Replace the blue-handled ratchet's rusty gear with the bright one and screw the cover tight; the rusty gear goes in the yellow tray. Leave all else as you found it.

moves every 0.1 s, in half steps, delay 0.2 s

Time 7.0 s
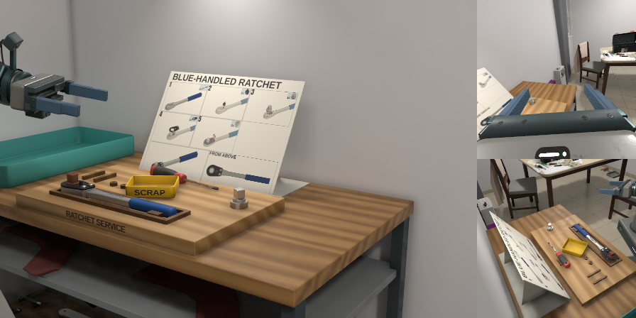C515 R433547519597515483482507402110e358495455

hold
E490501
E465505
E431510
E403514
E390516
E398515
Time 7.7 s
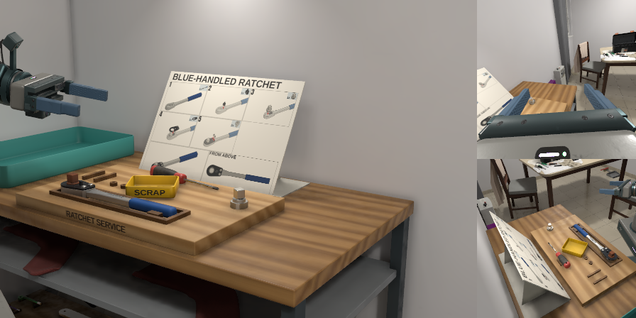C515 R433547519597515483482507402110e358495455

E425511
hold
hold
hold
hold
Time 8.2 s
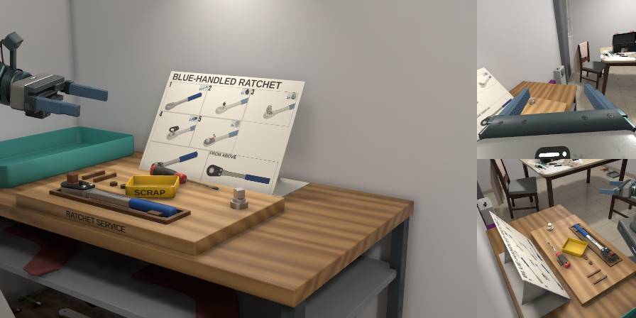C515 R433547519597515483482507402110e358495455

hold
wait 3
R501500506
R504500517501502503500
R506498528503502507500
R508498536503504509500
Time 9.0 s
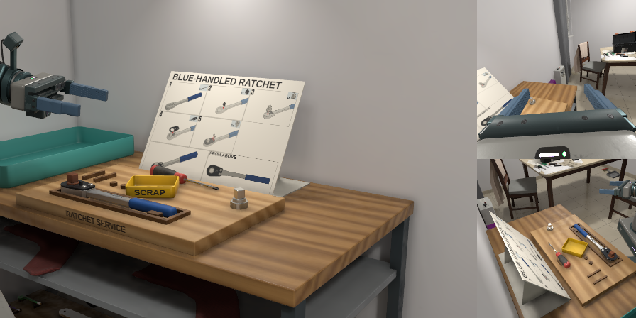C515 R433547521597516483481507402110e359494457

R508500546503504509500
R512504558504506512500
R516506567505506515500
R516508575506508516500
R516514582507508519500
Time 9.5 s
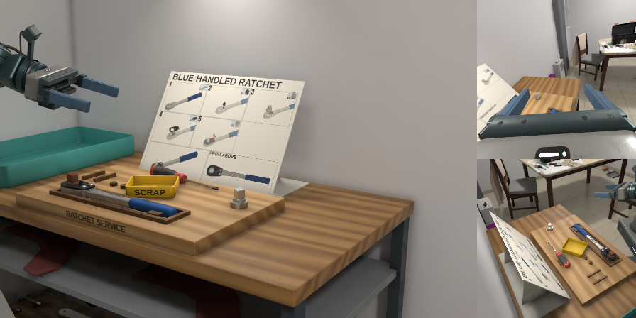C515 R436548534594527479476508403110e365492470

R519520589507508519500
R521526592507510519500
R521532597506510520500
R520540598505510522500
R521546597506510520500e542530601
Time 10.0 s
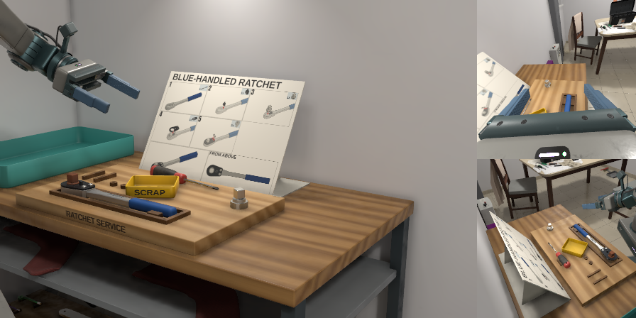C515 R441554558585545472465509407110e378493494

R521552597508510522500e537538600
R517556595506510520500
R517562587507510519500
R516564582505510518500
R514562574505510518500
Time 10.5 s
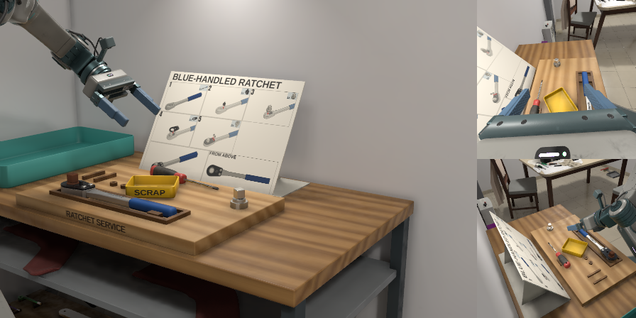C515 R446568584571562467454505411110e389504521

R511562567506508516500e523554567
R510560559506506513500e516552560
R507556552504506512500
R508550543505506510500
R506542535505504508500
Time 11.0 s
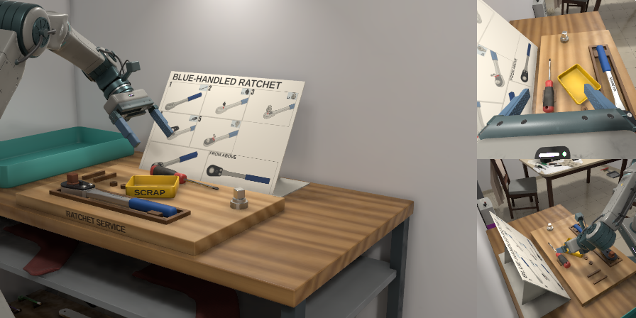C515 R449585601559573464446501416110e396519539

R503534525503504507500
R502526518501502506500
R502516511
R500504504502500501500
R499500502
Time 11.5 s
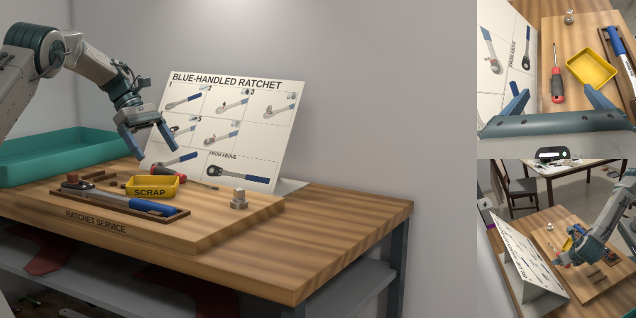C515 R450593608553576464444500417110e399527546

hold
hold
R504512493500500500460
R508522488500500500460
R509530489500500500460
R504532493500500500474
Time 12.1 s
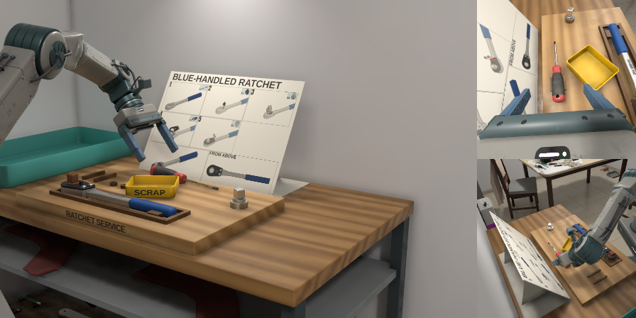C515 R450595607553577464444500417077e400527545

R502534497
R501532498
R501524498
R500514500
hold
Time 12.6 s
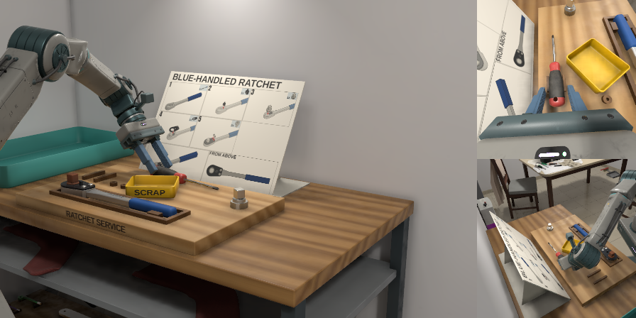C515 R451603606553577464444500417044e401529547

hold
R500500500500500500460
R500500500500500500460
R500500500500500500467
hold
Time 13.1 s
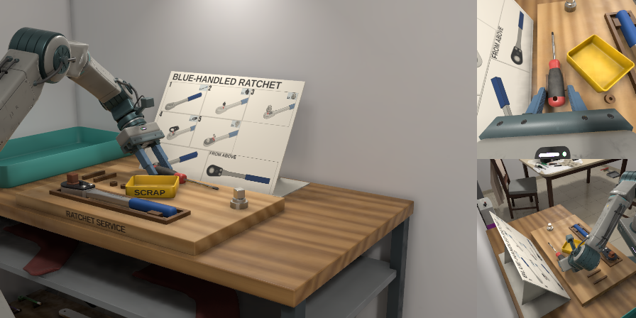C515 R451604606553577464444500417032e401529547

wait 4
R500488500
R500474500
R501450498
R498432499503504499500
R497426498512514500500
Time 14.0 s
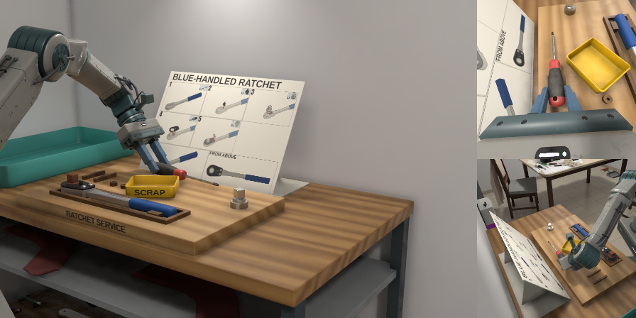C515 R451599606553577464444500417032e400527545

R496430500522524500500
R496442500531532501500
R494452498533540500500
R494462498534544503500
R494466498533544505500
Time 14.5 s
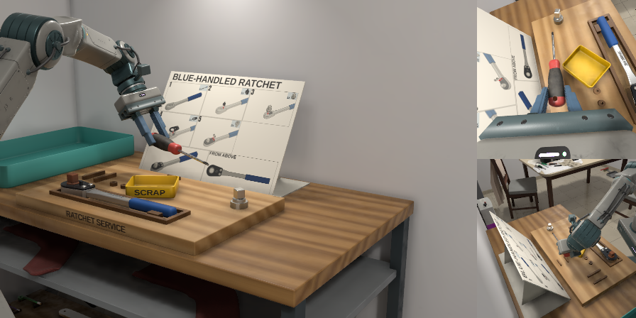C515 R450582606544584470426516435032e400521540

R494468498532546506500
R494468498530546505500
R493472500529548507500
R491474499528548508500
R492480497524548511500
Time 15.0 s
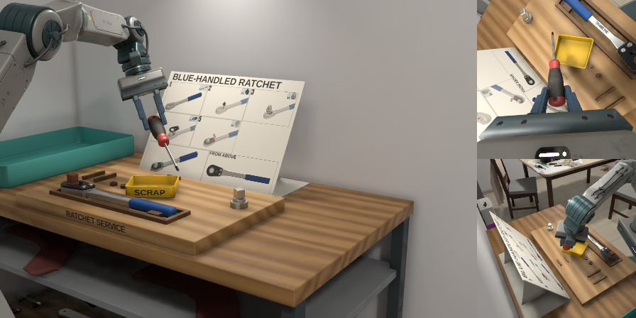C515 R448574605528594481405524479032e401517534

R494484498521550511500
R493490500521550511500
R491494499520550513500
R492500497517548514500
R493504500515544514500
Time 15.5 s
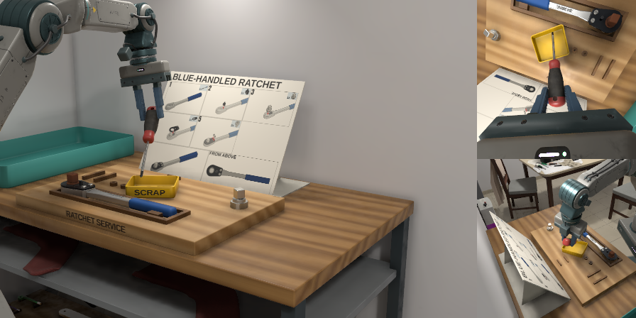C515 R446570605511599492405513528032e403514530

R496506500511534512500
R497504501506524509500
R498504499504514505500
R498502499502508504500
hold
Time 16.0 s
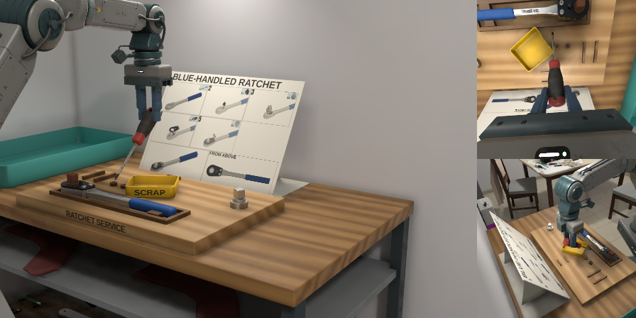C515 R445572605501600500416501555032e404512527

R500500500
hold
hold
hold
R500510500
R499522497
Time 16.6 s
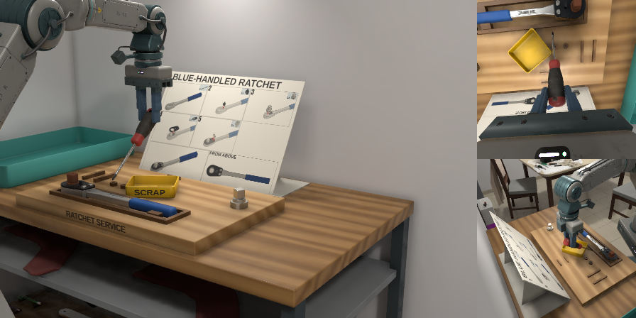C515 R444572605500600500417500556032e404512527

R499532494
R497534491
R491524485
R485508479
R481488471
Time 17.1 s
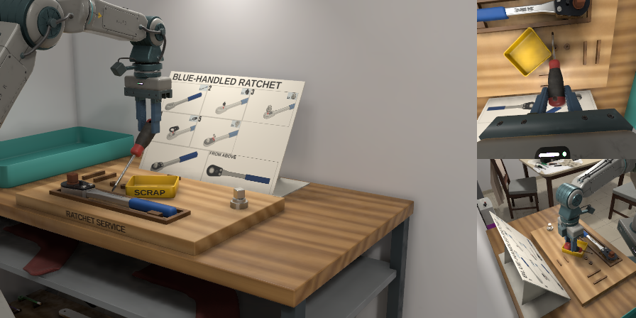C515 R444579603500600500417500556032e404511525

R477474466
R472466455
R466466449
R465470444
R464476441
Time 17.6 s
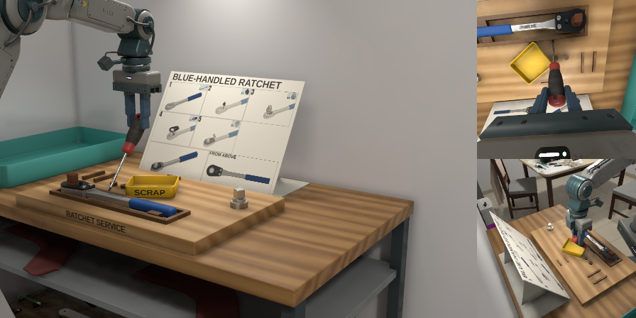C515 R437572594500600502417499556032e398503515

R463482440
R461486442
R464494446
R468498453
R475502465
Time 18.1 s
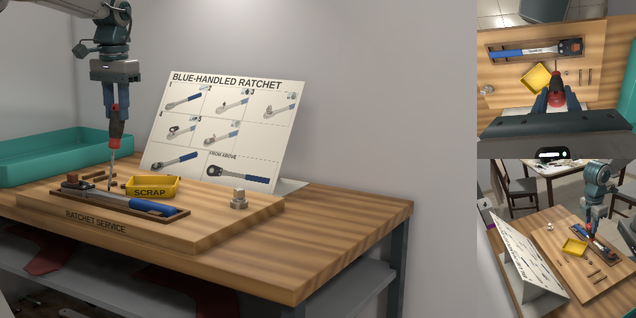C515 R428566580502600502417500556031e388496501

R484500477
R493490488
R498480496498504503500
R498478496496518502500
R496482495497536501500
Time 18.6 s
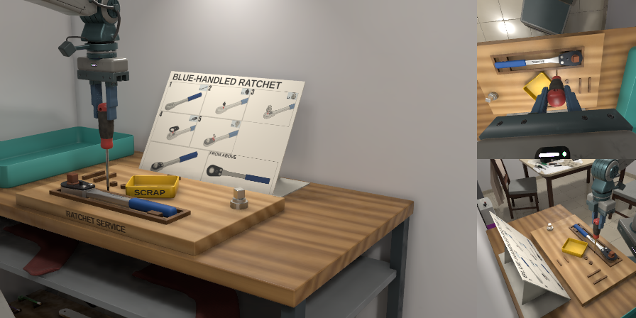C515 R425564575500600501418500557031e385494497

R496484495500556500500
R494480491500572500500
R493478488500586500500
R493478488500598500500
R492482487500604500500
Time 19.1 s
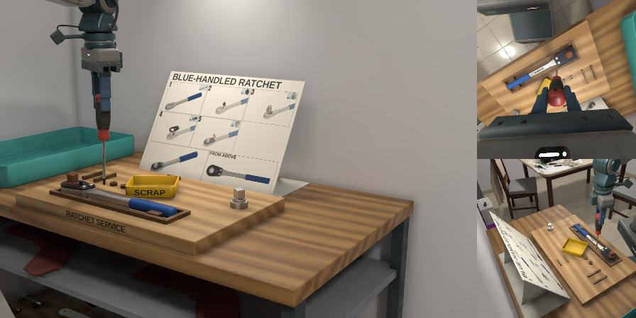C515 R423559573500600500460500592031e383494495

R490488489497606501500
R490496489497606501500
R494500491498604499500
R494502491500598500500
R494502491500590500500
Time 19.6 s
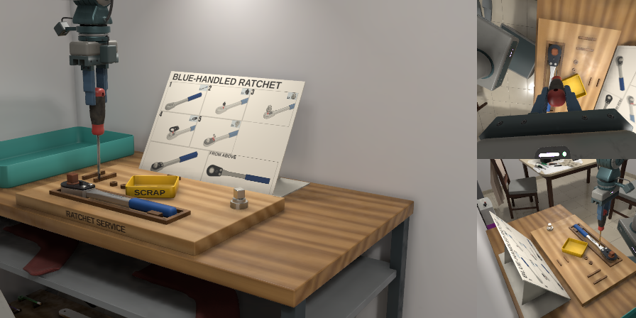C515 R421556570500600499553501585031e381493493

R495502492500574500500
R497500493498556499500
R498500496498540499500
R499500497500526500500
R499500497500516500500
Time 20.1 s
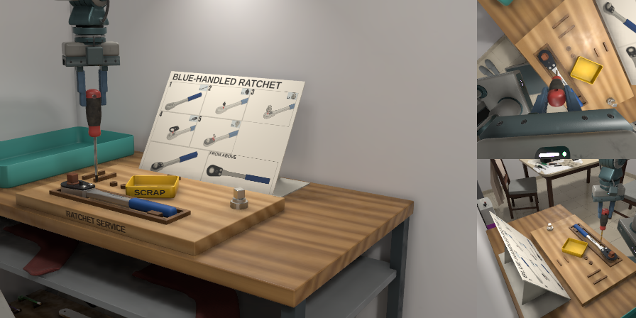C515 R420557569500600500593500538031e380493491

R499500497499510502500
hold
R500500500500502500500
hold
hold
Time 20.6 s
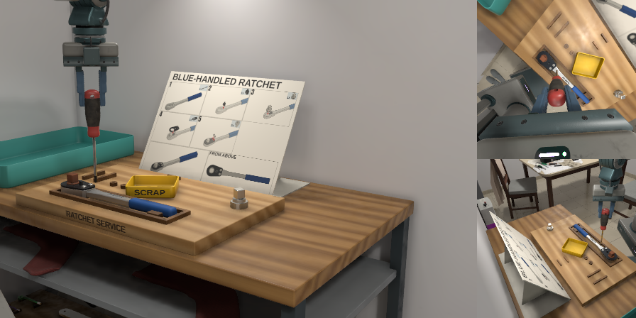C515 R420557568499600500596501529031e380493491

hold
R491500511
R481500519498500499500
R480506520
R486510515
R493508507
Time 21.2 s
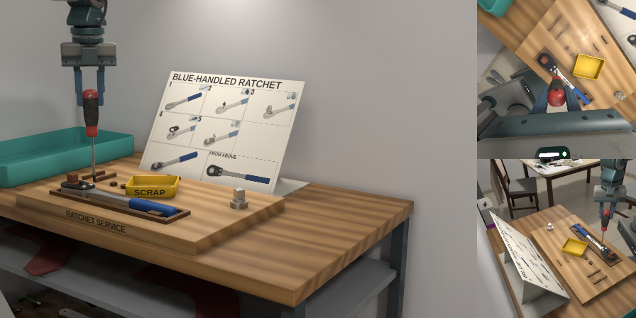C515 R417557571500600499596501529031e380493493

R496506502
R498508499
R501510498
R503508499
hold
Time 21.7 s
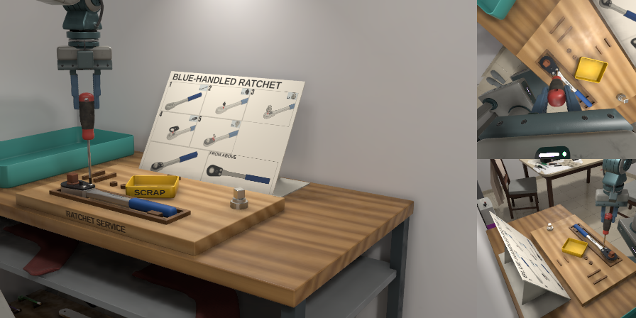C515 R416559572499600499596501529031e380493493

hold
R500508500500454500500
R500506500500406500500
R500506500500386500500
R500506500500386500500
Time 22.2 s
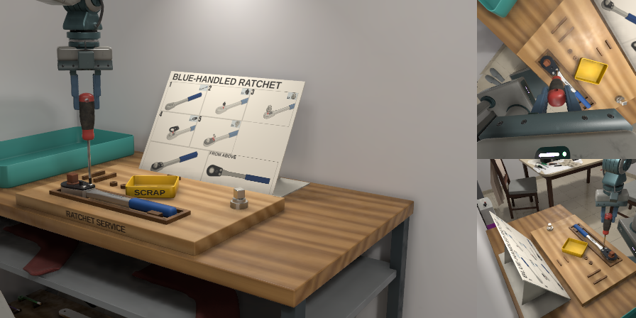C515 R416559572500600499587501550031e380493493

R499506497502386501500
R499504497502386501500
R501504498500386500500
R500504500499386502500
R501504498499386502500
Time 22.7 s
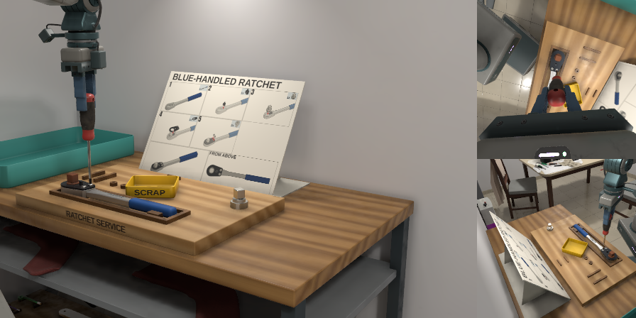C515 R416559572501600500500500600031e380493492

R501504498500384500500
R501504498500384500500
R501504498498386499500
R501504498498386499500
R502504497500386500500
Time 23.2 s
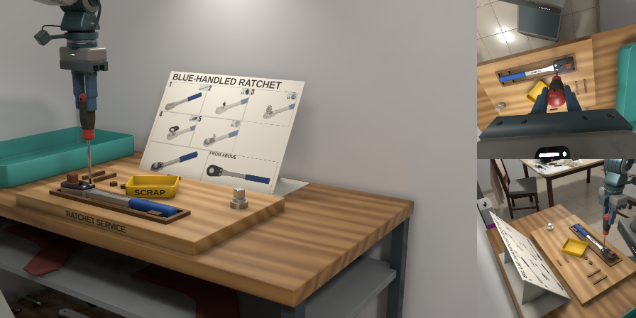C515 R416559572501600501413500549031e380493491

R504504498500386500500
R503504499498394499500
R502498501498432499500
R501494498498482499500
R501492498498542499500
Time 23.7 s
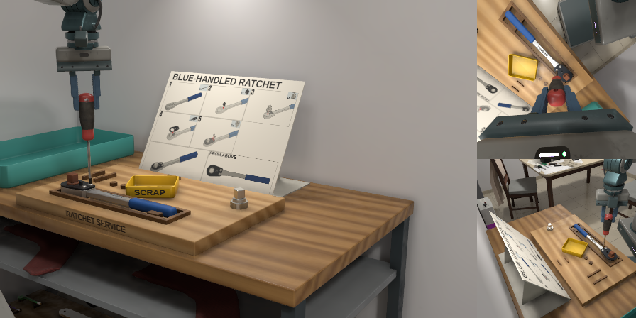C515 R416559572500600502411501455031e380493491

R499494497498588499500
R500500500498608499500
R500500500498612499500
R500500500500614500500
R498500499500614500500
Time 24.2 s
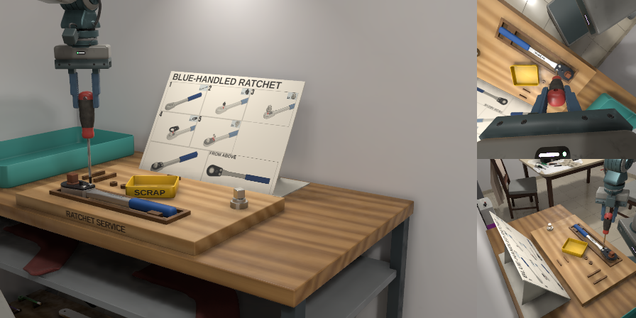C515 R416558572501600501401501512031e380493491

R498500499500612500500
R499500502500612500500
R499500502500614500500
R500498500500614500500
R500498500500614500500
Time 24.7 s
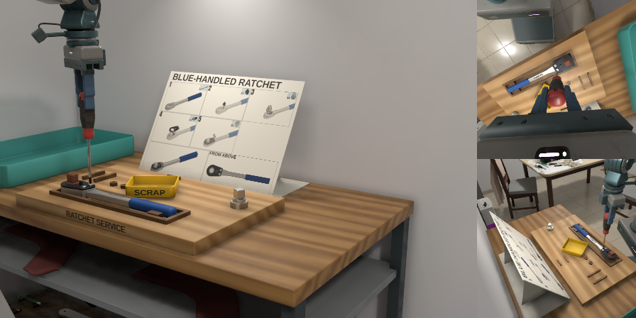C515 R416559572501600499461501592031e380493492

R502500501500614500500
R502500501500612500500
R500500500500612500500
R500500500500614500500
R500500500500606500500
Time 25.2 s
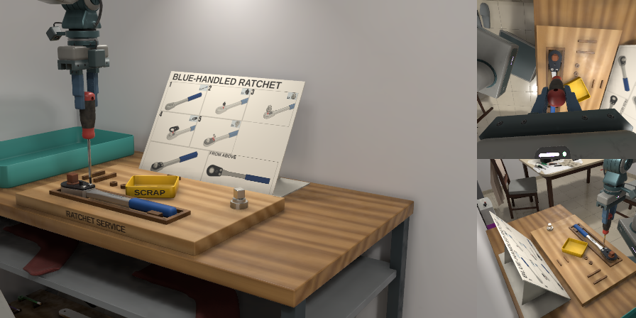C515 R416558572500600499561501579031e380493493

R500504500500566500500
R500508500500524500500
R500508500
R502504501500500500500
hold
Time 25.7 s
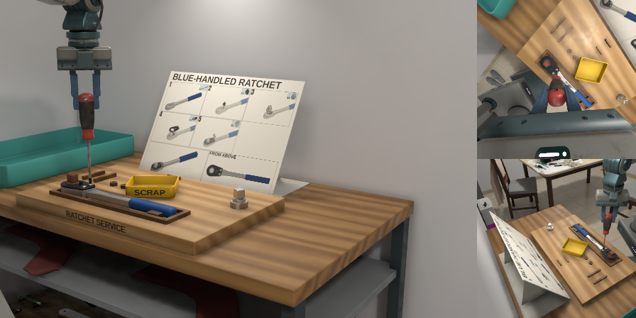C515 R416559572499600499596501529031e380493493

hold
R500506500500450500500
R500506500500400500500
R498506499500380500500
R498506499502378501500
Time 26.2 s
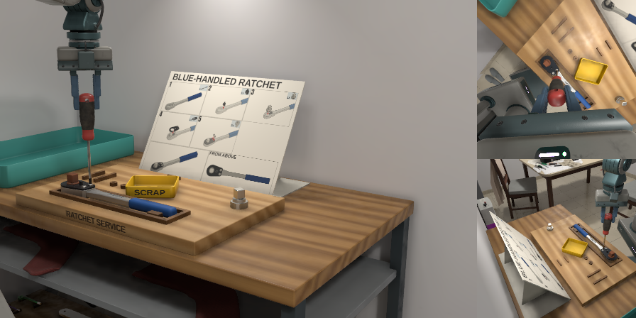C515 R416559572500600499586501551031e380493493

R501506498502376501500
R500506500500376500500
R500506500500376500500
R501506498500376500500
R501506498500376500500
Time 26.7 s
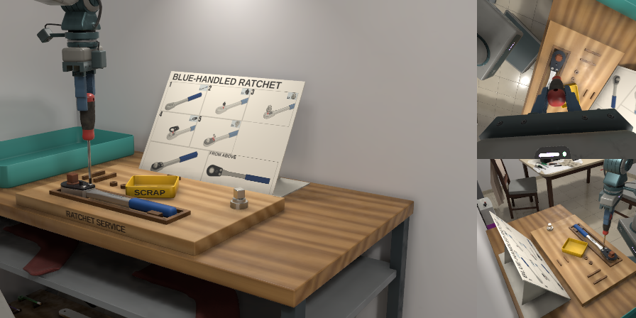C515 R416559572501600500492500600031e380493492

R501506498500378500500
R501506498500378500500
R501506498498376499500
R501506498498376499500
R503506499498376499500
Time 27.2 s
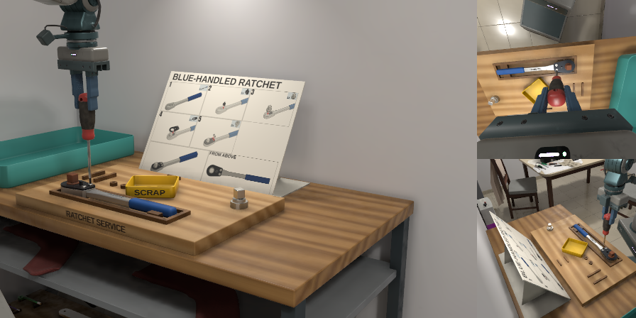C515 R416559572501600502407501536031e380493491

R503506499498376499500
R503506499498378499500
R503506499498378499500
R503506499498376499500
R503506499500376500500
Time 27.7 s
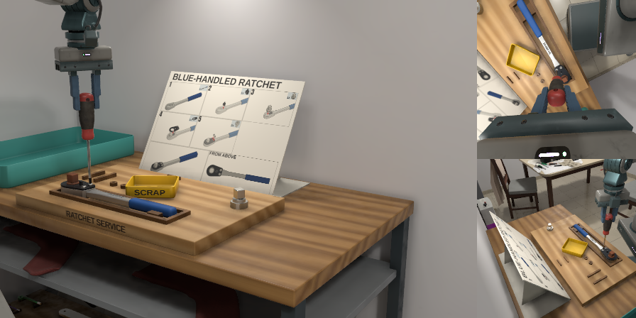C515 R416559572500600502427501431031e381493491

R503506499501376498500
R500506500501378498500
R502504501499386497500
R502498501499426497500
R503494499500478500500
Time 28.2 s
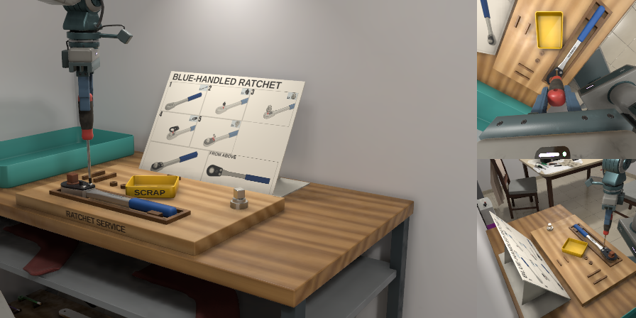C515 R416559572499600501529501404031e382493492

R501492498501544498500
R501496498499594497500
R498498499498616499500
R501500498499620502500
R501500498500620500500
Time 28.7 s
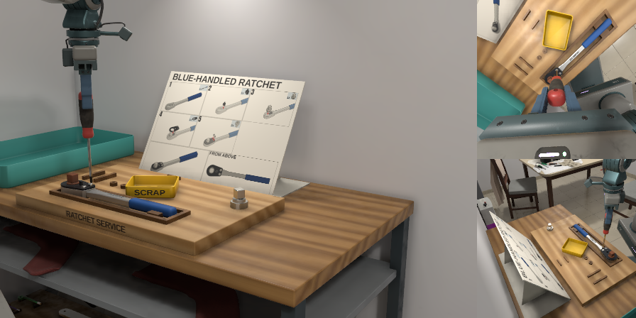C515 R416558572500600501506501400031e381493491

R498500499498620499500
R498500499497622501500
R500500500499622502500
R500500500500620500500
R498500499498620499500
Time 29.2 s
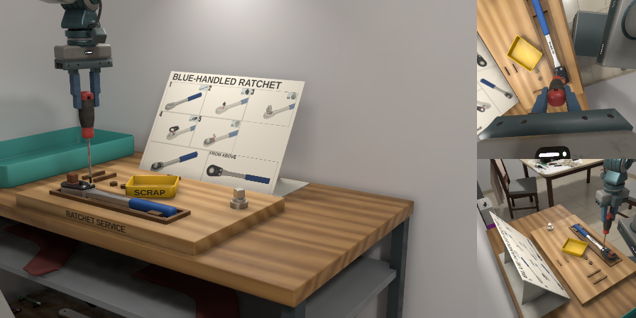C515 R416558572500600501412501452031e381493491

R498500499498622499500
R500500500500622500500
R500500500500620500500
R499500502500620500500
R499500502500622500500
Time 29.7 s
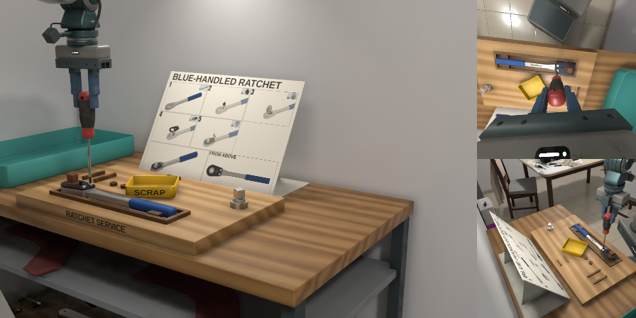C515 R416558572501600500418501558031e380493492

R500500500500622500500
R500498500500620500500
R499500502500620500500
R502500501498622499500
R502500501498622499500
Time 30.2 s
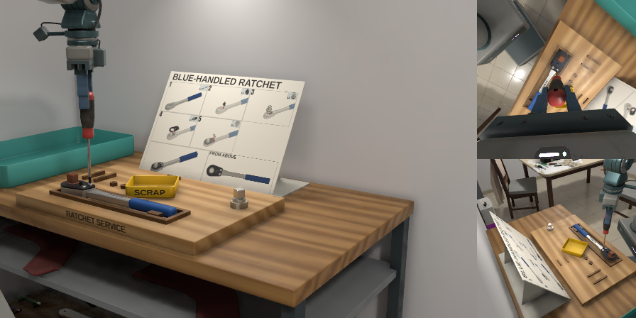C515 R416558572500600499516501599031e380493492

R500498500500620500500
R500500500500612500500
R500504500500572500500
R500510500
hold
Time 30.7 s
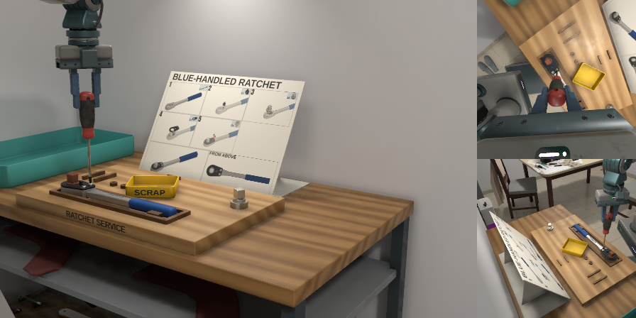C515 R416559572499600499594501534031e381493493

R500506500500500500500
hold
hold
R500506500500450500500
R500506500502400501500
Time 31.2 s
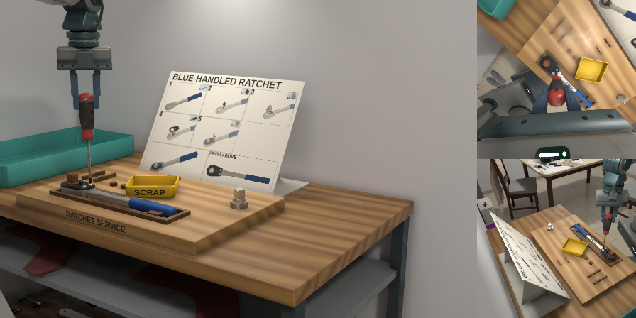C515 R416559572499600499596501529031e380493493

R501506498502378501500
R500506500500376500500
R500506500500376500500
R501506498500376500500
R499506497500376500500
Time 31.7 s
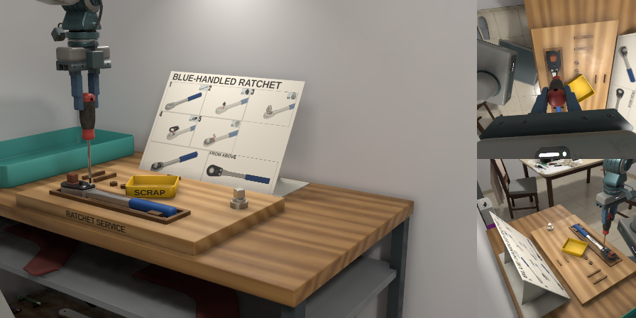C515 R416559572501600499536501593031e381493492

R499506497500378500500
R501506498500378500500
R501506498499376502500
R501506498497376501500
R501506498498376499500
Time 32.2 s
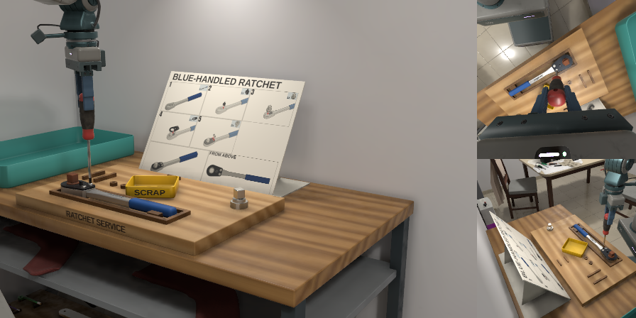C515 R416559572501600501432500573031e380493491

R501506498498376499500
R503506499498376499500
R503506499498376499500
R503506499498378499500
R503506499498378499500
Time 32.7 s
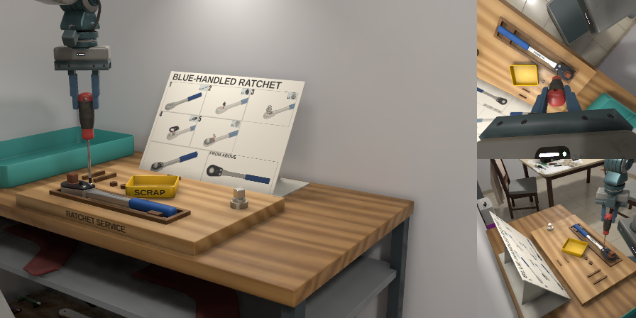C515 R416559572501600502405501469031e380493491

R503506499498376499500
R503506499500376500500
R503506499501376498500
R500506500501376498500
R502504501501384498500
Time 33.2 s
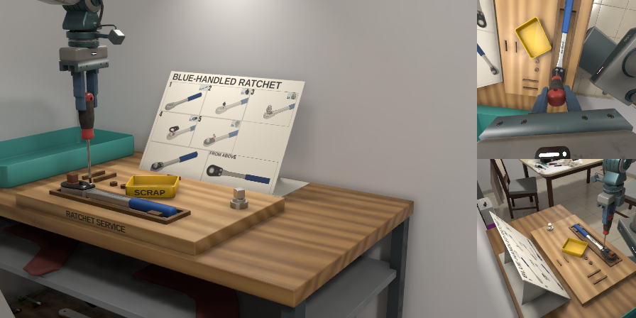C515 R416559572499600502486501401031e381493491

R502500501501426498500
R503494499499480497500
R501492498499544497500
R501494498498594499500
R501500498500616500500
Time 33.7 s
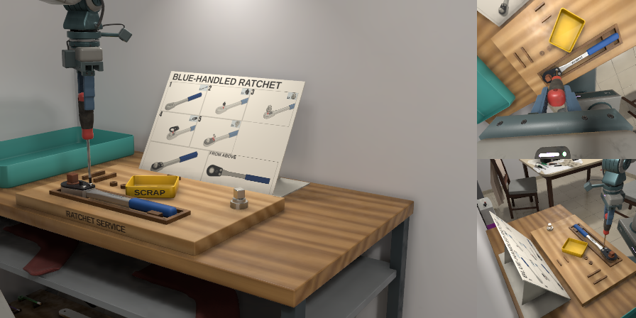C515 R416558572499600501544501410031e382493491

R500502500500620500500
R498500499498620499500
R498500499497620501500
R500500500499620502500
R501500498500622500500
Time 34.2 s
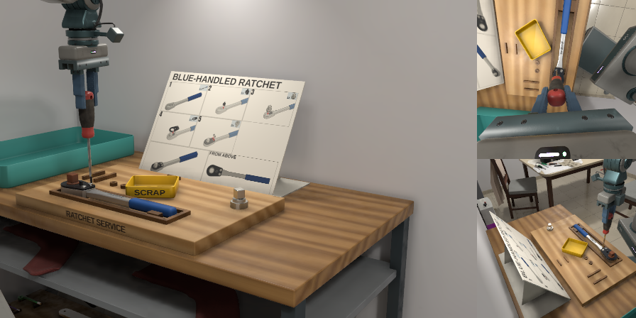C515 R416558572501600501442501418031e381493491

R498500499498622499500
R498500499498620499500
R500500500500620500500
R500500500500622500500
R497500501499622502500
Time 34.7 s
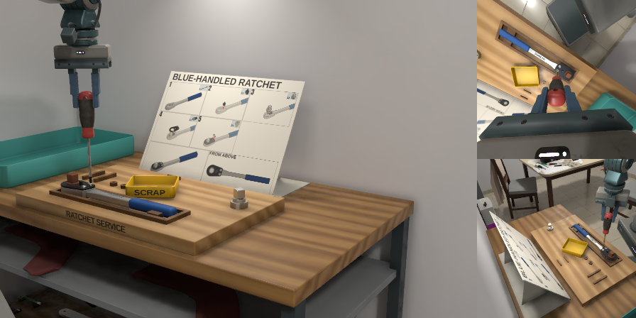C515 R416558572501600500401501516031e380493491

R497500501499620502500
R500500500499620502500
R500500500498622499500
R500500500498622499500
R500500500498620499500
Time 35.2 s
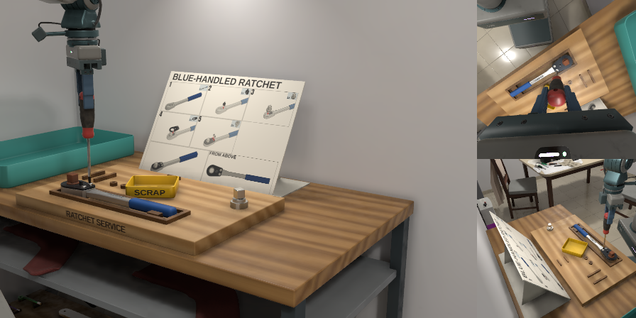C515 R416558572500600499472501596031e381493492

R500500500500620500500
R500500500500622500500
R502498501500622500500
R502500501498612499500
R500504500498570499500
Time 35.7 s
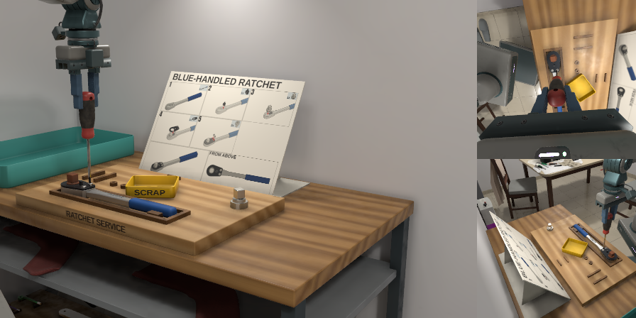C515 R416558572500600499575501566031e381493493

R500508500500526500500
R501508498
hold
hold
R500508500500450500500
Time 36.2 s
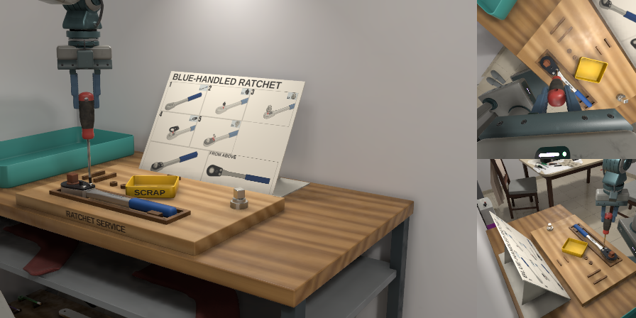C515 R416559572499600499596501529031e381493493

R500508500500400500500
R500506500500380500500
R500506500500378500500
R501506498500376500500
R501506498500376500500
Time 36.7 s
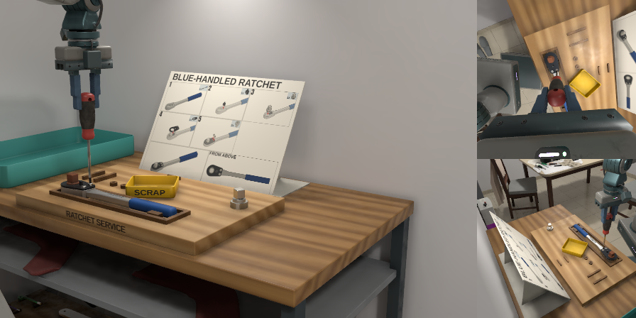C515 R416559572500600499556501583031e381493492

R501506498500378500500
R501506498500378500500
R501506498500376500500
R501506498498376499500
R501506498498376499500
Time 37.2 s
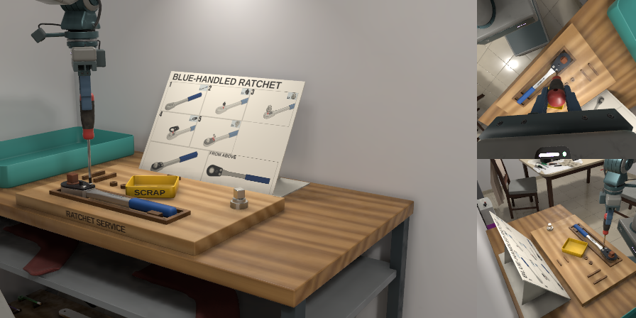C515 R416559572501600501449500586031e380493491

R501506498498378499500
R501506498498378499500
R503506499498376499500
R503506499498376499500
R503506499498378499500
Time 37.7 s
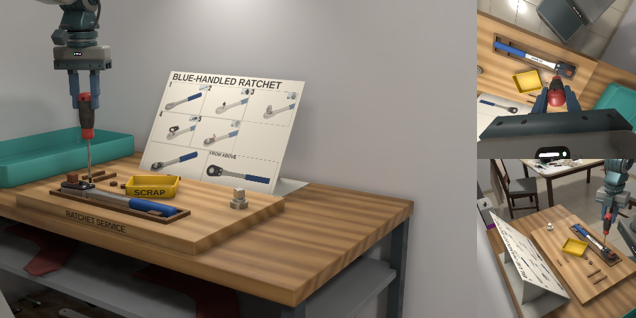C515 R416559572501600502400501492031e380493491

R503506499498378499500
R503506499500376500500
R503506499500376500500
R502506501499378497500
R502506501501378498500
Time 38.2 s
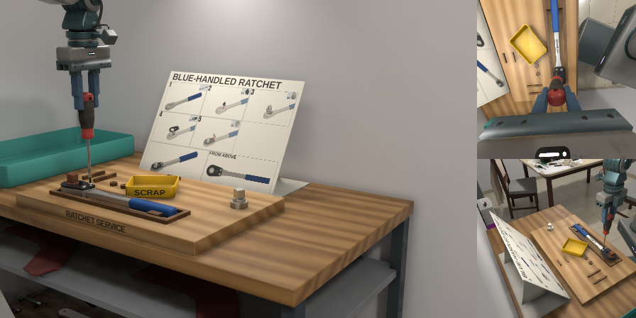C515 R416559572499600502465501406031e381493491

R503504499501384498500
R503498499500426500500
R502494501498480499500
R500492500499544497500
R499496497499594497500
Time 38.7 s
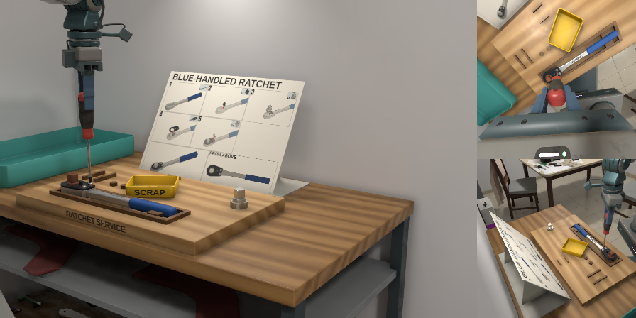C515 R416559572498600501549501413031e382493492

R499498497500616500500
R501500498500620500500
R500500500498620499500
R498500499497620501500
R500500500499622502500
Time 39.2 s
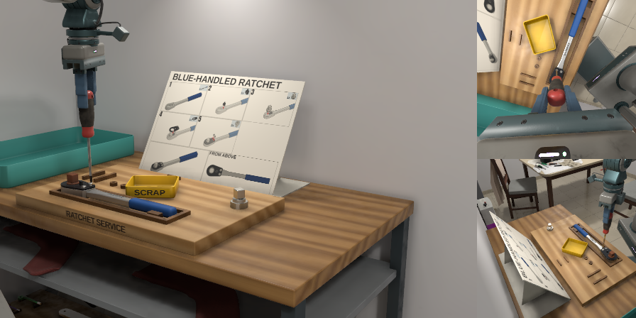C515 R416558572500600502462502408031e381493491

R500500500500622500500
R498500499498620499500
R499500497498620499500
R500500500500622500500
R499500502500622500500
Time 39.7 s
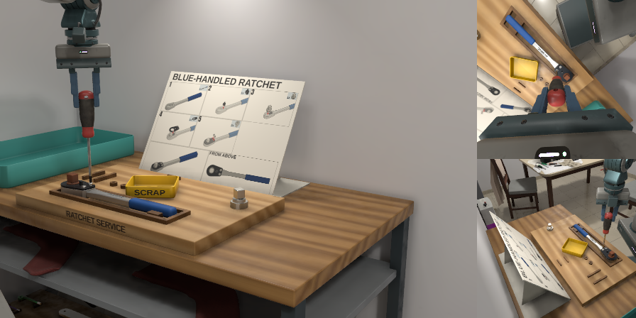C515 R416558572501600500400501494031e381493491

R499500502500620500500
R500500500500620500500
R498498499500620500500
R500498500499622502500
R500500500500622500500
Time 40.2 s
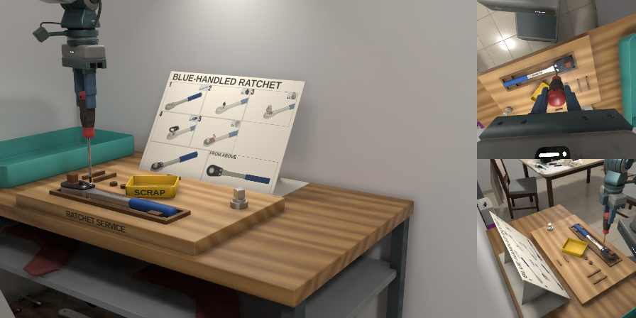C515 R416558572501600499451501587031e381493492

R499500502498620499500
R500498500498620499500
R502500501500622500500
R502500501500622500500
R500500500500612500500
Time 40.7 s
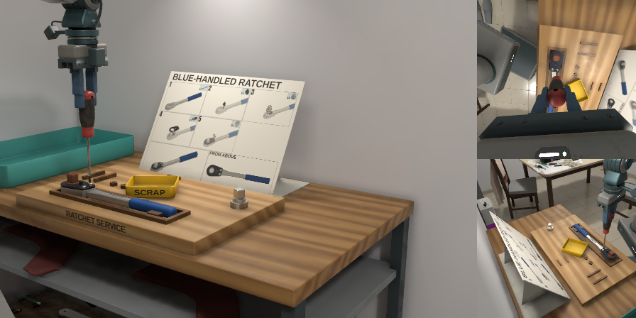C515 R416558572500600499558501582031e381493493

R500504500500570500500
R500508500500526500500
R500508500
R500508500500500500500
hold
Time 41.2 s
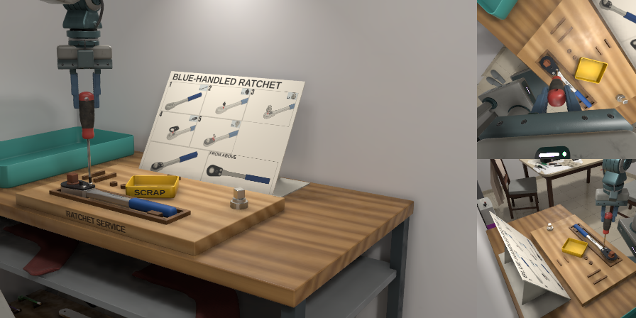C515 R416558572499600500596501529031e381493493

hold
R500508500500450500500
R500506500500400500500
R500504500500378500500
R500504500500376500500
R501504498500378500500
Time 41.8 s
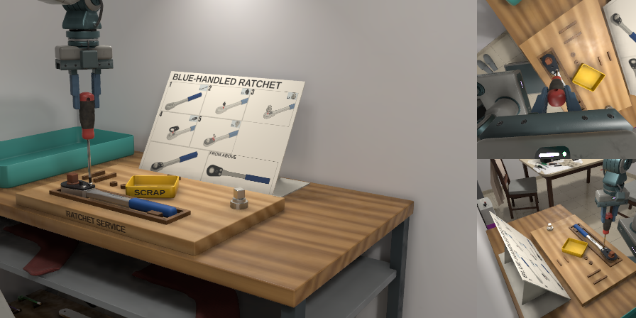C515 R416559572500600499573501569031e381493492

R501506498500378500500
R501506498500376500500
R501504498500376500500
R501504498500376500500
R501504498498378499500
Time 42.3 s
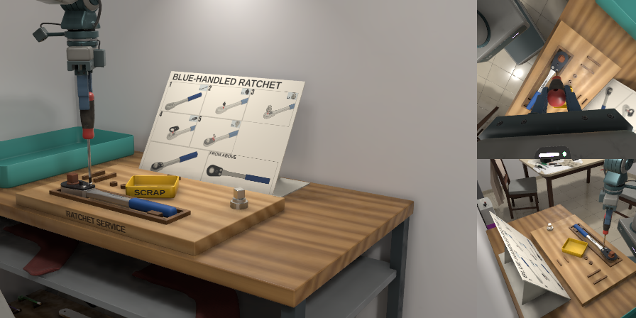C515 R416559572501600500469500595031e381493491

R501504498498378499500
R501506498498376499500
R503506499498376499500
R503504499498378499500
R503504499498378499500
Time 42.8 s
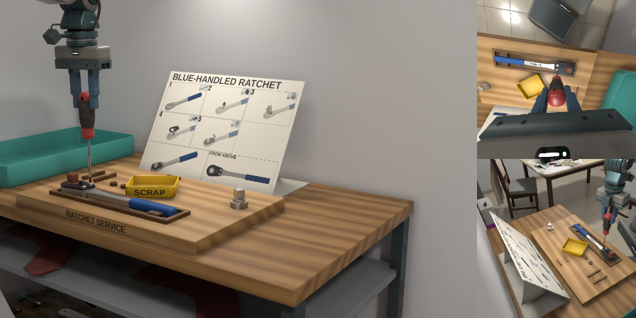C515 R416559572501600501401501514031e380493491

R503504499500376500500
R503504499500376500500
R503504499499376497500
R503504499499376497500
R503504499501378498500
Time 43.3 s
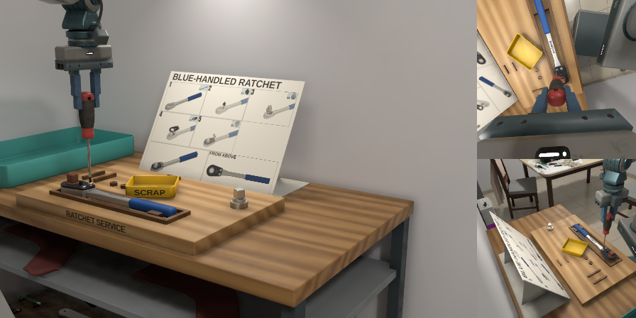C515 R416559572500600502445501417031e381493491

R503504499501378498500
R502504501501384498500
R502498501499426497500
R502492501498480499500
R501492498501544498500
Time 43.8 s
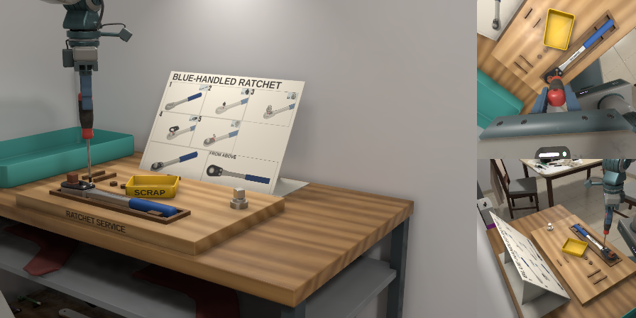C515 R416559572499600501545502411031e382493491

R501496498501594498500
R498498499498616499500
R500500500497620501500
R501500498499620502500
R499500497500620500500
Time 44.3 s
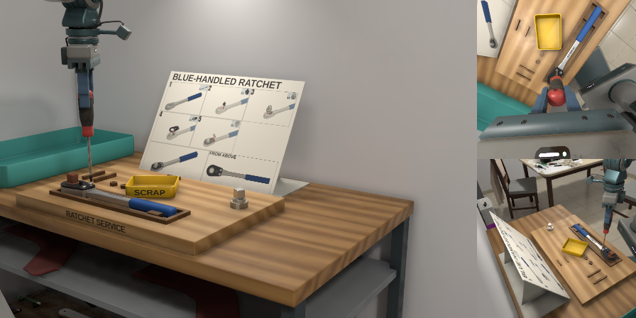C515 R416557572500600501483501401031e381493491

R498500499498622499500
R500500500498622499500
R500500500500620500500
R498500499500620500500
R498500499499622502500
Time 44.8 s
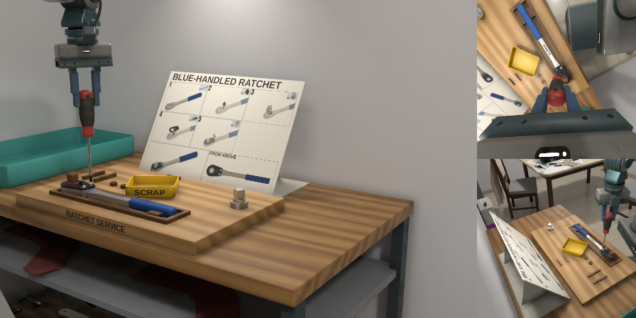C515 R416558572501600501404501472031e381493491

R500500500499622502500
R499500502500620500500
R500500500498620499500
R500500500498620499500
R499500502500622500500
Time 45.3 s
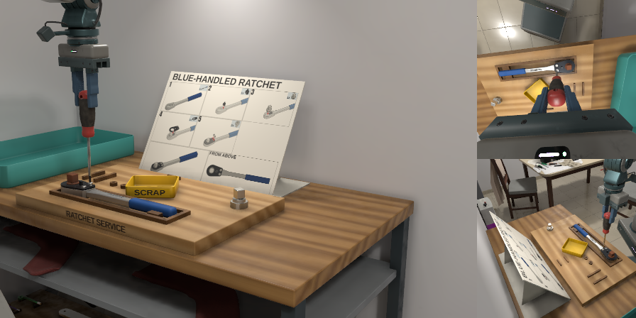C515 R416558572501600500433501574031e381493492

R499500502500622500500
R500500500500620500500
R500498500500620500500
R500498500498622499500
R502498501498622499500
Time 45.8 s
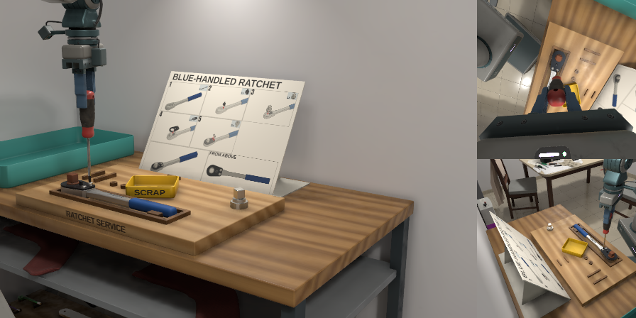C515 R416558572500600499538501593031e381493492

R502502501500612500500
R501506498500570500500
R500508500500526500500
R500506500
hold
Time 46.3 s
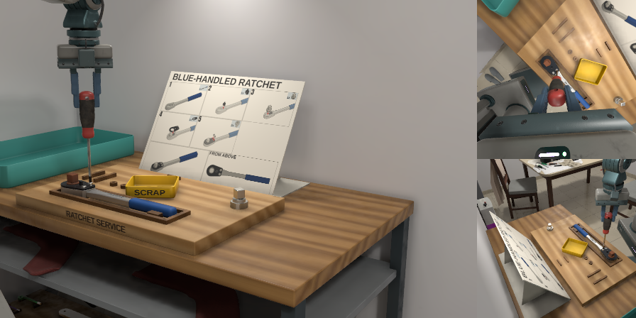C515 R416559572499600499595501530031e381493493

R500506500500500500500
hold
hold
R500506500500450500500
R500506500500400500500
R500506500500378500500
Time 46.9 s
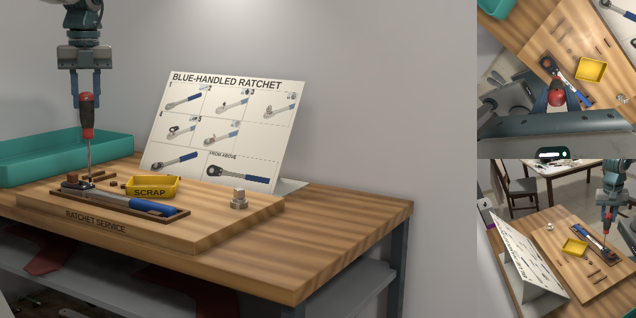C515 R416559572499600499595501533031e381493493

R500506500500376500500
R499506497502376501500
R499506497500376500500
R501506498499378502500
R501506498499378502500
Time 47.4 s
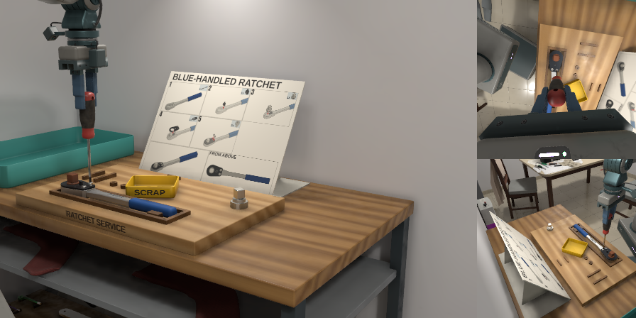C515 R416558572501600500514500599031e381493492

R501506498499376502500
R499506497498376499500
R501506498498376499500
R501506498498376499500
R503506499497376501500
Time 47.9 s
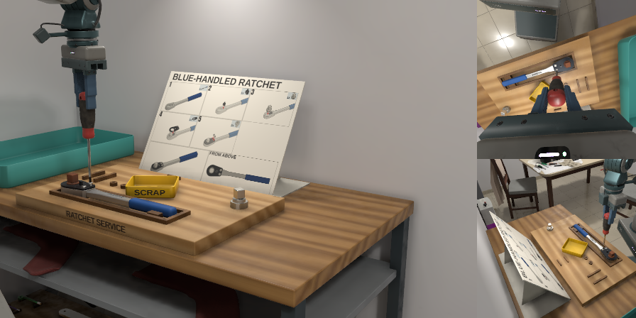C515 R416558572501600501417501556031e380493491

R503506499498376499500
R501506498498378499500
R502506497500378500500
R503506499498376499500
R503506499498376499500
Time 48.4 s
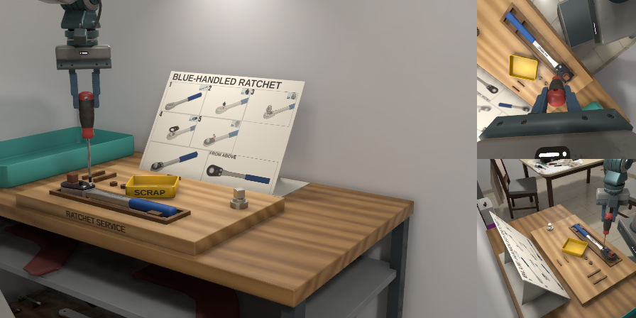C515 R416558572500600502414501450031e381493491

R503506499498376499500
R503506499501376498500
R503506499501376498500
R502504501501386498500
R502500501499426497500
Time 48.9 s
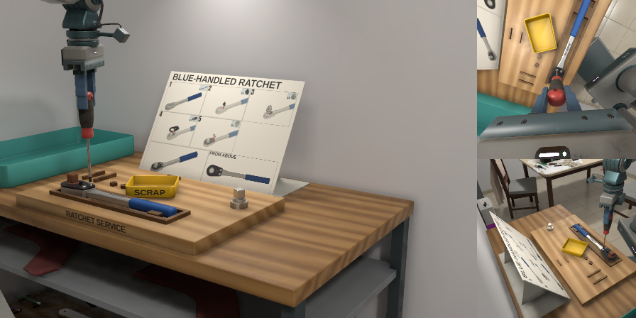C515 R416558572499600502509502400031e382493491

R502494501499480497500
R501492498500544500500
R501496498501594498500
R501498498498616499500
R500500500498620499500
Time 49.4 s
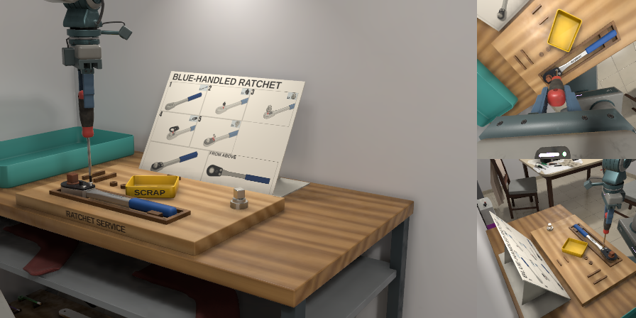C515 R416557572499600501527501404031e381493491

R500500500498620499500
R499500497500620500500
R498500499499620502500
R498500499499622502500
R500500500498622499500
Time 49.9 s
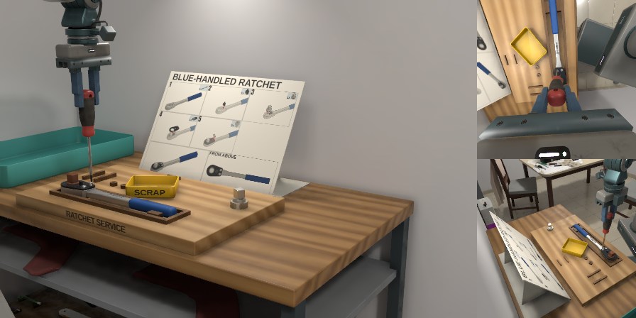C515 R416557572501600501426502433031e381493491

R498500499498620499500
R498500499500620500500
R500500500500622500500
R499500502500622500500
R499500502500620500500
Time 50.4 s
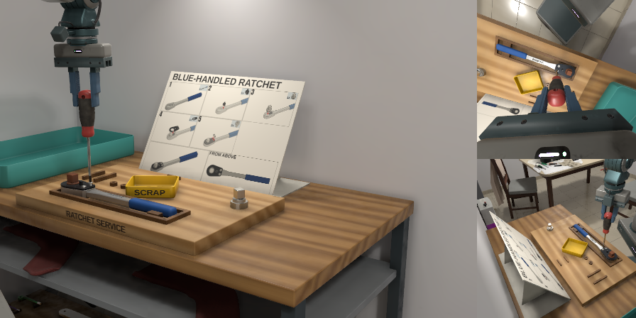C515 R416558572501600500408501538031e381493491

R500500500500620500500
R500500500500622500500
R500500500500622500500
R500498500500620500500
R499498502500620500500
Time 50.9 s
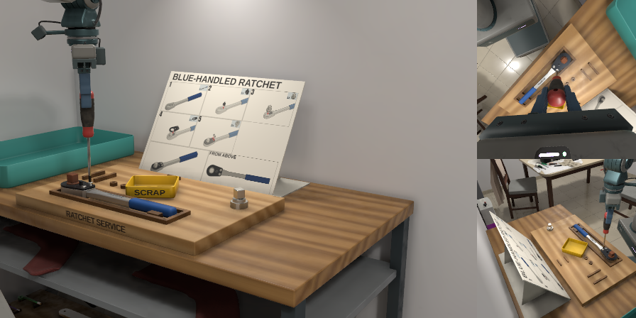C515 R416558572500600499495501600031e381493492

R500500500498622499500
R502500501497622501500
R502500501500612500500
R500504500500570500500
R499508497500526500500
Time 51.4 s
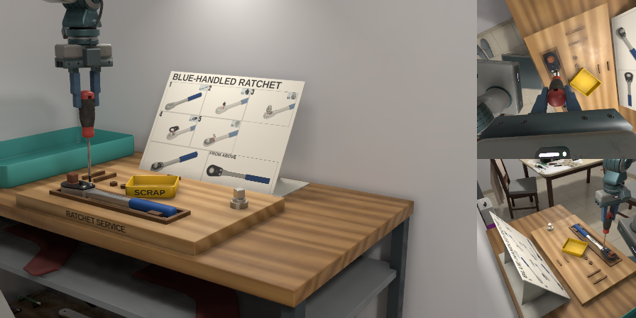C515 R416558572499600499587501549031e381493493

R500508500
hold
hold
R500506500500450500500
R500506500500400500500
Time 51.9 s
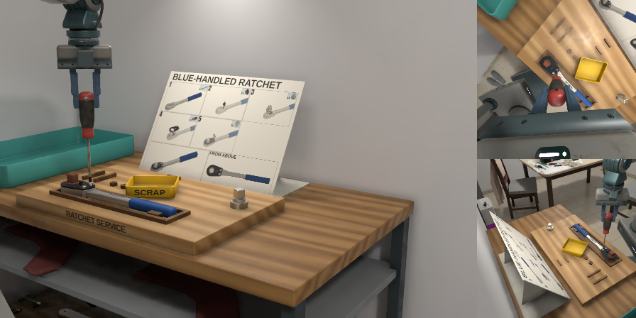C515 R416558572499600499596501529031e381493493

R500506500500380500500
R500506500500378500500
R501506498500376500500
R501506498500376500500
R501506498499376502500
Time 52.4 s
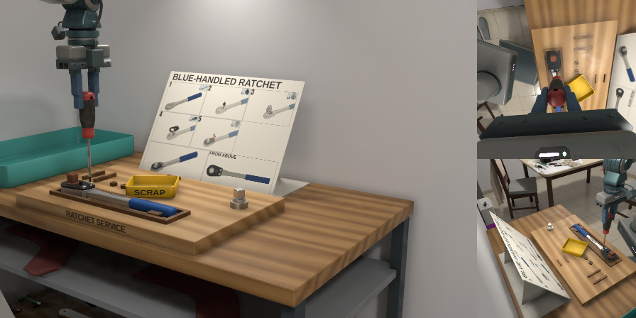C515 R416558572500600499536501593031e381493492

R501506498500376500500
R501506498500376500500
R501506498500376500500
R501506498498376499500
R501506498498378499500
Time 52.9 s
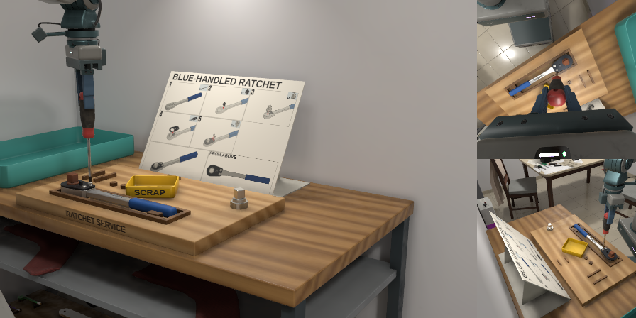C515 R416558572501600501431500573031e381493491

R501506498500378500500
R503506499498376499500
R503506499498376499500
R503506499498376499500
R503506499500376500500
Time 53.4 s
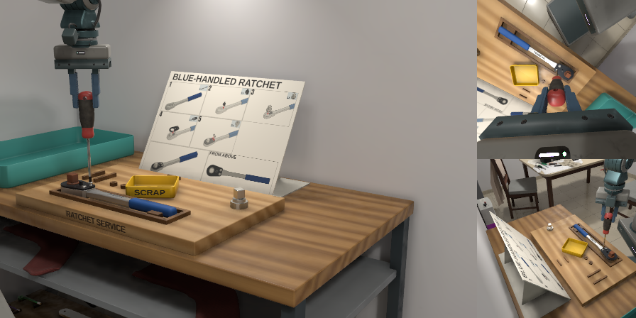C515 R416558572501600502405501470031e381493491

R503506499500378500500
R502506501501378498500
R502506501501376498500
R502506501501376498500
R502506501501384498500
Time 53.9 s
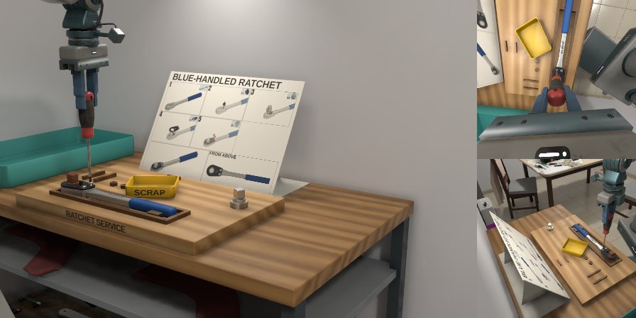C515 R416558572499600502486502401031e382493491

R500506500501426498500
hold
R502506501500494500500
R502506501
hold
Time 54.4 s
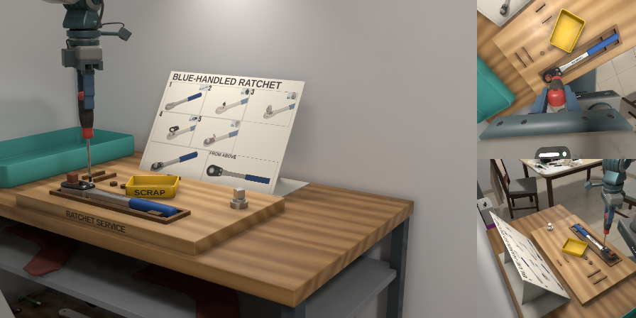C515 R416558572499600501549502413031e382493491

hold
R500502500500502500500
R502496501500506500500
R500492500
R501492498501510498500
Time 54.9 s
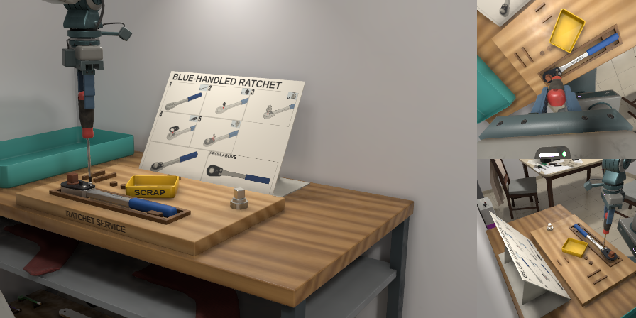C515 R416558572498600501548502412031e382493491

R501494498499550497500
R499498497498594499500
R498500496499616502500
R496500495500620500500
R496498495498620499500
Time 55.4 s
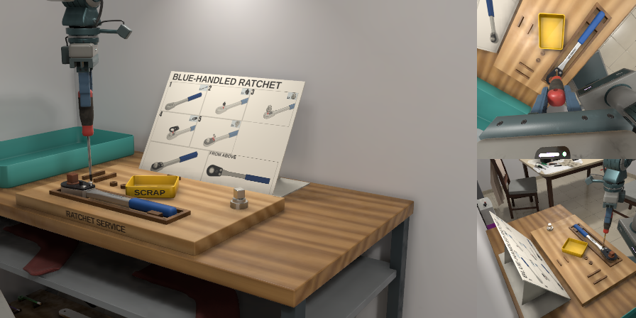C515 R416557572500600501491501400031e381493490

R497498493497620501500
R497500493499620502500
R495500492500618500500
R493500493498620499500
R494498494498620499500
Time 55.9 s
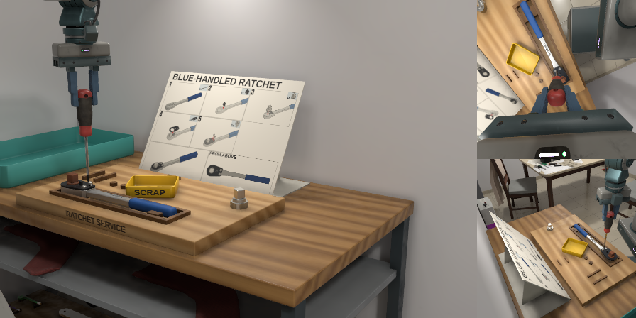C515 R415557570501600501407501464031e379492489

R494500494498620499500
R494500494500620500500
R496500495500620500500
R498500496500620500500
R498500496500620500500
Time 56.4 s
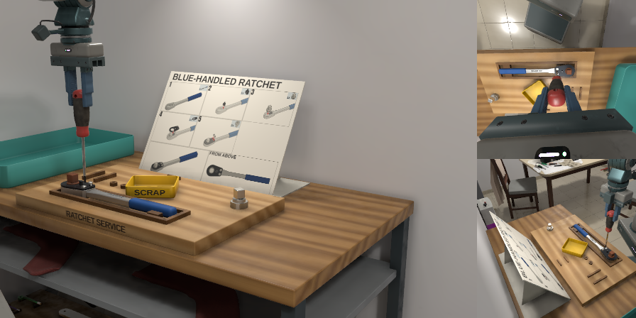C515 R413557569501600499426501568031e378492488

R497502498500620500500
R498502499500620500500
R500504500499620502500
R502504501500620500500
R502502501498620499500
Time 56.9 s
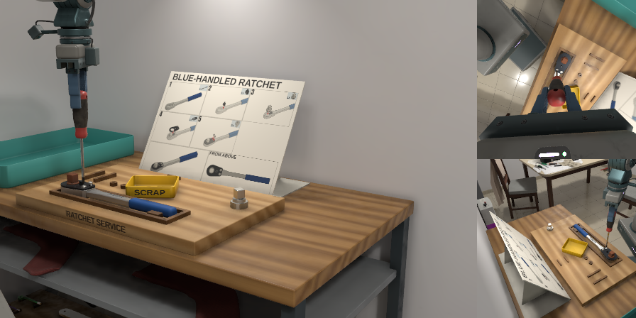C515 R413558568500600499528501596031e378492488

R500502500498620499500
R500502500500612500500
R500504500500572500500
R500506500
R500508500500504500500
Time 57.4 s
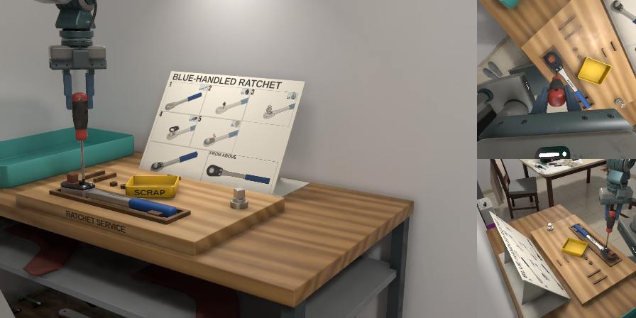C515 R413559568499600499595501531031e379492489

R500508500
R500508500
hold
hold
R500508500500454500500
R500508500500406500500
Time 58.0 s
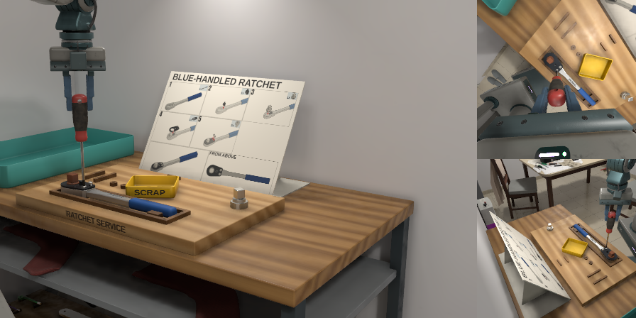C515 R413559568499600499596501529031e379492489

R500508500500386500500
R500508500500384500500
R500508500500384500500
R499506497500386500500
R501506498502386501500
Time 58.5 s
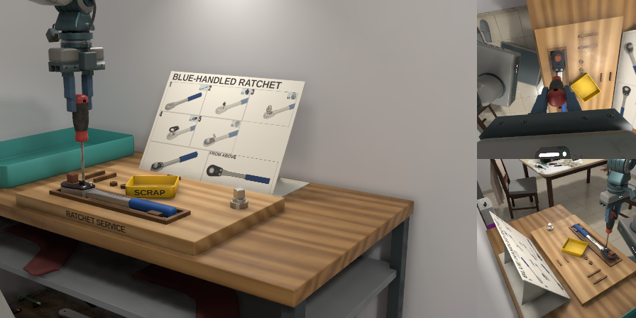C515 R413559569500600499540501591031e379492489

R501506498499386502500
R501506498499386502500
R501506498500384500500
R499506497500384500500
R501506498498386499500
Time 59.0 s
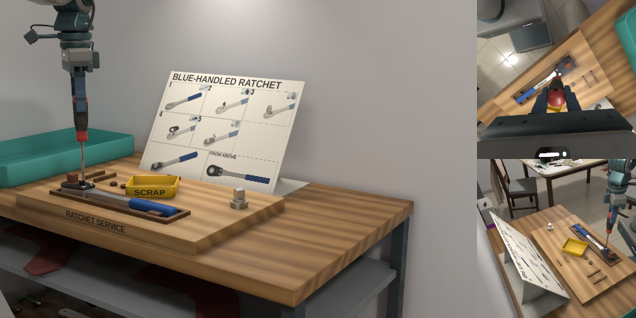C515 R413559568501600500441500581031e378492488

R503506499498386499500
R503506499500386500500
R503506499500386500500
R501504498498392499500
R501500498498432499500
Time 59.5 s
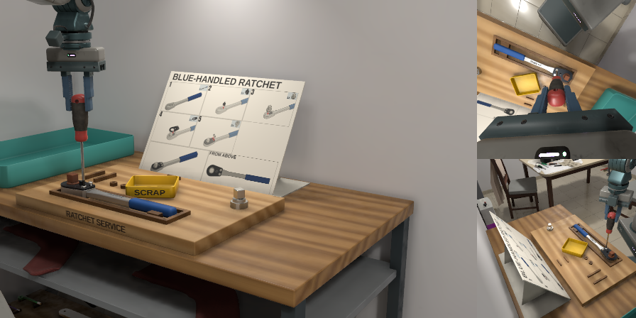C515 R413559568501600501401501489031e378492487

R501494498498482499500
R501492498498542499500
R501494498498588499500
R500500500498608499500
R498500499498612499500
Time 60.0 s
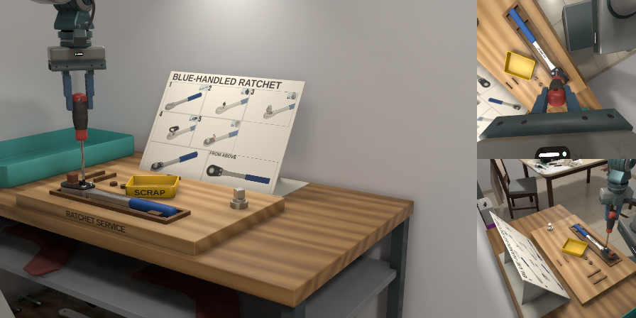C515 R413558568501600501404501472031e378492487

R497500501500612500500
R500500500500614500500
R500500500500614500500
R500500500500614500500
R500500500500614500500
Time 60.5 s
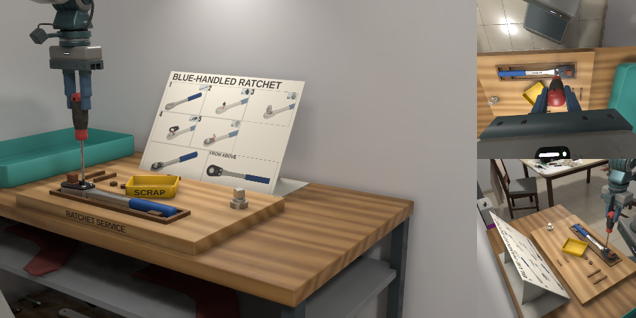C515 R413559568501600499427501569031e378492488

R500500500500612500500
R499500502500612500500
R499498502500614500500
R502498501499614502500
R502500501499614502500
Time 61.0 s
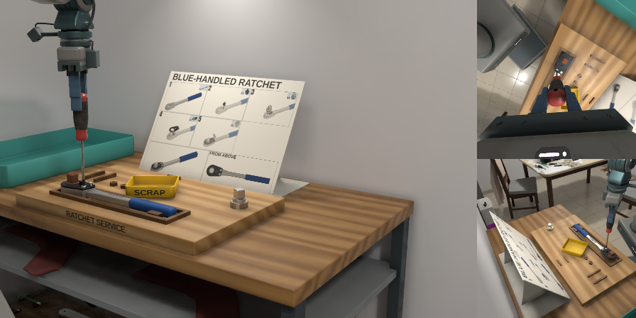C515 R413559568500600499523501597031e378492488

R502500501498614499500
R500500500498606499500
R500506500500566500500
R500510500500524500500
hold
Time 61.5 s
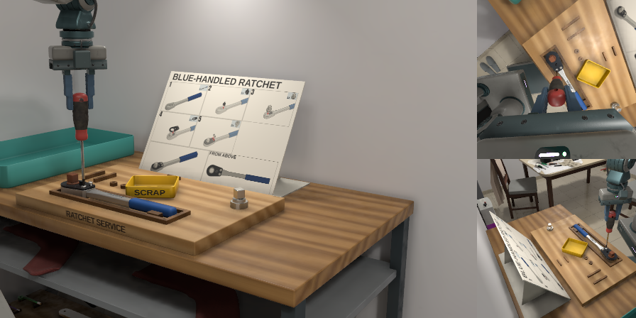C515 R413559569499600499594502533031e379492489

hold
hold
R500506500500450500500
R498506499502400501500
R498506499502378501500
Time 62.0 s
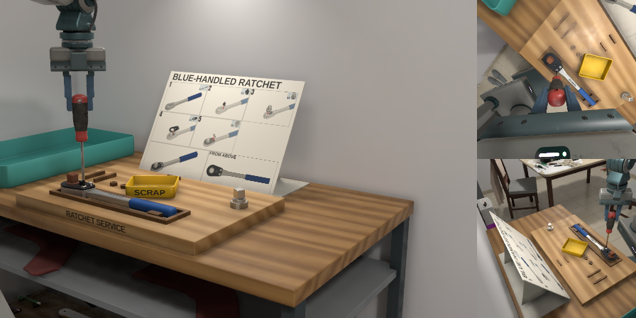C515 R413559569499600499591501541031e379492489

R498506499500376500500
R498506499500376500500
R501506498502378501500
R501506498501378503500
R501506498500376500500
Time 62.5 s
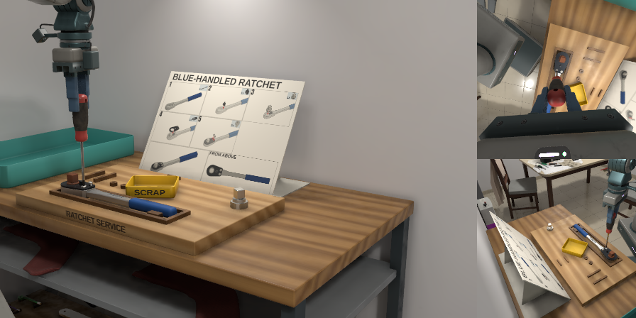C515 R413559568501600499503501600031e378492488

R501506498500376500500
R501506498500376500500
R501506498500376500500
R501506498500376500500
R501506498500376500500
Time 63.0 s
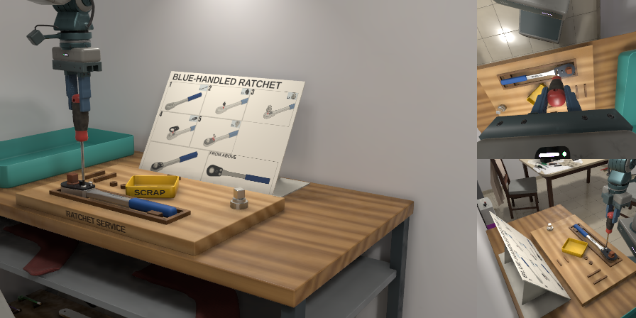C515 R413559568501600501411501546031e378492487

R503506499498376499500
R502506501498378499500
R503506499500378500500
R501506498501376498500
R500506500501376498500
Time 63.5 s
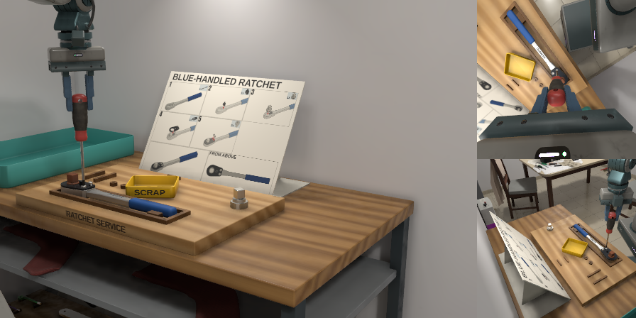C515 R413559568500600501420501440031e378492487

R502506501501376498500
R502506501500376500500
R502506501501376498500
R502504501501386498500
R502500501500426500500
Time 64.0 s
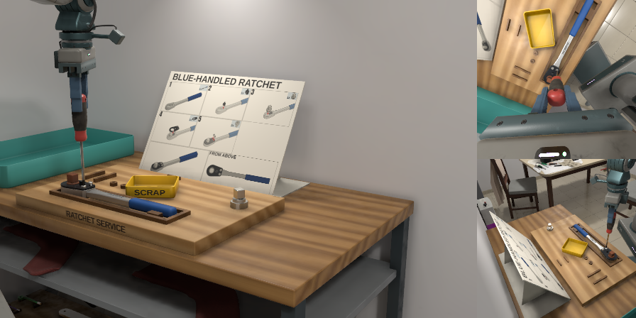C515 R413559568499600501520501402031e378492488

R502494501500480500500
R501492498501544498500
R499496497499594497500
R499498497498616499500
R500500500500620500500
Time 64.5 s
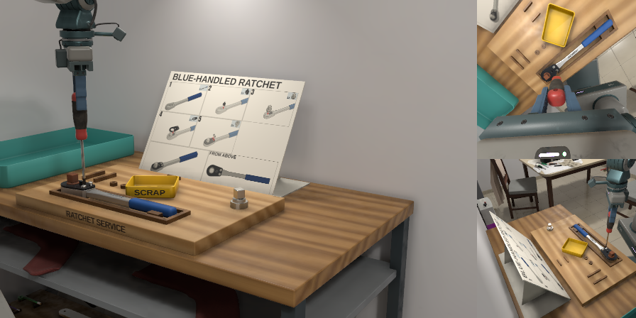C515 R413558568500600501516501401031e378492487

R500500500500620500500
R498500499499620502500
R500500500497620501500
R501500498498622499500
R498500499498622499500
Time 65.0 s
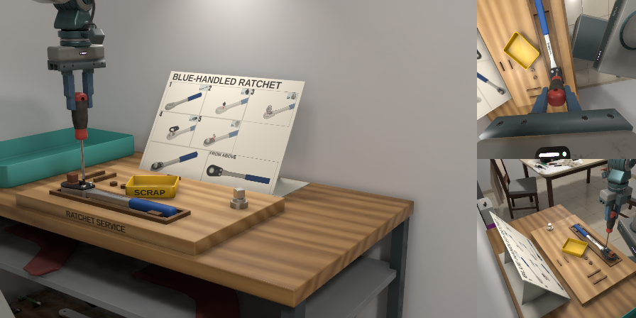C515 R413558568501600501419501442031e378492487

R498500499500620500500
R500500500500620500500
R500498500500622500500
R500498500498622499500
R500500500497620501500
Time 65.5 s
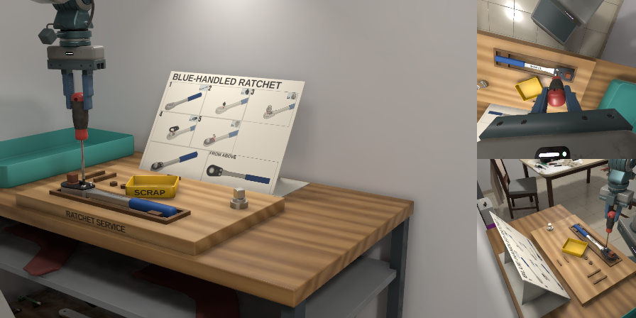C515 R413558568501600500413501548031e378492488

R500500500500620500500
R499500502500620500500
R497500501500622500500
R499500502500622500500
R502500501500620500500
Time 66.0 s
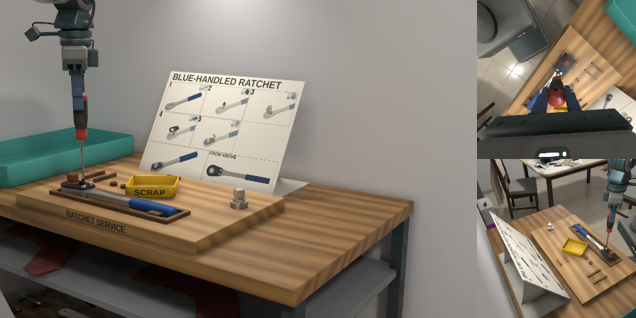C515 R413558568500600499506501600031e378492488

R502500501498620499500
R502500501498622499500
R500500500500614500500
R500504500500570500500
R500508500500526500500
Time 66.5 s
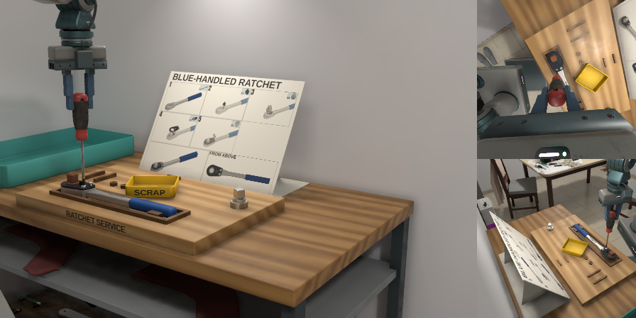C515 R413559569499600499592501540031e379492489

R500508500
hold
hold
R500508500500450500500
R500506500500400500500
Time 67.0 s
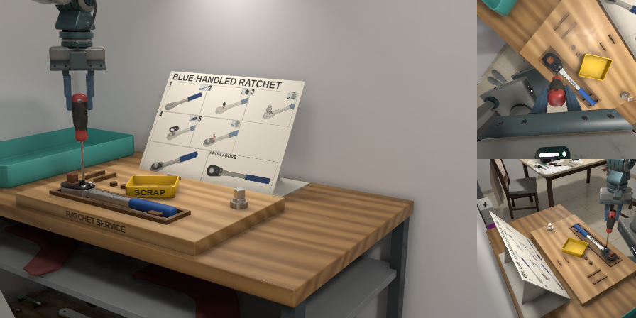C515 R413559568499600499596501529031e379492489

R498504499502378501500
R499504497502378501500
R499504497500378500500
R500506500500376500500
R501506498500376500500
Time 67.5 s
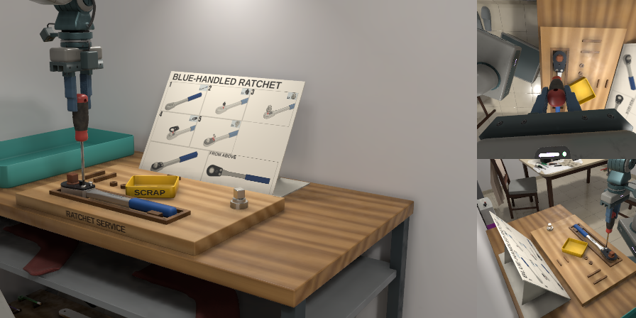C515 R413559568500600499525500597031e378492488

R501506498500376500500
R501504498500378500500
R501504498500378500500
R501506498500376500500
R501506498498376499500
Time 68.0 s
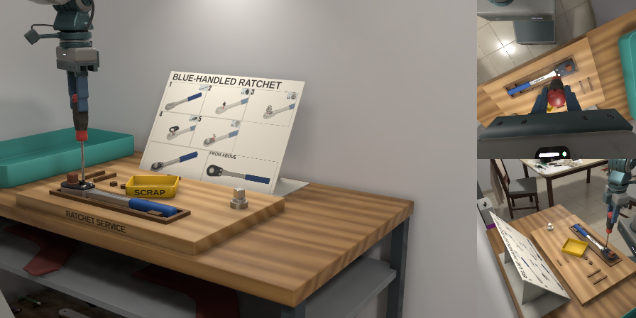C515 R413559568501600500424500565031e378492488

R501506498498376499500
R503506499500378500500
R503504499500378500500
R503504499498376499500
R501504498499376497500
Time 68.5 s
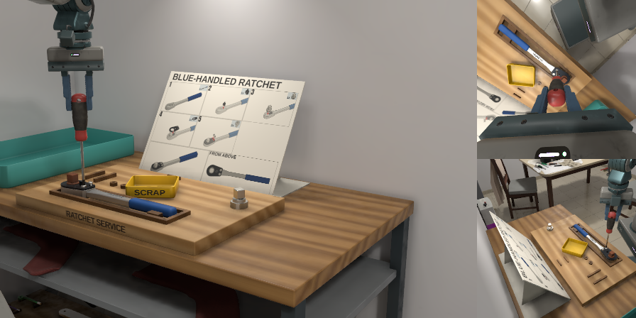C515 R413559568500600501409501459031e378492487

R501506498501376498500
R503504499500378500500
R502504501500378500500
R502504501501376498500
R500504500501384498500
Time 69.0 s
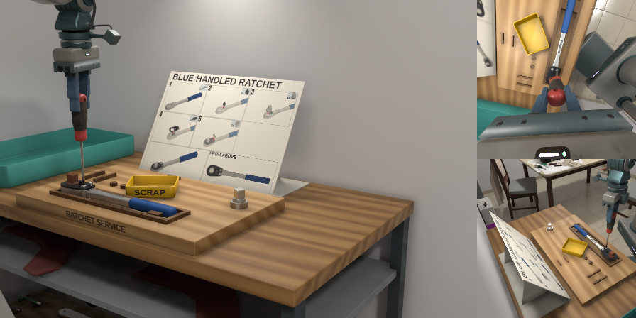C515 R413559568499600501497501400031e378492488

R502498501501426498500
R500492500500480500500
R501492498500544500500
R501496498499594497500
R501500498498616499500
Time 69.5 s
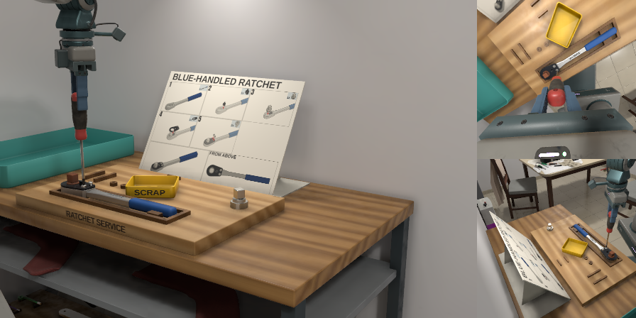C515 R413558568499600501536502407031e378492488

R498500499500620500500
R498500499500620500500
R498498499497620501500
R500500500497622501500
R500500500500622500500
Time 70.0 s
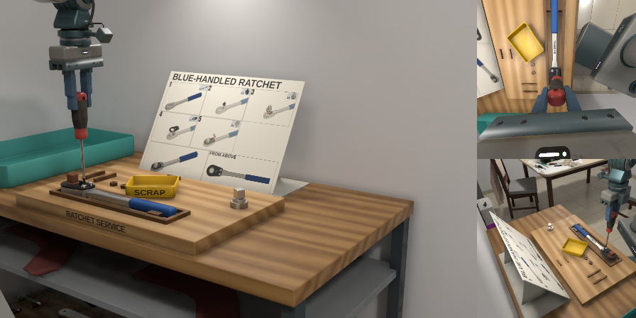C515 R413558568501600501434501425031e378492487

R498500499500620500500
R498500499498620499500
R500500500498622499500
R500500500500622500500
R500498500500620500500
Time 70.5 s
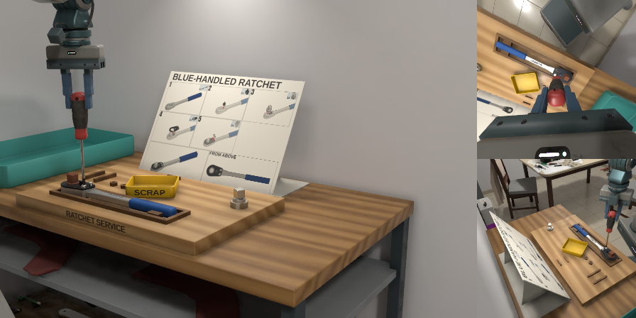C515 R413558568502600500404502528031e378492488

R500500500499620502500
R500500500500622500500
R500500500500622500500
R499500502500620500500
R499500502498620499500
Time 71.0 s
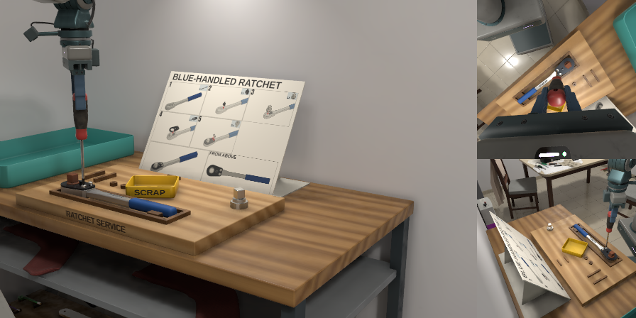C515 R413558568500600499483501599031e378492488

R502500501498622499500
R502500501500622500500
R502498501500620500500
R500500500500612500500
R500506500500572500500
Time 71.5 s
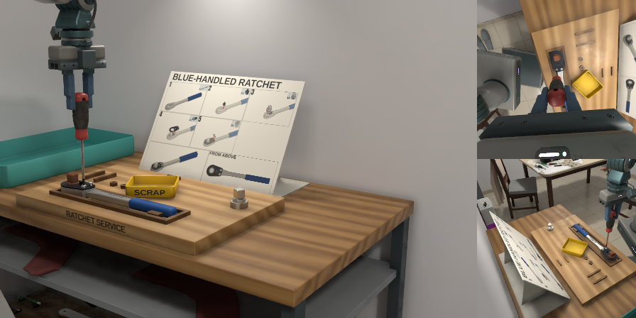C515 R413558568499600499581501558031e379492489

R500508500
R500506500500504500500
hold
hold
R500506500500450500500
R500506500500400500500
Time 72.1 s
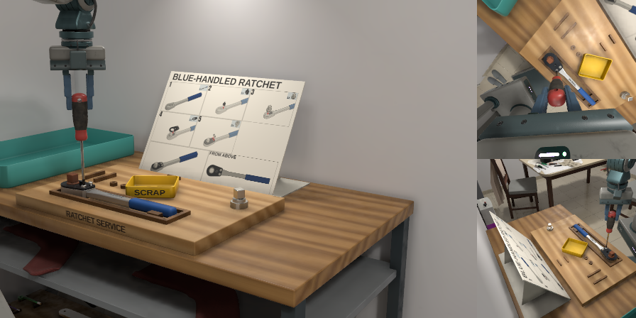C515 R413559568499600500596501529031e378492489

R498506499500378500500
R498504499502376501500
R499504497500376500500
R501504498500378500500
R501504498499378502500
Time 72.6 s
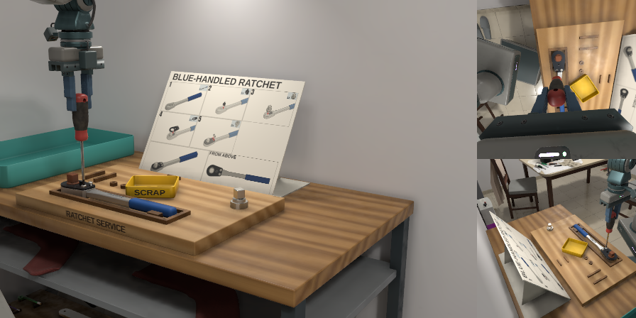C515 R413559568500600499535501594031e378492488

R501504498499378502500
R501504498500376500500
R499504497500376500500
R501504498500376500500
R501504498500378500500
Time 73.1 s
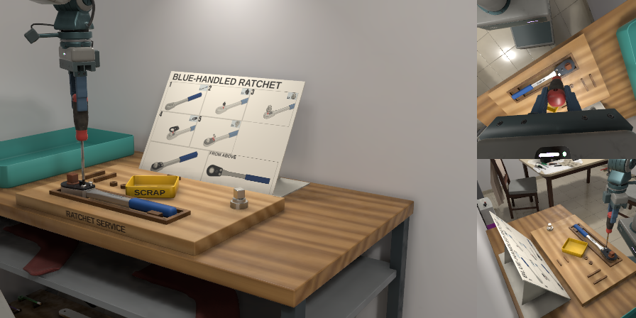C515 R413559568501600500431501573031e378492488

R501504498500378500500
R501504498500376500500
R503504499498376499500
R503504499498378499500
R503504499501378498500
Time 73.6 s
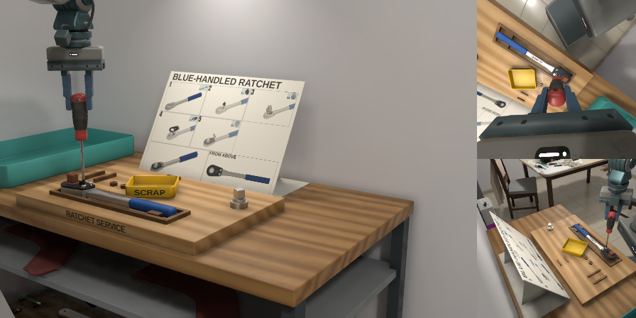C515 R413559568501600501405501469031e378492487

R501504498501376498500
R500504500501376498500
R502504501501376498500
R502504501500378500500
R502504501501386498500
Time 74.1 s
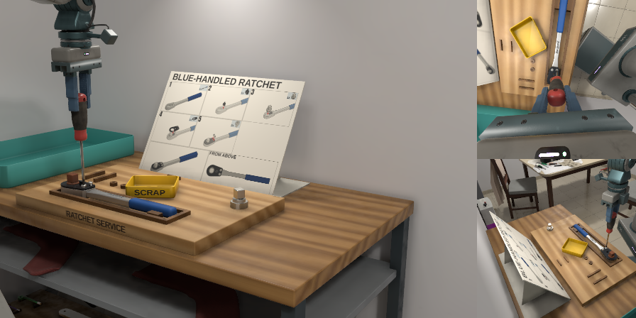C515 R413559568500600502486502401031e378492487

R500498500501426498500
R500492500501480498500
R500492500500544500500
R501496498498594499500
R501498498498616499500
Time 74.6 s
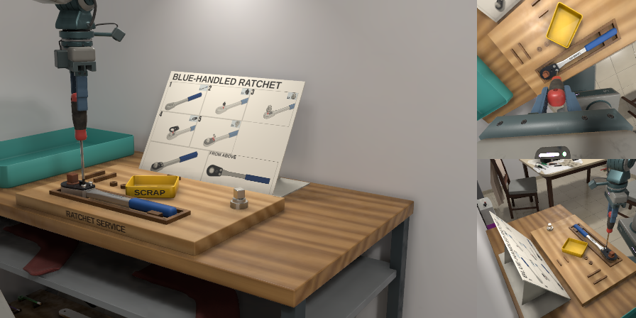C515 R413558569499600501544501410031e378492488

R501500498500620500500
R499500497500620500500
R498500499497620501500
R498500499497620501500
R500500500500622500500
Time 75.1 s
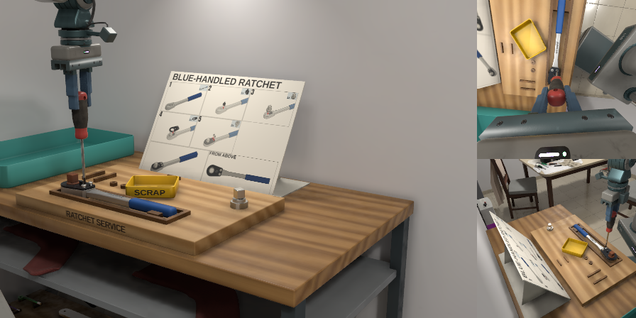C515 R413558568501600501442501418031e378492487

R498498499500622500500
R498498499498620499500
R500500500498620499500
R500500500500622500500
R500500500500622500500
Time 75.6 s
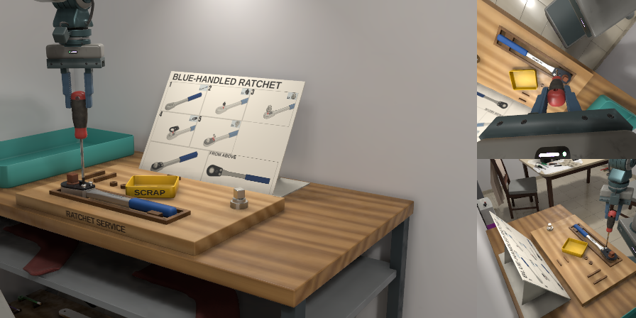C515 R413558568502600500401502516031e378492488

R500500500500620500500
R499500502500620500500
R499500502500622500500
R499500502500622500500
R500500500500620500500
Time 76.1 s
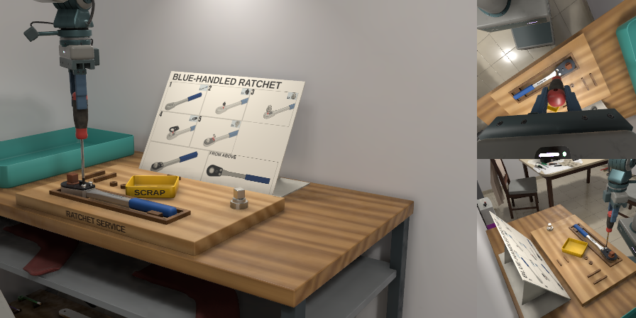C515 R413558568501600499472501596031e378492488

R502498501500620500500
R502500501499622502500
R502500501499622502500
R500500500498612499500
R500504500498570499500
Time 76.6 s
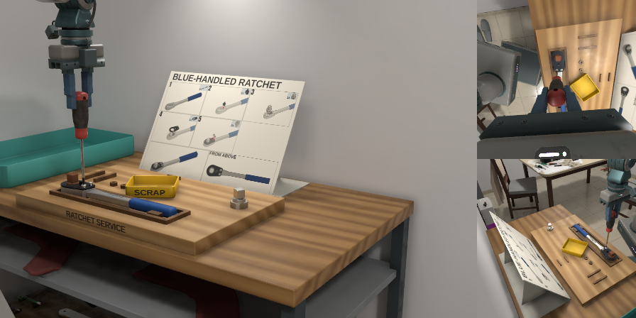C515 R413558568499600499575501566031e379492489

R500510500500526500500
hold
R500506500500500500500
hold
hold
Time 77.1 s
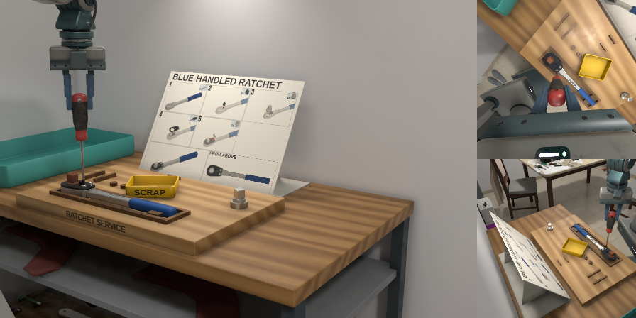C515 R413559569499600500596501529031e379492489

R500506500500450500500
R500506500500400500500
R500506500502380501500
R499506497502378501500
R498506499500376500500
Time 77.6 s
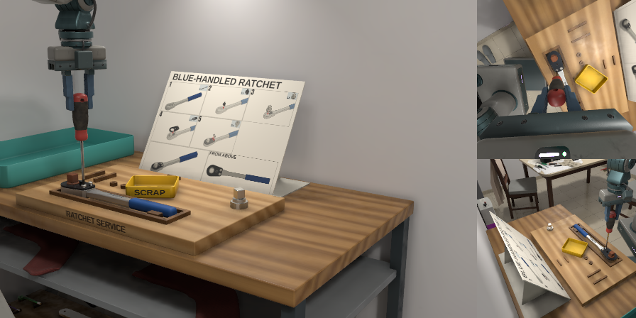C515 R413559568499600499565501576031e379492489

R498506499500376500500
R501506498499376502500
R502506497499376502500
R501506498500376500500
R501506498500376500500
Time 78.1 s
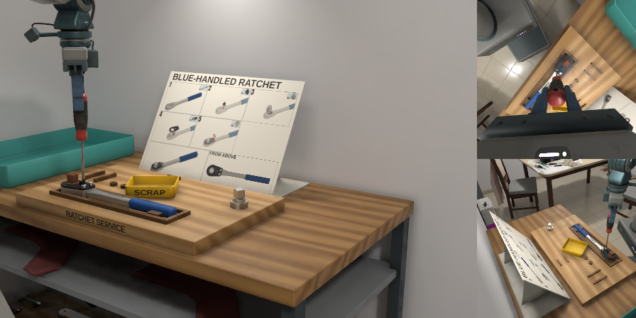C515 R413559568501600500459501591031e378492488

R501506498500376500500
R501506498500378500500
R501506498500378500500
R501506498500376500500
R503506499498376499500
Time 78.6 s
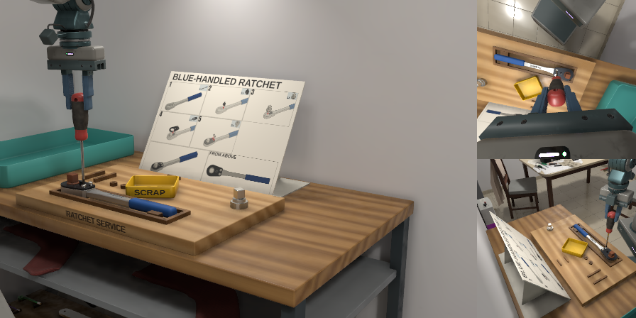C515 R413559568501600501400501503031e378492487

R503506499498376499500
R503506499500376500500
R501506498501378498500
R500506500501378498500
R502506501501376498500
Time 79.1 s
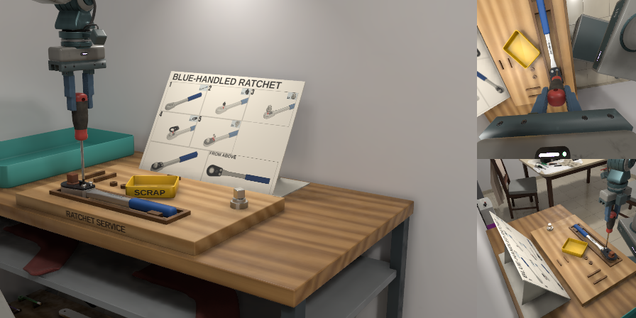C515 R413559568500600502454501411031e378492487

R502506501500376500500
R500504500501384498500
R500498500501426498500
R500494500500480500500
R503492499500544500500
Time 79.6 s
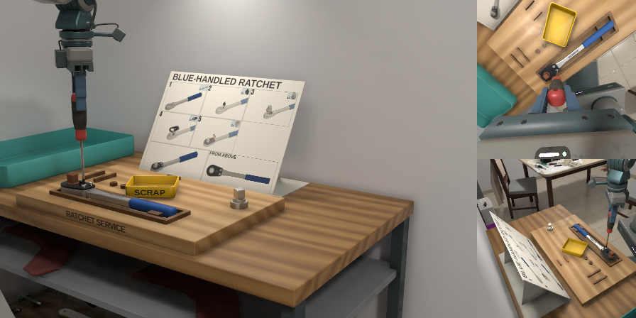C515 R413558568499600501548501412031e378492488

R501496498498594499500
R499498497498616499500
R498500499498620499500
R500500500500620500500
R500500500500620500500
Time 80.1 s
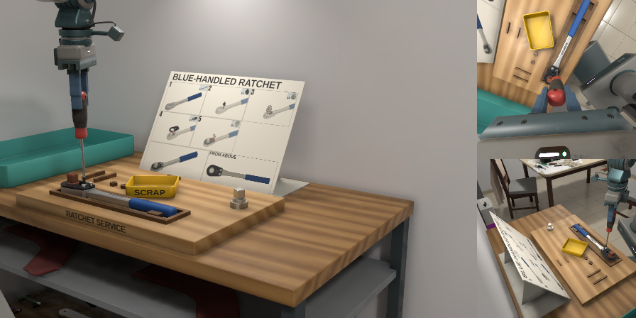C515 R413558568500600501472501404031e378492487

R499500497498620499500
R499500497497622501500
R500500500500622500500
R500500500500620500500
R498500499498620499500
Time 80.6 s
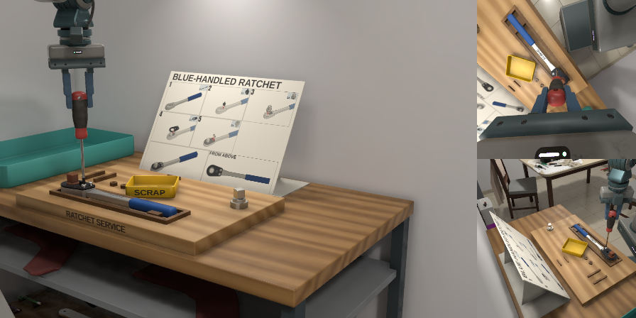C515 R413558568501600500401501483031e378492487

R498500499498622499500
R499500502500622500500
R500500500500620500500
R500500500499620502500
R499500502500622500500
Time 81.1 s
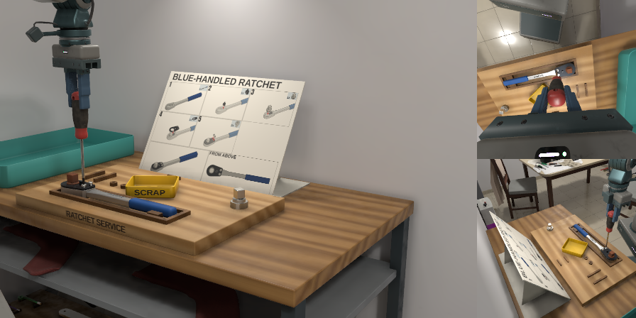C515 R413558568501600499442501581031e378492488

R499500502500622500500
R500500500500620500500
R502498501499620502500
R502498501498622499500
R502500501498622499500
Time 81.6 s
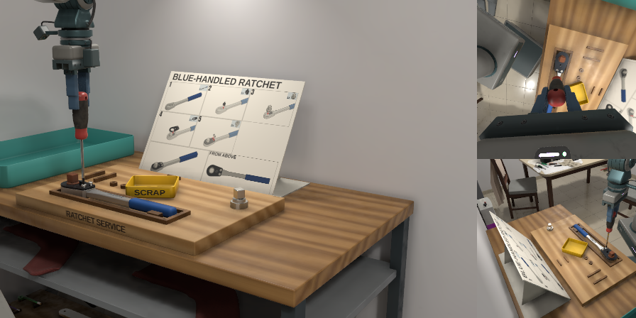C515 R413558568499600499548501588031e378492488

R500502500500612500500
R500504500500570500500
R500508500500526500500
R500508500
hold
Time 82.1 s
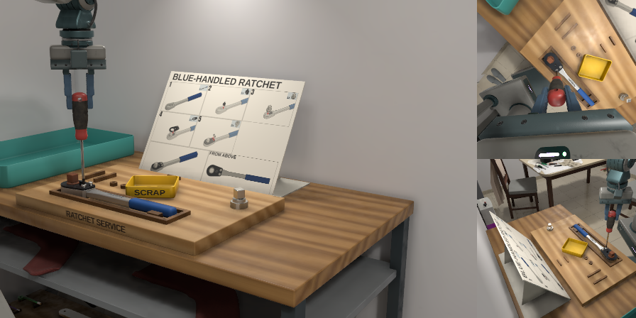C515 R413558568499600500596501530031e379492489

hold
R500508500500450500500
R500508500500400500500
R500506500500380500500
R500506500500378500500
R500506500500376500500
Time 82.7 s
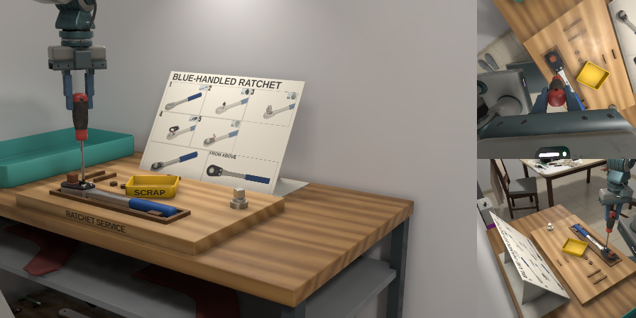C515 R413559568499600499573501569031e379492489

R501506498500376500500
R501506498500376500500
R501506498500376500500
R501506498500378500500
R501506498500378500500
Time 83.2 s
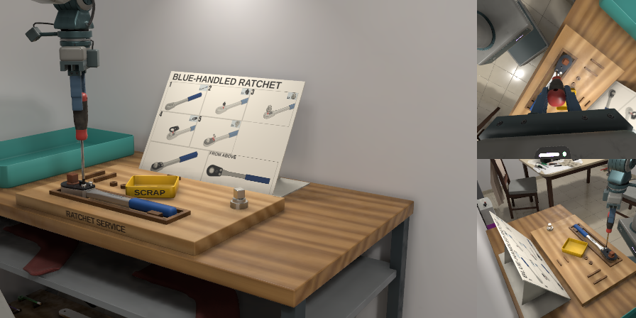C515 R413558568501600499469501595031e378492488

R501506498500376500500
R501506498500376500500
R503506499500376500500
R503506499500376500500
R503506499500378500500
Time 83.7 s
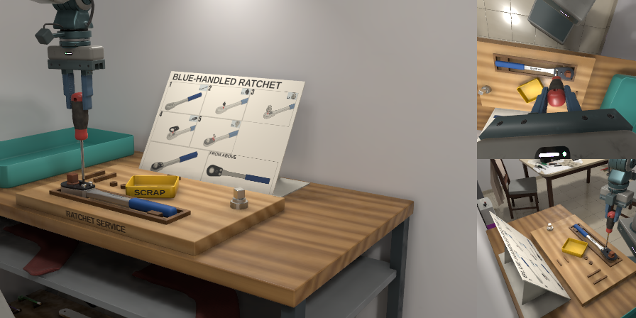C515 R413558568501600501401501514031e378492487

R501506498501378498500
R500506500501376498500
R502506501499376497500
R502506501500378500500
R503506499501378498500
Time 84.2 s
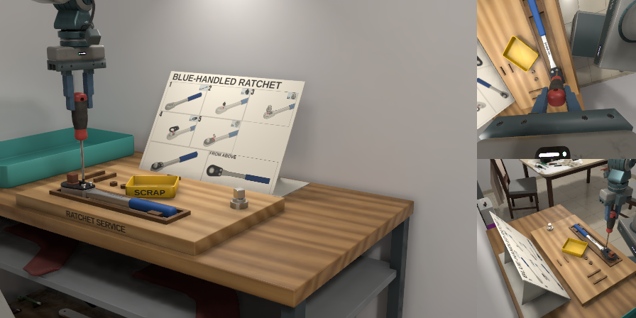C515 R413558568500600502445501417031e378492487

R502506501501376498500
R502504501501384498500
R502498501500426500500
R500494500501480498500
R500492500501544498500
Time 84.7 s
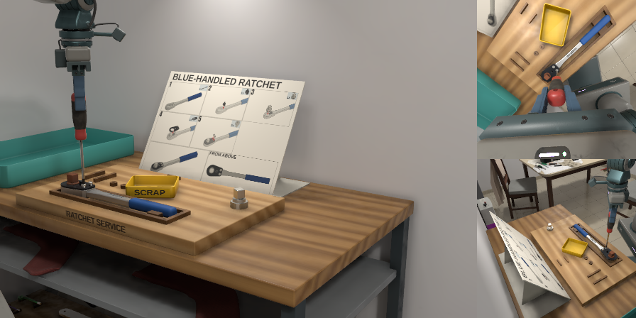C515 R413558568499600501545501411031e379492488

R501494498501594498500
R501498498498616499500
R501500498497620501500
R500500500499620502500
R498500499500620500500
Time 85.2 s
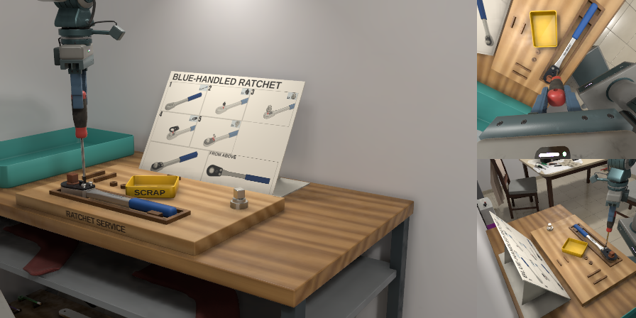C515 R414557568501600501483501401031e378492487

R498500499498622499500
R498500499498622499500
R501500498500620500500
R498500499500620500500
R498500499499622502500
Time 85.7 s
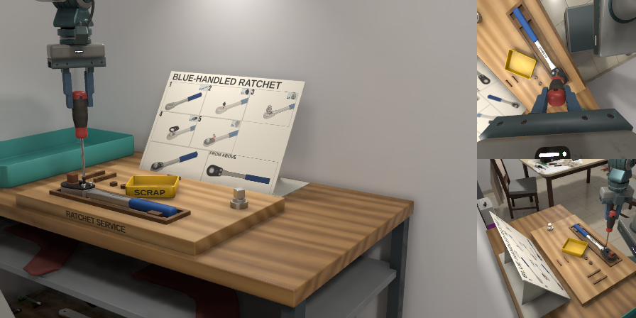C515 R413558568502600500404502472031e378492487

R500500500499622502500
R500500500498620499500
R500498500498620499500
R499500502500622500500
R499500502500622500500
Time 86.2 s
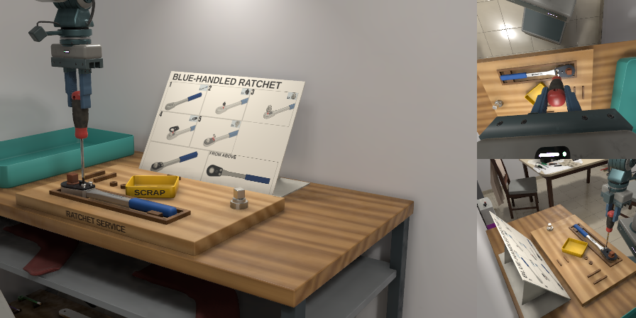C515 R413558568501600499433502574031e378492488

R499500502500620500500
R502500501500620500500
R502500501498622499500
R500500500498622499500
R500500500500620500500
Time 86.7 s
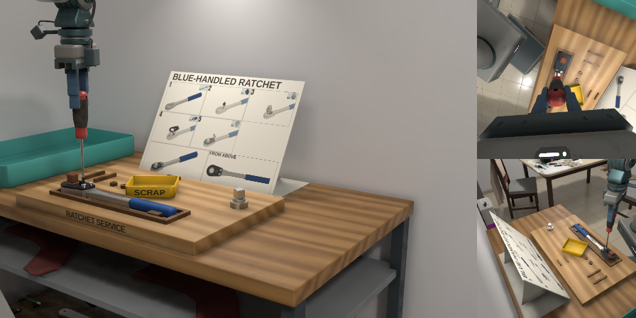C515 R413558568500600499538501592031e379492489

R500500500500612500500
R500504500500572500500
R500510500
R500508500500504500500
hold
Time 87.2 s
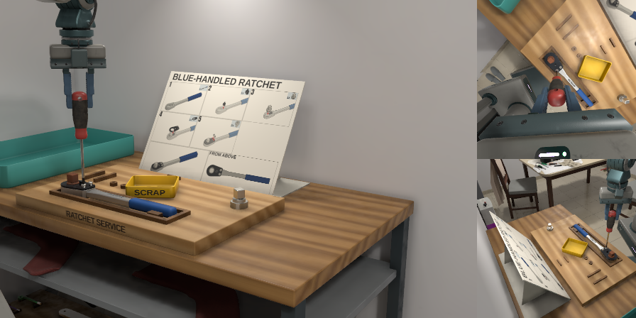C515 R413558569499600500596501530031e378492488

hold
hold
R500506500502450501500
R500506500502400501500
R500504500502378501500
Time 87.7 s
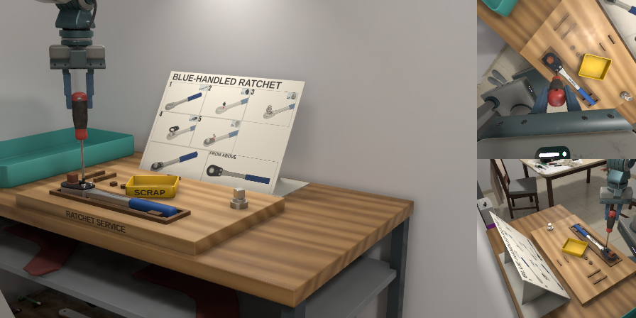C515 R413558569499600500595501533031e378492489

R498504499500376500500
R498506499500376500500
R500506500500378500500
R501506498499378502500
R501506498499376502500
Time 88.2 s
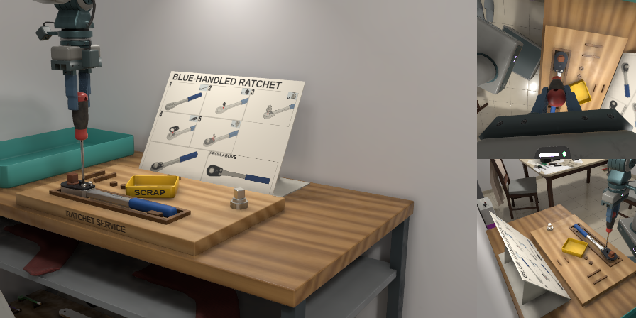C515 R413558568500600499514501599031e378492488

R501504498500376500500
R501504498500378500500
R501506498500378500500
R501506498500376500500
R501506498500376500500
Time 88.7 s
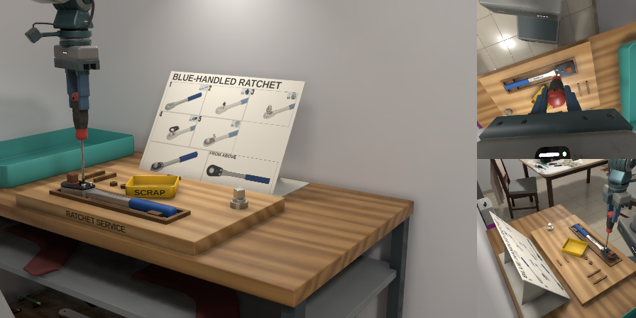C515 R413558568501600500417501556031e378492488

R503506499500376500500
R503506499500376500500
R502506501500378500500
R502506501500378500500
R500506500501376498500
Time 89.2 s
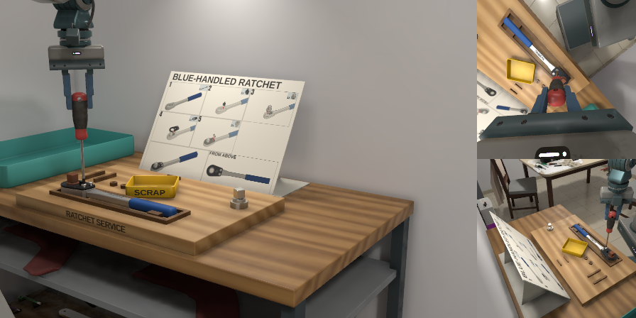C515 R413558568501600501414501449031e378492488

R500506500501376498500
R502506501501376498500
R502506501500378500500
R502506501500386500500
R500504500500426500500
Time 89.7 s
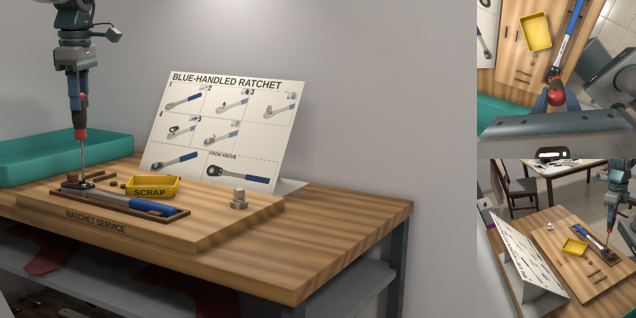C515 R413558568500600501509501400031e378492488

hold
R501506498500494500500
hold
hold
R500500500500502500500
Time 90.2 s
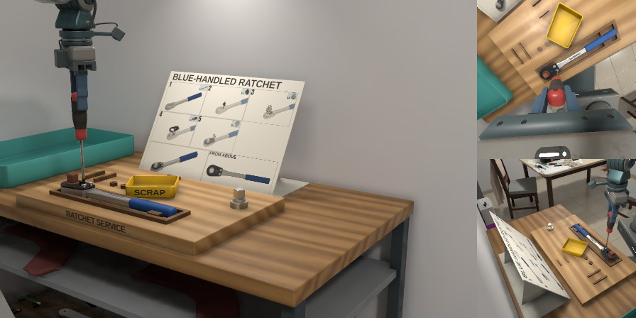C515 R413558568499600501550501413031e378492488

R500496500500506500500
R500492500
R501488498500502500500
R500484500500506500500
R502476501501512498500
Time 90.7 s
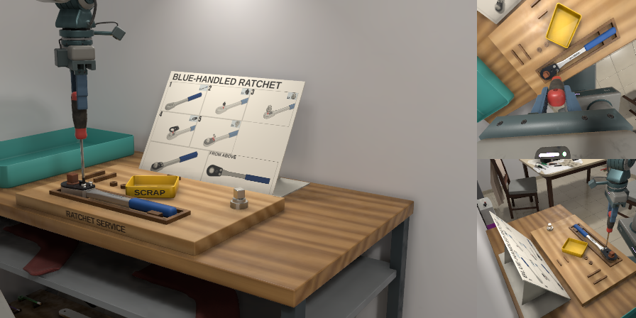C515 R413557568499600501547501412031e378492488

R507466504498520496500
R515458507496528495500
R530470520492532490500
R547488530489534484500
R565502542487536475500
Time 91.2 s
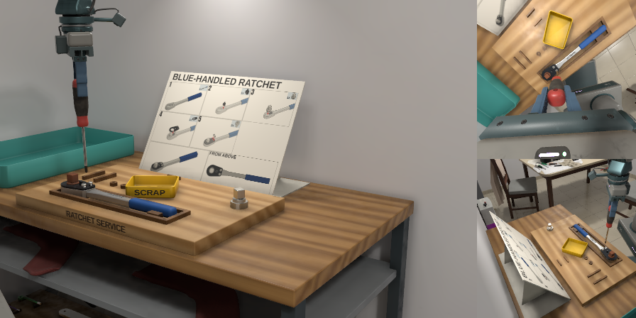C515 R416549570502600499531499405031e381493491

R578508548486540470500
R586512551487542465500
R589518553489544462500
R591524551493544460500
R589530550496542459500
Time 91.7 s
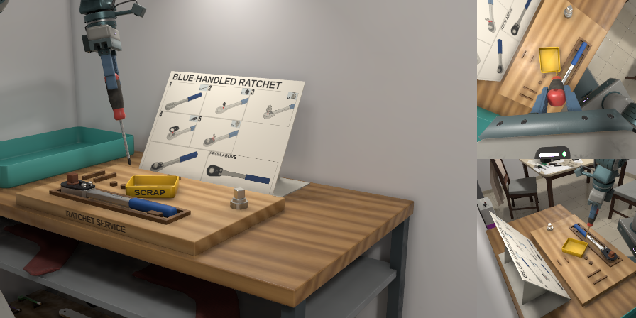C515 R435550582524595483492484402031e393500511

R583540544497538460500
R575548539501534462500
R563550531503528466500
R550548525503524473500
R535548516502516482500
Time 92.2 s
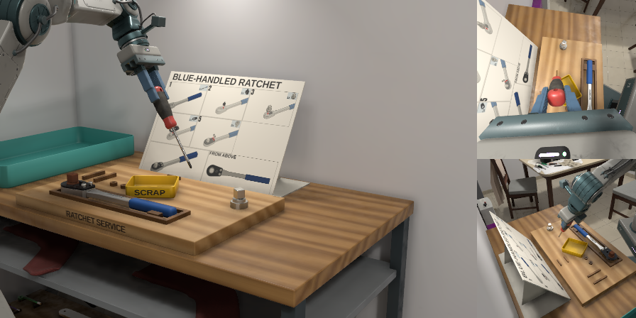C515 R457560594547582468453492412031e400514531

R519546508502508489500
R508542503
R499540502
R491538506
R480536513
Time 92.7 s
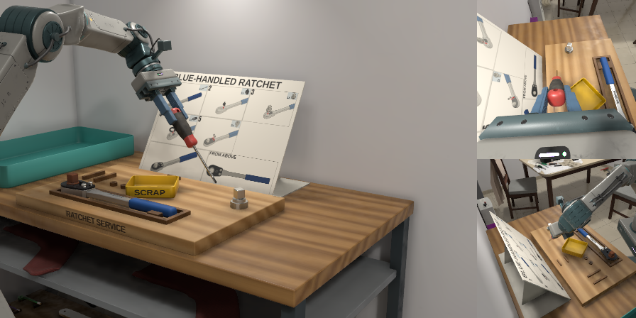C515 R463573598553577464444500417031e401519537

R471542519
R470550521501500503500
R472554518
R476558515
R481560514
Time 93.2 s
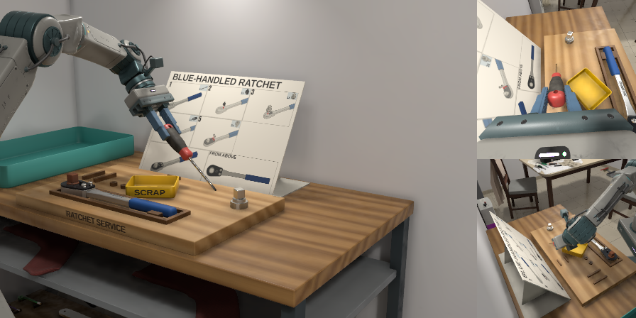C515 R457583602554576464444500417031e399522541

R485562512
R487558508
R490554505
R493546503
R496536502
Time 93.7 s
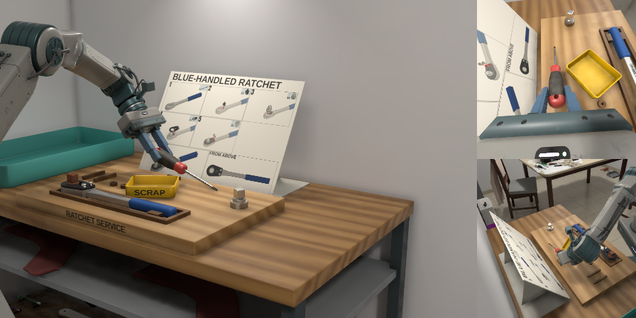C515 R452597605554575463444500417031e398527546

R499526502
R500518500e512506500
Re511502498
R501504498
hold
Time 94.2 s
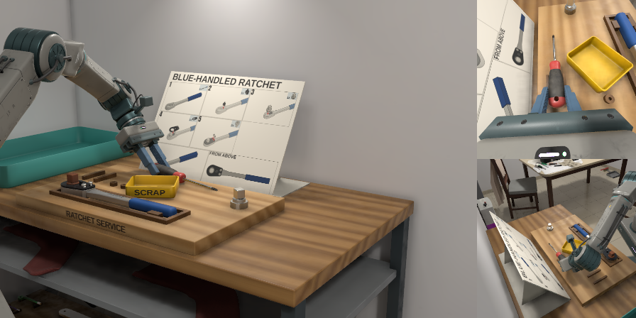C515 R451604606554576463444500417031e399529547

hold
R501504498501502503516
hold
hold
hold
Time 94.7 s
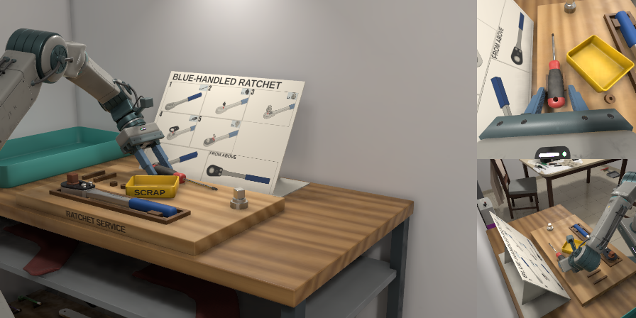C515 R451605606554576463443500418047e400529547

hold
hold
R497486501
R496470502
R495448504
R491434503501498503540
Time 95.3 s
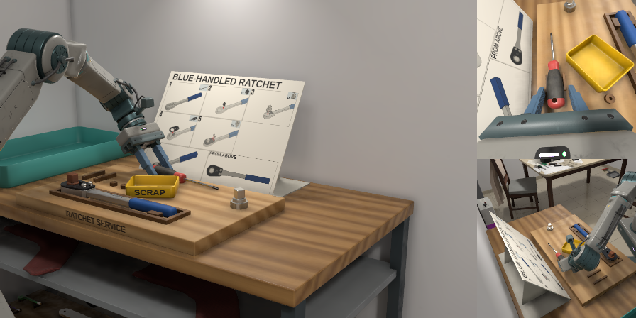C515 R451603606553576463443500418047e399528547

R482434495496490509540
R471444486494480517540
R460464474492468528516
R455482463489458536500
R451494459489452538500
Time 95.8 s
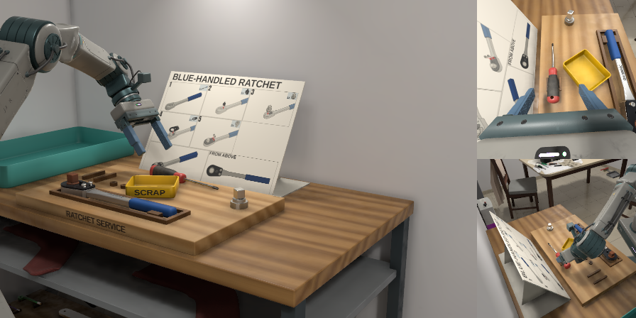C515 R446588605550580466453493412096e398519539

R448500459491452537500
R446502458493450536500
R448502459496448536500
R448500459497448534500
R448500459498448532500
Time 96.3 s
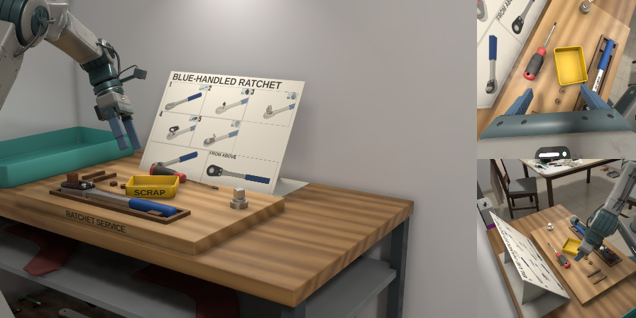C515 R432587594533592478502476403096e398507522

R448500459501446532500
R448500459504444531500
R448502459506444528500
R450506460507444526500
R455520463508450522500
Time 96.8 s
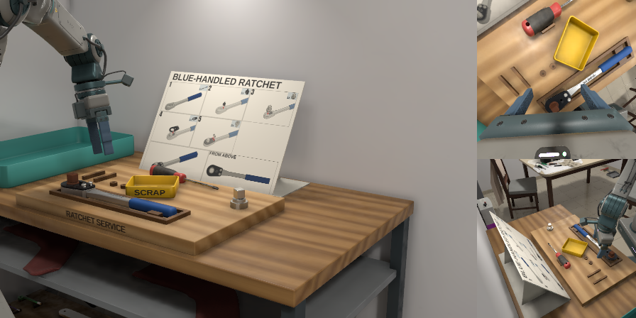C515 R418587582514599491555484418096e394499505

R462534471508458517500
R476540482507472512500
R489538491503488507500
R495530497501496503500
R498520499
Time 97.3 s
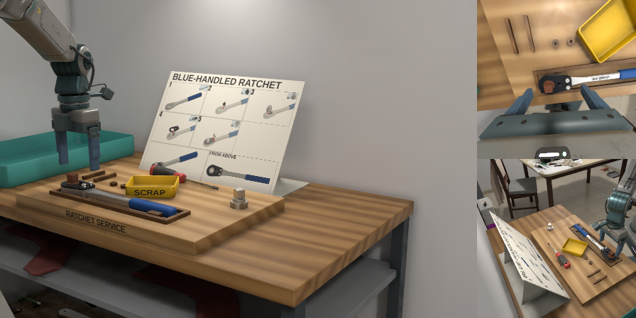C515 R408594575501600500582499443096e392496498

R500510500
hold
hold
hold
hold
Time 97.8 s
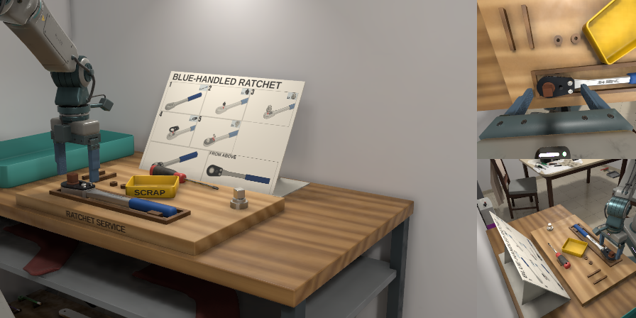C515 R408598575500600500583500444096e393497499

R498510499
R496520500
R496524500
R498522499
R498516499
R500510500
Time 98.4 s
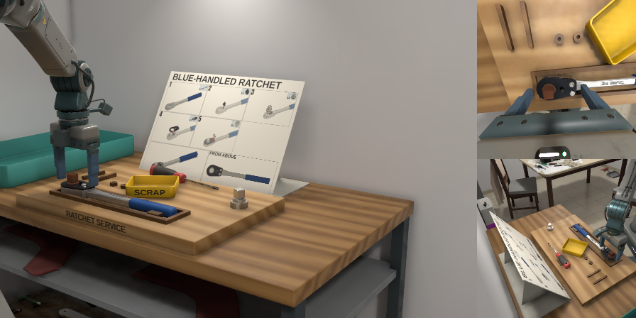C515 R407602575500600500583500444096e395498501

R500506500
hold
hold
R500498500
R500494500
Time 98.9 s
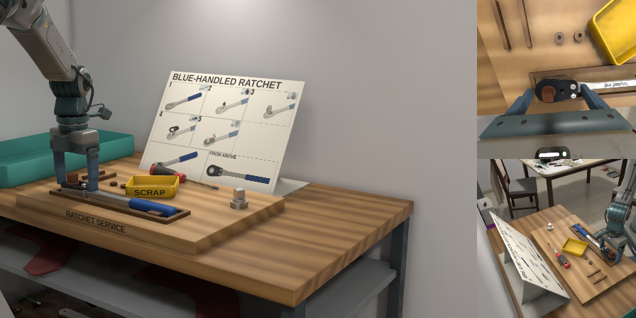C515 R407604575501600500583499444096e395498502

R500494500
hold
hold
hold
R500498500502500501494
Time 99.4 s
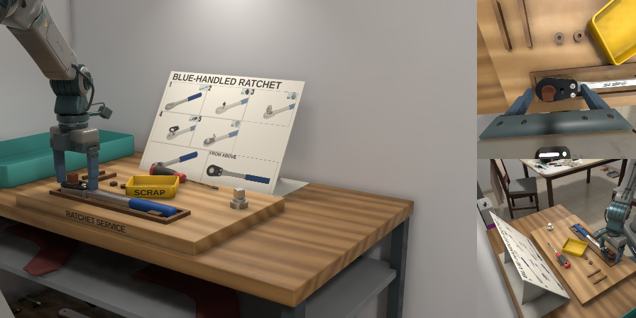C515 R407603575500600500583499444096e395498501

hold
R500500500500500500494
hold
R501500498500500500494
hold
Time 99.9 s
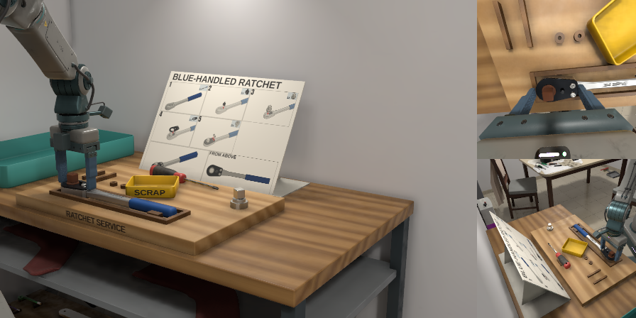C515 R407603575500600500583500444084e395498501

R500500500500500500494
hold
R500498500
hold
R500496500
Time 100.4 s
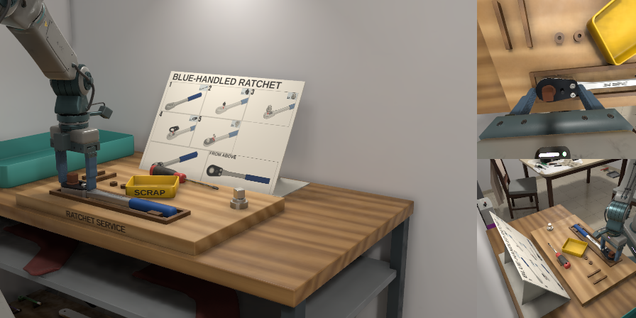C515 R407603575500600500583500444083e395498501

R500494500
R500494500
hold
hold
hold
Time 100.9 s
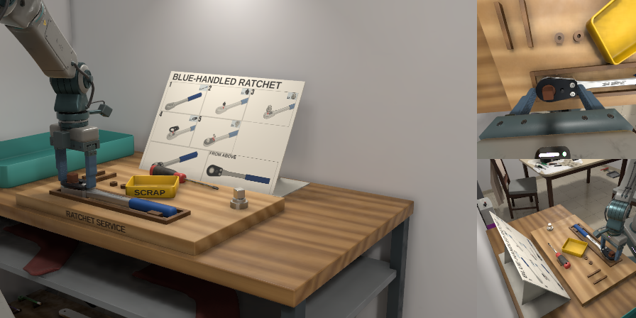C515 R407602575500600500583500444083e395497501

R500488500
R500474500
R500464500
R500464500
R500472500
R500482500
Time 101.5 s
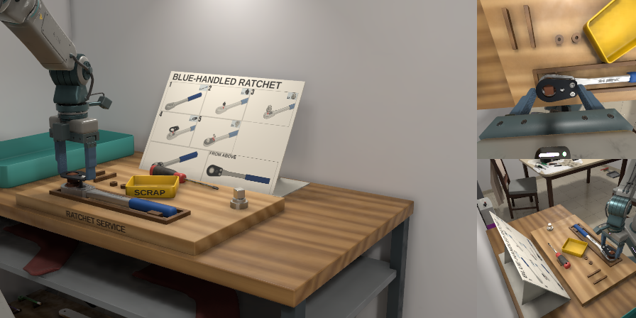C515 R407595575500600500583500444083e392496498

hold
R500496500
hold
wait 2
R501500510
R504500524
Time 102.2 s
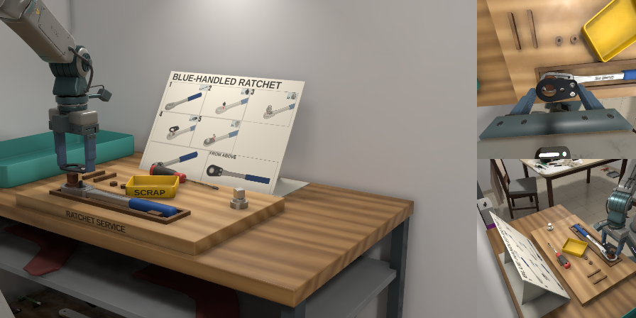C515 R407593575500600500583500444083e391496497

R507500545
R509498563
R511498583
R513498594
R514502592
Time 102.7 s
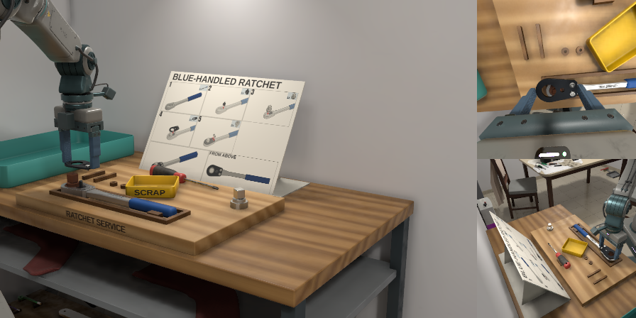C515 R409593586500600500583500444083e399501508

R512506581
R509518560
R506530539
R502538518
R500540504
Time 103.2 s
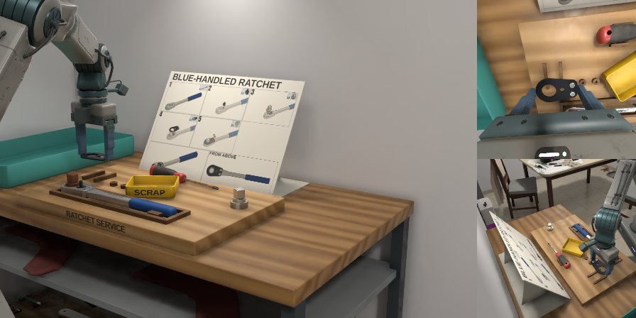C515 R412595607500600500583500444083e406511524

R499534497
R501524498
R500516500
R500510500
R500506500
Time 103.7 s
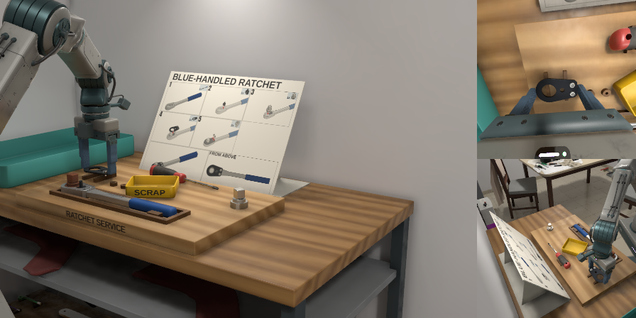C515 R412604608500600500583500444083e408514526

hold
hold
R501502498
R501504498
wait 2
R501506498500500500513
hold
R500502500
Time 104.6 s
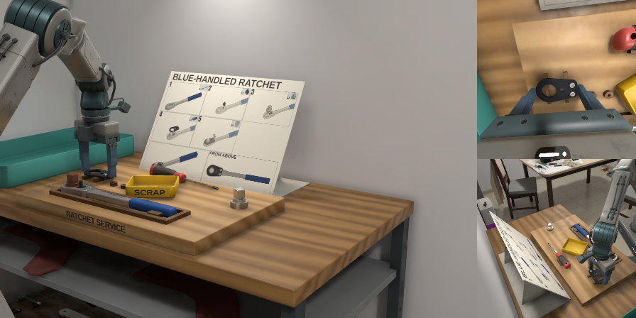C515 R412605608500600500583500444086e408514526

hold
hold
hold
R500486500
R501472498500500500494
R498458492501500498500
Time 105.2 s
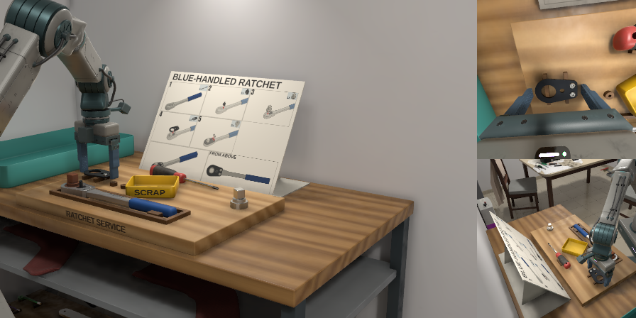C515 R412605608500600500583500444096e408514526

R496450483506500494494
R490454465515500491500
R484462444524500485494
R481468430527500480500
R478472427530500479494
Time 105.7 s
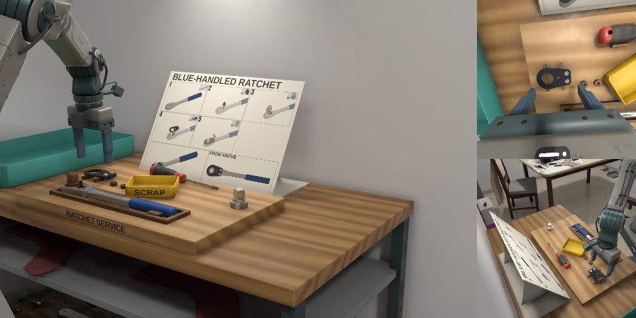C515 R410594601507599511583500444078e400503513

R478482427530500479500
R480492425530500479494
R481502430527500480500
R484508440524500485494
R488508456518500488500
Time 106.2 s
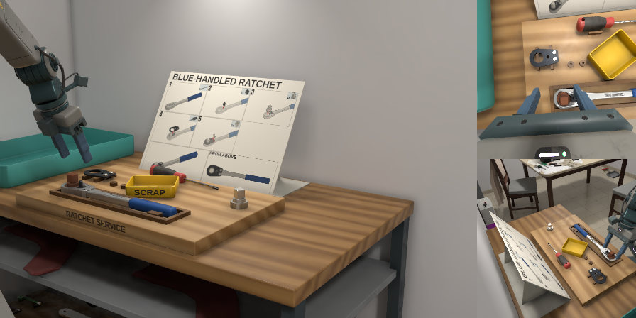C515 R404590581526589538583500444066e374492486

R492506468513500492494
R495504482508500495500
R498502489504500498494
R499502494501500498500
R499500497501500498494
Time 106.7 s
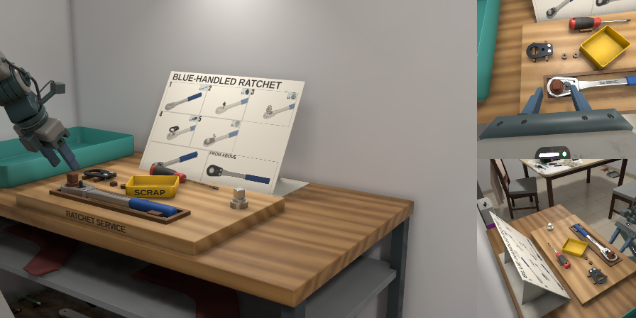C515 R402591574531582548583500444048e363492477

R500500500500500500500
R500500500500500500494
hold
hold
hold
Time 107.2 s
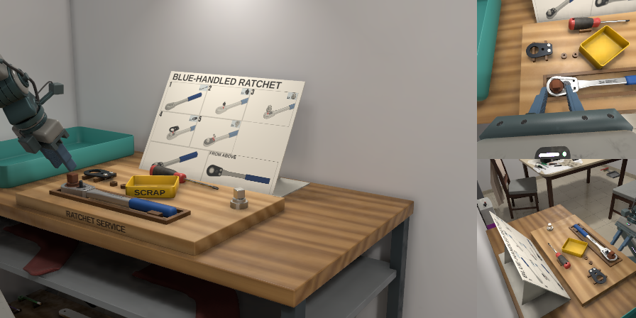C515 R402592573532582548583500444036e363492477

R505508508
R507518514500498500500
R511524516
R510522514500498500500
R507516512
R503512509
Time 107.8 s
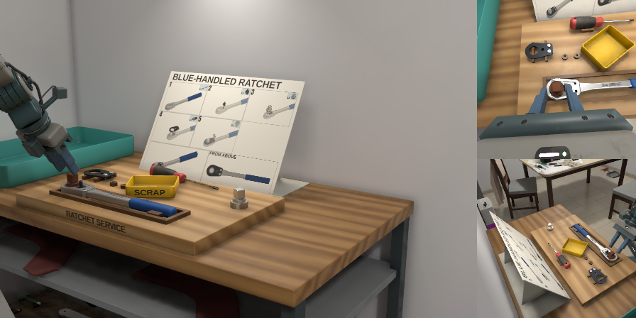C515 R404595576532582548584500445036e368492483

R502506504
hold
hold
R500500500500500500493
hold
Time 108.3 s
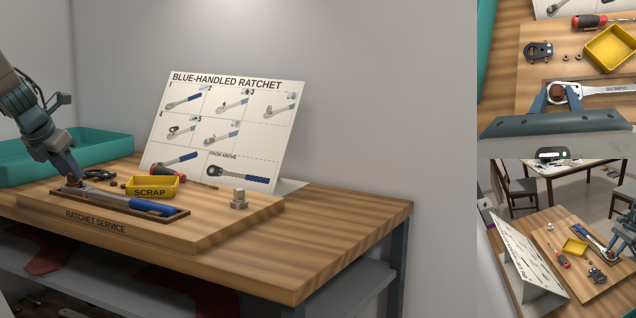C515 R404597578531582548584500446036e371492484

hold
R500500500500500500493
hold
R500500500500500500493
hold
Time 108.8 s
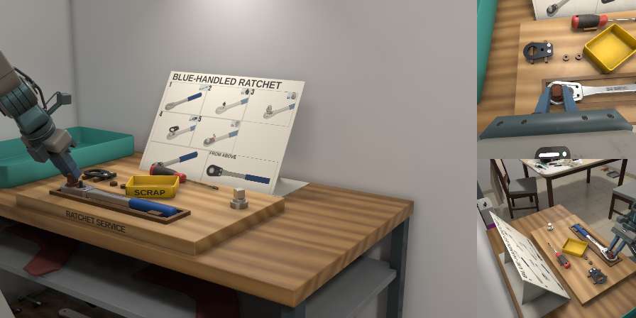C515 R404598578531582548584500446022e372492485

R500498500500500500493
hold
hold
R500500500500500500504
hold
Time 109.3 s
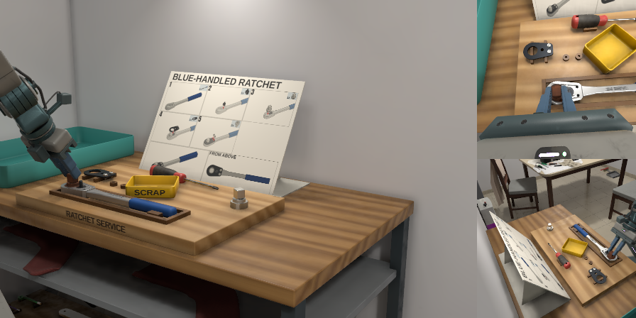C515 R404598578531582548584500446018e372492485

hold
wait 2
R501490498
R501480498
R498468499
R502462501
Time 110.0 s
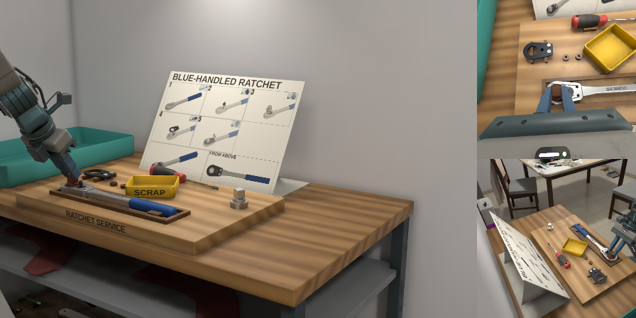C515 R405596578531582548584500446018e370492483

R509454501500502500500
R523452501500508500500
R548462500499516502500
R573476502499524502500
R592488505499532502500
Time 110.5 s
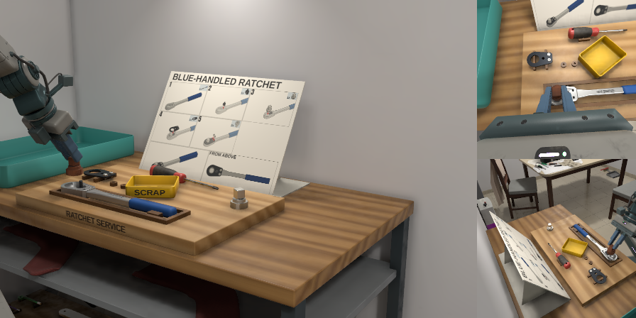C515 R408585578533582547582500442018e366492479

R600492503498536499500
R603500502498536499500
R600508503501536498500
R589514503501532498500
R573516502502524497500
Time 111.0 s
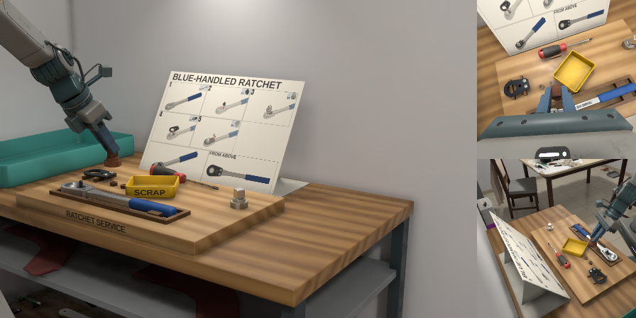C515 R433584579544583534561500421018e381493488

R551514502502518497500
R532510502501512498500
R519506500501508498500
R513502499
R507500500500502500500
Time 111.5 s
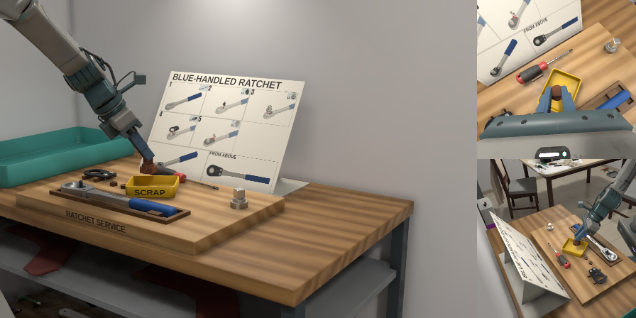C515 R448587580551582526545500411018e391495494

hold
hold
hold
hold
R498510499
R498522499
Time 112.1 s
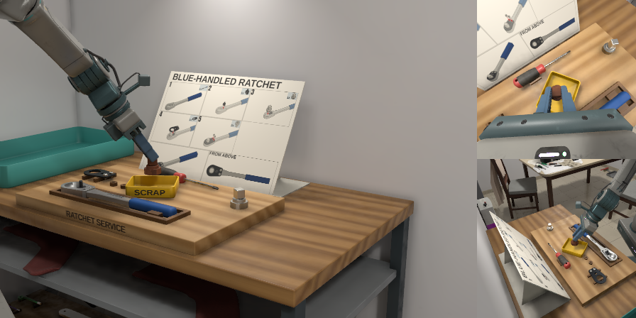C515 R450588580551582525544500410018e391495494

R500534500
R500538500
R500532500
R500522500
R498516499
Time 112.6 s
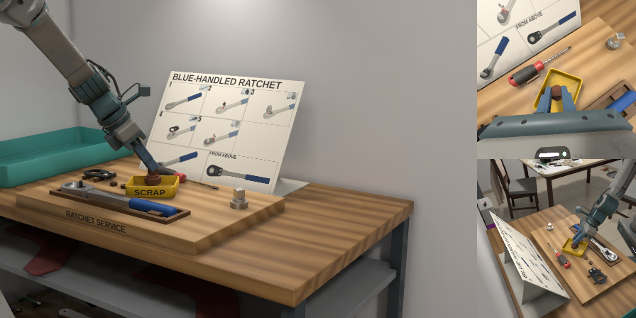C515 R450595580551582525544500410018e395497498

R498510499
hold
hold
R501504498500500500515
hold
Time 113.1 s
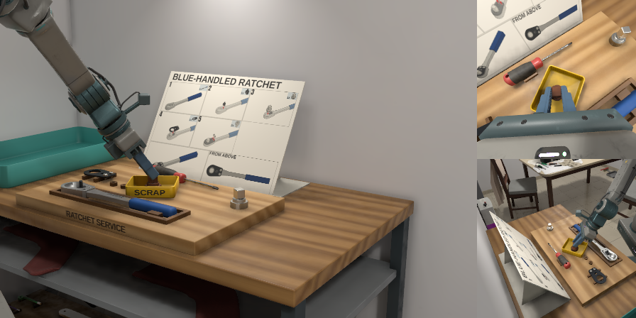C515 R450598580552582525544500410018e395497499

R500504500
hold
hold
hold
R497486498
R493472496500500500508
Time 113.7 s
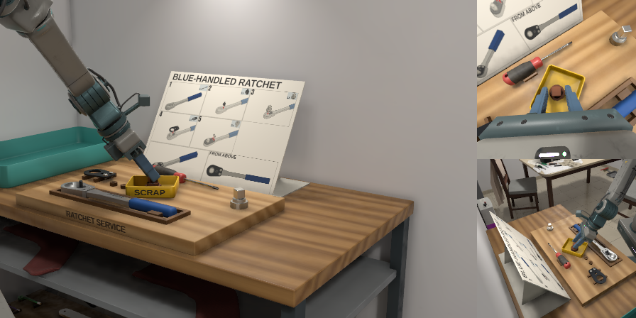C515 R450599580552582525544500410033e396497499

R497460491
R506456483
R532464473
R558476461499498502500
R585486450
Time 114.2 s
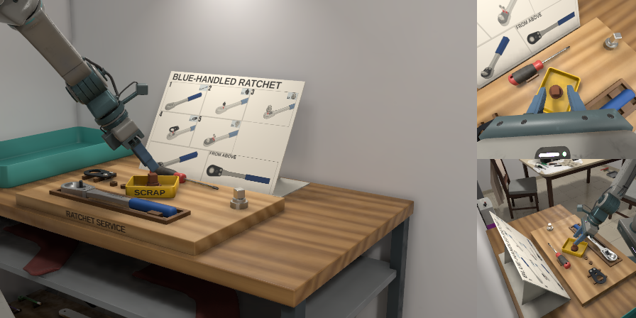C515 R450590577552582526544500410041e390495493

R602486442500498500500
R611492436
R611500436500498500500
R596512443
R580520454501498498500
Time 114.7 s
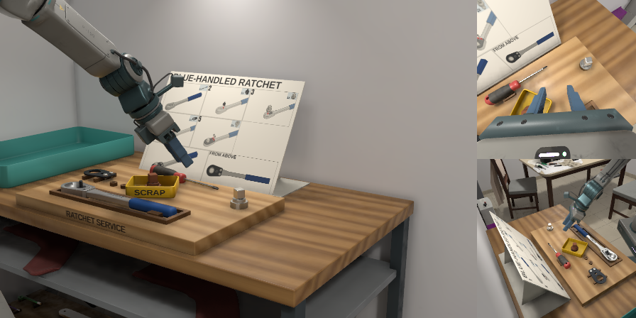C515 R475587562551582526545500411041e397496488

R558520466
R539518477
R523512486
R514506493
R508502495
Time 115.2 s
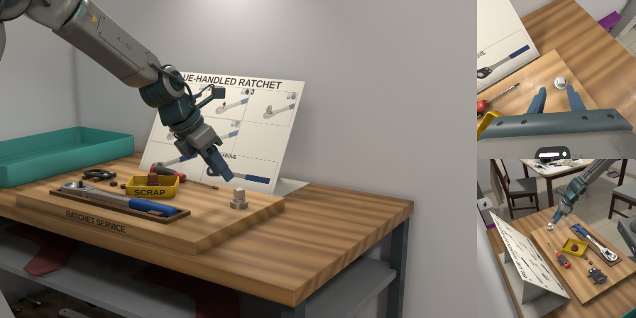C515 R492591553551582527546500411041e407499486

hold
hold
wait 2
R503508502
R509518504
R516526505
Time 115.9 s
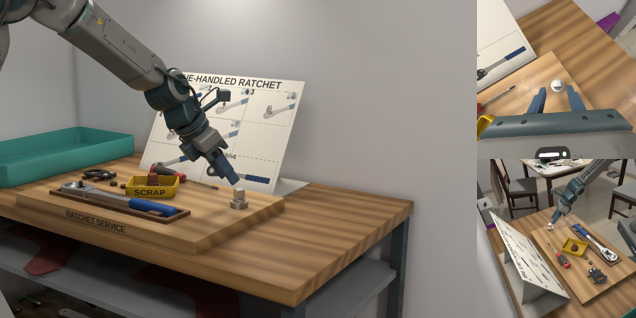C515 R494592552551582527546500411041e408499486

R517528506
R515524507
R511518505
R509512504
R508508503
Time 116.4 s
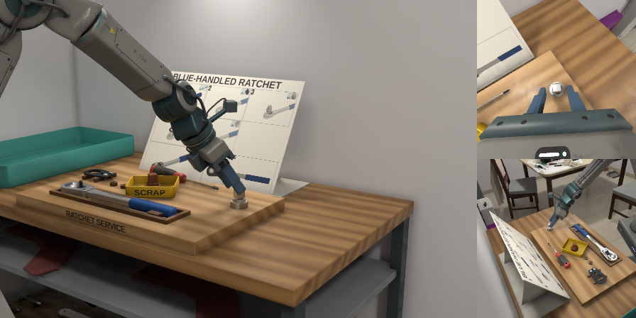C515 R497599554551582527546500411041e413502489

R503506502
hold
hold
R500498500500498500493
hold
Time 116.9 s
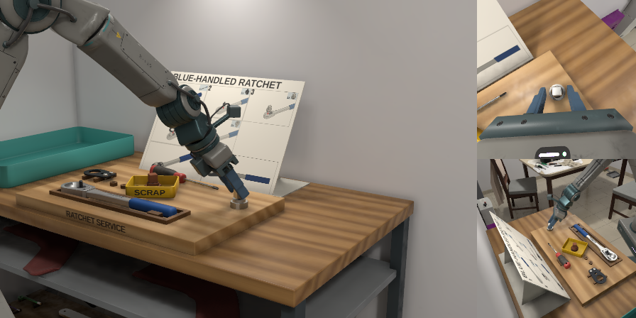C515 R499600554551582527546500411041e415503490

R500500500500500500493
hold
R500500500500500500493
hold
R500500500500500500493
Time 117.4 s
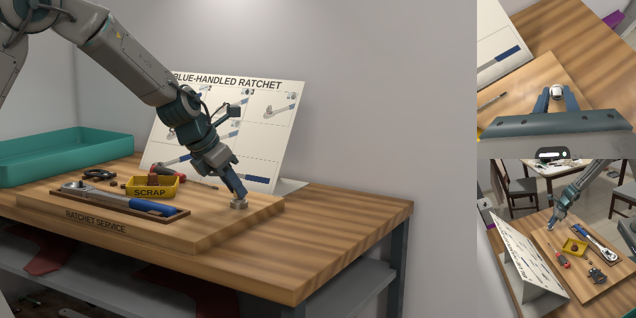C515 R499600554551582527547500412020e415503489

hold
hold
hold
R500488500500500500493
R499472502
R497446501
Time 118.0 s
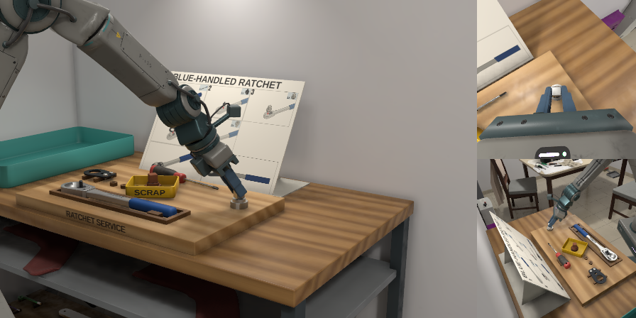C515 R499600554551582527547500412018e414502489

R493430500
R476432504500504500500
R456446509500506500500
R429468518499510497500
R405486522500514496500
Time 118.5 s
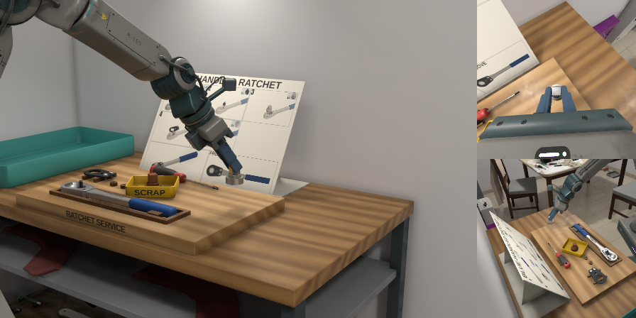C515 R493584555551582526545500411018e406498486

R386496529500516496500
R376498529500518496500
R374500528500518496500
R373500530500518496500
R373500530500518496500
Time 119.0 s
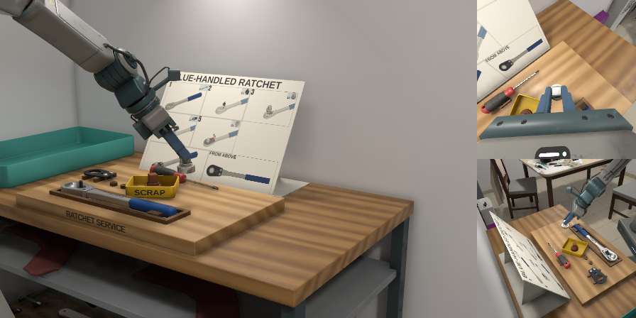C515 R463583562558579518531499405018e386493488

R373500530500516496500
R373500530500516496500
R375502531500518496500
R386508529500516496500
R398514525500514496500
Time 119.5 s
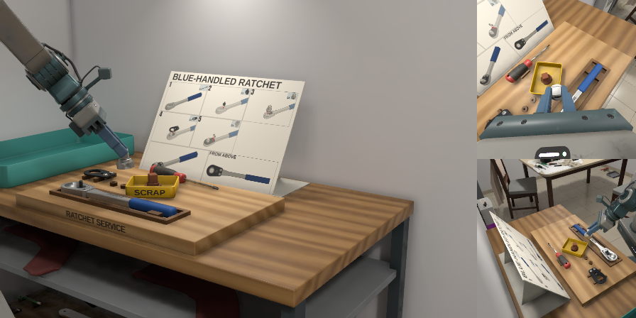C515 R429583570564576509516499401018e379493490

R413522520502512497500
R426528519502510497500e528514552
R446526513499508497500
R465518510
R477510506501502498500
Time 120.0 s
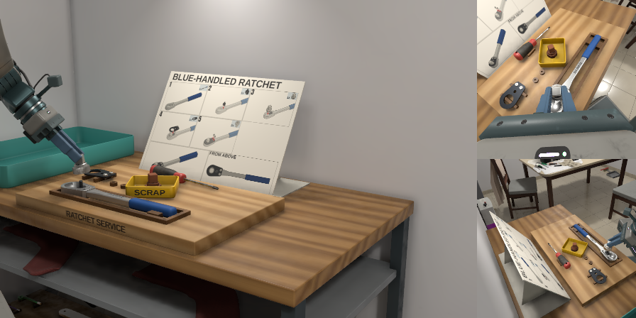C515 R408588575568573503505500400018e385496502

R484506502
hold
hold
hold
hold
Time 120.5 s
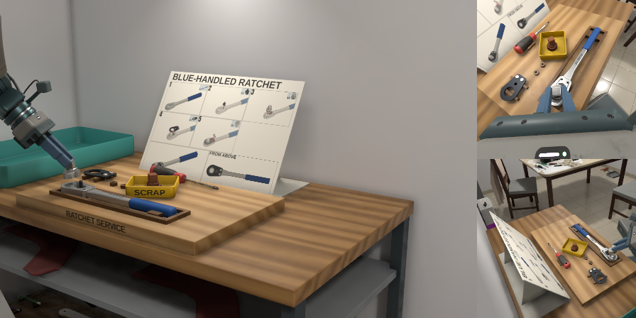C515 R404590576568573503504500400018e385497505

hold
R501500503500502500500
R501502506
R503508507
R502514504
R499518502
R498518499
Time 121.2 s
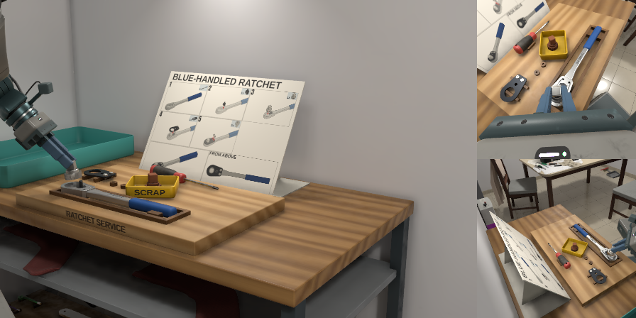C515 R404592577568573503503500400018e387498508

R500514500
R500508500
R498506499
R496504500
R496502500499500502500
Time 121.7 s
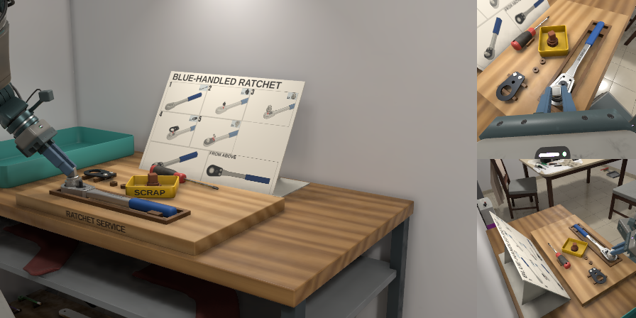C515 R404596577568573503504500400018e388499510

R496502500500500504500
R500502500500500512500
R503502499500500519500
R503504499500500519500
R503508499500500512500
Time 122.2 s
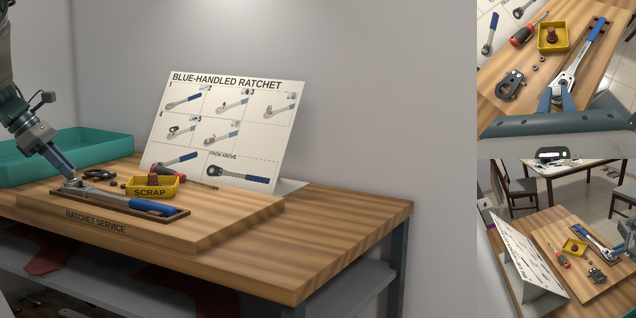C515 R404597577562578502504500400018e388498508

R503510499
R503510499501500503500
R501508498
R501506498500500500500
hold
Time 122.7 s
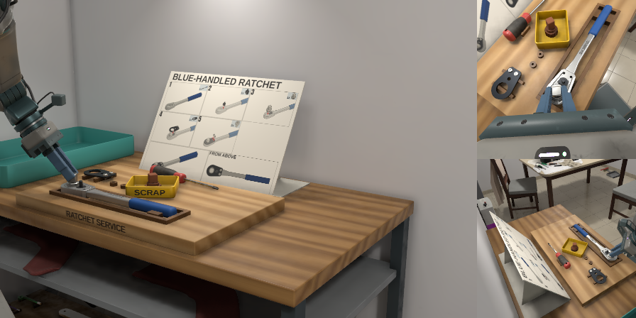C515 R405599577557582503504501400018e390498508

hold
R501508498499500502511
hold
hold
hold
R500498500
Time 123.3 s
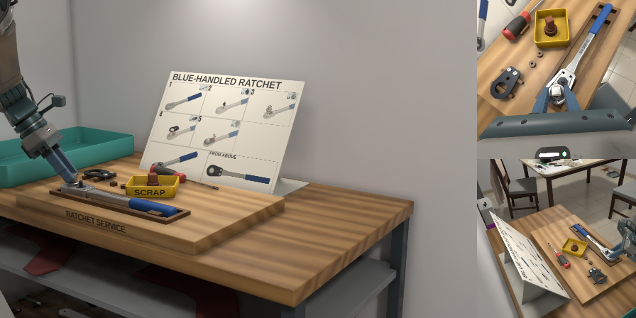C515 R405600577557582502504500400029e390499508

hold
hold
hold
R497488501
R494476501
R493460500
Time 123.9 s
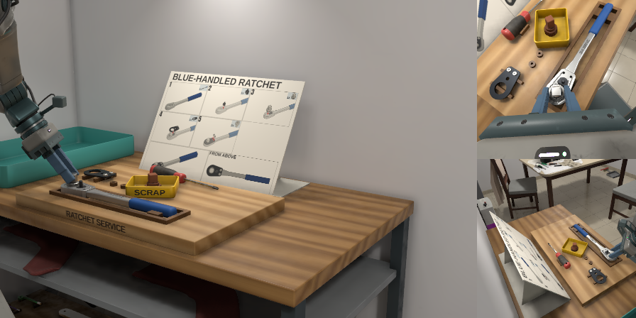C515 R405599577557582502504500400029e390498508

R493454503497498501540
R497464515493488507540
R505482529487480516540
R513494539483470522528
R515498548480464527500
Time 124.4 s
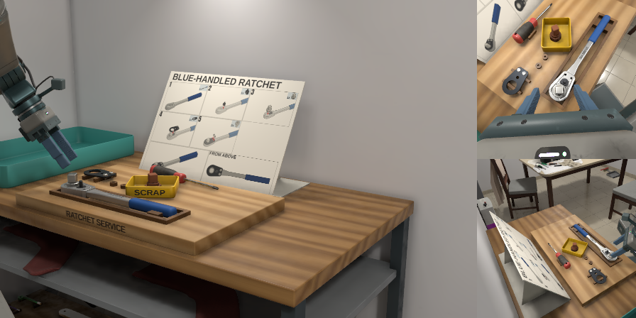C515 R404590581552585502512495401075e388497504

R515498550480462527500
R515500550483460527500
R515504550486458529500
R515508550489458528500
R515516550490458527500
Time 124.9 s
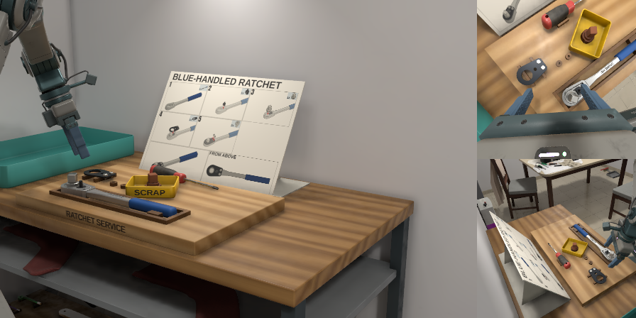C515 R407590594529596501548486413096e403503511

R513524549492458528500
R513530542495462526500e566556533
R510530535499468521500
R507524526500476514500
R505518518501484510500
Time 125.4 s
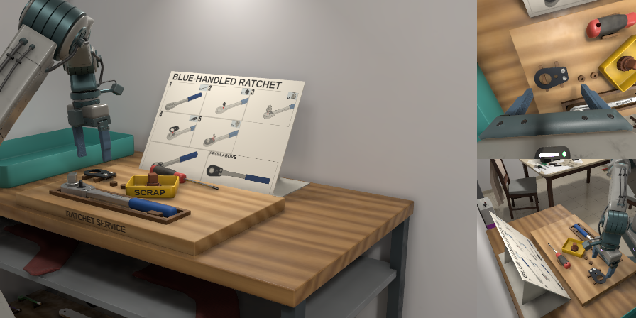C515 R411596606506600500577496437096e419517521

R502510511500492507500
R501506506500496504500
hold
R500500500500498500500
hold
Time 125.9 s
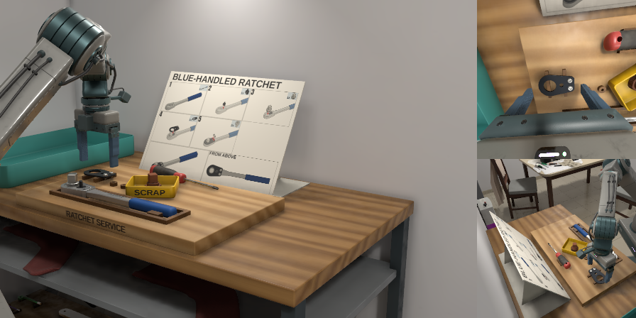C515 R412599609500600500583500444096e423521523

hold
hold
R498510499
R498520499
R498524499
R498522499
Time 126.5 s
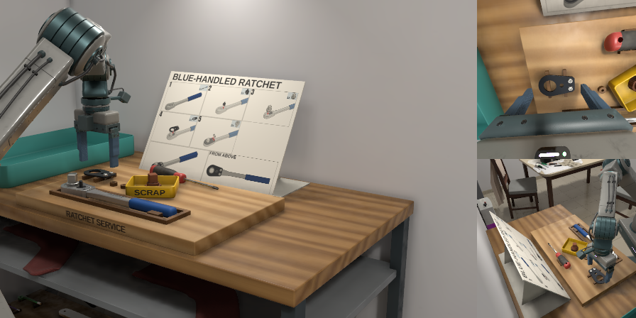C515 R412600608500600500583500444096e423522524

R498518499
R500514500
R501508498
hold
hold
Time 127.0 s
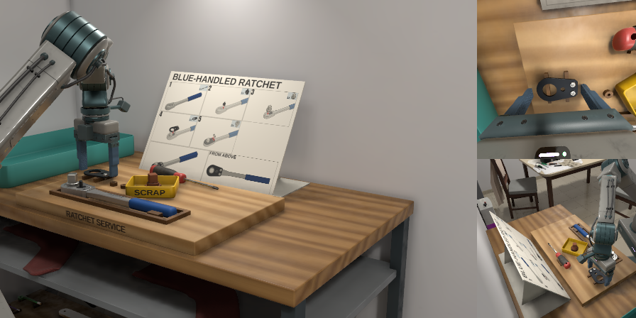C515 R412605608500600500583500444096e424523524

R500498500500500500494
hold
R500500500
R500500500500500500494
hold
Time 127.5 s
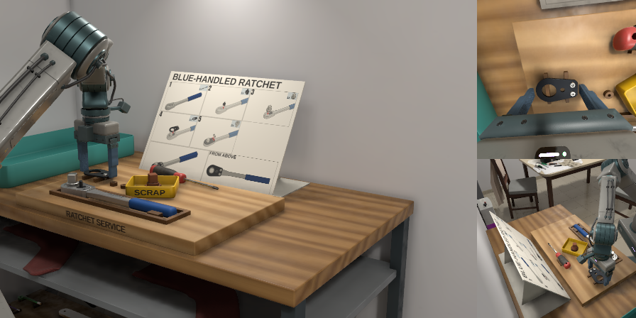C515 R412605608500600500583500444090e424523524

R500500500500500500494
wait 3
R500498500500500500494
R500496500
R500494500
R500494500
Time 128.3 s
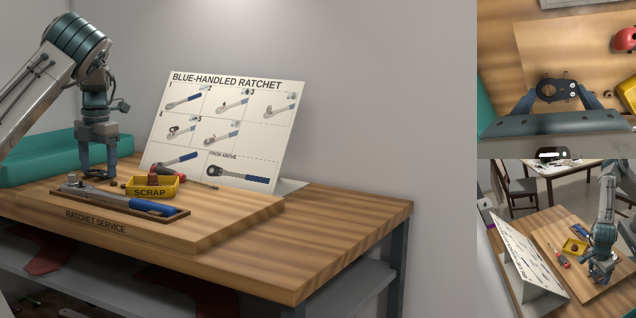C515 R412605608500600500583500444083e424523524

hold
hold
hold
R501488498
R501472498
R499454494
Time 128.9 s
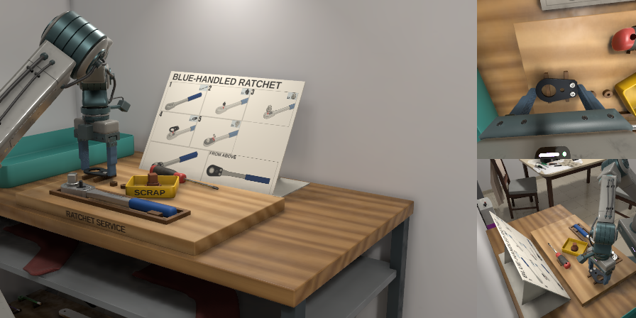C515 R412604608500600500583500444083e424522524

R497444486
R495452468
R494468446
R491484422
R489494407
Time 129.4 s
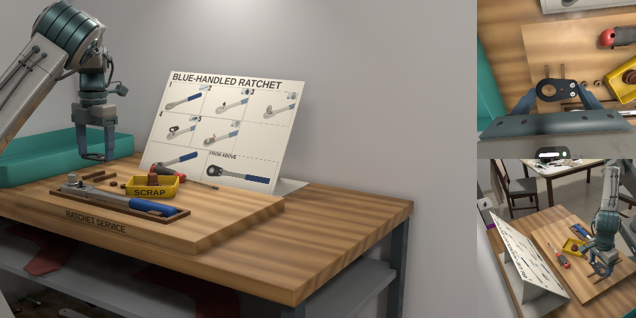C515 R411593603500600500583500444083e421515516

R488498404
R488498411e475460424
R489500429
R493504448
R497508472
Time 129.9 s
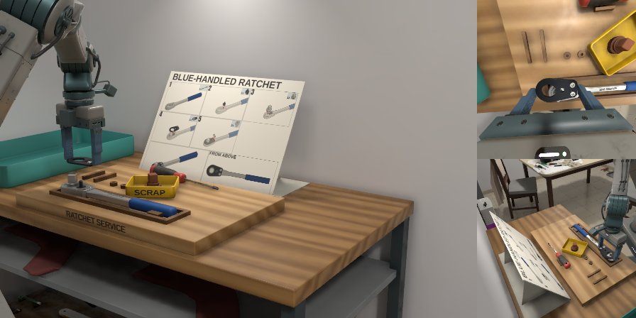C515 R408592580500600500583500444083e415504496

R499510487
R499508497
hold
hold
hold
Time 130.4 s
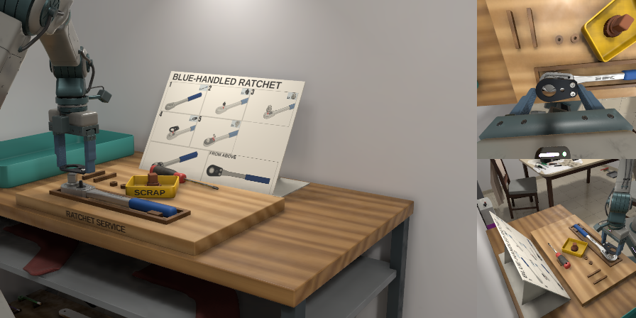C515 R407594575500600500583500444083e413502493

hold
R500508500501500498500
R500518500502502497500
R500524500
R500526500
R500520500
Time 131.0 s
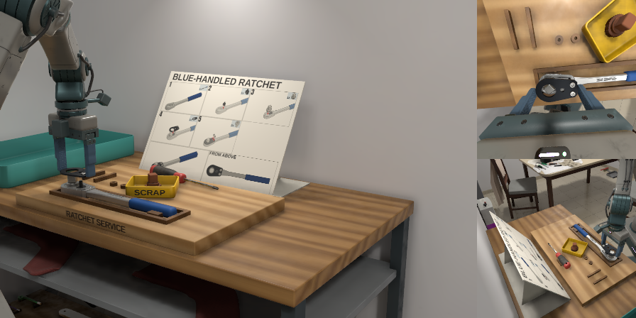C515 R407597575501600501583499444083e414503494

R500512500
R500508500
R500510500
R500510500
R501508498
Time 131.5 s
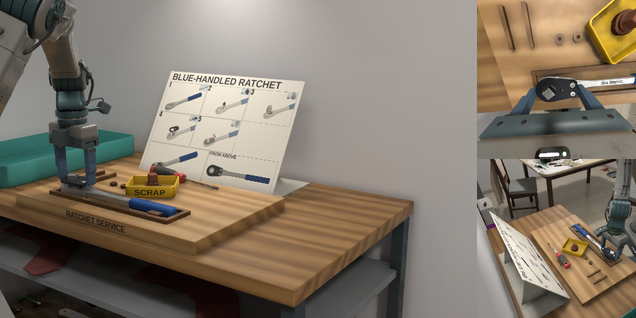C515 R407601575501600501583499444083e415504496

R500508500
R500506500
R500504500
hold
hold
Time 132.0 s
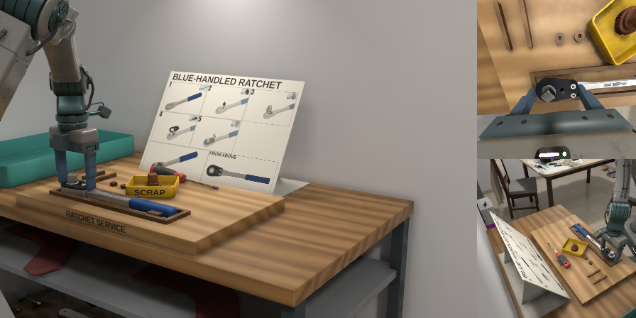C515 R407603575501600501583500444083e416504496

R500502500498500499513
hold
hold
hold
hold
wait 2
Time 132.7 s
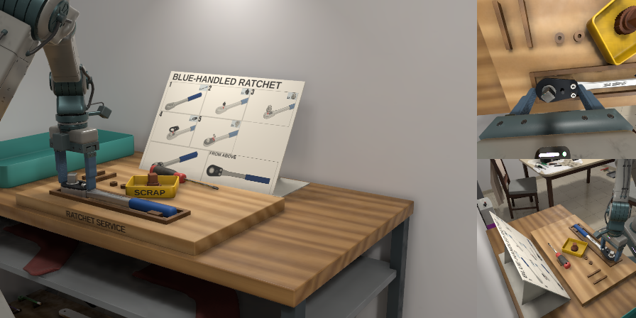C515 R407603575501600500583499444083e416504497

hold
hold
hold
R500486500
R500470500
R502450501501502498500
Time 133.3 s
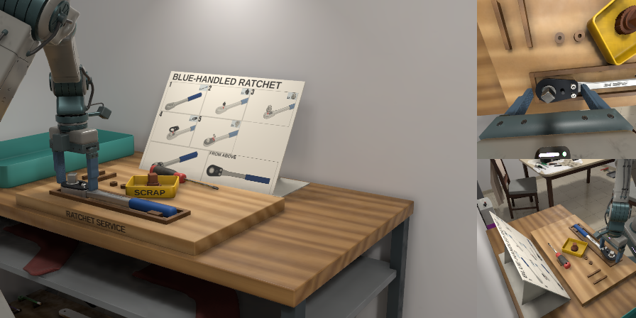C515 R407603575502600500583499444096e415504497

R508442505499508497494
R522450517495524492500
R536468528491540485500
R547482538490550479494
R554488542492556476500
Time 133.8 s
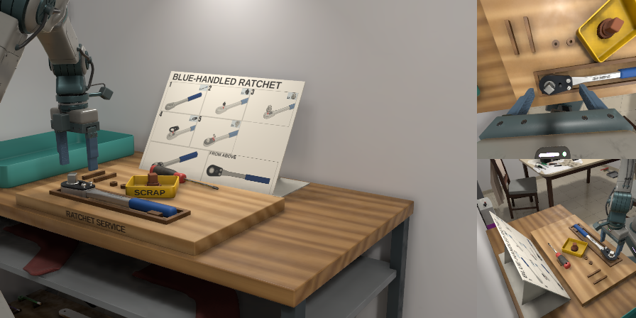C515 R411591577506600498575494434090e411502497

R558490542494558472494
R556488543496558469500
R556488543499558468494
R556490543501556465500
R557494544504556464494
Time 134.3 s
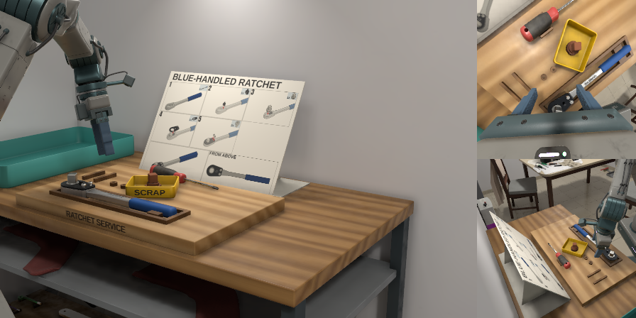C515 R425587589525596484528477407072e411508515

R554500545505554463500
R556508543508552462494
R554516542509550460500
R550522537509544463494
R541526532511536469500
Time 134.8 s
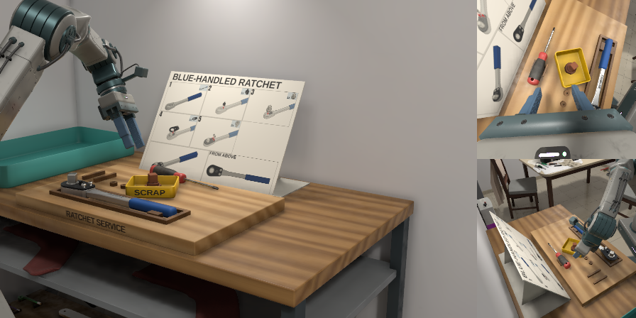C515 R440587600543586471471483406060e409520533

R530522524508524477494
R519516515505516484500
R511510509504510491500
R507506504503506495500
R503502502
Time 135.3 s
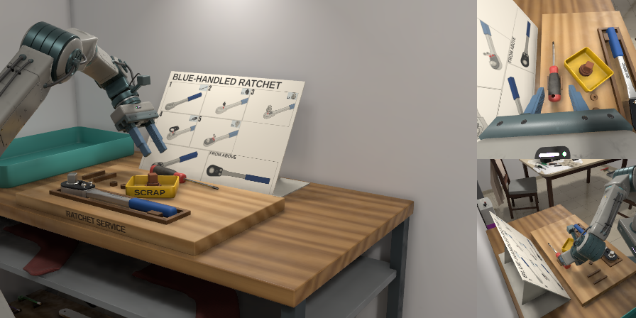C515 R448592607552577464445498416048e408529543

hold
hold
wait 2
R506510494500498500496
R510522492
R510530492
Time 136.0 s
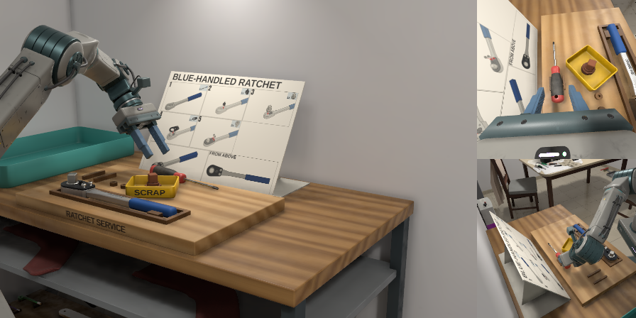C515 R449593608553577464444500417046e408529543

R506534494e514508500
R505534496e513510501
R501530498500498500500e507510504
R500522500
R500516500
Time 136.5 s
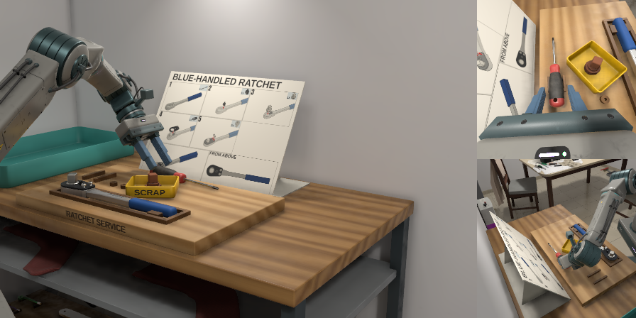C515 R451601606553577464445500417044e411531543

hold
hold
R498500499500500500460
R498500499500500500460
R500500500500500500461
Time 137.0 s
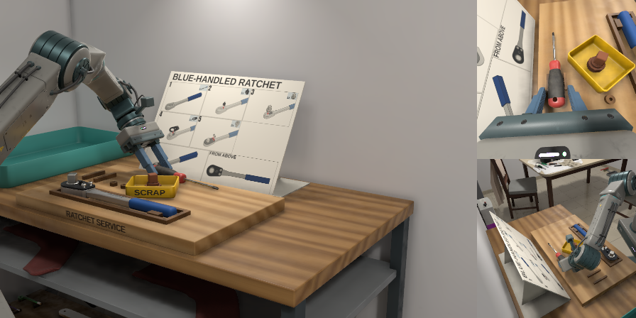C515 R451604606554577465445500416044e411531544

hold
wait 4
R500488500
R500472500
R500448500
R498432499503504499500
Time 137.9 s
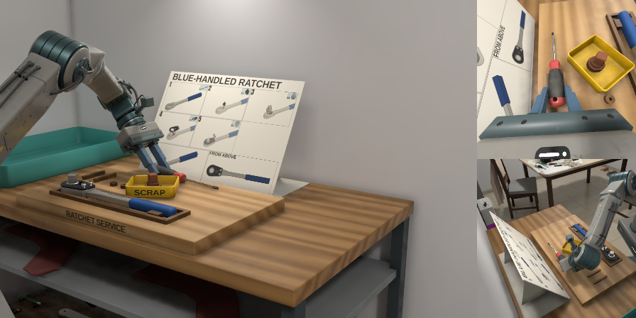C515 R451603606553577465445500416032e411531543

R497426501513514499500
R497430498522524500500
R497440498531534501500
R495452497534540503500
R494464498534544503500
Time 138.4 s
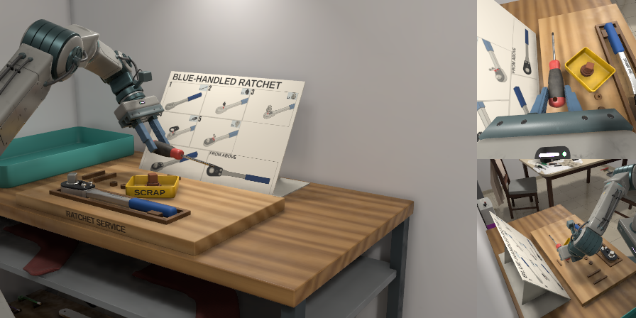C515 R450586606549581468435509425032e409524538

R494468498533544505500
R494468498532546506500
R494468498532548506500
R493472500529548507500
R492474497525548509500
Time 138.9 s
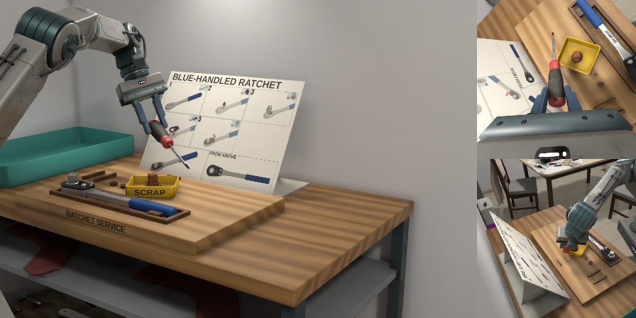C515 R449576606533592478410524463032e409519532

R492478497524548511500e513490480
R494484498523550512500
R494490498520550513500
R491496499520550513500
R491500499517548514500
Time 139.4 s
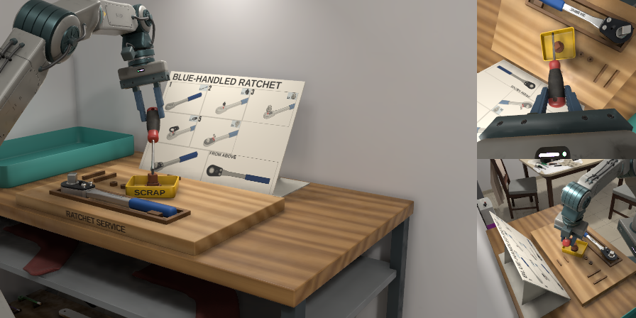C515 R447570605516598489402518513032e412516527

R495504497515544514500
R496506500510534511500
R498504499506524509500
R498502499504514505500
R498502499502508504500
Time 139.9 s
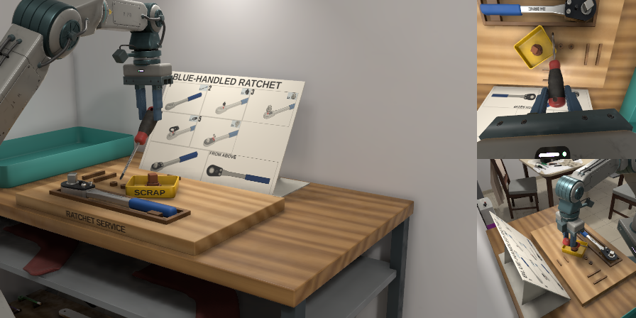C515 R445571605502600499414503550032e413514523

R498500499
hold
hold
hold
hold
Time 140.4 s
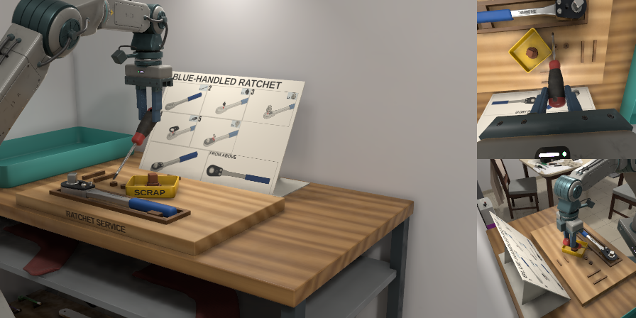C515 R445572605500600500417500555032e413514523

R499510497500502500500
R498522496
R497532493
R497534491
R491524485
R485508479
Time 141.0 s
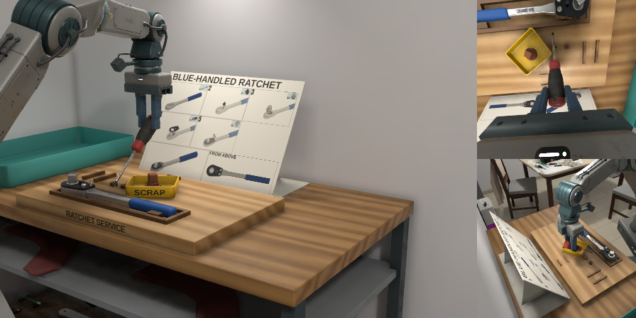C515 R444578604500600500417500556032e413513521

R478486471
R477472466
R473464457
R468464451
R467468445
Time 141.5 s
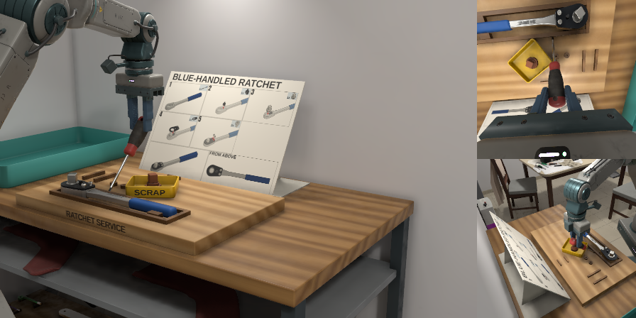C515 R439574597500600502417499556032e408506513

R463474443
R463480443
R463484443
R465490447
R470496454
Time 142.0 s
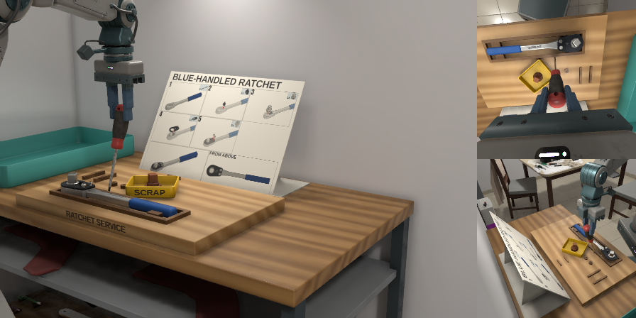C515 R430566583501600502417500556031e396498500

R477498466
R484498477
R493488488
R498478496498496503500
R499476497498482503500
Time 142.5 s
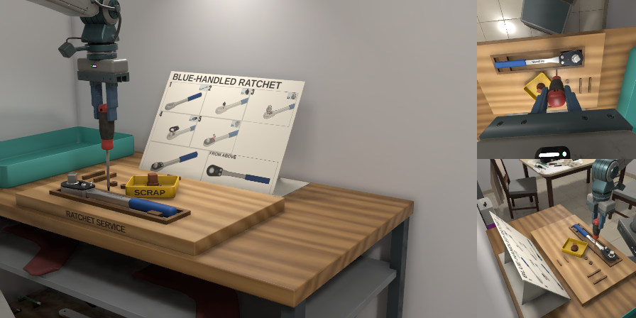C515 R425565575501600501417500556031e389495494

R499482497497464501500
R500486496500444500500
R497484493502426501500
R497482491503412499500
R498480489503400499500
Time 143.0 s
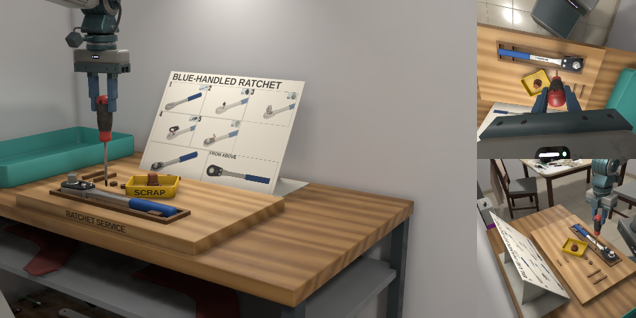C515 R425560574499600500402499518031e390494494

R498482489500394500500
R498484489500394500500
R497490491503394499500
R495496490503392499500
R495500490500392500500
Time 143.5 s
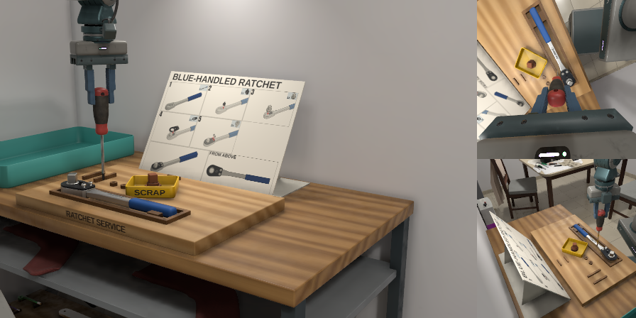C515 R424556571500600500428500430031e387494491

R497502491500394500500
R497502491503400499500
R497500491503410499500
R497500491502426501500
R497502493500442500500
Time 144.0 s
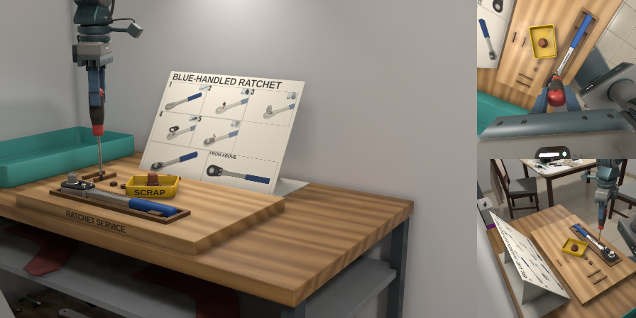C515 R423556568500600501514501401031e385493489

R499500494500460500500
R499500497500472500500
R498500499500482500500
R498500499500490500500
hold
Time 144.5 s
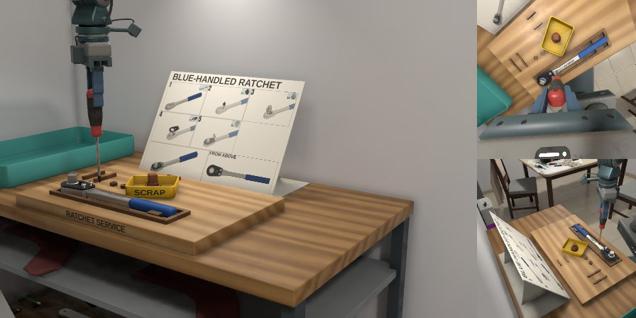C515 R422556567499600501548501412031e384493488

hold
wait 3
R494498506
R485498512
R475496520500498500500
R473496523e516504505
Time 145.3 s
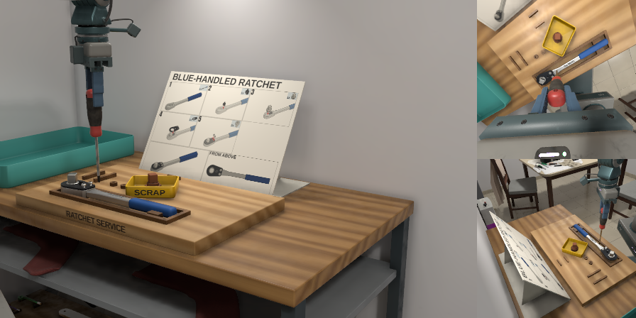C515 R421556568499600501550501413031e384493488

R479502517e516504505
R490508508e509502504
R493508503e502500504
R497508501e501500503
R500508500e501500503
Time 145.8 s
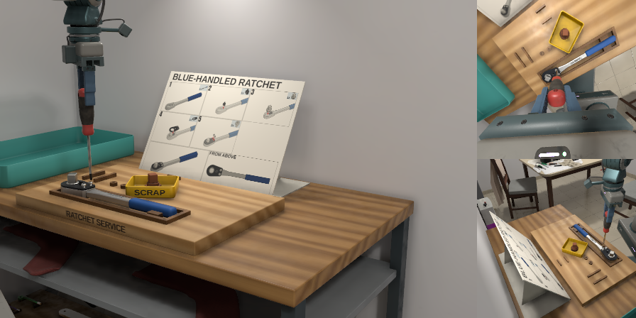C515 R416557572499600500550501414031e387493489

R500508500e502500501
R500506500499500502500e502500501
hold
R500506500
hold
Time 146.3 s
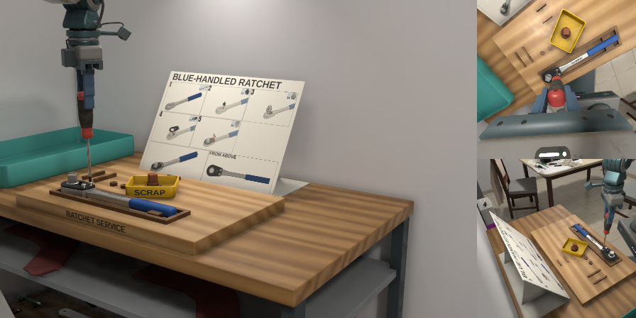C515 R416558572499600501550501414031e387493490

R501506498500508500500
R500506500500546500500
R500506500498588499500
R500508500498610499500
R501508498500614500500
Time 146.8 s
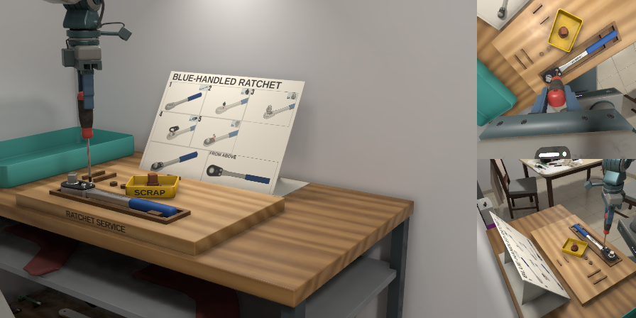C515 R416558572499600501530501404031e386493490

R501508498500614500500
R500508500499616502500
R500508500497616501500
R500508500498614499500
R498508499498614499500
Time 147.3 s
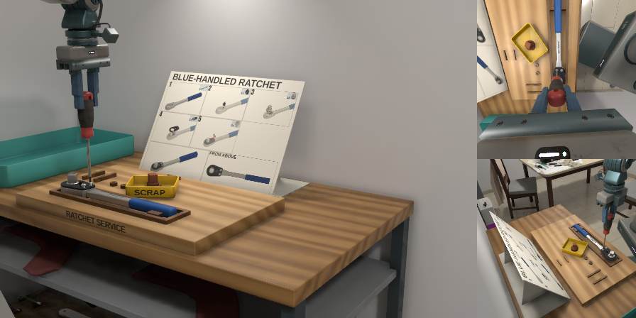C515 R416558572500600501432501427031e384493490

R501508498500614500500
R501508498499616502500
R500508500499616502500
R500508500497614501500
R499508502498614499500
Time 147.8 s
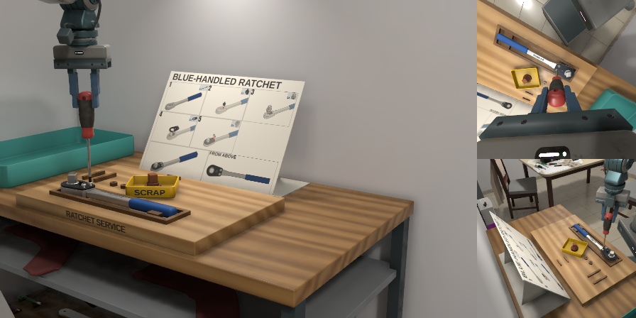C515 R416558572501600501403501523031e383493490

R500508500499616502500
R500506500499608502500
R500500500499568502500
R500496500500518500500
R500494500500458500500
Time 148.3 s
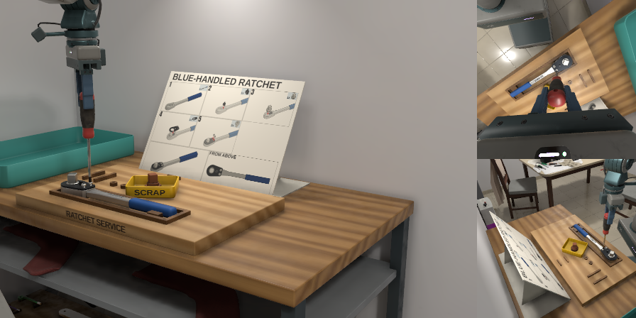C515 R416558572501600500466501594031e383493491

R501496498500412500500
R501500498500390500500
R500500500502388501500
R500498500502388501500
R501500498500386500500
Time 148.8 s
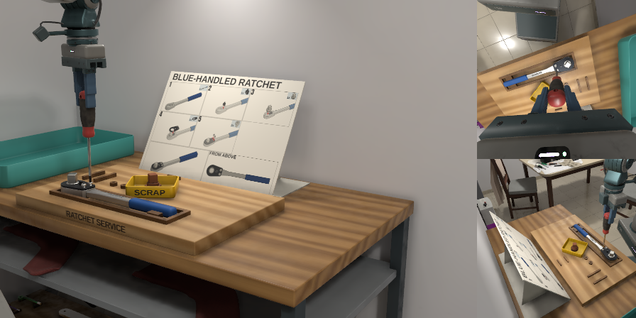C515 R416558572501600500419501558031e383493490

R501500498500386500500
R500500500500388500500
R502500501500388500500
R500500500500386500500
R500500500502386501500
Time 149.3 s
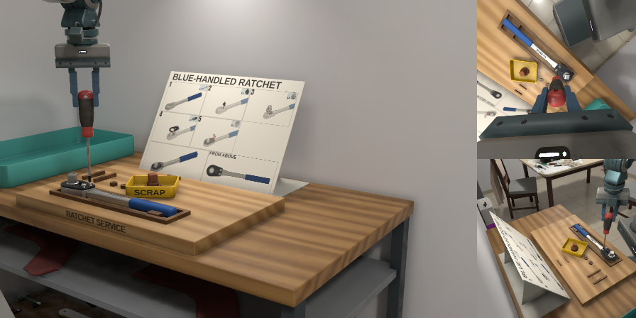C515 R416558572500600501409501459031e383493490

R501500498502386501500e510500495
R500500500502386501500
R502500501502388501500
R499500502500388500500
R500500500500394500500
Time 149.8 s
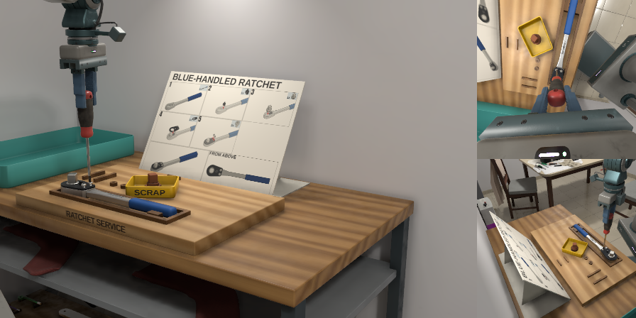C515 R416558572499600501491501400031e386493490

R501504498502432501500
R501508498
R498508499
R499508502498500499500
hold
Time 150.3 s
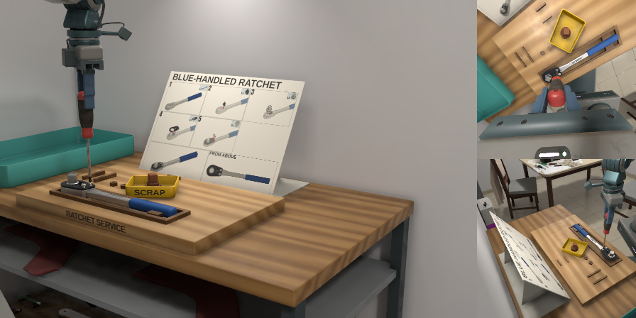C515 R416558572499600501550501413031e386493489

hold
R501506498500550500500
R501506498500600500500
R501506498498622499500
R500506500497624501500
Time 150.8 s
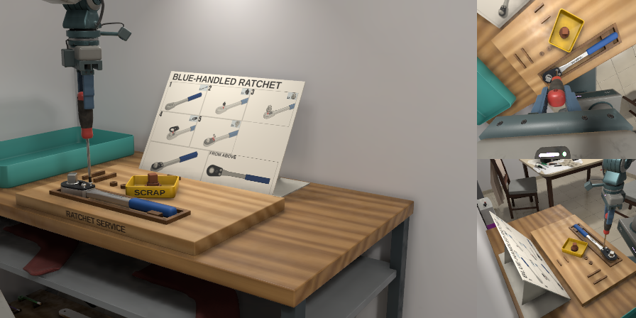C515 R416558572499600501529501404031e385493489

R500506500497624501500
R501506498498624499500
R499506497498624499500
R500506500500624500500
R500506500498624499500
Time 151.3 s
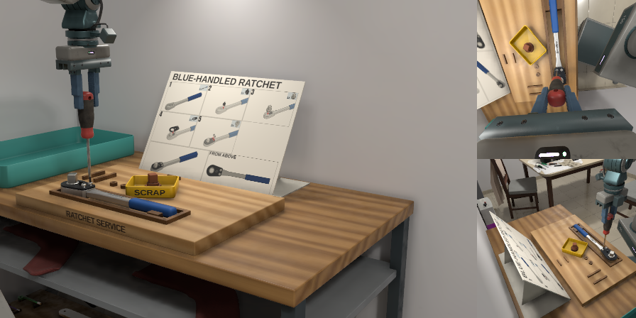C515 R416558572501600501426501433031e384493490

R500506500497622501500
R500506500500622500500
R500506500500624500500
R499506502498624499500
R500506500497624501500
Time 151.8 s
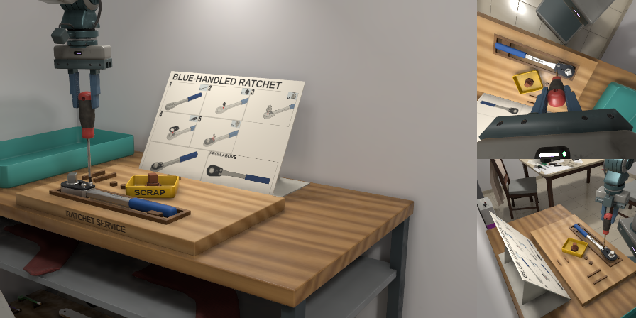C515 R416558572501600501407501537031e383493490

R500506500500624500500
R500506500500624500500
R499506502498624499500
R502506501497624501500
R502506501500624500500
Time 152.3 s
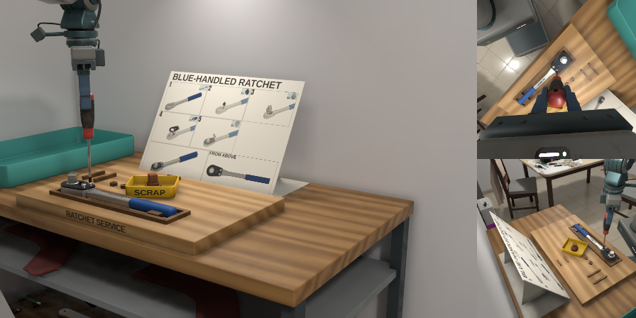C515 R415558572501600499493501600031e383493491

R502506501500624500500
R500506500498622499500
R502506501498614499500
R500500500500574500500
R500494500500522500500
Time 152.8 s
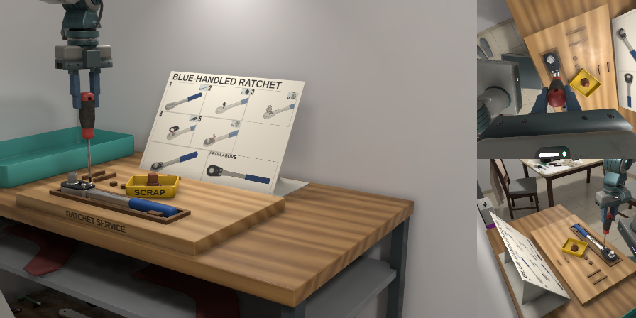C515 R416559573500600499587501550031e383493492

R500494500500458500500
R500496500500406500500
R501498498500384500500
R499500497502380501500
R499500497502380501500
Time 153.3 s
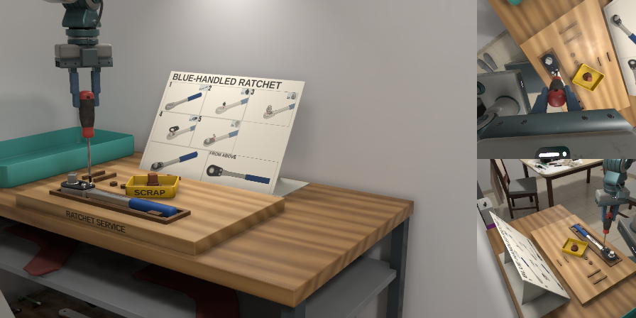C515 R416558573500600499572501569031e383493492

R500500500500378500500
R500500500500378500500
R501500498500380500500
R501498498500380500500
R500498500500378500500
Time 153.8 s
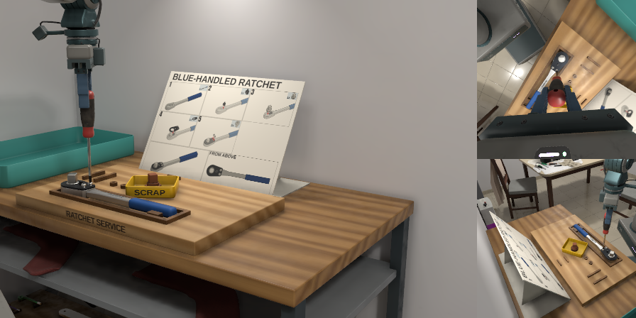C515 R416558572501600499469501595031e383493491

R501500498502378501500
R501500498502380501500e507500493
R500500500500380500500
R503500499500380500500
R500500500500378500500
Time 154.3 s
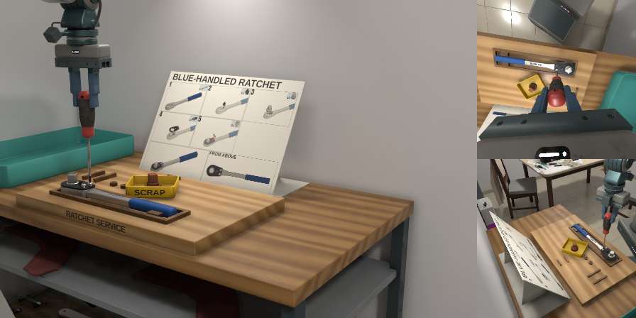C515 R416558572501600501401501513031e384493490

R500500500502378501500
R502500501502380501500
R502500501502380501500
R500500500501378498500
R500500500501378498500
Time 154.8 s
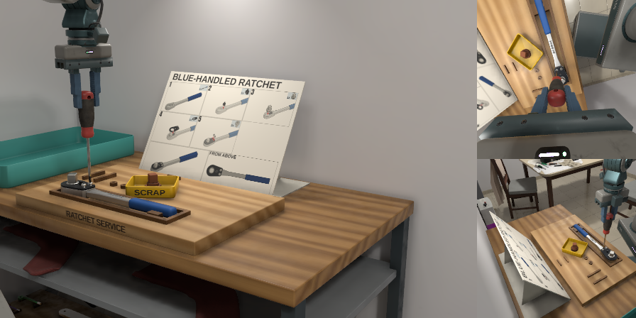C515 R416558572500600501445501416031e385493490

R499500502502380501500
R500500500502388501500
R500504500500428500500
R500508500
R500508500500496500500
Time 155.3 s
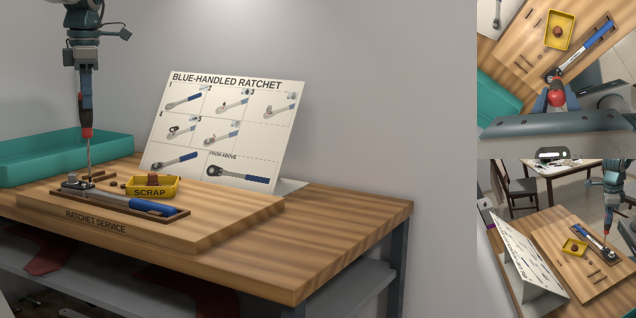C515 R416558572499600501546501411031e386493490

hold
hold
R500508500500550500500
R501508498500600500500
R500506500500622500500
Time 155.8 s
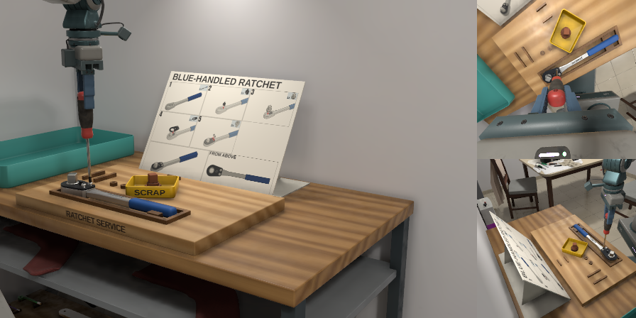C515 R416558572499600501547501412031e386493490

R500506500498624499500
R500506500497624501500
R501506498500622500500
R501506498500622500500
R500506500500624500500
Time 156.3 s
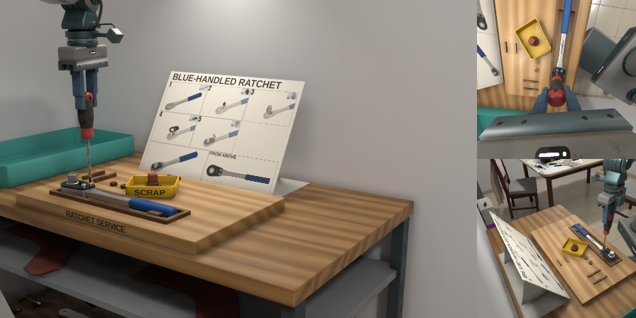C515 R416559572500600501443501418031e384493490

R500506500497624501500
R500506500498624499500
R500506500500624500500
R500506500500624500500
R500506500499624502500
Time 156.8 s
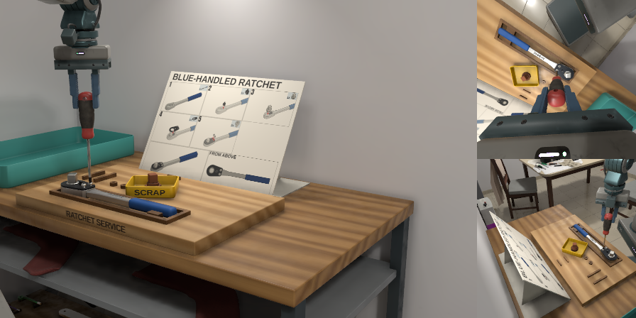C515 R416559572502600501401501516031e383493490

R499506502498622499500
R499506502498622499500
R500506500500624500500
R502506501499624502500
R502506501500624500500
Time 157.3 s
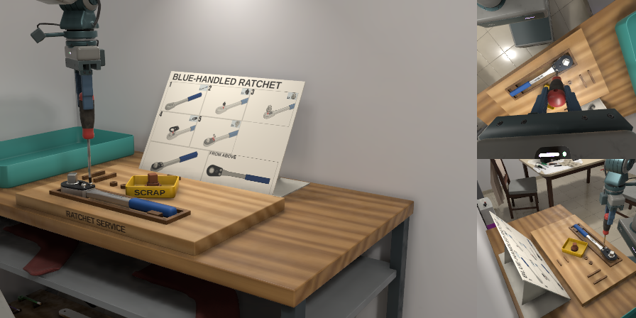C515 R415559572501600499471501596031e383493491

R502506501500624500500
R500506500500622500500
R502506501500622500500
R502504501498616499500
R502500501500574500500
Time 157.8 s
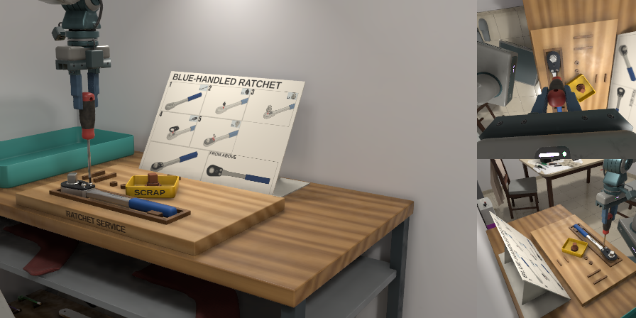C515 R416559572500600499574501567031e383493492

R500494500500520500500
R500492500500456500500
R498494499500406500500
R500500500500384500500
R498500499500380500500
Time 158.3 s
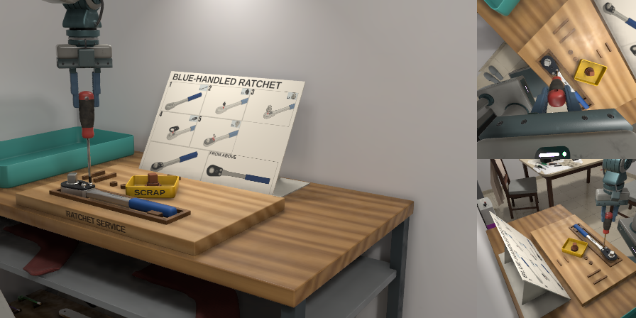C515 R416558573499600499585501552031e383493492

R499500497502380501500
R501500498502380501500
R501500498500380500500
R500500500500378500500
R501498498500378500500
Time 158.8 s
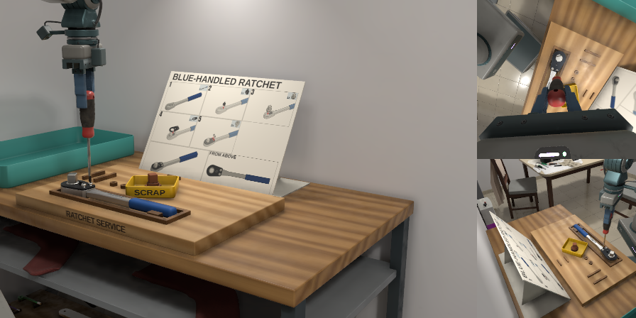C515 R415558572501600499491501600031e383493491

R501498498500380500500
R500500500500380500500e506500494
R501500498502380501500
R503500499502380501500
R500500500500378500500
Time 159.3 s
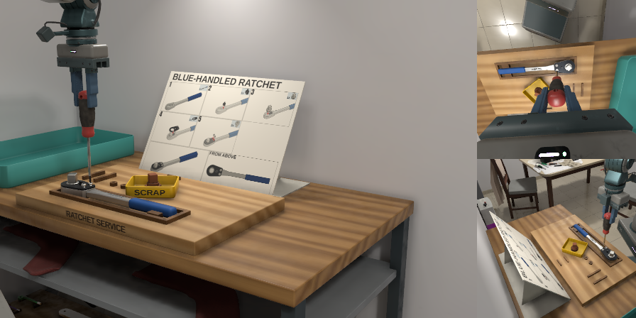C515 R416558572501600500406501535031e383493490

R500500500500378500500
R500500500502378501500
R500500500502380501500
R502500501500380500500
R502498501501378498500
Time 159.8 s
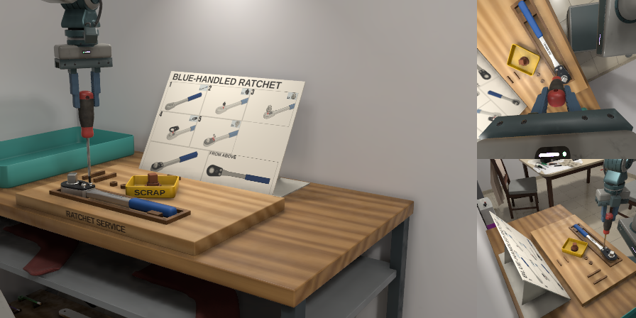C515 R416558572500600501428501431031e384493490

R500500500502378501500
R500500500502380501500
R502500501502388501500
R500504500500428500500
R498510499
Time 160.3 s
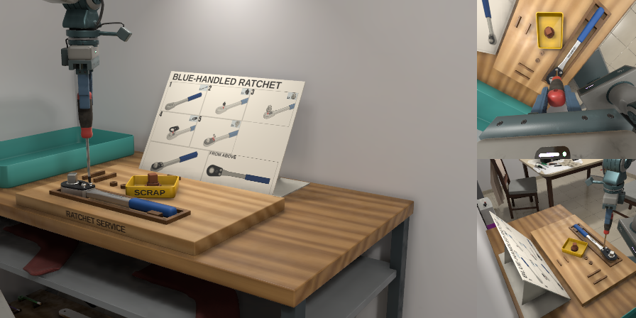C515 R416558573499600501530501405031e385493490

R500508500500496500500
hold
hold
R500508500500550500500
R500508500500600500500
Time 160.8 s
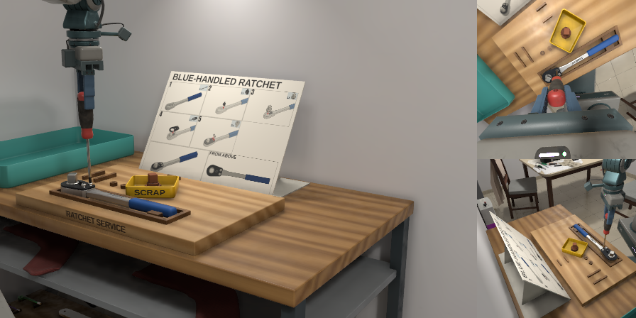C515 R416558573499600501550501414031e386493490

R500506500498622499500
R500506500498624499500
R501506498500622500500
R501506498500622500500
R500506500498624499500
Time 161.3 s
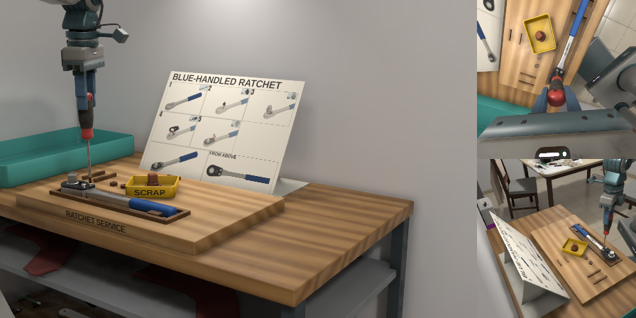C515 R416559572500600501463501407031e384493490

R500506500498624499500
R500506500500624500500
R500506500500622500500
R500506500500622500500
R500506500500624500500
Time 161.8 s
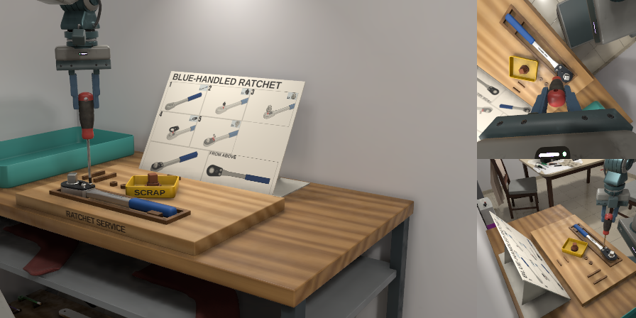C515 R416559572501600501400501494031e383493490

R500506500500624500500
R499506502497624501500
R501506503499624502500
R500506500500622500500
R500506500500622500500
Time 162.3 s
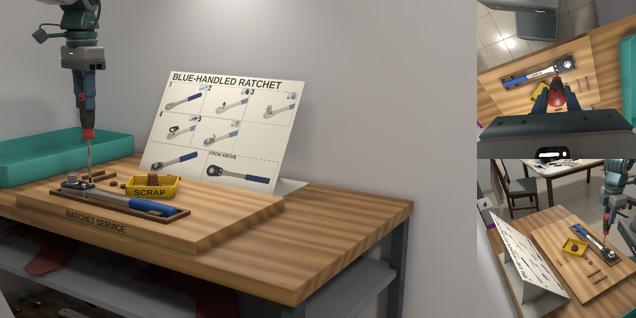C515 R415559572501600499451501587031e383493491

R499506502498624499500
R502506501499624502500
R502506501500622500500
R502506501500622500500
R502504501498616499500
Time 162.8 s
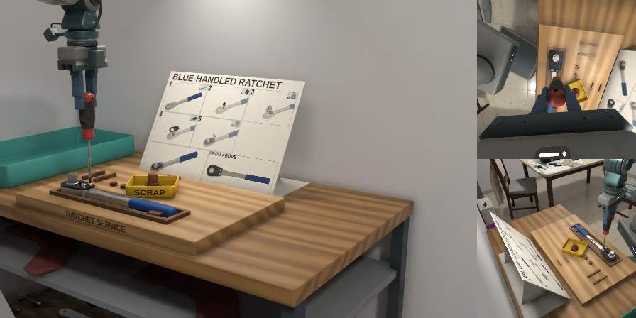C515 R416559572500600499557501582031e383493492

R502498501500574500500
R500492500500520500500
R498492499500456500500
R498496499500406500500
R501500498502384501500
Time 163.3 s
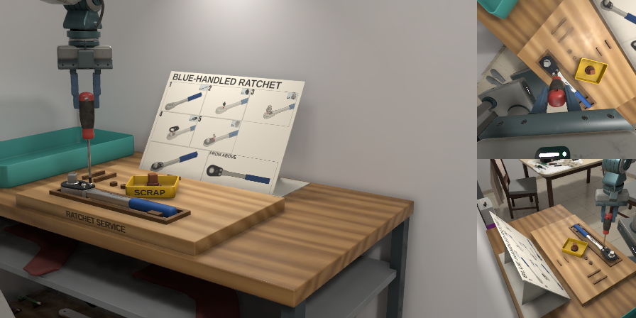C515 R416558573499600499593501536031e383493492

R500500500502380501500
R500500500500380500500e508500495
R501500498500380500500
R502500497500380500500
R498498499502380501500
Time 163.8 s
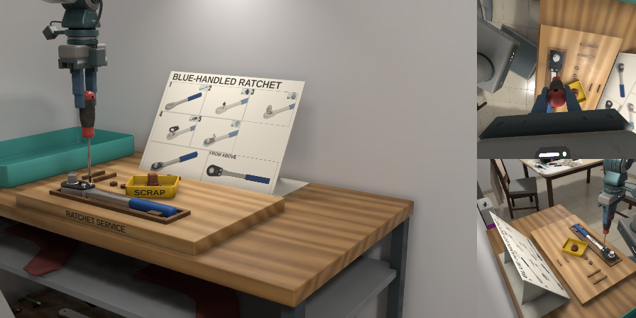C515 R415558573501600499513501599031e384493491

R498498499500378500500
R501500498500378500500
R501500498500380500500
R500500500502380501500
R502500501502378501500
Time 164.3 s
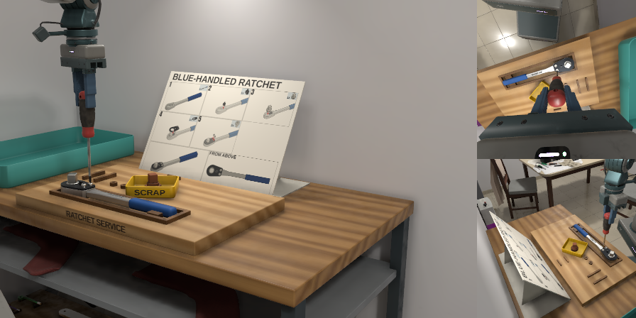C515 R416558572501600500416501555031e383493490

R503500499500378500500
R500500500500380500500
R500500500500380500500
R503500499502380501500
R500500500502378501500
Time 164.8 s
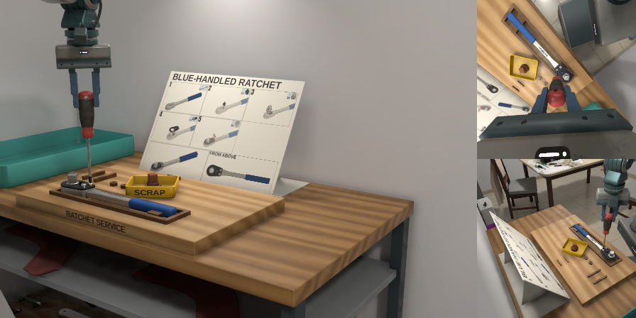C515 R416558572501600501414501449031e384493490

R500500500502378501500
R500500500501378498500
R502498501503380499500
R500500500502388501500
R500506500500428500500
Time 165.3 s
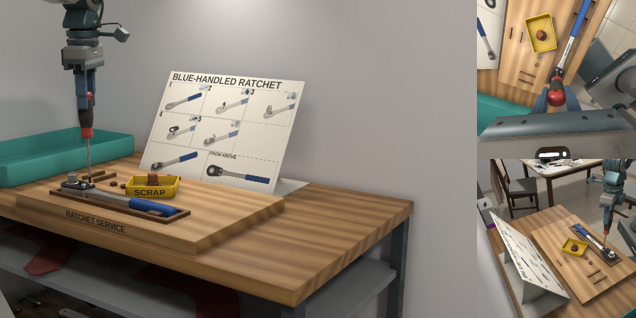C515 R416558572500600501510501400031e385493490

R500510500
R500506500500496500500
hold
hold
hold
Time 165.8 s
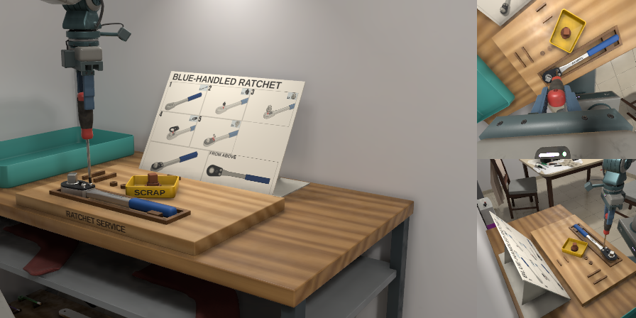C515 R416559572499600501551501414031e385493490

R500508500500552500500
R500508500500602500500
R500506500500620500500
R500506500498622499500
R500506500499624502500
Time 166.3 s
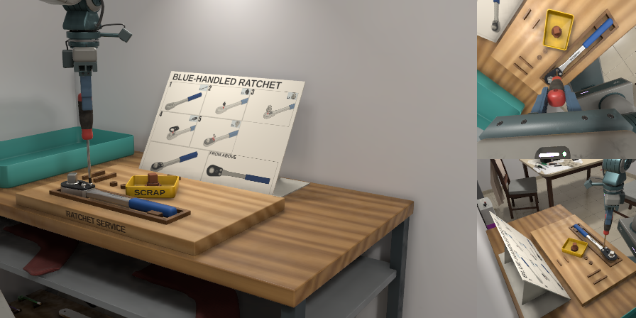C515 R416559572500600501506501400031e384493490

R501506498500624500500
R498506499500622500500
R500506500498622499500
R499506502497624501500
R500506500499624502500
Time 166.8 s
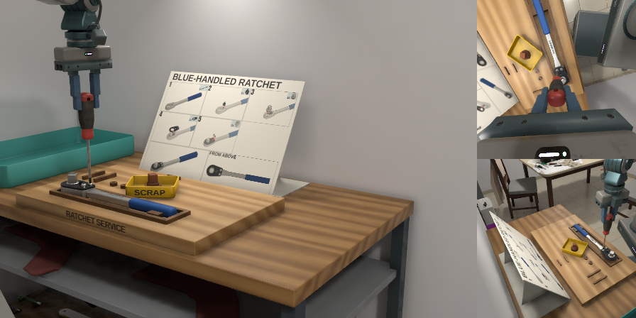C515 R416559572501600501413502451031e383493490

R498506499500624500500
R498506499500624500500
R499506502500622500500
R501506503499622502500
R501506503499624502500
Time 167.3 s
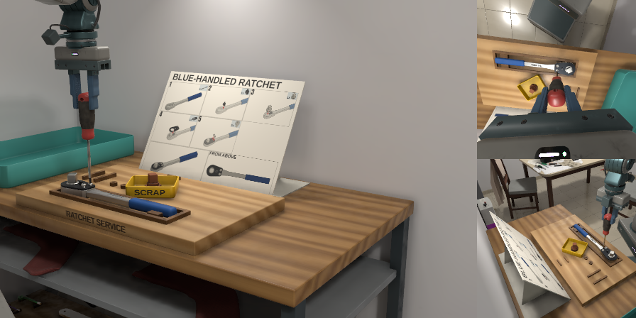C515 R415559572502600500418501557031e383493491

R500506500500624500500
R500506500500624500500
R500506500500624500500
R501506503498622499500
R501506503498622499500
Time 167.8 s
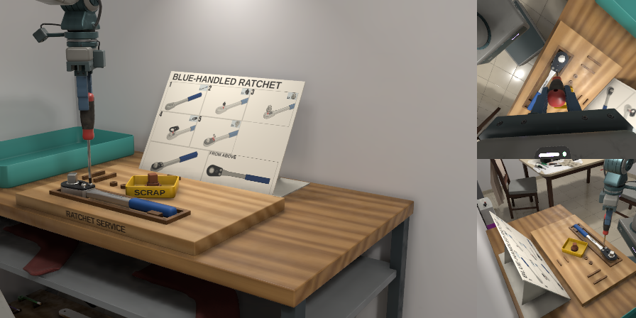C515 R415559572500600499516501599031e383493492

R502506501500624500500
R503504499500616500500
R500498500500574500500
R500492500500520500500
R500492500500456500500
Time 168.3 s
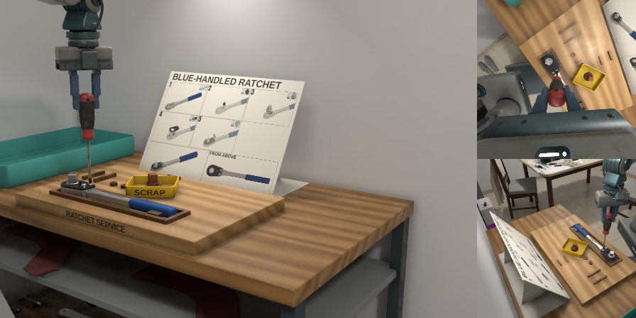C515 R416559573499600499594501535031e382493492

R500496500500406500500
R500500500500384500500
R498500499502380501500e508500495
R499500497502380501500
R502500497500380500500
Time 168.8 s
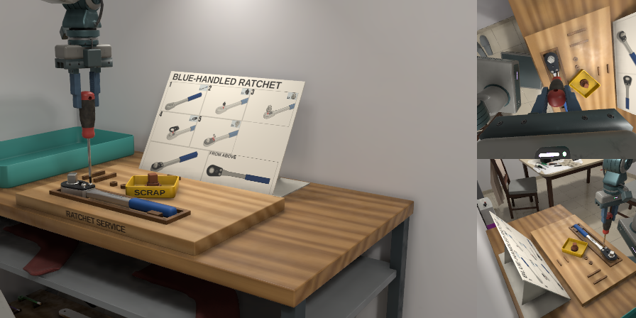C515 R415558573500600499555501584031e383493492

R498498499500378500500
R500500500500378500500
R501500498500380500500
R500500500500380500500
R501500498502380501500
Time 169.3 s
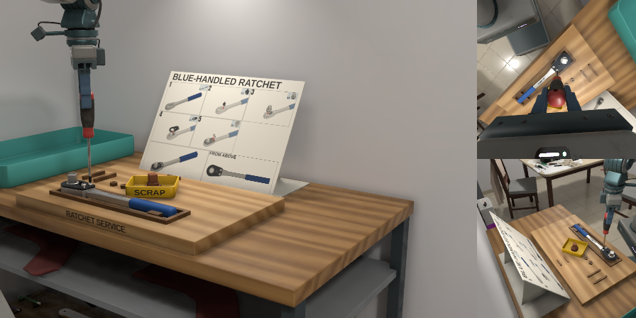C515 R416558572501600499448501586031e383493491

R503500499502378501500
R500498500500378500500
R500498500500380500500
R501500498500380500500
R500500500502378501500
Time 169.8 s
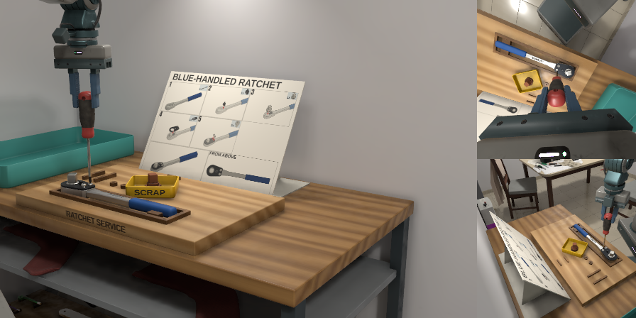C515 R416558572501600500400501491031e383493490

R502500501502378501500
R502500501502380501500
R500500500501380498500
R500500500501378498500
R500500500502378501500
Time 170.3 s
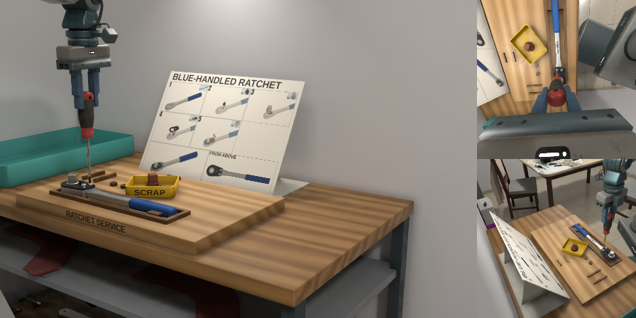C515 R416558572500600501465501406031e384493490

R502500501502388501500
R500504500500430500500
R498508499500474500500
R500508500
hold
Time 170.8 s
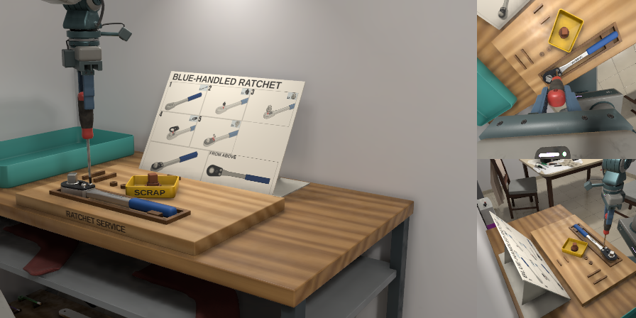C515 R416559573499600501550501413031e385493490

hold
R500506500500550500500
R501508498500600500500
R500506500500620500500
R500506500497622501500
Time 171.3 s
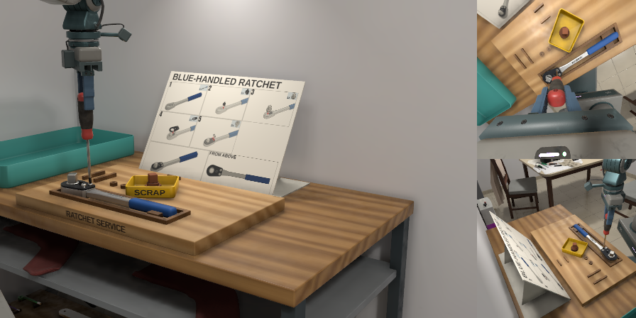C515 R416559572499600501528502404031e384493490

R500506500497624501500
R501506498500624500500
R500506500500622500500
R500506500500622500500
R500506500497624501500
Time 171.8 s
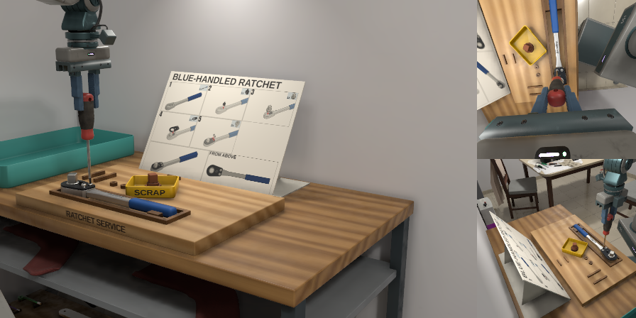C515 R416559572501600502426502433031e383493490

R500506500500624500500
R500506500500624500500
R500506500500624500500
R499506502498622499500
R501506503498622499500
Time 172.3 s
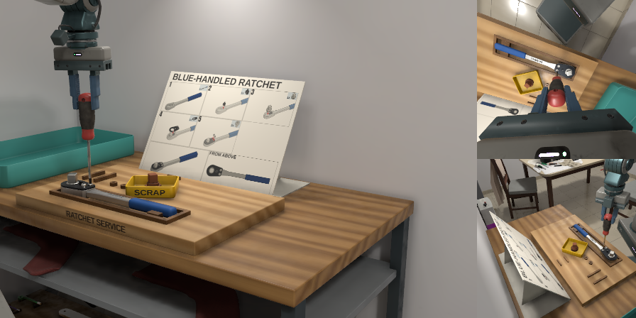C515 R416559572502600500407501538031e383493491

R502506501500624500500
R502506501500624500500
R500506500500622500500
R502506501500622500500
R502506501500624500500
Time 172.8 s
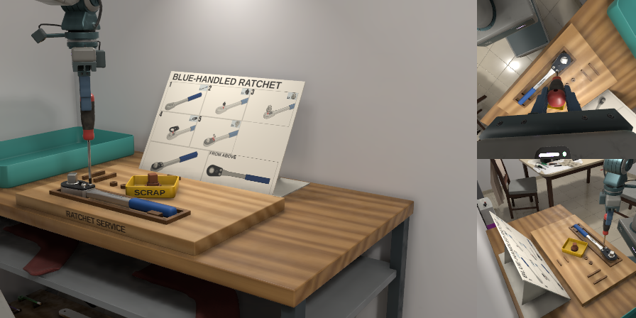C515 R415559572500600499493501600031e383493492

R502506501498624499500
R502506501498624499500
R502504501500616500500
R502498501500574500500
R500492500500520500500
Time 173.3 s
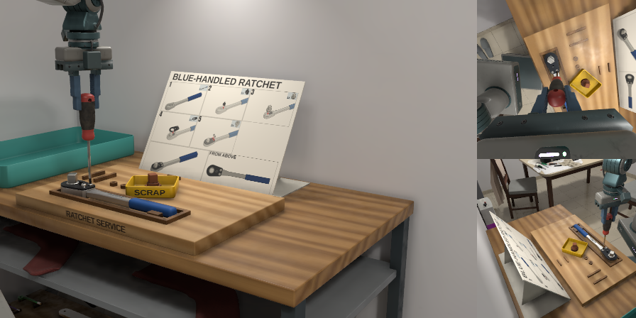C515 R416559573499600499587501549031e383493492

R500492500500456500500
R500496500500406500500
R500500500500384500500
R498500499502380501500
R499498497502380501500e506500494
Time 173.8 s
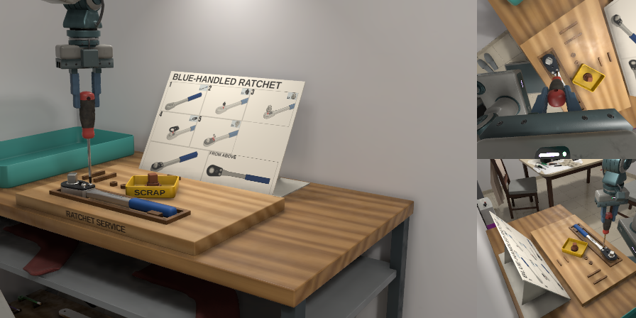C515 R416558573499600499572501569031e383493492

R499500497500378500500
R501500498500378500500
R498500499502380501500
R500500500502380501500
R501500498500380500500
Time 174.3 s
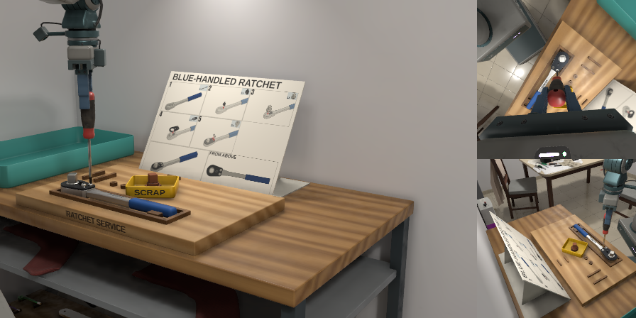C515 R415558572501600499469501595031e383493491

R501500498500378500500
R501500498500378500500
R503500499502380501500
R502500501502380501500
R500498500500378500500
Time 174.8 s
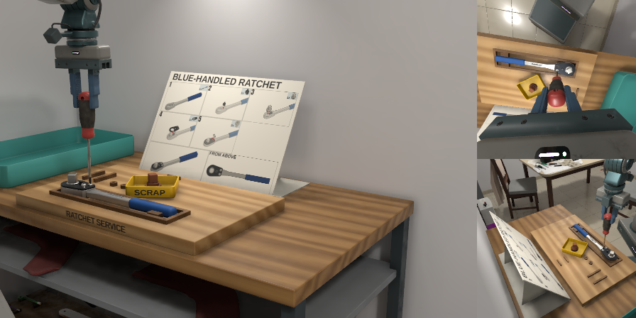C515 R416559572501600500401501513031e383493490

R500498500501378498500
R500500500502380501500
R500500500502380501500
R502500501502378501500
R500500500501378498500
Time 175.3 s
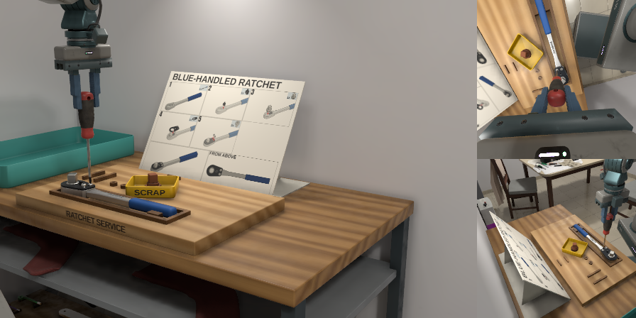C515 R416559572500600501445501417031e384493490

R500500500501380498500
R499500502500388500500
R502504501500428500500
R503510499
R500508500500496500500
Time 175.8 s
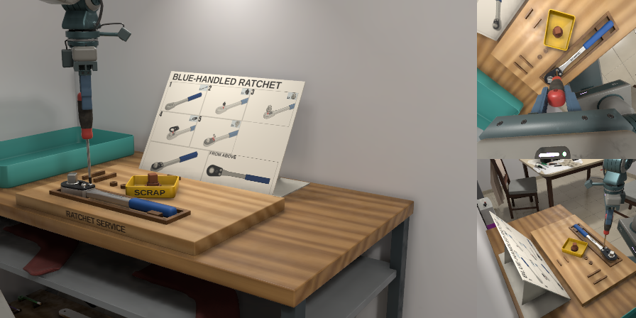C515 R416559573500600501546501411031e385493490

R500506500500500500500
hold
hold
R500508500500546500500
R500508500500590500500
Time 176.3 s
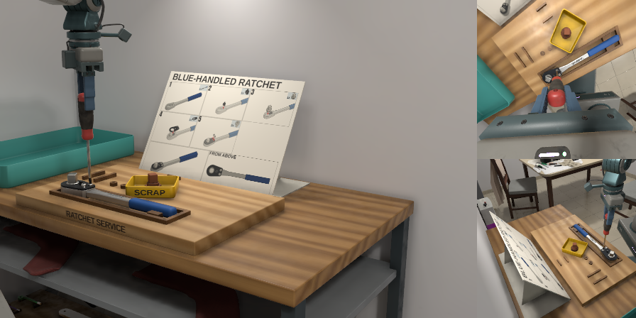C515 R416559572499600501550501414031e385493490

R500506500500608500500
R500506500500608500500
R500506500500608500500
R500506500500610500500
R500506500500610500500
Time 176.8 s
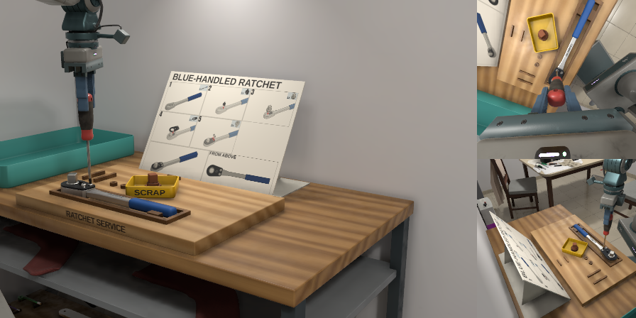C515 R416559572500600502473502404031e383493490

R500506500500610500500
R500506500500610500500
R500506500499610502500
R500506500497610501500
R500506500498610499500
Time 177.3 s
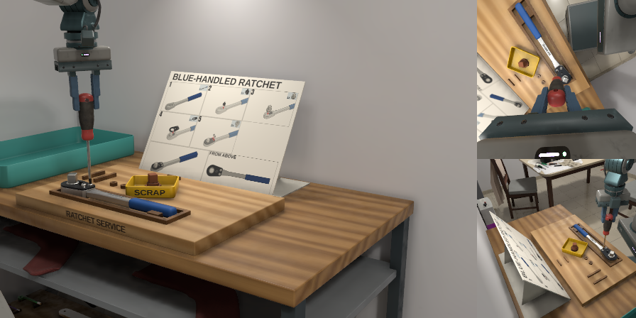C515 R416559572501600501404502471031e383493490

R500506500500610500500
R500506500500604500500
R502506501500568500500
R502506501500530500500
hold
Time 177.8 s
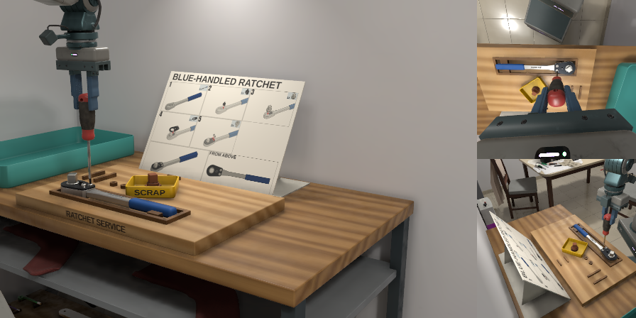C515 R415559572501600499419502559031e383493491

hold
R500504500500496500500
R500500500500488500500
R500496500500490500500
R500490500
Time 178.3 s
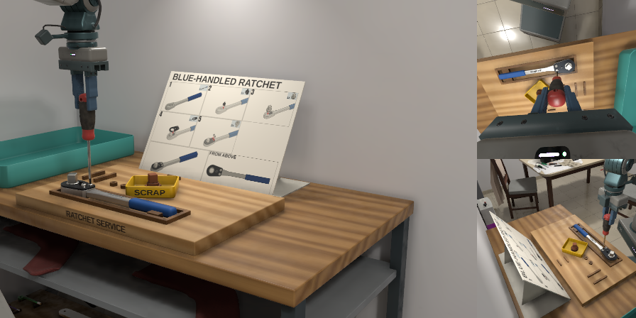C515 R416559572501600499420501560031e383493491

R500486500500498500500
R501486498500492500500
R499492497500456500500
R498496496500418500500
R497498493500400500500
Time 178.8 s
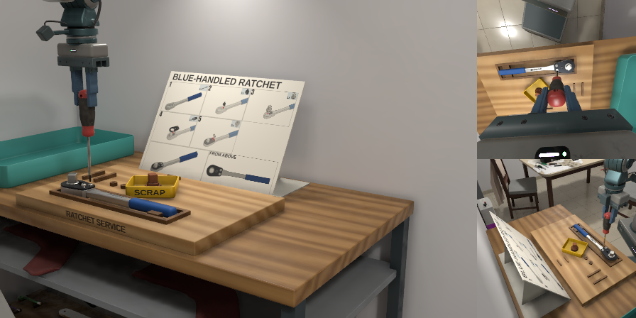C515 R416557572501600499415501552031e382493491

R495500492500398500500
R494500491502396501500
R495500490502396501500
R497498491500396500500
R495498492500396500500
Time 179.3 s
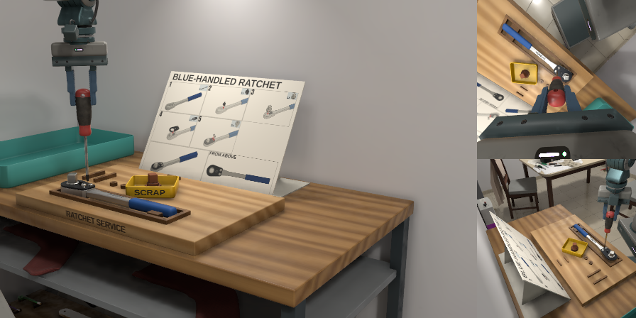C515 R414557570501600501407501463031e380492488

R494500494500396500500
R496500495502396501500
R499500497502396501500
R500502500502396501500
R500502500503396499500
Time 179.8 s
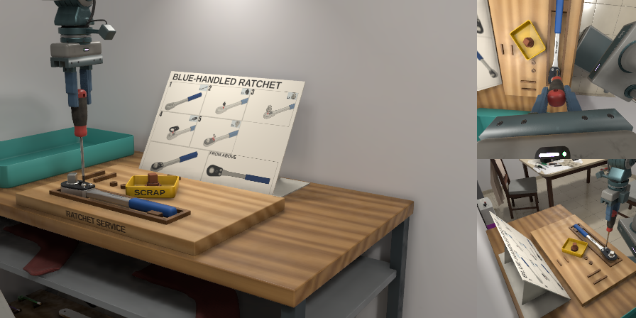C515 R413557568500600501477501403031e379492487

R500500500501404498500
R500502500500440500500
R500506500500478500500
R500508500500496500500
R498508499
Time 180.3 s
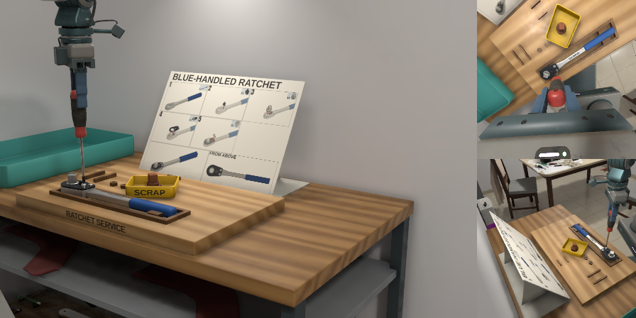C515 R413557569499600501550501413031e379492487

R500508500
hold
hold
R503506499500546500500
R501506498500594500500
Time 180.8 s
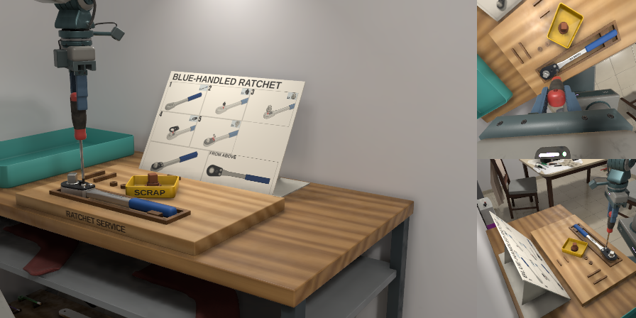C515 R413558569499600501550501414031e379492487

R501506498500614500500
R500506500498614499500
R500506500498614499500
R500506500500616500500
R501506498500616500500
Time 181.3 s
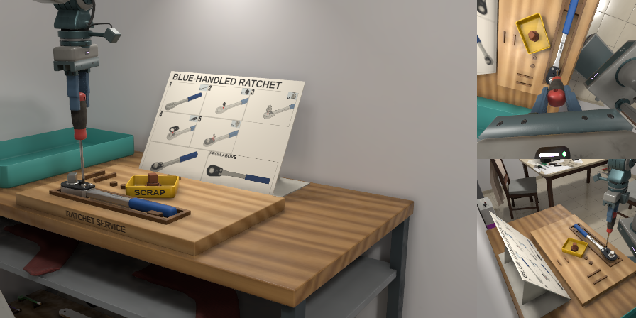C515 R413558568501600501459502409031e378492487

R500506500500616500500
R500506500498614499500
R500506500498614499500
R500506500500616500500
R500506500500616500500
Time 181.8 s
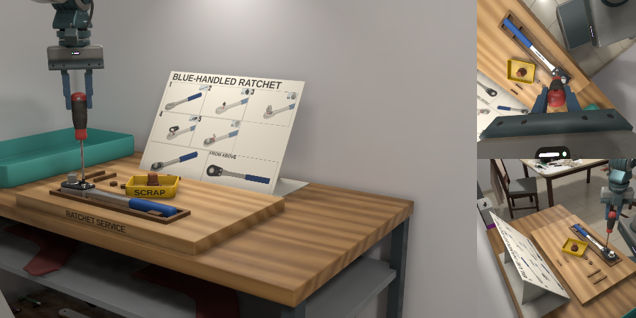C515 R413558568502600500400502491031e378492487

R500506500500616500500
R499506502498616499500
R499506502498614499500
R502504501500606500500
R503500499500568500500
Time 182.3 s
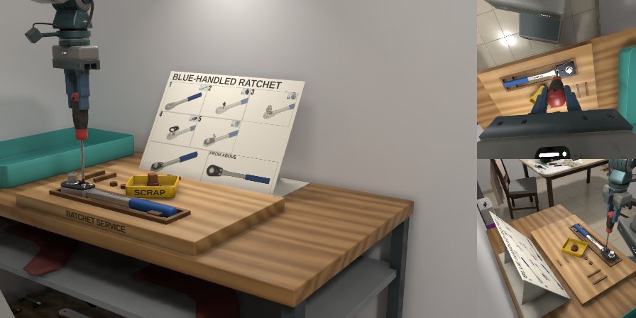C515 R413558568502600499443502582031e379492488

R500494500500520500500
R500494500500460500500
R500496500500412500500
R501498498500390500500
R501498498502388501500
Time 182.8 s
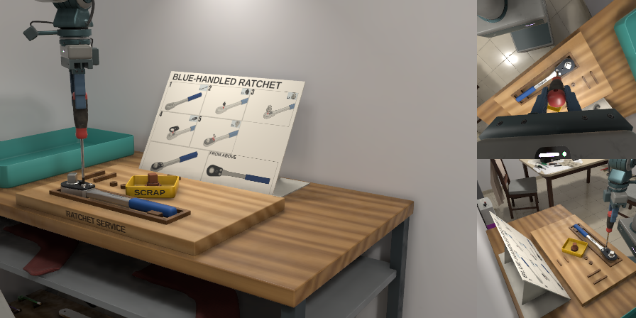C515 R413558568501600499441502580031e379492488

R501500498502388501500
R502500501500386500500
R502500501500386500500
R501500498500388500500
R501500498502388501500
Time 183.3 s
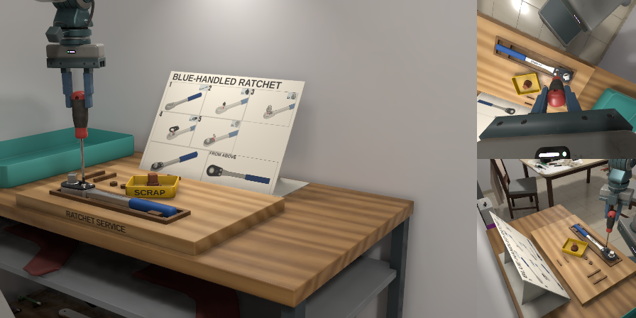C515 R413558568501600500401501488031e379492487

R500498500502386501500
R500500500503386499500
R500500500501386498500
R500500500500386500500
R501500503500386500500
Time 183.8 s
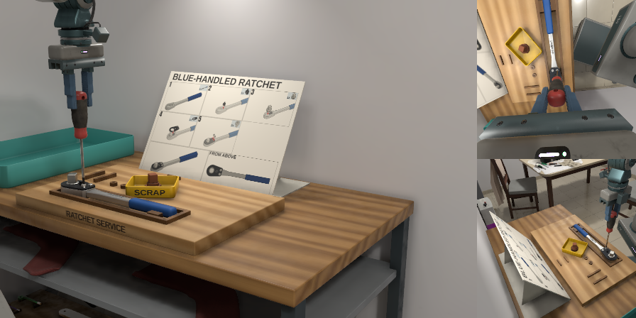C515 R413558568501600502461502408031e378492487

R502500501502388501500
R500500500502394501500
R500504500502434501500
R500508500500476500500
R500508500
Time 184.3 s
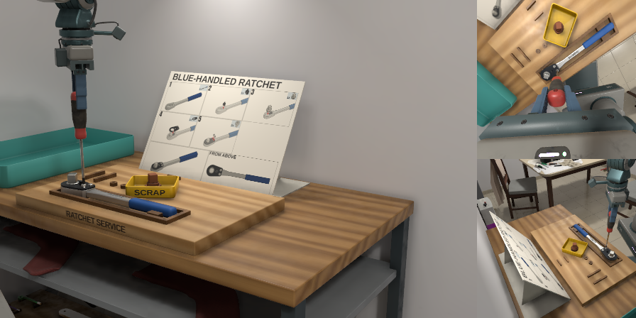C515 R413558569499600501548502413031e379492487

hold
hold
hold
R500506500500550500500
R500506500500600500500
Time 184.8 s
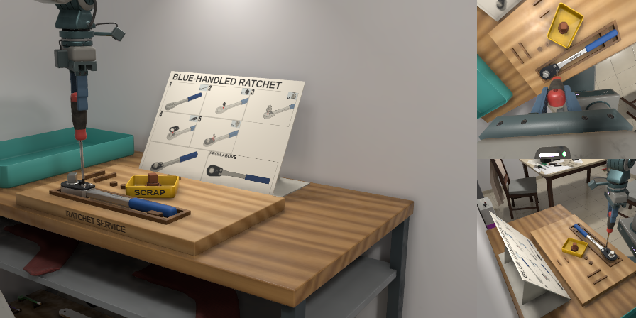C515 R413558569499600501550501414031e379492488

R500506500500620500500
R500506500500622500500
R500506500500624500500
R500506500500624500500
R500506500500624500500
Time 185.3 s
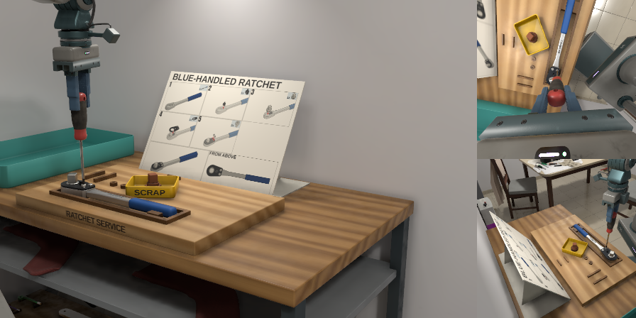C515 R413558568501600502453502412031e378492487

R500506500500624500500
R500506500500624500500
R500506500500622500500
R499506502500622500500
R499506502500624500500
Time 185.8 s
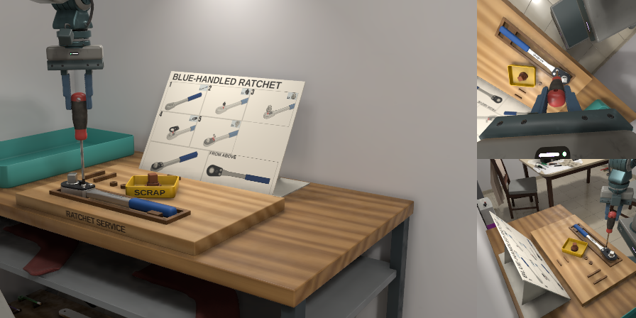C515 R413558568502600501400502504031e378492487

R499506502500624500500
R502506501500624500500
R502506501500624500500
R502506501500624500500
R499506502500622500500
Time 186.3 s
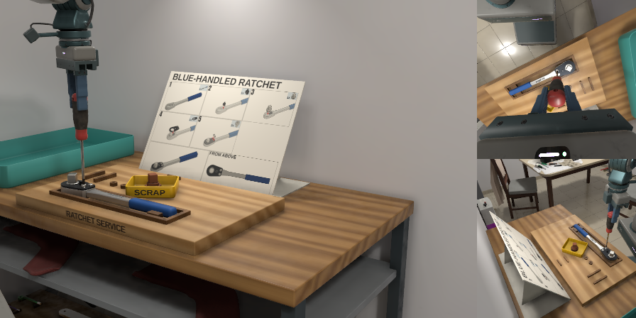C515 R413558568501600499461501592031e379492488

R501506503498622499500
R501506503500624500500
R502506501500624500500
R502506501500624500500
R502504501500616500500
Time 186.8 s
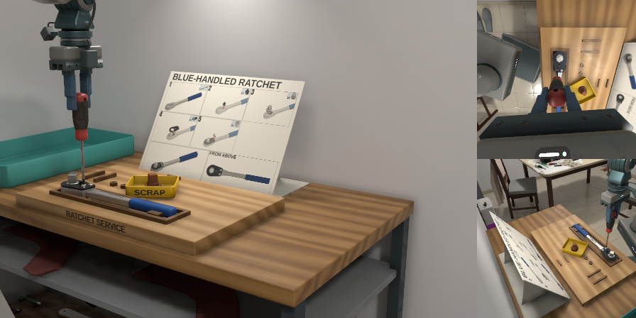C515 R413559569499600499566501575031e379492489

R502498501500574500500
R500494500500520500500
R500492500500456500500
R500496500500406500500
R498498499500384500500
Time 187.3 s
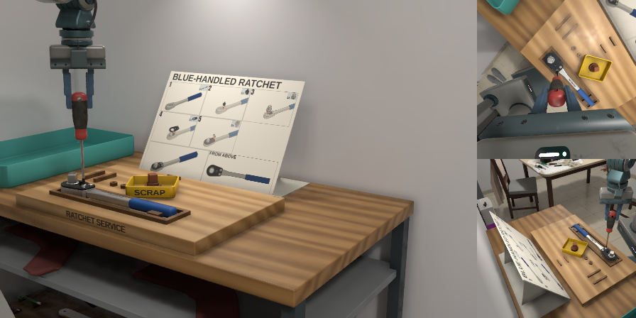C515 R413558569499600499590501544031e379492488

R498500499500380500500
R499500497502380501500
R501500498502380501500
R501500498500378500500
R501500498500378500500
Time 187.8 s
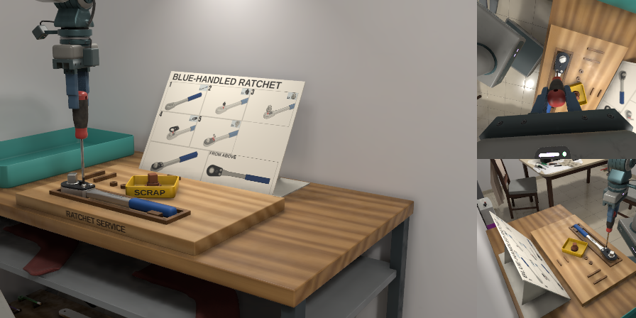C515 R413558568500600499502501600031e379492488

R500500500500380500500
R500498500502380501500
R500500500502378501500
R501500498500378500500
R501500498500380500500
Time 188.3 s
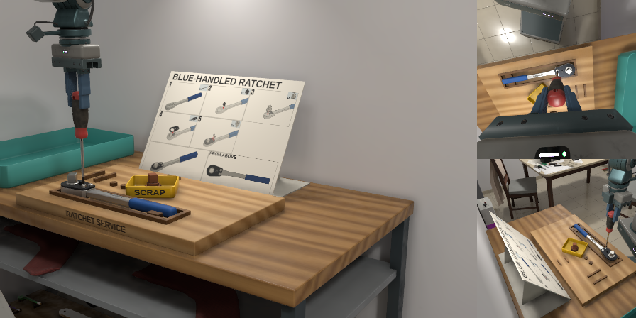C515 R413558568501600500411501545031e378492488

R501500498500380500500
R503500499502380501500
R502498501502378501500
R500498500503378499500
R500500500501380498500
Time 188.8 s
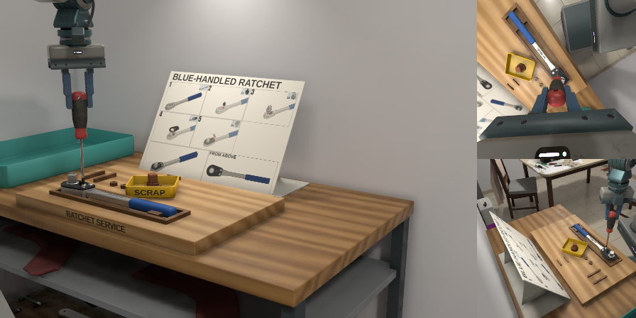C515 R413558568501600501421501439031e378492487

R500500500500380500500
R501500503500378500500
R499500502502378501500
R500500500502388501500
R500506500502430501500
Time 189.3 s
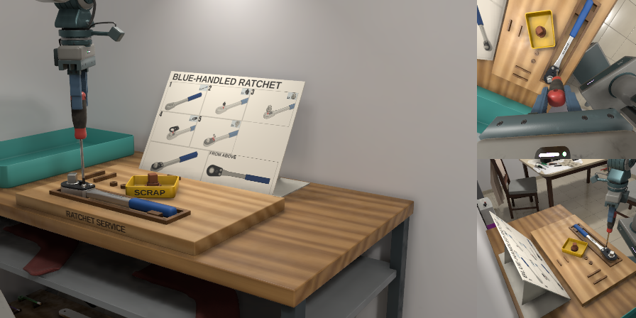C515 R413558569500600501521501402031e378492487

R500510500500474500500
hold
R500508500500500500500
hold
hold
R500508500500550500500
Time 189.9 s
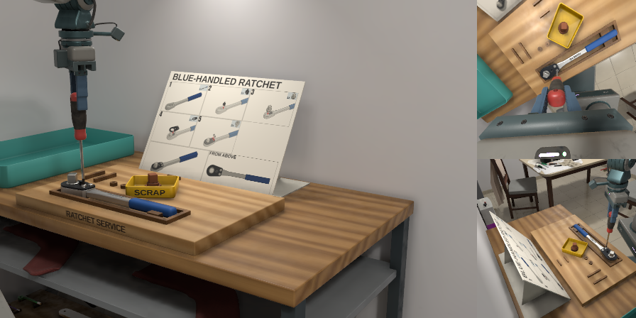C515 R413558569499600501550501414031e379492488

R501508498500600500500
R501506498500622500500
R500506500499624502500
R500506500497622501500
R500506500497622501500
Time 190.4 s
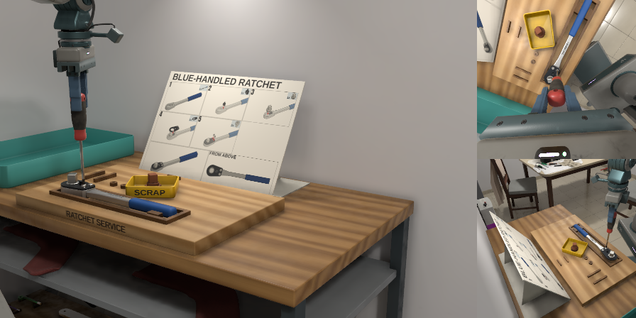C515 R413559568500600502473502404031e378492487

R500506500500624500500
R500506500500624500500
R500506500500624500500
R500506500500622500500
R500506500500622500500
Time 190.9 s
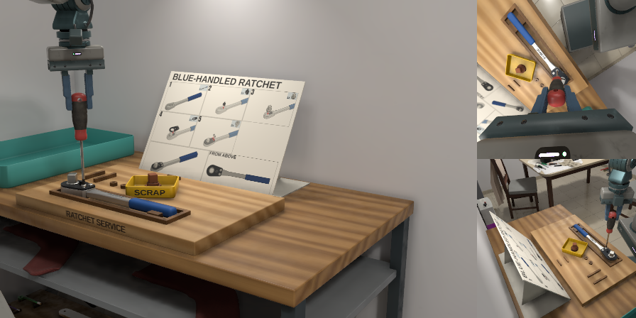C515 R413559568502600501402502483031e378492487

R499506502500624500500
R499506502499624502500
R502506501499624502500
R500506500500622500500
R499506502498622499500
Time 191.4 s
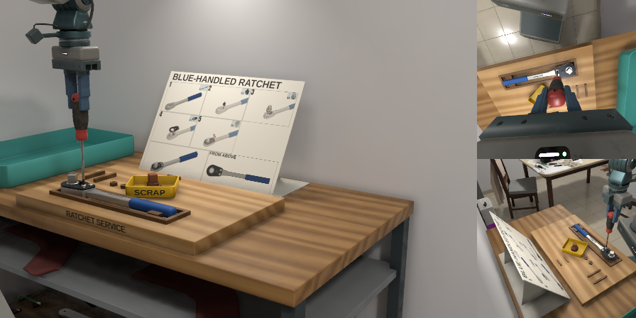C515 R413559568501600499442501581031e379492488

R499506502498624499500
R502506501500624500500
R502506501500624500500
R502506501500624500500
R502506501500622500500
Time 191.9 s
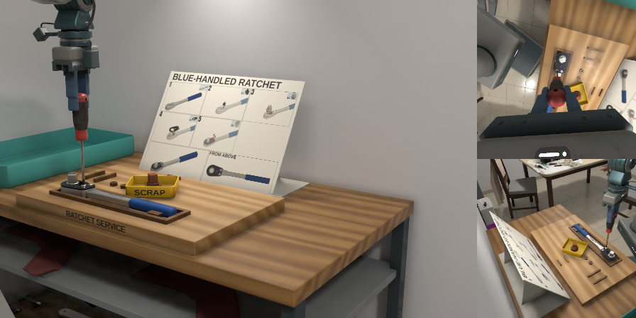C515 R413559568500600499548501588031e379492489

R502504501500614500500
R502498501500574500500
R502492501500520500500
R500492500500456500500
R498496499500406500500
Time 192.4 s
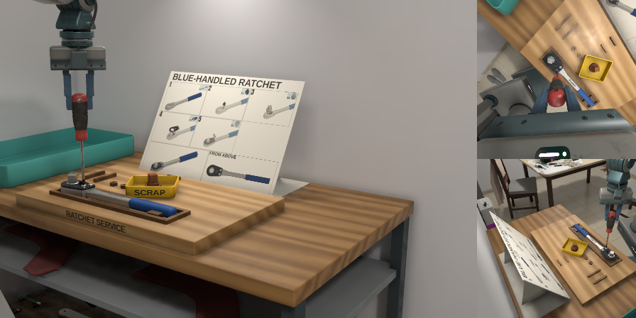C515 R413558569498600500595502532031e379492488

R498500499500384500500
R498500499500380500500
R501500498500380500500
R501500498502380501500
R501500498502380501500
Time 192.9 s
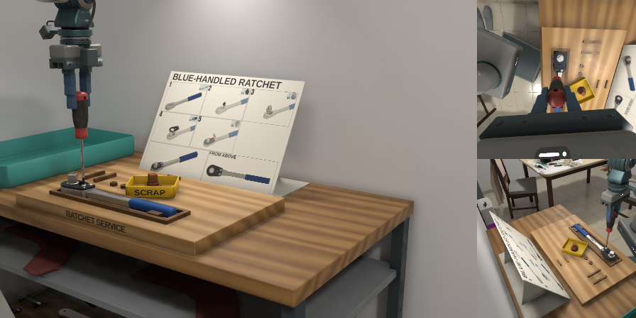C515 R413558569500600498524502597031e379492489

R500500500500378500500
R500500500500378500500
R501498498500380500500
R501498498502380501500
R500500500502378501500
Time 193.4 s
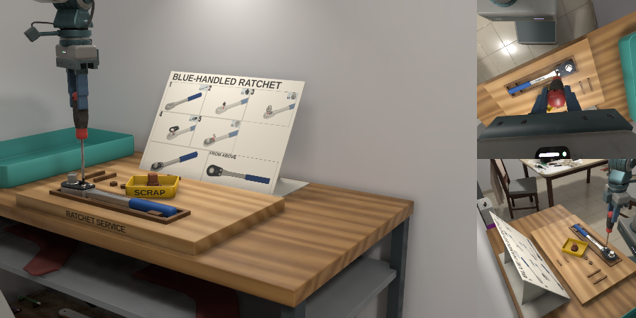C515 R413558568501600499423502564031e378492488

R500500500500378500500
R501500498501380498500
R503500499500380500500
R500500500500378500500
R502500501502378501500
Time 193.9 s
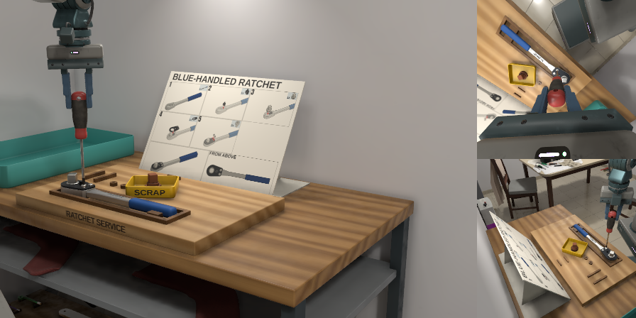C515 R413558568501600501409502459031e378492487

R500498500502380501500
R502498501502380501500
R499500502500378500500
R500500500501378498500
R500502500502388501500
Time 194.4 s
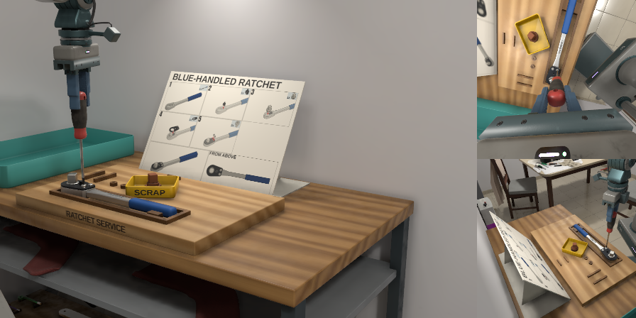C515 R413558569500600501498501400031e378492488

R500506500502430501500
R500510500500474500500
hold
R500506500500500500500
hold
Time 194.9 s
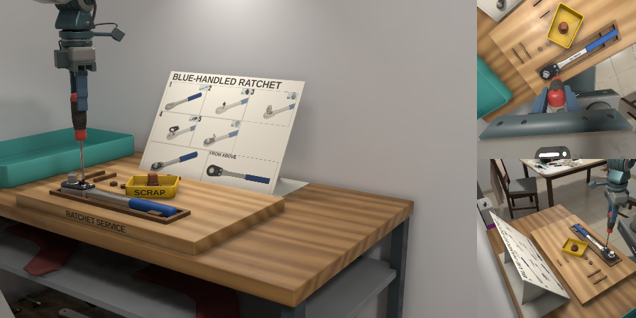C515 R413559569499600502550502414031e378492488

hold
R500506500500550500500
R500506500500600500500
R500506500500622500500
R500506500499622502500
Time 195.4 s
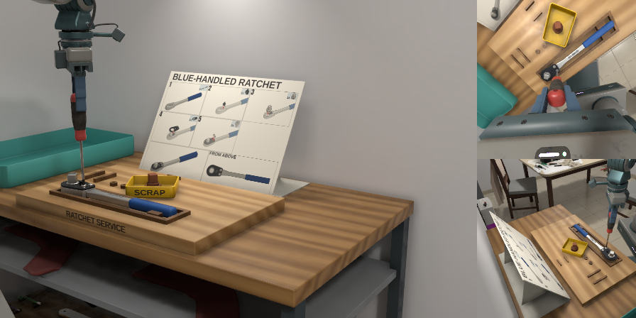C515 R413559568500600502518502402031e378492487

R500506500499622502500
R500506500500624500500
R500506500500624500500
R500506500499622502500
R500506500499622502500
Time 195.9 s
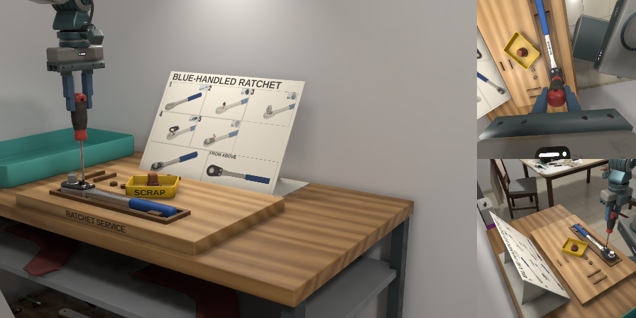C515 R413559568502600501419502442031e378492487

R499506502498624499500
R499506502498624499500
R500506500500624500500
R500506500500622500500
R500506500500622500500
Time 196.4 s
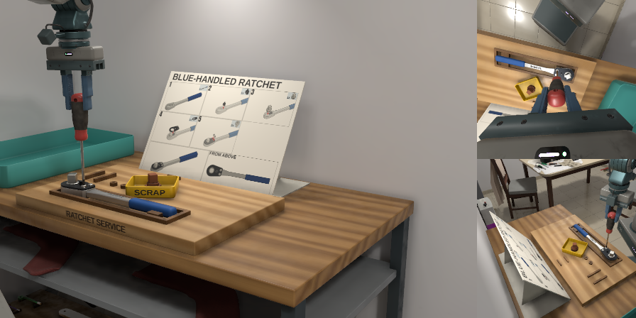C515 R413559568502600499412502548031e378492488

R502506501500624500500
R502506501500624500500
R501506503500622500500
R501506503500622500500
R502506501500624500500
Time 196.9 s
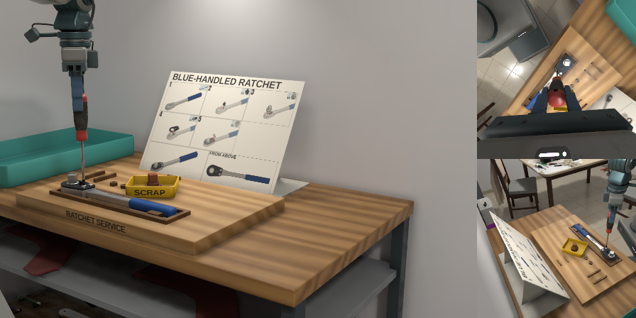C515 R413559568500600498505502600031e379492489

R502506501500624500500
R502506501500624500500
R502504501498614499500
R502498501500572500500
R500492500500520500500
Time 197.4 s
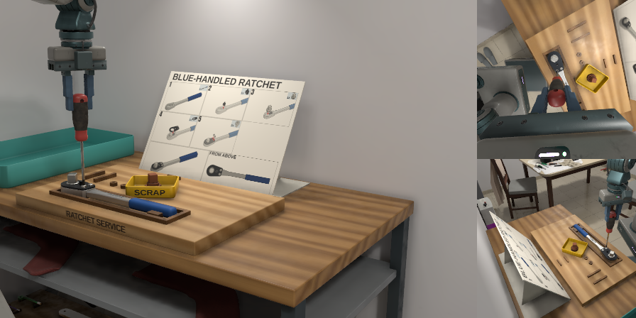C515 R413559569499600499591502541031e379492489

R500492500500458500500
R500496500500406500500
R500500500500384500500
R498500499502380501500
R499500497502380501500
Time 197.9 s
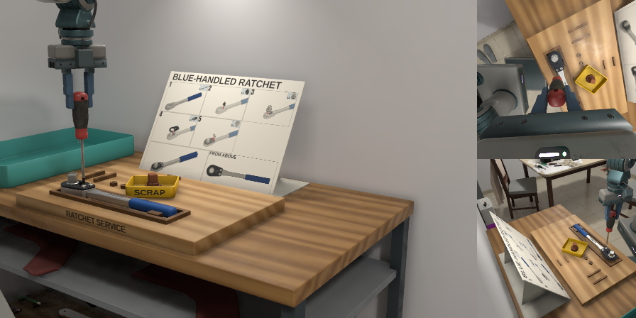C515 R413558569499600499564502577031e379492489

R501500498500380500500
R501500498500378500500
R500500500500378500500
R501498498502380501500
R501498498502380501500
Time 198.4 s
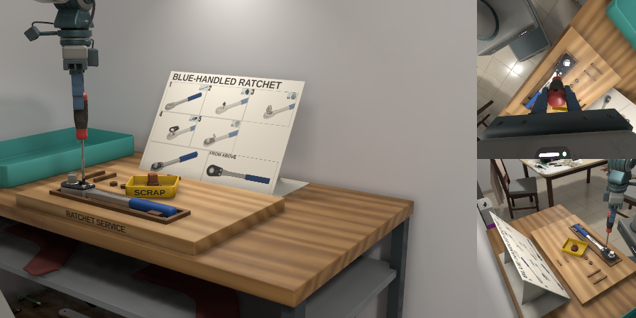C515 R413558568501600498458502591031e379492488

R501500498500378500500
R500500500500378500500
R500500500500380500500
R500500500502380501500
R501500498502378501500
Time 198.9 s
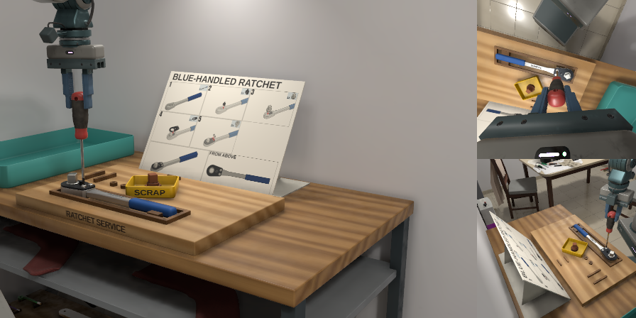C515 R413558568502600500400502502031e378492488

R503500499503378499500
R502500501501380498500
R500500500500380500500
R500500500500378500500
R502498501502378501500
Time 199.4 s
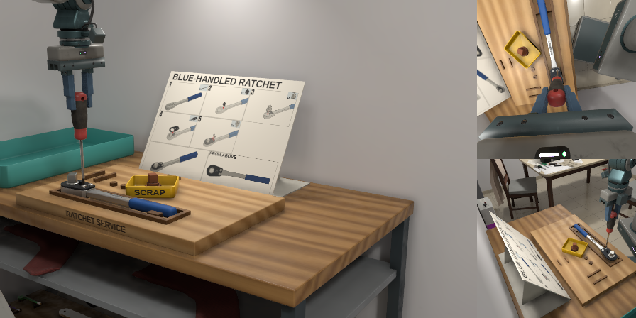C515 R413558568501600501455501411031e378492487

R499498502502380501500
R499500502502388501500
R500506500500428500500
R500510500500474500500
R500508500
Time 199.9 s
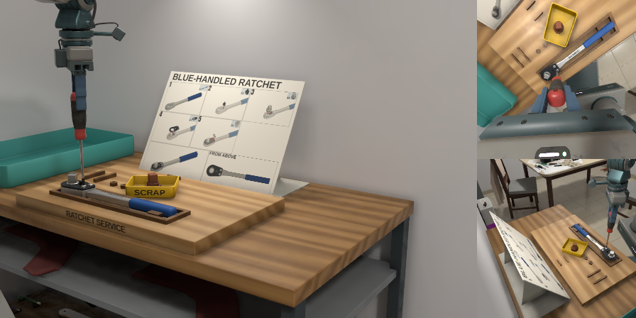C515 R413559569499600501548501413031e379492488

R500506500500500500500
hold
hold
R500506500500550500500
R501506498500600500500
R501506498500622500500
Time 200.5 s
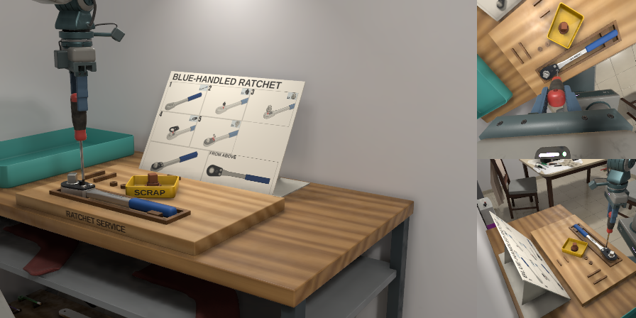C515 R413559569500600501539501408031e378492488

R500504500500624500500
R500504500498622499500
R500506500500622500500
R500506500500624500500
R500506500500624500500
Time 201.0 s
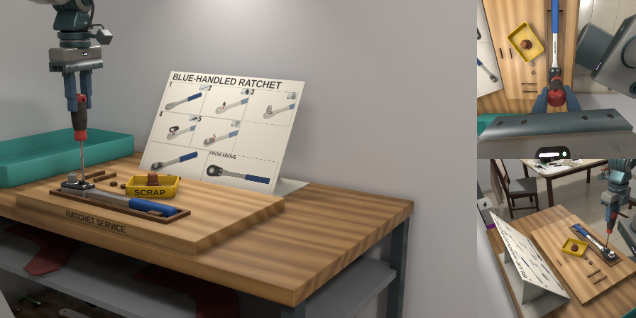C515 R413559568501600501434502425031e378492487

R500506500499622502500
R500506500500622500500
R499506502500624500500
R499506502500624500500
R502506501500622500500
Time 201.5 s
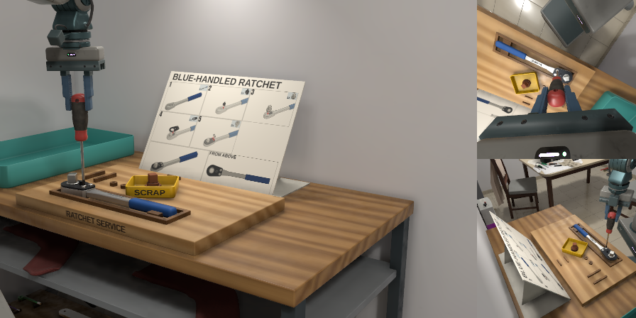C515 R413559568502600500404502527031e378492488

R502506501500622500500
R501506503500624500500
R499504502500624500500
R499504502500622500500
R502506501500622500500
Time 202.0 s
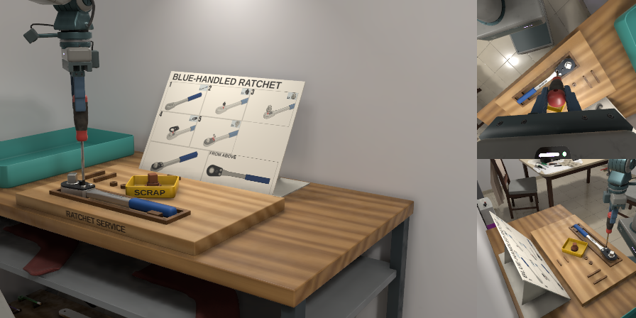C515 R413559568500600498483502598031e379492489

R502506501500624500500
R502506501500624500500
R502504501498624499500
R502504501498614499500
R502498501500572500500
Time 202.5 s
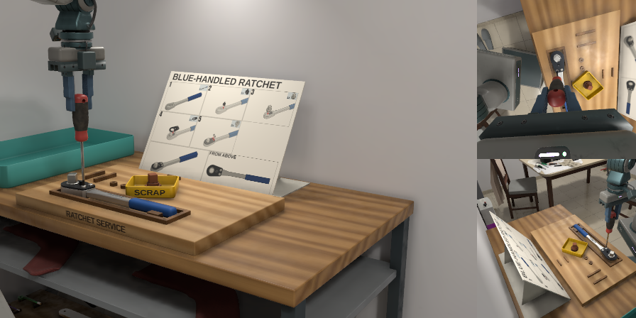C515 R413559569499600499581502558031e379492489

R500492500500520500500
R500492500500458500500
R500496500500406500500
R501500498500384500500
R498500499502380501500
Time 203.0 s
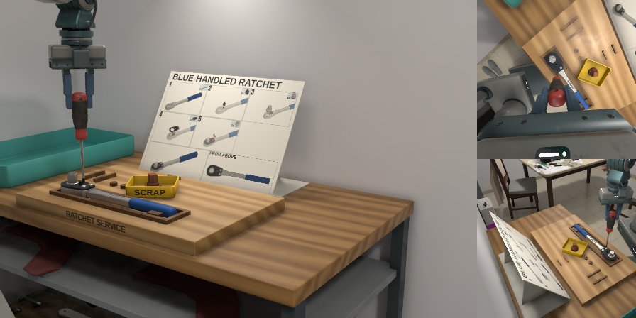C515 R413558569499600499579502561031e379492489

R498500499502380501500
R500498500500380500500
R501500498500378500500
R501500498500378500500
R501500498502380501500
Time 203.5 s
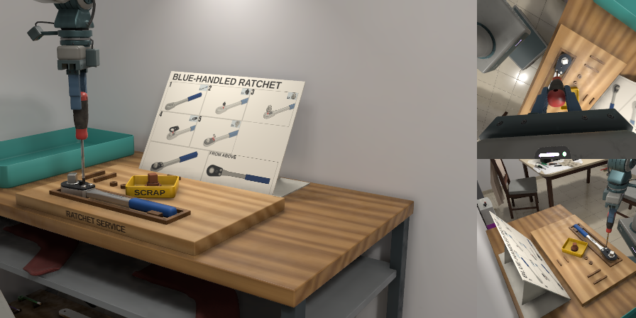C515 R413558569500600498480502598031e379492489

R501500498502380501500
R501500498500378500500
R500498500500378500500
R500500500500380500500
R501500498502380501500
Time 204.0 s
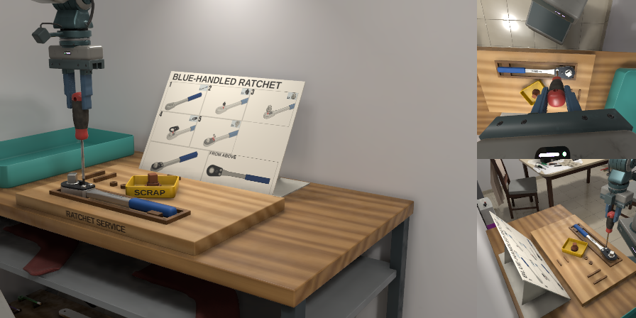C515 R413558568502600499403502524031e378492488

R501500498502380501500
R502500501501378498500
R502500501501378498500
R500498500500380500500
R500498500502380501500
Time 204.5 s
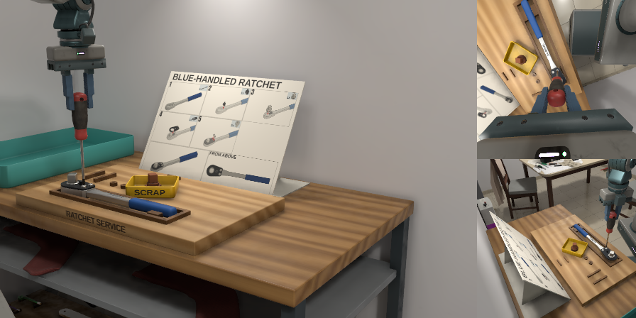C515 R413558568501600501436502423031e378492487

R499500502502378501500
R500500500502378501500
R500500500500388500500
R500504500500430500500
R500510500500474500500
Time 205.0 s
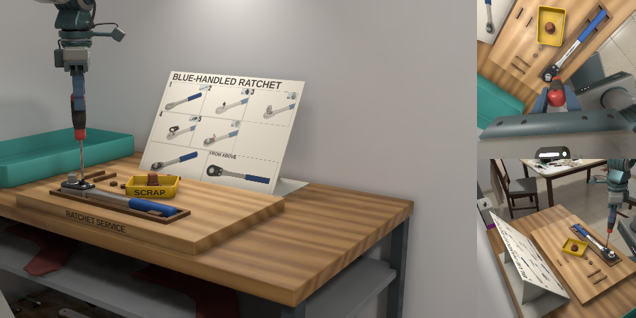C515 R413558569499600501540502408031e378492488

hold
R500506500500500500500
hold
hold
R500506500500550500500
R501506498500600500500
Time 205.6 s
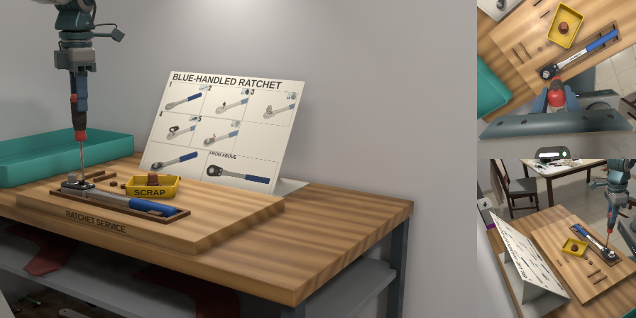C515 R413559569499600502550502413031e378492488

R501504498500620500500
R500504500500622500500
R500506500497624501500
R500506500499624502500
R500506500500622500500
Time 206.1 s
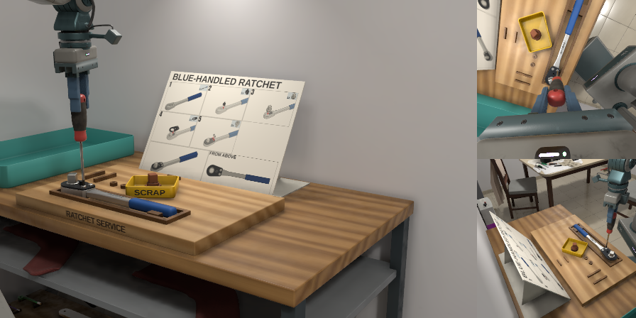C515 R413559568501600502463502407031e378492487

R498504499498622499500
R499504502500622500500
R500506500500624500500
R500506500500624500500
R500506500500624500500
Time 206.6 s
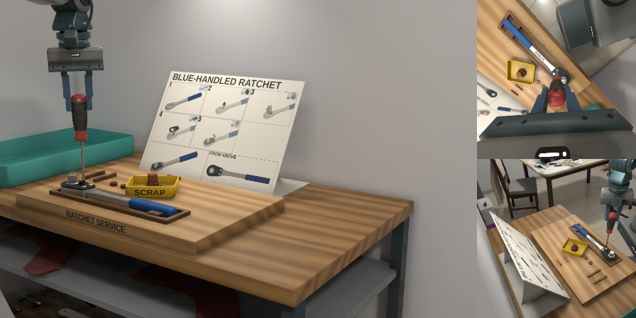C515 R413559568502600500400502493031e378492488

R500506500500622500500
R501504503500622500500
R501504503499624502500
R501506503500624500500
R500506500500622500500
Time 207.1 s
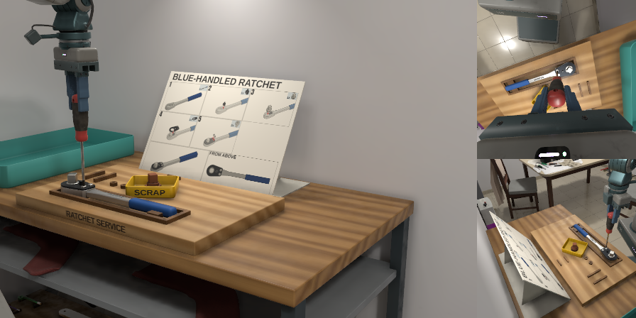C515 R413559568501600498451502587031e379492489

R500506500500622500500
R501506503500624500500
R501504503498624499500
R502504501498622499500
R502504501500614500500
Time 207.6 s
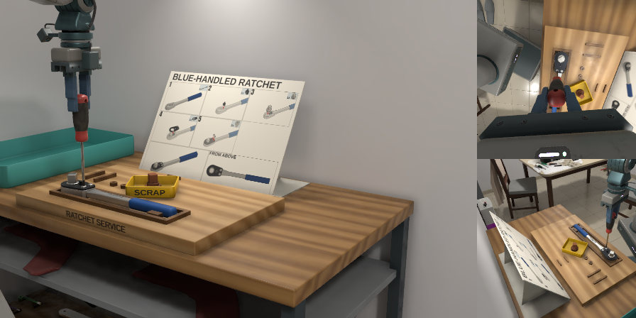C515 R413559569499600499557502582031e379492489

R501498498500574500500
R500492500500520500500
R500492500500456500500
R500496500500406500500
R500500500500384500500
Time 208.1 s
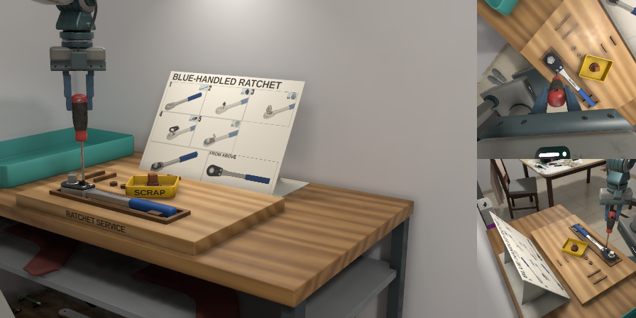C515 R413558569498600499593502536031e379492489

R498500499502380501500
R499498497502380501500
R501500498500380500500
R500500500500380500500
R500500500500378500500
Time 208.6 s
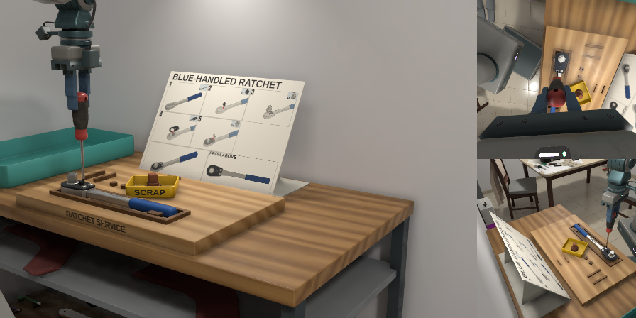C515 R413558568500600499513501599031e379492489

R501500498502378501500
R501500498502380501500
R501500498500380500500
R501500498500378500500
R500500500500378500500
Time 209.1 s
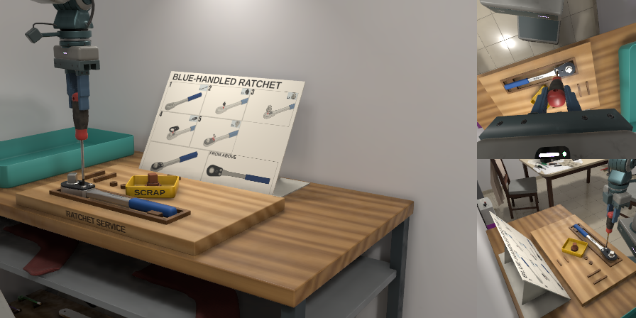C515 R413558568501600499417501555031e378492488

R500498500500380500500
R500498500500380500500
R503500499502380501500
R503500499502378501500
R500500500502378501500
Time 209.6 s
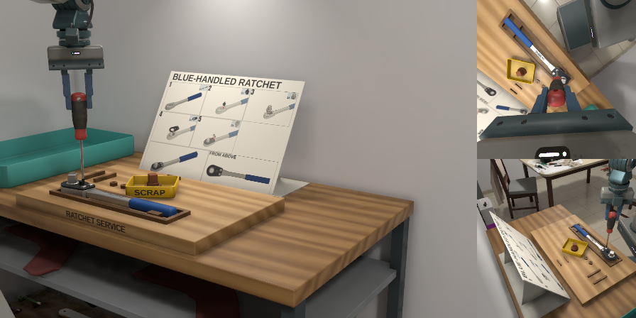C515 R413558568502600500414501448031e378492487

R499500502503380499500
R500500500503380499500
R500498500500378500500
R499500502500386500500
R501506503502428501500
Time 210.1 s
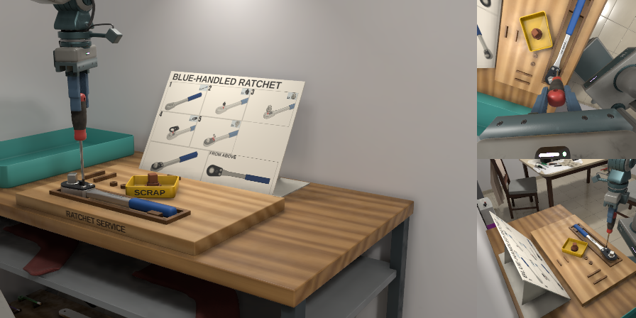C515 R413559568500600502509502400031e378492487

R501510498
hold
hold
hold
R500506500500544500500
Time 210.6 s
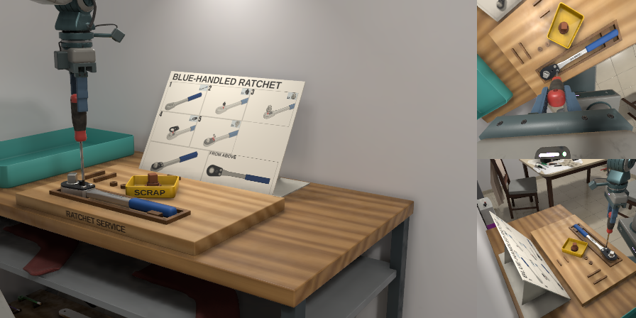C515 R413559568499600502550502413031e378492487

R500506500500588500500
R500506500500608500500
R500504500499610502500
R500504500499610502500
R500504500499608502500
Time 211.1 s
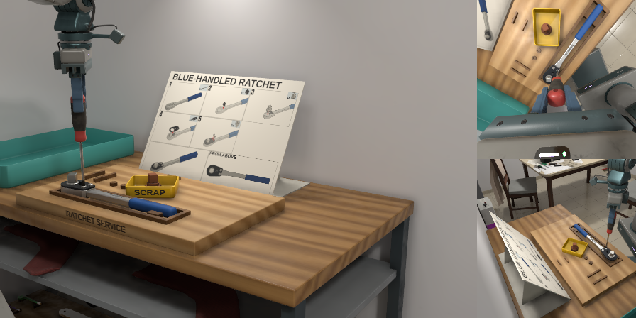C515 R413559568500600502492502400031e378492487

R498504499500608500500
R498504499498610499500
R500504500499610502500
R500506500499610502500
R500506500500610500500
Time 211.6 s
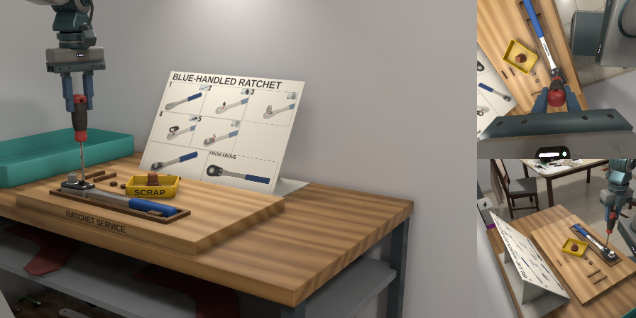C515 R413559568502600501412502453031e378492487

R499506502500610500500
R500506500499610502500
R500506500499604502500
R500504500500568500500
hold
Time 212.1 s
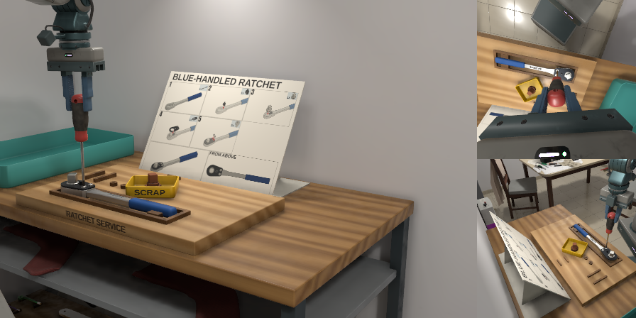C515 R413559568501600499412502547031e378492488

hold
R500504500500506500500
hold
hold
R502504501500520500500
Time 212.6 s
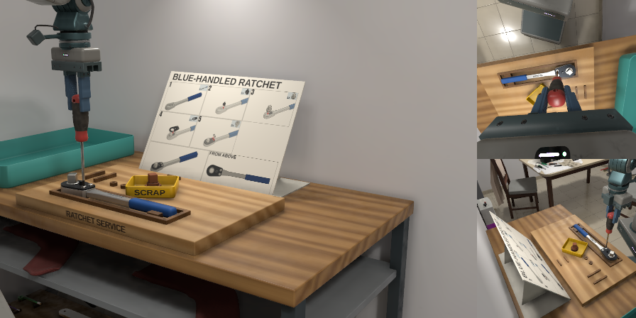C515 R413559568502600499422502562031e378492488

R502504501500534500500
R500504500500528500500
hold
hold
hold
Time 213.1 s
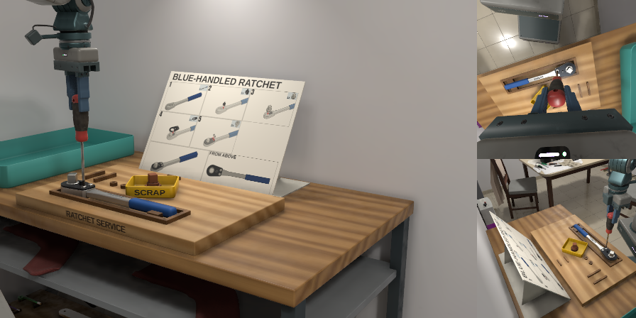C515 R413559568502600499431502572031e378492488

R502504501499498502500
R502502501499490502500
R501498498500490500500
R499494497
R500492500
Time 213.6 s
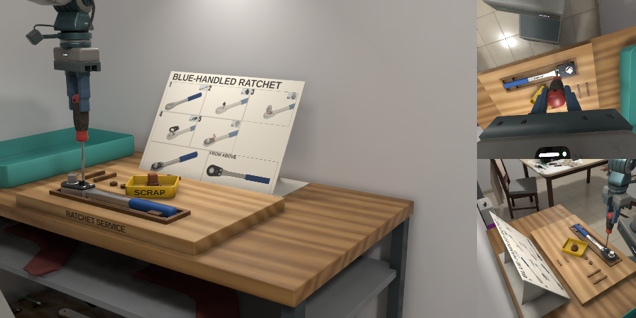C515 R413559568501600498427502569031e378492488

R500490500500498500500
R500488500500492500500
R501480498500486500500
R506470502500472500500
R510462507498460499500
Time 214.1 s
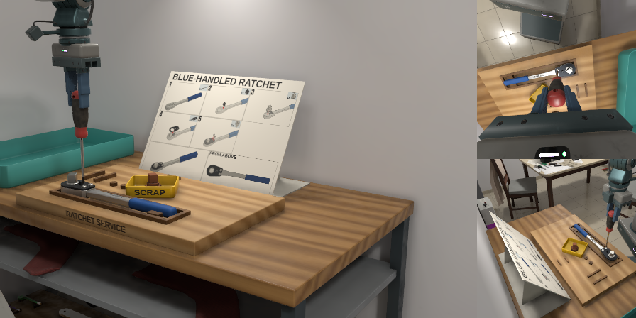C515 R413556568502600499423502564031e378492488

R524466515494452494500
R541478524488450490500
R556492534482446484500
R567502541479444481500
R572506544475444484500
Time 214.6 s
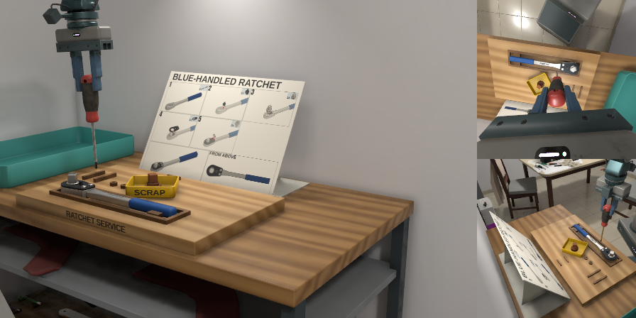C515 R421549573510599492404512525031e384494496

R574510543474444485500
R574512543471444486500
R571514541468444487500
R571520541466446490500
R572526540465448492500e542546563
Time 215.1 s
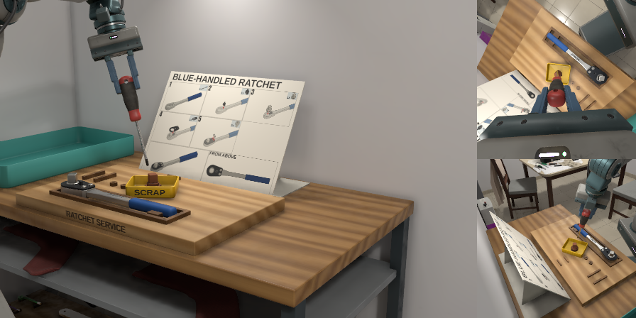C515 R441552585531592478408524469031e396502514

R570534538464448493500
R567542536463450495500
R557546530463456498500
R547546523469464499500
R533546515478474500500
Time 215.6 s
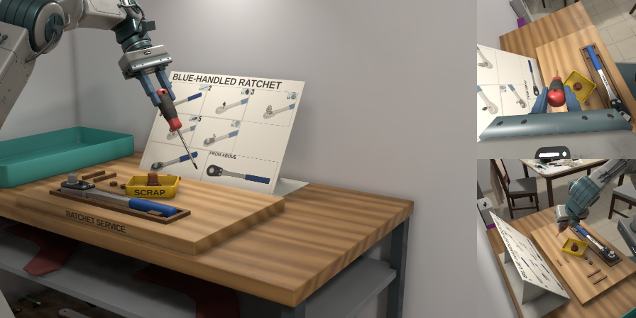C515 R459561595549581466433509426031e405515530

R519544508488484500500
R508544503496494500500
R499542502498498499500
R488538507
R479534515
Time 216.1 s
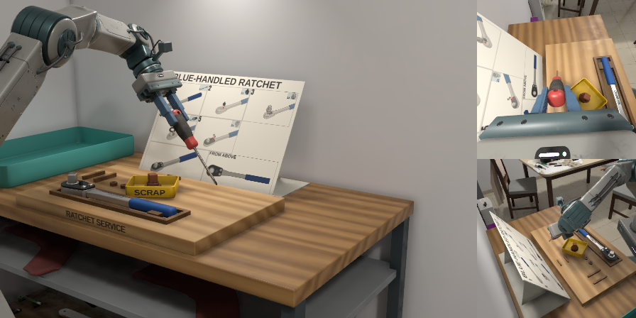C515 R464574597553577464444500417031e408520534

R471540519
R470550521
R472554518
R475558517
R480560513
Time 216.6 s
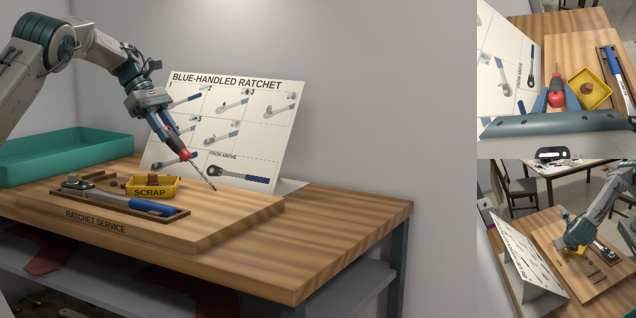C515 R456584602555575464444500417031e406523539

R483562511
R487558508
R490552508
R495544504
R496536502
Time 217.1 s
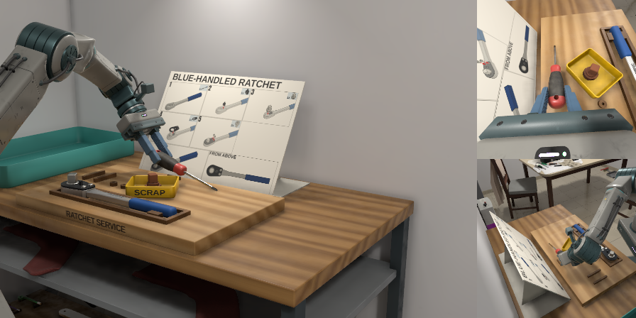C515 R452598605555575464444500417031e406528544

R499526502
R500518500
R500510500
R501506498
hold
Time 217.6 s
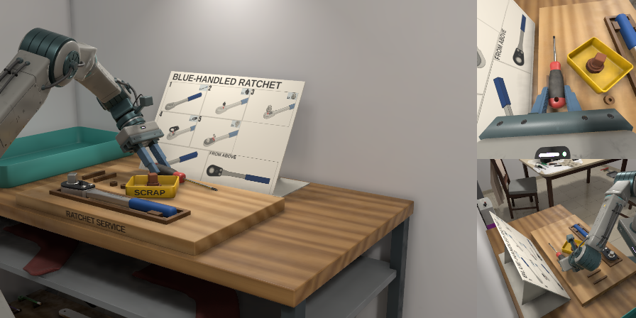C515 R451604606555575464444500417031e406530545

hold
R501502498502502504516
hold
hold
hold
hold
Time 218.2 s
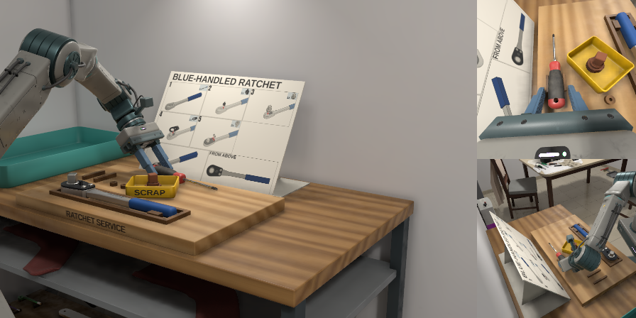C515 R451604606554576464444500417047e407530545

R500500500
hold
hold
R499490502
R497476501
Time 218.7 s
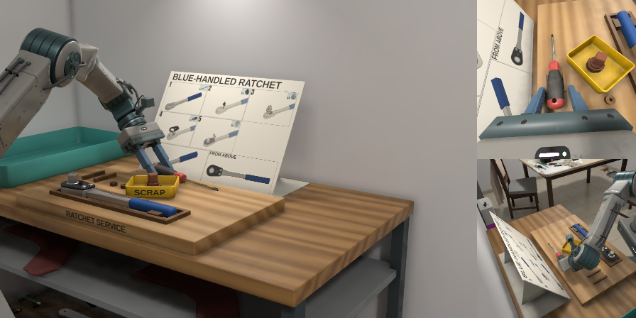C515 R451604606553577464444500417047e407530545

R493456503
R492442505
R489430510501500503500
R485426512502500504533e495488492
R479432515504500505500
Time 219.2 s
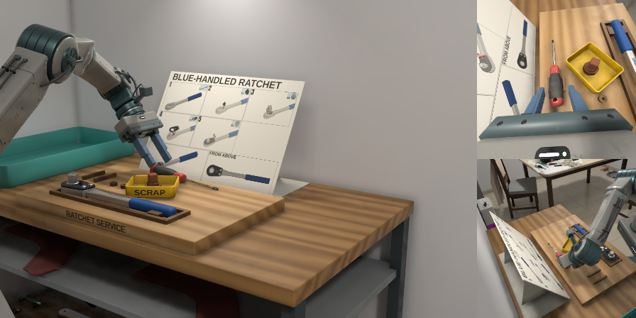C515 R450594606553577464444500417047e404527543

R475444517505500508500
R475460517505498508500
R482474512504500505500
R488482507
R491490506501500503500
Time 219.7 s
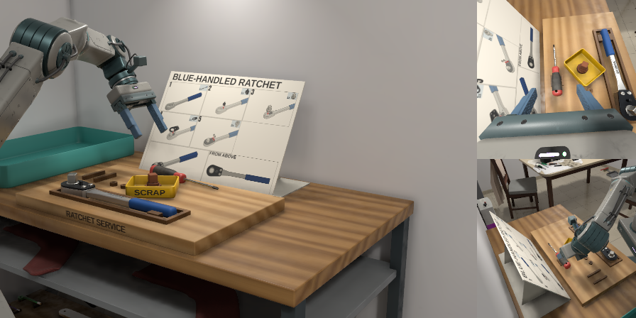C515 R444579611549581467444500417080e403525543

hold
hold
hold
hold
hold
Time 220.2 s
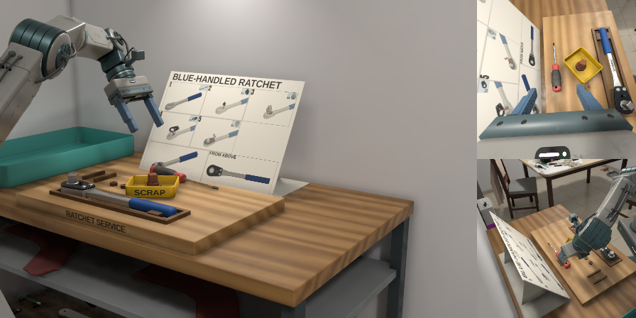C515 R443577612547582468444500417080e402526543

hold
hold
hold
hold
hold
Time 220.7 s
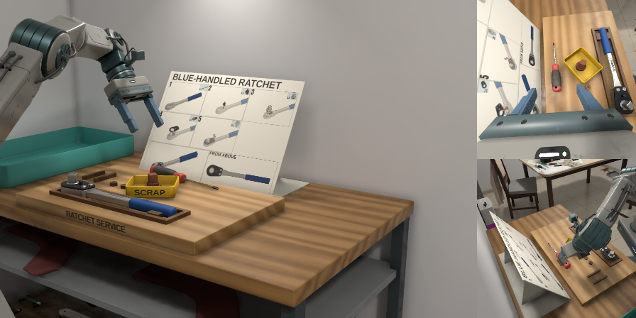C515 R443577612547582468444500417080e402526543

hold
hold
hold
hold
hold
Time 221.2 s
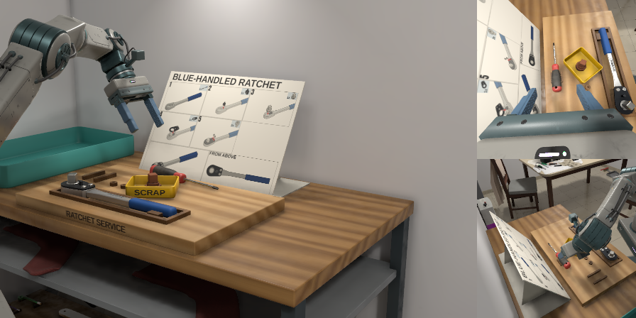C515 R443577612547582468444500417080e402526543

done
